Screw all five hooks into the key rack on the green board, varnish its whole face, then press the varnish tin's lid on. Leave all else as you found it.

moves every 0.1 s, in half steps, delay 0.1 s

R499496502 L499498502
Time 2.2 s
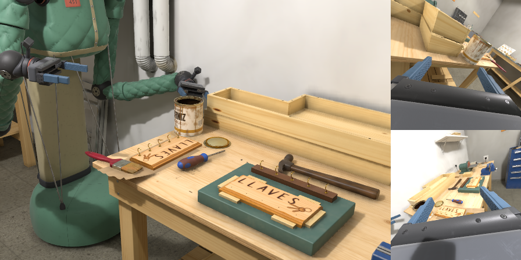C523 R412592560598507479479504402110e300666650 L502651687529510405408475470110e377675795

Le511502511
Le522502531
R500496504 Le524502534
hold
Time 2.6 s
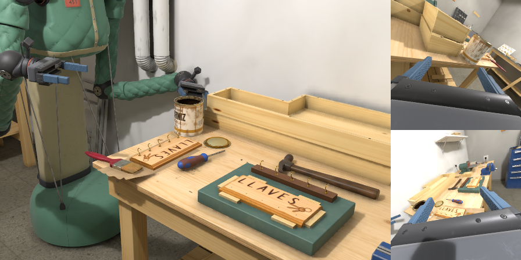C523 R412592560598507479479504402110e300666650 L502651687529510405408475470110e380675801

hold
hold
B500499500
B499495502
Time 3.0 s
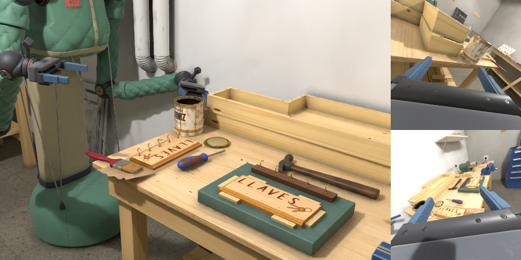C523 R411592560598507479479504402110e300666650 L502651687529510405408475470110e380675801

B498488505
B498480507
B497472509
B496465512
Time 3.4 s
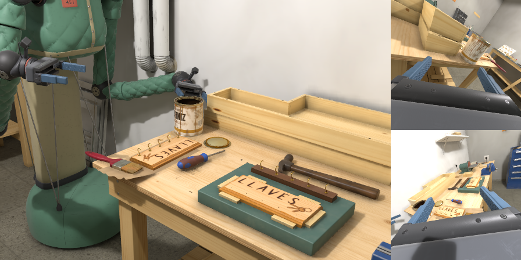C523 R409592555598507481481504402110e296666644 L496651684531510405409475468110e373675796

B496458515
B495452517
B494448518
B494445519
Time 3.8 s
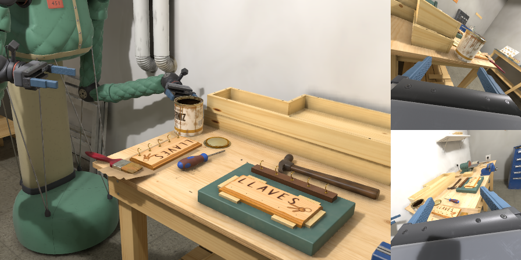C523 R404592545599507486485504401110e287666628 L486651678535510407410475464110e357675784

B494442520
L501498503 B494440521
B494438522
B494440521
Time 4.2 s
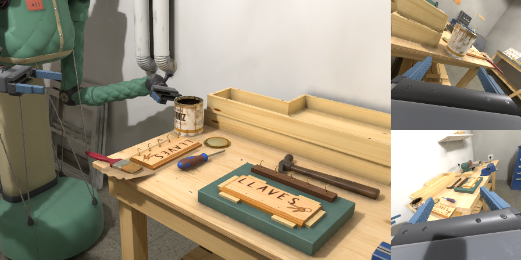C523 R399592532599507492492504400110e277666607 L472651670541510409413475458110e337675767

B494442520
B494443520
B494448518
B495453516
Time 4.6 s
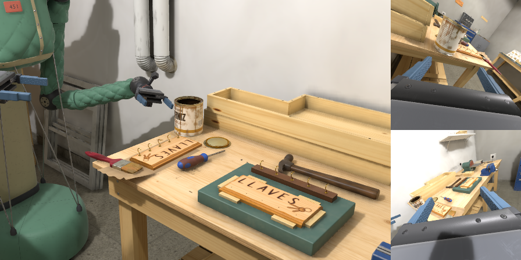C523 R394592519600507498497504400110e268666587 L459651661546510412415475453110e319675751

B496459514
B496464512
B497472510
B498481507
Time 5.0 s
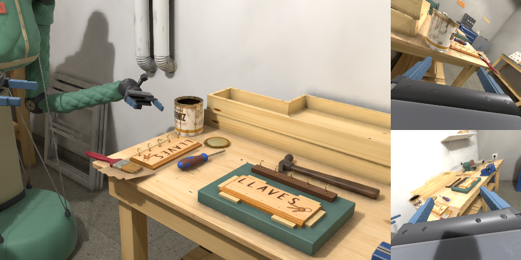C523 R392592510600507501501504400110e263666574 L451651654549510413417475450110e308675739

B498488505
hold
hold
hold
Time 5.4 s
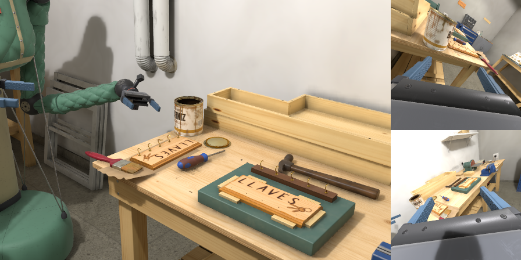C523 R392592510600507502502504400110e262666572 L450651654550510414418475449110e306675737

hold
hold
hold
hold
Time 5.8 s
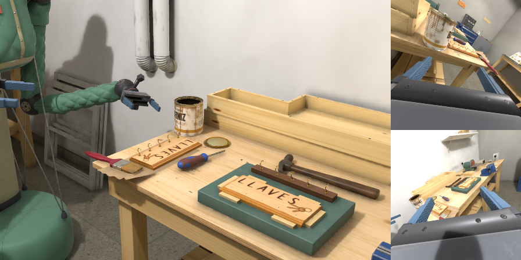C523 R391592509600507502502504400110e262666572 L450651654550510414418475449110e306675737

hold
L499496502
R499488502e503492499 L499490502e503492497
R499476502e503480499 L499478502e503480497
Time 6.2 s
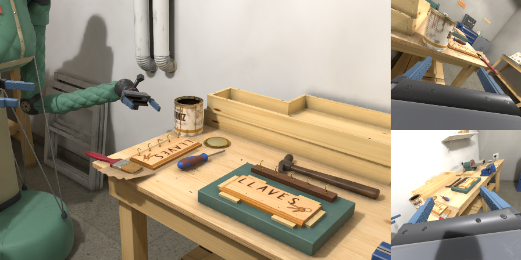C523 R391591509600507502502504400110e262666572 L450650654550510414418475449110e306675737

R498464504e503468499 L499466502e503468497
R498456504e503460497 L499456502e505462498
R498446504e505454493 L499446502e506460496
R499446502e505454493 L498448504e506458496
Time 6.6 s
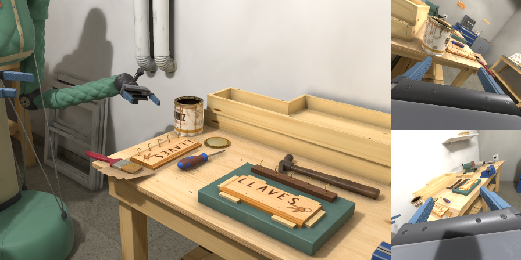C523 R391581509600507502502504400110e262658571 L450640654550510414418475449110e306667737

R499448502e505454493 L499450502e506458496
R499452502e503456497 L499454502e505458498
R498452504e503456497 L501454503e506458496
R498456504e503458499 L500458504e503458497
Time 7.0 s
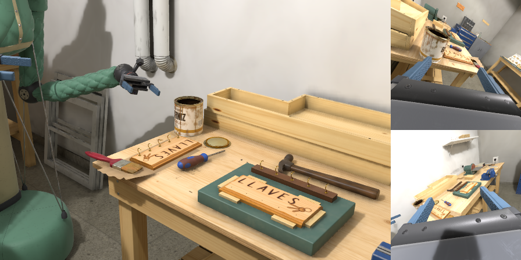C523 R391573509600507502502504400110e262649571 L450632654550510414418475449110e306658737

R498454504e503458499 L498456504e503458497
R499456502e503458499 L499458502e503458497
R499456502e503456499 L499456502e503458497
R498454504e503458497 L499454502e505458498
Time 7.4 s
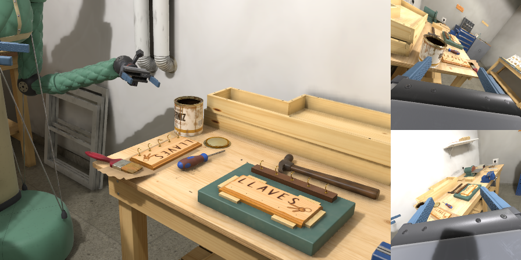C523 R391564509600507502502504400110e262640571 L450623654550510414418475449110e306649737

R500452504e505456498 L499454502e505458498
R500452504e505456498 L499456502e504458495
R498456504e503458499 L498458504e503458497
R498456504e503458499 L498458504e503458497
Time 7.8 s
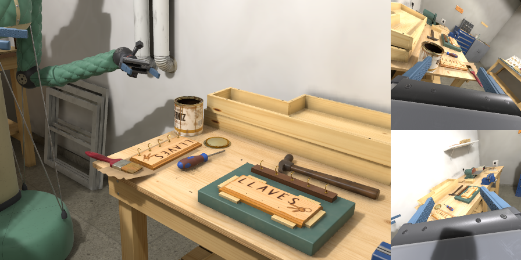C523 R391555509600507502502504400110e262631571 L450614654550510414418475449110e306640737

R499456502e503458499 L498456504e503458497
R499462502e501460503 L499462502e503458497
R498470504e499464506 L499472502e503462499
R498482504e502480505 L499484502e503478497
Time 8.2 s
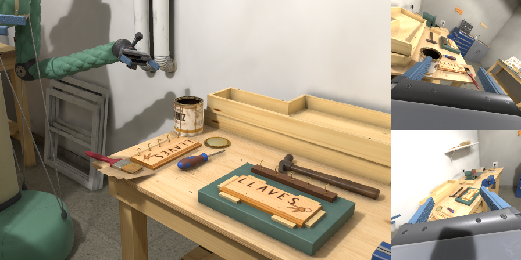C523 R391548509600507502502504400110e262622572 L450607654550510414418475449110e305631737

Re504494500
hold
hold
hold
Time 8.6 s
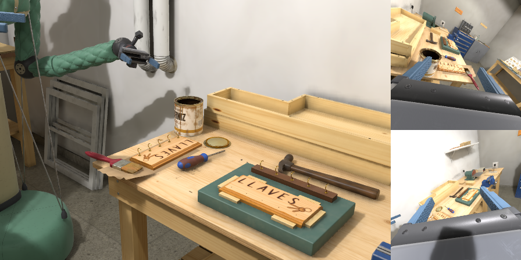C523 R391547509600507502502504400110e262622572 L450606654550510414418475449110e305630737

L498498504501500498500
L499498506508502492500
L499496508518504484500
L497496512531506474500
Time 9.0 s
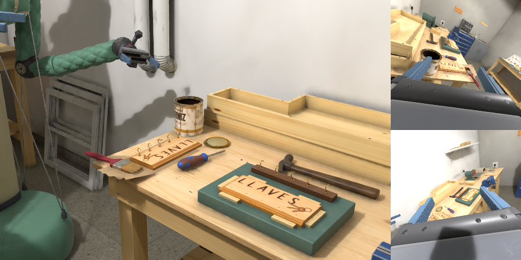C523 R391547509600507502502504400110e262622572 L450606654549512414416483449110e307630740

L496498514538506466500
L495498517549508458500
L495498517555510452500
L496496520559512449500
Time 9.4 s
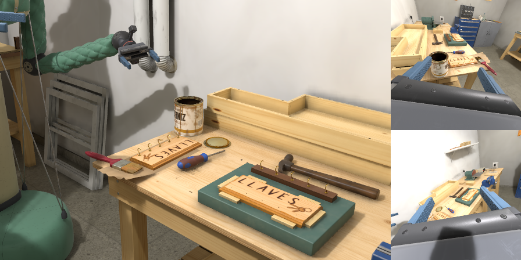C523 R391547509600507502502504400110e262622572 L449606657551528419415532458110e312630753

L496496520558512451500
L498496521559514449500
L496496520560518452500
L496496520560526456500
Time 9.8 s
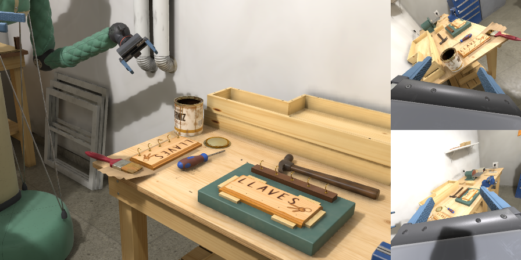C523 R391547509600507502502504400110e262622572 L449606661555541427429569486110e321627767

L496498520560530461500e590470595
L495496522562532461500e598462596
L495496522560532462500e596458585
L495496522562532461500e600454577
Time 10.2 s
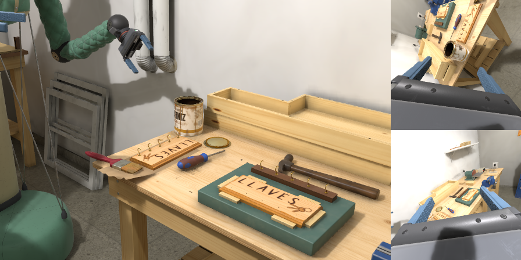C523 R392547509600507502502504400110e262622572 L448606665554556436455582534110e339620787

L494496519561532463500
L496494520560538467500
L493494521560544471500
L493494521560548476500
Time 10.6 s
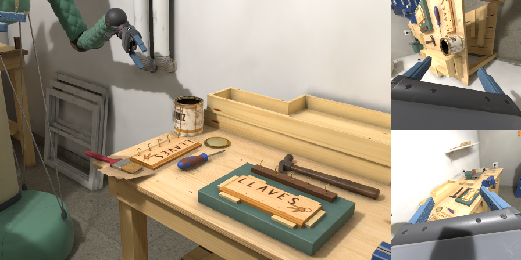C523 R391547509600507502502504400110e262622572 L447605669554567449490565576110e361607802

L493496521557546479500
L493494521558548481500
L492494518555546482500
L495492517548540484500
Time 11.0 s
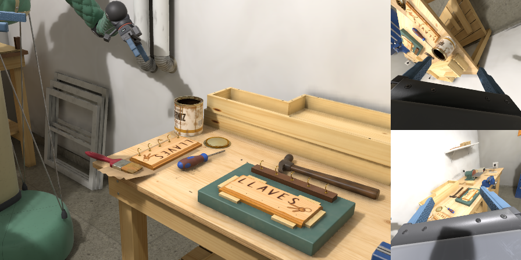C523 R392547509600507502502504400110e262622572 L446605673550578463528527592110e383591810

L494494515540534487500
L495494511531526489500
L497496507520516493500e535480495
L497496503510508498500
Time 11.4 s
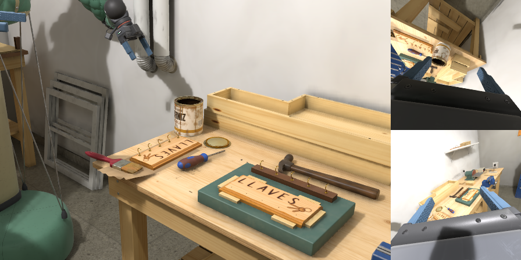C523 R392547510600507502502504400110e262622572 L446604675551582472547501588110e393584812

L497496501504502500500
hold
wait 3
L498496499
L496494500
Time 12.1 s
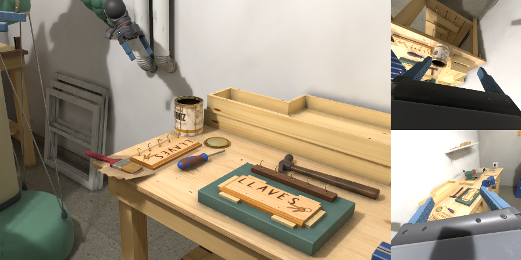C523 R392547509600507502502504400110e262622572 L446604675550582473547500588110e394583811

hold
hold
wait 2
R499496502501500498500
R498494504502498496500e503498499
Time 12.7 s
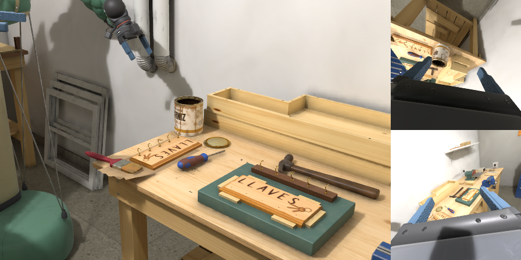C523 R392547510600507502502504400110e262622572 L445604675550582473547500588110e394583811

R499492506505496493500e498496495
R499488506506496492500e498498495
R501486507507496488500e497498497 L498498499
R501482509508496486500e497498497
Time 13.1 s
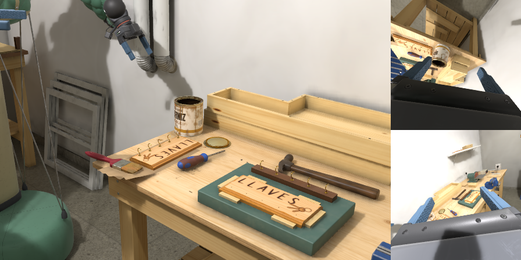C523 R392545511600501505505508400110e260621572 L445604675550582473547500588110e394583811

R501480509512494483500e495498496
R499478506514494482500e493498495
R498476504518494479500e492496494
R497476503520494478500e491498496
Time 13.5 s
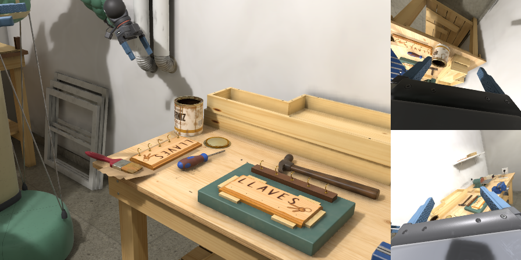C523 R393541512599487509511517402110e258621571 L445604675550582473547500588110e394583811

R496476498523496477500e491498496
R494476493525496476500e489496495
R490478487528496475500e487496494
R489480480533498475500e486496496
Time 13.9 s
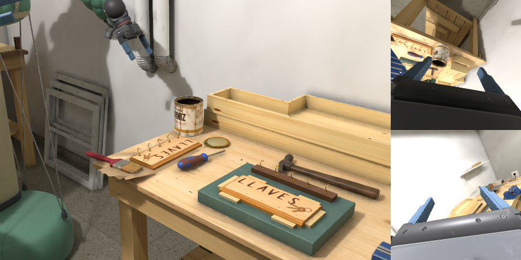C523 R392536510594467507519534408110e254620570 L445604675550582473547500588110e394583811

R488486473536500476500e485496496
R486492466538502477500e486496496
R486500457542504479500e485498496
R485510448545506480500e485496496
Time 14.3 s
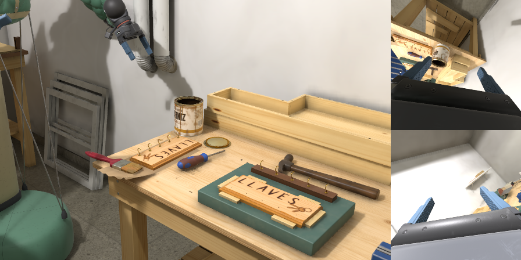C523 R390535504588453496524553419110e249619569 L445604675550582473547500588110e394583811

R488522442548508484500e483494495
R487536438553508488500e483494495
R489550434554508491500e483494495
R491564435554510495500e483494495
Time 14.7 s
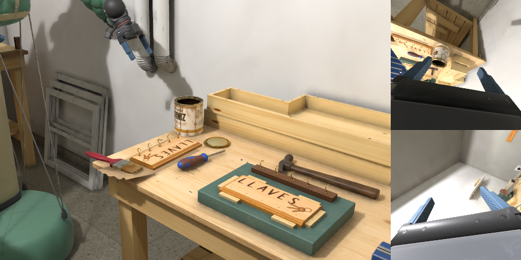C523 R388543490583451473527577443110e244618569 L445604675550582473547500588110e394583811

R493578436556510500500e483494495
R491594440559510504500e479492493
R492606447560510506500e480492491
R494626454564510512500e478490491
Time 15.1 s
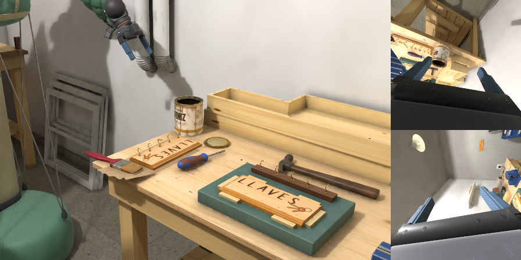C523 R386566476580473447522596484110e239616568 L445604675550582473547500588110e394583811

R492630468561508515500e480490491
R491636481560506517500e480490491
R486644487563506520500e481490488
R475626487563508520500e486488483
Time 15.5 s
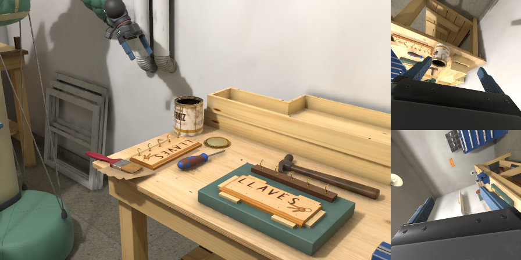C523 R384596472578509439510596528110e234614567 L445604675550582473547500588110e394583811

R462606486563512520500e487484479
R455588487561514520500e491484476
R454580496559516521500e493484475
R456568505557516520500
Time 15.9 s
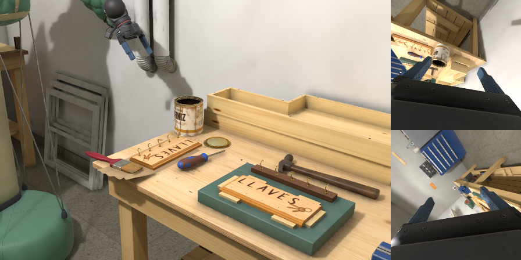C523 R376614470570542442504579562110e230611564 L445604675550582473547500588110e394583811

R466548509555514515500
R477526514554516510500e510482461
R485506515551518509500e515480454
R486496518548516510500e517478455
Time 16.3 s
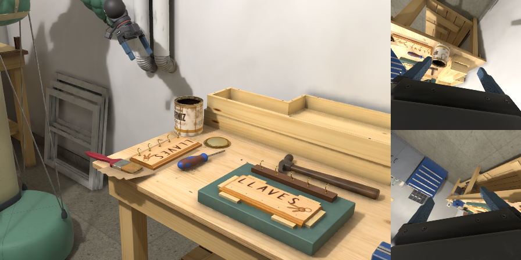C523 R371621472559568456507550587110e230608557 L445604675550582473547500588110e394583811

R485494520544516508500e517480460
R485490520540514508500e514480462
R484488522535512509500e515482465
R484486522533512510500e516482468
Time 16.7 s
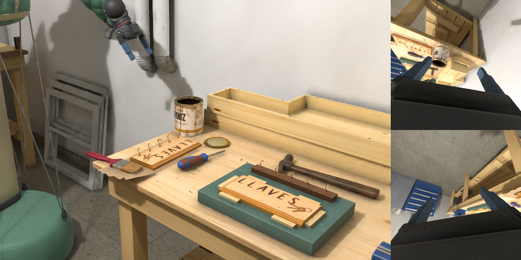C523 R368620476551582473515522596110e232604550 L445604675550582473547500588110e394583811

R485486520527510509500e514486471
R485486520524508510500e513486475
R488488519520506509500e513488480
R490486513517506507500e512490481
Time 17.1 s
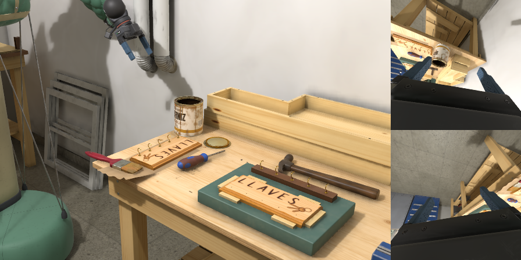C523 R365618480544589486521505598110e233601546 L445604675550582473547500588110e394583811

R491488511513504506500e511494485
R493490510507502503500e509496489
R495494507504502502500
hold
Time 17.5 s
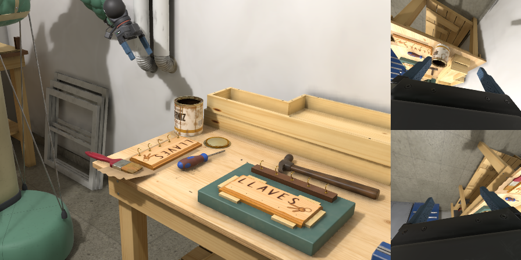C523 R364616481542590490523500597110e233600544 L445604675550582473547500588110e394583811

hold
hold
hold
R498496504
R498494504
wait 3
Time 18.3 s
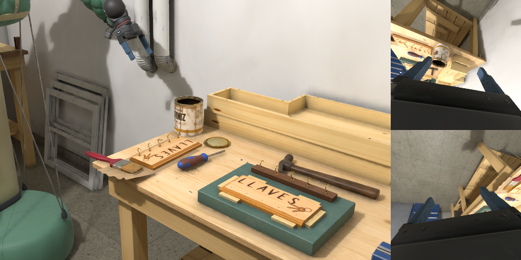C523 R364616482542590490523500597110e233600544 L445604675550582473547500588110e394583811

B500499501
B501496503
B501492506
B502488509
R496498498 B503483513
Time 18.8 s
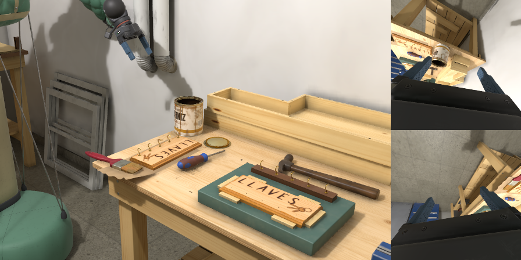C523 R366616481542590490522500598110e234600540 L445604675551582473546500589110e391583810

B504479517
B505474521
B506470524
B506467527
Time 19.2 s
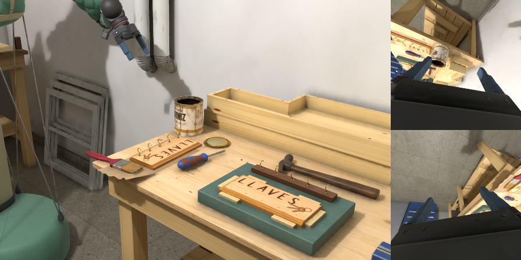C523 R375616475542590493516500599110e240600527 L442604674552582477540500591110e380583806

B507464529
B508459533
B509455535
B510452538
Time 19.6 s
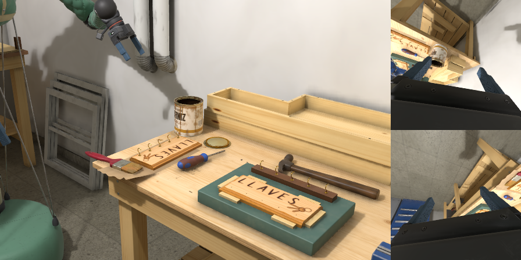C523 R388616469543590497508500600110e250600507 L438604673554582481533500594110e363583798

B510450540
B511446543
B511445544
B512442546
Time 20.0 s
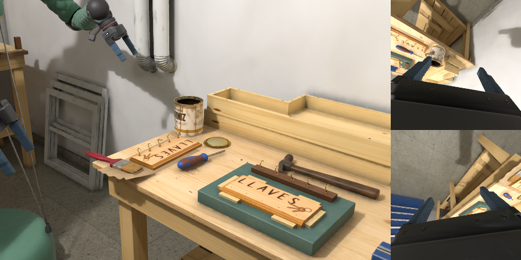C523 R407616462543590502496500600110e267600483 L433604670556582488521500598110e343583785

B513440548
B513438550
B513438550
B514437550
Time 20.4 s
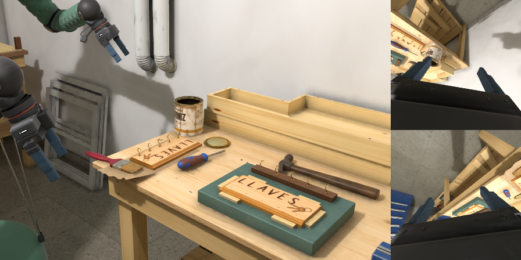C523 R431616457542590508481500598110e290600457 L426604667557582496507500600110e321583767

B514437551
B513437551
B514435553
B514435552
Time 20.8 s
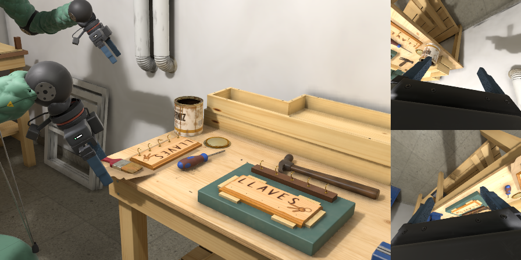C523 R456616455540590514467500594110e317600434 L421604662557582504492500600110e302583746

B514435552
B513439549
B513439549
B512441547
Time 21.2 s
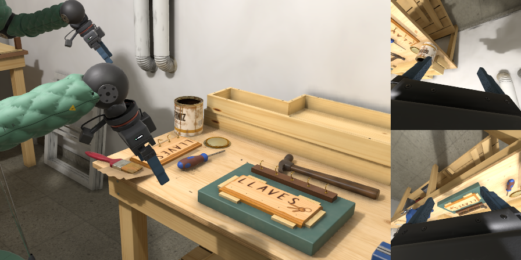C523 R482616457538590520453500588110e347600415 L416604656556582513477500597110e286583721

B512443545
B512445544
B511448542
B510450541
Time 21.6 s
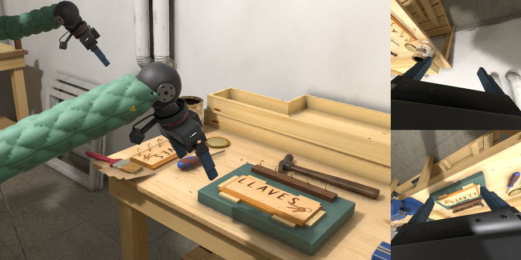C523 R505616462535590525442500581110e376600403 L412604651554582520464500593110e275583698

B509454537
B509456535
B508460532
B507462530
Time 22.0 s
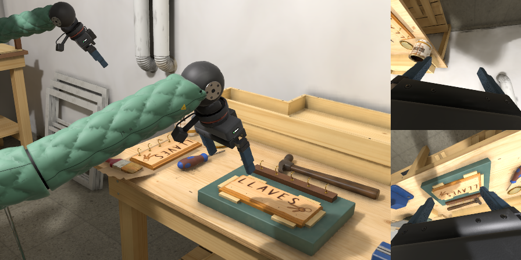C523 R522616468532590528433500575110e399600396 L410604646551582526455500589110e268583679

B507466527
B506471523
B505476519
B504480516
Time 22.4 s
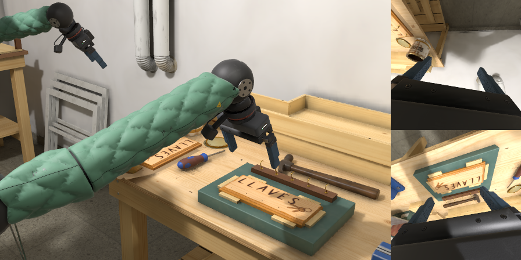C523 R534616473529590531428500569110e416600392 L409604642549582530448500585110e265583666

R495494502 B503484513
B502488510
B501493506
hold
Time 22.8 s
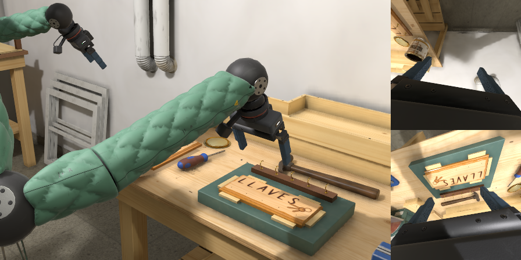C523 R539616477528590532425500567110e423600391 L408604641548582531445500584110e264583660

hold
hold
hold
hold
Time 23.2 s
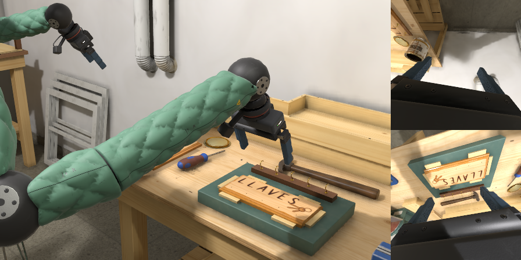C523 R540616477528590532425500566110e423600391 L408604641548582531445500583110e264583660

R499498502500500500491
R501504518497500503500
R503514538493500506475
R506522561489500511500
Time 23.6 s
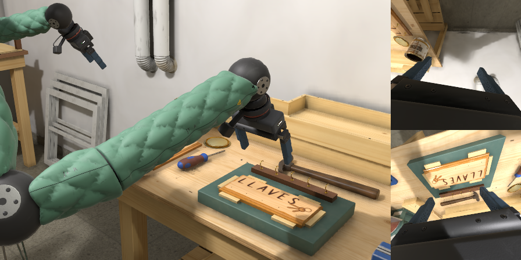C523 R540617479527591530425500566091e426600394 L408604640548582532445500583110e264583660

R508530577486500513483
R509532586483500514500
R510532589483500514483
R511530587483500514500
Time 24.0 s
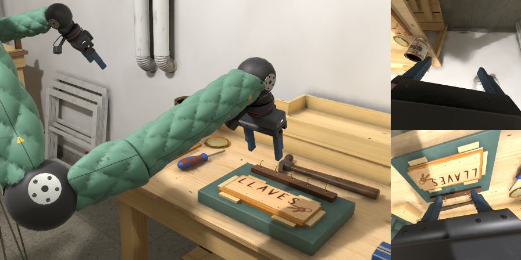C523 R542624496518596520425500567058e439601409 L409604641548582531445500583110e264583660

R508532588483500514483
R509532586484500513500
R510532589483500514487
R509532580484500513500
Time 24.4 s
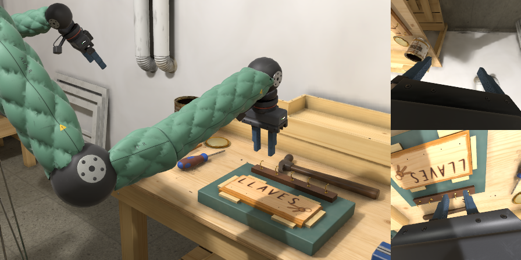C523 R545633517506600507425500567021e450601429 L408604641548582532445500583110e264583660

R508532569486500512500
R503536543
R500532515
R496520498500500500500
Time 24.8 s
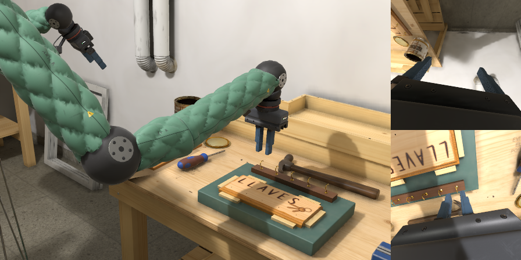C523 R547640526500600500425500567021e454600440 L408604641548582531445500583110e264583660

hold
hold
hold
hold
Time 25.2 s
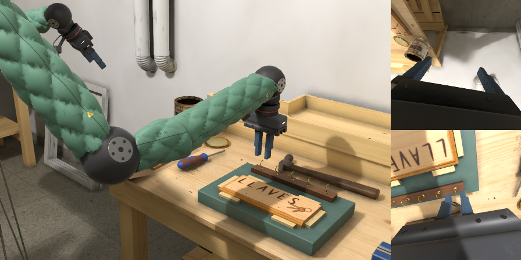C523 R547642526500600500425500567021e454601441 L408604641548582531445500583110e264583660

R500498500
R499506497500500500496
R499520497
R497530497500500500493
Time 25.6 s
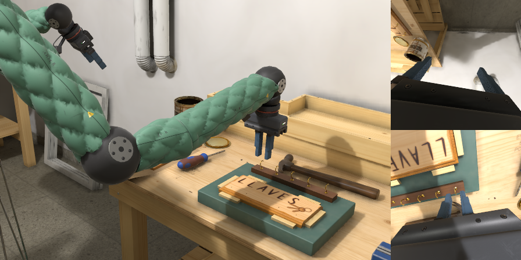C523 R547643526500600500425500567021e454601441 L408604641548582531445500583110e264583660

R497534497
R499526497
R498512499
hold
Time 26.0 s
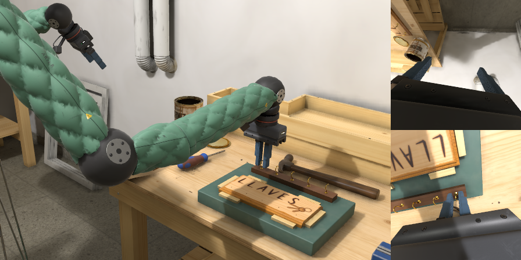C523 R547649526500600500425500567014e453602441 L408604641548582531445500583110e264583660

hold
R498496499501500498486
hold
hold
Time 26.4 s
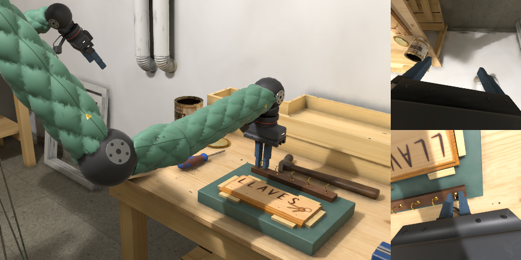C523 R547649526500600500425500567002e453602441 L408604641548582531445500583110e264583660

hold
hold
hold
R499478497
R497460497
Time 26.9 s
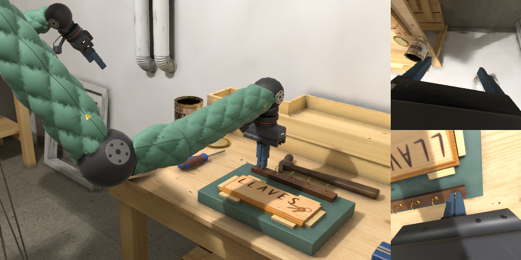C523 R547648526500600500425500567002e453602441 L408604641548582531445500583110e264583660

R490456487e504498502
R479464473
R460476450
R443488430
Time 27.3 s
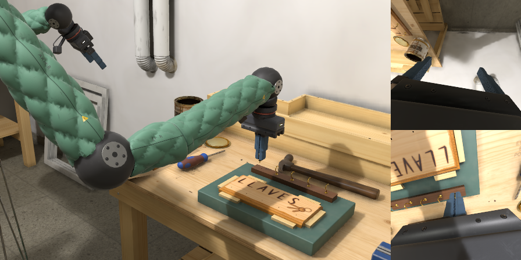C523 R541641519501600500425501567002e450602435 L408604641548582531445500584110e264583660

R432498419
R433498417499502502500
R437498423
R443502434
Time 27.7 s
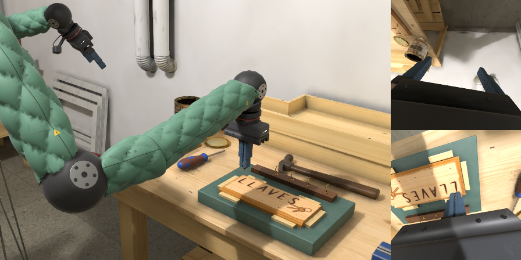C523 R529640505501600500426500567002e439604417 L408604641548582531445500583110e264583660

R462512456
R480522476
R492516492
hold
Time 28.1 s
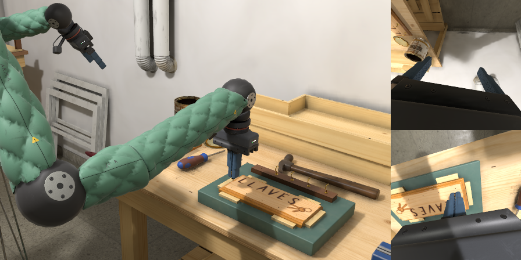C523 R523644499500600500426500567002e434604410 L408604641548582531445500583110e264583660

hold
hold
R497502497
R495508496500498500500
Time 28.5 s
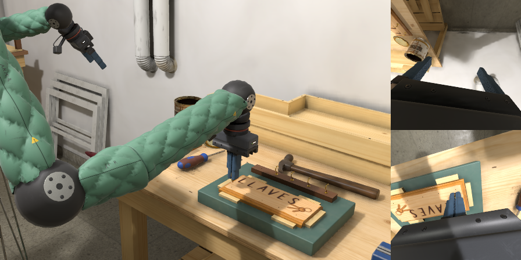C523 R523644498500600500426500567002e434604410 L408604641548582531445500583110e264583660

R493510495
R495506496
R497504497
R498504499
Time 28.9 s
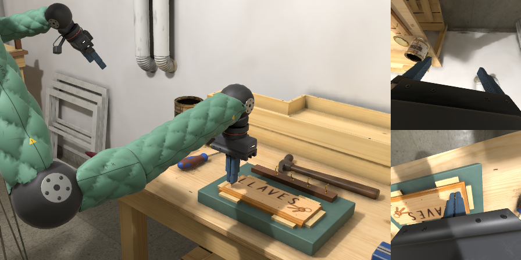C523 R523647498500600500425500567002e433605410 L408604641548582531445500583110e264583660

R498504499
R498502499
hold
R498498499500508500500
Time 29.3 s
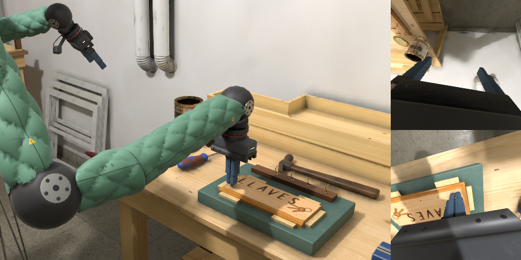C523 R523647498500600500425500567002e433605409 L408604641548582531445500583110e264583660

R500498500500550500500
R500498500500596500500
R497498501500618500500e446562590
R496498500500622500500
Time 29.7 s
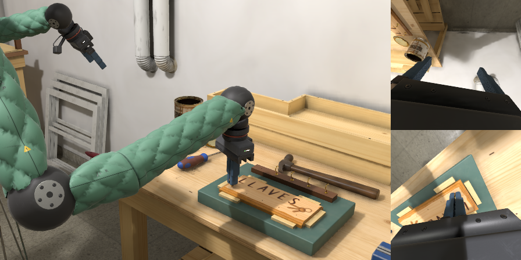C523 R523647498500600500473500596002e425613420 L408604641548582531445500583110e264583660

R496498500500624500500
R498498499500622500500
R498498499500624500500
R498498499500622500500
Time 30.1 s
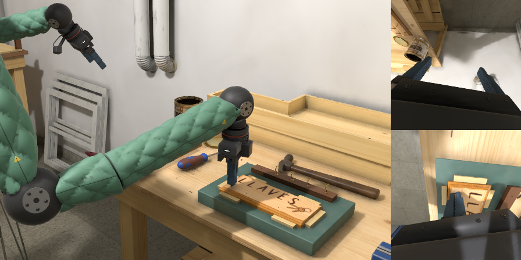C523 R523647498500600500567500574002e414624442 L408604641548582531445500583110e264583660

R498498499500624500500
R498498499500624500500
R498498499500624500500e473506630
R498498499500624500500
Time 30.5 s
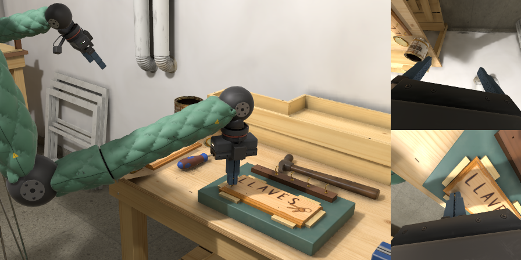C523 R523648498500600500600500506002e405628468 L408604641548582531445500583110e264583660

R500498500500626500500
R498498499500616500500e487484621
R498498499500574500500
hold
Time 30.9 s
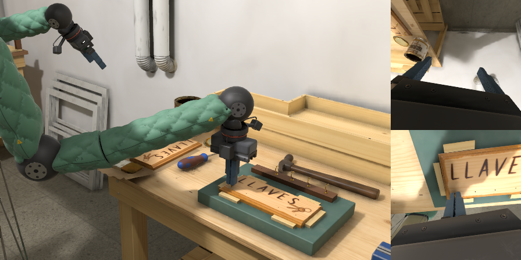C523 R522648498500600500576500435002e401625491 L408604641548582531445500583110e264583660

hold
hold
hold
R501498498
R503498497
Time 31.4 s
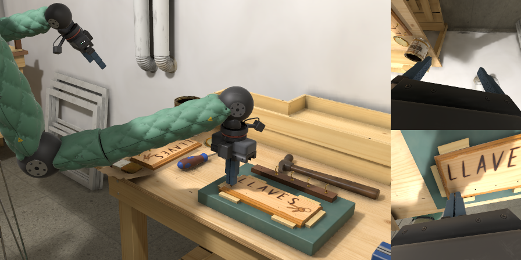C523 R522648498500600500575500434002e401625492 L408604641548582531445500583110e264583660

hold
hold
hold
R501498498500502500527
hold
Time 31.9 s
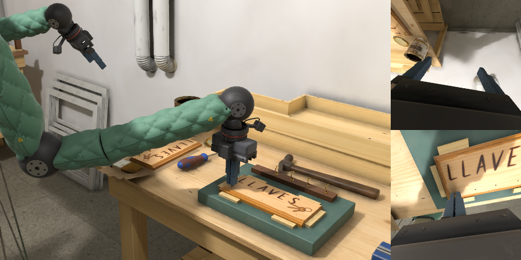C523 R523648498500600500575500434002e401625492 L408604641548582531445500583110e264583660

hold
hold
R499498497501474498500
R499498497501430498500
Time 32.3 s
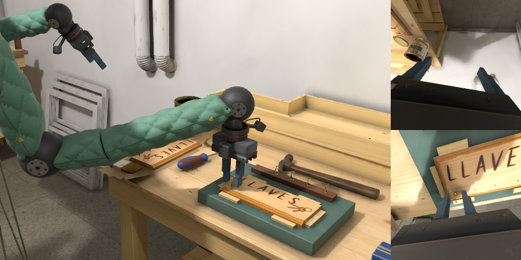C523 R523648498500600500575500434029e401626490 L408604641548582531445500583110e264583660

R500498496500398500500e524512393
R500498496500386500500
R500500496502384501500
R501498498502386501500e540492387
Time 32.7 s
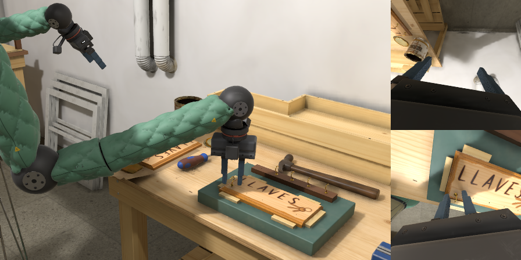C523 R523648498501600500599500511029e405628467 L408604641548582531445500583110e264583660

R501498498502386501500
R499498497502384501500
R498498499502384501500
R499496497502386501500
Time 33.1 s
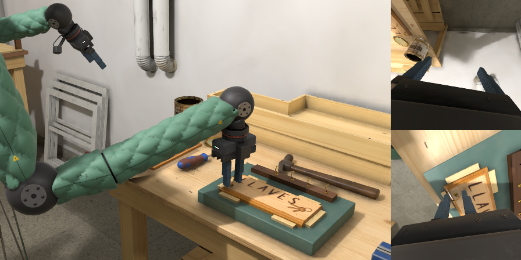C523 R523648498500600500566500575029e414624443 L408604641548582531445500583110e264583660

R499498497502386501500
R499498497502384501500
R501498498502388501500
R501496498500384500500
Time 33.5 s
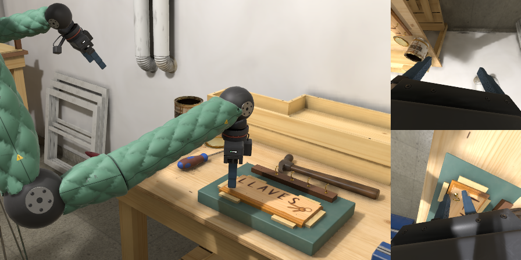C523 R523648498500600500489500599029e424615422 L408604641548582531445500583110e264583660

R499496497502386501500
R499496497502386501500
R499496497502386501500
R500496500502384501500
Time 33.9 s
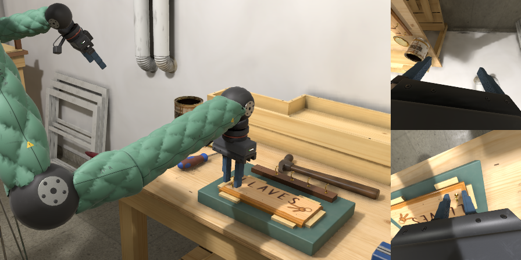C523 R523648498500600500419500559029e435602407 L408604641548582531445500583110e264583660

R500496500502384501500
R498496499500386500500
R498496499500388500500
R498496499502388501500e541450481
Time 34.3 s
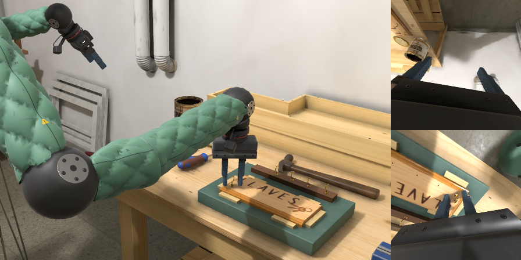C523 R523648498500600499402500478029e446588397 L408604641548582531445500583110e264583660

R500494500502388501500
R498496499502386501500
R498496499500386500500
R498496499500386500500e531464494
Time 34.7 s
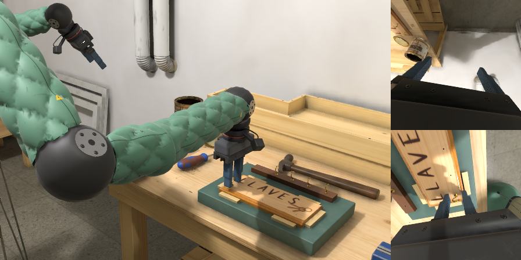C523 R523648498500600500460500408029e454577393 L408604641548582531445500583110e264583660

R498496499502388501500
R498496499502384501500
R498496499501410498471
R497496501501456498500
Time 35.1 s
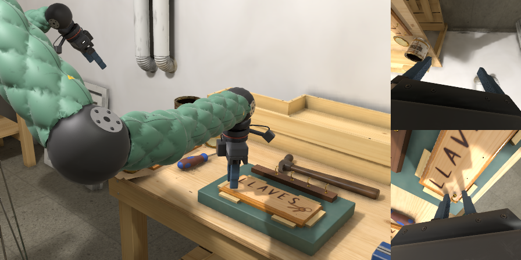C523 R523648498500600500530500405029e459570391 L408604641548582531445500583110e264583660

hold
hold
hold
hold
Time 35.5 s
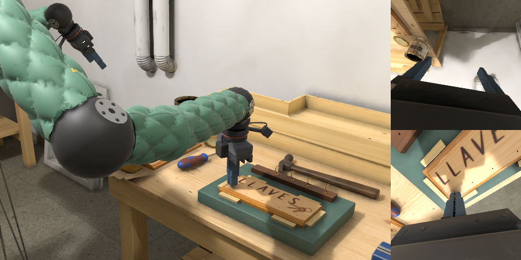C523 R523648498500600500540500408002e459569391 L408604641548582531445500583110e264583660

R498496499500524500500
R498496499500568500500
R498496499500604500500e477544518
R498496499500614500500
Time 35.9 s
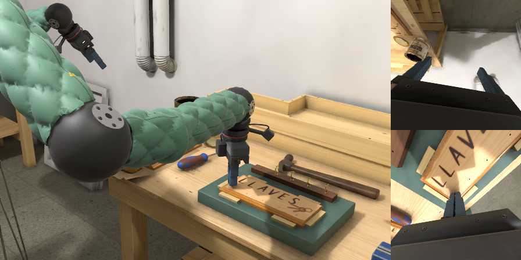C523 R523648498500600500498500400002e457573391 L408604641548582531445500583110e264583660

R498498499500614500500
R498496499500612500500
R498496499500614500500e468554530
R497498501500614500500
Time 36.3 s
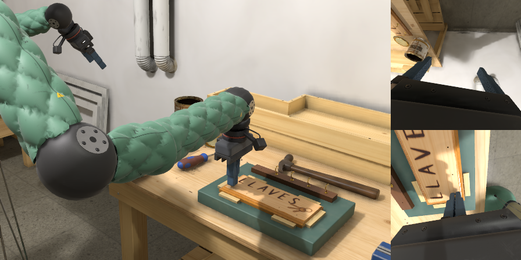C523 R523648498500600500424500435002e450583395 L408604641548582531445500583110e264583660

R497498501500614500500
R497496501500614500500
R498498499500614500500e459562545
R498498499500616500500
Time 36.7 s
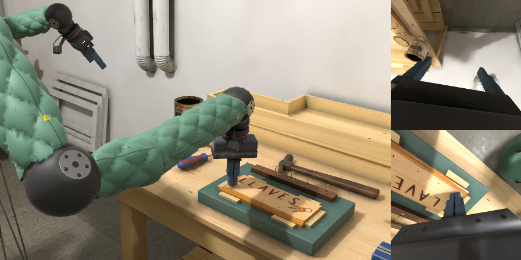C523 R523648498500600500401500513002e441595401 L408604641548582531445500583110e264583660

R500498500500612500500
R500498500500614500500
R500498500500616500500e450564572
R500496500501614498500
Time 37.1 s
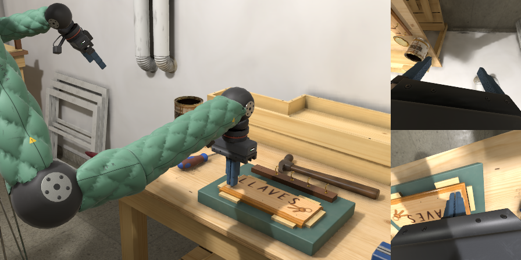C523 R523648498500600500443500582002e431608413 L408604641548582531445500583110e264583660

R500498500501612498500
R500498500500612500500
R501498498500614500500
R501496498500614500500
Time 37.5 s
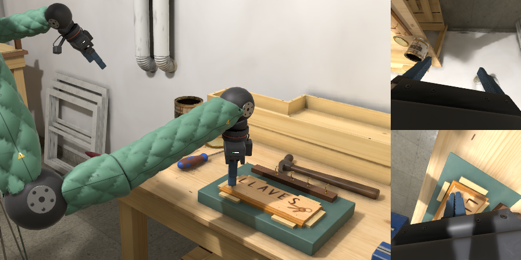C523 R523648498500600500522500597002e419619430 L408604641548582531445500583110e264583660

R501496498500614500500
R501498498500616500500
R501498498500612500500
R501498498500614500500
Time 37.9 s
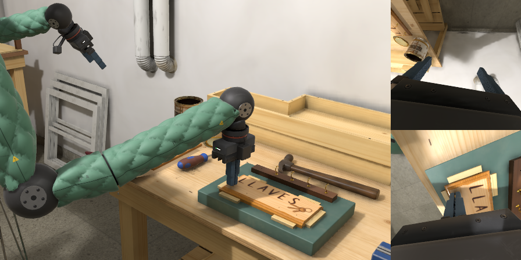C523 R523648498500600500592500540002e409626453 L408604641548582531445500583110e264583660

R502498501500612500500
R500498500500614500500e477502621
R501496498500614500500
R501496498500614500500
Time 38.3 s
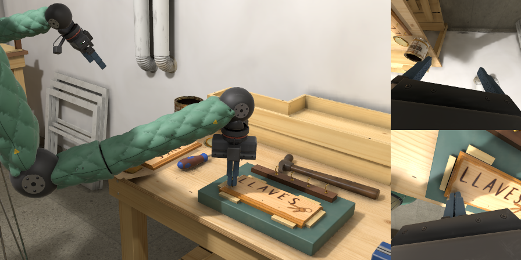C523 R523648498500600500595500468002e403627478 L408604641548582531445500583110e264583660

R500496500501588498500e492486590
R500496500501546498500
hold
R501496498500500500500
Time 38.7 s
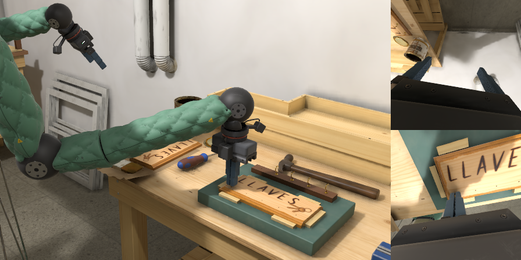C523 R523648498500600500574500433002e401626490 L408604641548582531445500583110e264583660

hold
hold
R499498497500500500527
hold
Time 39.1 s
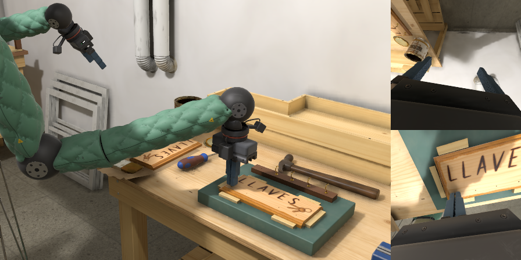C523 R523648498500600500574500433006e402626490 L408604641548582531445500583110e264583660

hold
hold
R501498498501474498500
R501498498501430498500
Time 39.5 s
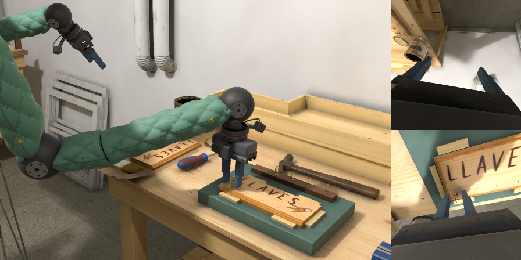C523 R523648498500600500579500438029e402626488 L408604641548582531445500583110e264583660

R500498496500398500500e524510397
R500498496500386500500
R499498497502386501500e535498382
R498498499502386501500
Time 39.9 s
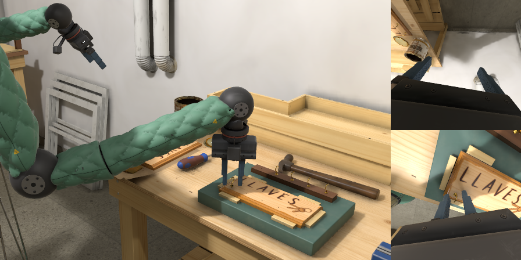C523 R523648498501600499599500512029e406627465 L408604641548582531445500583110e264583660

R501498498502386501500
R501498498502386501500
R499496497502386501500
R499498497502384501500e556462394
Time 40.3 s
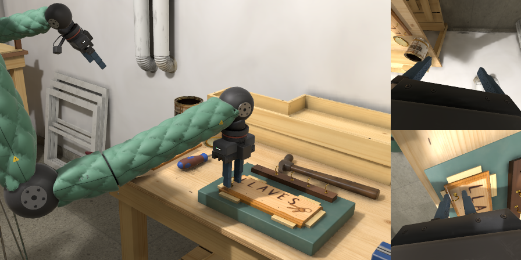C523 R523648498501600499550500587029e414623441 L408604641548582531445500583110e264583660

R499498497502386501500
R499498497502384501500
R501496498502388501500
R501496498502384501500
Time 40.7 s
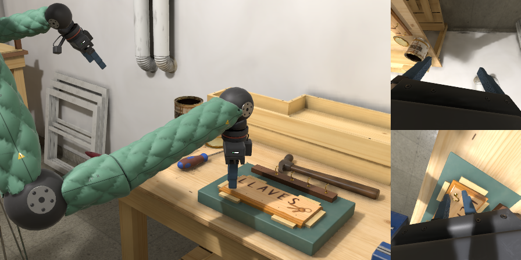C523 R523648498501600500478501598029e425613420 L408604641548582531445500583110e264583660

R500496500502386501500
R498496499500386500500
R499496497500388500500
R499496497502386501500
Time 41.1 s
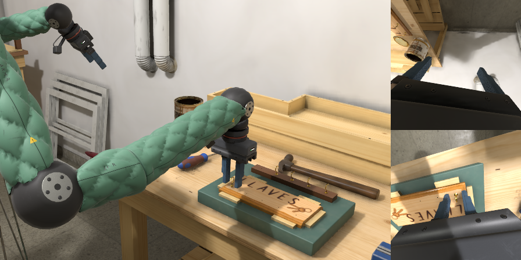C523 R523648498500600500409501540029e437600405 L408604641548582531445500583110e264583660

R500496500502386501500e552444466
R500496500500386500500
R500494500500386500500
R498494499502386501500
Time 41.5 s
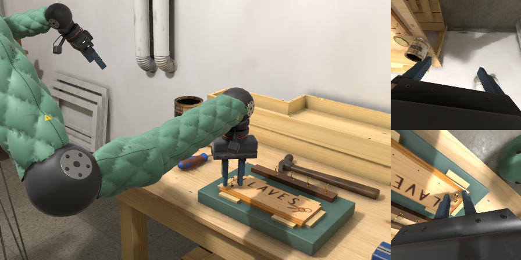C523 R523648498500600500409500459029e447588397 L408604641548582531445500583110e264583660

R498496499502384501500e539454486
R498496499500386500500
R498496499500388500500
R498496499500386500500
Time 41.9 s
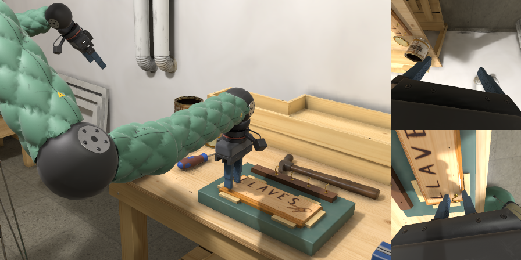C523 R523648498500600500460500408029e454577393 L408604641548582531445500583110e264583660

R497496501502386501500
R498494499502384501500
R498496499500410500471e518480503
R497496501500454500500
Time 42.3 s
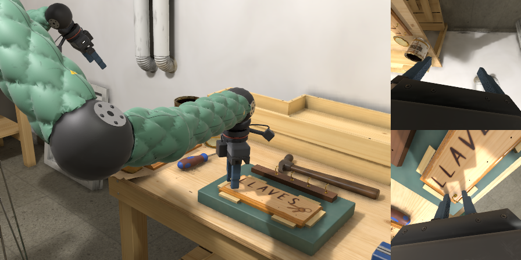C523 R523648497500600500534500406029e459569391 L408604641548582531445500583110e264583660

hold
R498496499
hold
hold
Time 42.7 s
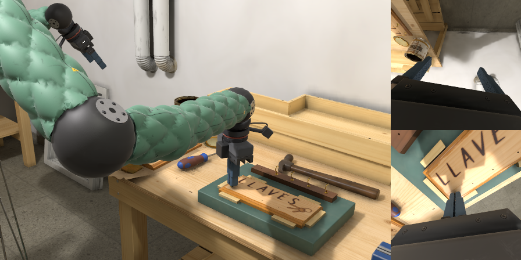C523 R523648498500600500540500408002e459569391 L408604641548582531445500583110e264583660

R498498499500526500500
R498498499500570500500
R497498501500602500500
R497498501500614500500
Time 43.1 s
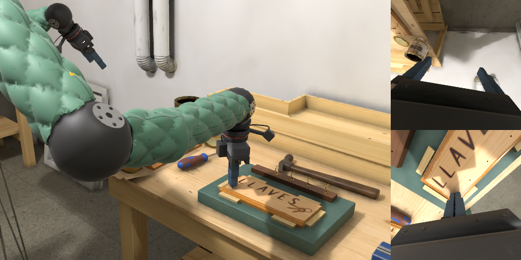C523 R523648498500600500499500400002e457573391 L408604641548582531445500583110e264583660

R496498500500616500500e471552522
R496498500500616500500
R497498501500616500500
R497498501500614500500
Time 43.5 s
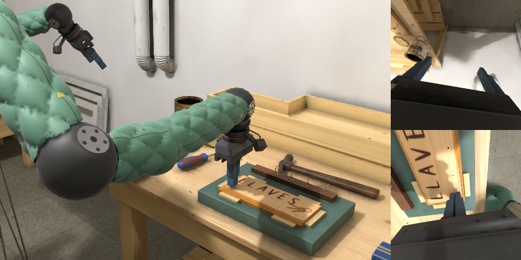C523 R523648498500600500424500435002e450582394 L408604641548582531445500583110e264583660

R497498501500612500500e463558536
R497498501500614500500
R499498502500600500500
R499498502500570500500
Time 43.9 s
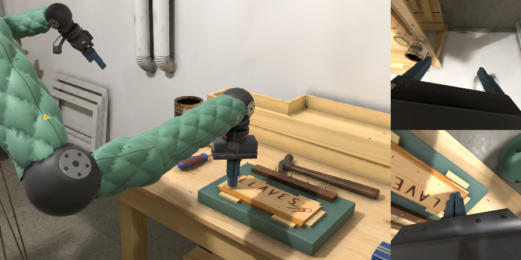C523 R523648497500600500400500508002e442593400 L408604641548582531445500583110e264583660

R499498502500546500500
R501498503500538500500
R501498503500536500500
R502498501501538498500
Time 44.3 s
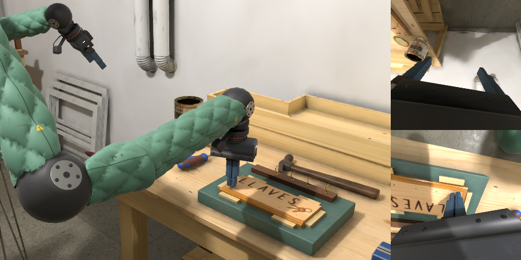C523 R523648497500600500409500542002e439598403 L408604641548582531445500583110e264583660

R502498501501554498500e476536535
R502498501500584500500
R501498503500606500500
R504498502501614498500
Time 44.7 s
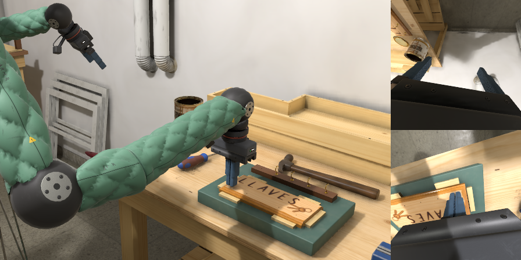C523 R522648498500600499443500582002e431607412 L408604641548582531445500583110e264583660

R504498502501614498500
R504498500503616499500
R504498500501612498500
R505498498501614498500
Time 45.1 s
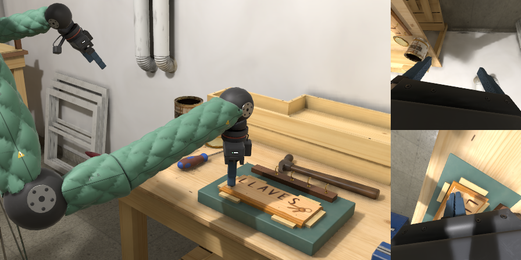C523 R522648498500600500531500595002e420618428 L408604641548582531445500583110e264583660

R505496498500616500500
R503496497500614500500
R503498497500616500500
R503498497500616500500
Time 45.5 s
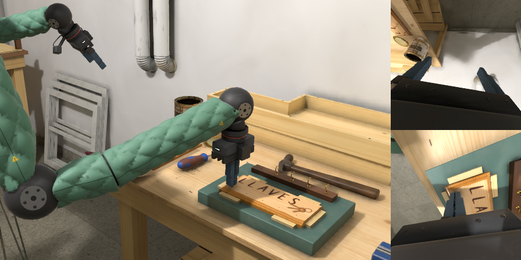C523 R522648498500600500587500549002e410626451 L408604641548582531445500583110e264583660

R503496497500614500500
R503496497500616500500e475504624
R501498498500616500500
R501496498500616500500e483490621
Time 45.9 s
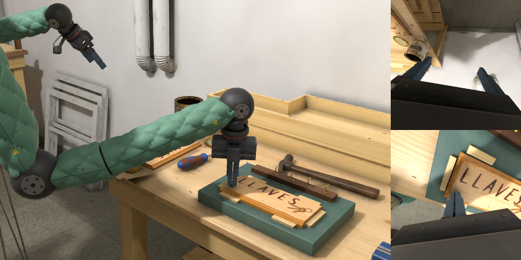C523 R523648498500600500595500468002e403627477 L408604641548582531445500583110e264583660

R499498497500588500500
R499498497500544500500
R499496497500512500500
hold
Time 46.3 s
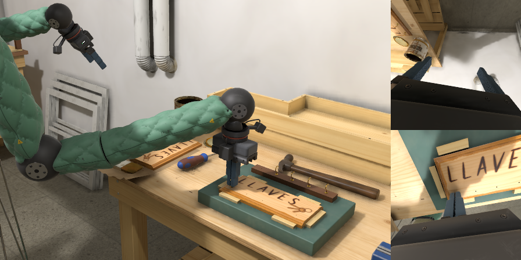C523 R523649498500600500574500433002e402626489 L408604641548582531445500583110e264583660

hold
R498496499500498500527
hold
hold
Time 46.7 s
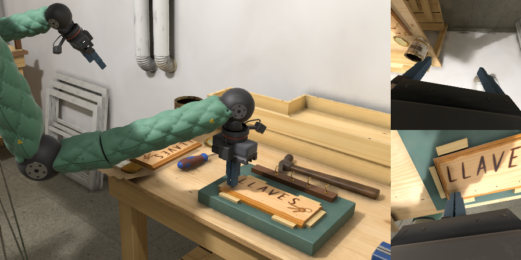C523 R523648498500600500574500433019e401626489 L408604641548582531445500583110e264583660

hold
hold
hold
R501498498500474500500
R501498498501430498500e515508428
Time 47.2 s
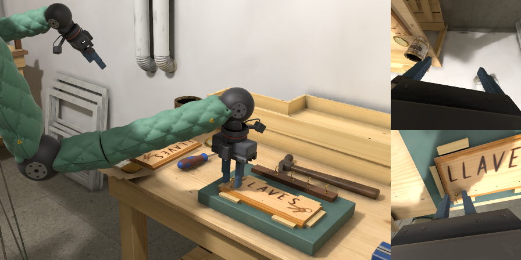C523 R523648498500600500576500435029e402626487 L408604641548582531445500583110e264583660

R500498496501400498500
R500498496500388500500e530504384
R499498497502384501500
R499500497502384501500e542488381
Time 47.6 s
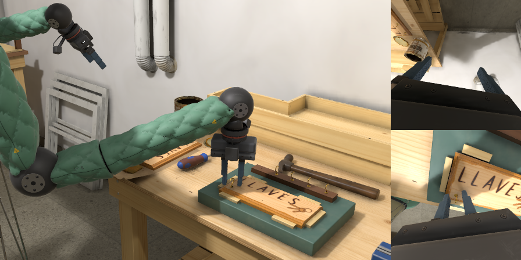C523 R523648498501600499600499501029e406627463 L408604641548582531445500583110e264583660

R501498498502386501500
R499498497502386501500
R499498497502384501500
R499498497502386501500
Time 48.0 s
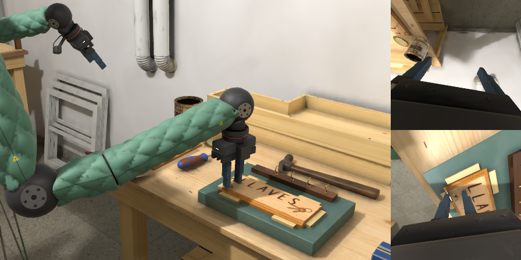C523 R523648498500600500566500575029e415623440 L408604641548582531445500583110e264583660

R499498497502386501500
R499496497502384501500
R499496497502382501500
R500496500502388501500
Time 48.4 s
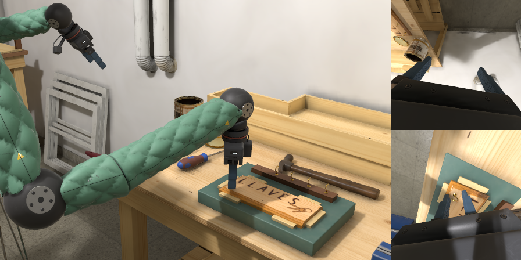C523 R523648498500600500489500599029e425613420 L408604641548582531445500583110e264583660

R500496500502386501500
R498496499502386501500
R499496497500384500500
R499496497500384500500
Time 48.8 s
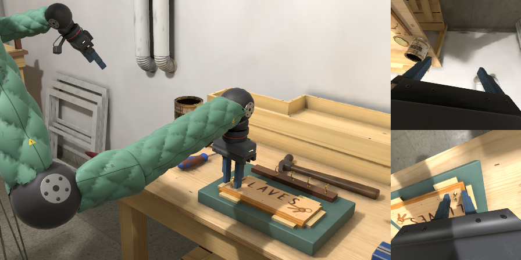C523 R523649498500600500419500559029e437600405 L408604641548582531445500583110e264583660

R500496500502386501500
R498496499502384501500
R500496500502384501500e545448476
R498496499502386501500
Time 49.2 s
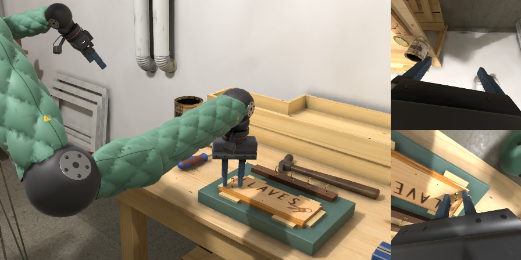C523 R523649498500600500405500468029e447587397 L408604641548582531445500583110e264583660

R498496499500388500500
R498494499500386500500
R498496499502386501500
R498496499502386501500e528466497
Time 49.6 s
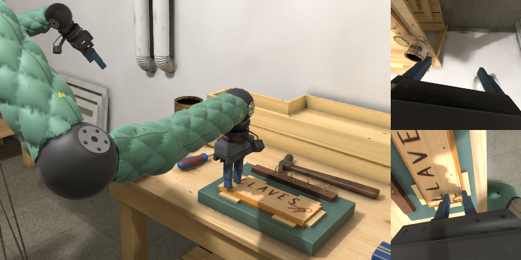C523 R523649498500600500451500413029e455576392 L408604641548582531445500583110e264583660

R498496499501388498500
R497496501500388500500
R499494502500412500471
R498496499500456500500
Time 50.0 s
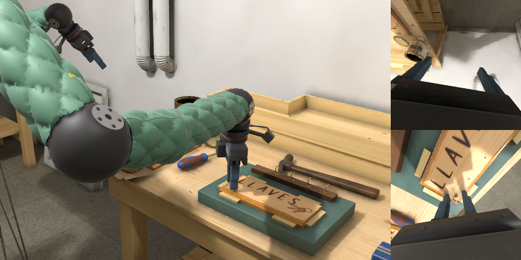C523 R523649498500600500529500404029e460569391 L408604641548582532445500583110e264583660

R496498500502488501500
hold
hold
hold
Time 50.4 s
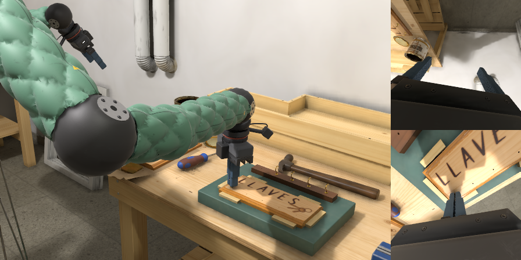C523 R523648498500600500540500408002e460568391 L408604641548582531445500583110e264583660

R498498499500526500500
R498498499500570500500
R498498499500602500500e478542517
R497498501500614500500
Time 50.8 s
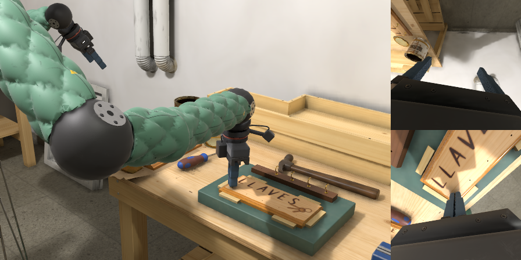C523 R523648498500600500497500400002e457572391 L408604641548582531445500583110e264583660

R497498501500612500500
R497498501500612500500
R497498501500616500500e469554528
R497498501500616500500
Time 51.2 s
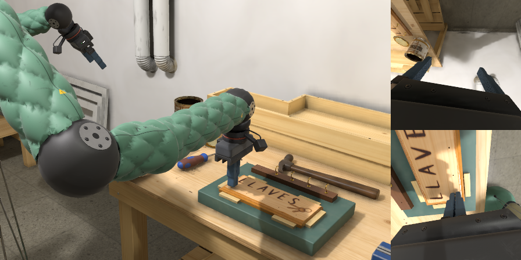C523 R523649498500600500425500434002e451581394 L408604641548582531445500583110e264583660

R497498501500616500500
R497498501500614500500e462560538
R499498502500614500500
R499496502500616500500
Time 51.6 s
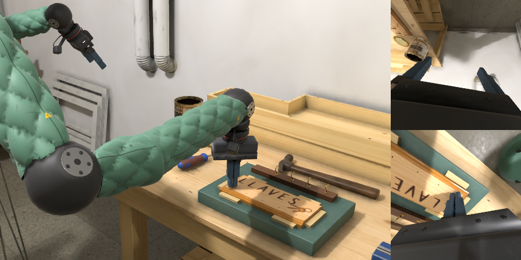C523 R523649497500600500401500512002e442593400 L408604641548582531445500583110e264583660

R499498502500614500500
R499498502501614498500e452566562
R501498503501614498500
R501498503503616499500
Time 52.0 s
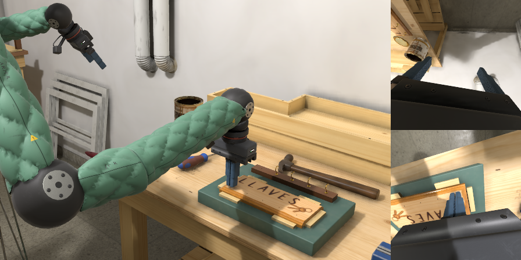C523 R523649497500600500442500582002e432606411 L408604641548582531445500583110e264583660

R502498501503614499500
R502498501501612498500
R502496501500614500500
R503496499500616500500
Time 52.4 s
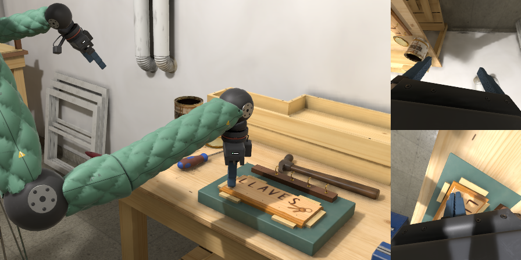C523 R522649498500600500522500598002e421618427 L408604641548582531445500583110e264583660

R503498499500614500500
R503498499500614500500
R503496497500612500500
R502498496500614500500
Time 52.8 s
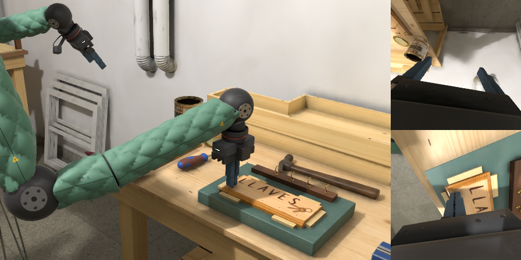C523 R523649498500600500587500549002e411626450 L408604641548582531445500583110e264583660

R501498498500614500500
R501496498500614500500e475504620
R501496498500614500500
R501496498501614498500
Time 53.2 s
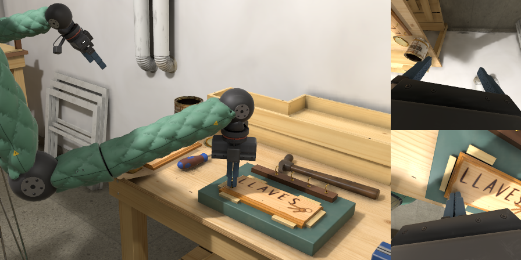C523 R523649498500600500595500468002e404627475 L408604641548582531445500583110e264583660

R498498499501588498500e489490591
R498498499500544500500
hold
hold
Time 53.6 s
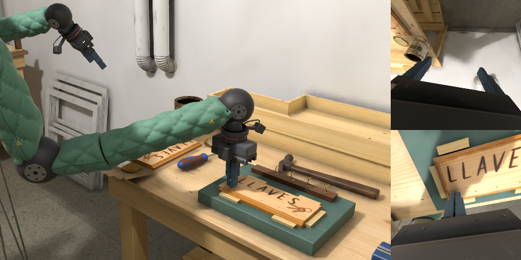C523 R523649498500600500574500433002e402626486 L408604641548582531445500583110e264583660

hold
R501496498500500500527
hold
hold
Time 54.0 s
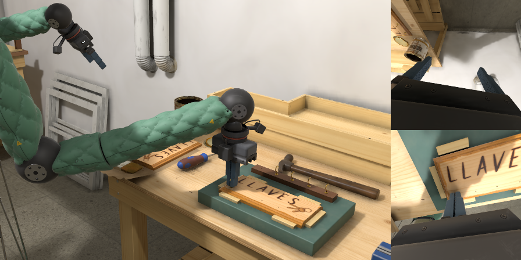C523 R523649498500600500574500433010e402626487 L408604641548582531445500583110e264583660

hold
hold
hold
R499498497501472498500
R499498497501424498500
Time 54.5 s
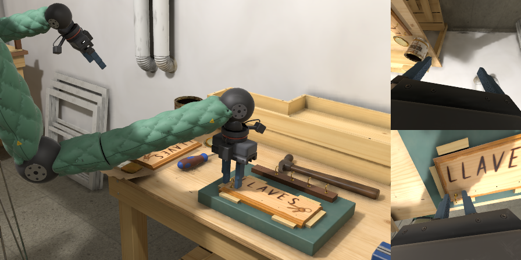C523 R523649498500600500579500439029e402627485 L408604641548582531445500583110e264583660

R500498496500390500500e528506388
R500498496500380500500
R500498496502376501500e543492373
R498500499502376501500
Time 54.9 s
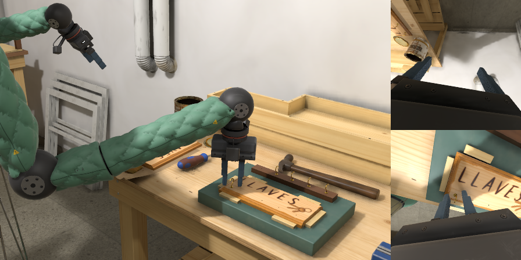C523 R523649498501600499600499506029e407627459 L408604641548582531445500583110e264583660

R498498499502378501500
R498498499502374501500
R499498497502376501500
R499498497502376501500e563450392
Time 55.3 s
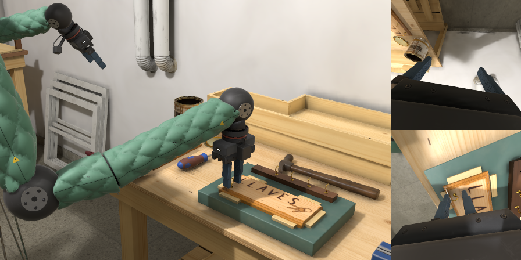C523 R523649498501600500547500588029e417621435 L408604641548582531445500583110e264583660

R499498497502378501500
R500498496502378501500
R499498497500374500500
R498496499500376500500
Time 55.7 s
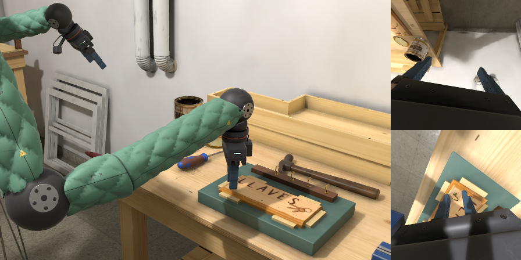C523 R523649498501600500472500596029e429609414 L408604641548582531445500583110e264583660

R498496499502402501471
R498496499502452501500
R498496499502486501500
hold
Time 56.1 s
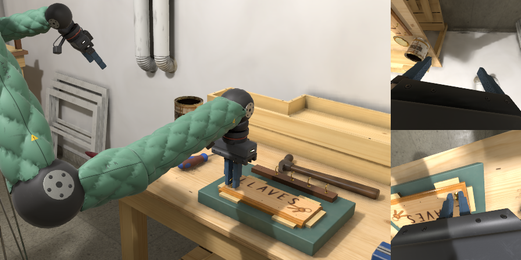C523 R523649498500600500426500567002e435602407 L408604641548582531445500583110e264583660

R498496499500524500500
R498496499500568500500
R497496501500602500500
R497496501500614500500e449562583
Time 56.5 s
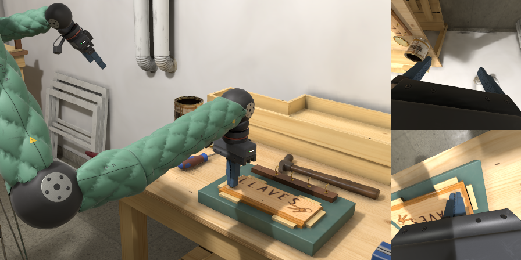C523 R523649498500600500450500586002e430608413 L408604641548582531445500583110e264583660

R497498501500614500500
R498498499500616500500
R498498499500614500500
R498498499500612500500
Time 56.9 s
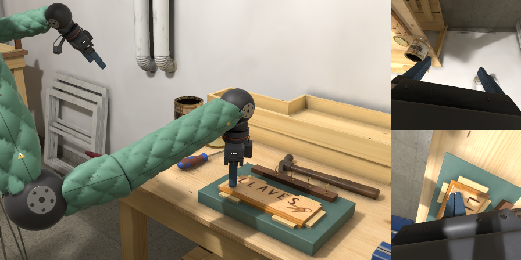C523 R523649498500600501530499595002e418620432 L408604641548582531445500583110e264583660

R498496499500612500500
R498496499499614502500
R498498499499612502500
R497498501500616500500e468516621
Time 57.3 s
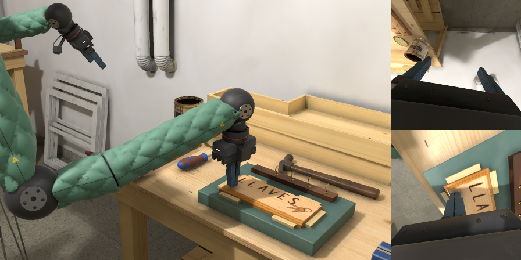C523 R523649497500600501590500543002e409626454 L408604641548582531445500583110e264583660

R499498502500614500500
R500498500500614500500
R499498502500594500500e485494600
R499498502500566500500
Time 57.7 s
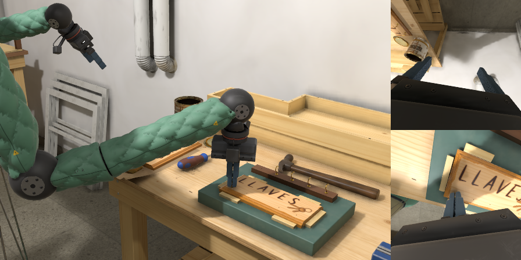C523 R523649497500600500593500464002e403627478 L408604641548582531445500583110e264583660

R500496500500540500500
R503496499501532498500
R502498501501528498500
R502496501501530498500
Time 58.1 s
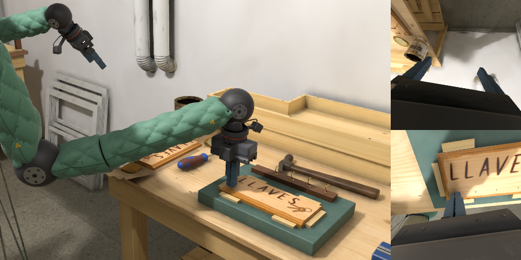C523 R523649498500600500578500437002e402626486 L408604641548582531445500583110e264583660

R502496501500530500500
R502496501502530501500
R499498497500496500500
hold
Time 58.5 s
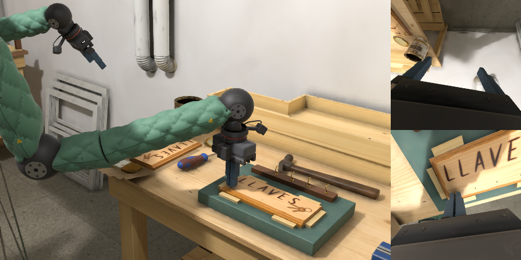C523 R523649498500600499566500425002e401626489 L408604641548582531445500583110e264583660

hold
hold
hold
R501498498500502500526
hold
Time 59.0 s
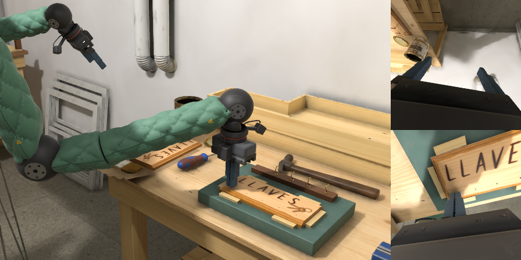C523 R523649498500600499571499430002e401626489 L408604641548582531445500583110e264583660

hold
hold
R499496497
R499476497
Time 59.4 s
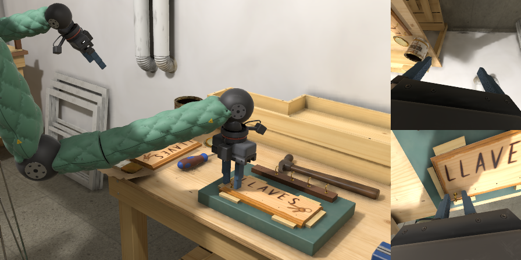C523 R523649498500600499571499429028e401626489 L408604641548582531445500583110e264583660

R499456497500498500500
R506456502500484500500e525496487
R511472505502468501500e530498470
R518486508502448501500e538498453
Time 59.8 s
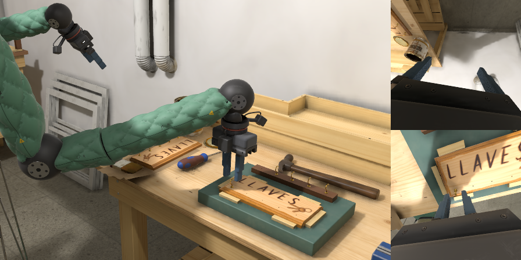C523 R523642498500600499576499435028e405626486 L408604641548582531445500583110e264583660

R525496513502432501496e544496443
R530500515500416500500e552494429
R533498519500408500495e560488426
R535498519502402501500e565482424
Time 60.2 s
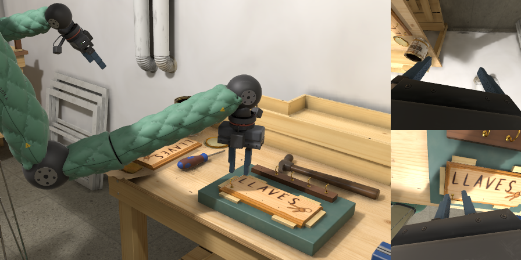C523 R529641501500600499598499482023e414625471 L408604641548582531445500583110e264583660

R535498519504400502500
R535500519502400501500
R537498520502400501500
R537498520502400501497
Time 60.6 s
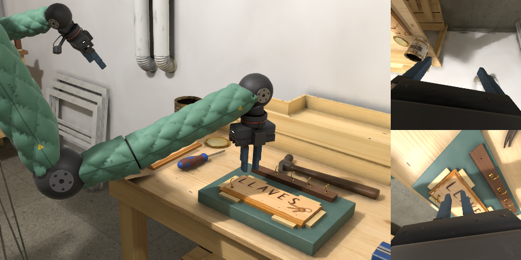C523 R538641507500600499580501559023e427619456 L408604641548582531445500583110e264583660

R537498520503398499500
R537500520503398499500
R537498520502400501500
R537496520502400501500
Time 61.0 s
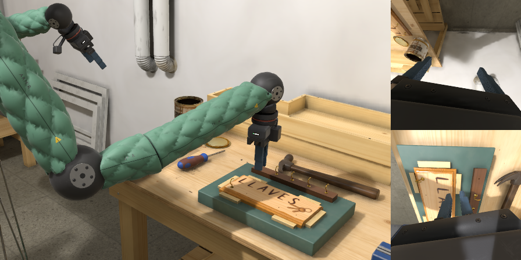C523 R545642511500600499529501596020e441611445 L408604641548582531445500583110e264583660

R537496520502400501500
R533498519502408501500
R530496517502416501500
R524496515503430499500
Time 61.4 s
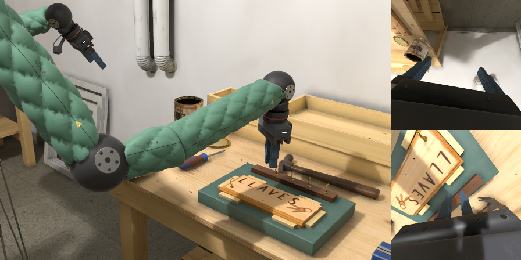C523 R552642515500600499461501592020e453601440 L408604641548582531445500583110e264583660

R520496513503442499500
R514496508502458501500
R508496506502472501500
R506496502501484498500
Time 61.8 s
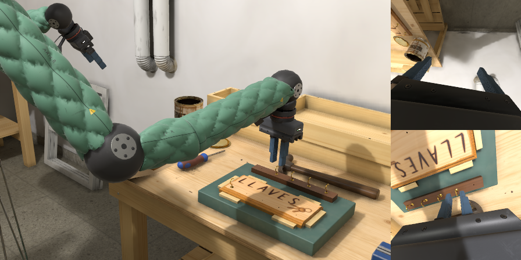C523 R556642517499600500429499571020e458597438 L408604641548582531445500583110e264583660

hold
R496498498500500500500
hold
hold
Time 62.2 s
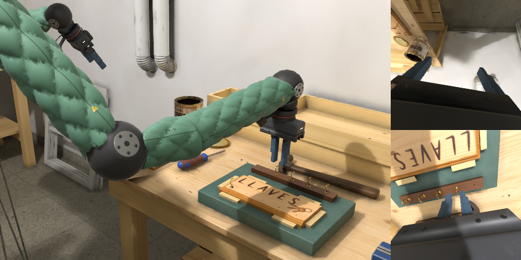C523 R556642518500600500426500567020e458597438 L408604641548582531445500583110e264583660

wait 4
R496512500500500500497
R496526500500500500494
R494534499
R496528498
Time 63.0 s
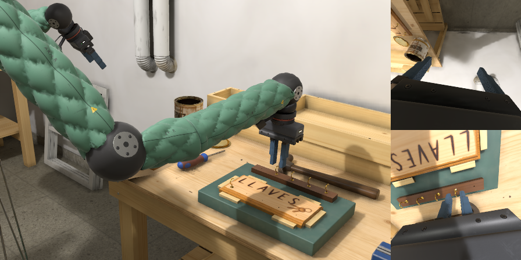C523 R556646518500600500426500567014e457598439 L408604641548582531445500583110e264583660

R496516498
hold
hold
R500496500501500498486
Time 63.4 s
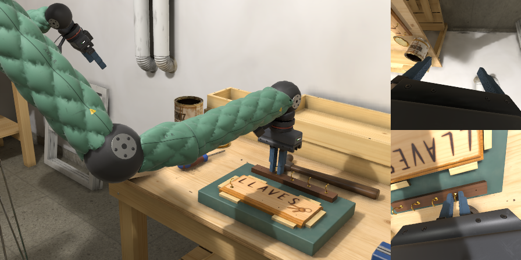C523 R556649518500600500426500567014e457598439 L408604641548582531445500583110e264583660

hold
hold
hold
R498478499
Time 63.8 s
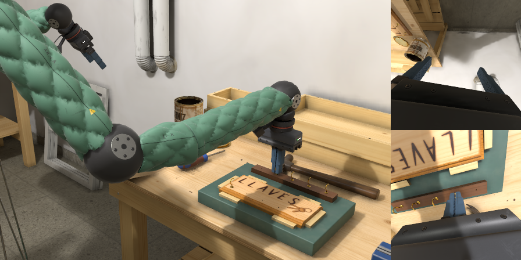C523 R556649518500600500426500567002e456598439 L408604641548582531445500583110e264583660

R497460497
R489454489
R476460475
R458476451
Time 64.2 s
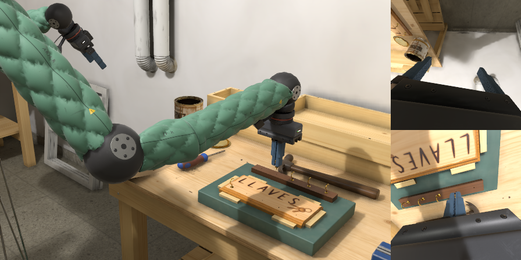C523 R553641514501600500426500567002e456598435 L408604641548582531445500583110e264583660

R440490431
R434496420
R432498421
R436498425
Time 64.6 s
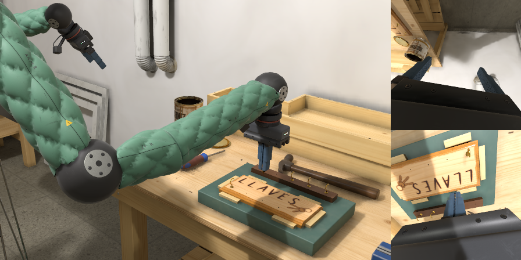C523 R541640501501600500426500567002e446599417 L408604641548582531445500583110e264583660

R443502434499498502500
R460512457
R481520479
R492516492
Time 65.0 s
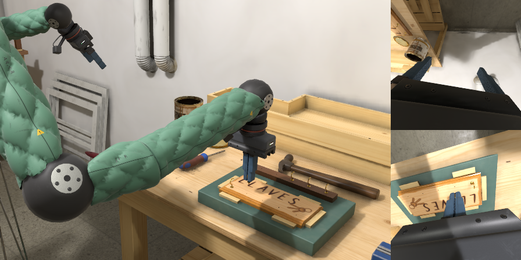C523 R532643491500600500425500567002e439599407 L408604641548582531445500583110e264583660

hold
hold
R496496498
hold
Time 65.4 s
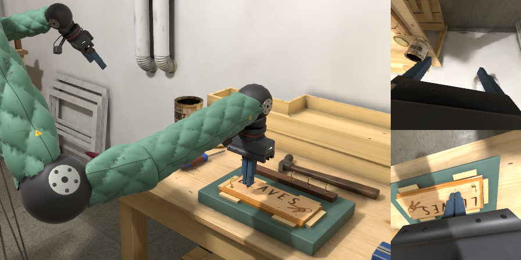C523 R532644491500600500426500567002e438600406 L408604641548582531445500583110e264583660

hold
R497504497
R497510497
R495510496
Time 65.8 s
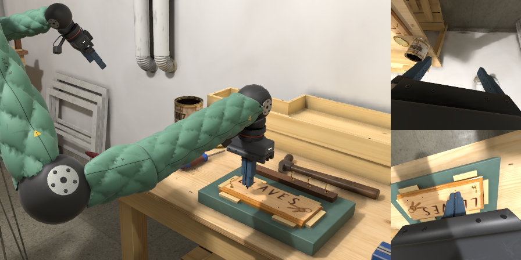C523 R532645490500600500426500567002e438600406 L408604641548582531445500583110e264583660

R495506496
R496504498
R498504499
R498504499
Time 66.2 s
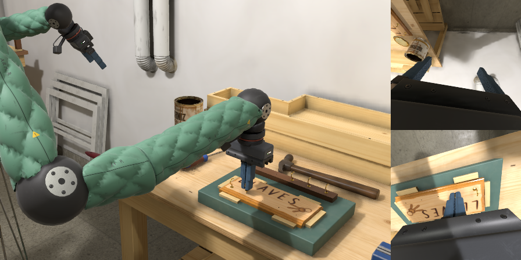C523 R532647490500600500426500567002e437600406 L408604641548582531445500583110e264583660

R498502499
hold
R497500501500510500500
R497498501500550500500
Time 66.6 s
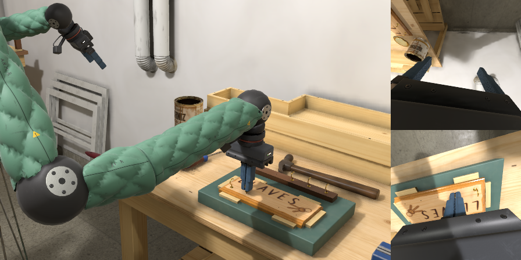C523 R532647490500600500427500568002e437600406 L408604641548582531445500583110e264583660

R497498501501596498500
R497498501501618498500
R497498501500624500500
R499498502500624500500
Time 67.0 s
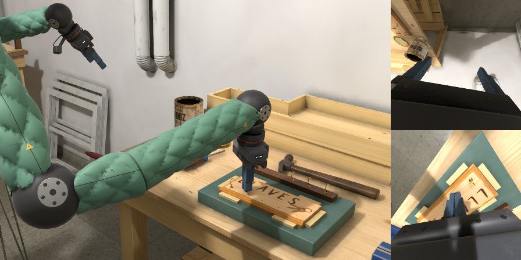C523 R531647490499600500495500600002e429611419 L408604641548582531445500583110e264583660

R499498502501624498500
R498498499500626500500
R498498499500624500500
R498498499500622500500
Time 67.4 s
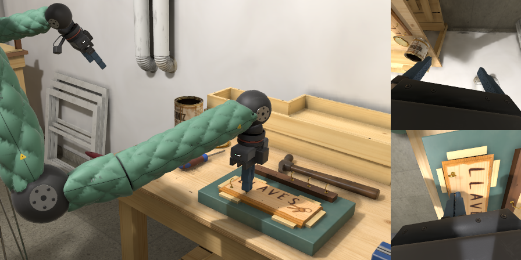C523 R532647490500600500575500566002e419621441 L408604641548582531445500583110e264583660

R497498501500624500500
R497498501500624500500
R499498502500626500500
R498498499498622499500e486498624
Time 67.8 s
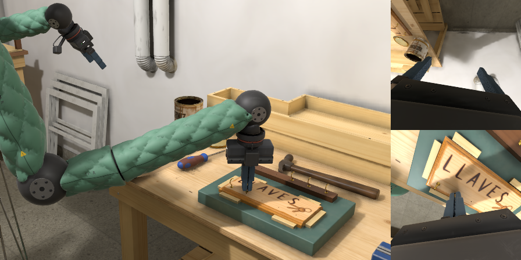C523 R532647490500600501598500482002e412625467 L408604641548582531445500583110e264583660

R498498499497614501500
R498498499500574500500
R498498499500528500500
hold
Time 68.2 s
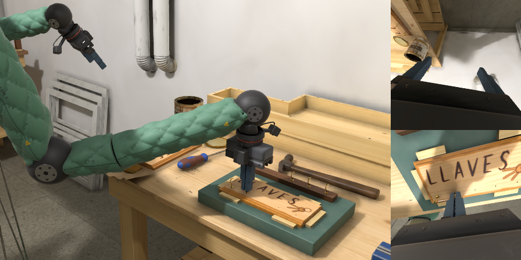C523 R531647490500600500575500433002e410625483 L408604641548582531445500583110e264583660

hold
R499498497500500500527
hold
hold
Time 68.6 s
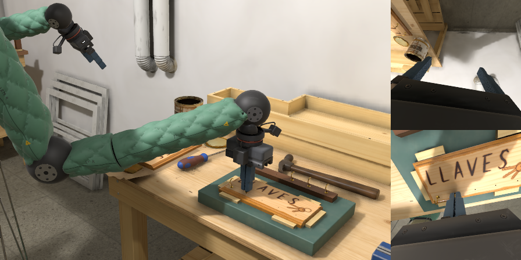C523 R531647490500600500574500433006e410625483 L408604641548582531445500583110e264583660

hold
hold
hold
R499498497500494500500
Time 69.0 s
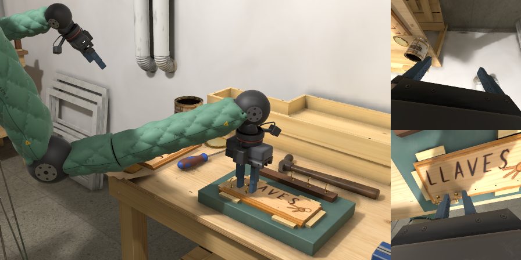C523 R531647490500600500574500433029e410625483 L408604641548582531445500583110e264583660

R501498498500454500500e514504452
R501498498500412500500
R500498496500392500500e526500389
R500498496502384501500
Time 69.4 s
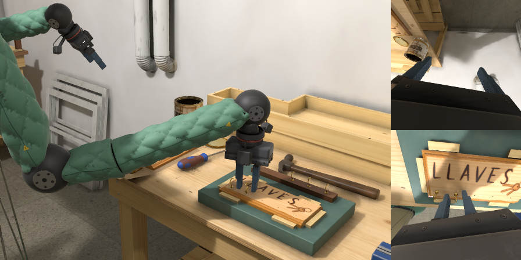C523 R532647490500600499599500489029e412626468 L408604641548582531445500583110e264583660

R499498497502384501500
R499498497502384501500e538482390
R498498499502384501500
R499498497502386501500
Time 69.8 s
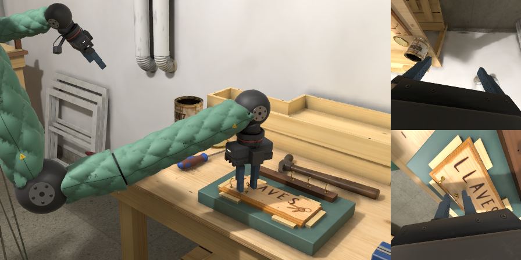C523 R531647490500600499581500559029e418622444 L408604641548582531445500583110e264583660

R499498497502386501500
R499498497502386501500
R501496498502384501500
R498496499502384501500
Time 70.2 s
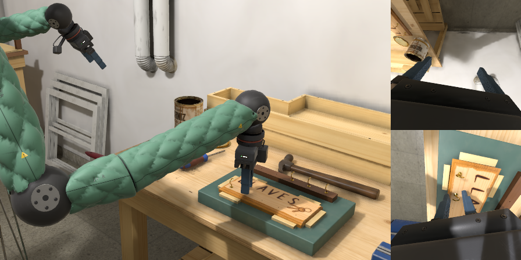C523 R532647490500600499511501599029e426614424 L408604641548582531445500583110e264583660

R498496499502384501500
R499496497502384501500
R501496498502384501500
R500496500502386501500
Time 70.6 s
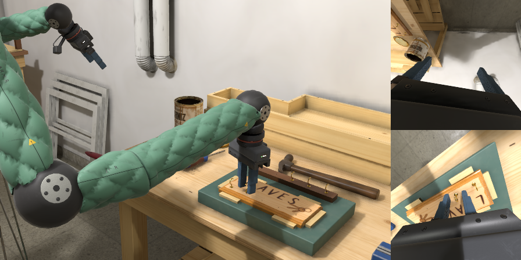C523 R532648490500600500433500575029e436602408 L408604641548582531445500583110e264583660

R498496499502384501500
R498496499502384501500
R498494499502386501500
R498494499500386500500
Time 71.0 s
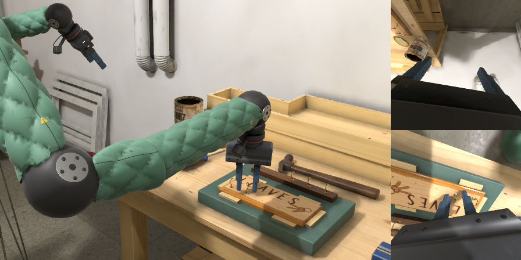C523 R532647490500600500400500501029e446589397 L408604641548582531445500583110e264583660

R498496499500386500500e536452481
R498496499502386501500
R498496499502388501500
R498494499500386500500
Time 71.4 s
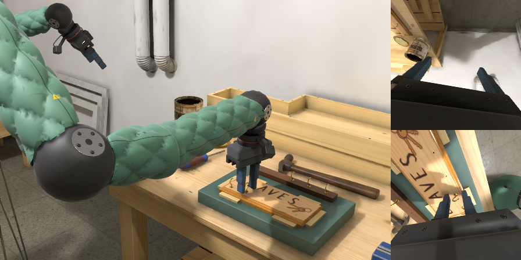C523 R532648490500600500432500426029e453578392 L408604641548582531445500583110e264583660

R497496501500384500500
R497496501502384501500e525470498
R497494501502386501500
R498494499502396501471
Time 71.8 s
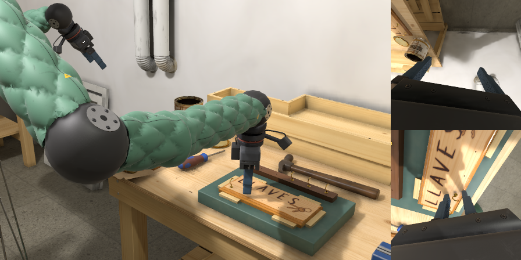C523 R531648490499600500510500400029e458570389 L408604641548582531445500583110e264583660

R498494499501432498500
R498498499501474498500
hold
R497496501
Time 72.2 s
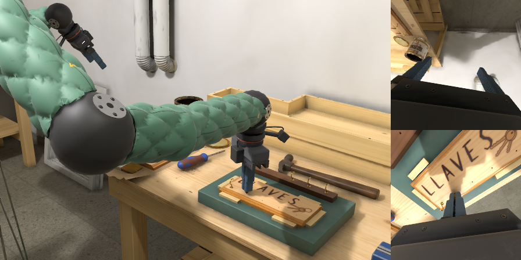C523 R532647490500600500539500408002e460567389 L408604641548582531445500583110e264583660

R497496501500500500500
R497496501500508500500
R497496501500546500500
R497496501500588500500
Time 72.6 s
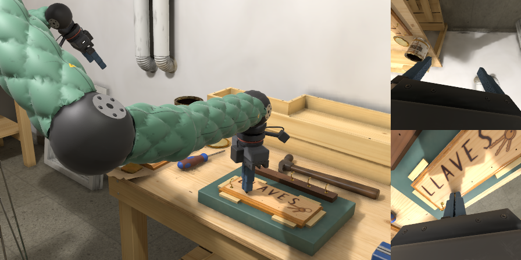C523 R532647490500600500527500404002e459568389 L408604641548582531445500583110e264583660

R497496501500612500500
R496496498500614500500e475548522
R496496500500616500500
R496498498500612500500
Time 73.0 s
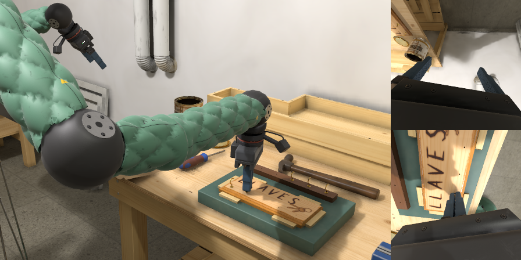C523 R532647490500600501439500421002e454576391 L408604641548582531445500583110e264583660

R497496501500616500500
R497496501499614502500
R497498501499614502500e471558538
R497496501500614500500
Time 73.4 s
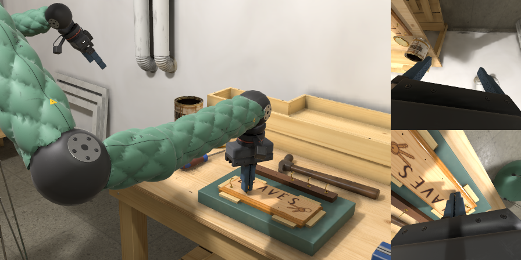C523 R532647490500600500402500481002e447586395 L408604641548582531445500583110e264583660

R497498501500614500500
R498496499500614500500e463560552
R498498499500614500500
R497496501500614500500
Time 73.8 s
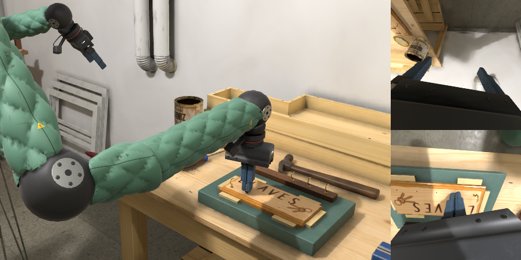C523 R532647490500600500420500560002e439598404 L408604641548582531445500583110e264583660

R497496501500614500500
R497496501500616500500
R497496501500614500500
R499496502500616500500
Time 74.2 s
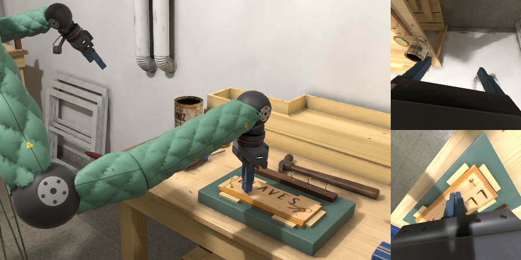C523 R532647489500600501502499600002e429610417 L408604641548582531445500583110e264583660

R499498502500614500500
R499496502500612500500
R497496501500612500500
R499496502500616500500
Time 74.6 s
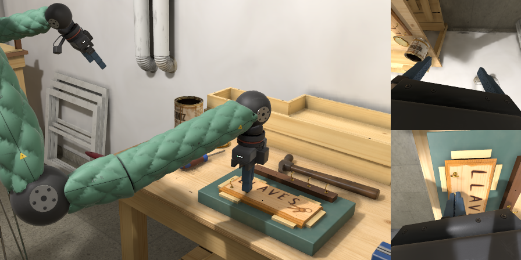C523 R532648489500600501576500565002e420620436 L408604641548582531445500583110e264583660

R499496502500616500500
R499496502499612502500
R499496502500612500500
R499496502500616500500
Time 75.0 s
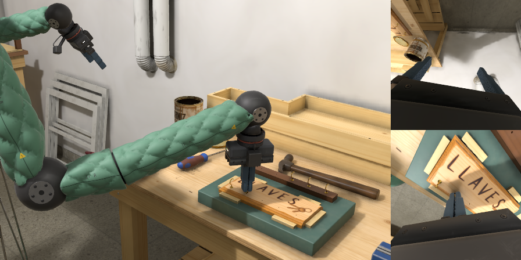C523 R531648490500600501599500488002e413625460 L408604641548582531445500583110e264583660

R500496500498612499500e487500616
R500496500498606499500
R500496500500568500500
R500496500500524500500
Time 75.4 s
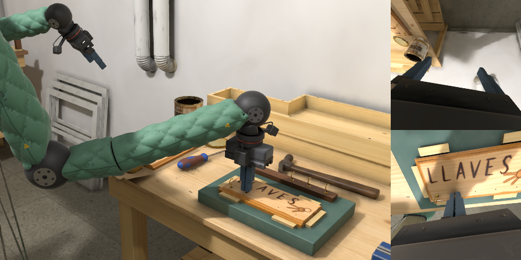C523 R531648490500600500575500434002e410625481 L408604641548582531445500583110e264583660

hold
hold
R500496500500498500527
hold
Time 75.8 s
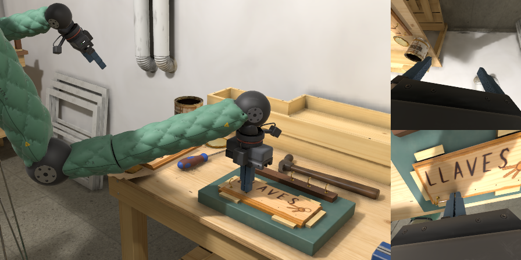C523 R531648490500600500574500433019e410625482 L408604641548582531445500583110e264583660

hold
hold
R503496499500474500500e513500471
R501496498500430500500
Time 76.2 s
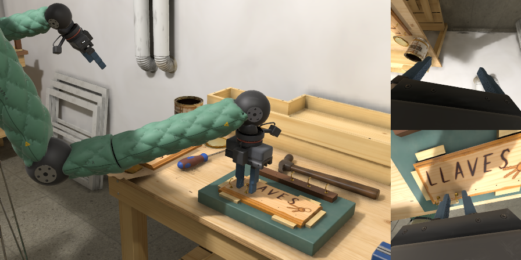C523 R531647490500600500579500438029e410625479 L408604641548582531445500583110e264583660

R501498494500398500500e523500397
R500500496502388501500
R500498496502386501500e533488388
R499498497502384501500
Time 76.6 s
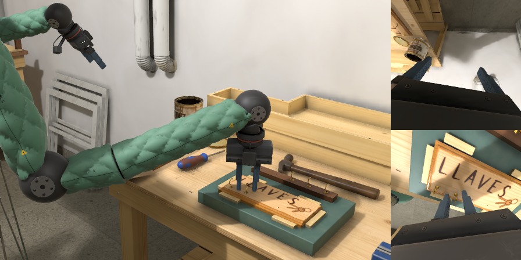C523 R531647490500600499598500520029e414625457 L408604641548582531445500583110e264583660

R501498498503384499500
R501498498502382501500
R499496497502384501500e548462397
R499498497502382501500
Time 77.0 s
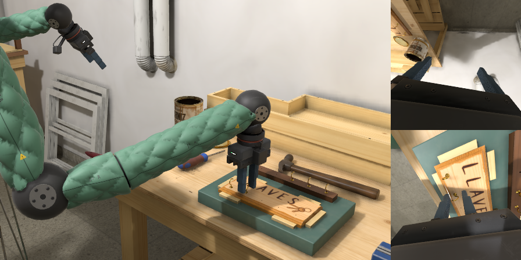C523 R532647490500600499558501581029e422619434 L408604641548582531445500583110e264583660

R499498497502386501500
R499496497502384501500
R498496499502384501500
R498496499502384501500
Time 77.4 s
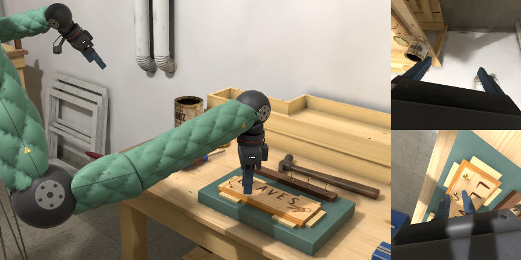C523 R531648490500600499470501595029e431608415 L408604641548582531445500583110e264583660

R498496499502386501500
R501496498502384501500
R498496499502384501500
R498496499502386501500
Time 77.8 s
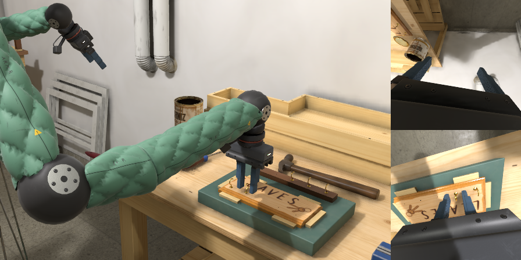C523 R531648490500600500409500541029e441596402 L408604641548582531445500583110e264583660

R498496499502386501500
R498496499502386501500e541450476
R498496499500384500500
R498496499501386498500
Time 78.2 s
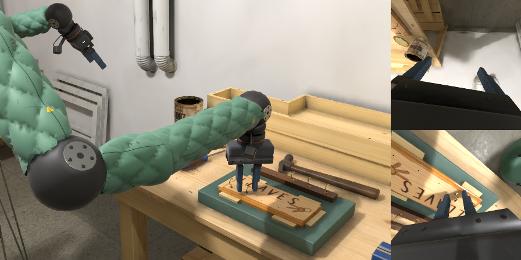C523 R532648490500600500405500470029e449584395 L408604641548582531445500583110e264583660

R498496499502384501500
R497496501502384501500
R498496499502386501500e528466495
R498496499500388500500
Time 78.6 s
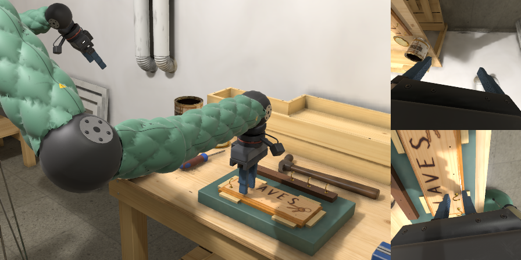C523 R532648490500600500459500409029e455574390 L408604641548582531445500583110e264583660

R497494501500386500500
R497494501500386500500
R498496499502410501471
R498496499502456501500
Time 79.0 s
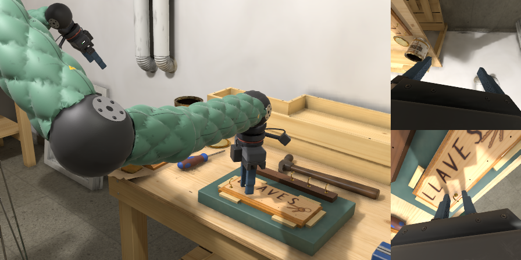C523 R532648490500600500534500406029e460567389 L408604641548582531445500583110e264583660

hold
hold
hold
R498498499501500498500
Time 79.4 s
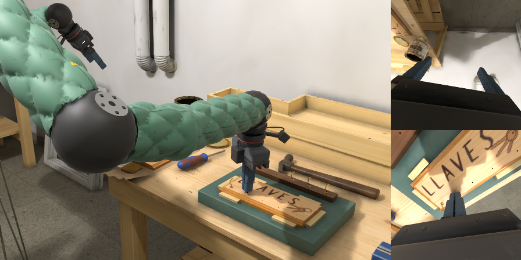C523 R532648490499600500539500408002e460566389 L408604641548582531445500583110e264583660

R497498501501524498500
R497498501500570500500
R497498501500602500500e481542520
R497498501500614500500
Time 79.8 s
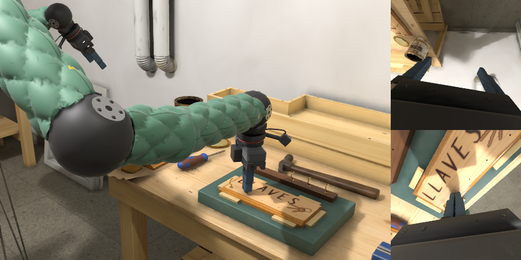C523 R532648490500600500497500400002e458570389 L408604641548582531445500583110e264583660

R496498498500614500500
R497498501500614500500
R497498501498614499500e475552528
R497498501500614500500
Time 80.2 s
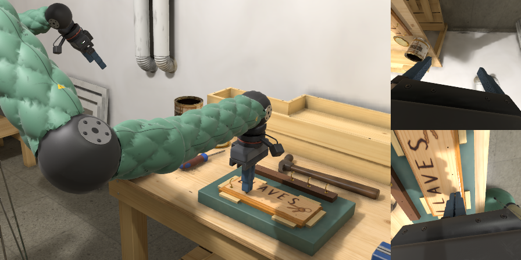C523 R532648490500600500424500435002e452579392 L408604641548582531445500583110e264583660

R497498501500614500500
R497498501500614500500
R497498501500612500500e467558542
R497498501500612500500
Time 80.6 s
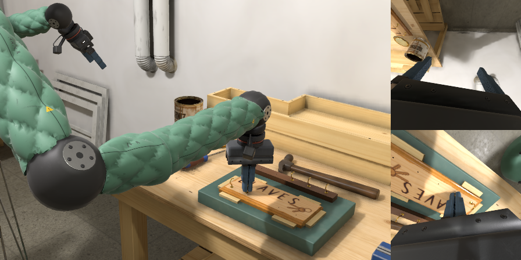C523 R532648490500600500401500513002e445589397 L408604641548582531445500583110e264583660

R497498501499598502500
R497498501500568500500
R497498501500546500500
R497498501500538500500
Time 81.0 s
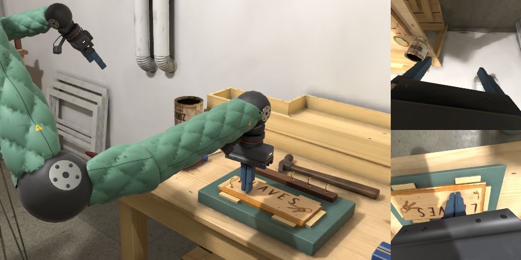C523 R532648490500600500422500562002e439597403 L408604641548582531445500583110e264583660

R498498499500538500500
R498498499500538500500
R497498501500554500500
R497496501500584500500e470548559
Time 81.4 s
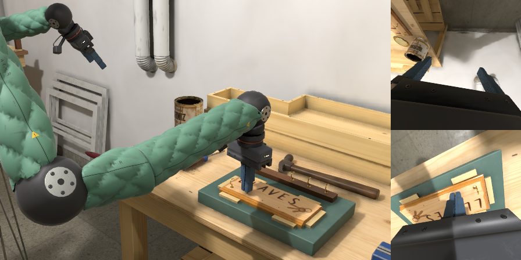C523 R532648490500600500446500584002e436602407 L408604641548582531445500583110e264583660

R499496502500606500500
R499496502500612500500
R497498501500614500500
R497498501500616500500
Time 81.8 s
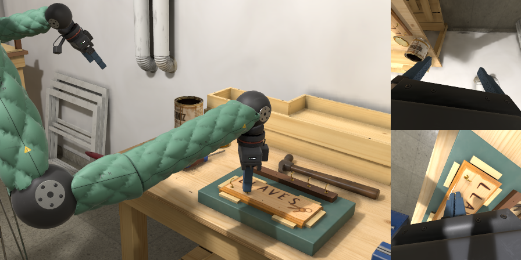C523 R531648490500600500532500595002e426614423 L408604641548582531445500583110e264583660

R498496499500614500500
R500498500500616500500
R500496500500614500500
R499496502500614500500
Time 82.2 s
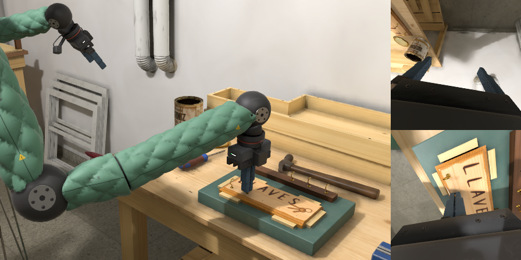C523 R532648490500600500587500550002e418622443 L408604641548582531445500583110e264583660

R497498501500616500500
R499496502500614500500e480512613
R500496500500616500500
R501496498500614500500
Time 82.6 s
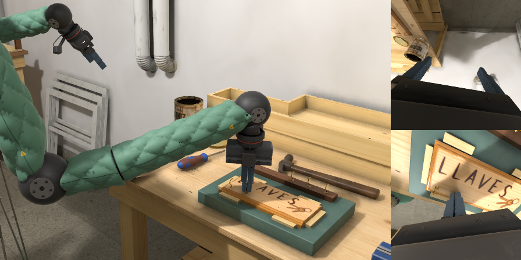C523 R531648490500600501591500458002e412626467 L408604641548582531445500583110e264583660

R498498499500588500500
R498496499498544499500e501494544
R499496497500512500500
hold
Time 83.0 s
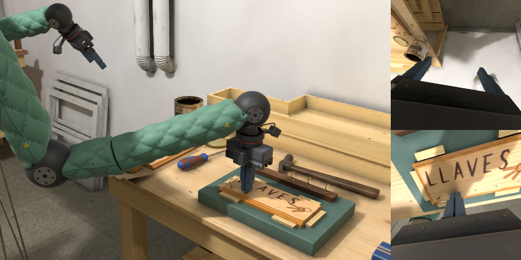C523 R531648490500600500574500433002e410625479 L408604641548582531445500583110e264583660

hold
R498496499500500500527
hold
hold
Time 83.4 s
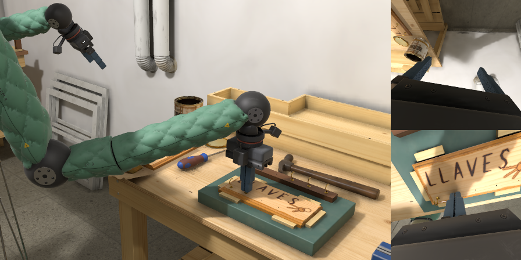C523 R531648490500600500574500432019e410625479 L408604641548582531445500583110e264583660

R501496498500498500500
hold
hold
R501498498500474500500
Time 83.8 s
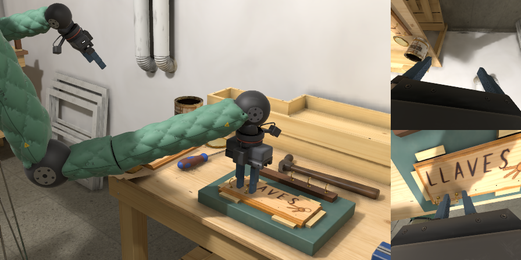C523 R531648490500600500574500433029e410625479 L408604641548582531445500583110e264583660

R501498498500430500500
R500498496500398500500e524500397
R500500496502388501500
R500498496502386501500e533486388
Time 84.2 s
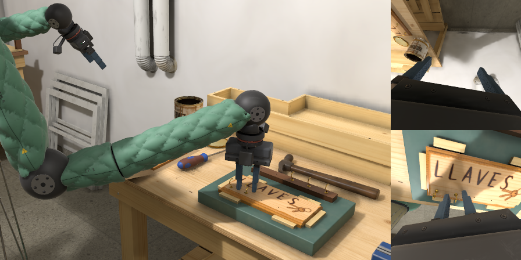C523 R531648490500600499600500490029e413625461 L408604641548582531445500583110e264583660

R499498497502386501500
R499498497502386501500
R498498499502384501500e545468395
R500498500502386501500
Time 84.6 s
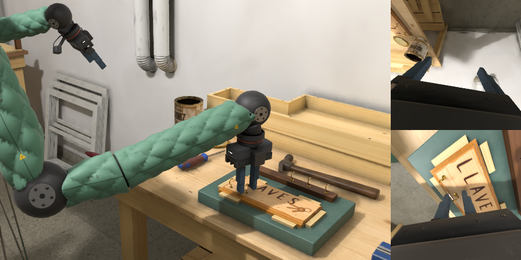C523 R531648490500600499574501567029e420620438 L408604641548582531445500583110e264583660

R499498497502386501500
R499496497502384501500
R499496497502384501500
R500496500502384501500
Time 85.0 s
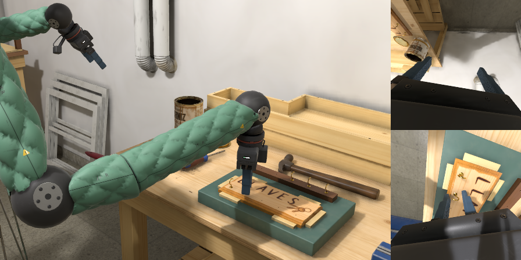C523 R531648490500600499500501600029e429611418 L408604641548582531445500583110e264583660

R500496500504384502500
R500496500502384501500
R498496499502388501500
R498496499502386501500
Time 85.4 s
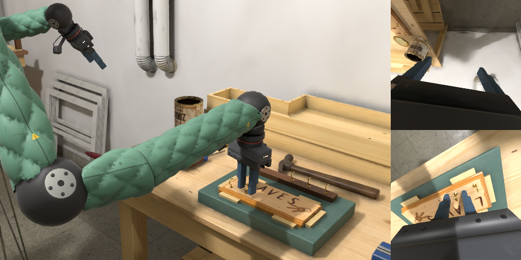C523 R531648490500600499419500559029e439598404 L408604641548582531445500583110e264583660

R498496499502386501500
R500494500502386501500
R498494499502384501500
R498496499502384501500e536454481
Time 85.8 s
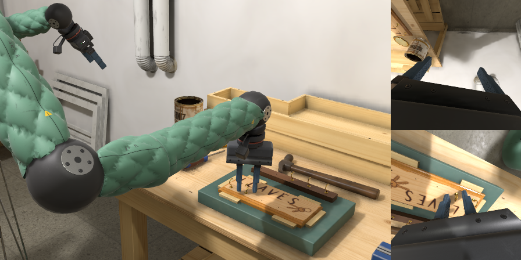C523 R532648490500600500400499490029e448585396 L408604641548582531445500583110e264583660

R498496499501384498500
R497496501501386498500
R498494499500388500500
R498496499502386501500
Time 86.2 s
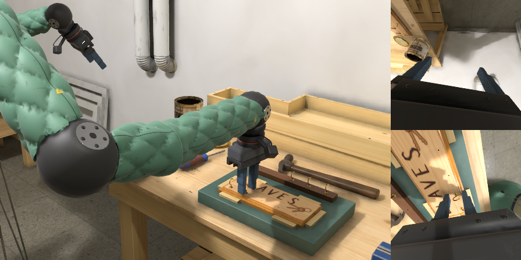C523 R532648490500600500441500420029e454575391 L408604641548582532445500583110e264583660

R498496499502386501500
R497496501500388500500e523474501
R497496501500386500500
R497496501500410500471
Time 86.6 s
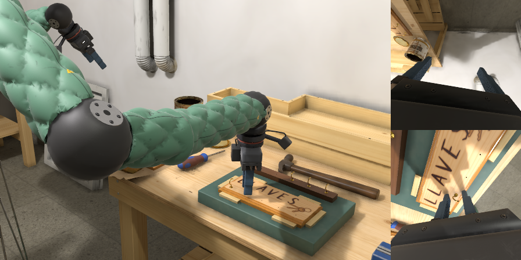C523 R531648490500600500520500402029e459568389 L408604641548582531445500583110e264583660

R498494499500456500500
hold
hold
hold
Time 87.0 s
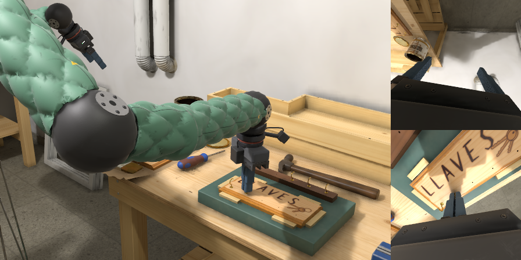C523 R532648490500600500539500408002e460566389 L408604641548582531445500583110e264583660

hold
R498496499500524500500
R498498499500568500500
R497498501500602500500
R497498501500614500500e476546520
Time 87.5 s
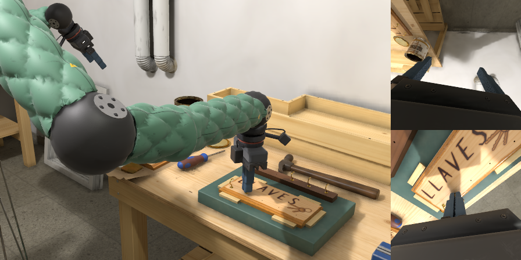C523 R532648490500600500508500400002e458569389 L408604641548582531445500583110e264583660

R497498501500616500500
R497498501500614500500
R497496501500612500500
R497496501500616500500
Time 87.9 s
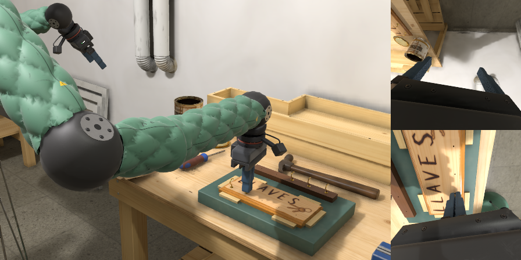C523 R532648490500600500431500427002e453578392 L408604641548582531445500583110e264583660

R497496501500614500500e471556533
R497498501500616500500
R497496501500614500500
R497496501500616500500
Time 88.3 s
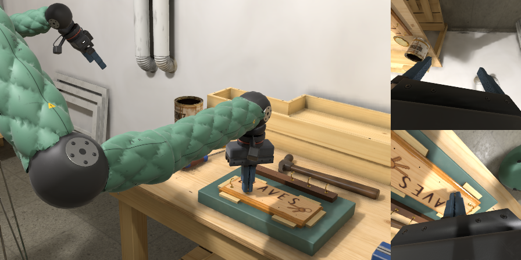C523 R532648490500600500400500502002e445589397 L408604641548582531445500583110e264583660

R497498501500614500500
R497498501500614500500e460564559
R497496501500614500500
R497496501500614500500
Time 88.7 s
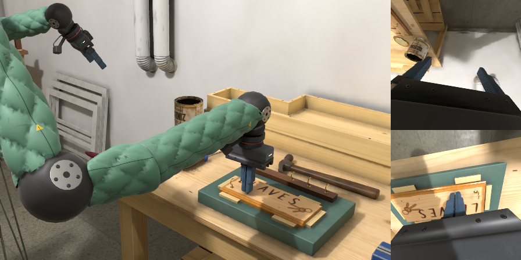C523 R532648490500600500435500576002e436601407 L408604641548582531445500583110e264583660

R497498501500612500500
R497496501499612502500
R497496501499616502500
R499498502500614500500
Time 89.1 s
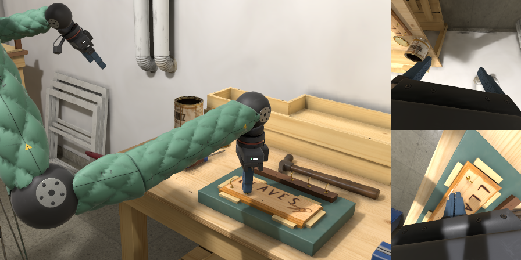C523 R532648490500600500522500598002e427613421 L408604641548582531445500583110e264583660

R499498502500616500500
R497496501500614500500
R499496502500616500500
R499496502500614500500
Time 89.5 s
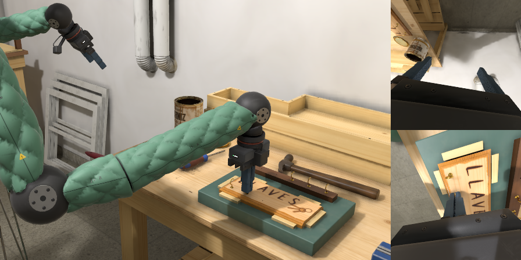C523 R531648490500600500582500558002e418622442 L408604641548582531445500583110e264583660

R499496502500614500500
R499496502500614500500e479514615
R500496500500614500500
R500496500500614500500
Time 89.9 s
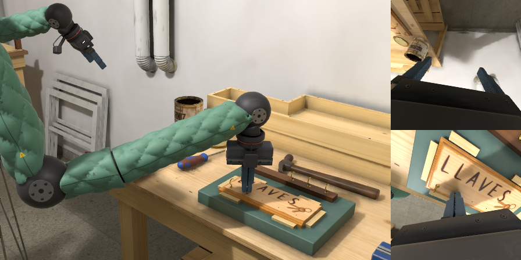C523 R531648490500600500595500467002e412626466 L408604641548582531445500583110e264583660

R500496500500588500500e494496591
R500496500498544499500
hold
R499496497500500500500
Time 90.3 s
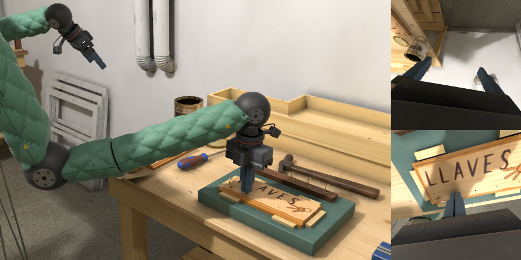C523 R531648490500600500574500433002e410625477 L408604641548582531445500583110e264583660

hold
R500496500500500500527
hold
hold
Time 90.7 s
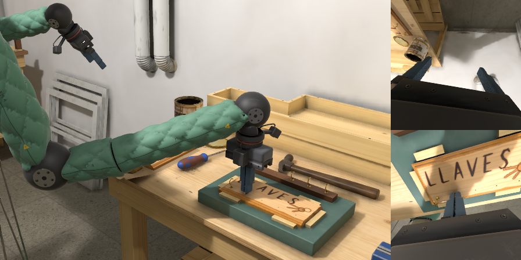C523 R531648490500600500574500433019e410625477 L408604641548582531445500583110e264583660

hold
hold
hold
R499498497500472500500
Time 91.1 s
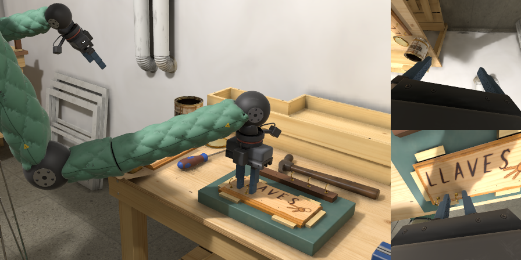C523 R531648490500600500574500433029e410625477 L408604641548582531445500583110e264583660

R499498497500426500500
R500498496500390500500e527496390
R502498496502380501500
R500500496502376501500
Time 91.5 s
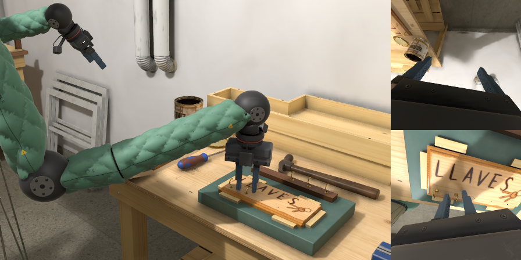C523 R532648490500600499600500505029e414625458 L408604641548582531445500583110e264583660

R499498497502376501500e542474381
R499498497502376501500
R501496498502376501500
R498498499502374501500
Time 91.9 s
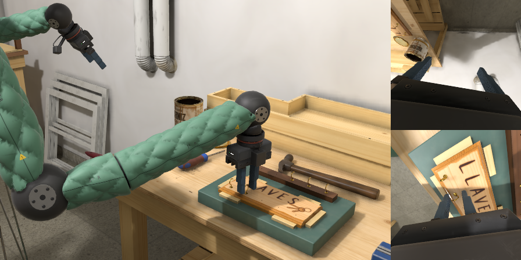C523 R531648490500600499566501575029e422619433 L408604641548582531445500583110e264583660

R498498499502376501500
R499496497502376501500
R501496498502378501500
R501496498502378501500
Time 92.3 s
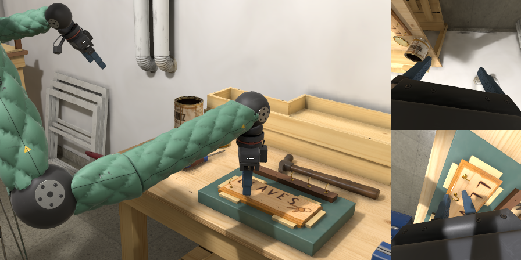C523 R531648490500600499484501599029e431608414 L408604641548582531445500583110e264583660

R500496500502376501500
R498494499502404501471
R498494499502448501500
hold
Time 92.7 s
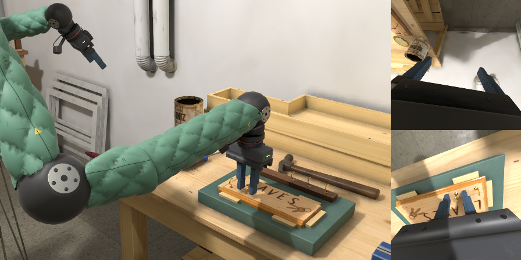C523 R531648490500600500426500567007e439597403 L408604641548582531445500583110e264583660

hold
hold
hold
R498496499500524500500
R498496499500568500500
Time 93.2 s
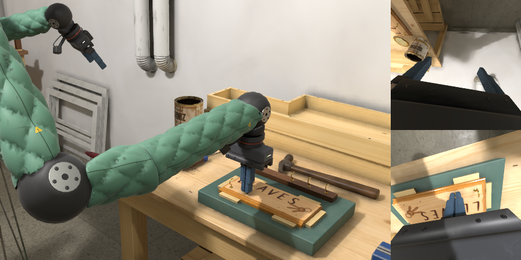C523 R532648490500600500427500568002e439598404 L408604641548582531445500583110e264583660

R498496499500602500500
R497496501500612500500
R497496501500596500500
R497498501500568500500
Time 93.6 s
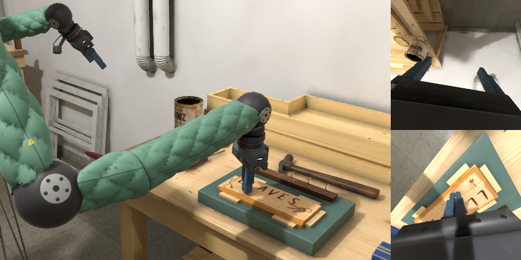C523 R532648490500600501495499600002e430609415 L408604641548582531445500583110e264583660

R498496499498546499500
R498496499498540499500
R498496499500538500500
R498496499500538500500
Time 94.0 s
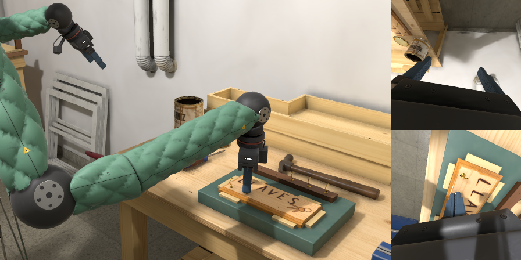C523 R531648490500600500526500596002e427613421 L408604641548582531445500583110e264583660

R500496500500554500500
R499496502500584500500
R497496501500606500500
R497498501500612500500
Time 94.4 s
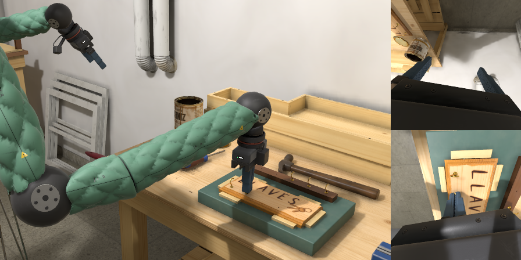C523 R532648490500600501567500574002e421619435 L408604641548582531445500583110e264583660

R498498499500610500500
R498498499498612499500
R498498499499614502500
R498496499500616500500e482510618
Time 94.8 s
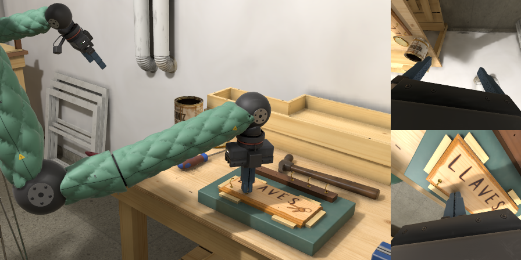C523 R532649490500600500600500502002e413625459 L408604641548582531445500583110e264583660

R498498499500594500500
R498498499500562500500
R498496499500540500500
R498496499500532500500
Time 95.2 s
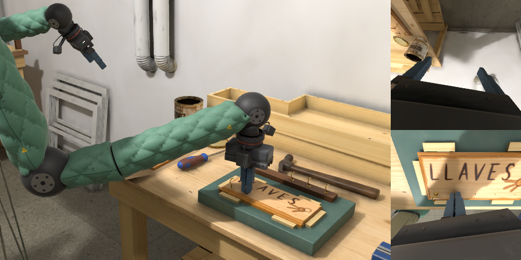C523 R531649490500600500584500446002e410626473 L408604641548582531445500583110e264583660

R500496500500530500500
R500496500500528500500e506494527
R500496500500530500500
R498496499502530501500
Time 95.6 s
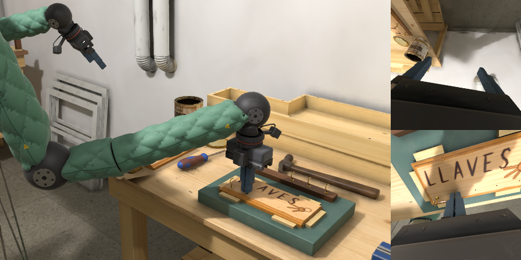C523 R532648490500600499571499429002e410625479 L408604641548582531445500583110e264583660

R499498497500494500500
hold
hold
hold
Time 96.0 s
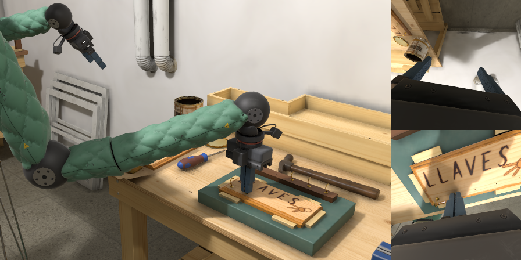C523 R532648490501600499571499430002e410625478 L408604641548582531445500583110e264583660

hold
R499498497502500501526
hold
hold
hold
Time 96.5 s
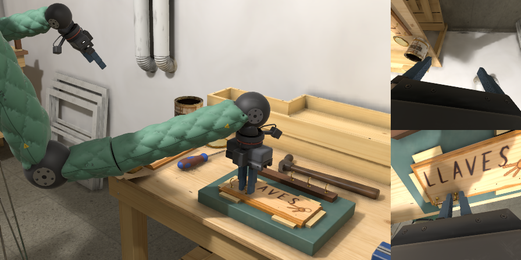C523 R531648490500600500571500430028e410625478 L408604641548582531445500583110e264583660

R501492498
R501470498
R503456499500496500500
R507460503500480500500e528494481
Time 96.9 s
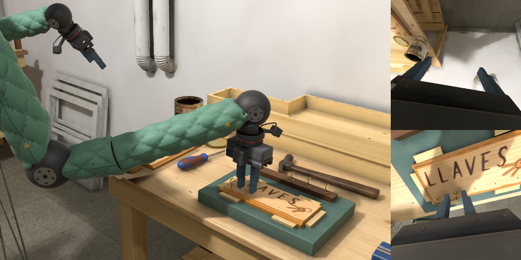C523 R532645490500600500571500430028e411625479 L408604641548582531445500583110e264583660

R513476506500462500500
R520488509500444500500
R527496514500428500496
R532500516502412501500e554482430
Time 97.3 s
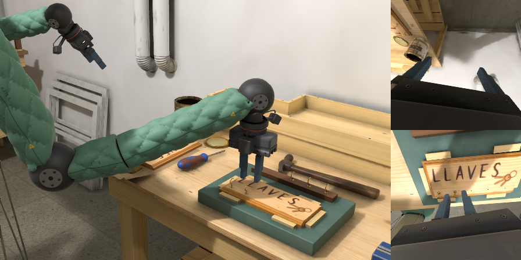C523 R535640492500600499590499456028e418623469 L408604641548582531445500583110e264583660

R536500518502402501495e562476422
R538500518502400501500e566470426
R537498520502398501500
R535498519502400501500
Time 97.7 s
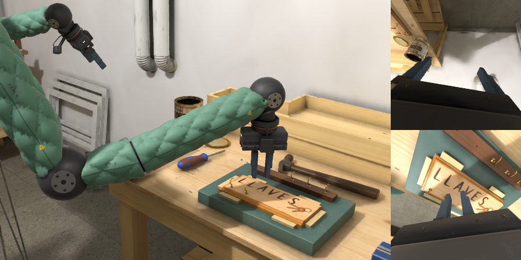C523 R543641496500600499597500524023e430618453 L408604641548582531445500583110e264583660

R535500519502400501500
R537500520502398501497
R536498522504398500500
R537498520504398500500
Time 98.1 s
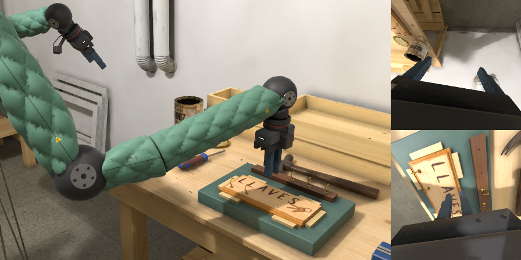C523 R550642501499600499556501583020e442610442 L408604641548582531445500583110e264583660

R537496520503400499500
R535498519500400500500
R534498521502402501500
R533496519503410499500
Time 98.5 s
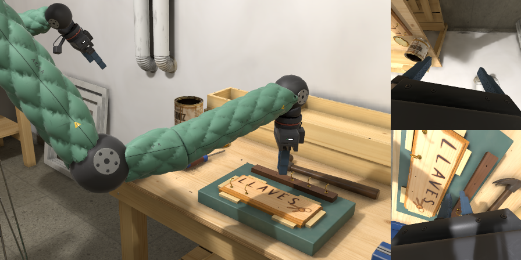C523 R558642505499600499486501599020e454599437 L408604641548582531445500583110e264583660

R528496516503422499500
R522496514503434499500
R517496512502448501500
R512496507500462500500
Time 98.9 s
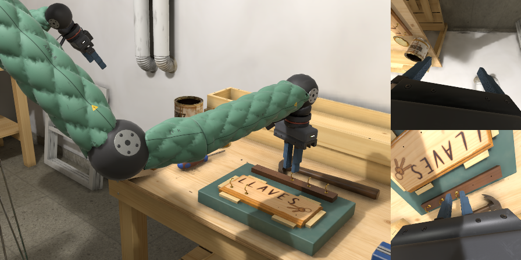C523 R564642509499600500437499578020e462593435 L408604641548582531445500583110e264583660

R507496503501476498500
R502498501501488498500
hold
hold
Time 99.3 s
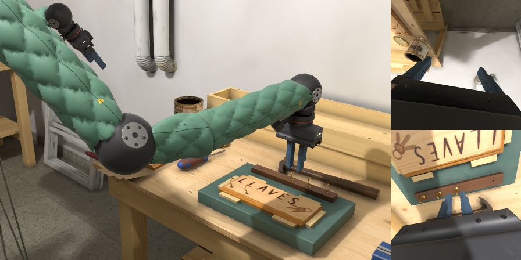C523 R566642509500600500426499567020e463591435 L408604641548582531445500583110e264583660

R496510500500500500497
R495526502500500500494
R495534502
R496528500
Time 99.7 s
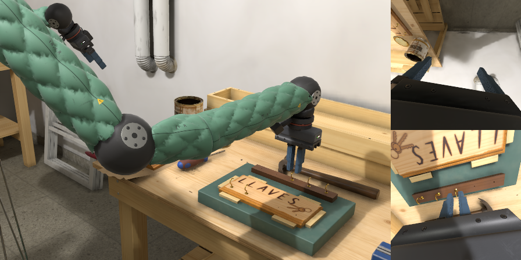C523 R565646510500600500426499567014e462592436 L408604641548582531445500583110e264583660

R496516498
hold
hold
R498496499500500500486
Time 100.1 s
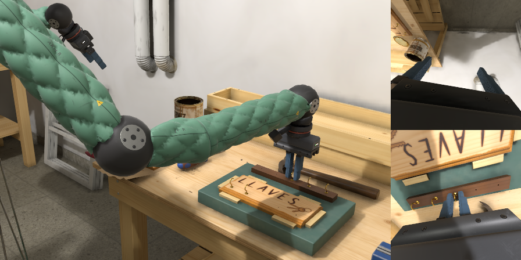C523 R565649510500600500426499567014e462593436 L408604641548582531445500583110e264583660

hold
hold
hold
hold
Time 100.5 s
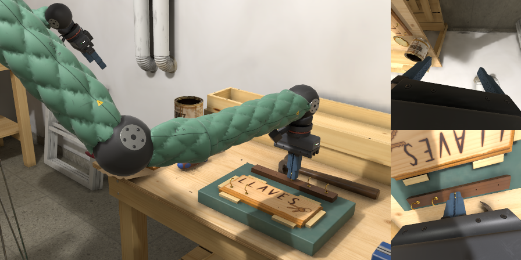C523 R565649510500600500426500567002e462593436 L408604641548582531445500583110e264583660

hold
R498478499
R497460497
R489454489
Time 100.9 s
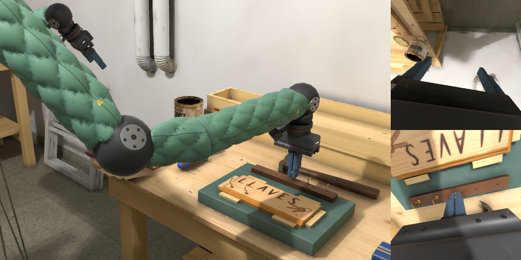C523 R565646510500600500426500567002e462592435 L408604641548582531445500583110e264583660

R476462475
R458474451
R442488432
R431496423500500500500
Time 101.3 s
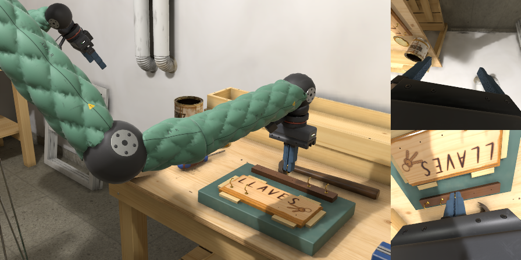C523 R557640501500600500426500567002e457593423 L408604641548582531445500583110e264583660

R430496420
R434498426
R442502436
R462512457
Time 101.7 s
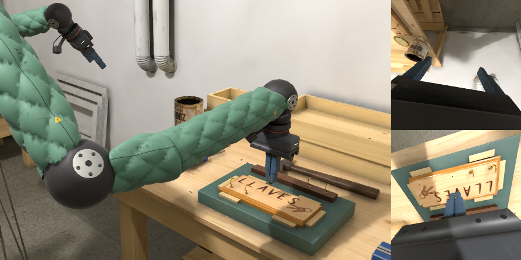C523 R544640486500600500426500567002e446594406 L408604641548582531445500583110e264583660

R479520478
R492514492
hold
hold
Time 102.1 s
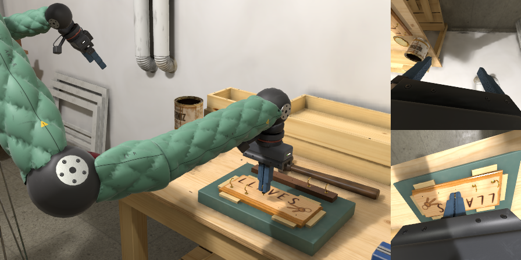C523 R541644483500600500426500567002e443594403 L408604641548582531445500583110e264583660

hold
hold
hold
hold
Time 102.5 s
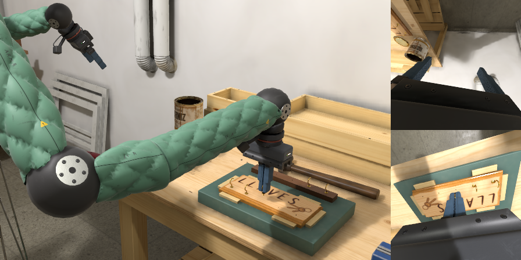C523 R541644483500600500426500567002e443594403 L408604641548582531445500583110e264583660

R497496501
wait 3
R496502498
R494508498
R494510498
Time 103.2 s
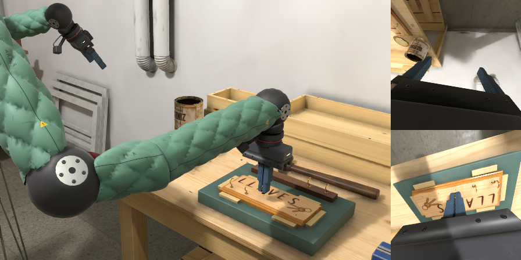C523 R541645483500600500426500567002e443594403 L408604641548582531445500583110e264583660

R494508498
R496504498
R496502498
R498502499
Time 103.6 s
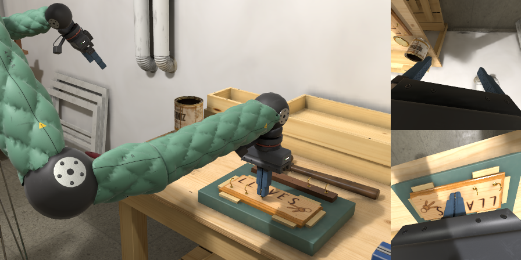C523 R541647482500600500426500567002e442595403 L408604641548582531445500583110e264583660

R498502499
R498500499
R496498498500508500500
R498498499500550500500
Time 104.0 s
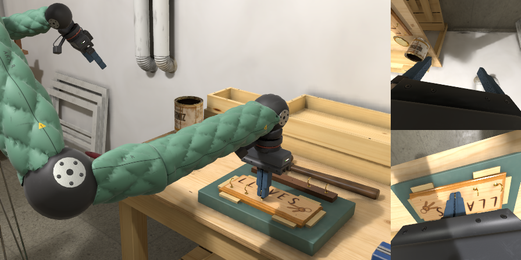C523 R541647482500600500427500568002e442595403 L408604641548582531445500583110e264583660

R497498501500594500500
R497498503500618500500
R497498501500624500500
R497498501500626500500
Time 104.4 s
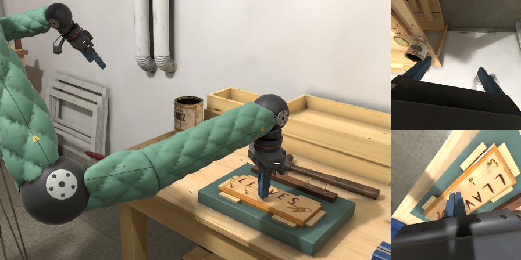C523 R541647482500600500495500600002e435606414 L408604641548582531445500583110e264583660

R497498503500624500500
R497498503500624500500
R497498503500622500500
R497498503500622500500
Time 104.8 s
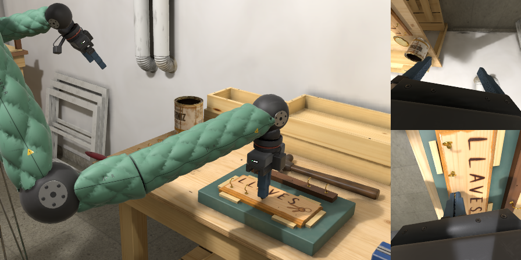C523 R541647482500600500575500566002e427616433 L408604641548582531445500583110e264583660

R498498504500624500500
R498498504501624498500
R498498504501622498500
R497498501500624500500e486510620
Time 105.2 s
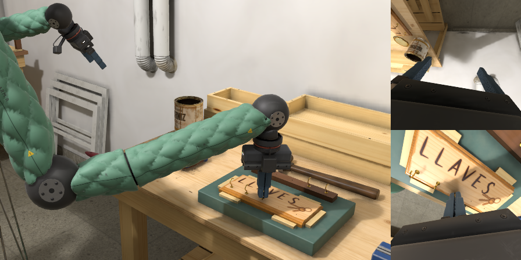C523 R541647482500600500596500472002e420622457 L408604641548582531445500583110e264583660

R499498502500616500500
R499498502500576500500
R499498502500528500500
hold
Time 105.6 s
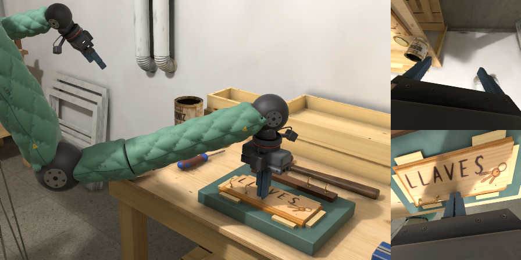C523 R540647482500600500575500433002e419623472 L408604641548582531445500583110e264583660

hold
R499498497
hold
hold
hold
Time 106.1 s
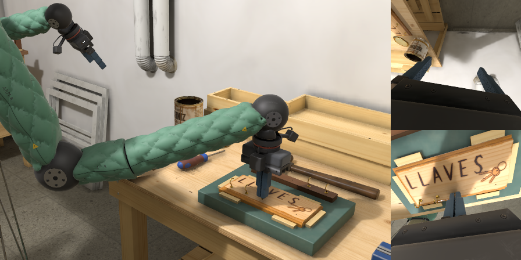C523 R540647482500600500575500433002e418623472 L408604641548582531445500583110e264583660

R499498497
hold
hold
hold
R499498497500500500527
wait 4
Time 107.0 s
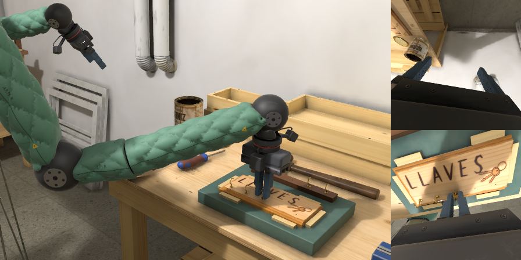C523 R540647482500600500575500433029e418623472 L408604641548582531445500583110e264583660

hold
hold
R500498500500472500500
R500498500500426500500
R501498498500396500500e521494400
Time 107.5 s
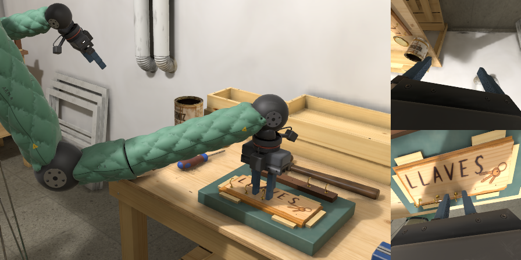C523 R540647482500600499584500445029e419623466 L408604641548582531445500583110e264583660

R499498497502388501500
R499498497502384501500
R498498499502386501500
R498498499502384501500e535468398
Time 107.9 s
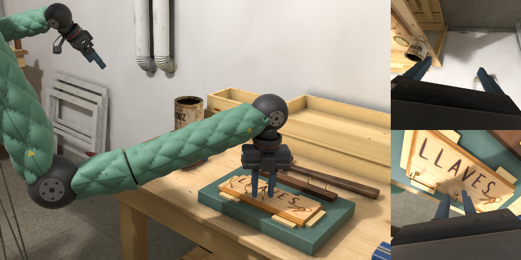C523 R541647482500600499597500524029e423620444 L408604641548582531445500583110e264583660

R498498499502386501500
R499496497502384501500
R499498497502386501500
R501496498502384501500
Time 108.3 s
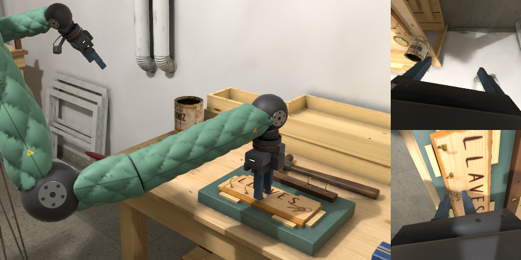C523 R540647482501600499539501592029e430612423 L408604641548582531445500583110e264583660

R498496499502384501500
R498496499502382501500
R498496499502384501500
R500494500502386501500
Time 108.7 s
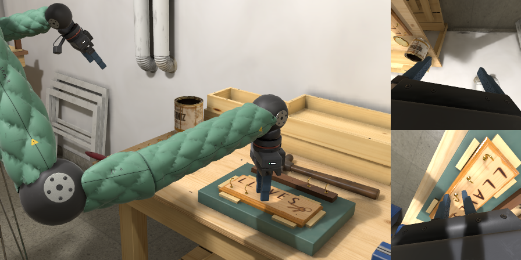C523 R540648482500600499467501594029e438601408 L408604641548582531445500583110e264583660

R500494500502386501500
R498496499500384500500
R498496499500386500500
R497494501502386501500
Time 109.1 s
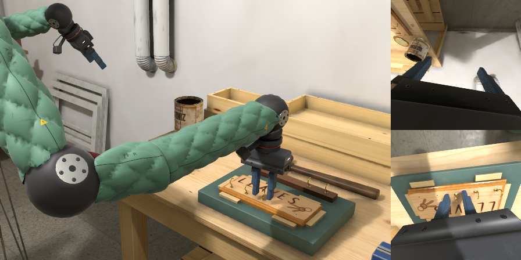C523 R540648482500600499407501538029e447588397 L408604641548582531445500583110e264583660

R497494501502388501500
R498496499500388500500e532460486
R498496499500388500500
R497496501500384500500
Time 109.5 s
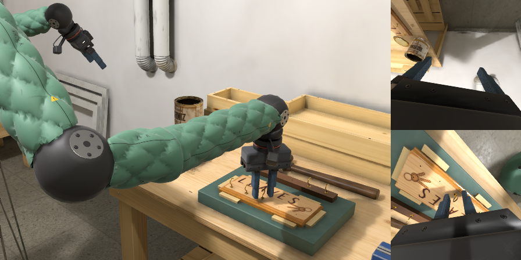C523 R541648482500600500409500458029e453578392 L408604641548582531445500583110e264584660

R497494501500384500500
R497494501500388500500
R498494499502386501500
R498496499502388501500
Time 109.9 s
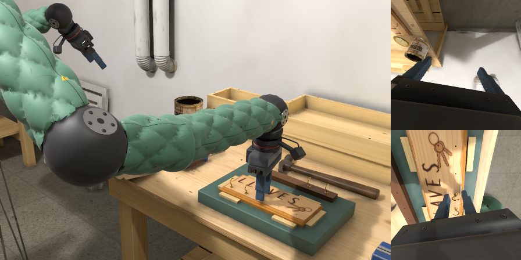C523 R541647482500600500471500404029e458569389 L408604641548582532445500583110e264584660

R497496501500386500471e518478503
R497496501500414500500
R496496500500460500500
hold
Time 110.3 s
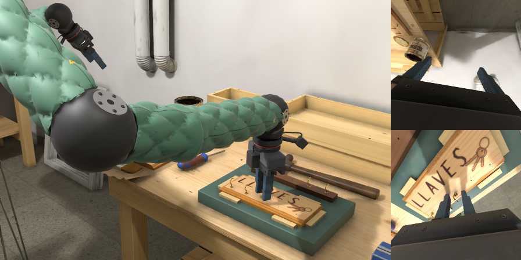C523 R541647482500600500539500408002e461565388 L408604641548582531445500583110e264583660

hold
R498496499500530500500
R497496501500574500500
R497496501500604500500
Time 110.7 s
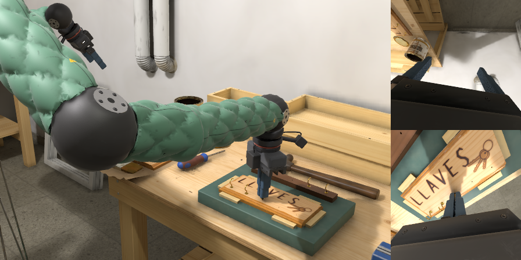C523 R541647482500600500525500403002e460566388 L408604641548582531445500583110e264583660

R497496501500612500500
R497496501500616500500e480546522
R497496501500616500500
R497496501500614500500
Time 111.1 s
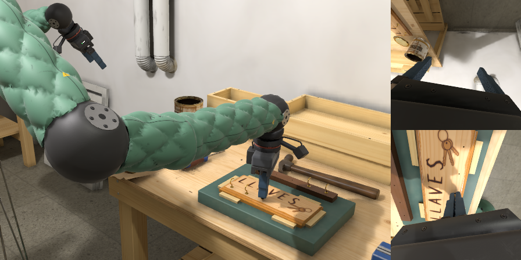C523 R541647482500600500446500416002e455574390 L408604641548582531445500583110e264583660

R497496501500614500500
R497496501500614500500e475552533
R497496501500616500500
R497496501500616500500
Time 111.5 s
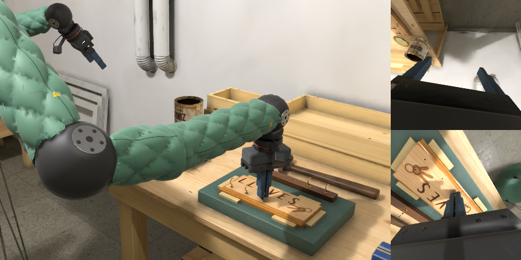C523 R541647482500600500401500483002e449583394 L408604641548582531445500583110e264583660

R499496502500614500500
R497498501500594500500
R497496503500566500500
R497496503500544500500
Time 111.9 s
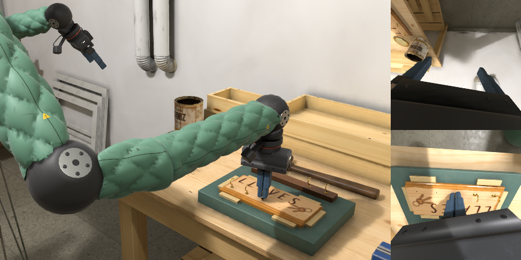C523 R541647482500600500416500554002e444592400 L408604641548582531445500583110e264583660

R497496501500538500500
R498496499500538500500e490524528
R497496501500538500500
R497496501500556500500
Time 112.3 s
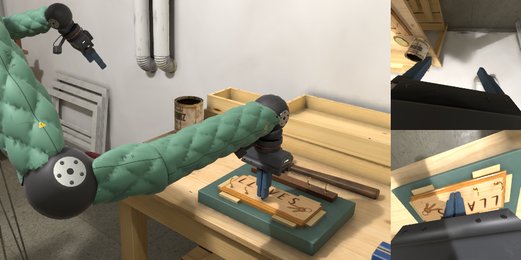C523 R541647482500600500437500578002e441596404 L408604641548582531445500583110e264583660

R499496502500586500500
R499496502500606500500
R497496503500614500500
R497496503501614498500
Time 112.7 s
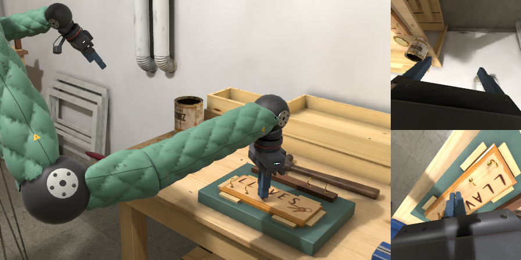C523 R541647482500600500493500600002e435606415 L408604641548582531445500583110e264583660

R497496501501614498500
R497496501500616500500
R499496502500614500500
R499496502500614500500
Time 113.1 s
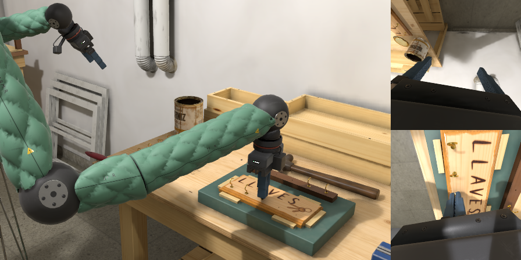C523 R540647482500600500569500572002e427616432 L408604641548582531445500583110e264583660

R499496502500614500500
R499496502500612500500
R499496502500614500500
R499496502501616498500e484514613
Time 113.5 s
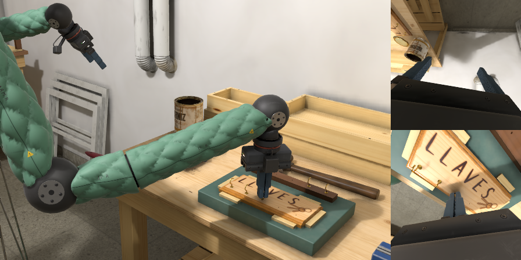C523 R541648482499600500599501487002e421622455 L408604641548582531445500583110e264583660

R499496502498614499500
R500496500500586500500
R497496501500542500500
R498496499
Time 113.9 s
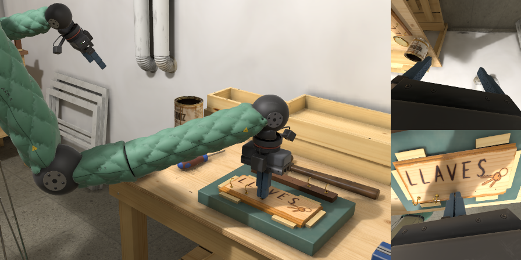C523 R540648482500600500575500434002e419623471 L408604641548582531445500583110e264583660

hold
R498496499500498500527
hold
hold
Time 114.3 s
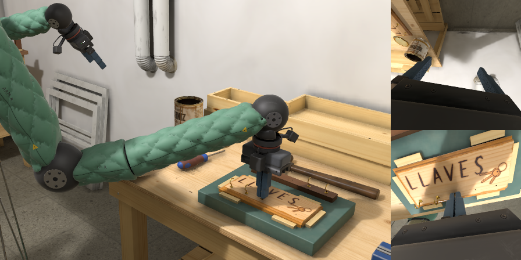C523 R540648482500600500574500433010e418623471 L408604641548582531445500583110e264583660

hold
R501498498
R502498496500472500500e511496470
R502498496500426500500
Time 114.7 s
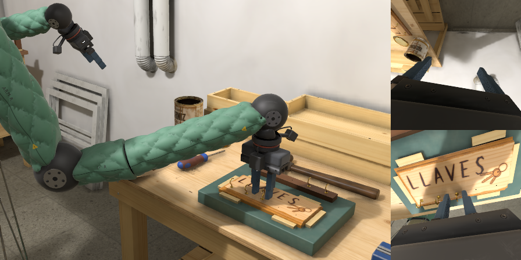C523 R540647483500600500576500435029e419623469 L408604641548582531445500583110e264583660

R500500496500396500500
R499498497502386501500e527486392
R499498497502386501500
R499498497502384501500
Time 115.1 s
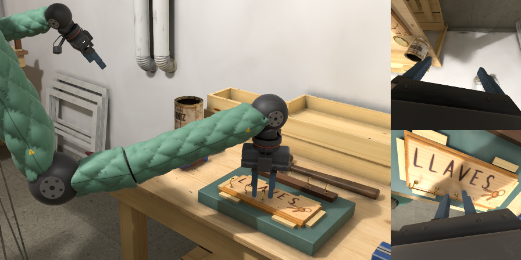C523 R540647482500600499600500502029e423621447 L408604641548582531445500583110e264583660

R498498499502384501500
R500496500502386501500
R499498497502386501500
R499498497502384501500
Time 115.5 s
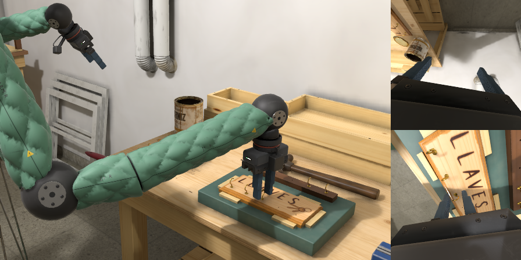C523 R541647482500600499565501576029e429614427 L408604641548582531445500583110e264583660

R498496499502384501500
R498496499502386501500
R498496499502386501500
R498496499502386501500
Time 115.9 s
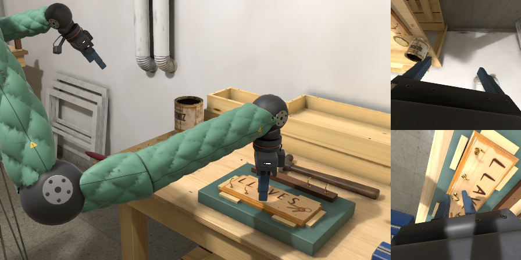C523 R540648482500600499488501599029e436603411 L408604641548582531445500583110e264583660

R500496500502384501500
R500496500500386500500
R498494499500386500500
R498496499502388501500
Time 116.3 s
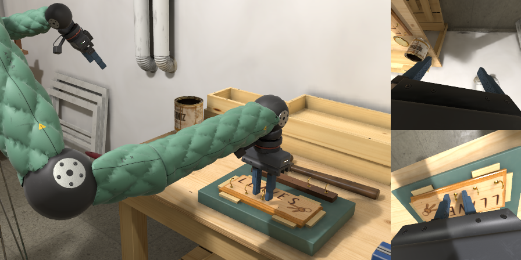C523 R541648482500600499418501557029e445591399 L408604641548582531445500583110e264583660

R498496499502384501500
R498494499500386500500
R498494499500386500500
R497494501502386501500
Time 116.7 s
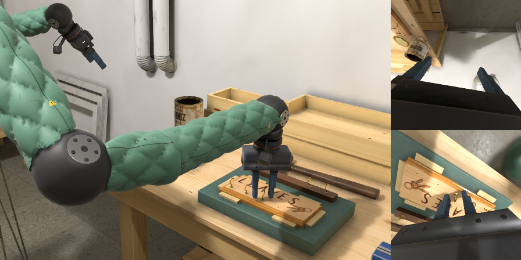C523 R541648482500600499403500476029e452579393 L408604641548582532445500583110e264583660

R497496501502388501500
R497496501500386500500e524470495
R498496499500386500500
R497496501500388500500
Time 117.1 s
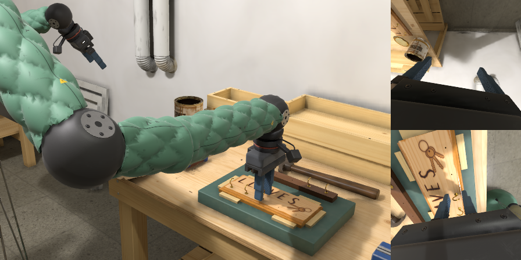C523 R541648482500600500452500412029e457571389 L408604641548582531445500583110e264584660

R498494499500386500500
R496496500502384501471
R498496499502414501500
R497496501500460500500
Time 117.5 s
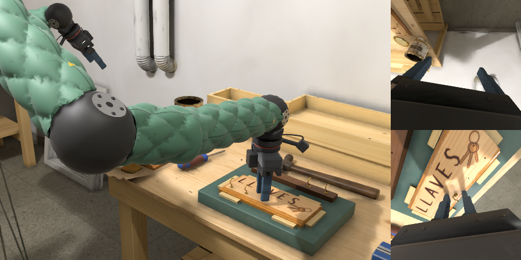C523 R541648482500600500535500406010e461564388 L408604641548582531445500583110e264583660

hold
hold
R498494499501528498500
R498494499501574498500
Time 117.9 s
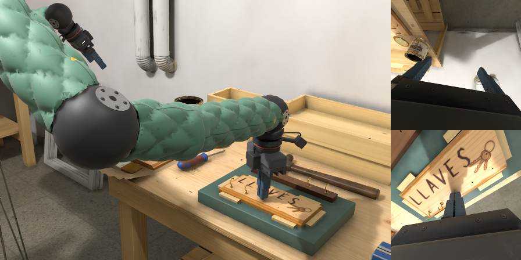C523 R541648482500600500532500405002e461564388 L408604641548582531445500583110e264583660

R497496501500604500500e483540519
R497496501500614500500
R497496501500614500500
R497496501501614498500
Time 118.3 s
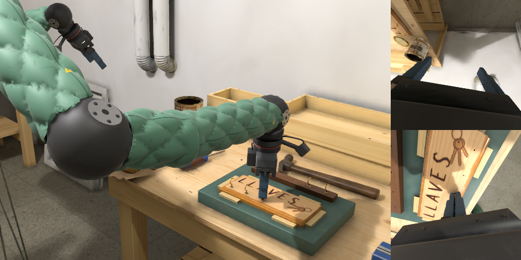C523 R541648482500600500465500406002e457571389 L408604641548582531445500583110e264583660

R497496503501614498500
R497496501500616500500
R497496501500614500500e475552533
R497496501500614500500
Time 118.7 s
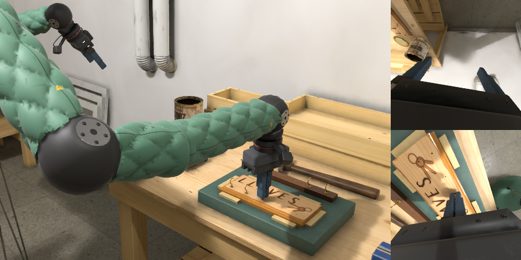C523 R541648482500600500407500462002e452580393 L408604641548582531445500583110e264583660

R497496501500596500500
R497496501500566500500
R497496501500546500500
R497496501500538500500
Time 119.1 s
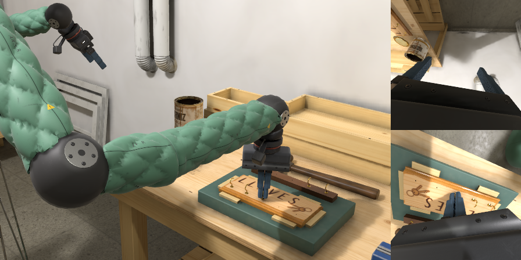C523 R541648482500600500403500523002e447586396 L408604641548582531445500583110e264583660

R497496501500538500500
R497496501500538500500
R497496501501556498500
R497496501500586500500e475548544
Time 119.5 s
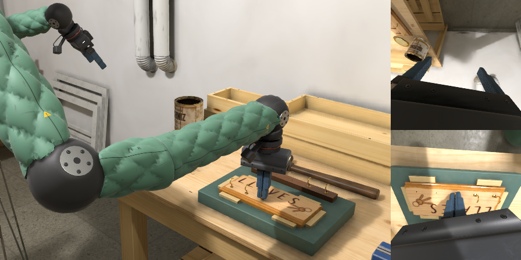C523 R541648482500600500413500550002e445591399 L408604641548582531445500583110e264583660

R497496501500606500500
R497496501500614500500
R499496502501614498500
R498496504501616498500
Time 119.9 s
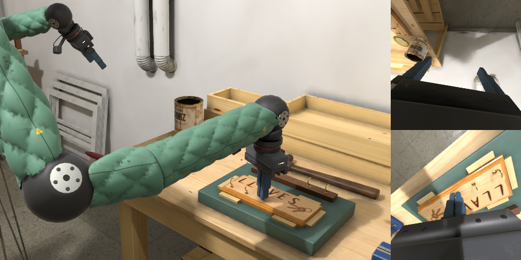C523 R541648482500600500482500598002e437602410 L408604641548582531445500583110e264583660

R497496503500616500500
R497496501500614500500
R499496502501614498500
R499496502501614498500
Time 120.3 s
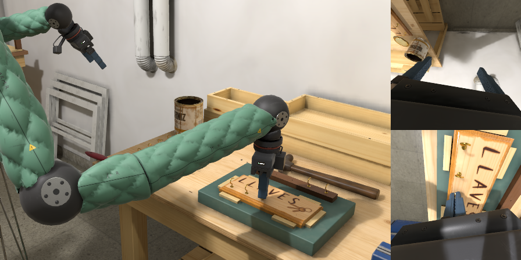C523 R541648482500600500553500585002e429613426 L408604641548582531445500583110e264583660

R497496501500614500500
R497496501500612500500
R497496501500614500500
R499496502500614500500
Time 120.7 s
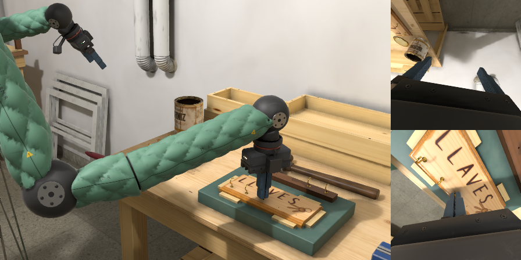C523 R540648482500600500600500507002e422621447 L408604641548582531445500583110e264583660

R499496502500614500500e486514609
R499496502498614499500
R499496502498586499500
R498496499500542500500
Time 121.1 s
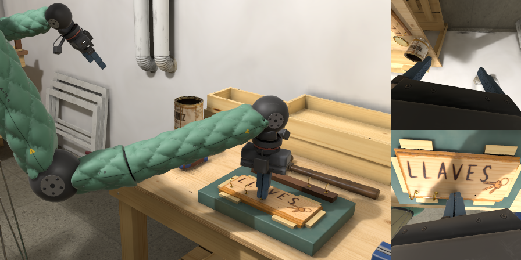C523 R541648482500600500581500441002e419623468 L408604641548582531445500583110e264583660

R498496499
hold
R500496500500498500527
hold
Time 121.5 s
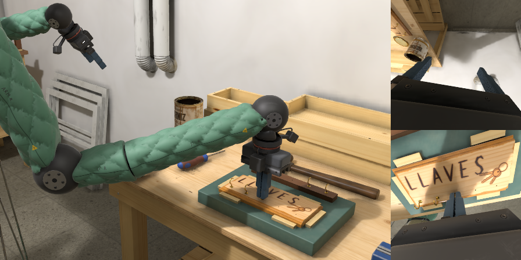C523 R540648482500600500574500433002e419623469 L408604641548582531445500583110e264583660

hold
hold
R498498499
hold
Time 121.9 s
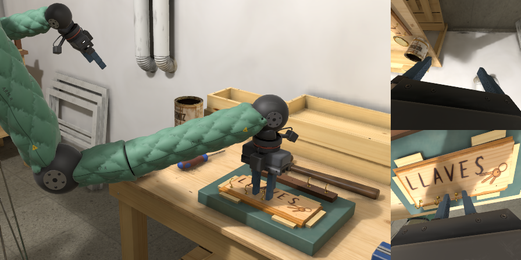C523 R540648482500600500575500433029e419623469 L408604641548582531445500583110e264583660

hold
R499498497500472500500e511498470
R499498497500426500500
R501498494500396500500
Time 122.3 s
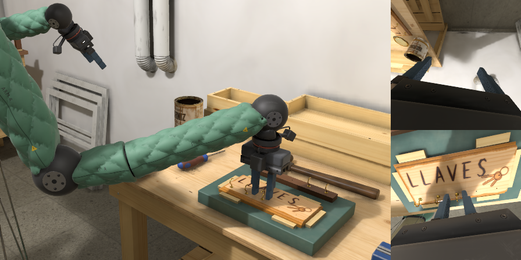C523 R540648483500600499588500453029e420623462 L408604641548582531445500583110e264584660

R500498496502386501500e528482394
R499498497502384501500
R499498497502384501500
R501498498502384501500
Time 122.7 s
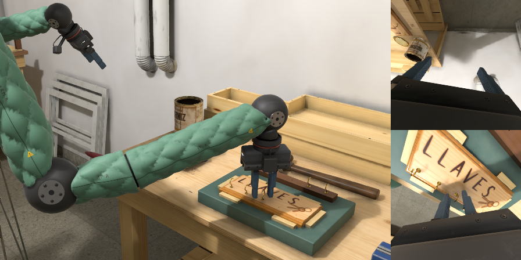C523 R540648482500600499594500534029e424619440 L408604641548582531445500583110e264583660

R501496498502386501500e540460406
R499498497502386501500
R499496497502384501500
R499496497502386501500
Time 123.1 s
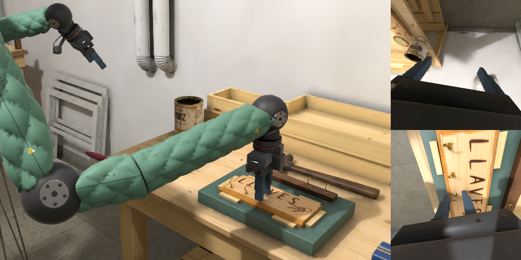C523 R541648482500600499538501592029e432610421 L408604641548582531445500583110e264583660

R499496497502386501500
R498496499502386501500
R498496499502384501500
R498496499500384500500
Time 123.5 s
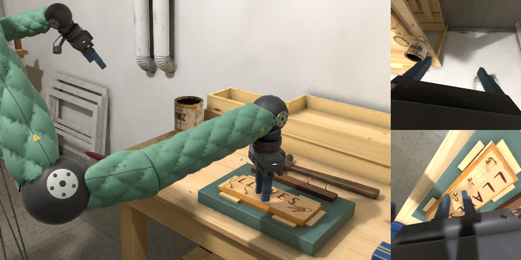C523 R540648482500600500457500590029e440599406 L408604641548582531445500583110e264583660

R499494497500386500500
R499494497502384501500
R498496499502384501500
R497496501500386500500
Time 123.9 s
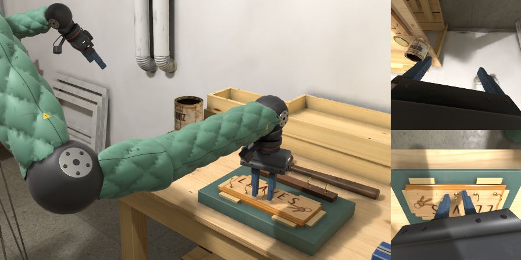C523 R541648482500600500404500528029e448587396 L408604641548582531445500583110e264583660

R498496499500388500500
R498496499500386500500
R498494499500388500500e527464492
R497494501502388501500
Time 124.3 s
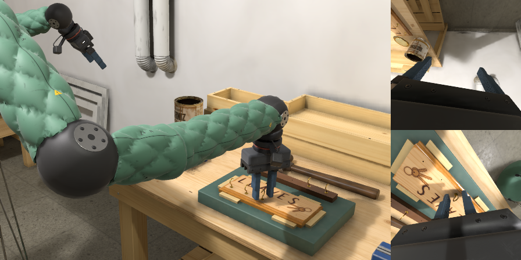C523 R541648482500600500420500439029e454576391 L408604641548582532445500583110e264583660

R497496501502384501500
R498496499500386500500
R498494499500386500500
R497496501500386500500
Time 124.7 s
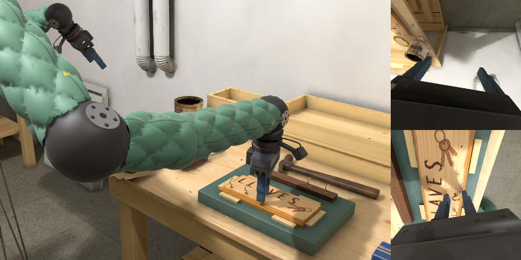C523 R541648482500600500481500402029e459568389 L408604641548582532445500583110e264583660

R497496501500386500471
R497496501500416500500
R498496499500462500500
hold
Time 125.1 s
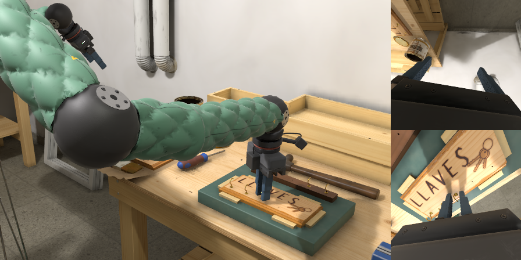C523 R541648482500600500539500408002e462563388 L408604641548582531445500583110e264583660

hold
R497494501500530500500
R497494501500574500500e488530512
R497496501501606498500
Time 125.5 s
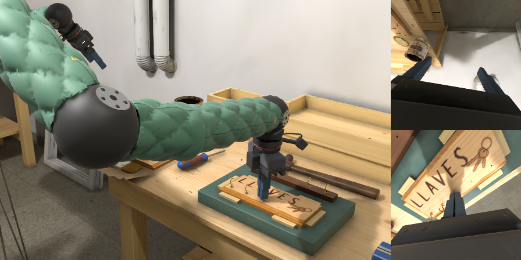C523 R541648482500600500516500401002e460565388 L408604641548582531445500583110e264583660

R497496501501614498500
R497496501500614500500
R497496501500614500500
R497496501500614500500e478546525
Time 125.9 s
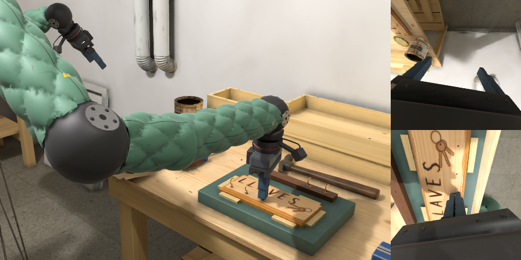C523 R541648482500600500438500421002e456572390 L408604641548582531445500583110e264583660

R497496501501616498500
R497496501501616498500
R497496501500616500500
R497496501500612500500
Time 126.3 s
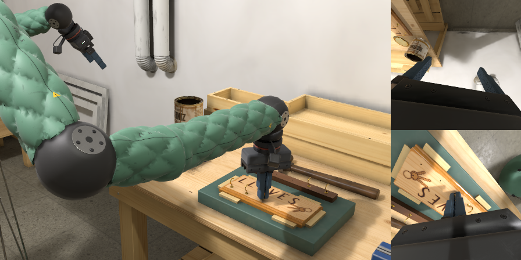C523 R541648482500600500400500493002e451581394 L408604641548582531445500583110e264583660

R497496503500614500500e471558542
R497496503500616500500
R497496503501616498500
R497496501501614498500
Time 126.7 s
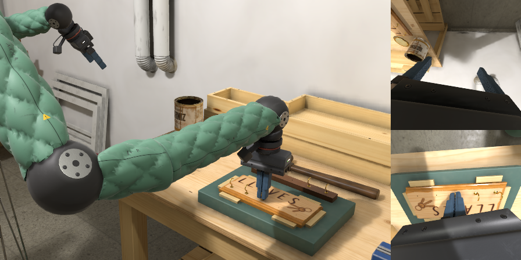C523 R541648482500600500428500569002e444593401 L408604641548582531445500583110e264583660

R497496501500616500500
R499496502500612500500
R499496502500612500500
R498496504501614498500
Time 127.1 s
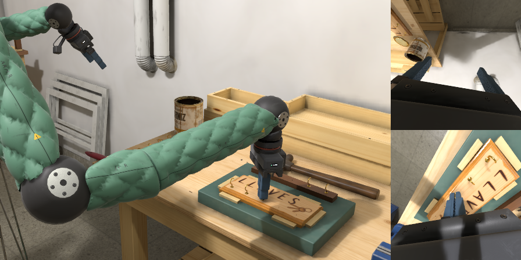C523 R541648482500600500513500599002e436604412 L408604641548582531445500583110e264583660

R497496503501616498500
R497496503500616500500
R499496502500616500500
R499496502500612500500
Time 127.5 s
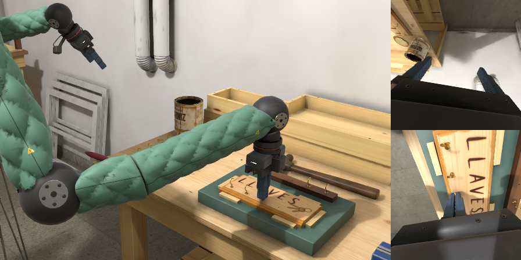C523 R541648482500600500576500565002e428615429 L408604641548582531445500583110e264583660

R499496502500616500500
R499496502500616500500
R497496501498614499500
R499494502498614499500
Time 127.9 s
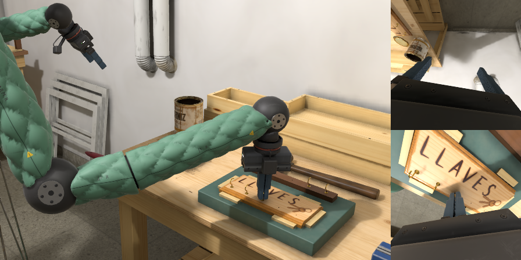C523 R540648482500600500597500476002e422622451 L408604641548582531445500583110e264583660

R499494502500614500500e487510612
R499496502501586498500
R499496502498538499500
hold
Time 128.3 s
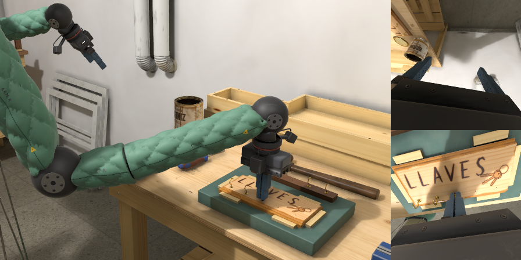C523 R540648482500600499574500433002e419623467 L408604641548582531445500583110e264583660

hold
R500496500500500500527
hold
hold
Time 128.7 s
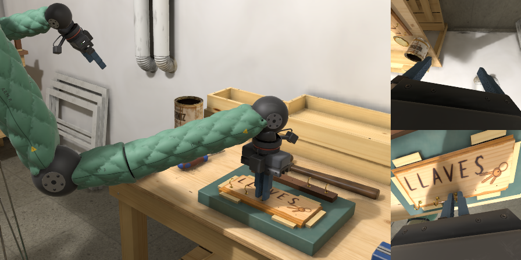C523 R540648482500600500574500433029e419623467 L408604641548582531445500583110e264583660

hold
hold
R499498497502468501500
R499498497502420501500e519492425
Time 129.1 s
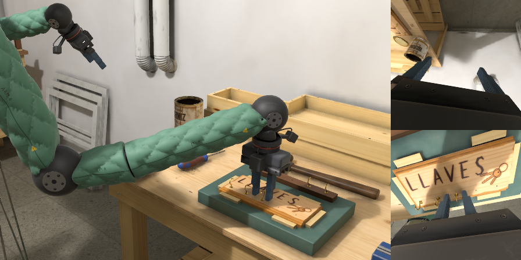C523 R540648483500600500580500440029e419623465 L408604641548582531445500583110e264583660

R500498496501388498500
R500498496500376500500
R499498497502378501500e536472391
R499498497502376501500
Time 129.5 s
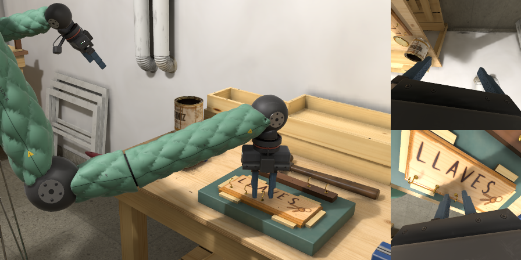C523 R541648482500600499598500520029e424620442 L408604641548582531445500583110e264583660

R499498497502378501500
R498498499502374501500
R498498499502374501500
R498496499502374501500
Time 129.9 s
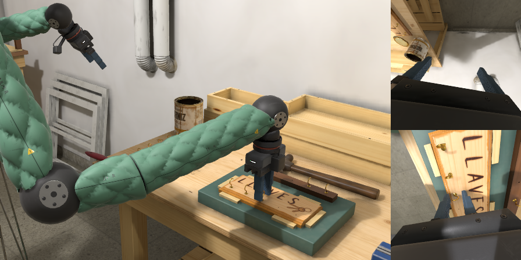C523 R541648482500600500546500589029e431611421 L408604641548582531445500583110e264583660

R498496499502376501500
R499496497500376500500
R498498499500378500500
R498496499502378501471
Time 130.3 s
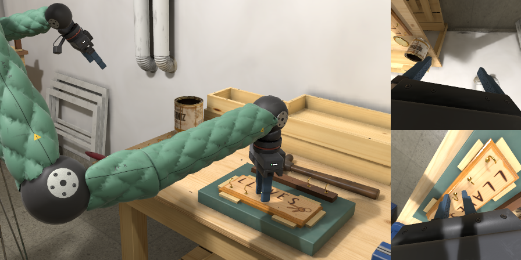C523 R541648482501600499459501591029e440598406 L408604641548582531445500583110e264583660

R498496499502408501500
R498496499502458501500
hold
R497496501500500500500
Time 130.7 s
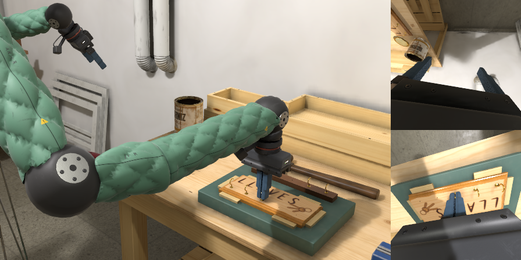C523 R541648482500600500426500567002e444592400 L408604641548582531445500583110e264583660

R497496501500528500500
R498496499500572500500
R496496498500602500500
R496496500500614500500
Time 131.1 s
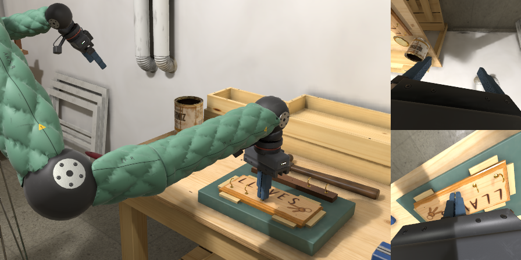C523 R541648482500600500471500596002e440598405 L408604641548582531445500583110e264583660

R497496501500616500500
R497496501500612500500
R497496501500614500500
R497496503500616500500
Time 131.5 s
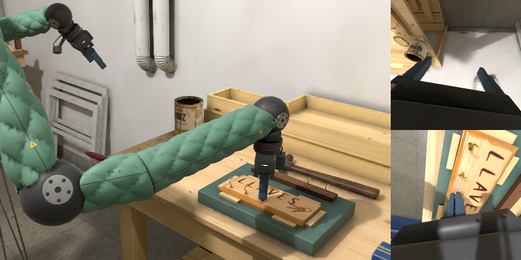C523 R541648482500600500541500591002e432609419 L408604641548582531445500583110e264583660

R497496503500616500500
R497496503500612500500
R497496503500614500500
R498496504500614500500
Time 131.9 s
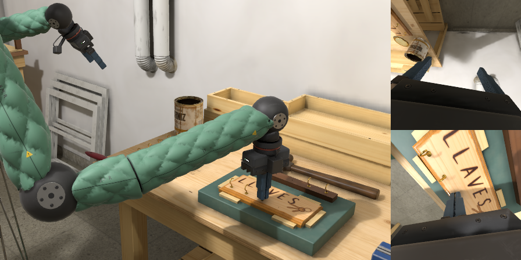C523 R541648482500600500595500531002e425619438 L408604641548582531445500583110e264583660

R499496502500612500500
R499496502500614500500e483516610
R497496501500592500500
R497496501500558500500
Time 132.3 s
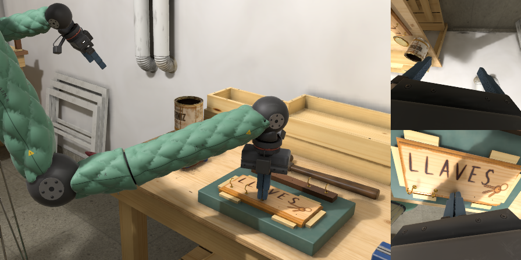C523 R540649482500600500590500456002e420623458 L408604641548582531445500583110e264583660

R499496502500540500500
R499496502502532501500
R499496502502530501500e503498529
R499496502501528498500
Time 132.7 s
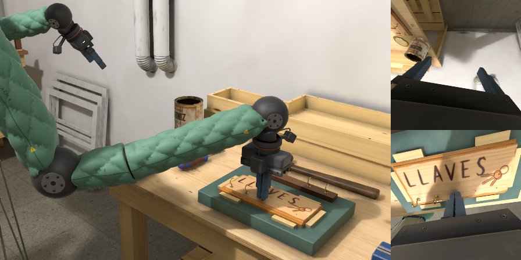C523 R540649482500600500576500435002e419623466 L408604641548582531445500583110e264583660

R499496502500530500500
R499496502502532501500
R498498499500490500500
hold
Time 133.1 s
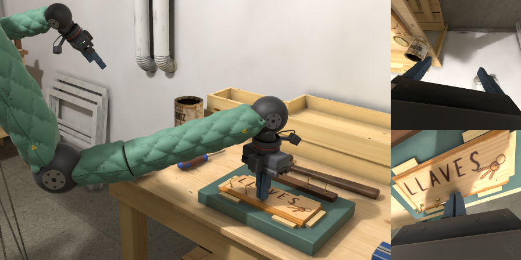C523 R540649482500600499572499430002e418623469 L408604641548582531445500583110e264583660

hold
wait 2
R500496500500500500526
hold
hold
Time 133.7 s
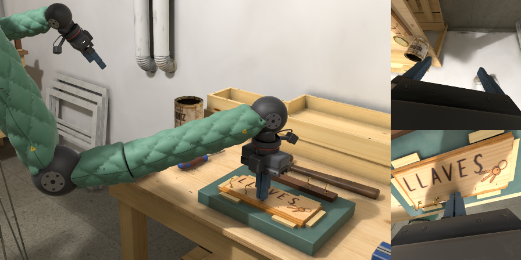C523 R540649482500600499572499431002e418623467 L408604641548582531445500583110e264583660

hold
hold
R501498498
R501488498
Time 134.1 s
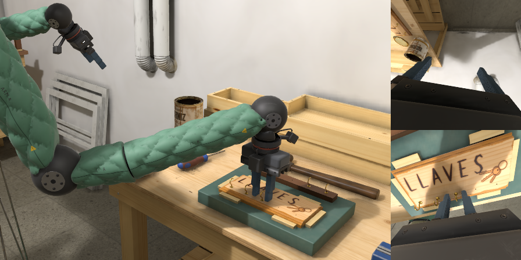C523 R540648482500600499572499431028e418623468 L408604641548582531445500583110e264583660

R499466497
R503454499502494501500e520492493
R507462503502478501500
R515478506500458500500
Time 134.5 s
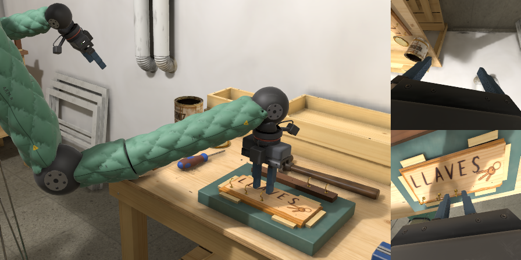C523 R541641482500600500577499436028e421622466 L408604641548582531445500583110e264583660

R521492511500440500500
R529498513500424500496
R534500517502412501500e554472436
R535500519502404501495e560466432
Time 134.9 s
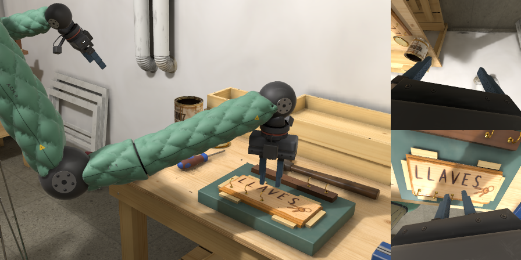C523 R547641486500600499598499483024e429619454 L408604641548582531445500583110e264583660

R537498520502400501500
R535498519502400501500
R537496520502400501500
R537498520502398501500
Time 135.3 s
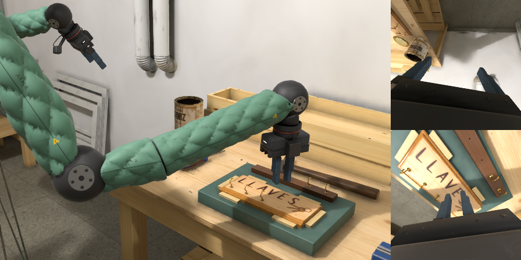C523 R556641491500600499580501561023e441610442 L408604641548582531445500583110e264583660

R537498520504400500497
R537496520503400499500
R536496522503400499500
R536498522502400501500
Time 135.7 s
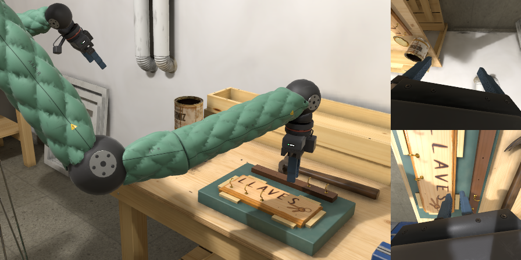C523 R563641495500600500527500596020e452601435 L408604641548582531445500583110e264583660

R537498520503402499500
R535496519501404498500
R530496517501412498500
R528494516501422498500
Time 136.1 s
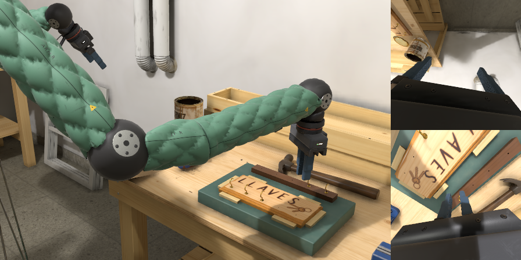C523 R571642499500600500460500592020e462591433 L408604641548582531445500583110e264583660

R522496514502436501500
R515496511502452501500
R509496508501466498500
R505496504501478498500
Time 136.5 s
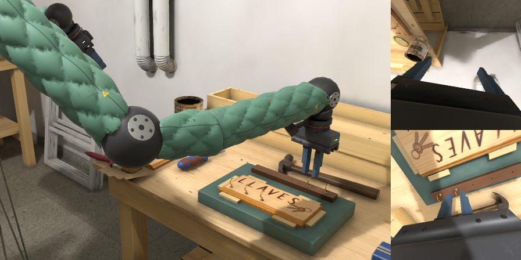C523 R575642501500600501429499570020e467587433 L408604641548582531445500583110e264583660

hold
R500496500500498500500
hold
hold
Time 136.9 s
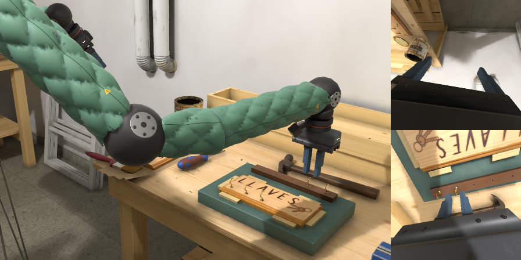C523 R575642501500600501426500567020e468586434 L408604641548582531445500583110e264583660

R496512498500500500497
R494526498500500500494
R494534499
R496528500498500499500
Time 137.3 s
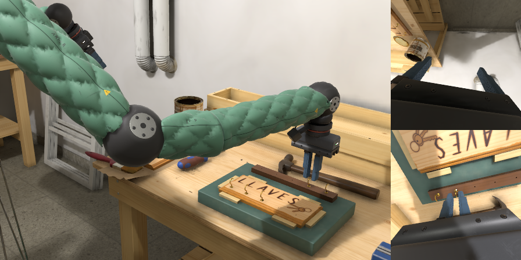C523 R575647501500600500426499567014e467587434 L408604641548582531445500583110e264583660

R496516500
hold
hold
R498496499500500500486
hold
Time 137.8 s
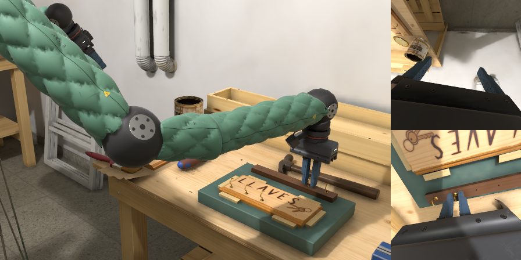C523 R575649501500600500426500567014e467588435 L408604641548582531445500583110e264583660

R498496499
hold
hold
hold
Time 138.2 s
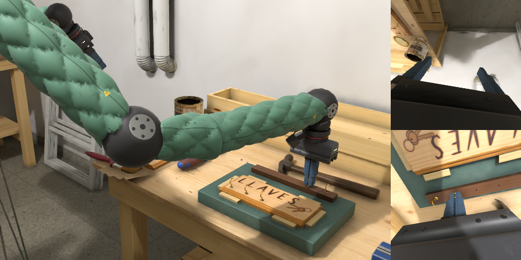C523 R575649501500600500426500567002e467588435 L408604641548582531445500583110e264583660

R498478499
R497460497
R489452489
R477460477
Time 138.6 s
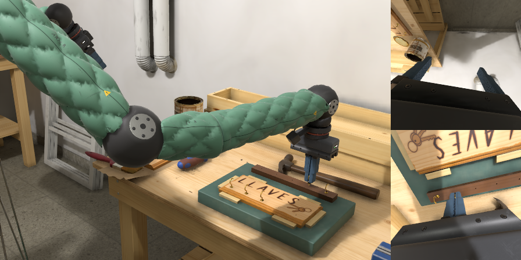C523 R574644501500600500426500567002e467587432 L408604641548582531445500583110e264583660

R457476453
R438490432
R428496424502500501500
R429496422
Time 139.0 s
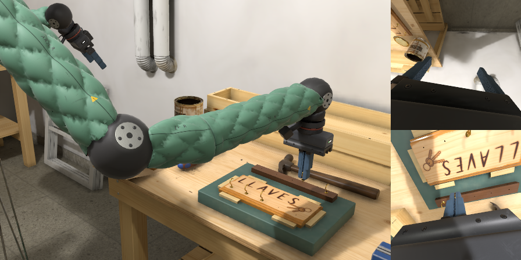C523 R565640490500600500426501567002e458589416 L408604641548582531445500583110e264583660

R432498425
R440502437
R459512459
R479520478
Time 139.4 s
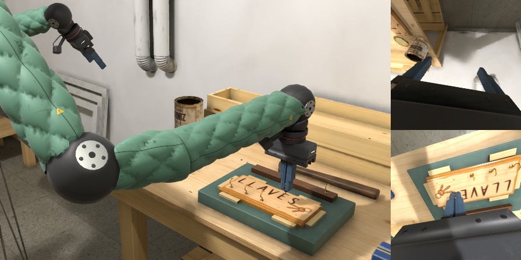C523 R552641476500600500426500567002e449588401 L408604641548582531445500583110e264583660

R492516494
hold
hold
hold
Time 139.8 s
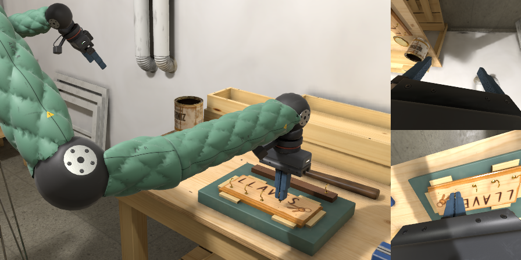C523 R550644475500600500426500567002e448589400 L409604641548582531445500583110e264583660

hold
hold
R496502498
R494506498
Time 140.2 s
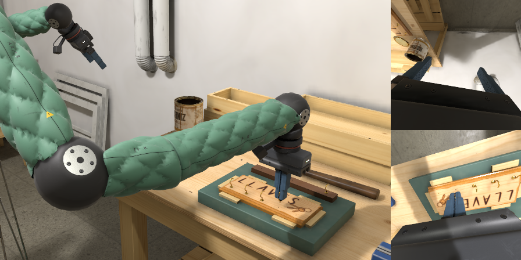C523 R550644474500600500426500567002e448589400 L408604641548582531445500583110e264583660

R493508497
R494506498
R494504498
R496502500
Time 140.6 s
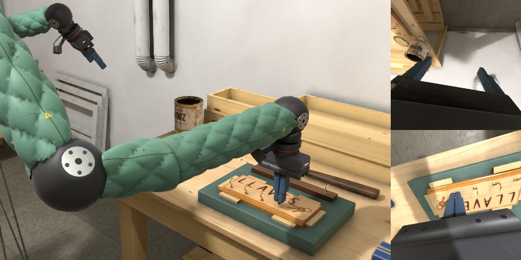C523 R550646474500600500426500567002e447589400 L408604641548582531445500583110e264583660

R497502501
R497502501
hold
R497498501501508498500
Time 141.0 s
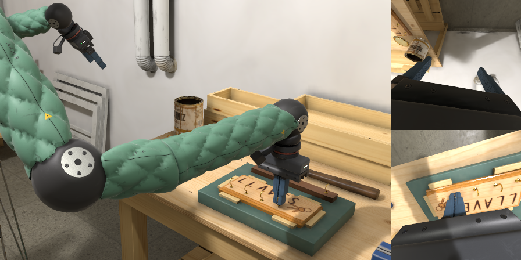C523 R549647474500600500426500567002e447590400 L408604641548582531445500583110e264583660

R497498501501550498500
R497498501501596498500
R497498501500618500500
R497498501500622500500
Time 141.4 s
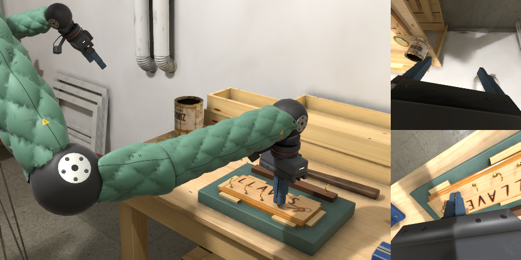C523 R549647474500600500463500593002e443597407 L408604641548582531445500583110e264583660

R497496501501622498500
R497496501501624498500
R497498501501624498500
R497498503501626498500
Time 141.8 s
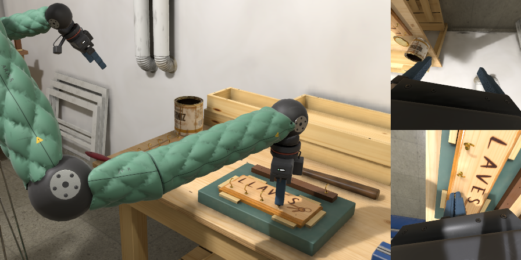C523 R550647474500600500549500587002e435608421 L408604641548582531445500583110e264583660

R497496503500622500500
R497496503500624500500e479536600
R497498503500626500500
R497496501500626500500
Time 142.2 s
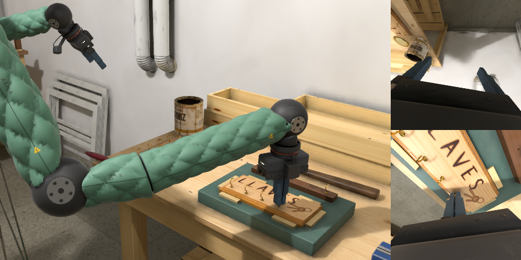C523 R549647474500600500599500516002e430617441 L408604641548582531445500583110e264583660

R499496502501622498500
R499498502501614498500e491512603
R497496501500572500500
R497498501500532500500
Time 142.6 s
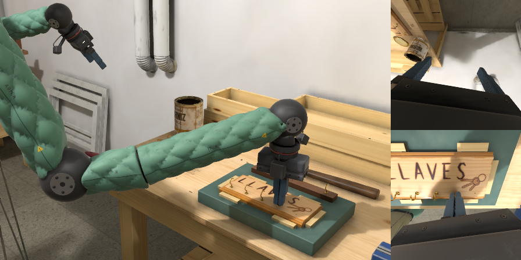C523 R549647474500600500576500435002e427620460 L408604641548582531445500583110e264583660

hold
hold
R499498497
hold
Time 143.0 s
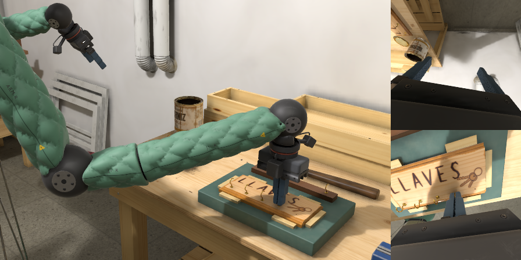C523 R549648474500600500574500433002e427620461 L408604641548582531445500583110e264583660

hold
hold
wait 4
R499498497500500500527
hold
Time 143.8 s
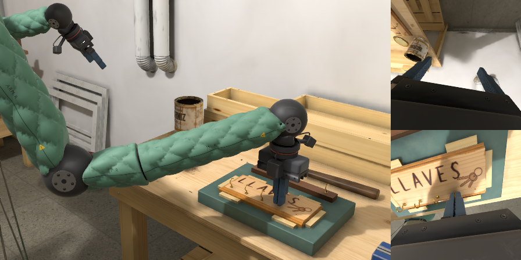C523 R549648474500600500574500433002e427620461 L408604641548582531445500583110e264583660

hold
hold
hold
R498496499500470500500
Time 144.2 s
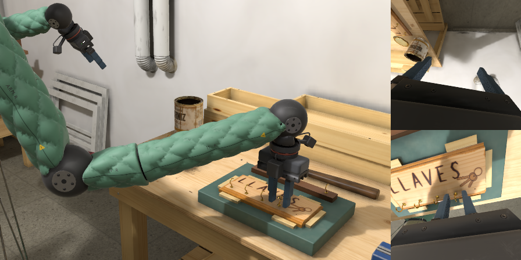C523 R549648474500600500574500433029e427620461 L408604641548582531445500583110e264583660

R497496501500426500500
R498496499500396500500e519484410
R499498497500388500500
R500498496502386501500
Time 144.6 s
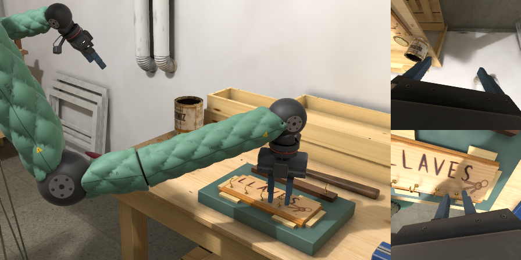C523 R549647474501600499600499492029e429617444 L408604641548582531445500583110e264583660

R499500497502386501500
R498498499502384501500e532462409
R498498499502384501500
R499498497502384501500
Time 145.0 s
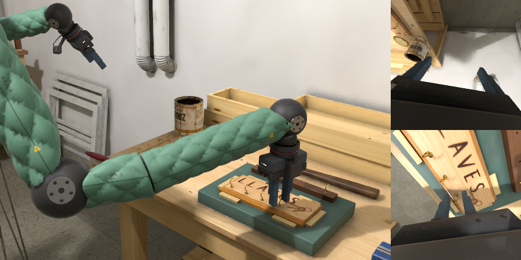C523 R549648474500600499573500568029e434610425 L408604641548582531445500583110e264583660

R498496499502384501500
R498496499500384500500
R498496499500384500500
R498496499502384501500
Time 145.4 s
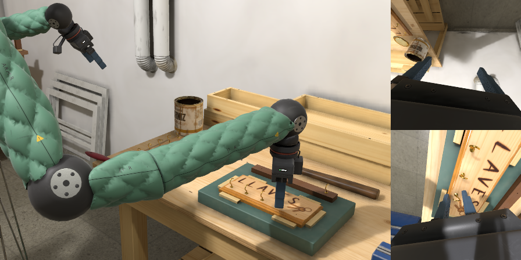C523 R549648474501600499488501599029e441600410 L408604641548582531445500583110e264583660

R498496499502386501500
R498496499500386500500
R497494501500386500500
R497494501500386500500
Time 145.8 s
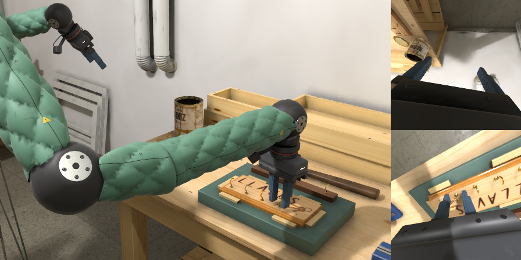C523 R549648474501600499424501565029e447589399 L408604641548582531445500583110e264583660

R498496499502386501500
R498496499502386501500
R498494499500386500500
R496496500500386500500
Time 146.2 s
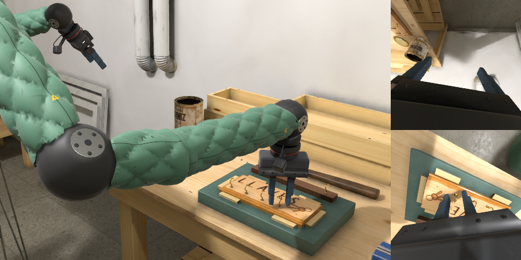C523 R549648474500600500401500487029e453578393 L408604641548582532445500583110e264583660

R497494501500388500500
R497496501500388500500
R498494499500386500500
R498496499500386500500e520476500
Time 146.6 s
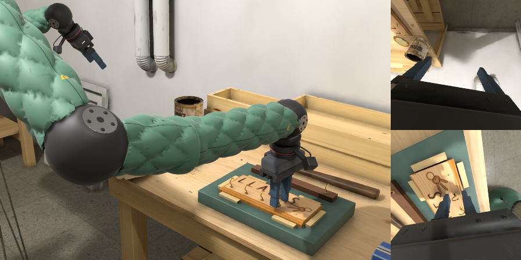C523 R549648474500600500442500418029e458569389 L408604641548582531445500583110e264583660

R497496501500386500500
R497496501500388500500
R498494499500386500471
R497496501500416500500
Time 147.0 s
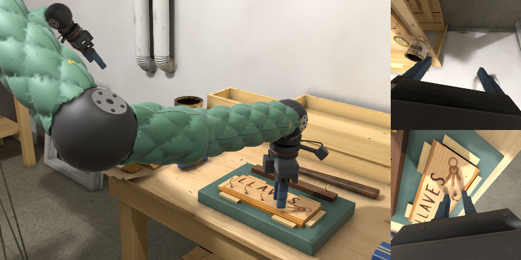C523 R549648474500600499531499405014e461563387 L408604641548582531445500583110e264583660

R498496499500460500500
hold
R496496500
R496496500500530500500
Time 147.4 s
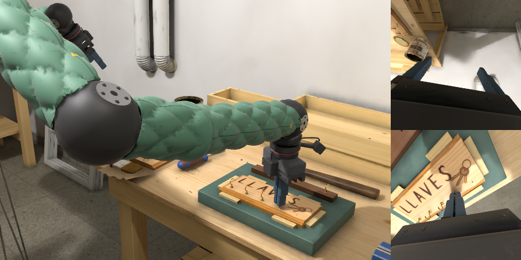C523 R550648474500600500539500408002e462562387 L408604641548582531445500583110e264583660

R496496500500574500500
R497496501500606500500
R497496501500616500500e485540520
R498496499500616500500
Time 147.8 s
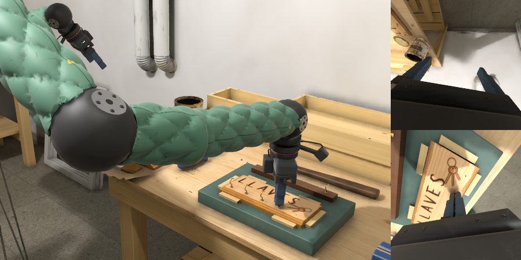C523 R549648474500600500475500403002e459567388 L408604641548582531445500583110e264583660

R497496501500616500500
R497496501500616500500
R497496501500614500500
R497496501500612500500e481548529
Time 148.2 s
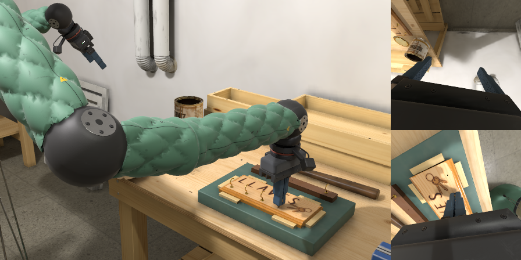C523 R549648474500600500407500464002e455574391 L408604641548582531445500583110e264583660

R497496501500616500500
R497496501500614500500
R497496501500614500500
R497496501500614500500
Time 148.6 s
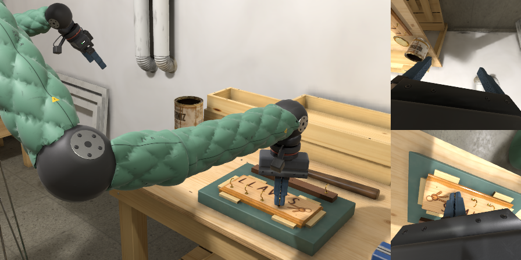C523 R549648474500600500410500545002e450584396 L408604641548582531445500583110e264583660

R497496501501612498500
R497496501501594498500e477546544
R496496500500566500500
R497496501500546500500
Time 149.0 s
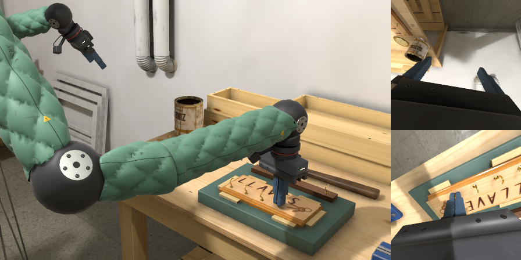C523 R549648474500600500448500585002e445592402 L408604641548582531445500583110e264583660

R497496501500540500500
R497496501500536500500
R497496501500538500500
R497496501501558498500
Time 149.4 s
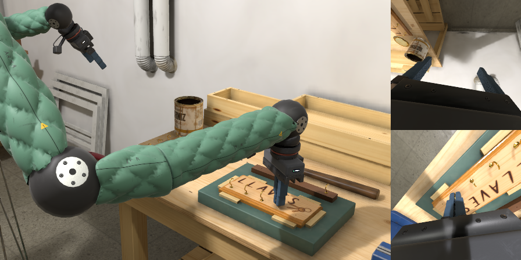C523 R549648474500600500474500597002e443596406 L408604641548582531445500583110e264583660

R497496501501588498500
R497496501500604500500
R497496501500612500500
R497496501500612500500
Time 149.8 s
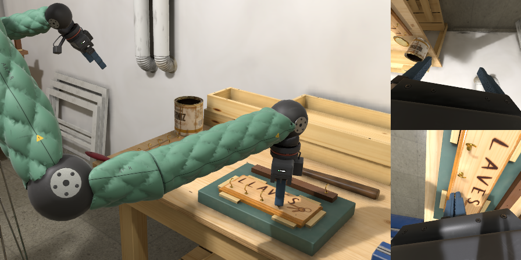C523 R549648474500600500544500590002e437605417 L408604641548582531445500583110e264583660

R497496501500614500500
R497496501501616498500
R497496501501614498500
R499496502500612500500
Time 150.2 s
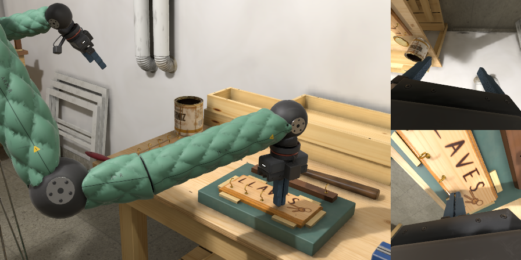C523 R549648474500600500596499528002e431614434 L408604641548582531445500583110e264583660

R497496501500614500500e488526599
R499496502500616500500
R499496502500616500500
R499496502498584499500e497506577
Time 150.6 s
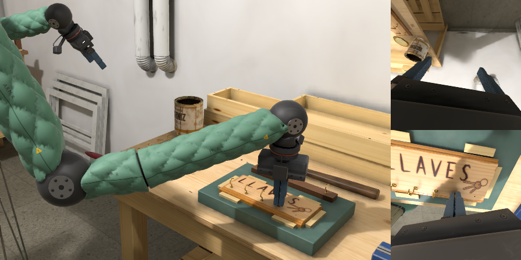C523 R549648474500600500585500448002e427620455 L408604641548582531445500583110e264583660

R497496501500540500500
R498496499500510500500
hold
hold
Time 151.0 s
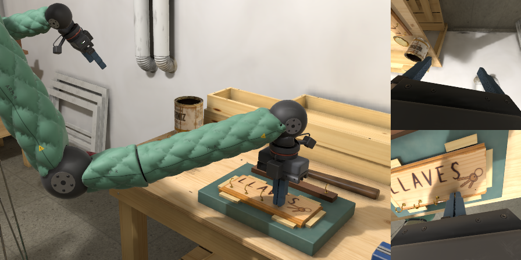C523 R549648474500600500574500433002e427620459 L408604641548582531445500583110e264583660

R497496501500498500527
hold
hold
hold
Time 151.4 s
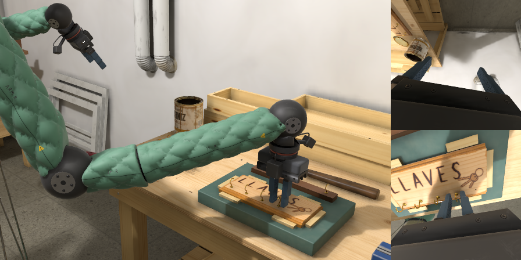C523 R549648474500600500574500433029e427620459 L408604641548582531445500583110e264583660

hold
R501498498500472500500
R501498498500426500500
R500498496500396500500e522482407
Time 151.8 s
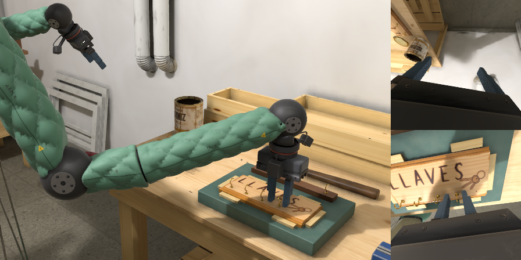C523 R549648474500600499593500462029e428619454 L408604641548582531445500583110e264583660

R500498496502388501500
R500496496502386501500
R499498497502386501500
R498496499502384501500e531460411
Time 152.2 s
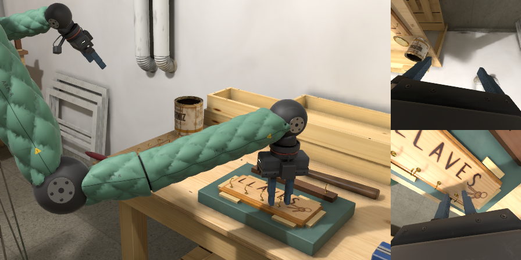C523 R549648474500600499594500534029e432614433 L408604641548582531445500583110e264583660

R498496499502386501500
R499496497502384501500
R498496499502384501500
R498496499503386499500
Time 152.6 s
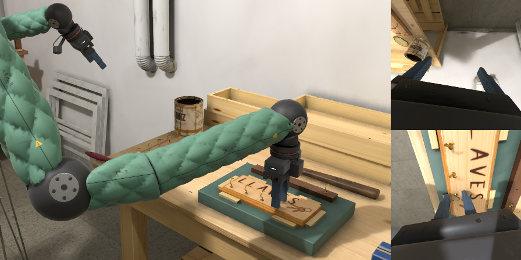C523 R549648474500600499538501593029e438605416 L408604641548582531445500583110e264583660

R498496499503388499500
R498496499500388500500
R498496499500386500500
R500494500500384500500
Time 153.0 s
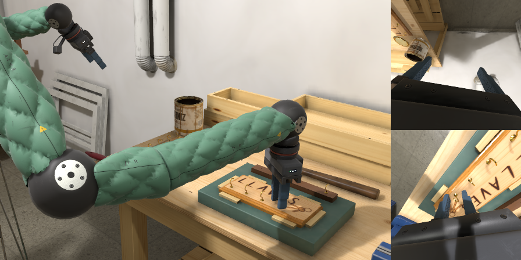C523 R549648474501600499448501585029e444594403 L408604641548582531445500583110e264583660

R498494499502386501500
R498494499502386501500
R496496498500388500500
R497496501500386500500
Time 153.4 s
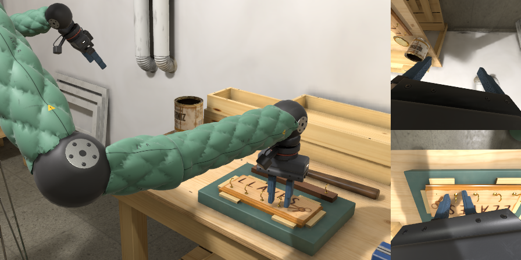C523 R549648474500600500404500530029e451583395 L408604641548582532445500583110e264583660

R497496501500384500500
R498496499500386500500
R498494499500384500500
R497496501500386500500
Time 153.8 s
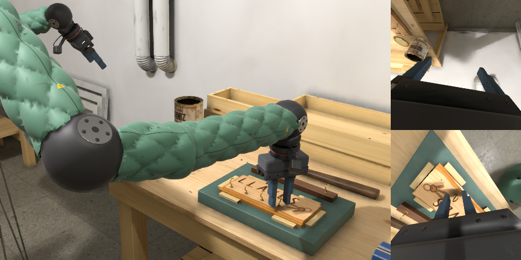C523 R549648474500600500415500448029e456573390 L408604641548582532445500583110e264583660

R497494501500388500500
R498494499500388500500
R497494501502384501500
R498496499500386500500e515482504
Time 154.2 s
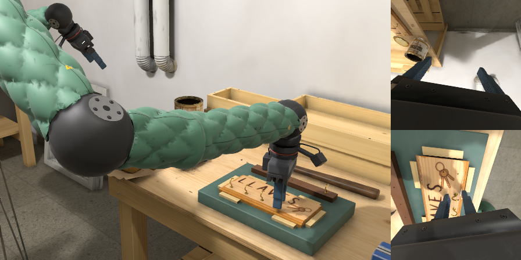C523 R549648474500600500481500402029e460566388 L408604641548582532445500583110e264583660

R497496501500386500471
R497496501500414500500
R498496499500458500500
hold
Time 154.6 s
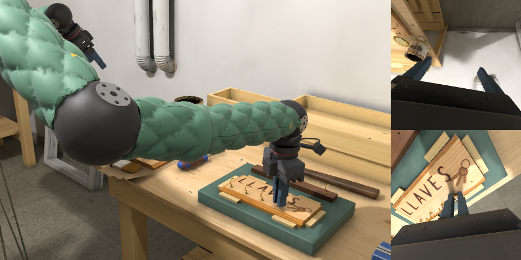C523 R550648474500600500539500408002e462562387 L408604641548582531445500583110e264583660

hold
R496496500500530500500
R496496500500574500500
R497496501500604500500
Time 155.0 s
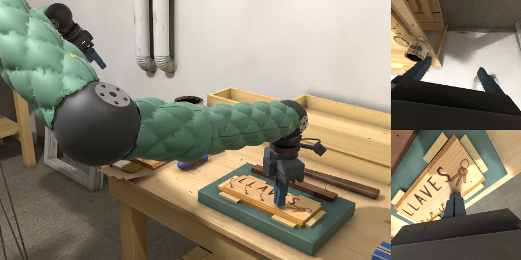C523 R549648474500600500516500401002e461563387 L408604641548582531445500583110e264583660

R497496501500614500500
R497496501500614500500
R497496501500614500500
R497496501500594500500
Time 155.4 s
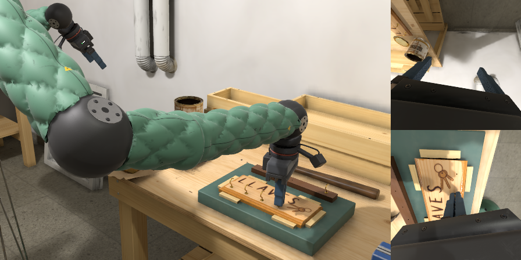C523 R549648474500600500437500422002e458570389 L408604641548582531445500583110e264583660

R497496501500564500500e490532519
R497496501500546500500
R497496501500538500500
R497496501500538500500
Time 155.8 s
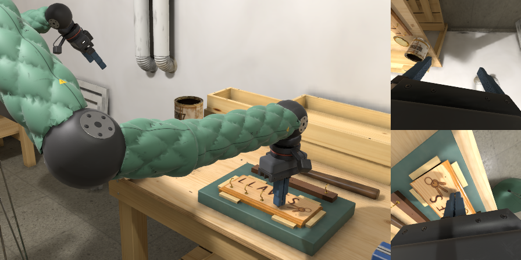C523 R549648474500600500412500452002e456574391 L408604641548582531445500583110e264583660

R497496501500538500500
R497496501500538500500
R497496501500538500500
R497496501501538498500
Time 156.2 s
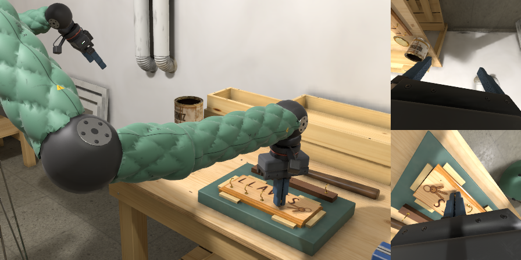C523 R550648474500600500402500482002e454577392 L408604641548582531445500583110e264583660

R497496501501538498500
R497496501500538500500
R497496501500538500500
R497496501500556500500
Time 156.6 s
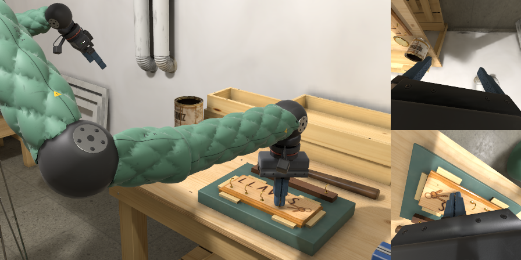C523 R549648474500600500401500511002e452580393 L408604641548582531445500583110e264583660

R497496501500586500500
R497496501500606500500
R497496501501616498500
R497496501501612498500
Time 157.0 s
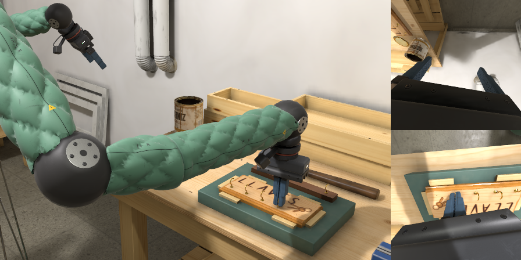C523 R550648474500600500428500569002e448588398 L408604641548582531445500583110e264583660

R497498501500614500500e472558555
R497496501500596500500
R497496501501564498500
R497496501501546498500
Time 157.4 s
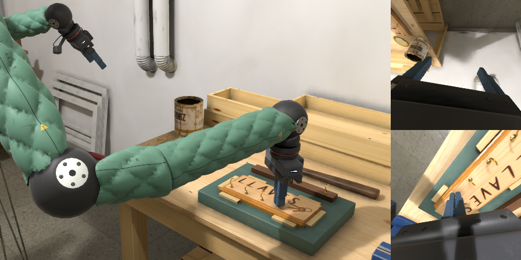C523 R549648474500600500491500600002e442597406 L408604641548582531445500583110e264583660

R498496499500538500500
R497496501500538500500
R497496501501538498500
R497496501501556498500
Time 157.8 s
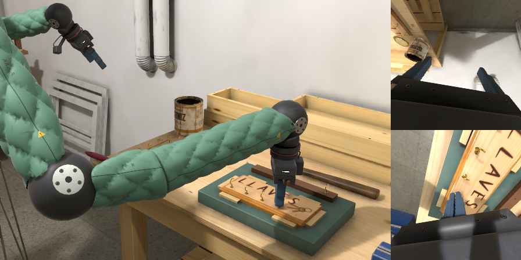C523 R549648474500600500516500599002e440601410 L408604641548582531445500583110e264583660

R497496501500586500500
R499496502500608500500
R499496502500614500500
R497496501500616500500
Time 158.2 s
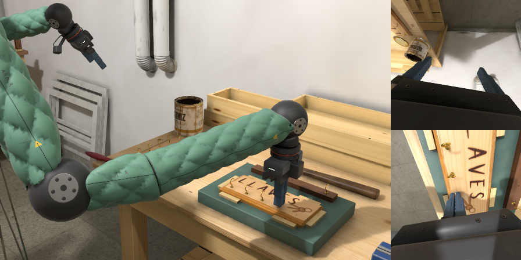C523 R550648474500600500582500557002e435610424 L408604641548582531445500583110e264583660

R497496501500614500500
R497496501500616500500
R498496499500614500500e483526595
R497496501498614499500
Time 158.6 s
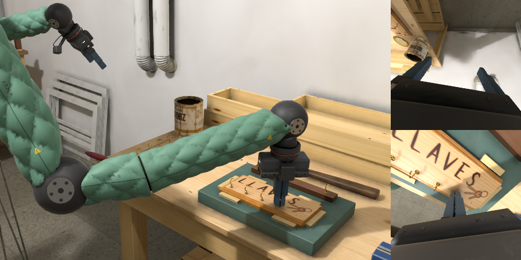C523 R549648474500600500597500476002e429617443 L408604641548582531445500583110e264583660

R498496499498614499500
R497496501500586500500
R497496501500540500500
hold
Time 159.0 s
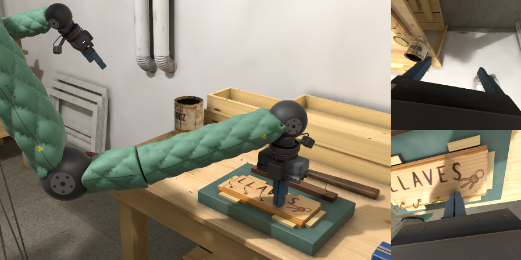C523 R549648474500600500574500433002e427620458 L408604641548582531445500583110e264583660

R498498499
R498498499500500500527
hold
hold
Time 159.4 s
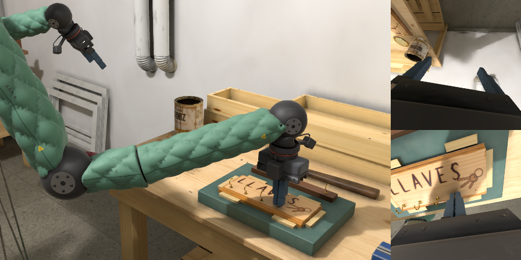C523 R549648474500600500574500433006e427620458 L408604641548582531445500583110e264583660

hold
R500496500500498500500
R501496498500470500500e512494468
R499498497500426500500
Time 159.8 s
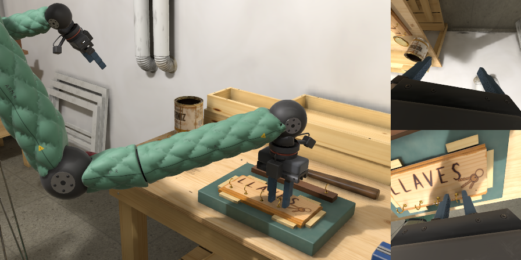C523 R549648474500600499583500445029e427620456 L408604641548582531445500583110e264583660

R498498495500396500500
R499498497502386501500e525472406
R499498497502384501500
R499498497502382501500
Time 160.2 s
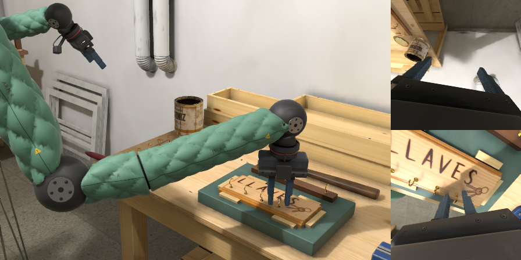C523 R549648474500600499599500513029e431615436 L408604641548582531445500583110e264583660

R498498499502386501500
R499496497502384501500
R499496497502386501500e537452422
R498496499502386501500
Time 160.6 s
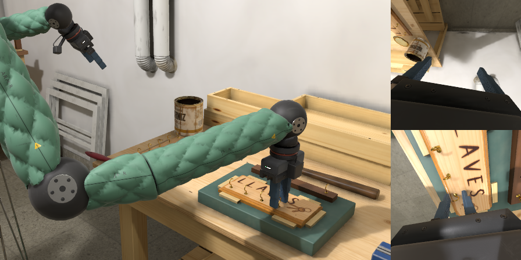C523 R549648474500600499557500582029e437607419 L408604641548582531445500583110e264583660

R498496499500384500500
R498496499502384501500
R498496499502384501500
R498496499502384501500
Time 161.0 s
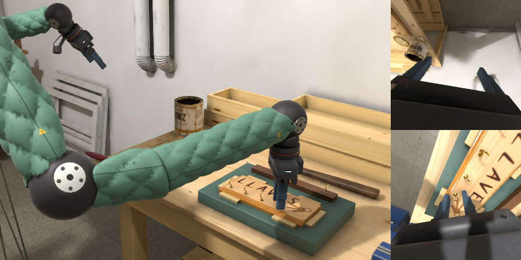C523 R549648474500600500477500597029e443596405 L408604641548582531445500583110e264583660

R498494499500384500500
R498494499500384500500
R498496499502386501500
R498496499502386501500
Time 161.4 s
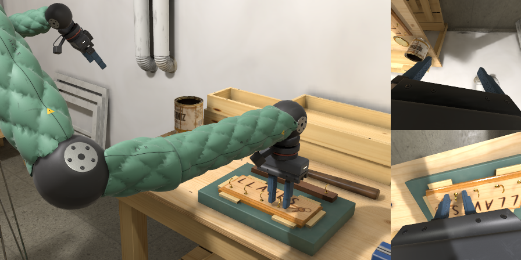C523 R549648474500600500412500548029e450584396 L408604641548582531445500583110e264583660

R498494499500386500500
R497496501500386500500
R497496501500386500500
R497494501500386500500
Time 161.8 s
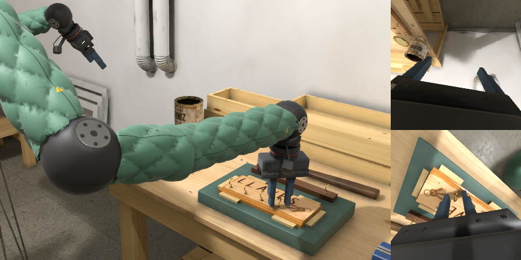C523 R549649474500600499410500457029e455575391 L408604641548582531445500583110e264583660

R498494499500386500500
R497496501502388501500
R498496499500386500500
R497496501500388500500
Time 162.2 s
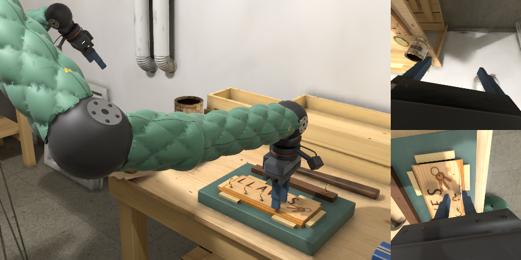C523 R549648474500600499471500404029e460567388 L408604641548582532445500583110e264583660

R497494501500386500500e515482504
R496496500500386500471
R496496498500414500500
R498494499500460500500
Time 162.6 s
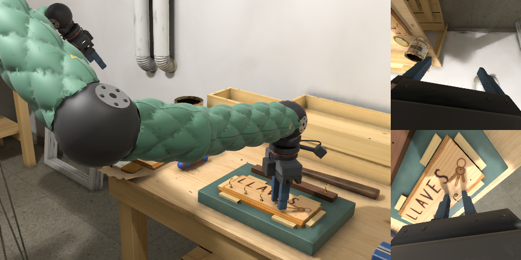C523 R549648474500600500535499406018e462562387 L408604641548582531445500583110e264583660

hold
hold
R497496501500530500500
R497496501501574498500
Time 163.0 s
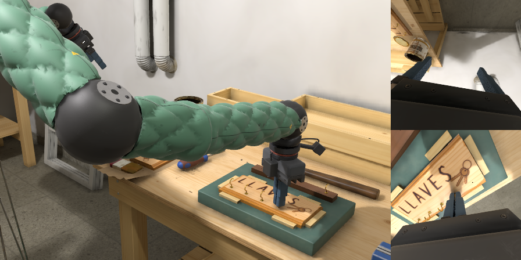C523 R549648474500600500532500405002e462562387 L408604641548582531445500583110e264583660

R497496501501604498500
R497496501500612500500
R498496499500616500500
R497496501500616500500
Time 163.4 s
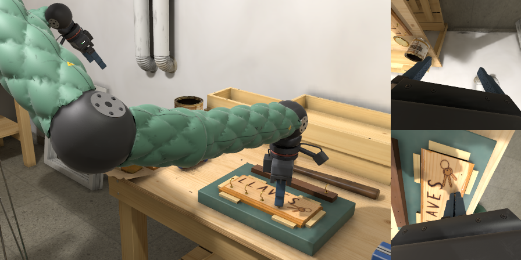C523 R549648474500600500456500410002e459567389 L408604641548582531445500583110e264583660

R497496501500616500500e482544523
R497496501500616500500
R497496501500614500500
R497496501500614500500
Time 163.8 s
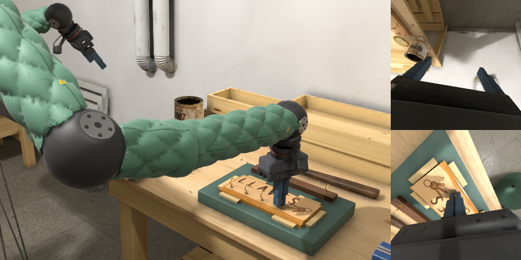C523 R549648474500600500404500474002e455575391 L408604641548582531445500583110e264583660

R497496501500612500500
R497496501500614500500
R497496501500614500500e476554540
R497498501500616500500
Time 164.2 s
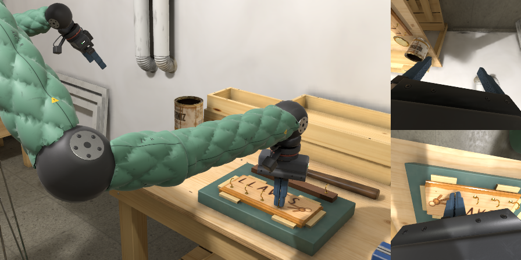C523 R549648474500600500422500562002e450585396 L408604641548582531445500583110e264583660

R497496501501614498500
R497496501501614498500
R497496501500614500500
R497496501500616500500
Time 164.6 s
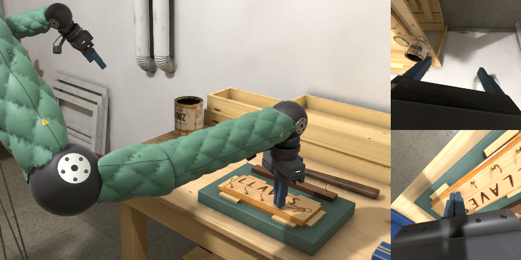C523 R549648474500600500483500598002e443595405 L408604641548582531445500583110e264583660

R497496501500614500500
R497496503500612500500
R497496503500616500500
R497496501500614500500
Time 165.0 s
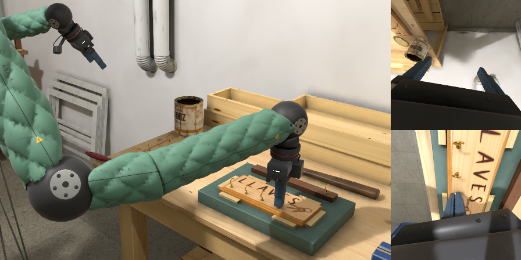C523 R549649474500600500562500579002e437606418 L408604641548582531445500583110e264583660

R499496502501614498500
R499496502500614500500
R499496502500612500500
R499496502500614500500
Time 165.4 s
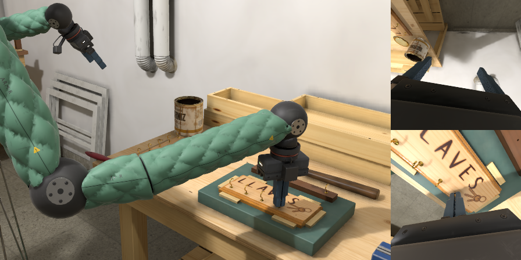C523 R549649474500600500600500497002e431615436 L408604641548582531445500583110e264583660

R497496501500616500500
R499496502498614499500e488516599
R499496502498586499500
R499496502500538500500
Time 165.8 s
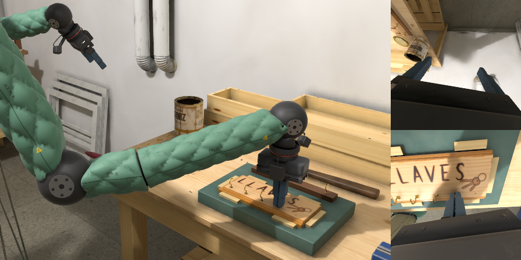C523 R549649474500600500577500436002e427619454 L408604641548582531445500583110e264583660

R498496499500510500500
hold
R498496499500500500527
hold
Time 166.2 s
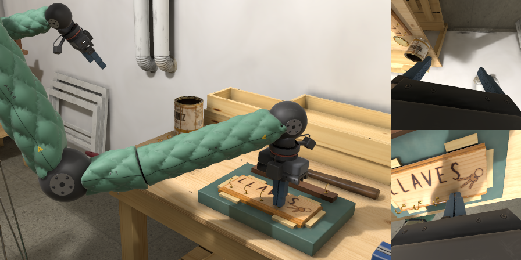C523 R549649474500600500574500433006e427620456 L408604641548582531445500583110e264583660

hold
hold
R500498500
R500498500501468498500
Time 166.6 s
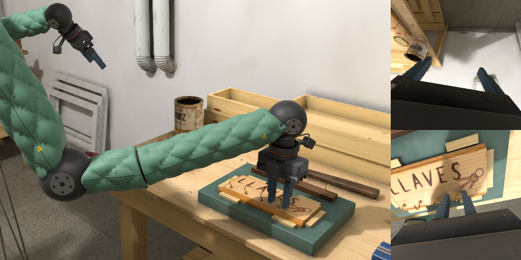C523 R549648474500600500574500433029e427620456 L408604641548582531445500583110e264583660

R501498498501420498500
R500498496500388500500e526476403
R500496496500378500500
R497498497500378500500
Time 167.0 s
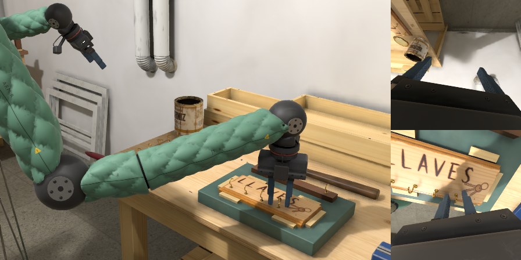C523 R549649474501600499600499497029e430616438 L408604641548582531445500583110e264583660

R498496499502376501500
R498496499501376503500e540452411
R501496498502376501500
R499496497502378501500
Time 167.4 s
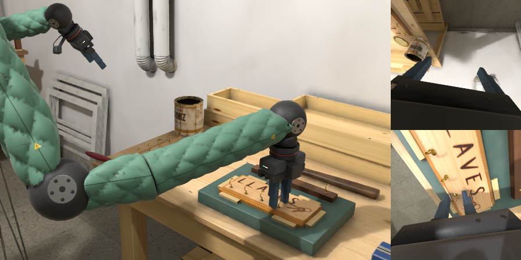C523 R549649474500600499565500576029e436607419 L408604641548582531445500583110e264583660

R498496499502374501500
R498496499500374500500
R498496499500378500500
R498494499502380501500
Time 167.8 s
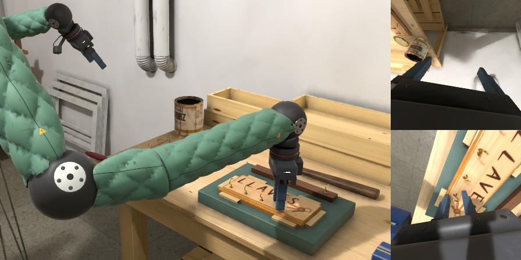C523 R549649474501600499480501598029e443595404 L408604641548582531445500583110e264583660

R498494499502380501471
R498494499500408500500
R498496499500456500500
hold
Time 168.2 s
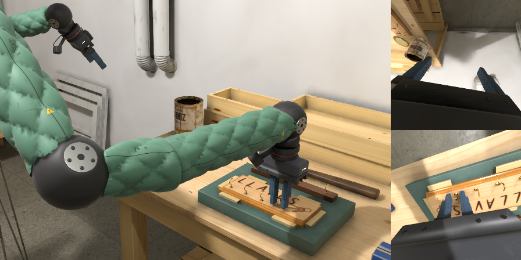C523 R549649474500600500426501567002e448587398 L408604641548582532445500583110e264583660

hold
R497496501500530500500
R497496501500574500500
R497496501500604500500
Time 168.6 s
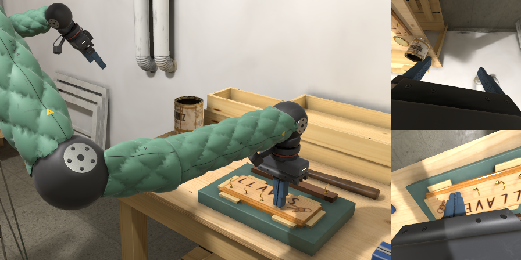C523 R550649474500600500443500582002e447589400 L408604641548582531445500583110e264583660

R497496501500614500500
R497496501501612498500
R497496501501612498500
R497496501500612500500
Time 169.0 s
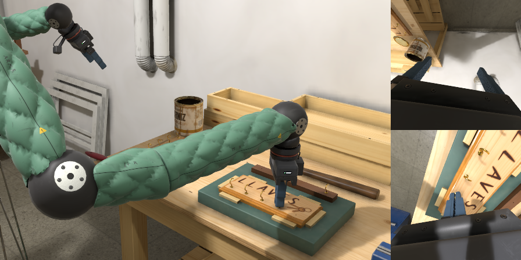C523 R550649474500600500522500598002e440600410 L408604641548582531445500583110e264583660

R497496501500614500500
R497496501500614500500
R497496501500614500500
R497496501500614500500
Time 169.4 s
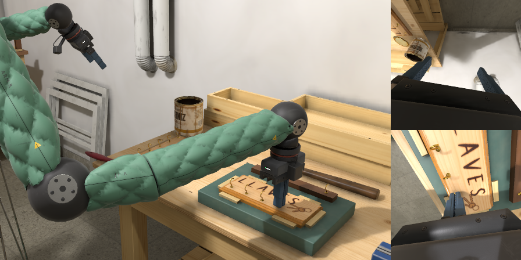C523 R549649474500600500587500550002e434610425 L408604641548582531445500583110e264583660

R497496501500614500500
R499496502500614500500
R497496501500614500500
R497496501500592500500e491516583
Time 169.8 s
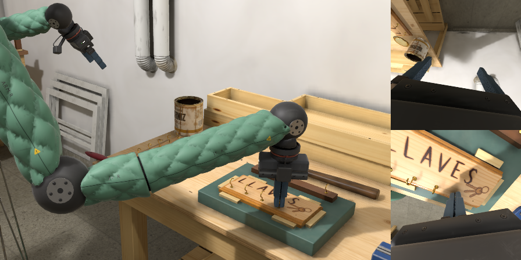C523 R549649474500600500592500461002e429618444 L408604641548582531445500583110e264583660

R499496502500560500500
R497496501500538500500
R498496499500532500500
R499496502500530500500
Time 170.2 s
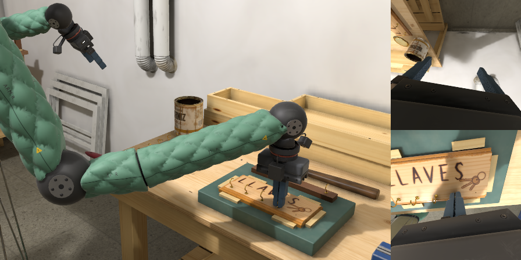C523 R549649474500600500579500439002e427620453 L408604641548582531445500583110e264583660

R499496502500528500500
R499496502500530500500
R497496501500530500500e504498526
R498498499500492500500
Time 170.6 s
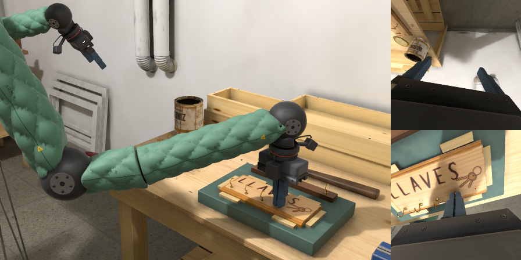C523 R549649474501600499565499424003e426620458 L408604641548582531445500583110e264583660

hold
hold
hold
hold
R500496500502500501526
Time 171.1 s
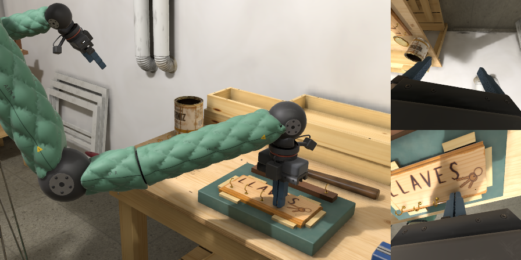C523 R549649474500600499571499430002e427620456 L408604641548582531445500583110e264583660

hold
hold
R498498499
R498490499
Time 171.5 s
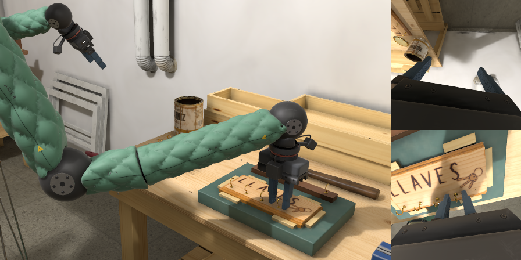C523 R549649474500600500571500430028e427620456 L408604641548582531445500583110e264583660

R499468497
R501454498500494500500
R507460503500480500500
R514478508500460500500
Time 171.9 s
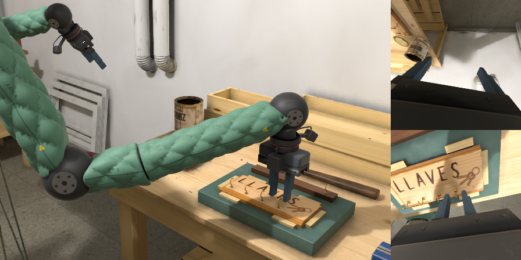C523 R550642475500600500578500438028e429619455 L408604641548582531445500583110e264583660

R521488511500440500500
R528496512500426500496
R534498517500412500500e551466446
R536498518502404501500e557460444
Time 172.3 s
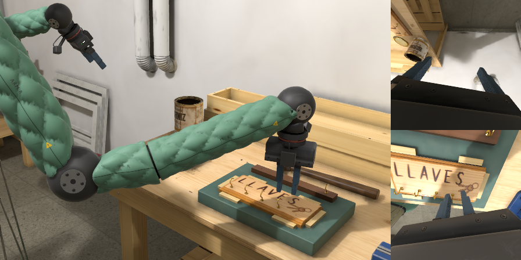C523 R557641478500600499600500490024e437614446 L408604641548582531445500583110e264583660

R536496518502400501500e559456449
R535498519503400499497e557454459
R536498522503400499500e558450466
R537496520502400501500
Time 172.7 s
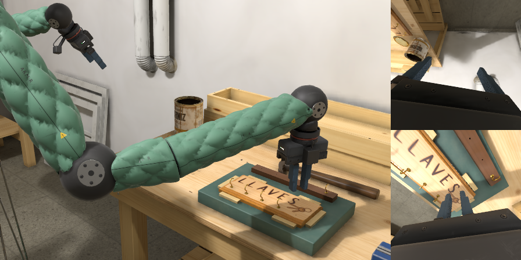C523 R564641482500600500586500552021e448604435 L408604641548582531445500583110e264583660

R537496520502400501500
R537496520503400499500
R534496521503400499500
R534496521501402498500
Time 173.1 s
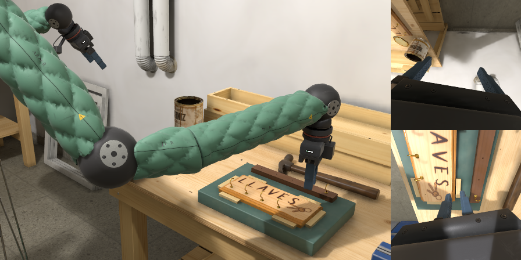C523 R573642487500600500521500598021e458594430 L408604641548582531445500583110e264583660

R537494520501402498500
R535496519500402500500
R532496518500410500500
R526496515501422498500
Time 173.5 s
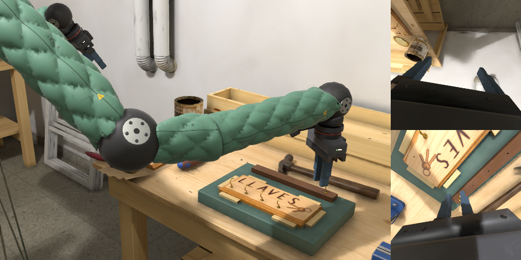C523 R580642491500600500455500589021e468585431 L408604641548582531445500583110e264583660

R521494511503436499500
R517494512500450500500
R511496509500464500500
R506496507501476498500
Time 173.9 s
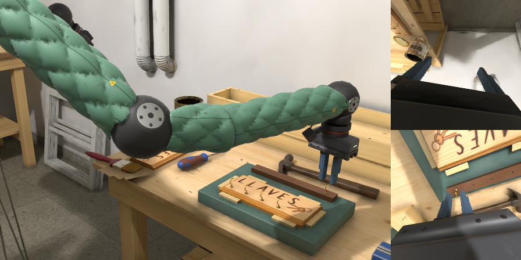C523 R584642493500600500427500569021e472581433 L408604641548582531445500583110e264583660

hold
R498496499500498500500
hold
hold
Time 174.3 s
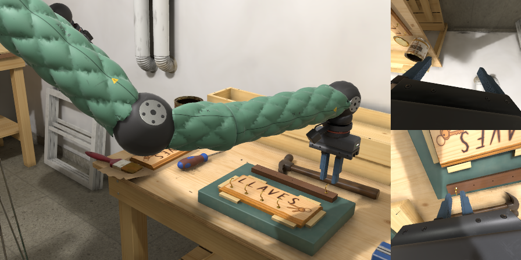C523 R584642493500600500426500567021e472580433 L408604641548582531445500583110e264583660

R497510501500500500496
R496524500501500498493
R494532499
R494528498
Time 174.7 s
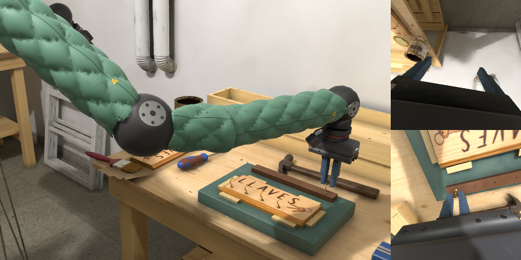C523 R584647493500600501426500567014e472582434 L408604641548582531445500583110e264583660

R496516498
hold
hold
R497496501500500500486
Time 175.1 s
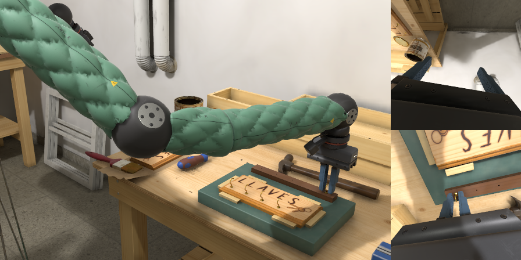C523 R584649493500600501426500567014e471582434 L408604641548582531445500583110e264583660

hold
hold
hold
hold
hold
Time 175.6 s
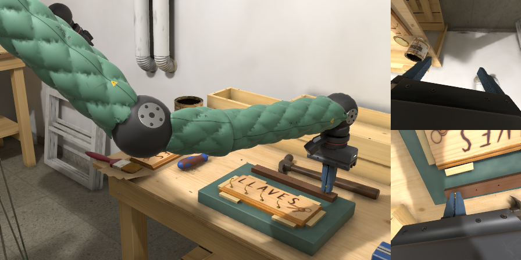C523 R584649493500600501426500567002e471582435 L408604641548582531445500583110e264583660

R498478499
R497460497
R488454488
R475460476
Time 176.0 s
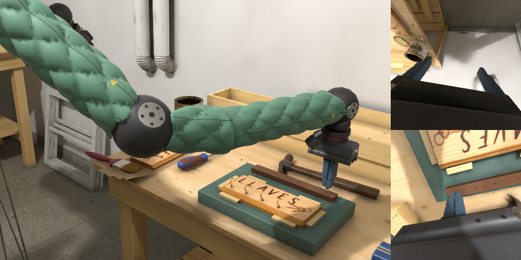C523 R583643492500600501426500567002e471581431 L408604641548582531445500583110e264583660

R454474454
R439488435
R426496423
R427496425
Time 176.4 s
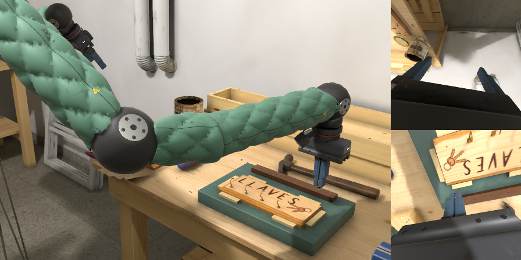C523 R572640480501600501426500567002e463583414 L408604641548582531445500583110e264583660

R432498430499500502500
R441502440
R461512459
R478520480
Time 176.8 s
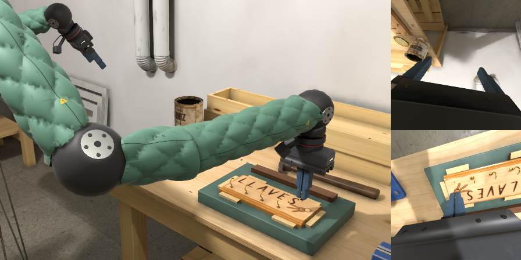C523 R560642467500600500426500567002e453583399 L408604641548582532445500583110e264583660

R492514494
R494504498
hold
hold
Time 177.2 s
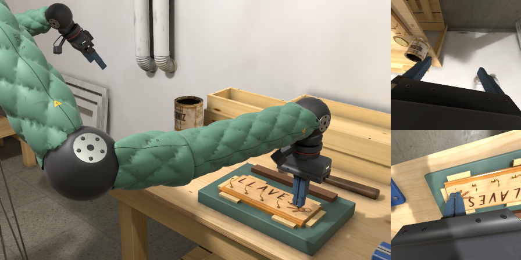C523 R559644467500600500426500567002e452584399 L409604641548582531445500583110e264583660

hold
hold
R496502498
R494508498
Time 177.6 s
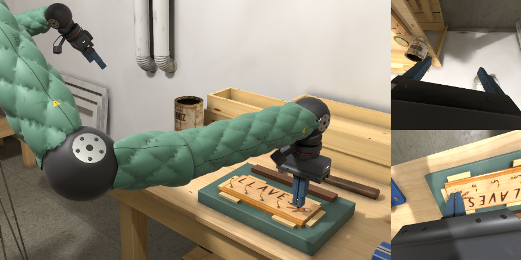C523 R559644466500600500426500567002e452584399 L408604641548582531445500583110e264583660

R494508498
R494506498
R496504500
R496502500
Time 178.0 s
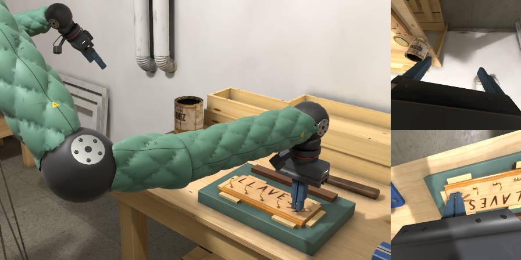C523 R558647466500600500426500567002e451584398 L408604641548582531445500583110e264583660

R497500501
R498500499
hold
R497498501498508499500
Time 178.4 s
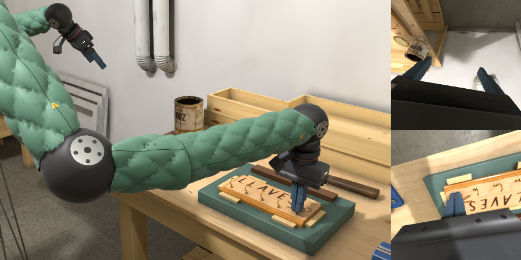C523 R559647466500600501426500567002e451584398 L408604641548582531445500583110e264583660

R497498501498550499500
R497498501500596500500
R497498501500620500500
R497498501500622500500
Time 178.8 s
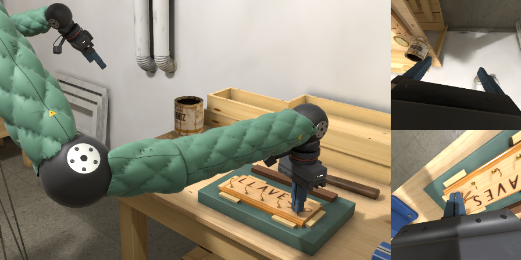C523 R559647466500600500473500596002e448591404 L408604641548582531445500583110e264583660

R496498500500626500500
R496498500500624500500
R497498503500624500500
R497498503500622500500
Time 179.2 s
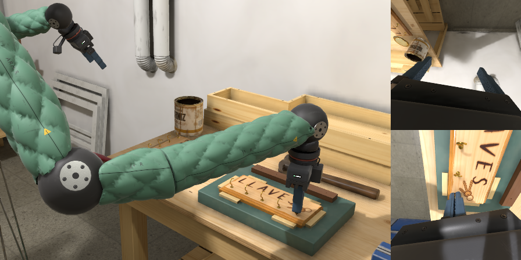C523 R559647466500600500567500574002e442602416 L408604641548582531445500583110e264583660

R497498501500624500500
R497498501501622498500e484538584
R497498501501626498500
R499498502500622500500
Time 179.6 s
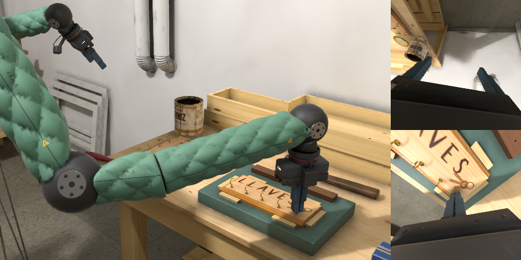C523 R558647466500600500600500494002e438610432 L408604641548582531445500583110e264583660

R498498504500626500500e492528601
R497498503500616500500
R497498501501574498500
hold
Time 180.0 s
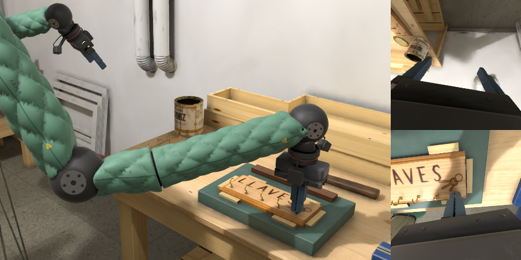C523 R558647466500600500575500433002e435615450 L408604641548582531445500583110e264584660

R498498499500506500500
hold
R498498499500500500527
hold
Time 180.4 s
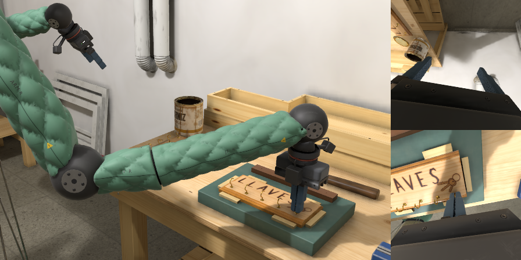C523 R558647466500600500574500433002e435615451 L408604641548582531445500583110e264583660

hold
hold
R498496499500492500500
R498496499500454500500
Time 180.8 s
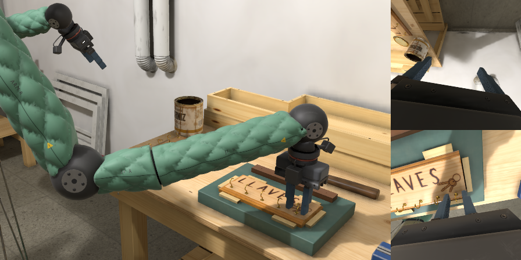C523 R558647467500600500578500438029e435615450 L408604641548582531445500583110e264584660

R499496497500412500500e515480430
R498498495500390500500
R500498496502388501500
R499498497502384501500
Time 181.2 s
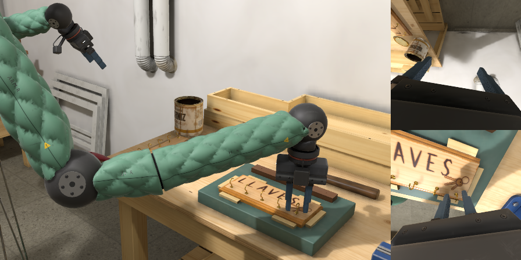C523 R558648466500600499600500501029e438611434 L408604641548582531445500583110e264583660

R498496499502386501500e527460422
R498496499502384501500
R499496497502386501500
R498496499502386501500
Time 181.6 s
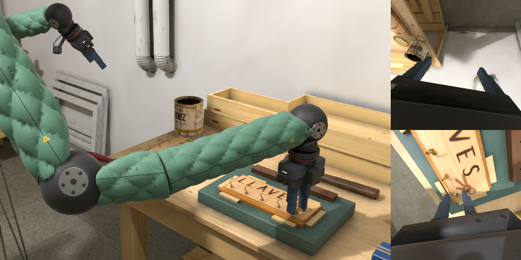C523 R558648466500600499558501581029e442603418 L408604641548582531445500583110e264583660

R498494499500384500500
R498494499503386499500
R499494497502384501500
R498496499500386500500
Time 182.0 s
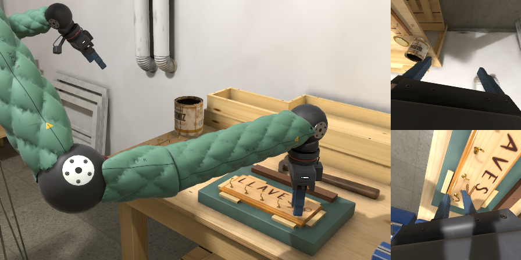C523 R559648466500600500478500598029e447593405 L408604641548582531445500583110e264583660

R498494499500388500500
R496496498502386501500
R498494499502384501500
R497494501500388500500
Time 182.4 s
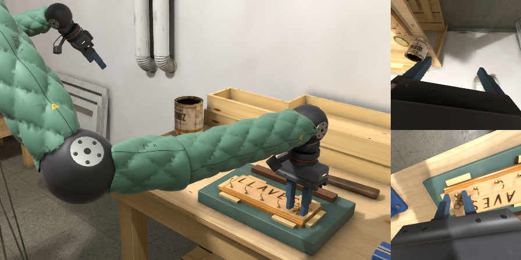C523 R558648466500600500418500558029e452583397 L408604641548582531445500583110e264583660

R498494499500388500500
R496496498500386500500
R497496501500386500500
R497494501500386500500
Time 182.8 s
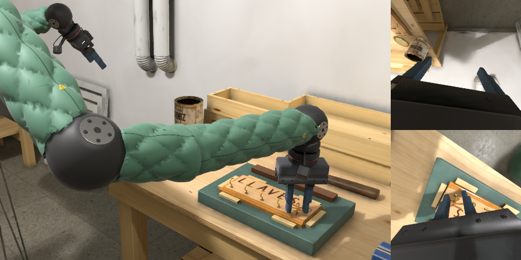C523 R558648466500600500402500479029e457574392 L408604641548582532445500583110e264583660

R498494499500386500500
R497494501502386501500
R496496500502386501500
R497496501500388500500
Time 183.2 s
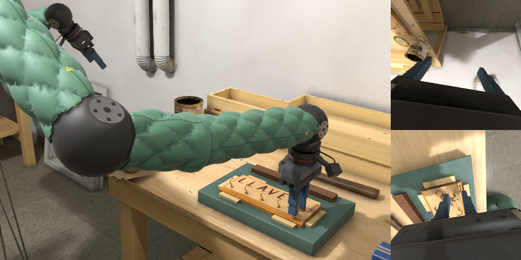C523 R558648466500600500450500414029e460567389 L408604641548582531445500583110e264583660

R498494499501386498500
R498496499500384500500
R498496499500392500471
R497496501500432500500
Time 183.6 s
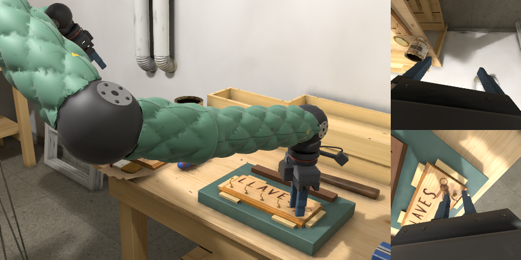C523 R558648466500600500528500404029e463561388 L408604641548582532445500583110e264583660

R497494501
hold
R497496501500508500500
R497496501500546500500
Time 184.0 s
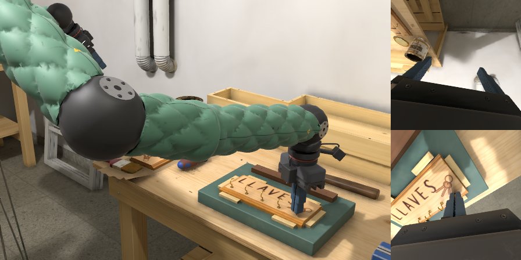C523 R558648466500600500537500407002e464560388 L408604641548582531445500583110e264583660

R497496501500588500500
R497496501500610500500
R497496501500616500500e488538519
R496496498500614500500
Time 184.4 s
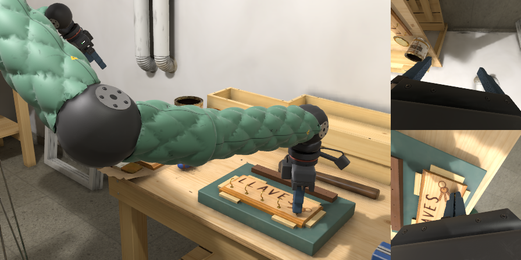C523 R558648466500600500467500406002e461565389 L408604641548582531445500583110e264583660

R496496500500614500500
R497496501500614500500
R497496501500616500500
R497496501500616500500
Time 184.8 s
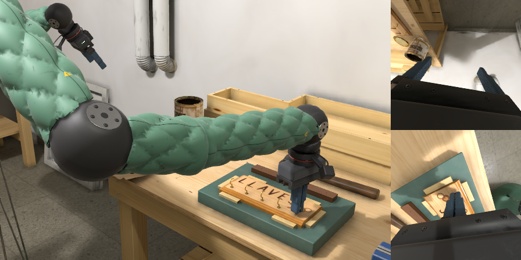C523 R558648466500600500404500472002e458572391 L408604641548582531445500583110e264583660

R498496499500608500500
R497496501500582500500e488536528
R497496501500554500500
R497496501500540500500
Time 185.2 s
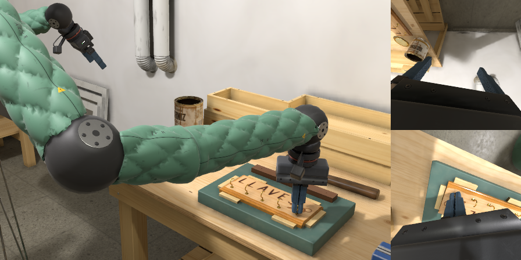C523 R558648466500600500402500522002e455578394 L408604641548582531445500583110e264583660

R498496499500538500500
R498496499500538500500
R496496500500542500500
R496496500500570500500
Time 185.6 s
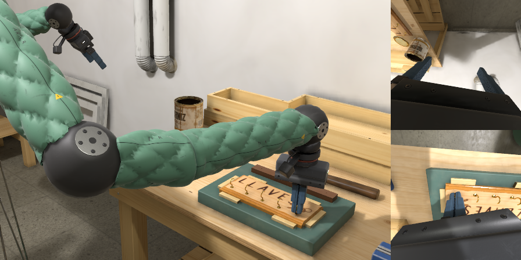C523 R558648466500600500413500549002e453581396 L408604641548582531445500583110e264583660

R497496501500596500500
R497496501500610500500
R497496501500614500500
R497496501500614500500
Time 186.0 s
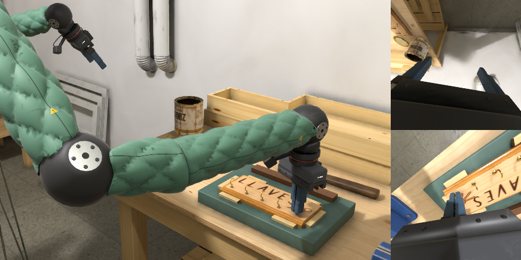C523 R559648466500600500471500596002e449589402 L408604641548582531445500583110e264583660

R497496501500614500500
R497496501500614500500
R497496501500614500500
R497496503500614500500
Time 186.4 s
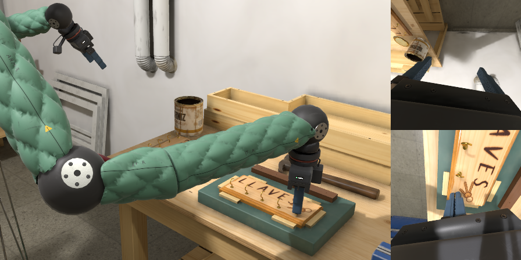C523 R559648466500600500551500586002e444599412 L408604641548582531445500583110e264584660

R497496503500616500500
R497496503500614500500
R497496501500616500500
R497496501501614498500
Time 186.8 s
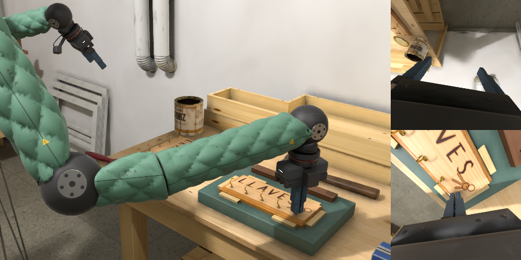C523 R558648466500600500598500519002e439609428 L408604641548582531445500583110e264584660

R499496502501614498500
R499496502500616500500
R499496502500606500500
R497496501500568500500e500506556
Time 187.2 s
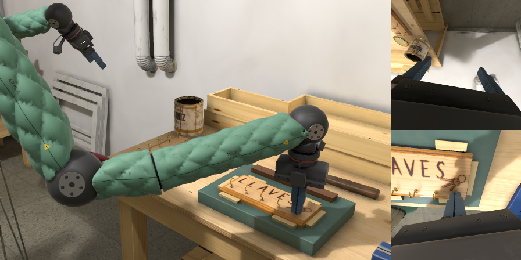C523 R558648466500600500582500442002e435615446 L408604641548582531445500583110e264584660

R497496501498526499500
R498496499
R498496499500500500500
R500496500500500500527
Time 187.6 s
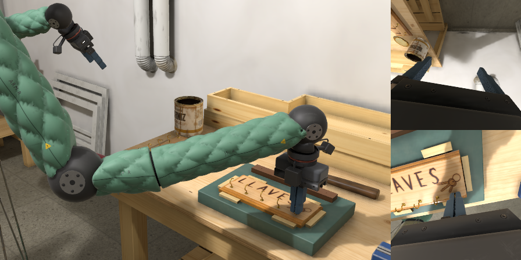C523 R558648466500600500574500433002e435615448 L408604641548582531445500583110e264583660

hold
hold
R498496499
R498496499500492500500
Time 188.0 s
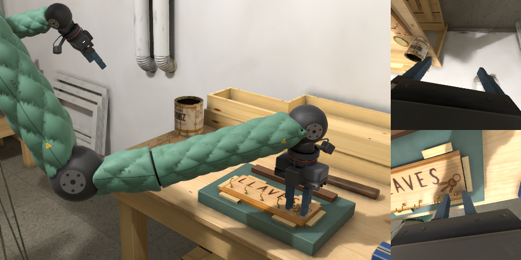C523 R558648466500600500574500433029e435615448 L408604641548582531445500583110e264583660

R498496499500454500500
R499496497500412500500
R499498497500388500500e521472415
R499498497502384501500
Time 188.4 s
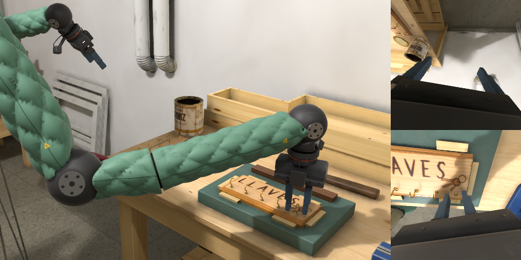C523 R558648466500600499600500490029e437612437 L408604641548582531445500583110e264583660

R498498499502384501500
R498496499502386501500
R498496499502386501500
R498496499500384500500e532452431
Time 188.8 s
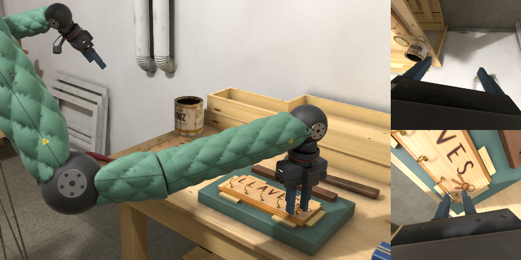C523 R558648466500600500581500559029e441604420 L408604641548582531445500583110e264583660

R497496501500386500500
R496496498502386501500
R498496499502384501500
R498496499502386501500
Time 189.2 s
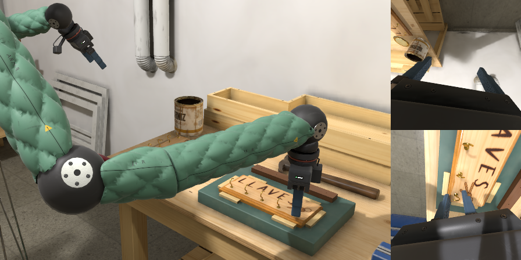C523 R558648466500600500510500599029e446594407 L408604641548582531445500583110e264583660

R497494501500386500500
R498494499500384500500
R497496501502388501500
R498496499502386501500
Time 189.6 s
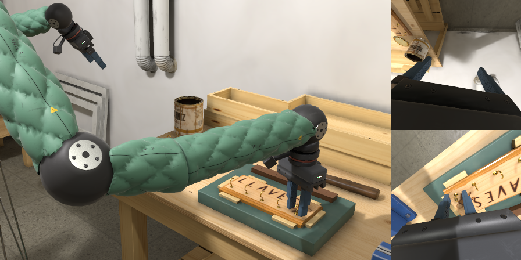C523 R558648466500600500426500567029e451584398 L408604641548582531445500583110e264583660

R496496500500386500500
R497494501500386500500
R497494501500386500500
R498494499500388500500
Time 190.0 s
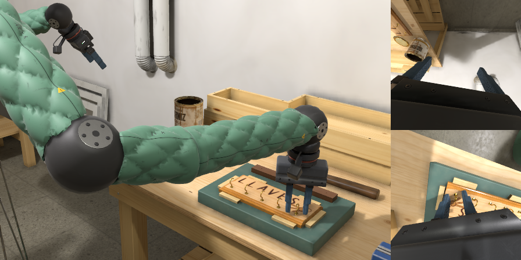C523 R558648466500600500400500499029e456575393 L408604641548582532445500583110e264583660

R498496499500388500500
R498496499500384500500
R497496501500388500500
R496496500500386500500
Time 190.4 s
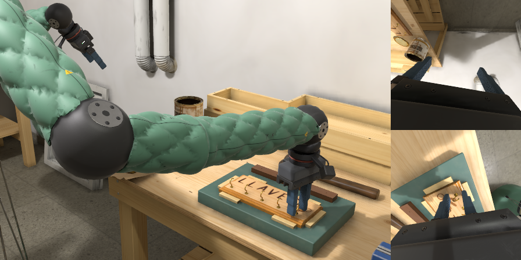C523 R558648466500600499433500426029e460568390 L408604641548582532445500583110e264583660

R497494501502386501500
R498494499500386500500
R497496501500386500500
R496496500500392500471
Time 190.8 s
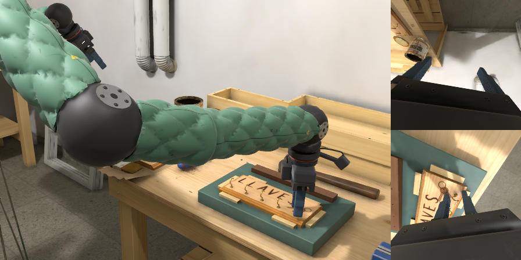C523 R558648466500600499519499402029e463562388 L408604641548582532445500583110e264583660

R498494499500434500500
R497494501500474500500
hold
R497498501500508500500
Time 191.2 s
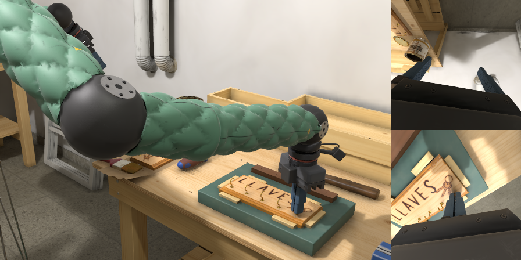C523 R558648466500600500539500408002e464560388 L408604641548582531445500583110e264583660

R497498501501546498500
R497498501501588498500
R497498501500612500500
R497498501500614500500e487538520
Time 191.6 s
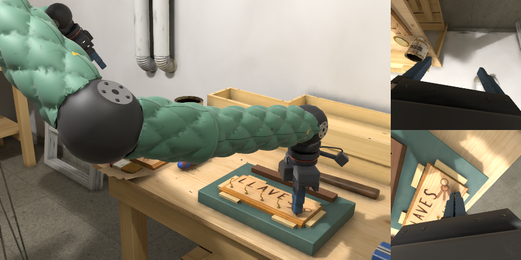C523 R558648466500600500487500401002e462563388 L408604641548582531445500583110e264583660

R496498498501614498500
R496498500500614500500
R497498501500616500500
R497498501500614500500
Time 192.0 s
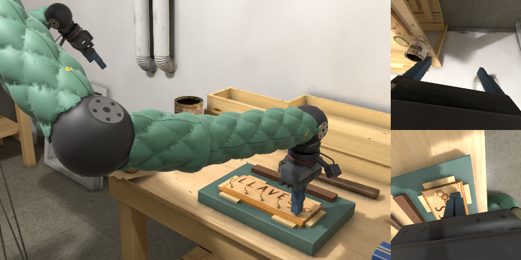C523 R558648466500600500412500452002e459570390 L408604641548582531445500583110e264583660

R497498501500614500500
R497498501500614500500
R497498501500616500500
R497498501500614500500
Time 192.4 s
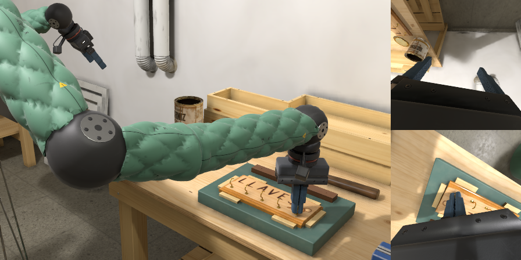C523 R558648466500600500405500532002e455577394 L408604641548582531445500583110e264583660

R497498501500614500500e482550538
R497498501500616500500
R497498501500612500500
R497498501500616500500
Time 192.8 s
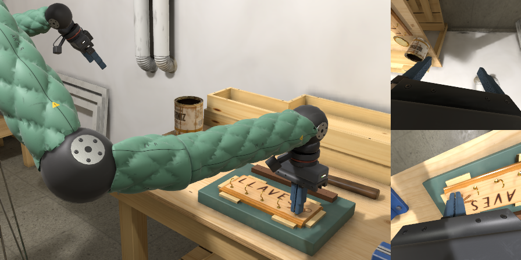C523 R558648466500600500452500587002e450586400 L408604641548582531445500583110e264583660

R497498501500614500500
R497498501500614500500
R497496501501614498500
R497496503500614500500
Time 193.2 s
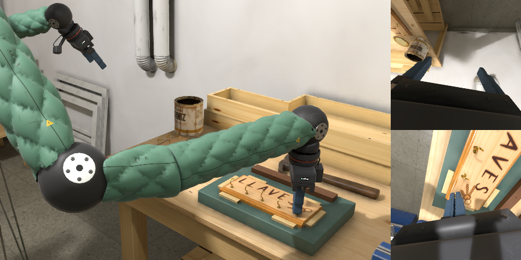C523 R558648466500600500532500595002e445596409 L408604641548582531445500583110e264583660

R497496503500614500500
R497496501500614500500
R497496501501614498500
R497496501501614498500
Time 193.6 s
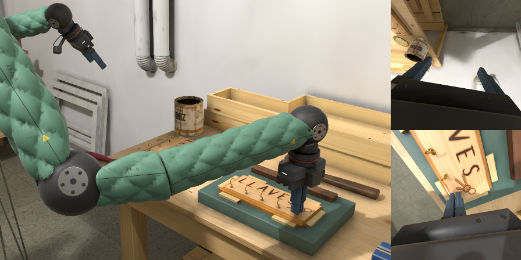C523 R558648466500600500592500540002e440606422 L408604641548582531445500583110e264583660

R497496501500614500500
R499496502500614500500
R499496502500616500500e492524590
R499496502500608500500
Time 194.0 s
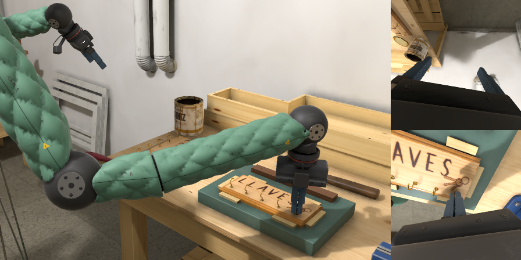C523 R558648466500600500586500450002e436613440 L408604641548582531445500583110e264583660

R498498499500568500500
hold
R498496499
hold
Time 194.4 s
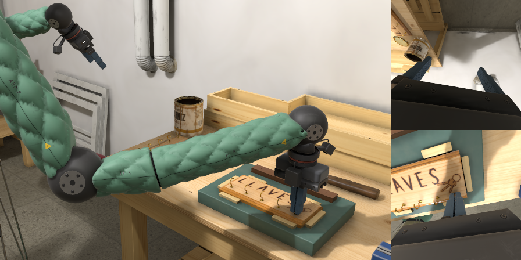C523 R558648466500600500574500433002e435615447 L408604641548582531445500583110e264583660

R498496499500500500527
hold
hold
hold
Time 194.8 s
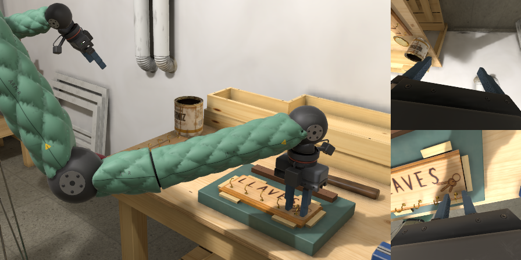C523 R558648466500600500574500433029e435615447 L408604641548582531445500583110e264583660

R500496500500490500500
R500498500500452500500
R500498500501412498500e518478434
R499496497501390498500
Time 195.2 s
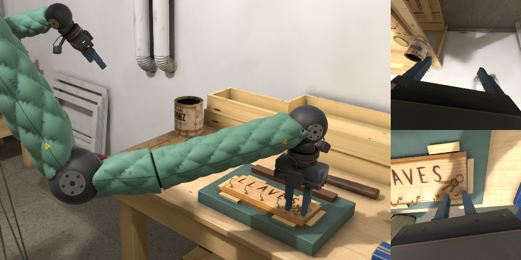C523 R558648466500600500591500459029e436613440 L408604641548582531445500583110e264583660

R497496497500384500500
R499496497500384500500
R498496499502386501500
R498498499502386501500e532454431
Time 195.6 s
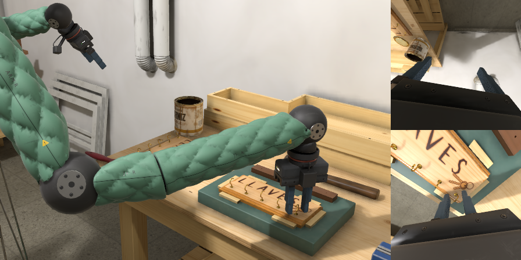C523 R558648466500600500591500541029e440606423 L408604641548582531445500583110e264583660

R498496499500386500500
R499494497500382500500
R498496499502386501500
R498496499502386501500
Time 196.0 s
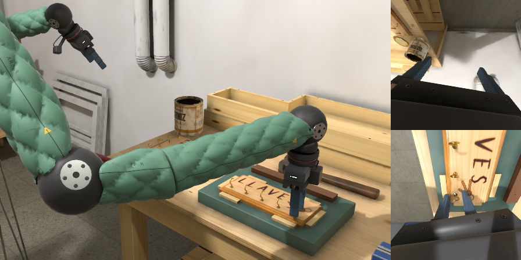C523 R558648466500600499531500595029e445596409 L408604641548582531445500583110e264583660

R498494499502384501500
R498494499500386500500
R498496499500386500500
R496496500500386500500
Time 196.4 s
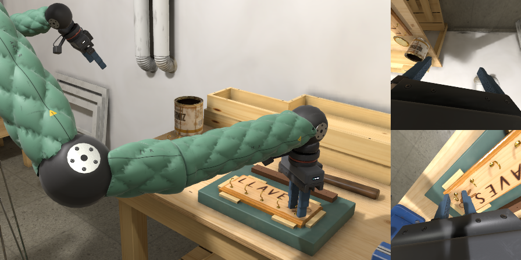C523 R558648466500600500450501586029e451586400 L408604641548582531445500583110e264583660

R497494501500386500500
R497494501502386501500
R498496499502388501500
R498496499500386500500
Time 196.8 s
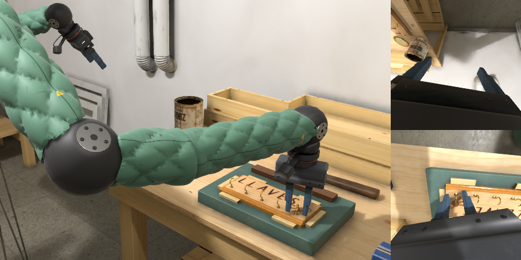C523 R558649466500600500402500521029e455577394 L408604641548582531445500583110e264583660

R498494499500384500500
R496494500500386500500
R497494501500386500500
R497496501500386500500
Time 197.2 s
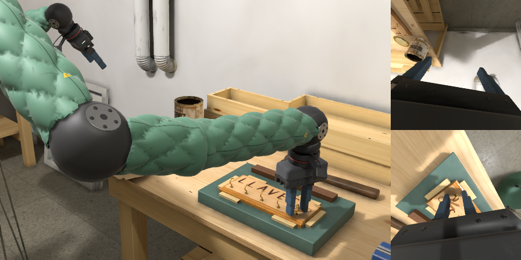C523 R558648466500600500426500433029e459569390 L408604641548582532445500583110e264583660

R498496499500386500500
R497496501500388500500
R498494499500384500500
R497496501502386501500
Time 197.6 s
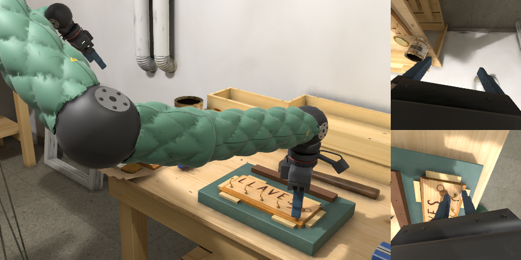C523 R558648466500600500500500400029e463563389 L408604641548582532445500583110e264583660

R496496498500394500471
R497496501501434498500
R497494501501472498500
hold
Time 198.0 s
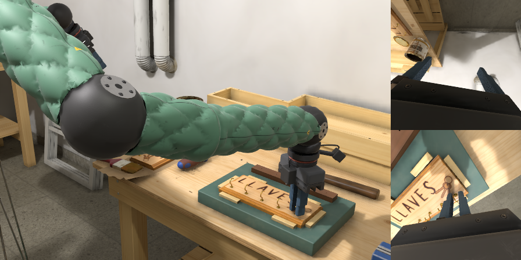C523 R558648466501600500540500408002e464560387 L408604641548582531445500583110e264583660

R498496499500508500500
R497496501500548500500
R497496501500590500500
R496496500500612500500
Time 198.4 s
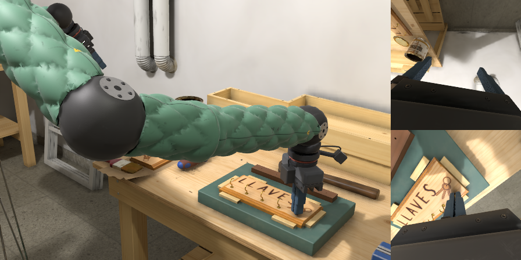C523 R558648466500600500508500400002e463562388 L408604641548582531445500583110e264583660

R497496501500616500500
R497496501500614500500e489538521
R497496501500612500500
R497496501500614500500
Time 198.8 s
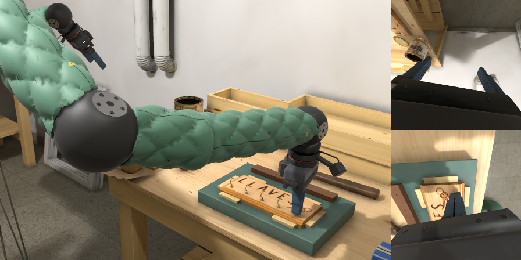C523 R558648466500600500432500427002e460568390 L408604641548582531445500583110e264583660

R497496501500614500500
R497496501500614500500
R496496500500616500500
R497496501501614498500
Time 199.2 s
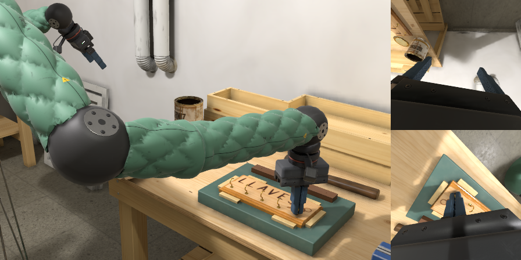C523 R558648466500600500400500502002e457574393 L408604641548582531445500583110e264583660

R497496501500608500500
R497496501502582501500
R497496501500554500500
R497496501500542500500
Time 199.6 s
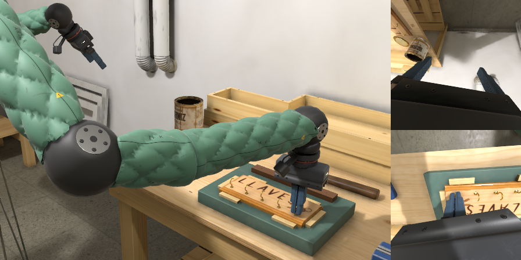C523 R558649466500600500420500559002e454580396 L408604641548582531445500583110e264583660

R497496501501540498500
R496496498501538498500
R496496498500542500500
R497496501500568500500e490536535
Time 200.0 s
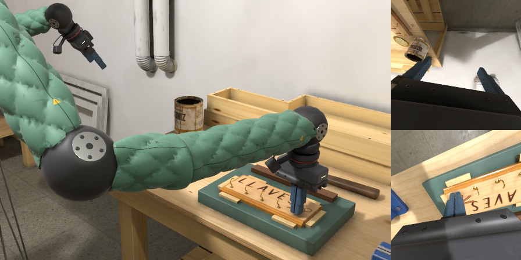C523 R558649466500600500440500580002e452583398 L408604641548582531445500583110e264583660

R499496502500596500500
R497496501501610498500
R497496501501614498500
R497496501500614500500
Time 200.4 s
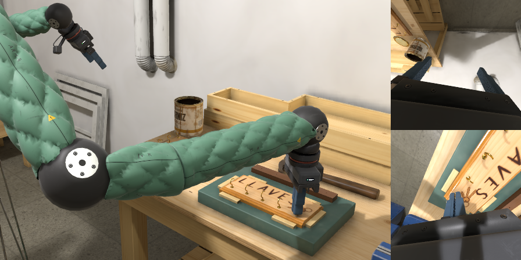C523 R558649466500600500512500599002e447593405 L408604641548582531445500583110e264583660

R497496501500614500500
R497496501500614500500
R497496501500614500500
R497496501498614499500
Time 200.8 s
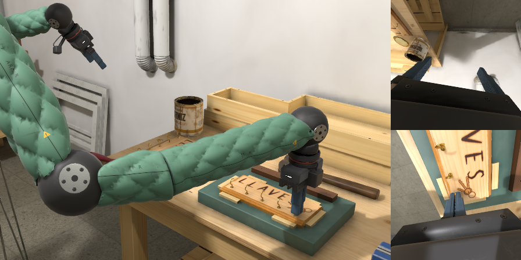C523 R558649466500600500587500549002e442603418 L408604641548582531445500583110e264584660

R497496501498616499500
R497496501501614498500
R497496501501612498500e486530583
R497496501500612500500
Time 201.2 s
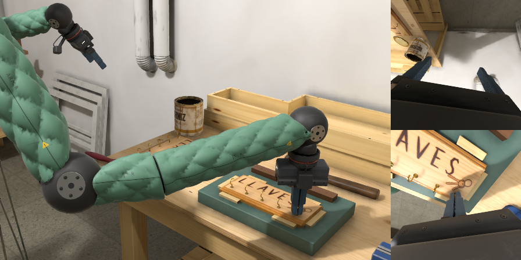C523 R558649466500600501595500469002e437611434 L408604641548582531445500583110e264583660

R497496501498606499500
R497496501498570499500
hold
R498496499500504500500
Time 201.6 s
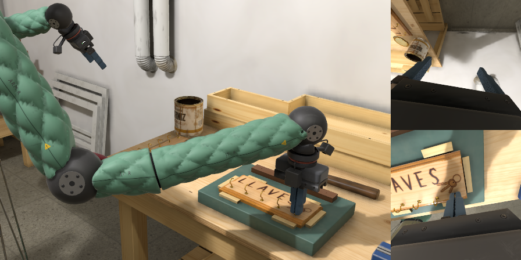C523 R558649466500600500574500433002e435615446 L408604641548582531445500583110e264583660

hold
R498496499500498500527
hold
hold
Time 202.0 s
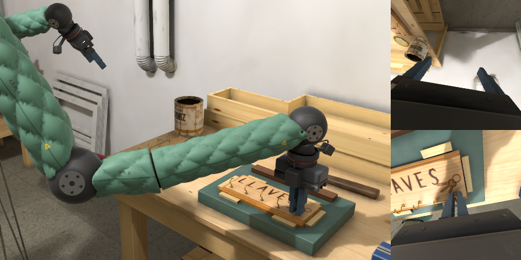C523 R558649466500600500574500433028e435615446 L408604641548582531445500583110e264583660

hold
R500496500500492500500e510494491
R498496499500450500500e515486459
R499496497500406500500
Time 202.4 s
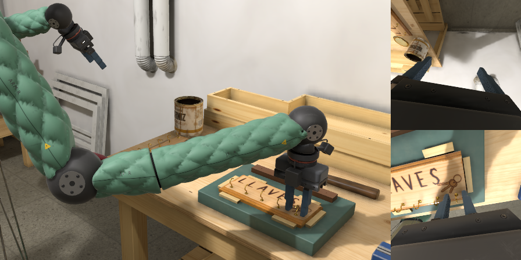C523 R558649466500600500584500445029e436614442 L408604641548582531445500583110e264584660

R499496497500384500500
R499498497500376500500e528460414
R498496499502376501500
R499496497502374501500
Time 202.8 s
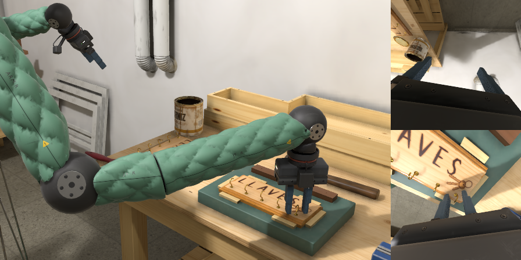C523 R558648466500600499596500528029e440606423 L408604641548582531445500583110e264583660

R498496499502376501500
R498496499502376501500
R498496499502376501500
R496496498500376500500
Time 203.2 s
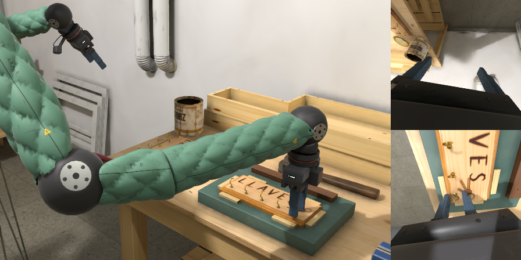C523 R558649466500600499527500596029e445597409 L408604641548582531445500583110e264583660

R498494499500378500500
R498494499502378501500
R498494499502376501500
R496496500500386500471
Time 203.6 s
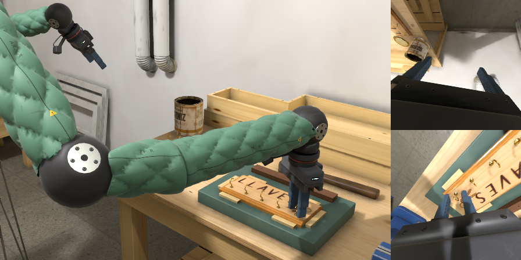C523 R558649466500600500451500587029e451586399 L408604641548582531445500583110e264583660

R497496501500428500500
hold
R497496501502496501500
R497494501500508500500
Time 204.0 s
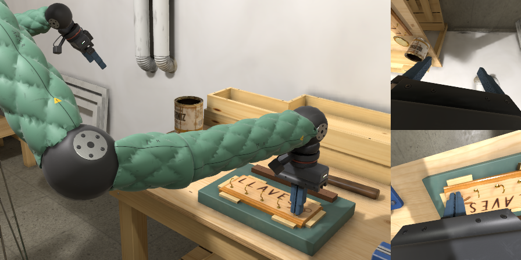C523 R558649466500600500426500567002e453582397 L408604641548582531445500583110e264583660

R497494501500546500500
R497496501501588498500
R497496501501610498500
R497496501500614500500
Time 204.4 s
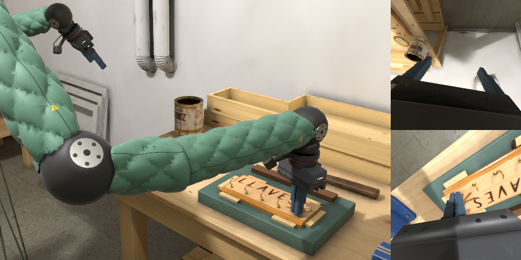C523 R558648466500600500479500598002e450588401 L408604641548582531445500583110e264583660

R497496501500612500500
R496496500500614500500
R498496499500614500500
R497496501500614500500
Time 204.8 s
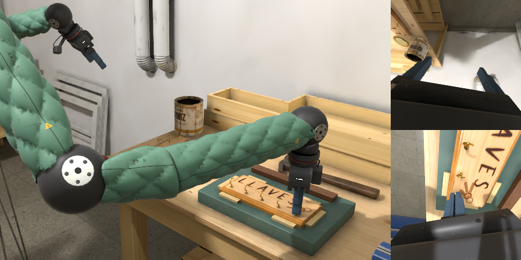C523 R558649466500600500549500587002e444598410 L408604641548582531445500583110e264583660

R497496501500614500500
R497496501500614500500
R497494501500612500500e486536572
R497496501500614500500
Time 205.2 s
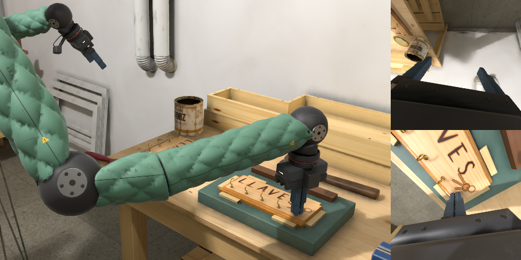C523 R558649466500600500597500523002e439607424 L408604641548582531445500583110e264583660

R497494501500614500500
R497496501500606500500
R497496501500578500500
R499496502500546500500
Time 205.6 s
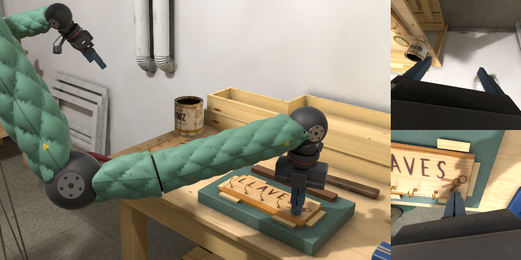C523 R558649466500600500588500452002e436613440 L408604641548582531445500583110e264583660

R498496499500532500500e504500526
R498496499500530500500
R498496499500530500500
R497496501500530500500
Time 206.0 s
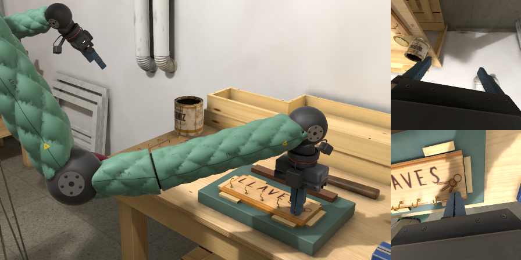C523 R558649466500600500573500431002e435614444 L408604641548582531445500583110e264583660

R500494500500530500500
R499494502500530500500
R498496499500490500500
R498498499
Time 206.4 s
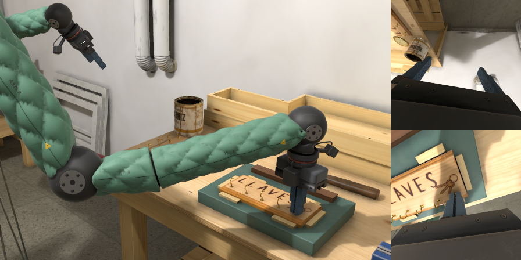C523 R558649466501600499567499426002e435615447 L408604641548582531445500583110e264583660

hold
hold
hold
R497496501500500500526 L504494502
R498492499 L508490501
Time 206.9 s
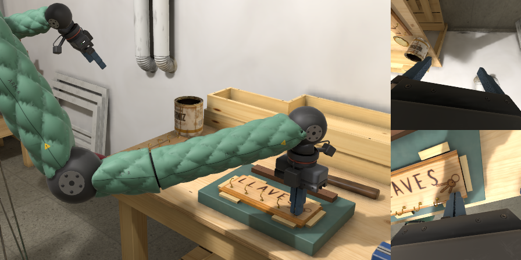C523 R558649466501600500571499430002e435615446 L408604641548582531445500583110e264583660

R498474499
R498452499502500501506
R492444503500494500500e513492495
R483450508498484499504e506494485
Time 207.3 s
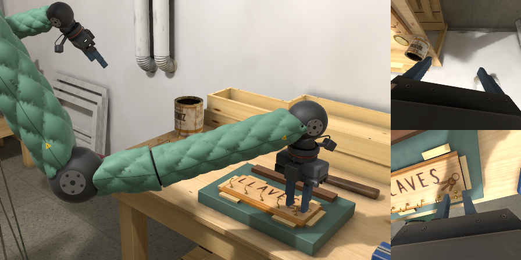C523 R558643466500600500571500430029e436614445 L410603641548582531445500583110e265584660

R466468523496464498500e491500475
R450486535494444498505e479506463
R436498542493430497500e469508450
R435498546493424497505e471504446
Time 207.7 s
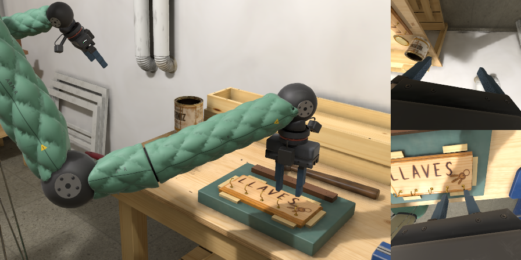C523 R550637472503600497589496455038e431615437 L409603641548582531445500583110e265584660

R431498549493420497500e474498443
R431500549493422497500e481494444
R430500551492420499500e488488441
R431500549491422501500
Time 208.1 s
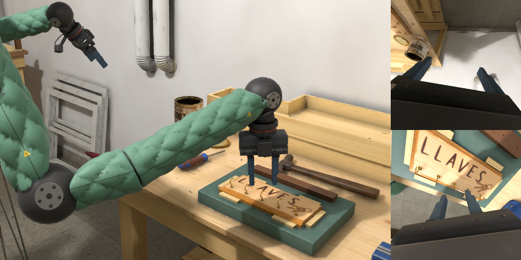C523 R536637482508599493599492511043e425614424 L409603641548582531445500583110e265584660

R431498549488420502500
R432498547487422501503
R431498549486422503500
R431498549486424503500e525470461
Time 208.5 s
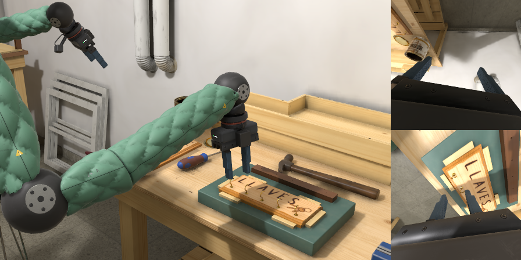C523 R520638494514598489572498569046e426610412 L409603641548582531445500583110e265584660

R433498550486424503500e531468463
R431498549486422503500
R431498549482422506500
R432498547480424507500
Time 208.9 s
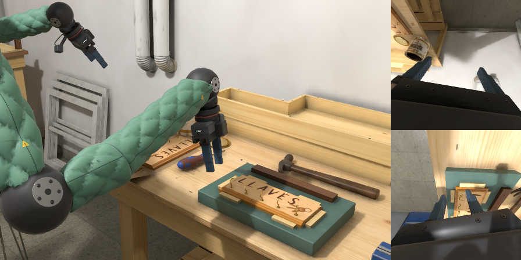C523 R508638504518597487531507595046e432603405 L409603641548582531445500583110e266584660

R433498550480424507500
R432496552480422507500
R433496550480424507500
R434498548480426507500
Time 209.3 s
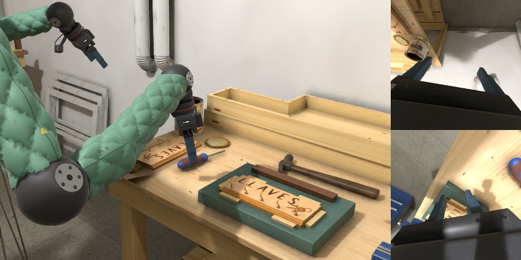C523 R494638514523596483475523594046e441598406 L410603641548582531445500583110e266584660

R431498549477426508500
R432496547475426509500
R431496549474426511500
R431496549474426511500
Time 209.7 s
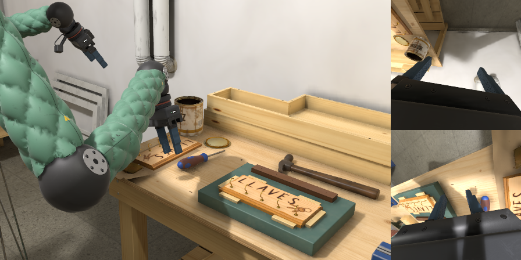C523 R480638525528594480429534562046e449595412 L409603641548582531445500583110e266584660

R433498550474428511500
R434498548472428510500e543490562
R431498549471428512500e542490570 L499496497
R432496547470428513500
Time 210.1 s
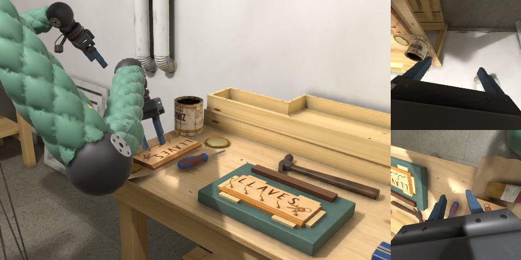C523 R464637537533591476406535502046e458593425 L409603641548582531445500583110e266584660

R435496546470432513500
R437496545470436513500e550476587
R435498546468436514500e570452602
R438498543468436514500e573440609
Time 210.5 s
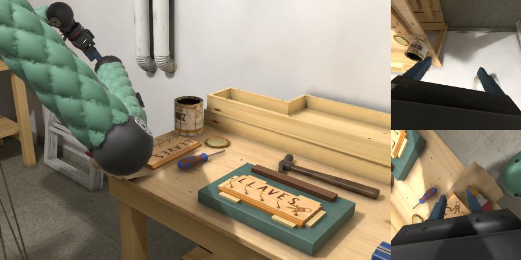C523 R452637546537589474413523457046e468588442 L409603641548582531445500583110e266584660

R436502547470438513500e557450611
R437508545476446511500e535468606
R435524544481462509500e525470609
R441540540491482507500e522464607
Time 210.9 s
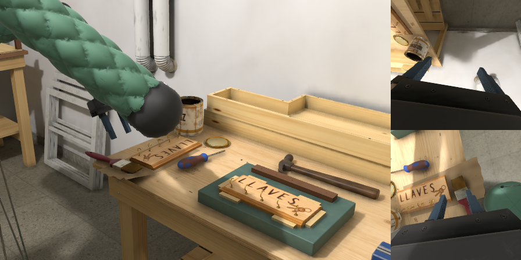C523 R439639556541587472438504421046e477579465 L409603641548582531445500583110e266584660

R451544533497494503500e516466594
R463538526e508476573
R478522515e503486543
hold
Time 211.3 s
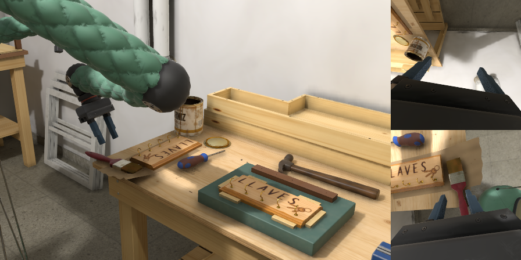C523 R429648563541586471442500418046e479574480 L409603641548582531445500583110e266584660

hold
R497498497502500501500
hold
R501510494e506490507
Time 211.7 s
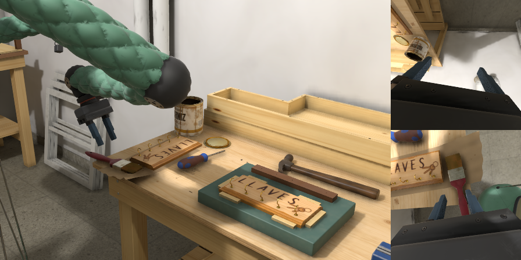C523 R429648563541587472442500418046e479574480 L409603641548582531445500583110e266584660

R504528486e513478514
R504540480500498500500e509484508
R504544480e501500498
R503542484
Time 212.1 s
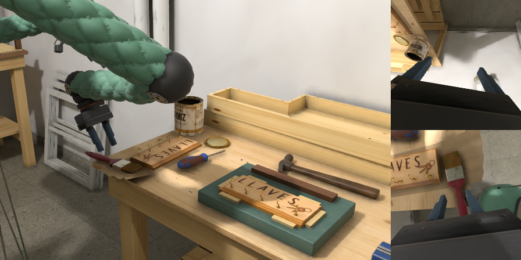C523 R429655561541587472443500418046e481572481 L409603641548582531445500583110e266584660

R499534491
R499524497
R498514499
R499506497
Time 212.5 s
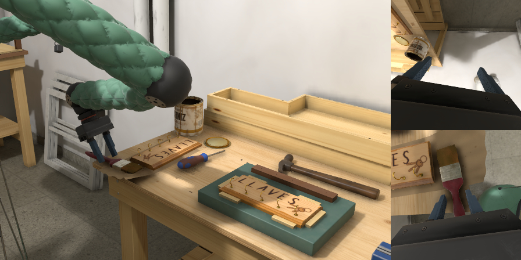C523 R430662560541587472443500418046e479574481 L409603641548582531445500583110e266584660

R499502497
hold
R499498497500500500460
R501498498500500500460
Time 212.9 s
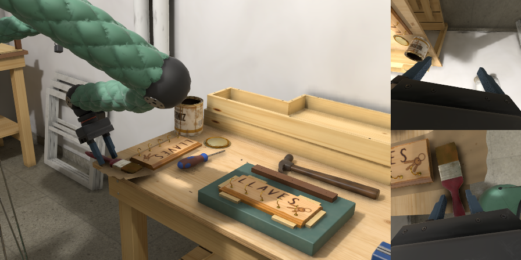C523 R430663560541587472443500418046e479574481 L409603641548582531445500583110e266584660

R501498498500500500460
hold
hold
hold
R499498497502500501473
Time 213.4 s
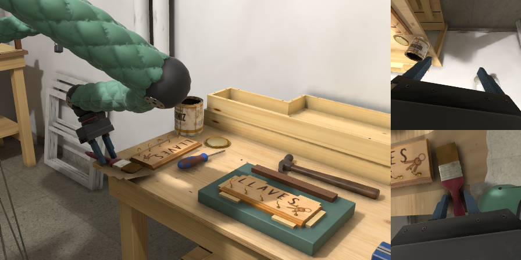C523 R430663560541587472443500418019e479574481 L409603641548582531445500583110e266584660

hold
R499496497500500500500
hold
hold
hold
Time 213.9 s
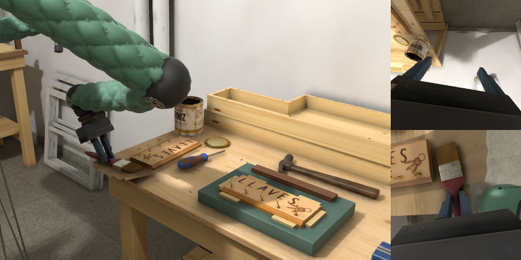C523 R430663560541587472443500418018e479574480 L409603641548582531445500583110e266584660

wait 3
R500500496
hold
hold
R501498498
hold
hold
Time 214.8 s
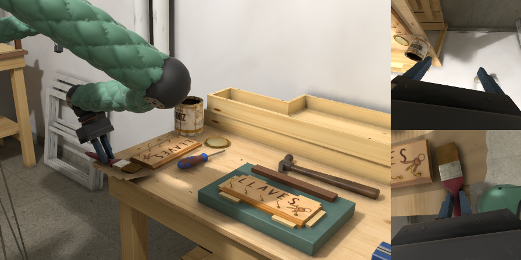C523 R430663559541587472443500418018e479574480 L409603641548582531445500583110e266584660

R499482497
R499458497
R499432497
R499414497e534442523
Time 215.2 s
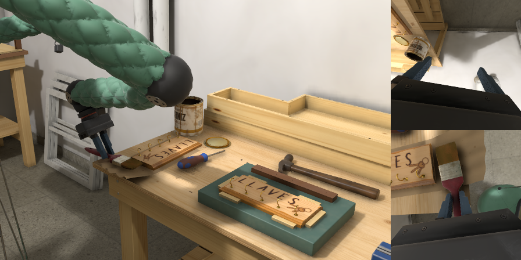C523 R430656559541587472443500418018e481572480 L409603641548582531445500583110e266584660

R504404502503504497500e550400550
R508402506506510496500e554376562
R520414515515526491500e545380556
R532428527526544485500e532416527
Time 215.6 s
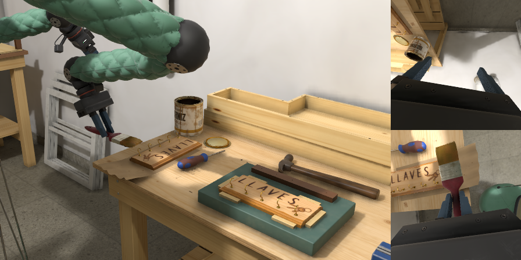C523 R433635562542587475433511426018e492549490 L409603641548582531445500583110e266584660

R545438537537560479500e517462496
R553446540545568476500e515462496
R557448544550572474500e512468497
R556446548550572476500e505492489
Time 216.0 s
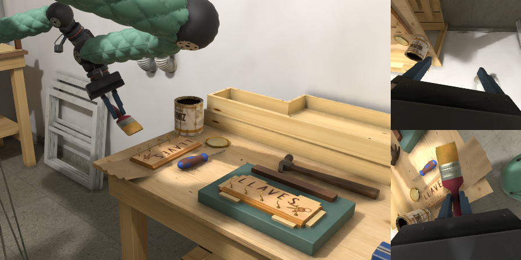C523 R442625570545587480413538467018e495540489 L410603641548582531445500583110e266584660

R554450547551572478500e499518478
R556448546553574479500e498520475
R556450546554572482500e496522479
R555450545554570482500e494524484
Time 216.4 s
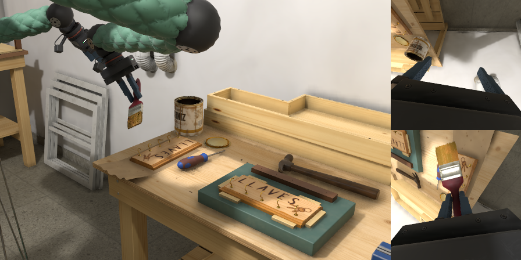C523 R456613582550586488423550539018e495544484 L409603641548582531445500583110e265584660

R555452543555570482500e492528488
R555450543556570485500e491528490
R555450545558570488500e488530493
R554448547559570490500e486532498
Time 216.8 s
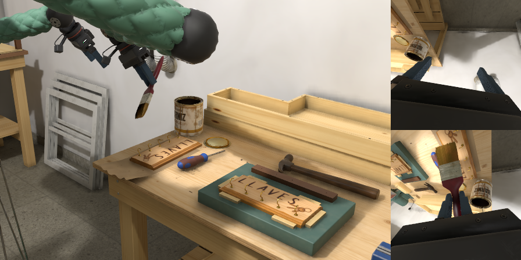C523 R466605590554584495455534583018e493550481 L409603641548582531445500583110e266584660

R555452545556566491500e485530504
R551458544549556493500e486528512
R553470549534538493500e490514524
R557482555519520495500e493500536
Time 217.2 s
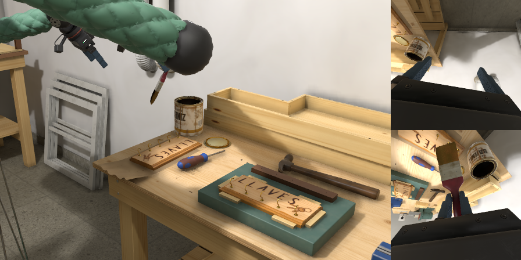C523 R478597600557582500495503600018e490555482 L409603641548582531445500583110e265584660

R553490553507508499500e495494537
R541494541503502499500e497492533
R521496522
R506496507
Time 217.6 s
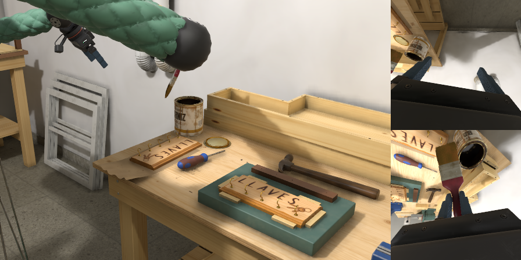C523 R487595610558581501499500600018e490553488 L410603641548582531445500583110e266584660

hold
hold
R512502512501500498500
R529504530501500494500
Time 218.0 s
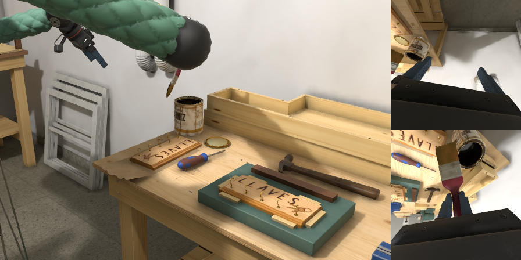C523 R488596611559581501499500600018e490553488 L409603641548582531445500583110e265584660

R543508547501500487500e493490547
R553510555501500483500e492486553
R554512558501500483500e488490558
R550516552502500486500e485494555
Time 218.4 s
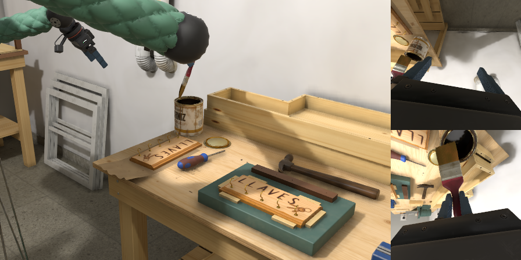C523 R498599622567575501499500600018e489551498 L409603641548582531445500583110e266584660

R529530534502498490500
R509544515
R496554500
R491554496
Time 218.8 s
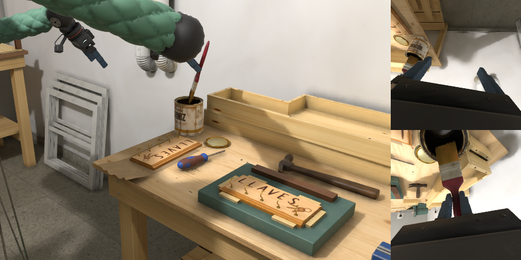C523 R502608627570572501498500600018e486554502 L409603641548582531445500583110e266584660

R488554497e482524516
R488556497
R492548499
R492540499500500500500
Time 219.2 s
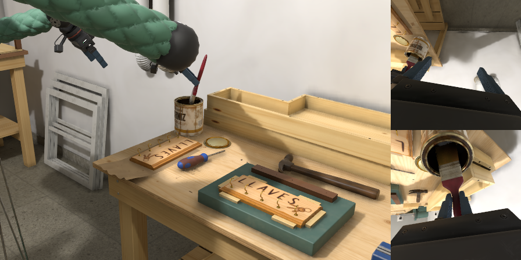C523 R500620627570572501498500600018e483559503 L409603641548582531445500583110e266584660

R494522498
R498504495
R502478496
R503462497e507482509
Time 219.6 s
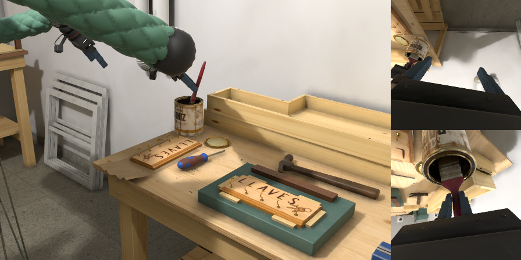C523 R500621627570572502498499600018e482561503 L409603641548582531445500583110e266584660

R505454498
R505454498
R505452498
R505452498
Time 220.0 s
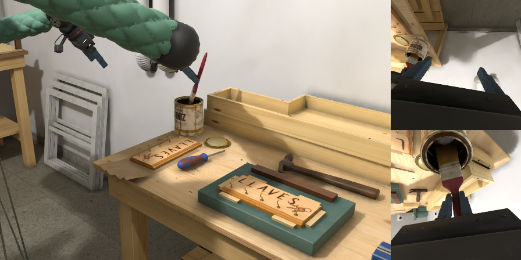C523 R501613627570572502498500600018e484557502 L409603641548582531445500583110e266584660

R506452496e507478509
R506454496e508478508
R506452496e507478509
R506456496
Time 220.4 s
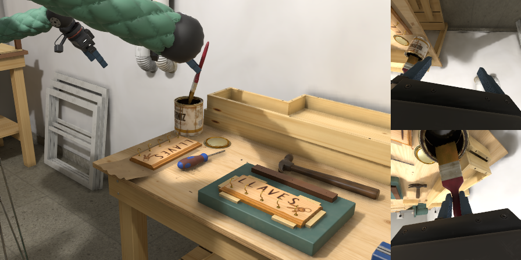C523 R502604627570572501498500600018e487552502 L409603641548582531445500583110e265584660

R508456486501502498500
R511466470499504497500
R517482435500506496500e515494459
R522496403499510493500e520500432
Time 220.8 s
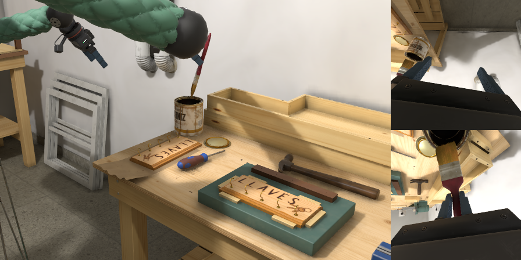C523 R505597621571570500501500600018e490549496 L409603641548582531445500583110e266584660

R529504377499512493500e520504413
R530508369499514493500e518504408
R530508369497514492500e514502406
R527510370497514492500e510502406
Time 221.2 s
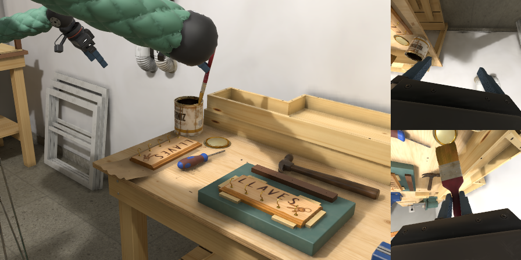C523 R511599594574566492510500600018e494549475 L409603641548582531445500583110e265584660

R527508375498512490500e506500405
R529508371498512490500e502498403
R528508373499514493500e500494404
R527508370499514493500e497492401
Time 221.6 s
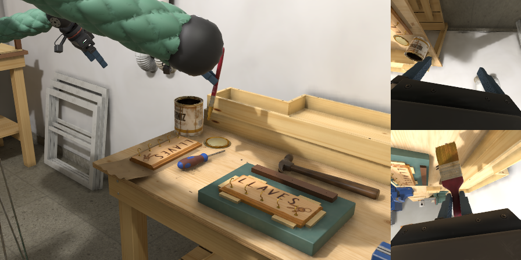C523 R517601565577561484520501598018e495548453 L409603641548582531445500583110e265584660

R528508373498514490500e494490406
R530510369498514490500e491488405
R527508375499514493500e487486408
R526510372499512493500e483484408
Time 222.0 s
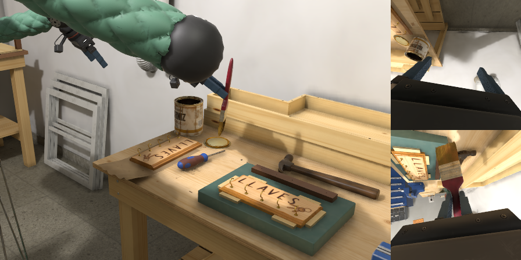C523 R522603541579557477528500596018e492545431 L409603641548582531445500583110e265584660

R528508373498512490500e481480412
R527510381497512492500e480482420
R521518405498510495500e481492442
R514526432500508496500e485500463
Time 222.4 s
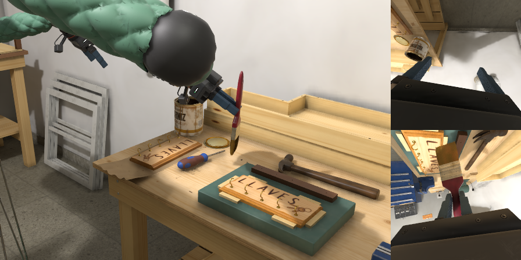C523 R528606517580552469536500593018e488541413 L409603641548582531445500583110e265584660

R508538462e490510487
R502544486e495518507
R499542497e498522514
R496538498e498522514
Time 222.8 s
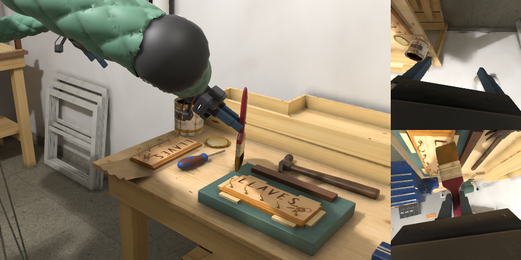C523 R529616511580551468538500593018e486544411 L410603641548582531445500583110e265584660

R496522498e499514513
R496506498
hold
hold
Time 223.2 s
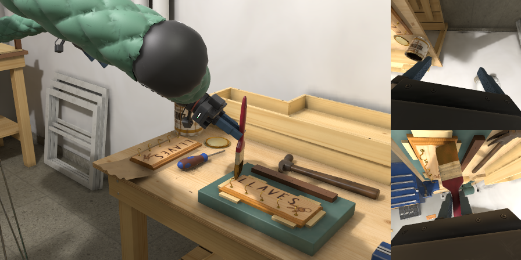C523 R529619511580551468538500593018e486545411 L410603641548582531445500583110e265584660

hold
hold
R499496502
R498496504
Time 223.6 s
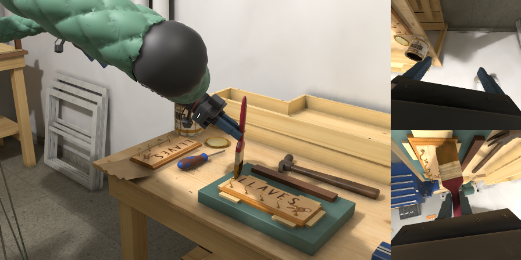C523 R529619511580551468538500593018e486545411 L410603641548582531445500583110e265584660

hold
hold
hold
hold
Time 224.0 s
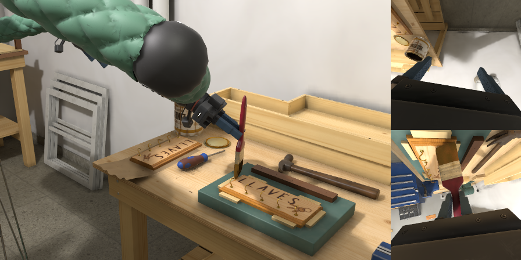C523 R529619512580551468538500593018e486545412 L410603641548582531445500583110e265584660

R499500497
R500504496
hold
R498500499
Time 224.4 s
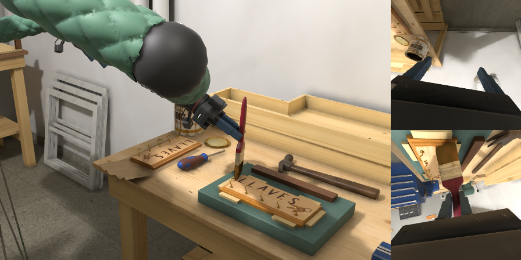C523 R529620511580551468538500593018e486545411 L410603641548582531445500583110e265584660

R498500499
R498502499
R498496499
hold
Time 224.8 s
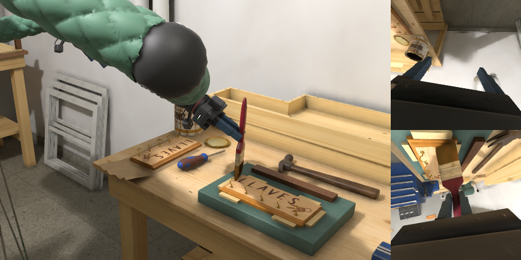C523 R529620511580551468538500593018e486546412 L409603641548582531445500583110e265584660

hold
hold
hold
hold
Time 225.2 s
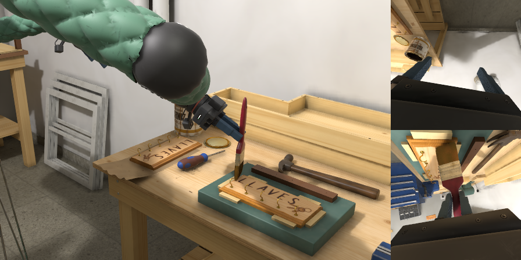C523 R529620511580551468538500593018e486546411 L410603641548582531445500583110e265584660

hold
R498498499
R502498496
R513498486
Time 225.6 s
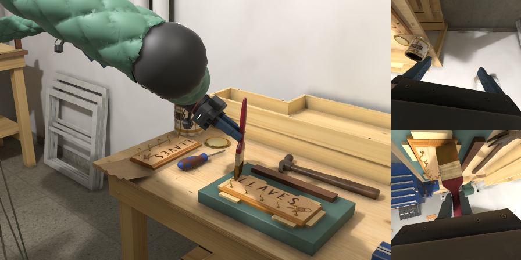C523 R530620511580551468538500593018e485545411 L410603641548582531445500583110e265584660

R526498474
R533498468
R535498465
R538498462
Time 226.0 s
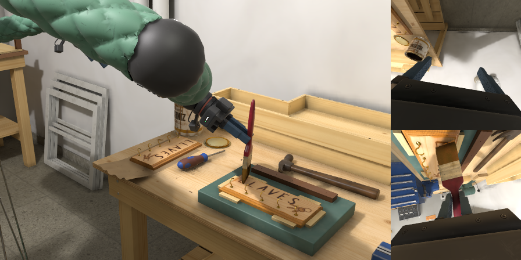C523 R536620505580551468538500593018e484543406 L410603641548582531445500583110e265584660

R537498464
R537498464
R536498466
R536498466
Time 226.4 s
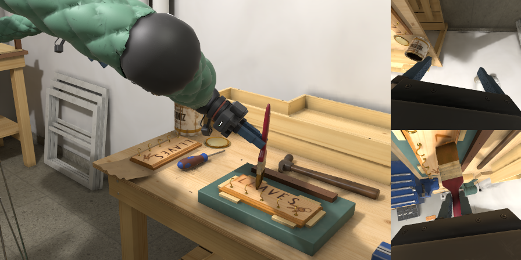C523 R544620498580551468538500593018e483541401 L410603641548582531445500583110e265584660

R538498462
R537498464
R536498466
R536498466
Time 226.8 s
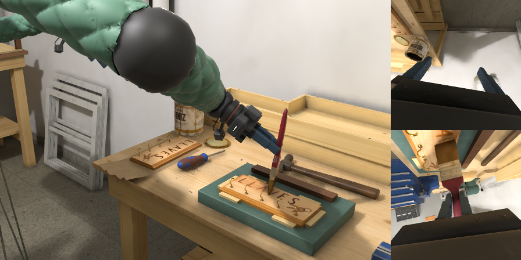C523 R553620490579552468538500593018e481538397 L410603641548582531445500583110e265584660

R537496464
R537496464
R537496464
R536496466
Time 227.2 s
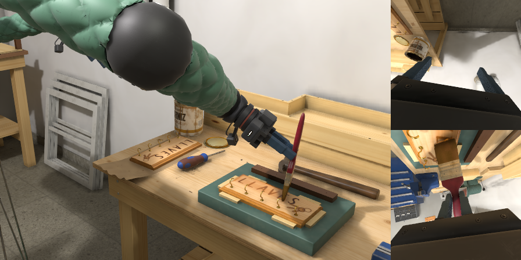C523 R561620483579552468538500593018e479536393 L410603641548582531445500583110e265584660

R536496466
R536496466
R536496466
R534496467
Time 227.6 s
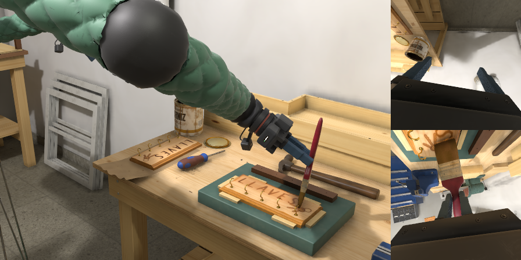C523 R569620475579551468538500593018e478534390 L410603641548582531445500583110e265584660

R531496468
R526496474
R514496487
R491496505
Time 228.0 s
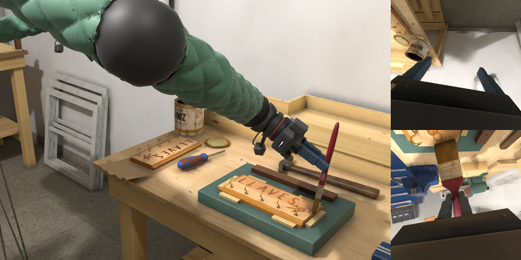C523 R575620470580551468538500593018e477534388 L410603641548582532445500583110e265584660

R473496521
R462496532
R458496537
R459496535
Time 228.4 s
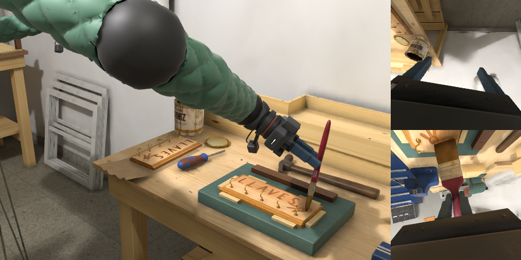C523 R568620476580551468537500593018e478535390 L410603641548582531445500583110e265584660

R458496537
R459496535
R458496537
R459496535
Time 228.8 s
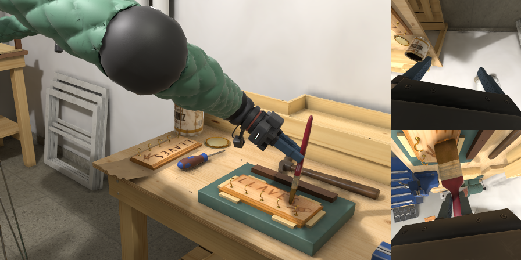C523 R560620484580551468538500593018e478538392 L410603641548582531445500583110e265584660

R456498536
R459498535
R459498535
R458498537
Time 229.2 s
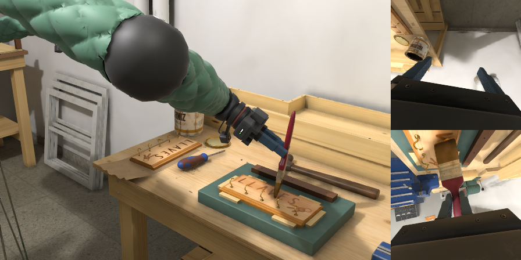C523 R552620490580551468538500593018e479542396 L410603641548582531445500583110e265584660

R458498537
R458498537
R458498537
R459498535
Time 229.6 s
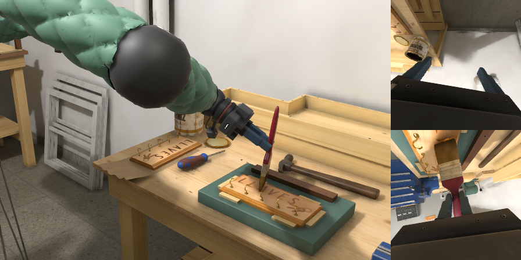C523 R543620499580551468538500593018e480546400 L410603641548582531445500583110e265584660

R457498534
R456498536
R461498535
R462498534
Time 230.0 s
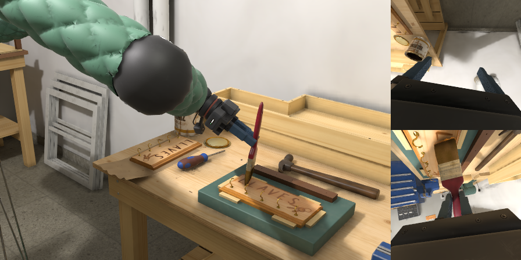C523 R536620505580551468538500593018e480550404 L410603641548582531445500583110e265584660

R462498532
R469498526
R477498518
R487498510
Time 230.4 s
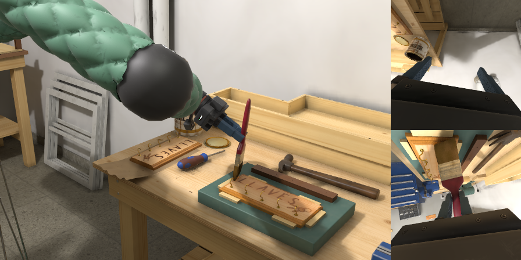C523 R529620512580551468537500593018e480554408 L410603641548582531445500583110e265584660

hold
hold
R499472497
R499446502
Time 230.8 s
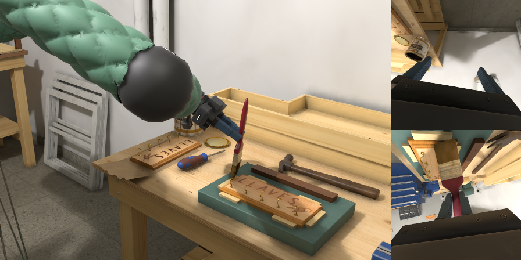C523 R529618512580551468538500593018e480554408 L410603641548582531445500583110e265584660

R497432523499492502500
R491434551498480506500e519478517
R486448590497464512500e524480534
R479468620496452515500e526490550
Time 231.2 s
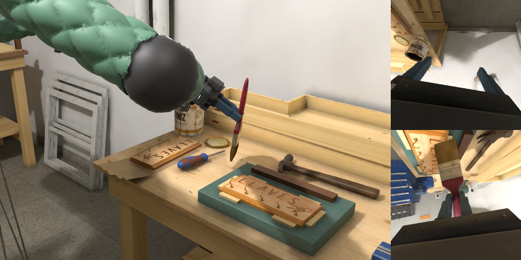C523 R528606522581555479524502597018e484549411 L409603641548582532445500583110e265584660

R477476636495446517500e527494559
R474478641495444517500e527494564
R473478641497444518500e526490566
R470480642497444518500e525492569
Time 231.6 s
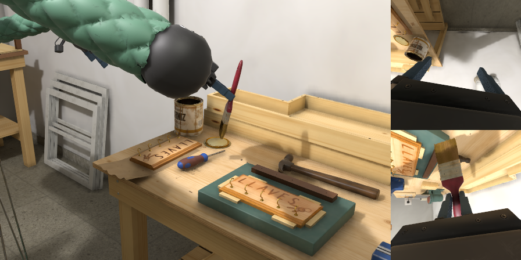C523 R523602551576564508484507598018e489547423 L410603641548582531445500583110e265584660

R469480639497446518500e524490576
R467480644497444518500e525488585
R464480646497444518500e524486591
R463482643497444518500e521486594
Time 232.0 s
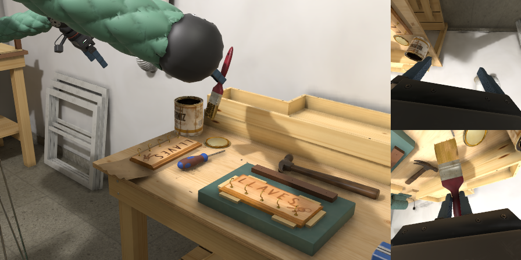C523 R517599582559574532447506584018e494544439 L410603641548582531445500583110e265584660

R463482632495448517500e518484595
R465482618496454515500e514484589
R473486589499466513500e510488569
R480490561501476509500e505492554
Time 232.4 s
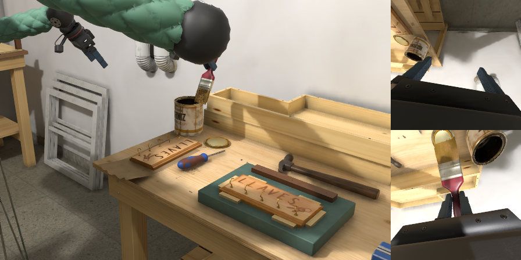C523 R510596607538581546422501563018e498541456 L410603641548582531445500583110e265583660

R491492527500488504500
R495496507
hold
R500498496
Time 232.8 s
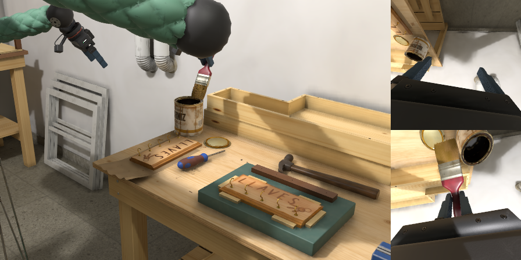C523 R509595611533581548419499558018e498540458 L409603641548582531445500583110e265583660

hold
hold
R500498496
R501498494
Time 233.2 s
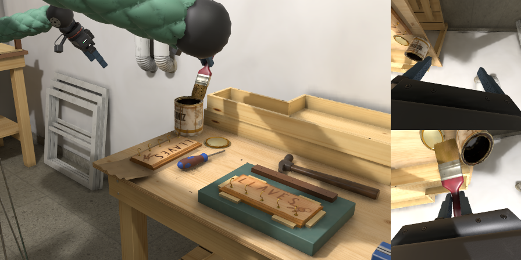C523 R509596611534581548419499558018e498540458 L409603641548582531445500583110e265583660

hold
hold
hold
R491500516504498495500
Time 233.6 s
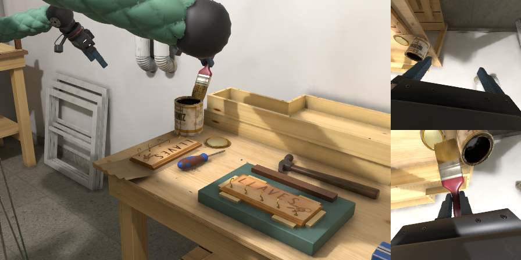C523 R509596610534581548419499558018e498540458 L409603641548582531445500583110e265583660

R481502540509498493500
R469506563513500490500
R465506576516500487500e482540566
R461508581520500484500e479542569
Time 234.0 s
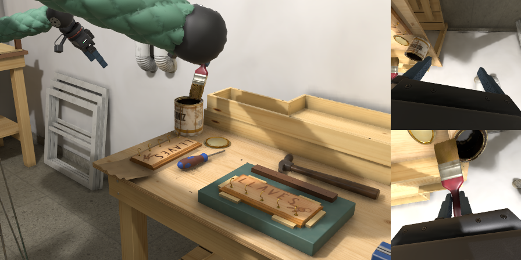C523 R504597623538575554418500558018e496546467 L409603641548582531445500583110e265583660

R463514576519500486500e476546566
R472528549515500491500e476546546
R481544518509500495500e479542524
R489554500e481538509
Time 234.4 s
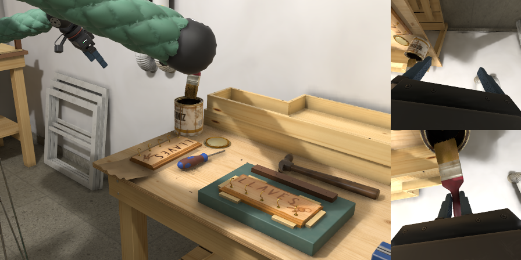C523 R498604634543566561418500558018e491555475 L409603641548582531445500583110e266584660

R493556491e482534506
R494560489e483532504
R494558489e482530506
R493552491e484528506
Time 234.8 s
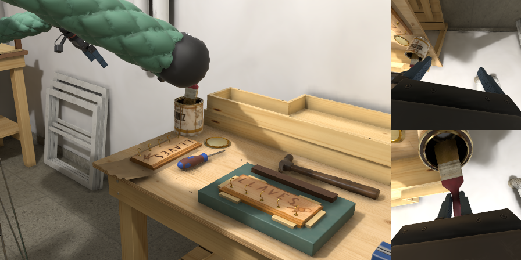C523 R497617633543566562418500558018e488562475 L409603641548582531445500583110e265584660

R495540491e486522507
R497526492
R500502496
R500480500
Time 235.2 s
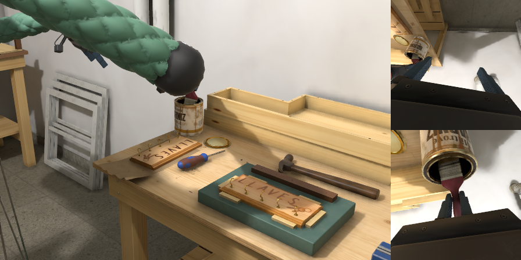C523 R496623632544566562418500558018e486565474 L409603641548582531445500583110e265584660

R502462501
R501454503
R503452503e512476514
R503452503e513474516
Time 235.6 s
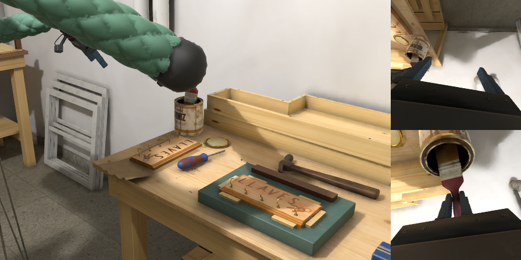C523 R497615633544566562418500558018e488561475 L409603641548582531445500583110e265584660

R504450502
R504452502
R502454501
R502452501
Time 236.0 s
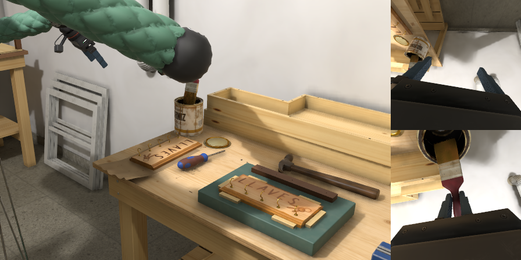C523 R498606634543566562418500558018e491556475 L409603641548582531445500583110e265584660

R504454500e510476513
R507456490501504498500e509478504
R510464472501510498500
R518480434502520496500
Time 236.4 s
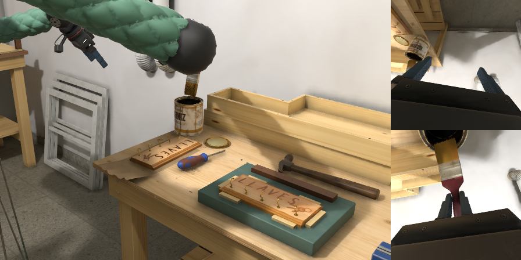C523 R499597632546565560420500560018e493552474 L409603641548582531445500583110e265584660

R526496398502530494500e496518438
R530506374503536493500e494522423
R531506372502538490500e492520427
R529508375501538492500e490518433
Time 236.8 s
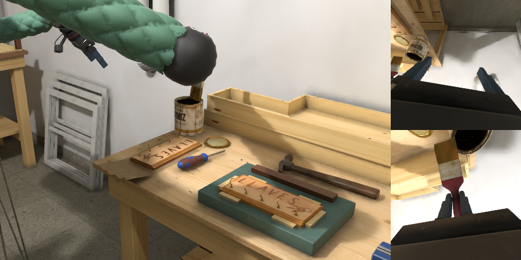C523 R505598609562562549437503577018e492556457 L409603641548582531445500583110e265584660

R529506377501538492500e487516434
R527508377501538492500e485516433
R527508377503536493500e486510435
R527510370503538493500e485508433
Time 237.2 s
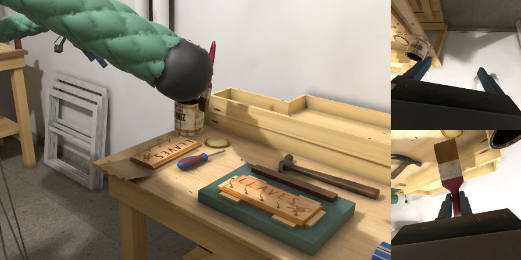C523 R512600579577557529463504593018e489558441 L409603641548582531445500583110e265584660

R526508374501538492500e485506439
R525508376501538492500e483506443
R526508374501538492500e482502440
R525508376501538492500e482500445
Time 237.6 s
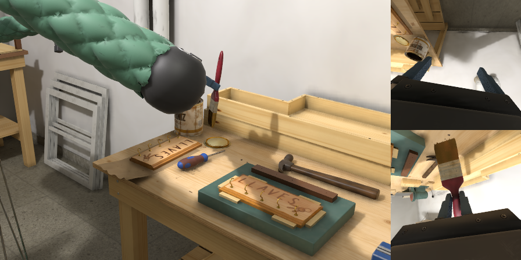C523 R516602557584553510486504599018e485558427 L409603641548582531445500583110e265583660

R525510376501538492500e482500446
R525508376501538492500e482500446
R521508379501538492500e483496449
R521508379503538493500e482494451
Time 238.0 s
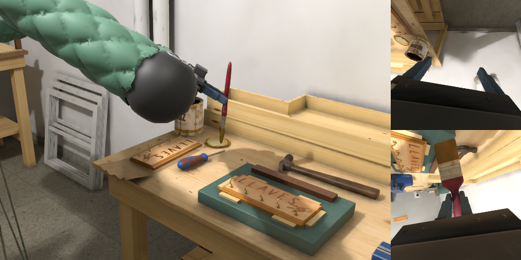C523 R521604531587548487513503599018e481557414 L410603641548582531445500583110e265584660

R522510383503538493500e483494454
R519518399501532494500e484500465
R513526425501524494500e487506479
R505538457500514496500e490514493
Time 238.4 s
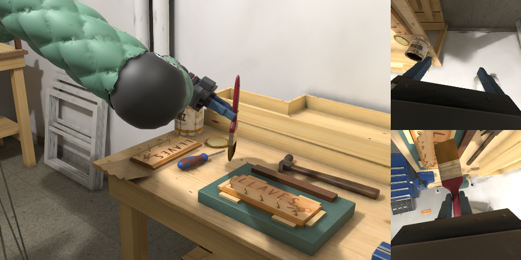C523 R525608510584544468535500594018e477556404 L410603641548582531445500583110e265584660

R502544481501506498500e492518508
R498546495500502500500
R496540498
R497522501
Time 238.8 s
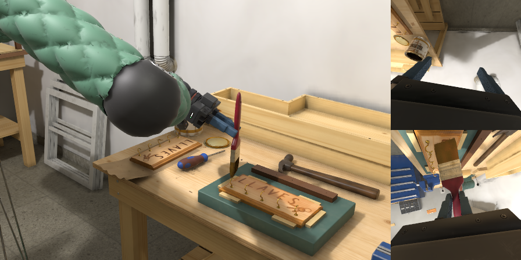C523 R526618508583544466538500593018e475560405 L410603641548582531445500583110e265584660

R498504499
hold
hold
hold
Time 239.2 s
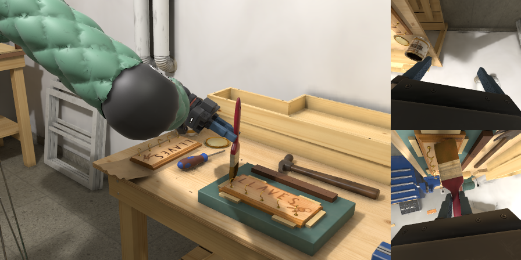C523 R526619508583544466538500593018e475560405 L410603641548582531445500583110e265584660

hold
R497496501
R497496503
hold
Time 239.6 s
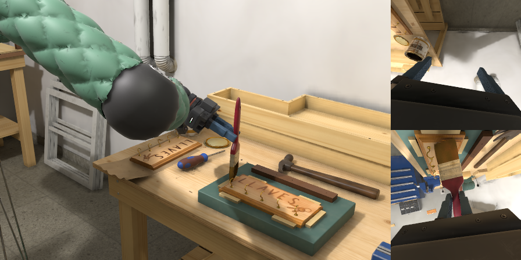C523 R525619508583544466538500593018e475560405 L410603641548582531445500583110e265584660

hold
R498496499
hold
R501498498
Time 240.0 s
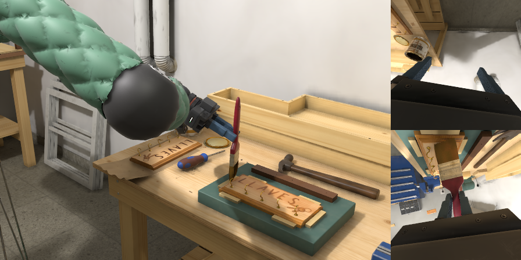C523 R525619508583544466538500593018e475560405 L410603641548582531445500583110e265584660

R502500496
R502502496
R501502498
R501502498
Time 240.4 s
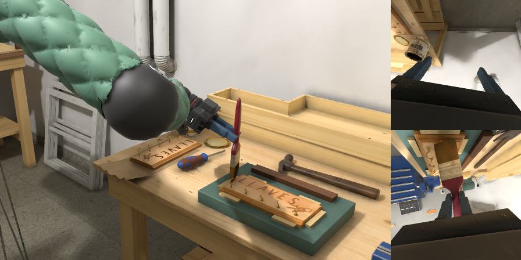C523 R526619508583544466538500593018e475560405 L410603641548582531445500583110e265584660

R498502499
hold
R498496499
hold
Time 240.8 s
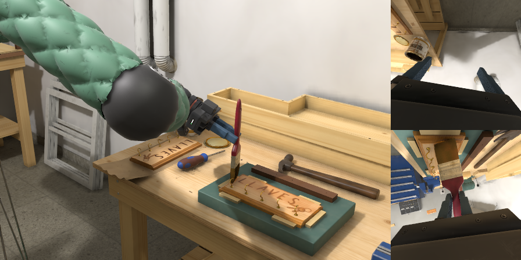C523 R526620508583543466538500593018e475561405 L410603641548582531445500583110e265584660

hold
hold
hold
hold
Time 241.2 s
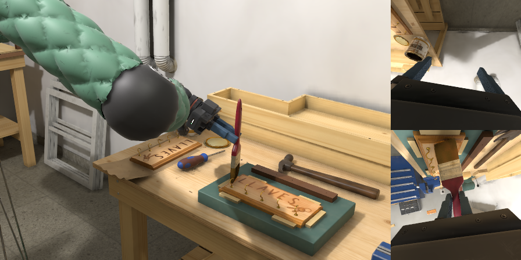C523 R526620508583544466538500593018e475561405 L410603641548582531445500583110e265584660

hold
R496498498
hold
R507498490
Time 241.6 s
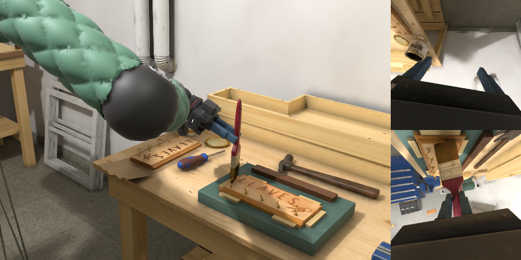C523 R526620507583544466538500593018e475561405 L410603641548582531445500583110e265584660

R520500478
R530500470
R534500467
R536500466
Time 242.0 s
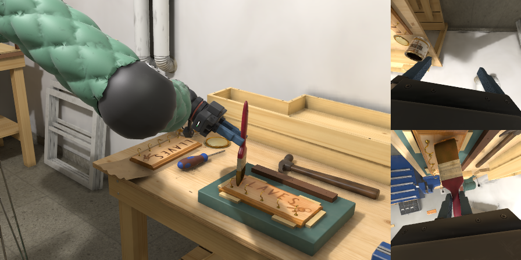C523 R533620501583544466538500593018e474558401 L409603641548582531445500583110e265584660

R537498464
R537498464
R539498465
R537498464
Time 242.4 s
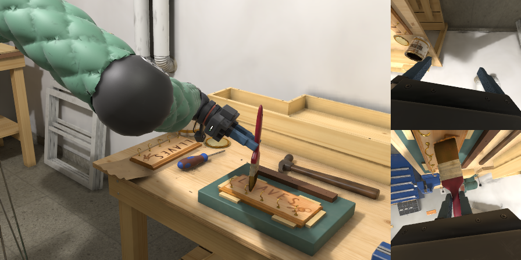C523 R541620494583544466538500593018e473554396 L410603641548582531445500583110e265584660

R537498464
R537498464
R537498464
R536498466
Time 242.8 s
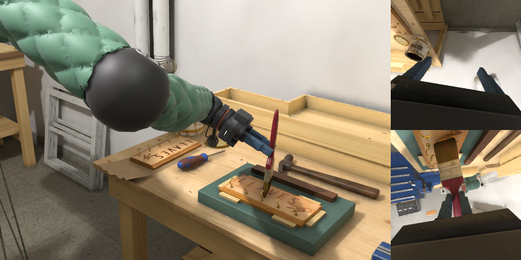C523 R548620488583544466538500593018e472551392 L410603641548582531445500583110e265584660

R536498466
R535498465
R536498466
R536498466
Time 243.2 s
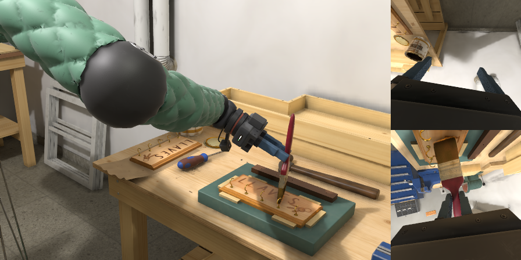C523 R556620480583544466538500593018e471548388 L410603641548582531445500583110e265584660

R536498466
R535498463
R535498465
R534498467
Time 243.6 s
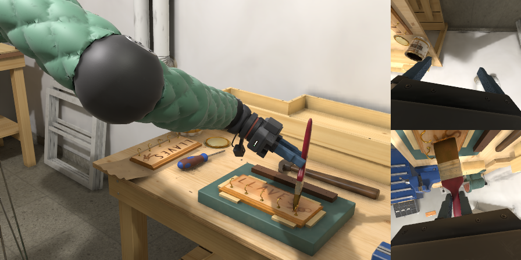C523 R564620473583544466538500593018e470546386 L410603641548582531445500583110e265584660

R533498468
R530496471
R522496479
R501496498
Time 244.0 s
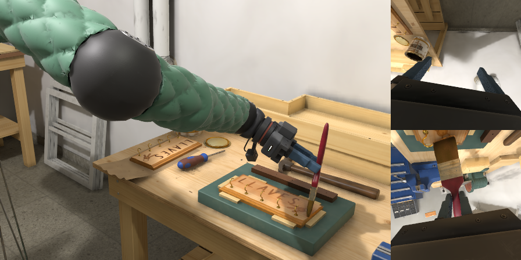C523 R571620467583544466538500593018e470544384 L410603641548582531445500583110e265584660

R480496517
R465496531
R458496537
R458496537
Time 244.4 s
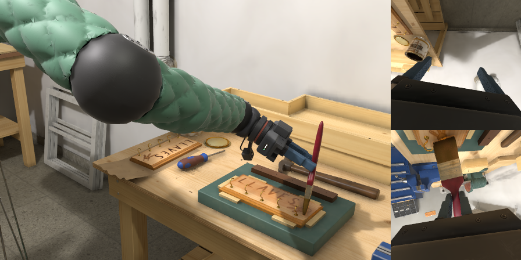C523 R565620472583544466538500593018e470546385 L410603641548582531445500583110e265584660

R459496535
R459496535
R458496537
R459496535
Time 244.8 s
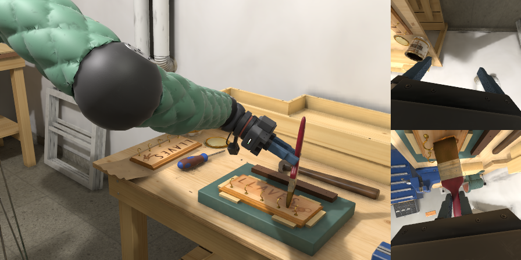C523 R557620479583544466538500593018e470550388 L410603641548582531445500583110e265584660

R459496535
R458498537
R458496537
R459496535
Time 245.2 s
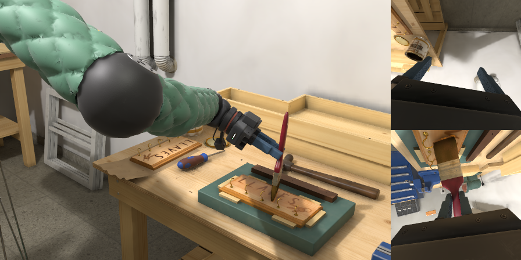C523 R549620487583544466538500593018e470554391 L410603641548582531445500583110e265584660

R461498535
R459498535
R459498535
R459498535
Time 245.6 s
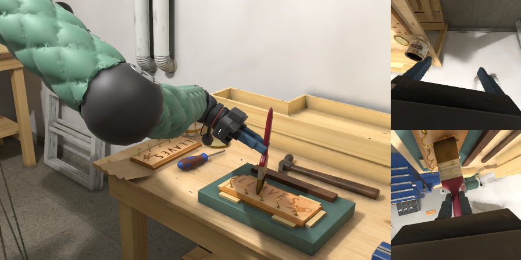C523 R541620494583544466538500593018e470559395 L410603641548582531445500583110e265584660

R460498533
R459498535
R459498535
R460498533
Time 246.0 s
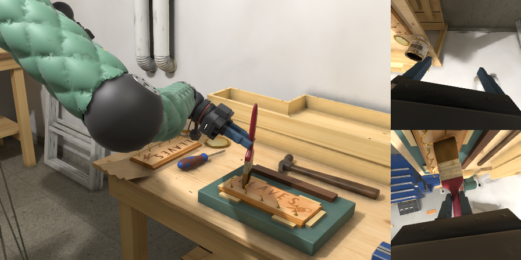C523 R532620502583543466538500593018e470564399 L410603641548582531445500583110e265584660

R462498532
R469498528
R476498520
R485498511
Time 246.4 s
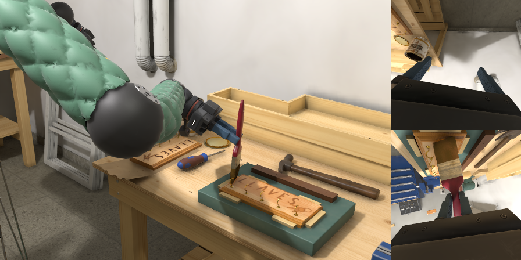C523 R526620508583544466538500593018e469568404 L410603641548582531445500583110e265584660

hold
hold
hold
R502484501500498500500
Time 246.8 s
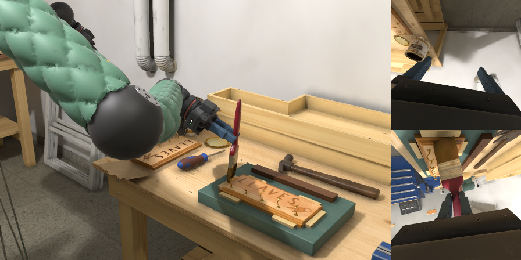C523 R525620508583544466538500593018e469568404 L410603641548582531445500583110e265584660

R507472505499492502500
R513476506499478508500
R515488504496464514500
R518496503497450518500
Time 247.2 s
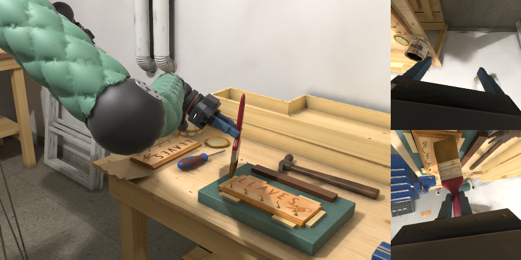C523 R528617509585548478524503597018e470563399 L410603641548582531445500583110e265584660

R520498509496442520500e504428439
R519498510496438520500e505422443
R519500512495436522500
R515500515497436523500
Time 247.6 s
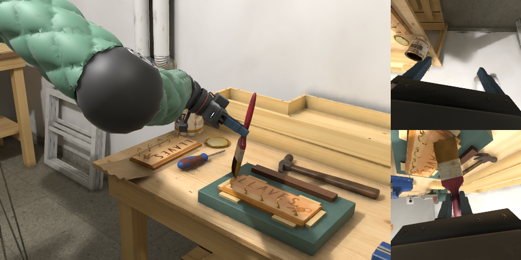C523 R533617512577562515475507597018e470547386 L410603641548582531445500583110e265584660

R512500518497436523500
R510502517495436522500
R506502516496440520500
R503502514497450518500
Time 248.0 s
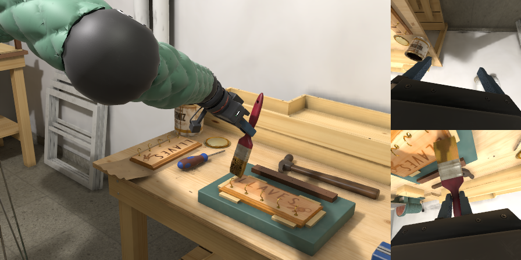C523 R535618515554572543436503577018e470535379 L410603641548582532445500583110e265584660

R497502507498464514500
R492506494499478508500
R484508480
R482510475
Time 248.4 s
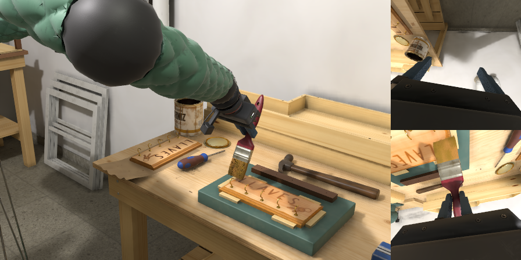C523 R534620514544575549426500567018e470530377 L410603641548582531445500583110e265584660

R484510476
R489506485
hold
hold
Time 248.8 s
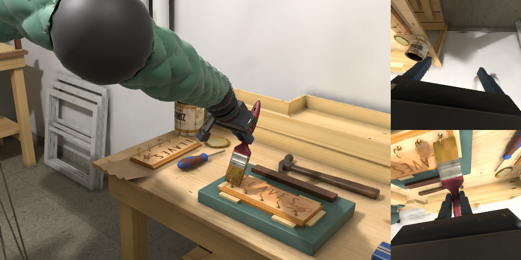C523 R532622511544575549426500567018e468529375 L410603641548582532445500583110e265584660

hold
hold
hold
R496494500
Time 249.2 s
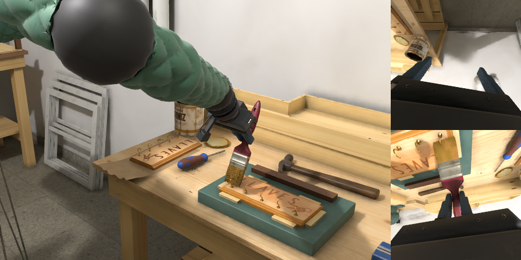C523 R533622511544575549426500567018e468529375 L410603641548582531445500583110e265584660

hold
hold
hold
R497498501
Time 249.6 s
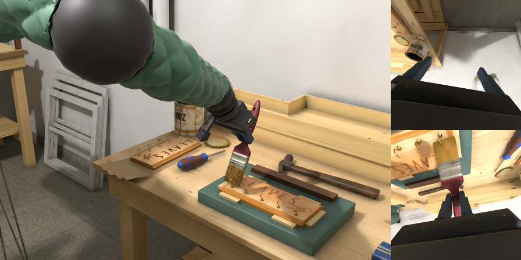C523 R532622511544575549426500567018e468529375 L410603641548582531445500583110e265584660

R497502503e509502510
R497504503
R497504501
hold
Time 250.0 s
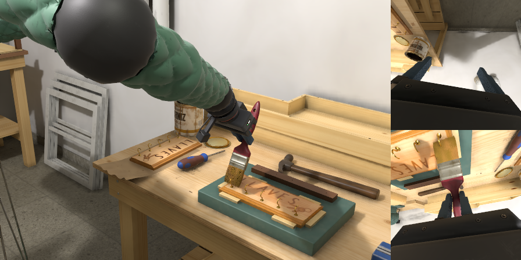C523 R532623511544575549426500567018e469529376 L410603641548582531445500583110e265584660

R496500498
R497496501
hold
R497496501
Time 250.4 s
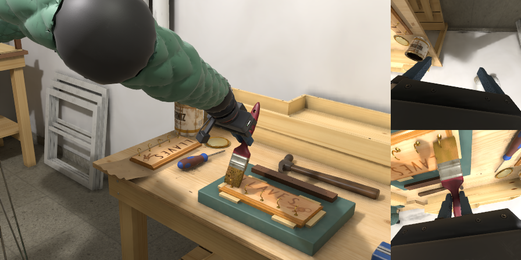C523 R532623511544575549426500567018e469529376 L410603641548582531445500583110e265584660

hold
hold
hold
R496496498
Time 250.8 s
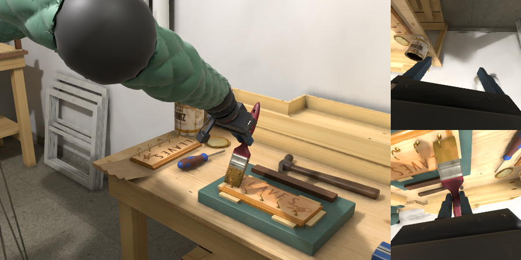C523 R532623511544575549426500567018e469529376 L410603641548582531445500583110e265584660

hold
R500498496
R512498488
R520500478
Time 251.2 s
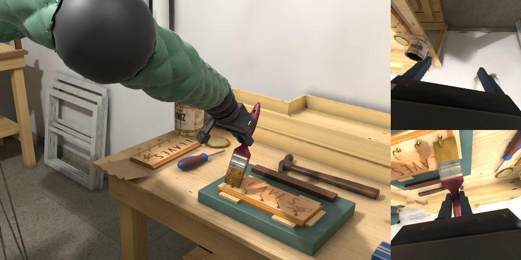C523 R534623509544575549426500567018e469529375 L410603641548582531445500583110e265584660

R525500476
R525498476
R525498476
R526498474
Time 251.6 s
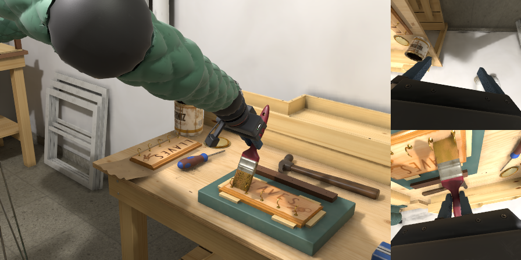C523 R539623505544575549426500567018e468527374 L410603641548582531445500583110e266584660

R524498475
R524498475
R525498476
R525498476
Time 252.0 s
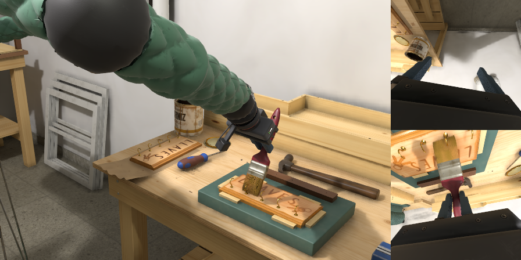C523 R545623500544575549426500567018e468525373 L410603641548582531445500583110e265584660

R526498474
R524498475
R524498475
R525498476
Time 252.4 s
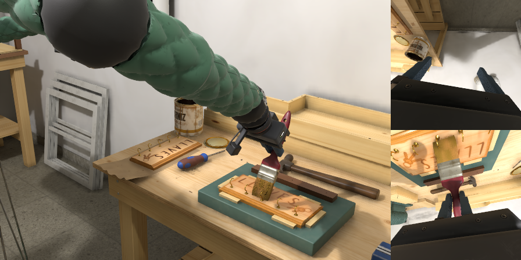C523 R551623494544575549426499567018e467523372 L410603641548582531445500583110e265584660

R525496476
R526496474
R524498475
R524498475
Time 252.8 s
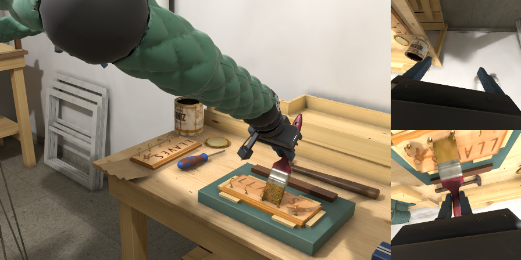C523 R557623489544575549426500567018e467522371 L410603641548582531445500583110e265584660

R525496476
R526496474
R526496474
R524496475
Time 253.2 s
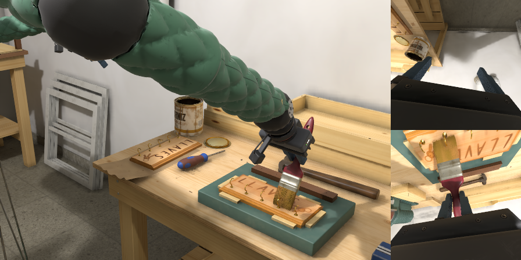C523 R563623484544575549426500567018e467521371 L410603641548582531445500583110e265584660

R524498475
R524496475
R524496475
R525498476
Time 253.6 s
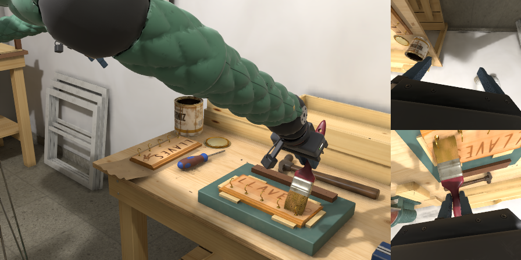C523 R568623478544575549426500567018e467520371 L410603641548582531445500583110e265584660

R525498478
R523498477
R520496478
R516496483
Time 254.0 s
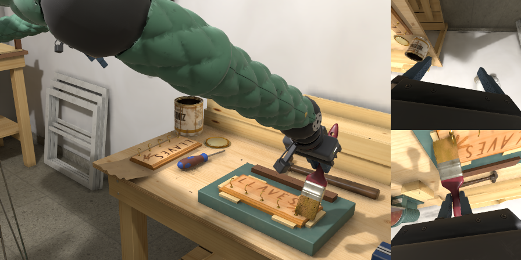C523 R574623473544575549426500567018e468520371 L410603641548582531445500583110e265584660

R508496491
hold
hold
R498484499502498496500
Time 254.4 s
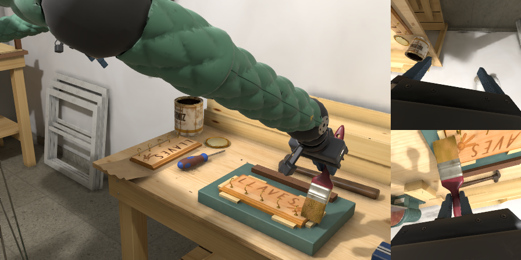C523 R575623472544575549426500567018e468520371 L410603641548582531445500583110e265584660

R495474496506498492500
R483474484516498483500
R472480475525500478500
R473484476520500483500
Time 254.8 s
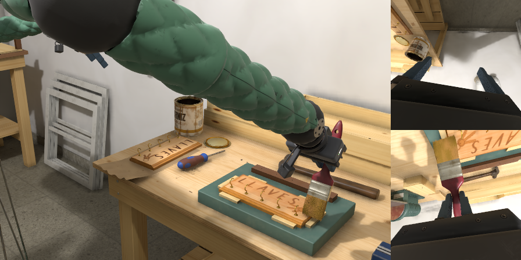C523 R573620469551565556425501567018e463517366 L410603641548582531445500583110e265584660

R483490488511500489500
R491494501506500496500
R493496501503500497500
R493494497504500495500
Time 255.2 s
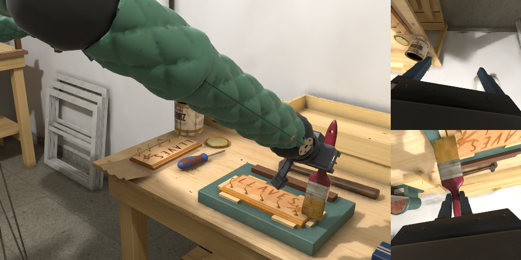C523 R571619467554559560425500567018e461517364 L410603641548582531445500583110e265584660

R490492498504500495500
R488494502506498496500e485530494
R490494502506498496500e486540496
R490496498506500496500e480540491
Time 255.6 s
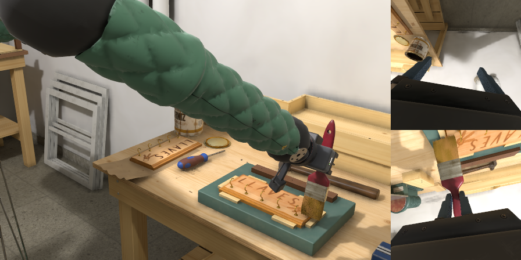C523 R570618466555556562425500566018e458520362 L410603641548582531445500583110e265584660

R492494494504500495500
R494492489505500493500
R494494493
R493496497504500495500
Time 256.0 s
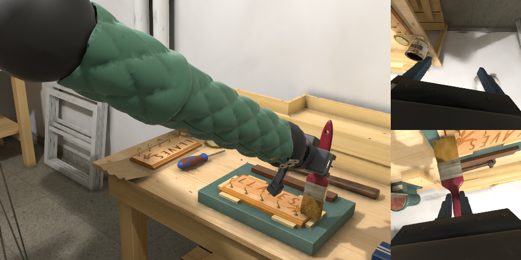C523 R569618465557552564425501566018e454526360 L410603641548582531445500583110e265584660

R491494501507500494500
R491496496
R492494488504502495500
R492492488505500493500
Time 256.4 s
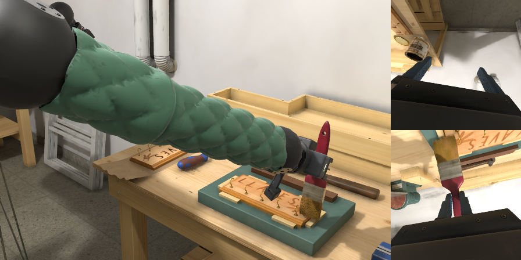C523 R568618464559548565425501567018e448532357 L410603641548582531445500583110e265584660

R487496490509500493500
R485494485511500489500e443586495
R485494485512500488500e436594501
R484494482512502488500e434598507
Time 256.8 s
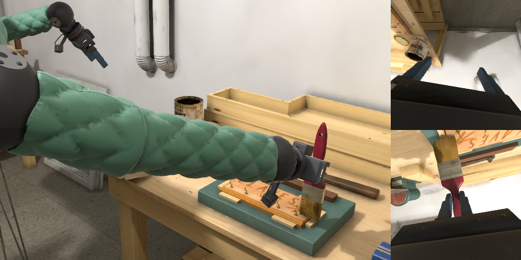C523 R565617461561538569425501566018e436548355 L410603641548582531445500583110e265584660

R485496485513502490500
R483498484514500488500
R481496483514500487500
R479500478518500484500
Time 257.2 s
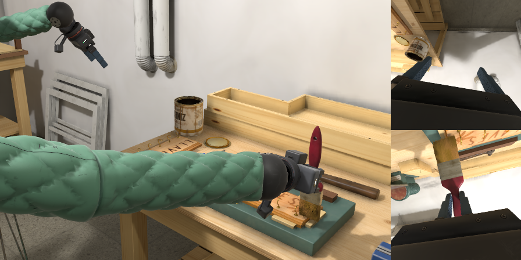C523 R562617458564528571426501567018e421568358 L410603641548582531445500583110e265584660

R476500475520500483500
R476502475521500481500
R474502474522502479500
R471508472525502478500e429612600
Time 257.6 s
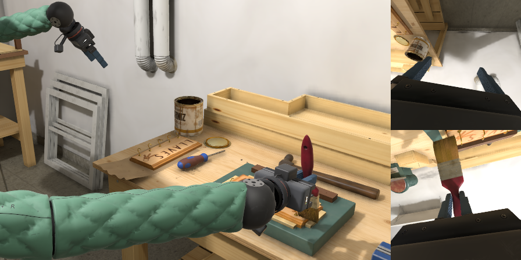C523 R557618452567508574426501567018e401595374 L410603641548582531445500583110e266584660

R475510478521500481500
R480514491517500486500
R487510499510500491500
R493504501
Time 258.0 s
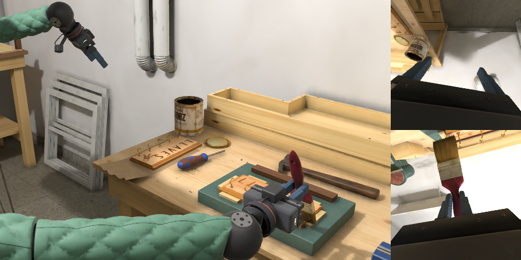C523 R553622449567492574426501567018e393608389 L410603641548582531445500583110e266584660

R497496501
hold
hold
R499496502
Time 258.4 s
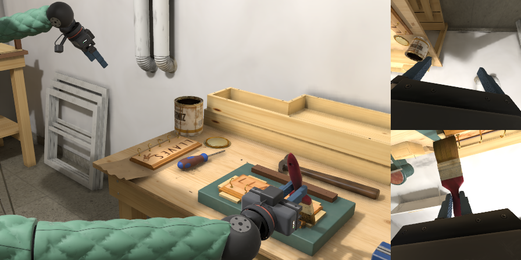C523 R553622449567492574426501567018e393609389 L410603641548582531445500583110e266584660

R503498503
R503498503
R501500503
R497500501
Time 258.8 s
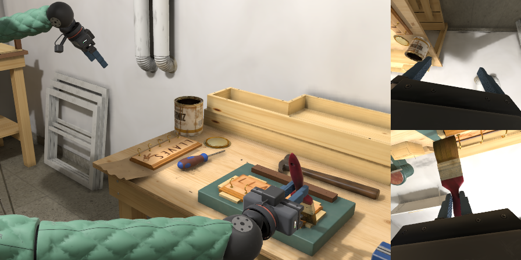C523 R554622450567492574426501567018e394609390 L410603641548582531445500583110e266584660

R497496501
hold
hold
hold
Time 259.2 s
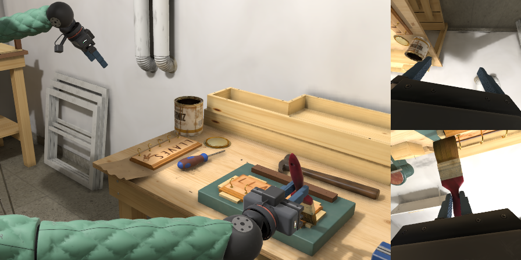C523 R554622450567492574426501567018e394609390 L410603641548582531445500583110e266584660

hold
hold
hold
R496496498
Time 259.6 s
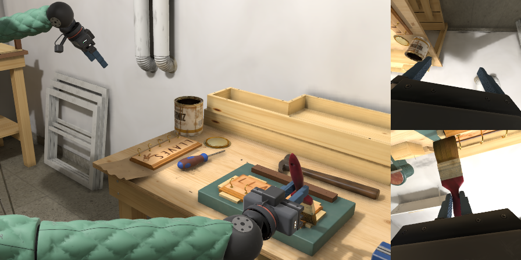C523 R554622450567492574426501567018e394609390 L410603641548582531445500583110e266584660

hold
R489496504
R478498515
R471498522
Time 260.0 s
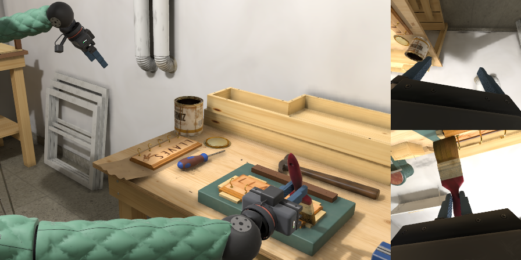C523 R553622451567492574426501567018e392610390 L410603641548582531445500583110e266584660

R469498526
R469498528
R469498528
R469498526
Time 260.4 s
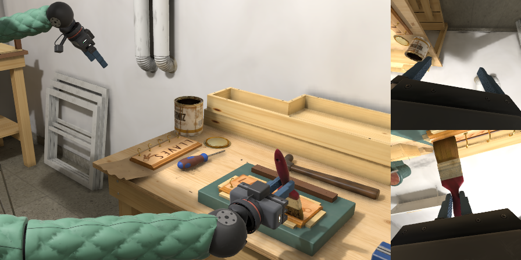C523 R546622457567492574426501567018e387611391 L410603641548582531445500583110e266584660

R467498525
R470498524
R469498526
R469498526
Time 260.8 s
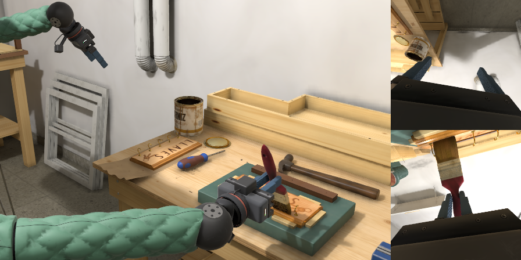C523 R541622462567492574426501567018e382613393 L410603641548582531445500583110e266584660

R468498523
R467498525
R469498526
R470498524
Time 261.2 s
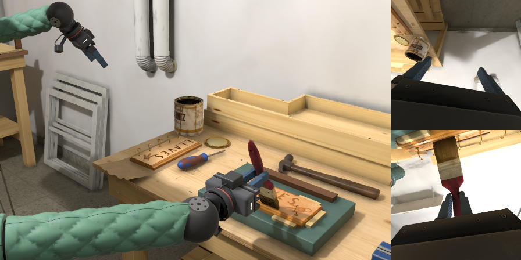C523 R534622467567492574426501567018e376614394 L410603641548582531445500583110e266584660

R470498524
R470498524
R470498524
R470498524
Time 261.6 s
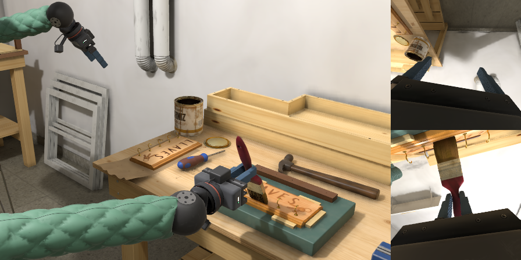C523 R528622472567492574426501567018e371615396 L410603641548582531445500583110e266584660

R469498526
R470498524
R470498524
R470498524
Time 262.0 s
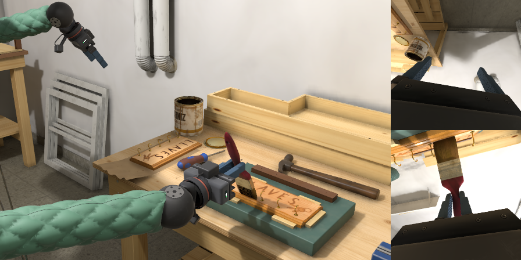C523 R522622478567492574426501567018e366616398 L410603641548582531445500583110e266584660

R470500524
R470498524
R471498522
R470498524
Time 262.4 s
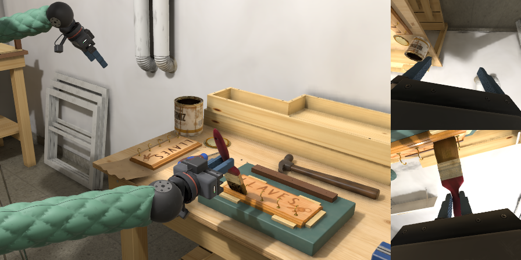C523 R516622483567492574426501567018e362617399 L409603641548582531445500583110e266584660

R470500524
R471498522
R474498519
R481498514
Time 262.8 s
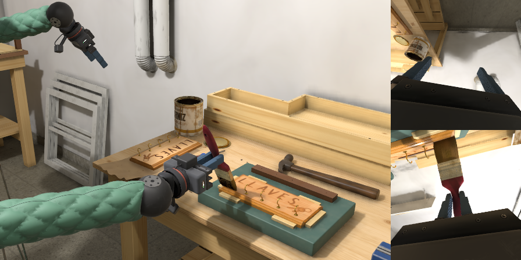C523 R511622488567492574426501567018e357618401 L409603641548582531445500583110e266584660

hold
hold
hold
hold
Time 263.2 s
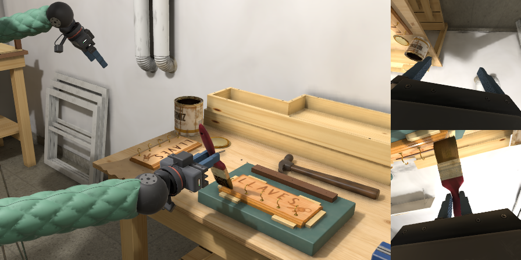C523 R510622489567492574426501567018e356618402 L409603641548582531445500583110e266584660

Re494510524
Re485520546
Re483524556
Re483524560
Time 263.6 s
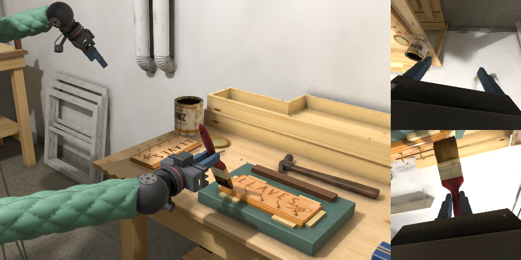C523 R510623489567492574426501567018e354621409 L409603641548582531445500583110e266584660

Re483522565
Re485522570
Re486522574
Re489522578
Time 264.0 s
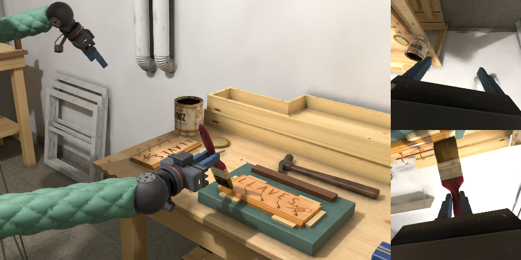C523 R510623489567492574426501567018e350625423 L409603641548582531445500583110e266584660

Re490520579
Re494518580
R496488494e494512565
R488470486
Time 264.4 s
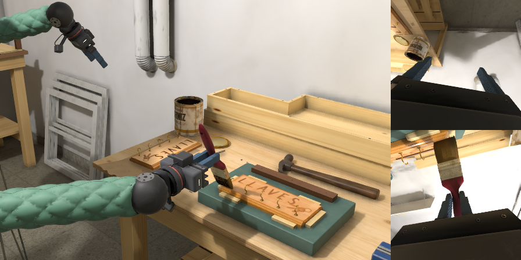C523 R509622489567492574426501567018e347629439 L409603641548582531445500583110e266584660

R484454491498502506500
R482450507490506513500
R482456527485510520500e494490454
R486470544483510525500e502498490
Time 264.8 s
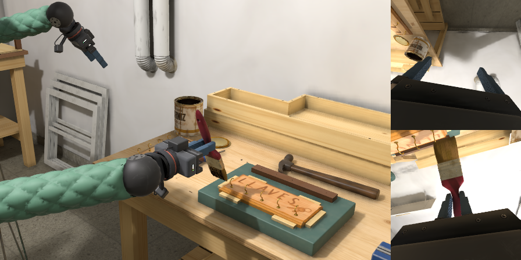C523 R506613491570503571429499570018e344626431 L409603641548582531445500583110e266584660

R489480552480512526500e504512556
R492486553479512528500e504520608
R493490558476514531500e512522640
R493492562474516537500e524516652
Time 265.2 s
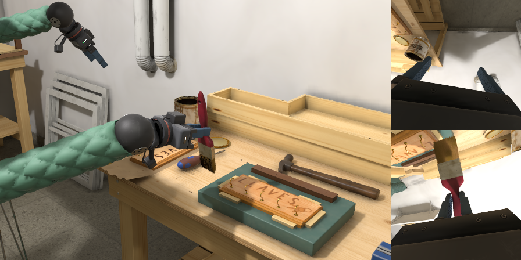C523 R504610503573528563435496576018e345630449 L409603641548582531445500583110e266584660

R493494571469520541500e544512641
R494500576467522547500e567508607
R494504576464522548500e591508572
R492510569465520546500e595504562
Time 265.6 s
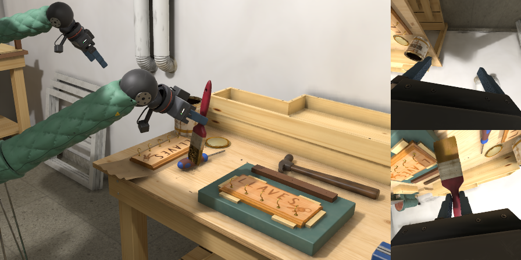C523 R503610521564567538451497587018e357632471 L409603641548582531445500583110e266584660

R492512555470516539500e583496570
R493508543478512530500e563494557
R495504528487508520500e552496526
R496502509493504510500e532500503
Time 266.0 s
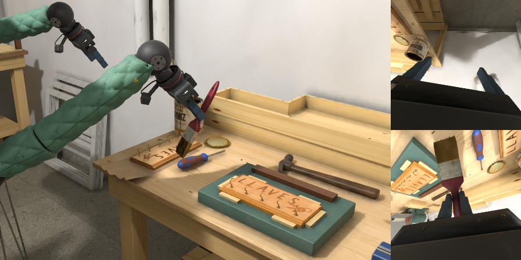C523 R502613529552582523459501591018e370631481 L409603641548582531445500583110e266584660

hold
R499498497
hold
hold
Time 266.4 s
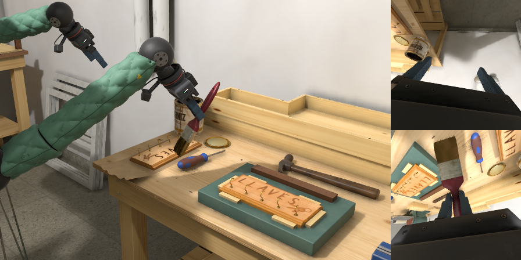C523 R502613529551583523459501591018e371631481 L409603641548582531445500583110e266584660

hold
R501500498
R503502497
hold
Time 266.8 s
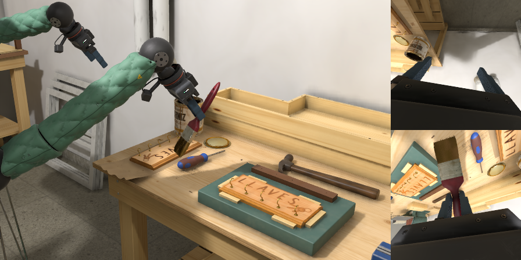C523 R502613529551583523459501591018e371631481 L409603641548582531445500583110e266584660

hold
hold
R519494482500506496500
R539492465500514489500
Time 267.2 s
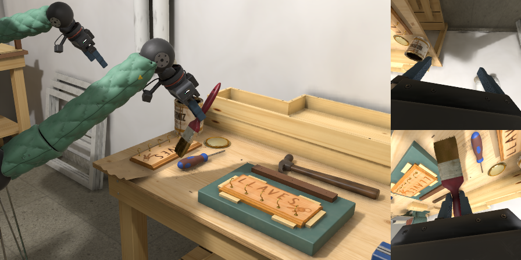C523 R503613528553582522460501592018e372631480 L409603641548582531445500583110e266584660

R561490448500520485500
R576490435502524481500
R583488429501528478500
R583490429501530477500
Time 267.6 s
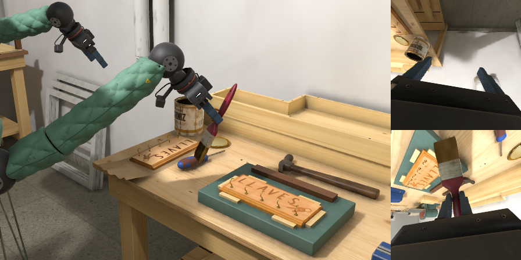C523 R519611516565575512477505597018e377631479 L409603641548582531445500583110e266584660

R580490434501528478500
R578490433501528478500
R577490433501528478500
R578490433501528477500
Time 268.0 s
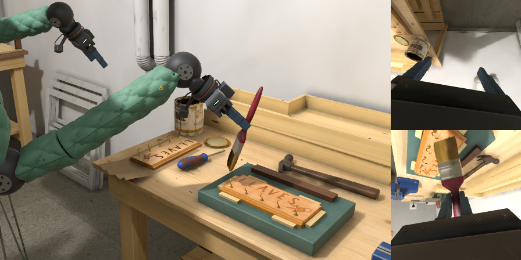C523 R535610502577564498498506600018e383631480 L409603641548582531445500583110e266584660

R578490433501528477500
R575494436501528478500
R577494437499530478500
R576496439499530478500
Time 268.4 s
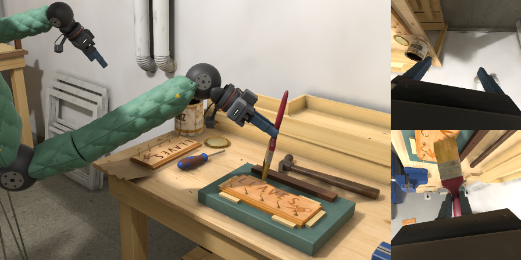C523 R554609487584549479522505598018e391629484 L409603641548582531445500583110e266584660

R573496442501528478500
R564502447502524481500
R544520462501518487500
R524536480501510492500
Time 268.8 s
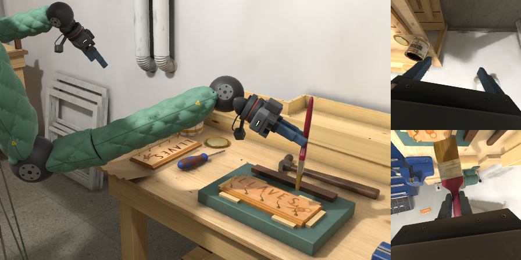C523 R566612478585540466537501593018e399626490 L410603641548582531445500583110e266584660

R506544492500504496500
R500540496e497502497
R499524497
R499508497
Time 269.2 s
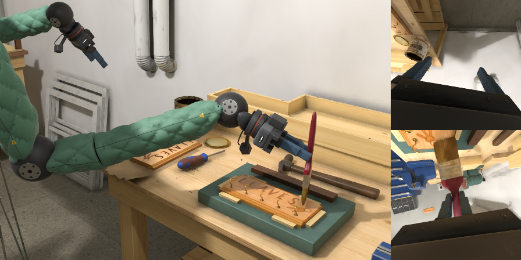C523 R566618478586538465538500593018e397627489 L409603641548582531445500583110e266584660

hold
hold
hold
hold
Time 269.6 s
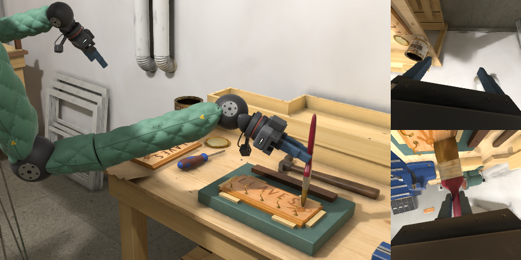C523 R566619478586539465537500593018e397627489 L409603641548582531445500583110e266584660

hold
hold
R497498497
R494502498
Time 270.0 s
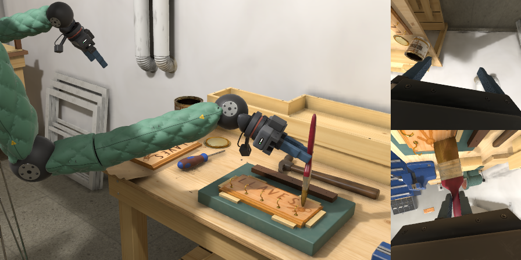C523 R566618478586539465537500593018e397627489 L409603641548582531445500583110e266584660

R493504497
R494504498
R499502497
R501502498
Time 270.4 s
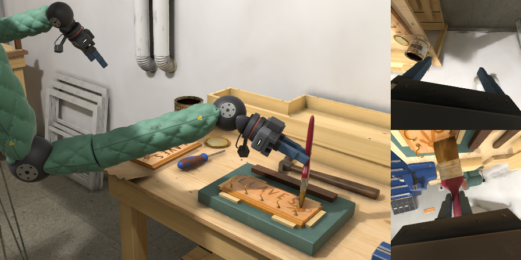C523 R565620478586539465537500593018e396627489 L409603641548582531445500583110e266584660

R501502498
R499498497
hold
hold
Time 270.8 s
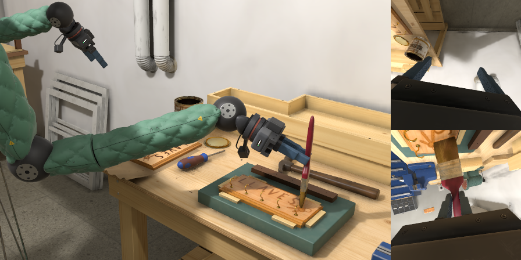C523 R565620478586539465537500593018e396627489 L409603641548582531445500583110e266584660

hold
hold
hold
hold
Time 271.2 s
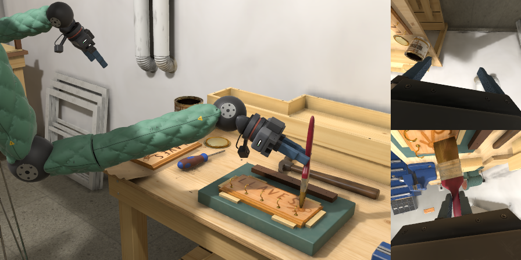C523 R565620478585539465537500593018e396627489 L409603641548582531445500583110e266584660

hold
R501500498
R511500489
R522500479
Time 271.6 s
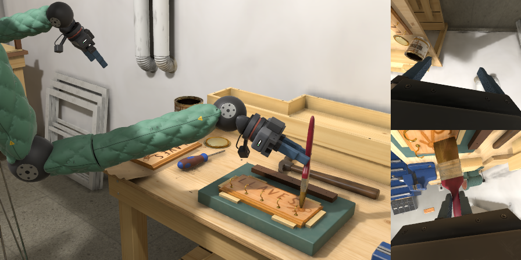C523 R566620478586538465537500593018e397627489 L409603641548582531445500583110e266584660

R530500470
R534500467
R528500471
R521500476
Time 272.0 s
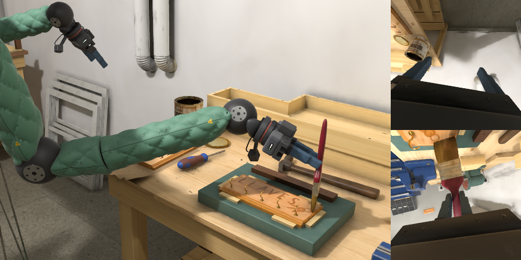C523 R573620472586539465537500593018e403626485 L409603641548582531445500583110e266584660

R503500493
R484500513
R469498528
R463498530
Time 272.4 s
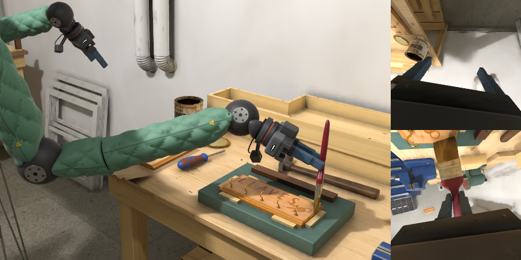C523 R571620474586538465537500593018e401627487 L409603641548582531445500583110e266584660

R467498527
R475498518
R485500509
R493500501
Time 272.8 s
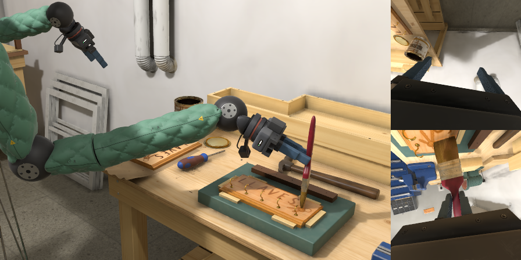C523 R565620478586538465537500593018e396627490 L409603641548582531445500583110e266584660

hold
hold
R499476497
R496456500499498502500
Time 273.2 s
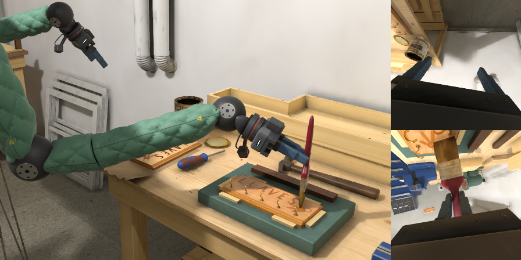C523 R565618478586538465537500593018e396627491 L409603641548582531445500583110e266584660

R482452512499494506500
R463464526500488511500
R444478539500480515500
R432490547501474518500
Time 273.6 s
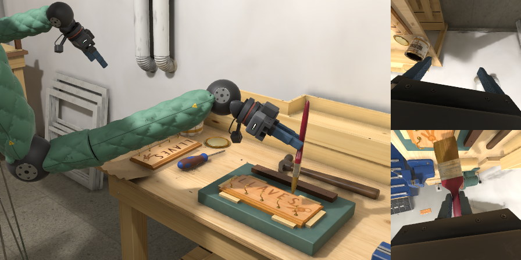C523 R558611484585545472529503596018e393628489 L409603641548582531445500583110e266584660

R429496550500474520500
R427498554499474522500e470508474
R426500555499472522500e473508477
R429500554501472522500e477506483
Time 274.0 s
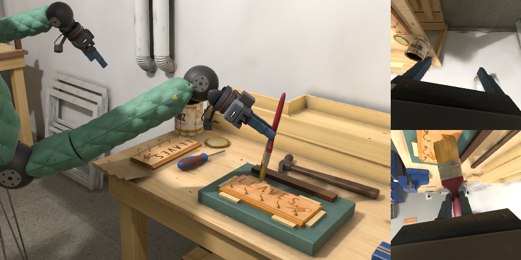C523 R543610496581557488510507599018e384630483 L409603641548582531445500583110e266584660

R425502557501472522500
R425500559499474522500
R422502560499472522500
R425502559499472522500
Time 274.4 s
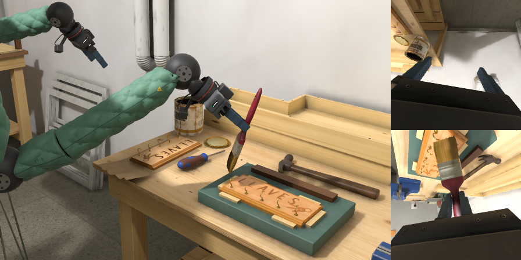C523 R527611508573569503489507599018e378631482 L409603641548582531445500583110e266584660

R421504562501472522500
R422504560501474522500
R425504559499474522500
R427504558499476522500
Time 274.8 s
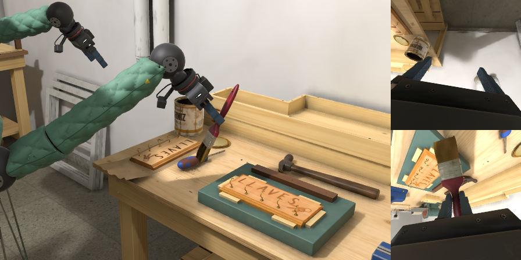C523 R511612522559579516469504595018e374631482 L409603641548582531445500583110e266584660

R442504545500480515500
R458502532500486511500
R479502513501492507500
R492498503
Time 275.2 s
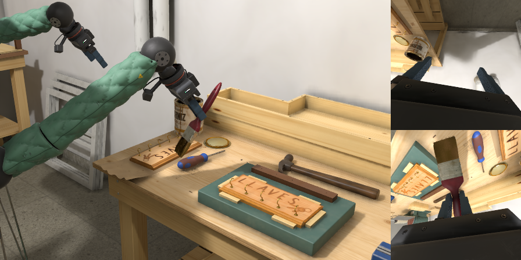C523 R502613529550584522459501591018e371631483 L409603641548582531445500583110e266584660

R499498497
hold
R499500497498500499500
R488502503492492499500
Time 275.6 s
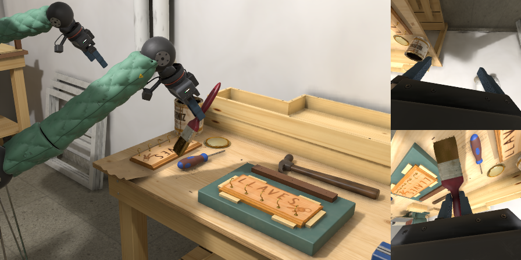C523 R502613529550584522459501591018e371631483 L409603641548582531445500583110e266584660

R475508509486482498500
R458514512477468499500
R445520518468458499500
R431526523460448498500
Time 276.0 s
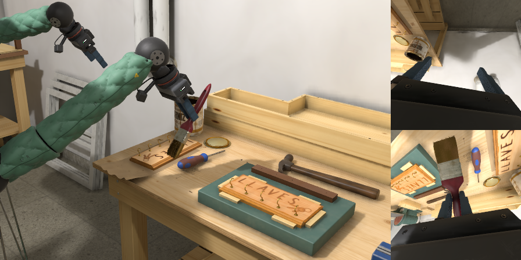C523 R493616533547587517441516579018e371632473 L409603641548582531445500583110e266584660

R420530529451438497500
R410534533444430498500
R404536535442426499500
R406536536445424502500
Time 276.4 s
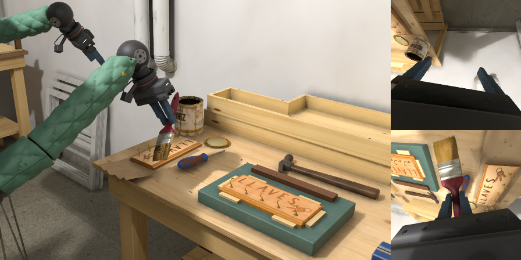C523 R475623540543590504414540531018e378632453 L409603641548582531445500583110e266584660

R404536535447422508500e563490455
R402536536446420514500
R404536537449424517500
R423528528461438516500e538496512
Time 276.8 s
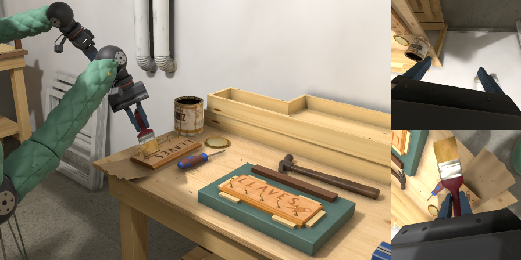C523 R453632549537592490414530459018e391630445 L409603641548582531445500583110e266584660

R440520522468452513500e458510547
R448516519474458511500e394520574
R446518520474460511500e385514575
R436532523470456509500e411508555
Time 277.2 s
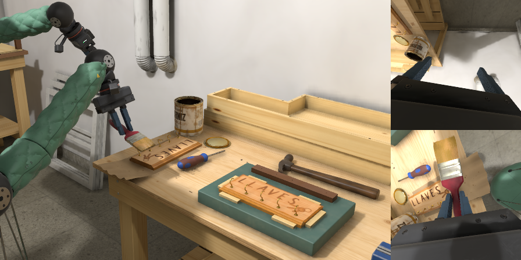C523 R443636553533593483427514433018e376632456 L409603641548582531445500583110e266584660

R433548526471456507500e426502540
R442568523482472506500e404498535
R455578518494490504500e382490541
R470572509e399488533
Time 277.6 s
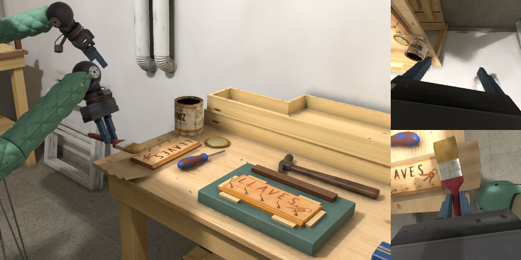C523 R431650558533592477443500418018e355632463 L410603641548582531445500583110e266584660

R482560506501500498500e445492518
R495550502e481498503
R499540497e498500499
R502522496e502500501
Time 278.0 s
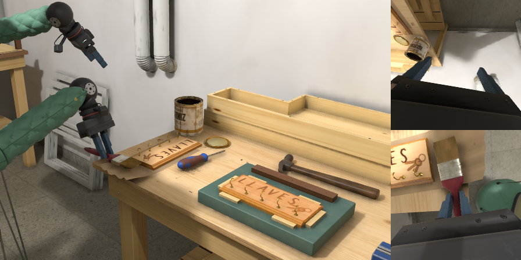C523 R429661559534591477443500418018e348631464 L409603641548582531445500583110e267585660

Re502500505
R498498499
hold
hold
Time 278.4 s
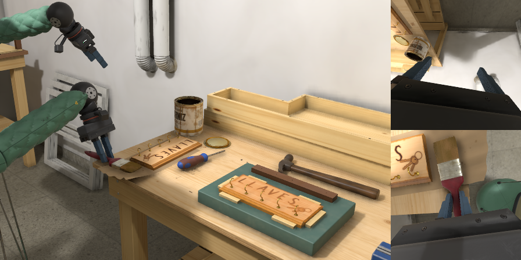C523 R429663559534591477443500418018e347631464 L409603641548582531445500583110e266584660

hold
hold
R502500496
R502502496500498500500
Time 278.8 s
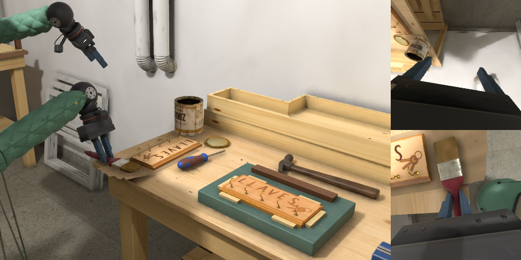C523 R429663559534591477443500418018e347631464 L409603641548582531445500583110e266584660

R499506497
R499506497
R499498497
hold
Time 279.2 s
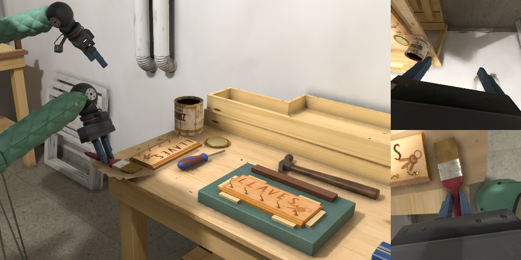C523 R429663559534591477444500417018e348631464 L409603641548582531445500583110e266584660

hold
hold
hold
hold
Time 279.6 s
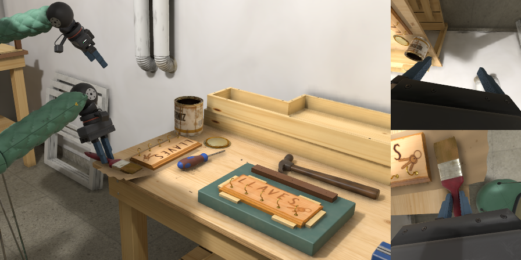C523 R429663559534591477444500417018e348631463 L409603641548582531445500583110e266584660

R499498497500500500527
hold
hold
hold
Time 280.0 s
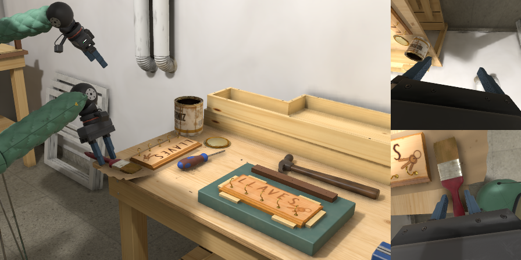C523 R429663559534591477444500417045e348631463 L409603641548582531445500583110e266584660

R501496498
R499476497
R499452497
R501430498
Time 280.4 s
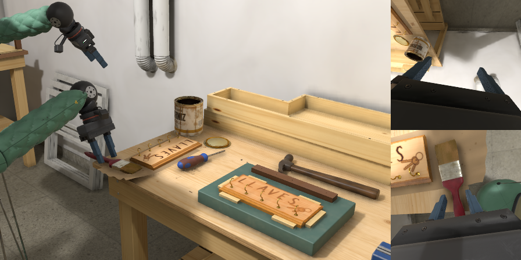C523 R429659559534591477444500417045e348631464 L409603641548582531445500583110e266584660

R504416500500498500509e512502529
R524418510499488502500e502498546
R548428520501474503527e522500551
R583446535503458503500e576506535
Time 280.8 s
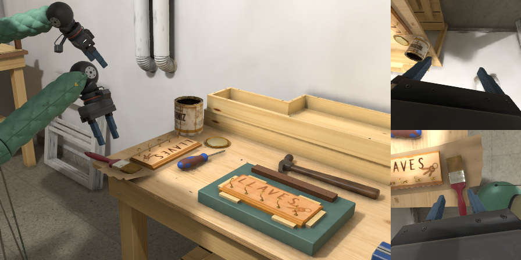C523 R434642561535592481452500412072e350631471 L409603641548582531445500583110e266584660

R609468545505444504518e624510516
R626480552504436506500e641506510
R628482552504432506512e646498510
R627480554505432504500e647490506
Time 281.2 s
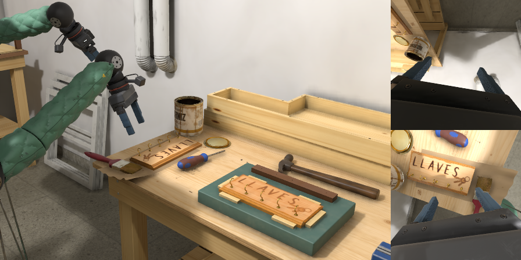C523 R462637574535594501500501400102e377632473 L410603641548582531445500583110e267585660

R625478553506432501500e644482503
R623478553506434496500e640476499
R623478553508434491500e635468495
R627478554507434488500e633462494
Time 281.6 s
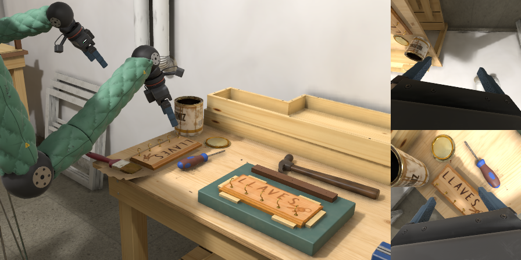C523 R489633585533592521547503412102e406627472 L409603641548582531445500583110e266584660

R623480553508436486500e628456496
R620484551508438486500e620452499
R613492551510440487500e634436486
R582522542508456491500e624434475
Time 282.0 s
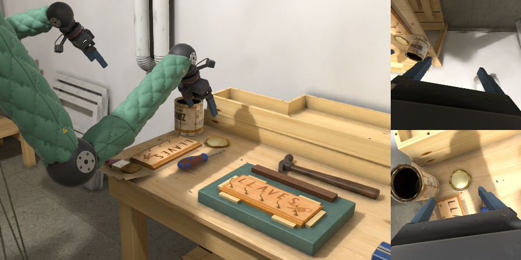C523 R510631596529588537578501437102e433617470 L409603641548582531445500583110e266584660

R554552525504476495500e597444472
R528578516503488499500e576452476
R514582513503496499500e567454481
R508574508e555460489
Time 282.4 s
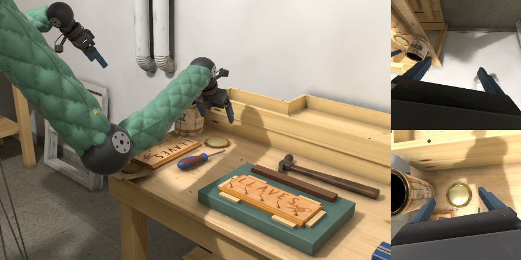C523 R519647601527587542584499446102e450606463 L409603641548582531445500583110e265584660

R505558504e539470499
R502536501e524482506
hold
hold
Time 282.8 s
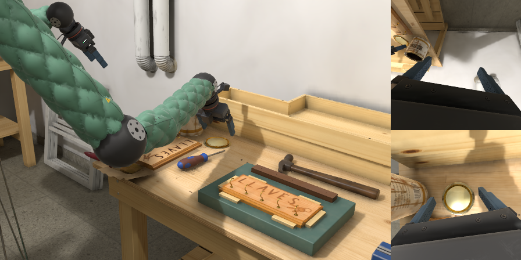C523 R520653602527586542584500446102e456602462 L409603641548582531445500583110e265584660

R499498497
hold
R498512499e511490511
R498526499e522480509
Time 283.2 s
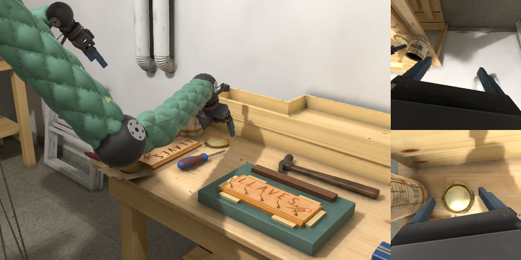C523 R519655602527587542584500446102e456601462 L409603641548582531445500583110e265584660

R500530500e522480509
R499528497e518486510
R499522497e515488511
R500516496e515488511
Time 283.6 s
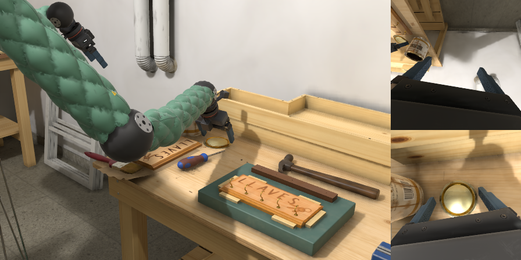C523 R519661602527586542584500446102e460598461 L409603641548582531445500583110e265584660

R499508497e510490513
Re503496512
hold
R499498497500500500460
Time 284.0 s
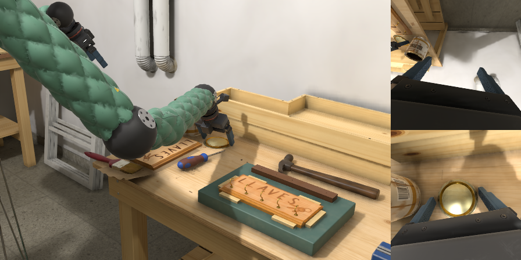C523 R519662602527586542584500446102e461597461 L409603641548582531445500583110e265584660

R499498497500500500460
R499498497500500500460
R499496497500500500460
R499496497500500500490
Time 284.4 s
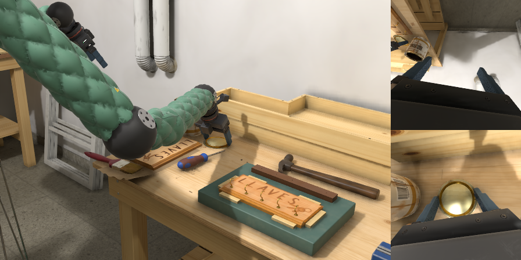C523 R519663602527587542584500446083e461597461 L409603641548582531445500583110e265584660

R501496498500500500490
R500498500500500500490
hold
R499496497
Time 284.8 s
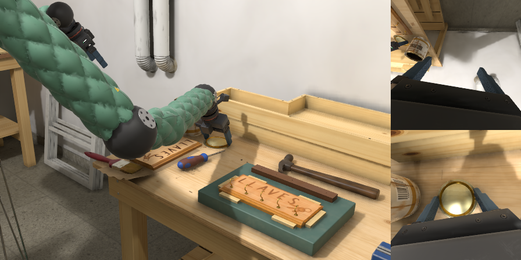C523 R520663602527587542584500446083e461597461 L409603641548582531445500583110e265584660

hold
hold
hold
R491474496e525478498 L506490481489504500500
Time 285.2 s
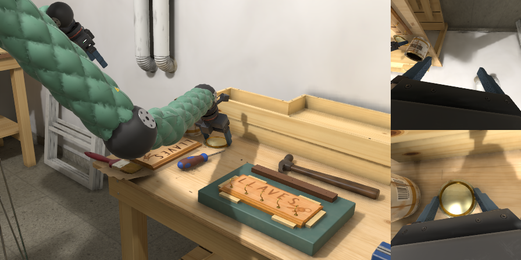C523 R519662602527587542584500446083e461597461 L410603641548582531445501584110e265584660

R483446493e537466485 L515482461475506498500
R478420486501500503500 L522472438460510496500
R465408485502502505500 L528466419448514495500
R455404483509510515500 L536454400435518494500
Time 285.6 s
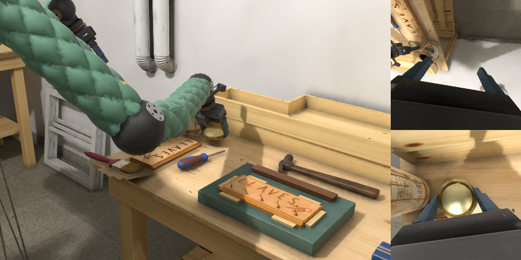C523 R515648600526587543584501446083e467591455 L414598630551586505451524584110e269587659

R442414482518518529500 L541446389427522493500
R433434478527528544500 L542442385423522491500
R424446479533536555500e453540458 L540440387423522491500
R423452478535540561500e438550456 L535444398431520492500
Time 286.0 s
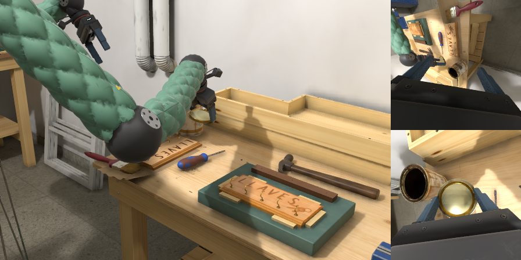C523 R501634597511583554567534434083e462595445 L422587607552572454465567565110e279596653

R424452479535538561500 L528452419443516495500
R424452479532536562500 L521464441459512495500
R423452478528534566500 L514474458471508496500
R421450477522530570500 L506486476486504498500
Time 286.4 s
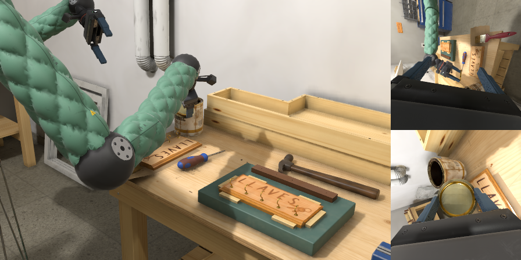C523 R483623592491568573519573434083e449604435 L427579593548551429472586543110e287604645

R423450478518526575500e438538482 L502494490494502499500
R421450477515522576500e433540484 L499498497
R423450478515520576500
R424450479512518575500
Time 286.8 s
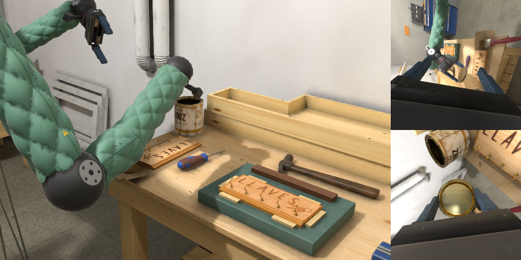C523 R469614588474551582473577442083e435611430 L427579593548550427473587541110e287605644

R423448476510516578500
R422448473503508580500
R422450473498502580500
R425450472497498579500
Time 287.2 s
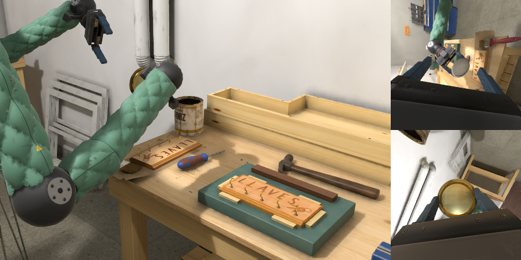C523 R451602583455526585427545448083e423616426 L427579593548550428473587541110e287605644

R429450474497496577500
R438454478498496566500
R450462481499496554500
R463474484499498539500
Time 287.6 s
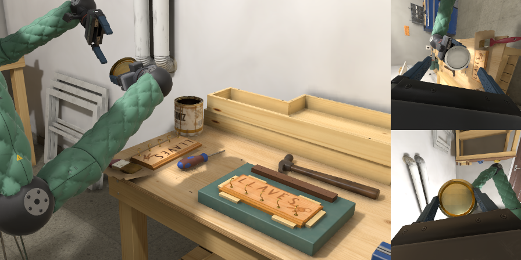C523 R440594579446507584417511446083e412620424 L427579593548550427473587541110e287605644

R474482489499498528500
R485488494500498515500
hold
hold
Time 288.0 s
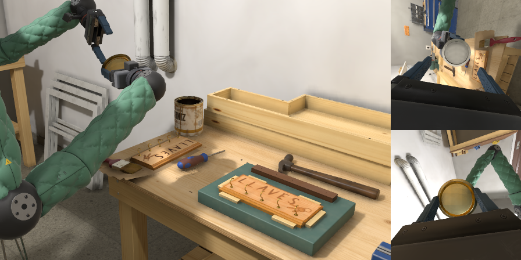C523 R437592578445500584416500445083e409621423 L427579593548550428473587541110e287605644

hold
L510508482
L520522463502500501500
L530532450
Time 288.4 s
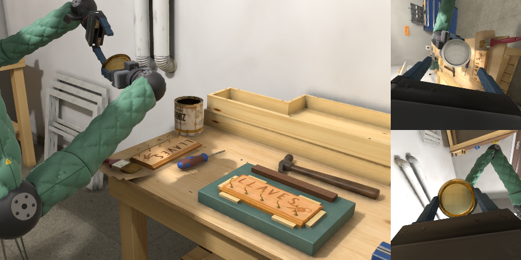C523 R437592578445500584416500445083e409621423 L429582589548550428472587542110e290606642

L533534444502500501500e541528465
L529530452e536526467
L522522464e528518475
L513514475
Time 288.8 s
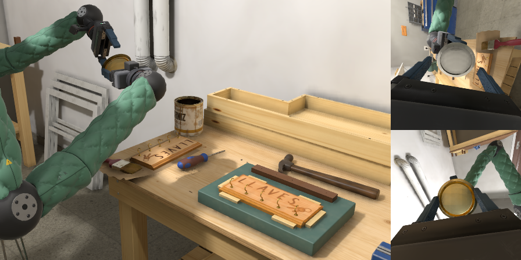C523 R437592577445500584416500445083e409621423 L436589580547551428472586542110e296611636

L508508482
L504504491
hold
hold
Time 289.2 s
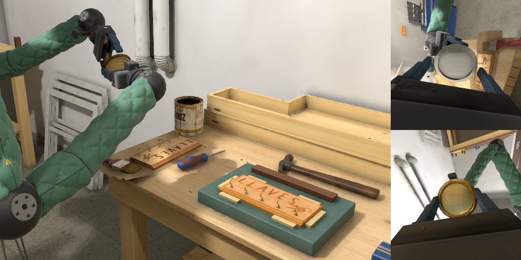C523 R437592577445500584416500445083e409621423 L437590577547551428472586542110e297612635

L498498499500500500460
L498498499500500500460
L496498498500500500460
L497498497502500501490
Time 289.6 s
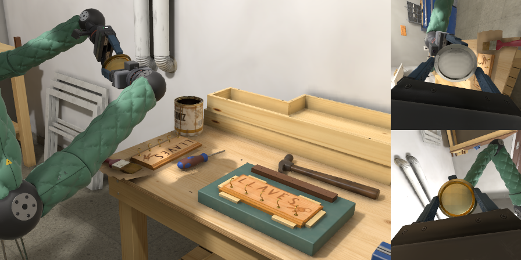C523 R437592577445500584416500445083e409621423 L437590577547551428472586542097e297612635

L499498497500500500490
L498498499500500500490
hold
hold
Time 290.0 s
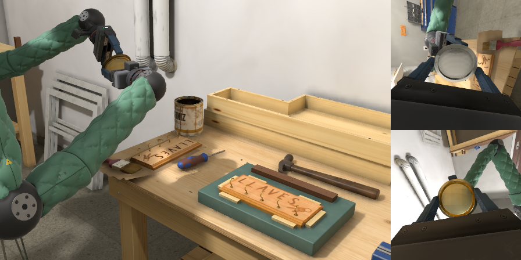C523 R437592577445500583417500445083e409621423 L437590577547551428472586543097e297612635

hold
hold
hold
hold
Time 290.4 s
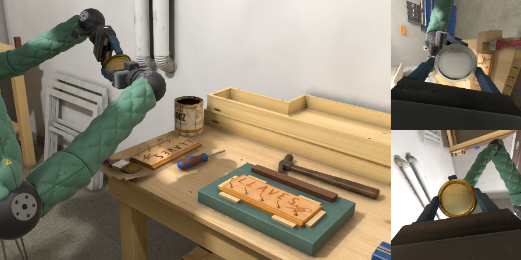C523 R437592577445500583417500445083e409621423 L437590577547551428472586543097e297612635

hold
hold
hold
R498498499500500500522
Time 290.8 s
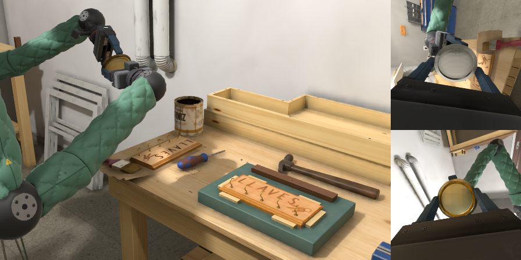C523 R437592577445500583417500445083e409621423 L437590578547551428472586543097e297612635

hold
hold
hold
hold
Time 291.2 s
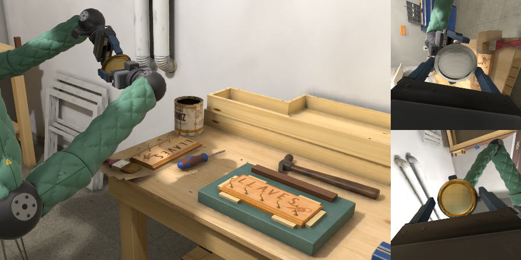C523 R437592578445500583417500445105e409621423 L437590577547551428472586543097e297612635

hold
R506496487
R520496467
R536498446497504501505 L506502507506502502500
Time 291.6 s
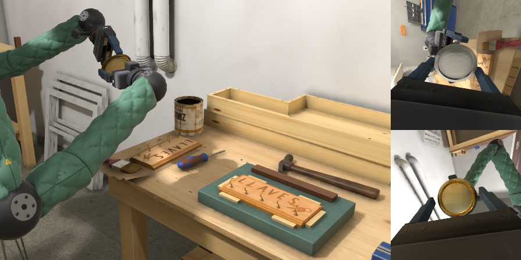C523 R440592573445500584416500445105e409620421 L437590578547551428472586543097e297612635

R549502432493512501500 L522510520513504506500
R555506432483526504500 L542522535521506511500
R560510441469544506500e494464413 L559530551530506515500
R559514449459556509500e498456412 L566534559536508518500
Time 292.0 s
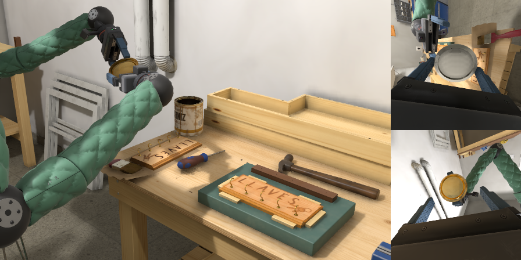C523 R450594561461510592408491462110e408614405 L445595585540564435468577555097e309607642

R557514453457560508500e503458423 L565534561538508518500
R555514452457560508500e495470446 L565534562538508518500
R553512453457558508500e477496482 L565534562536508518500
R552512450457558508500e462522518 L565530562536510518500
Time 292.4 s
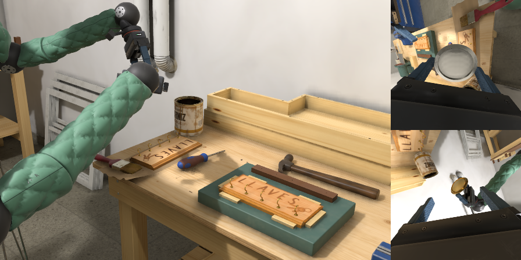C523 R464597550504542591403480513110e405608393 L462604599525585455463552577097e329598650

R553514447457562508500e456540547 L566532565538510518500
R557516442453564508500e465546566 L569532568540510519500
R556514439452566510500e486544579 L572532570540508519500
R552512440455562509500e507536579 L570532569539508517500
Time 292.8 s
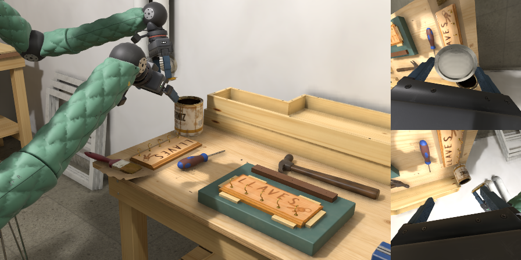C523 R475601539533565568418484555110e398615402 L475610611512596476464527589097e349587654

R543510445460556507500 L568534566537510516500
R532508455467544506500 L558532557533508514500
R520504467474532504500 L543532542524506510500
R514502478481522503500 L529534528514504504500
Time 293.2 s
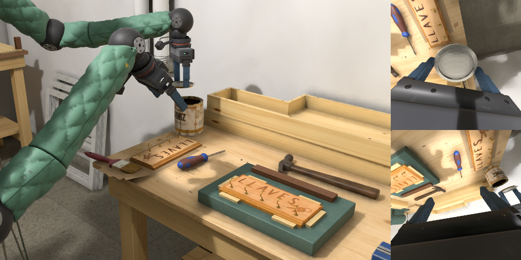C523 R483603528548580535443498582110e401619413 L489619624499600499468501595097e366577652

R504500491490510502500 L516538518506500501500
R496498498 L512540512
R496498500 L509540508
L508534508
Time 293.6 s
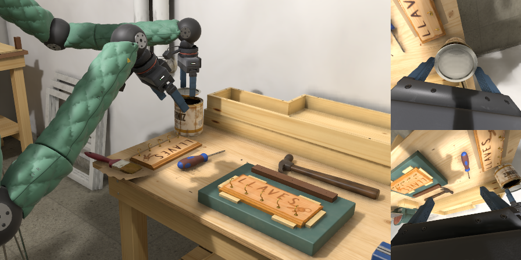C523 R484603528548582532445500584110e402620415 L492627627499600501468499595097e368578650

L505518504
hold
hold
hold
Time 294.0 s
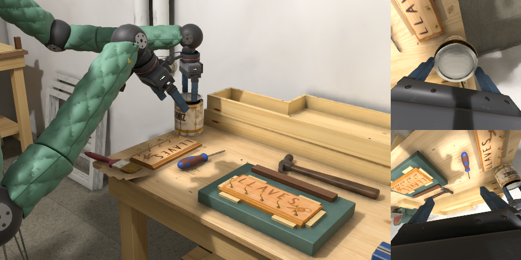C523 R484603528548582532445500583110e402620415 L493630627499600501468499595097e369579649

hold
hold
R494496504 L497496503
hold
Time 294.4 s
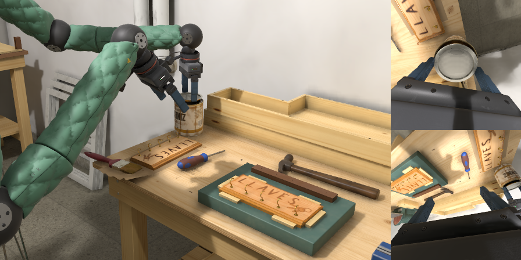C523 R484603528548582532445500583110e402620415 L493630627499600501468499595097e368579649

hold
R497498501
hold
L496498498
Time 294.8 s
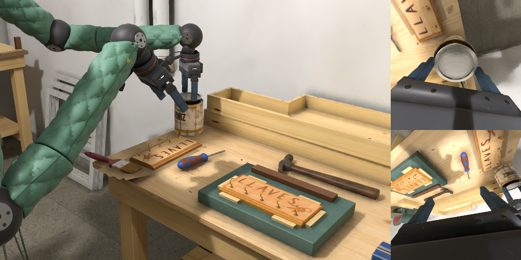C523 R483603528548582532445500583110e402620415 L493630628500600501468499595097e368579649

L496502498500502500500
L496506498
L496506498
L496506498
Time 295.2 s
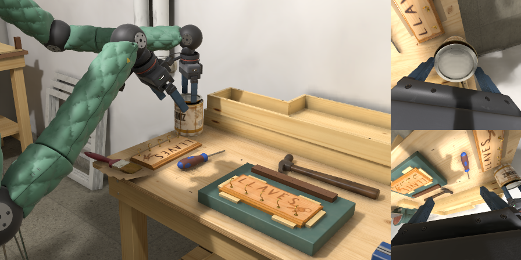C523 R483603528548582532445500583110e402620415 L493631627499600501469499595097e368579649

L496506498
L497506501
L497504501
hold
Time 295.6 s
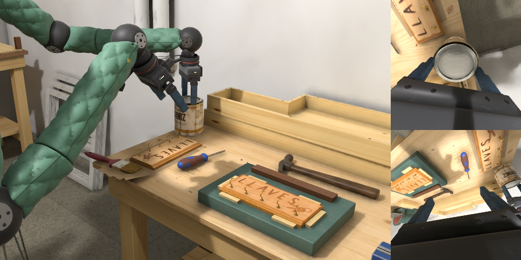C523 R483603528548582532445500583110e402620415 L493633627499600501469499595097e368580648

hold
L497496501500500500510
L497496501500500500509
hold
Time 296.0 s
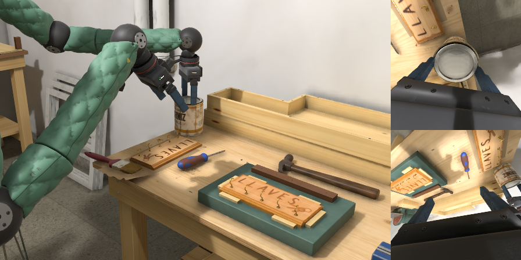C523 R483603528548582532445500583110e402620415 L493633627499600501469499595107e368580648

hold
hold
L496486500
L496478500500500500460
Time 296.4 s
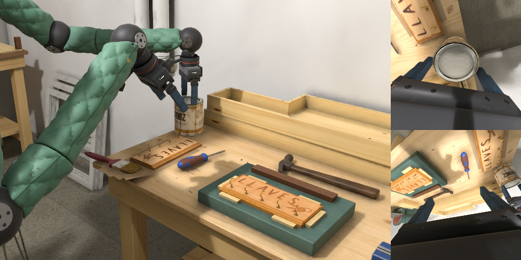C523 R483603528548582532445500583110e402620415 L492632627499600501469499595095e368580649

L497482501500500500460
L498492499500500500460
L498498499500500500474
hold
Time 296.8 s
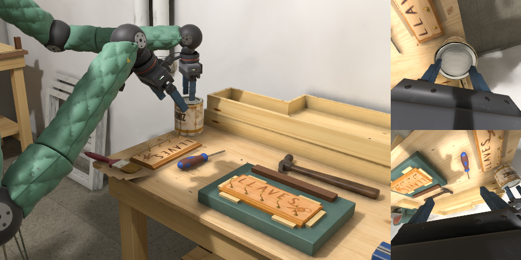C523 R483603528548582532445500583110e402620415 L492630627499600501469499595060e368579649

hold
L496496500
hold
L497498501
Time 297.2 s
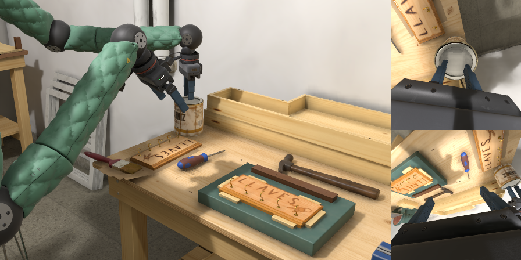C523 R483603528548582532445500583110e402620415 L492630627499600501469499595040e368579649

L497502501
L497504501
L497504501
L498504499
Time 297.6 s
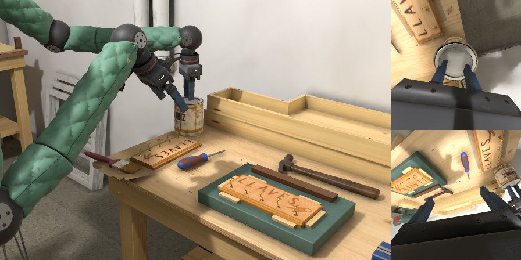C523 R483603528548582532445500583110e402620415 L492632627499600501469499595040e368580649

hold
hold
hold
L497498501
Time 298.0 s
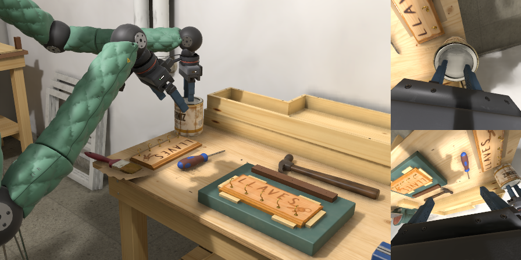C523 R483603528548582532445500583110e402620415 L492632627499600501469499595040e368580649

L497504501
L497508501
L496510500
L496516500
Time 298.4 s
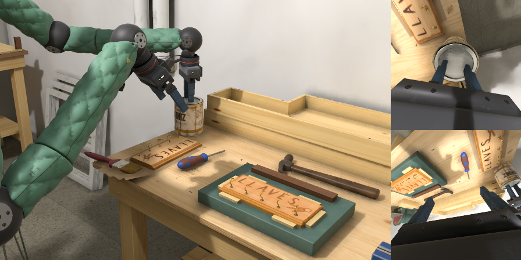C523 R483603528548582532445500583110e402620415 L492633627500600501469499595040e368580648

L496522500
L496526500
L496532500
L496534500
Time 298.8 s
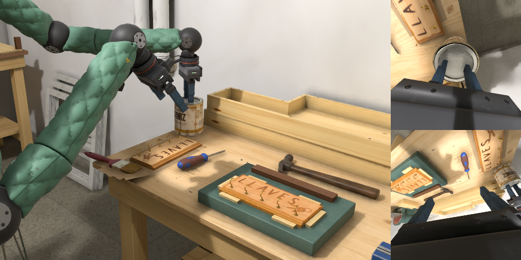C523 R483603528548582532445500583110e402620416 L493633627500600501469499595040e368580648

L496536500
L495538502
hold
hold
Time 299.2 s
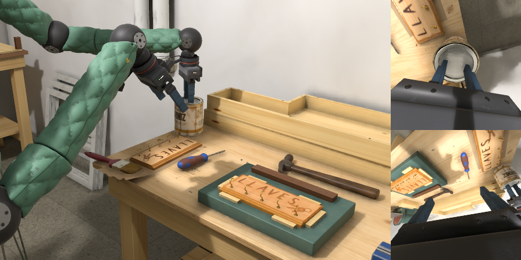C523 R483603528548582532445500583110e402620416 L493633627500600500469500595040e369580648

hold
L497494501502500501510
L494484499502500501528
L483456495502500494500
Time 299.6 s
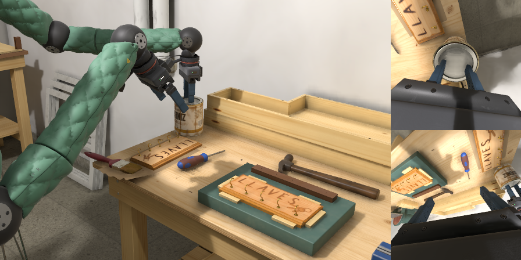C523 R484604529548582532445500583110e403620416 L493632627499600501469499595068e369580648

L464422487506500487519
L444408483508500475500
L430420475510500472516
L426430475511500470500
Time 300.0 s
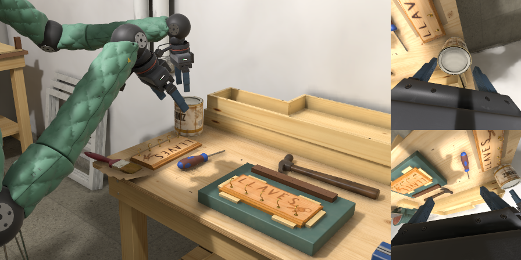C523 R483603528548582532445500583110e402620415 L483617624514599506468499595102e355581656

L436436477508500471508e428502532
L451452483506500476500
L463464489505500483500
L479482493
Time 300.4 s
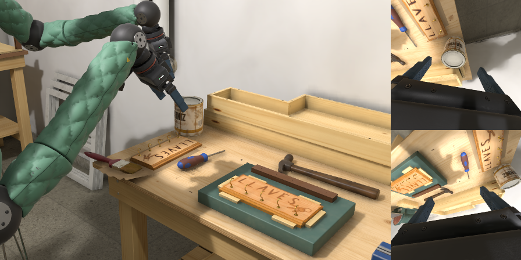C523 R483603528548582532445500583110e402620416 L472606620531594511468499595110e342582662

hold
hold
hold
hold
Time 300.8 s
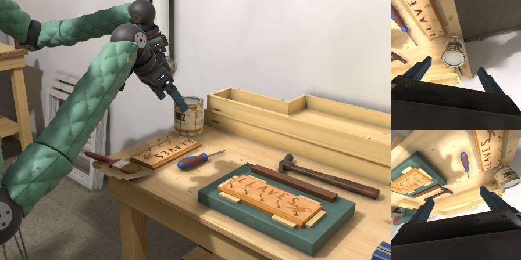C523 R483603528548582532445500583110e402620416 L471605620532594512468499595110e341582662

hold
hold
hold
hold
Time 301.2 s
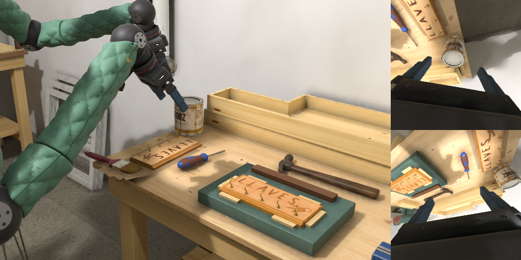C523 R483603528548582532445500583110e402620416 L471605620532594512468499595110e341581662

hold
hold
hold
hold
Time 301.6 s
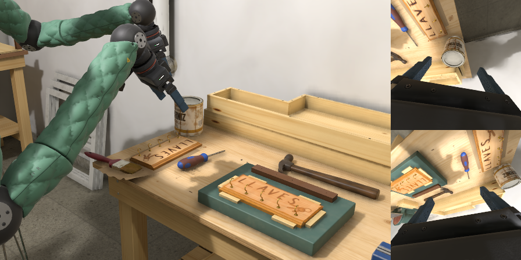C523 R483603528548582532445500583110e402620415 L471606620532594512468499595110e341581662

hold
hold
hold
hold
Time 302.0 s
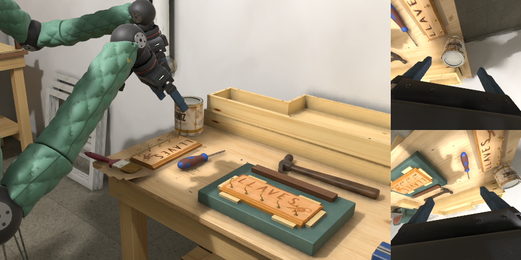C523 R483603528548582532445500583110e402620415 L471606620532594512468499595110e341582662

done
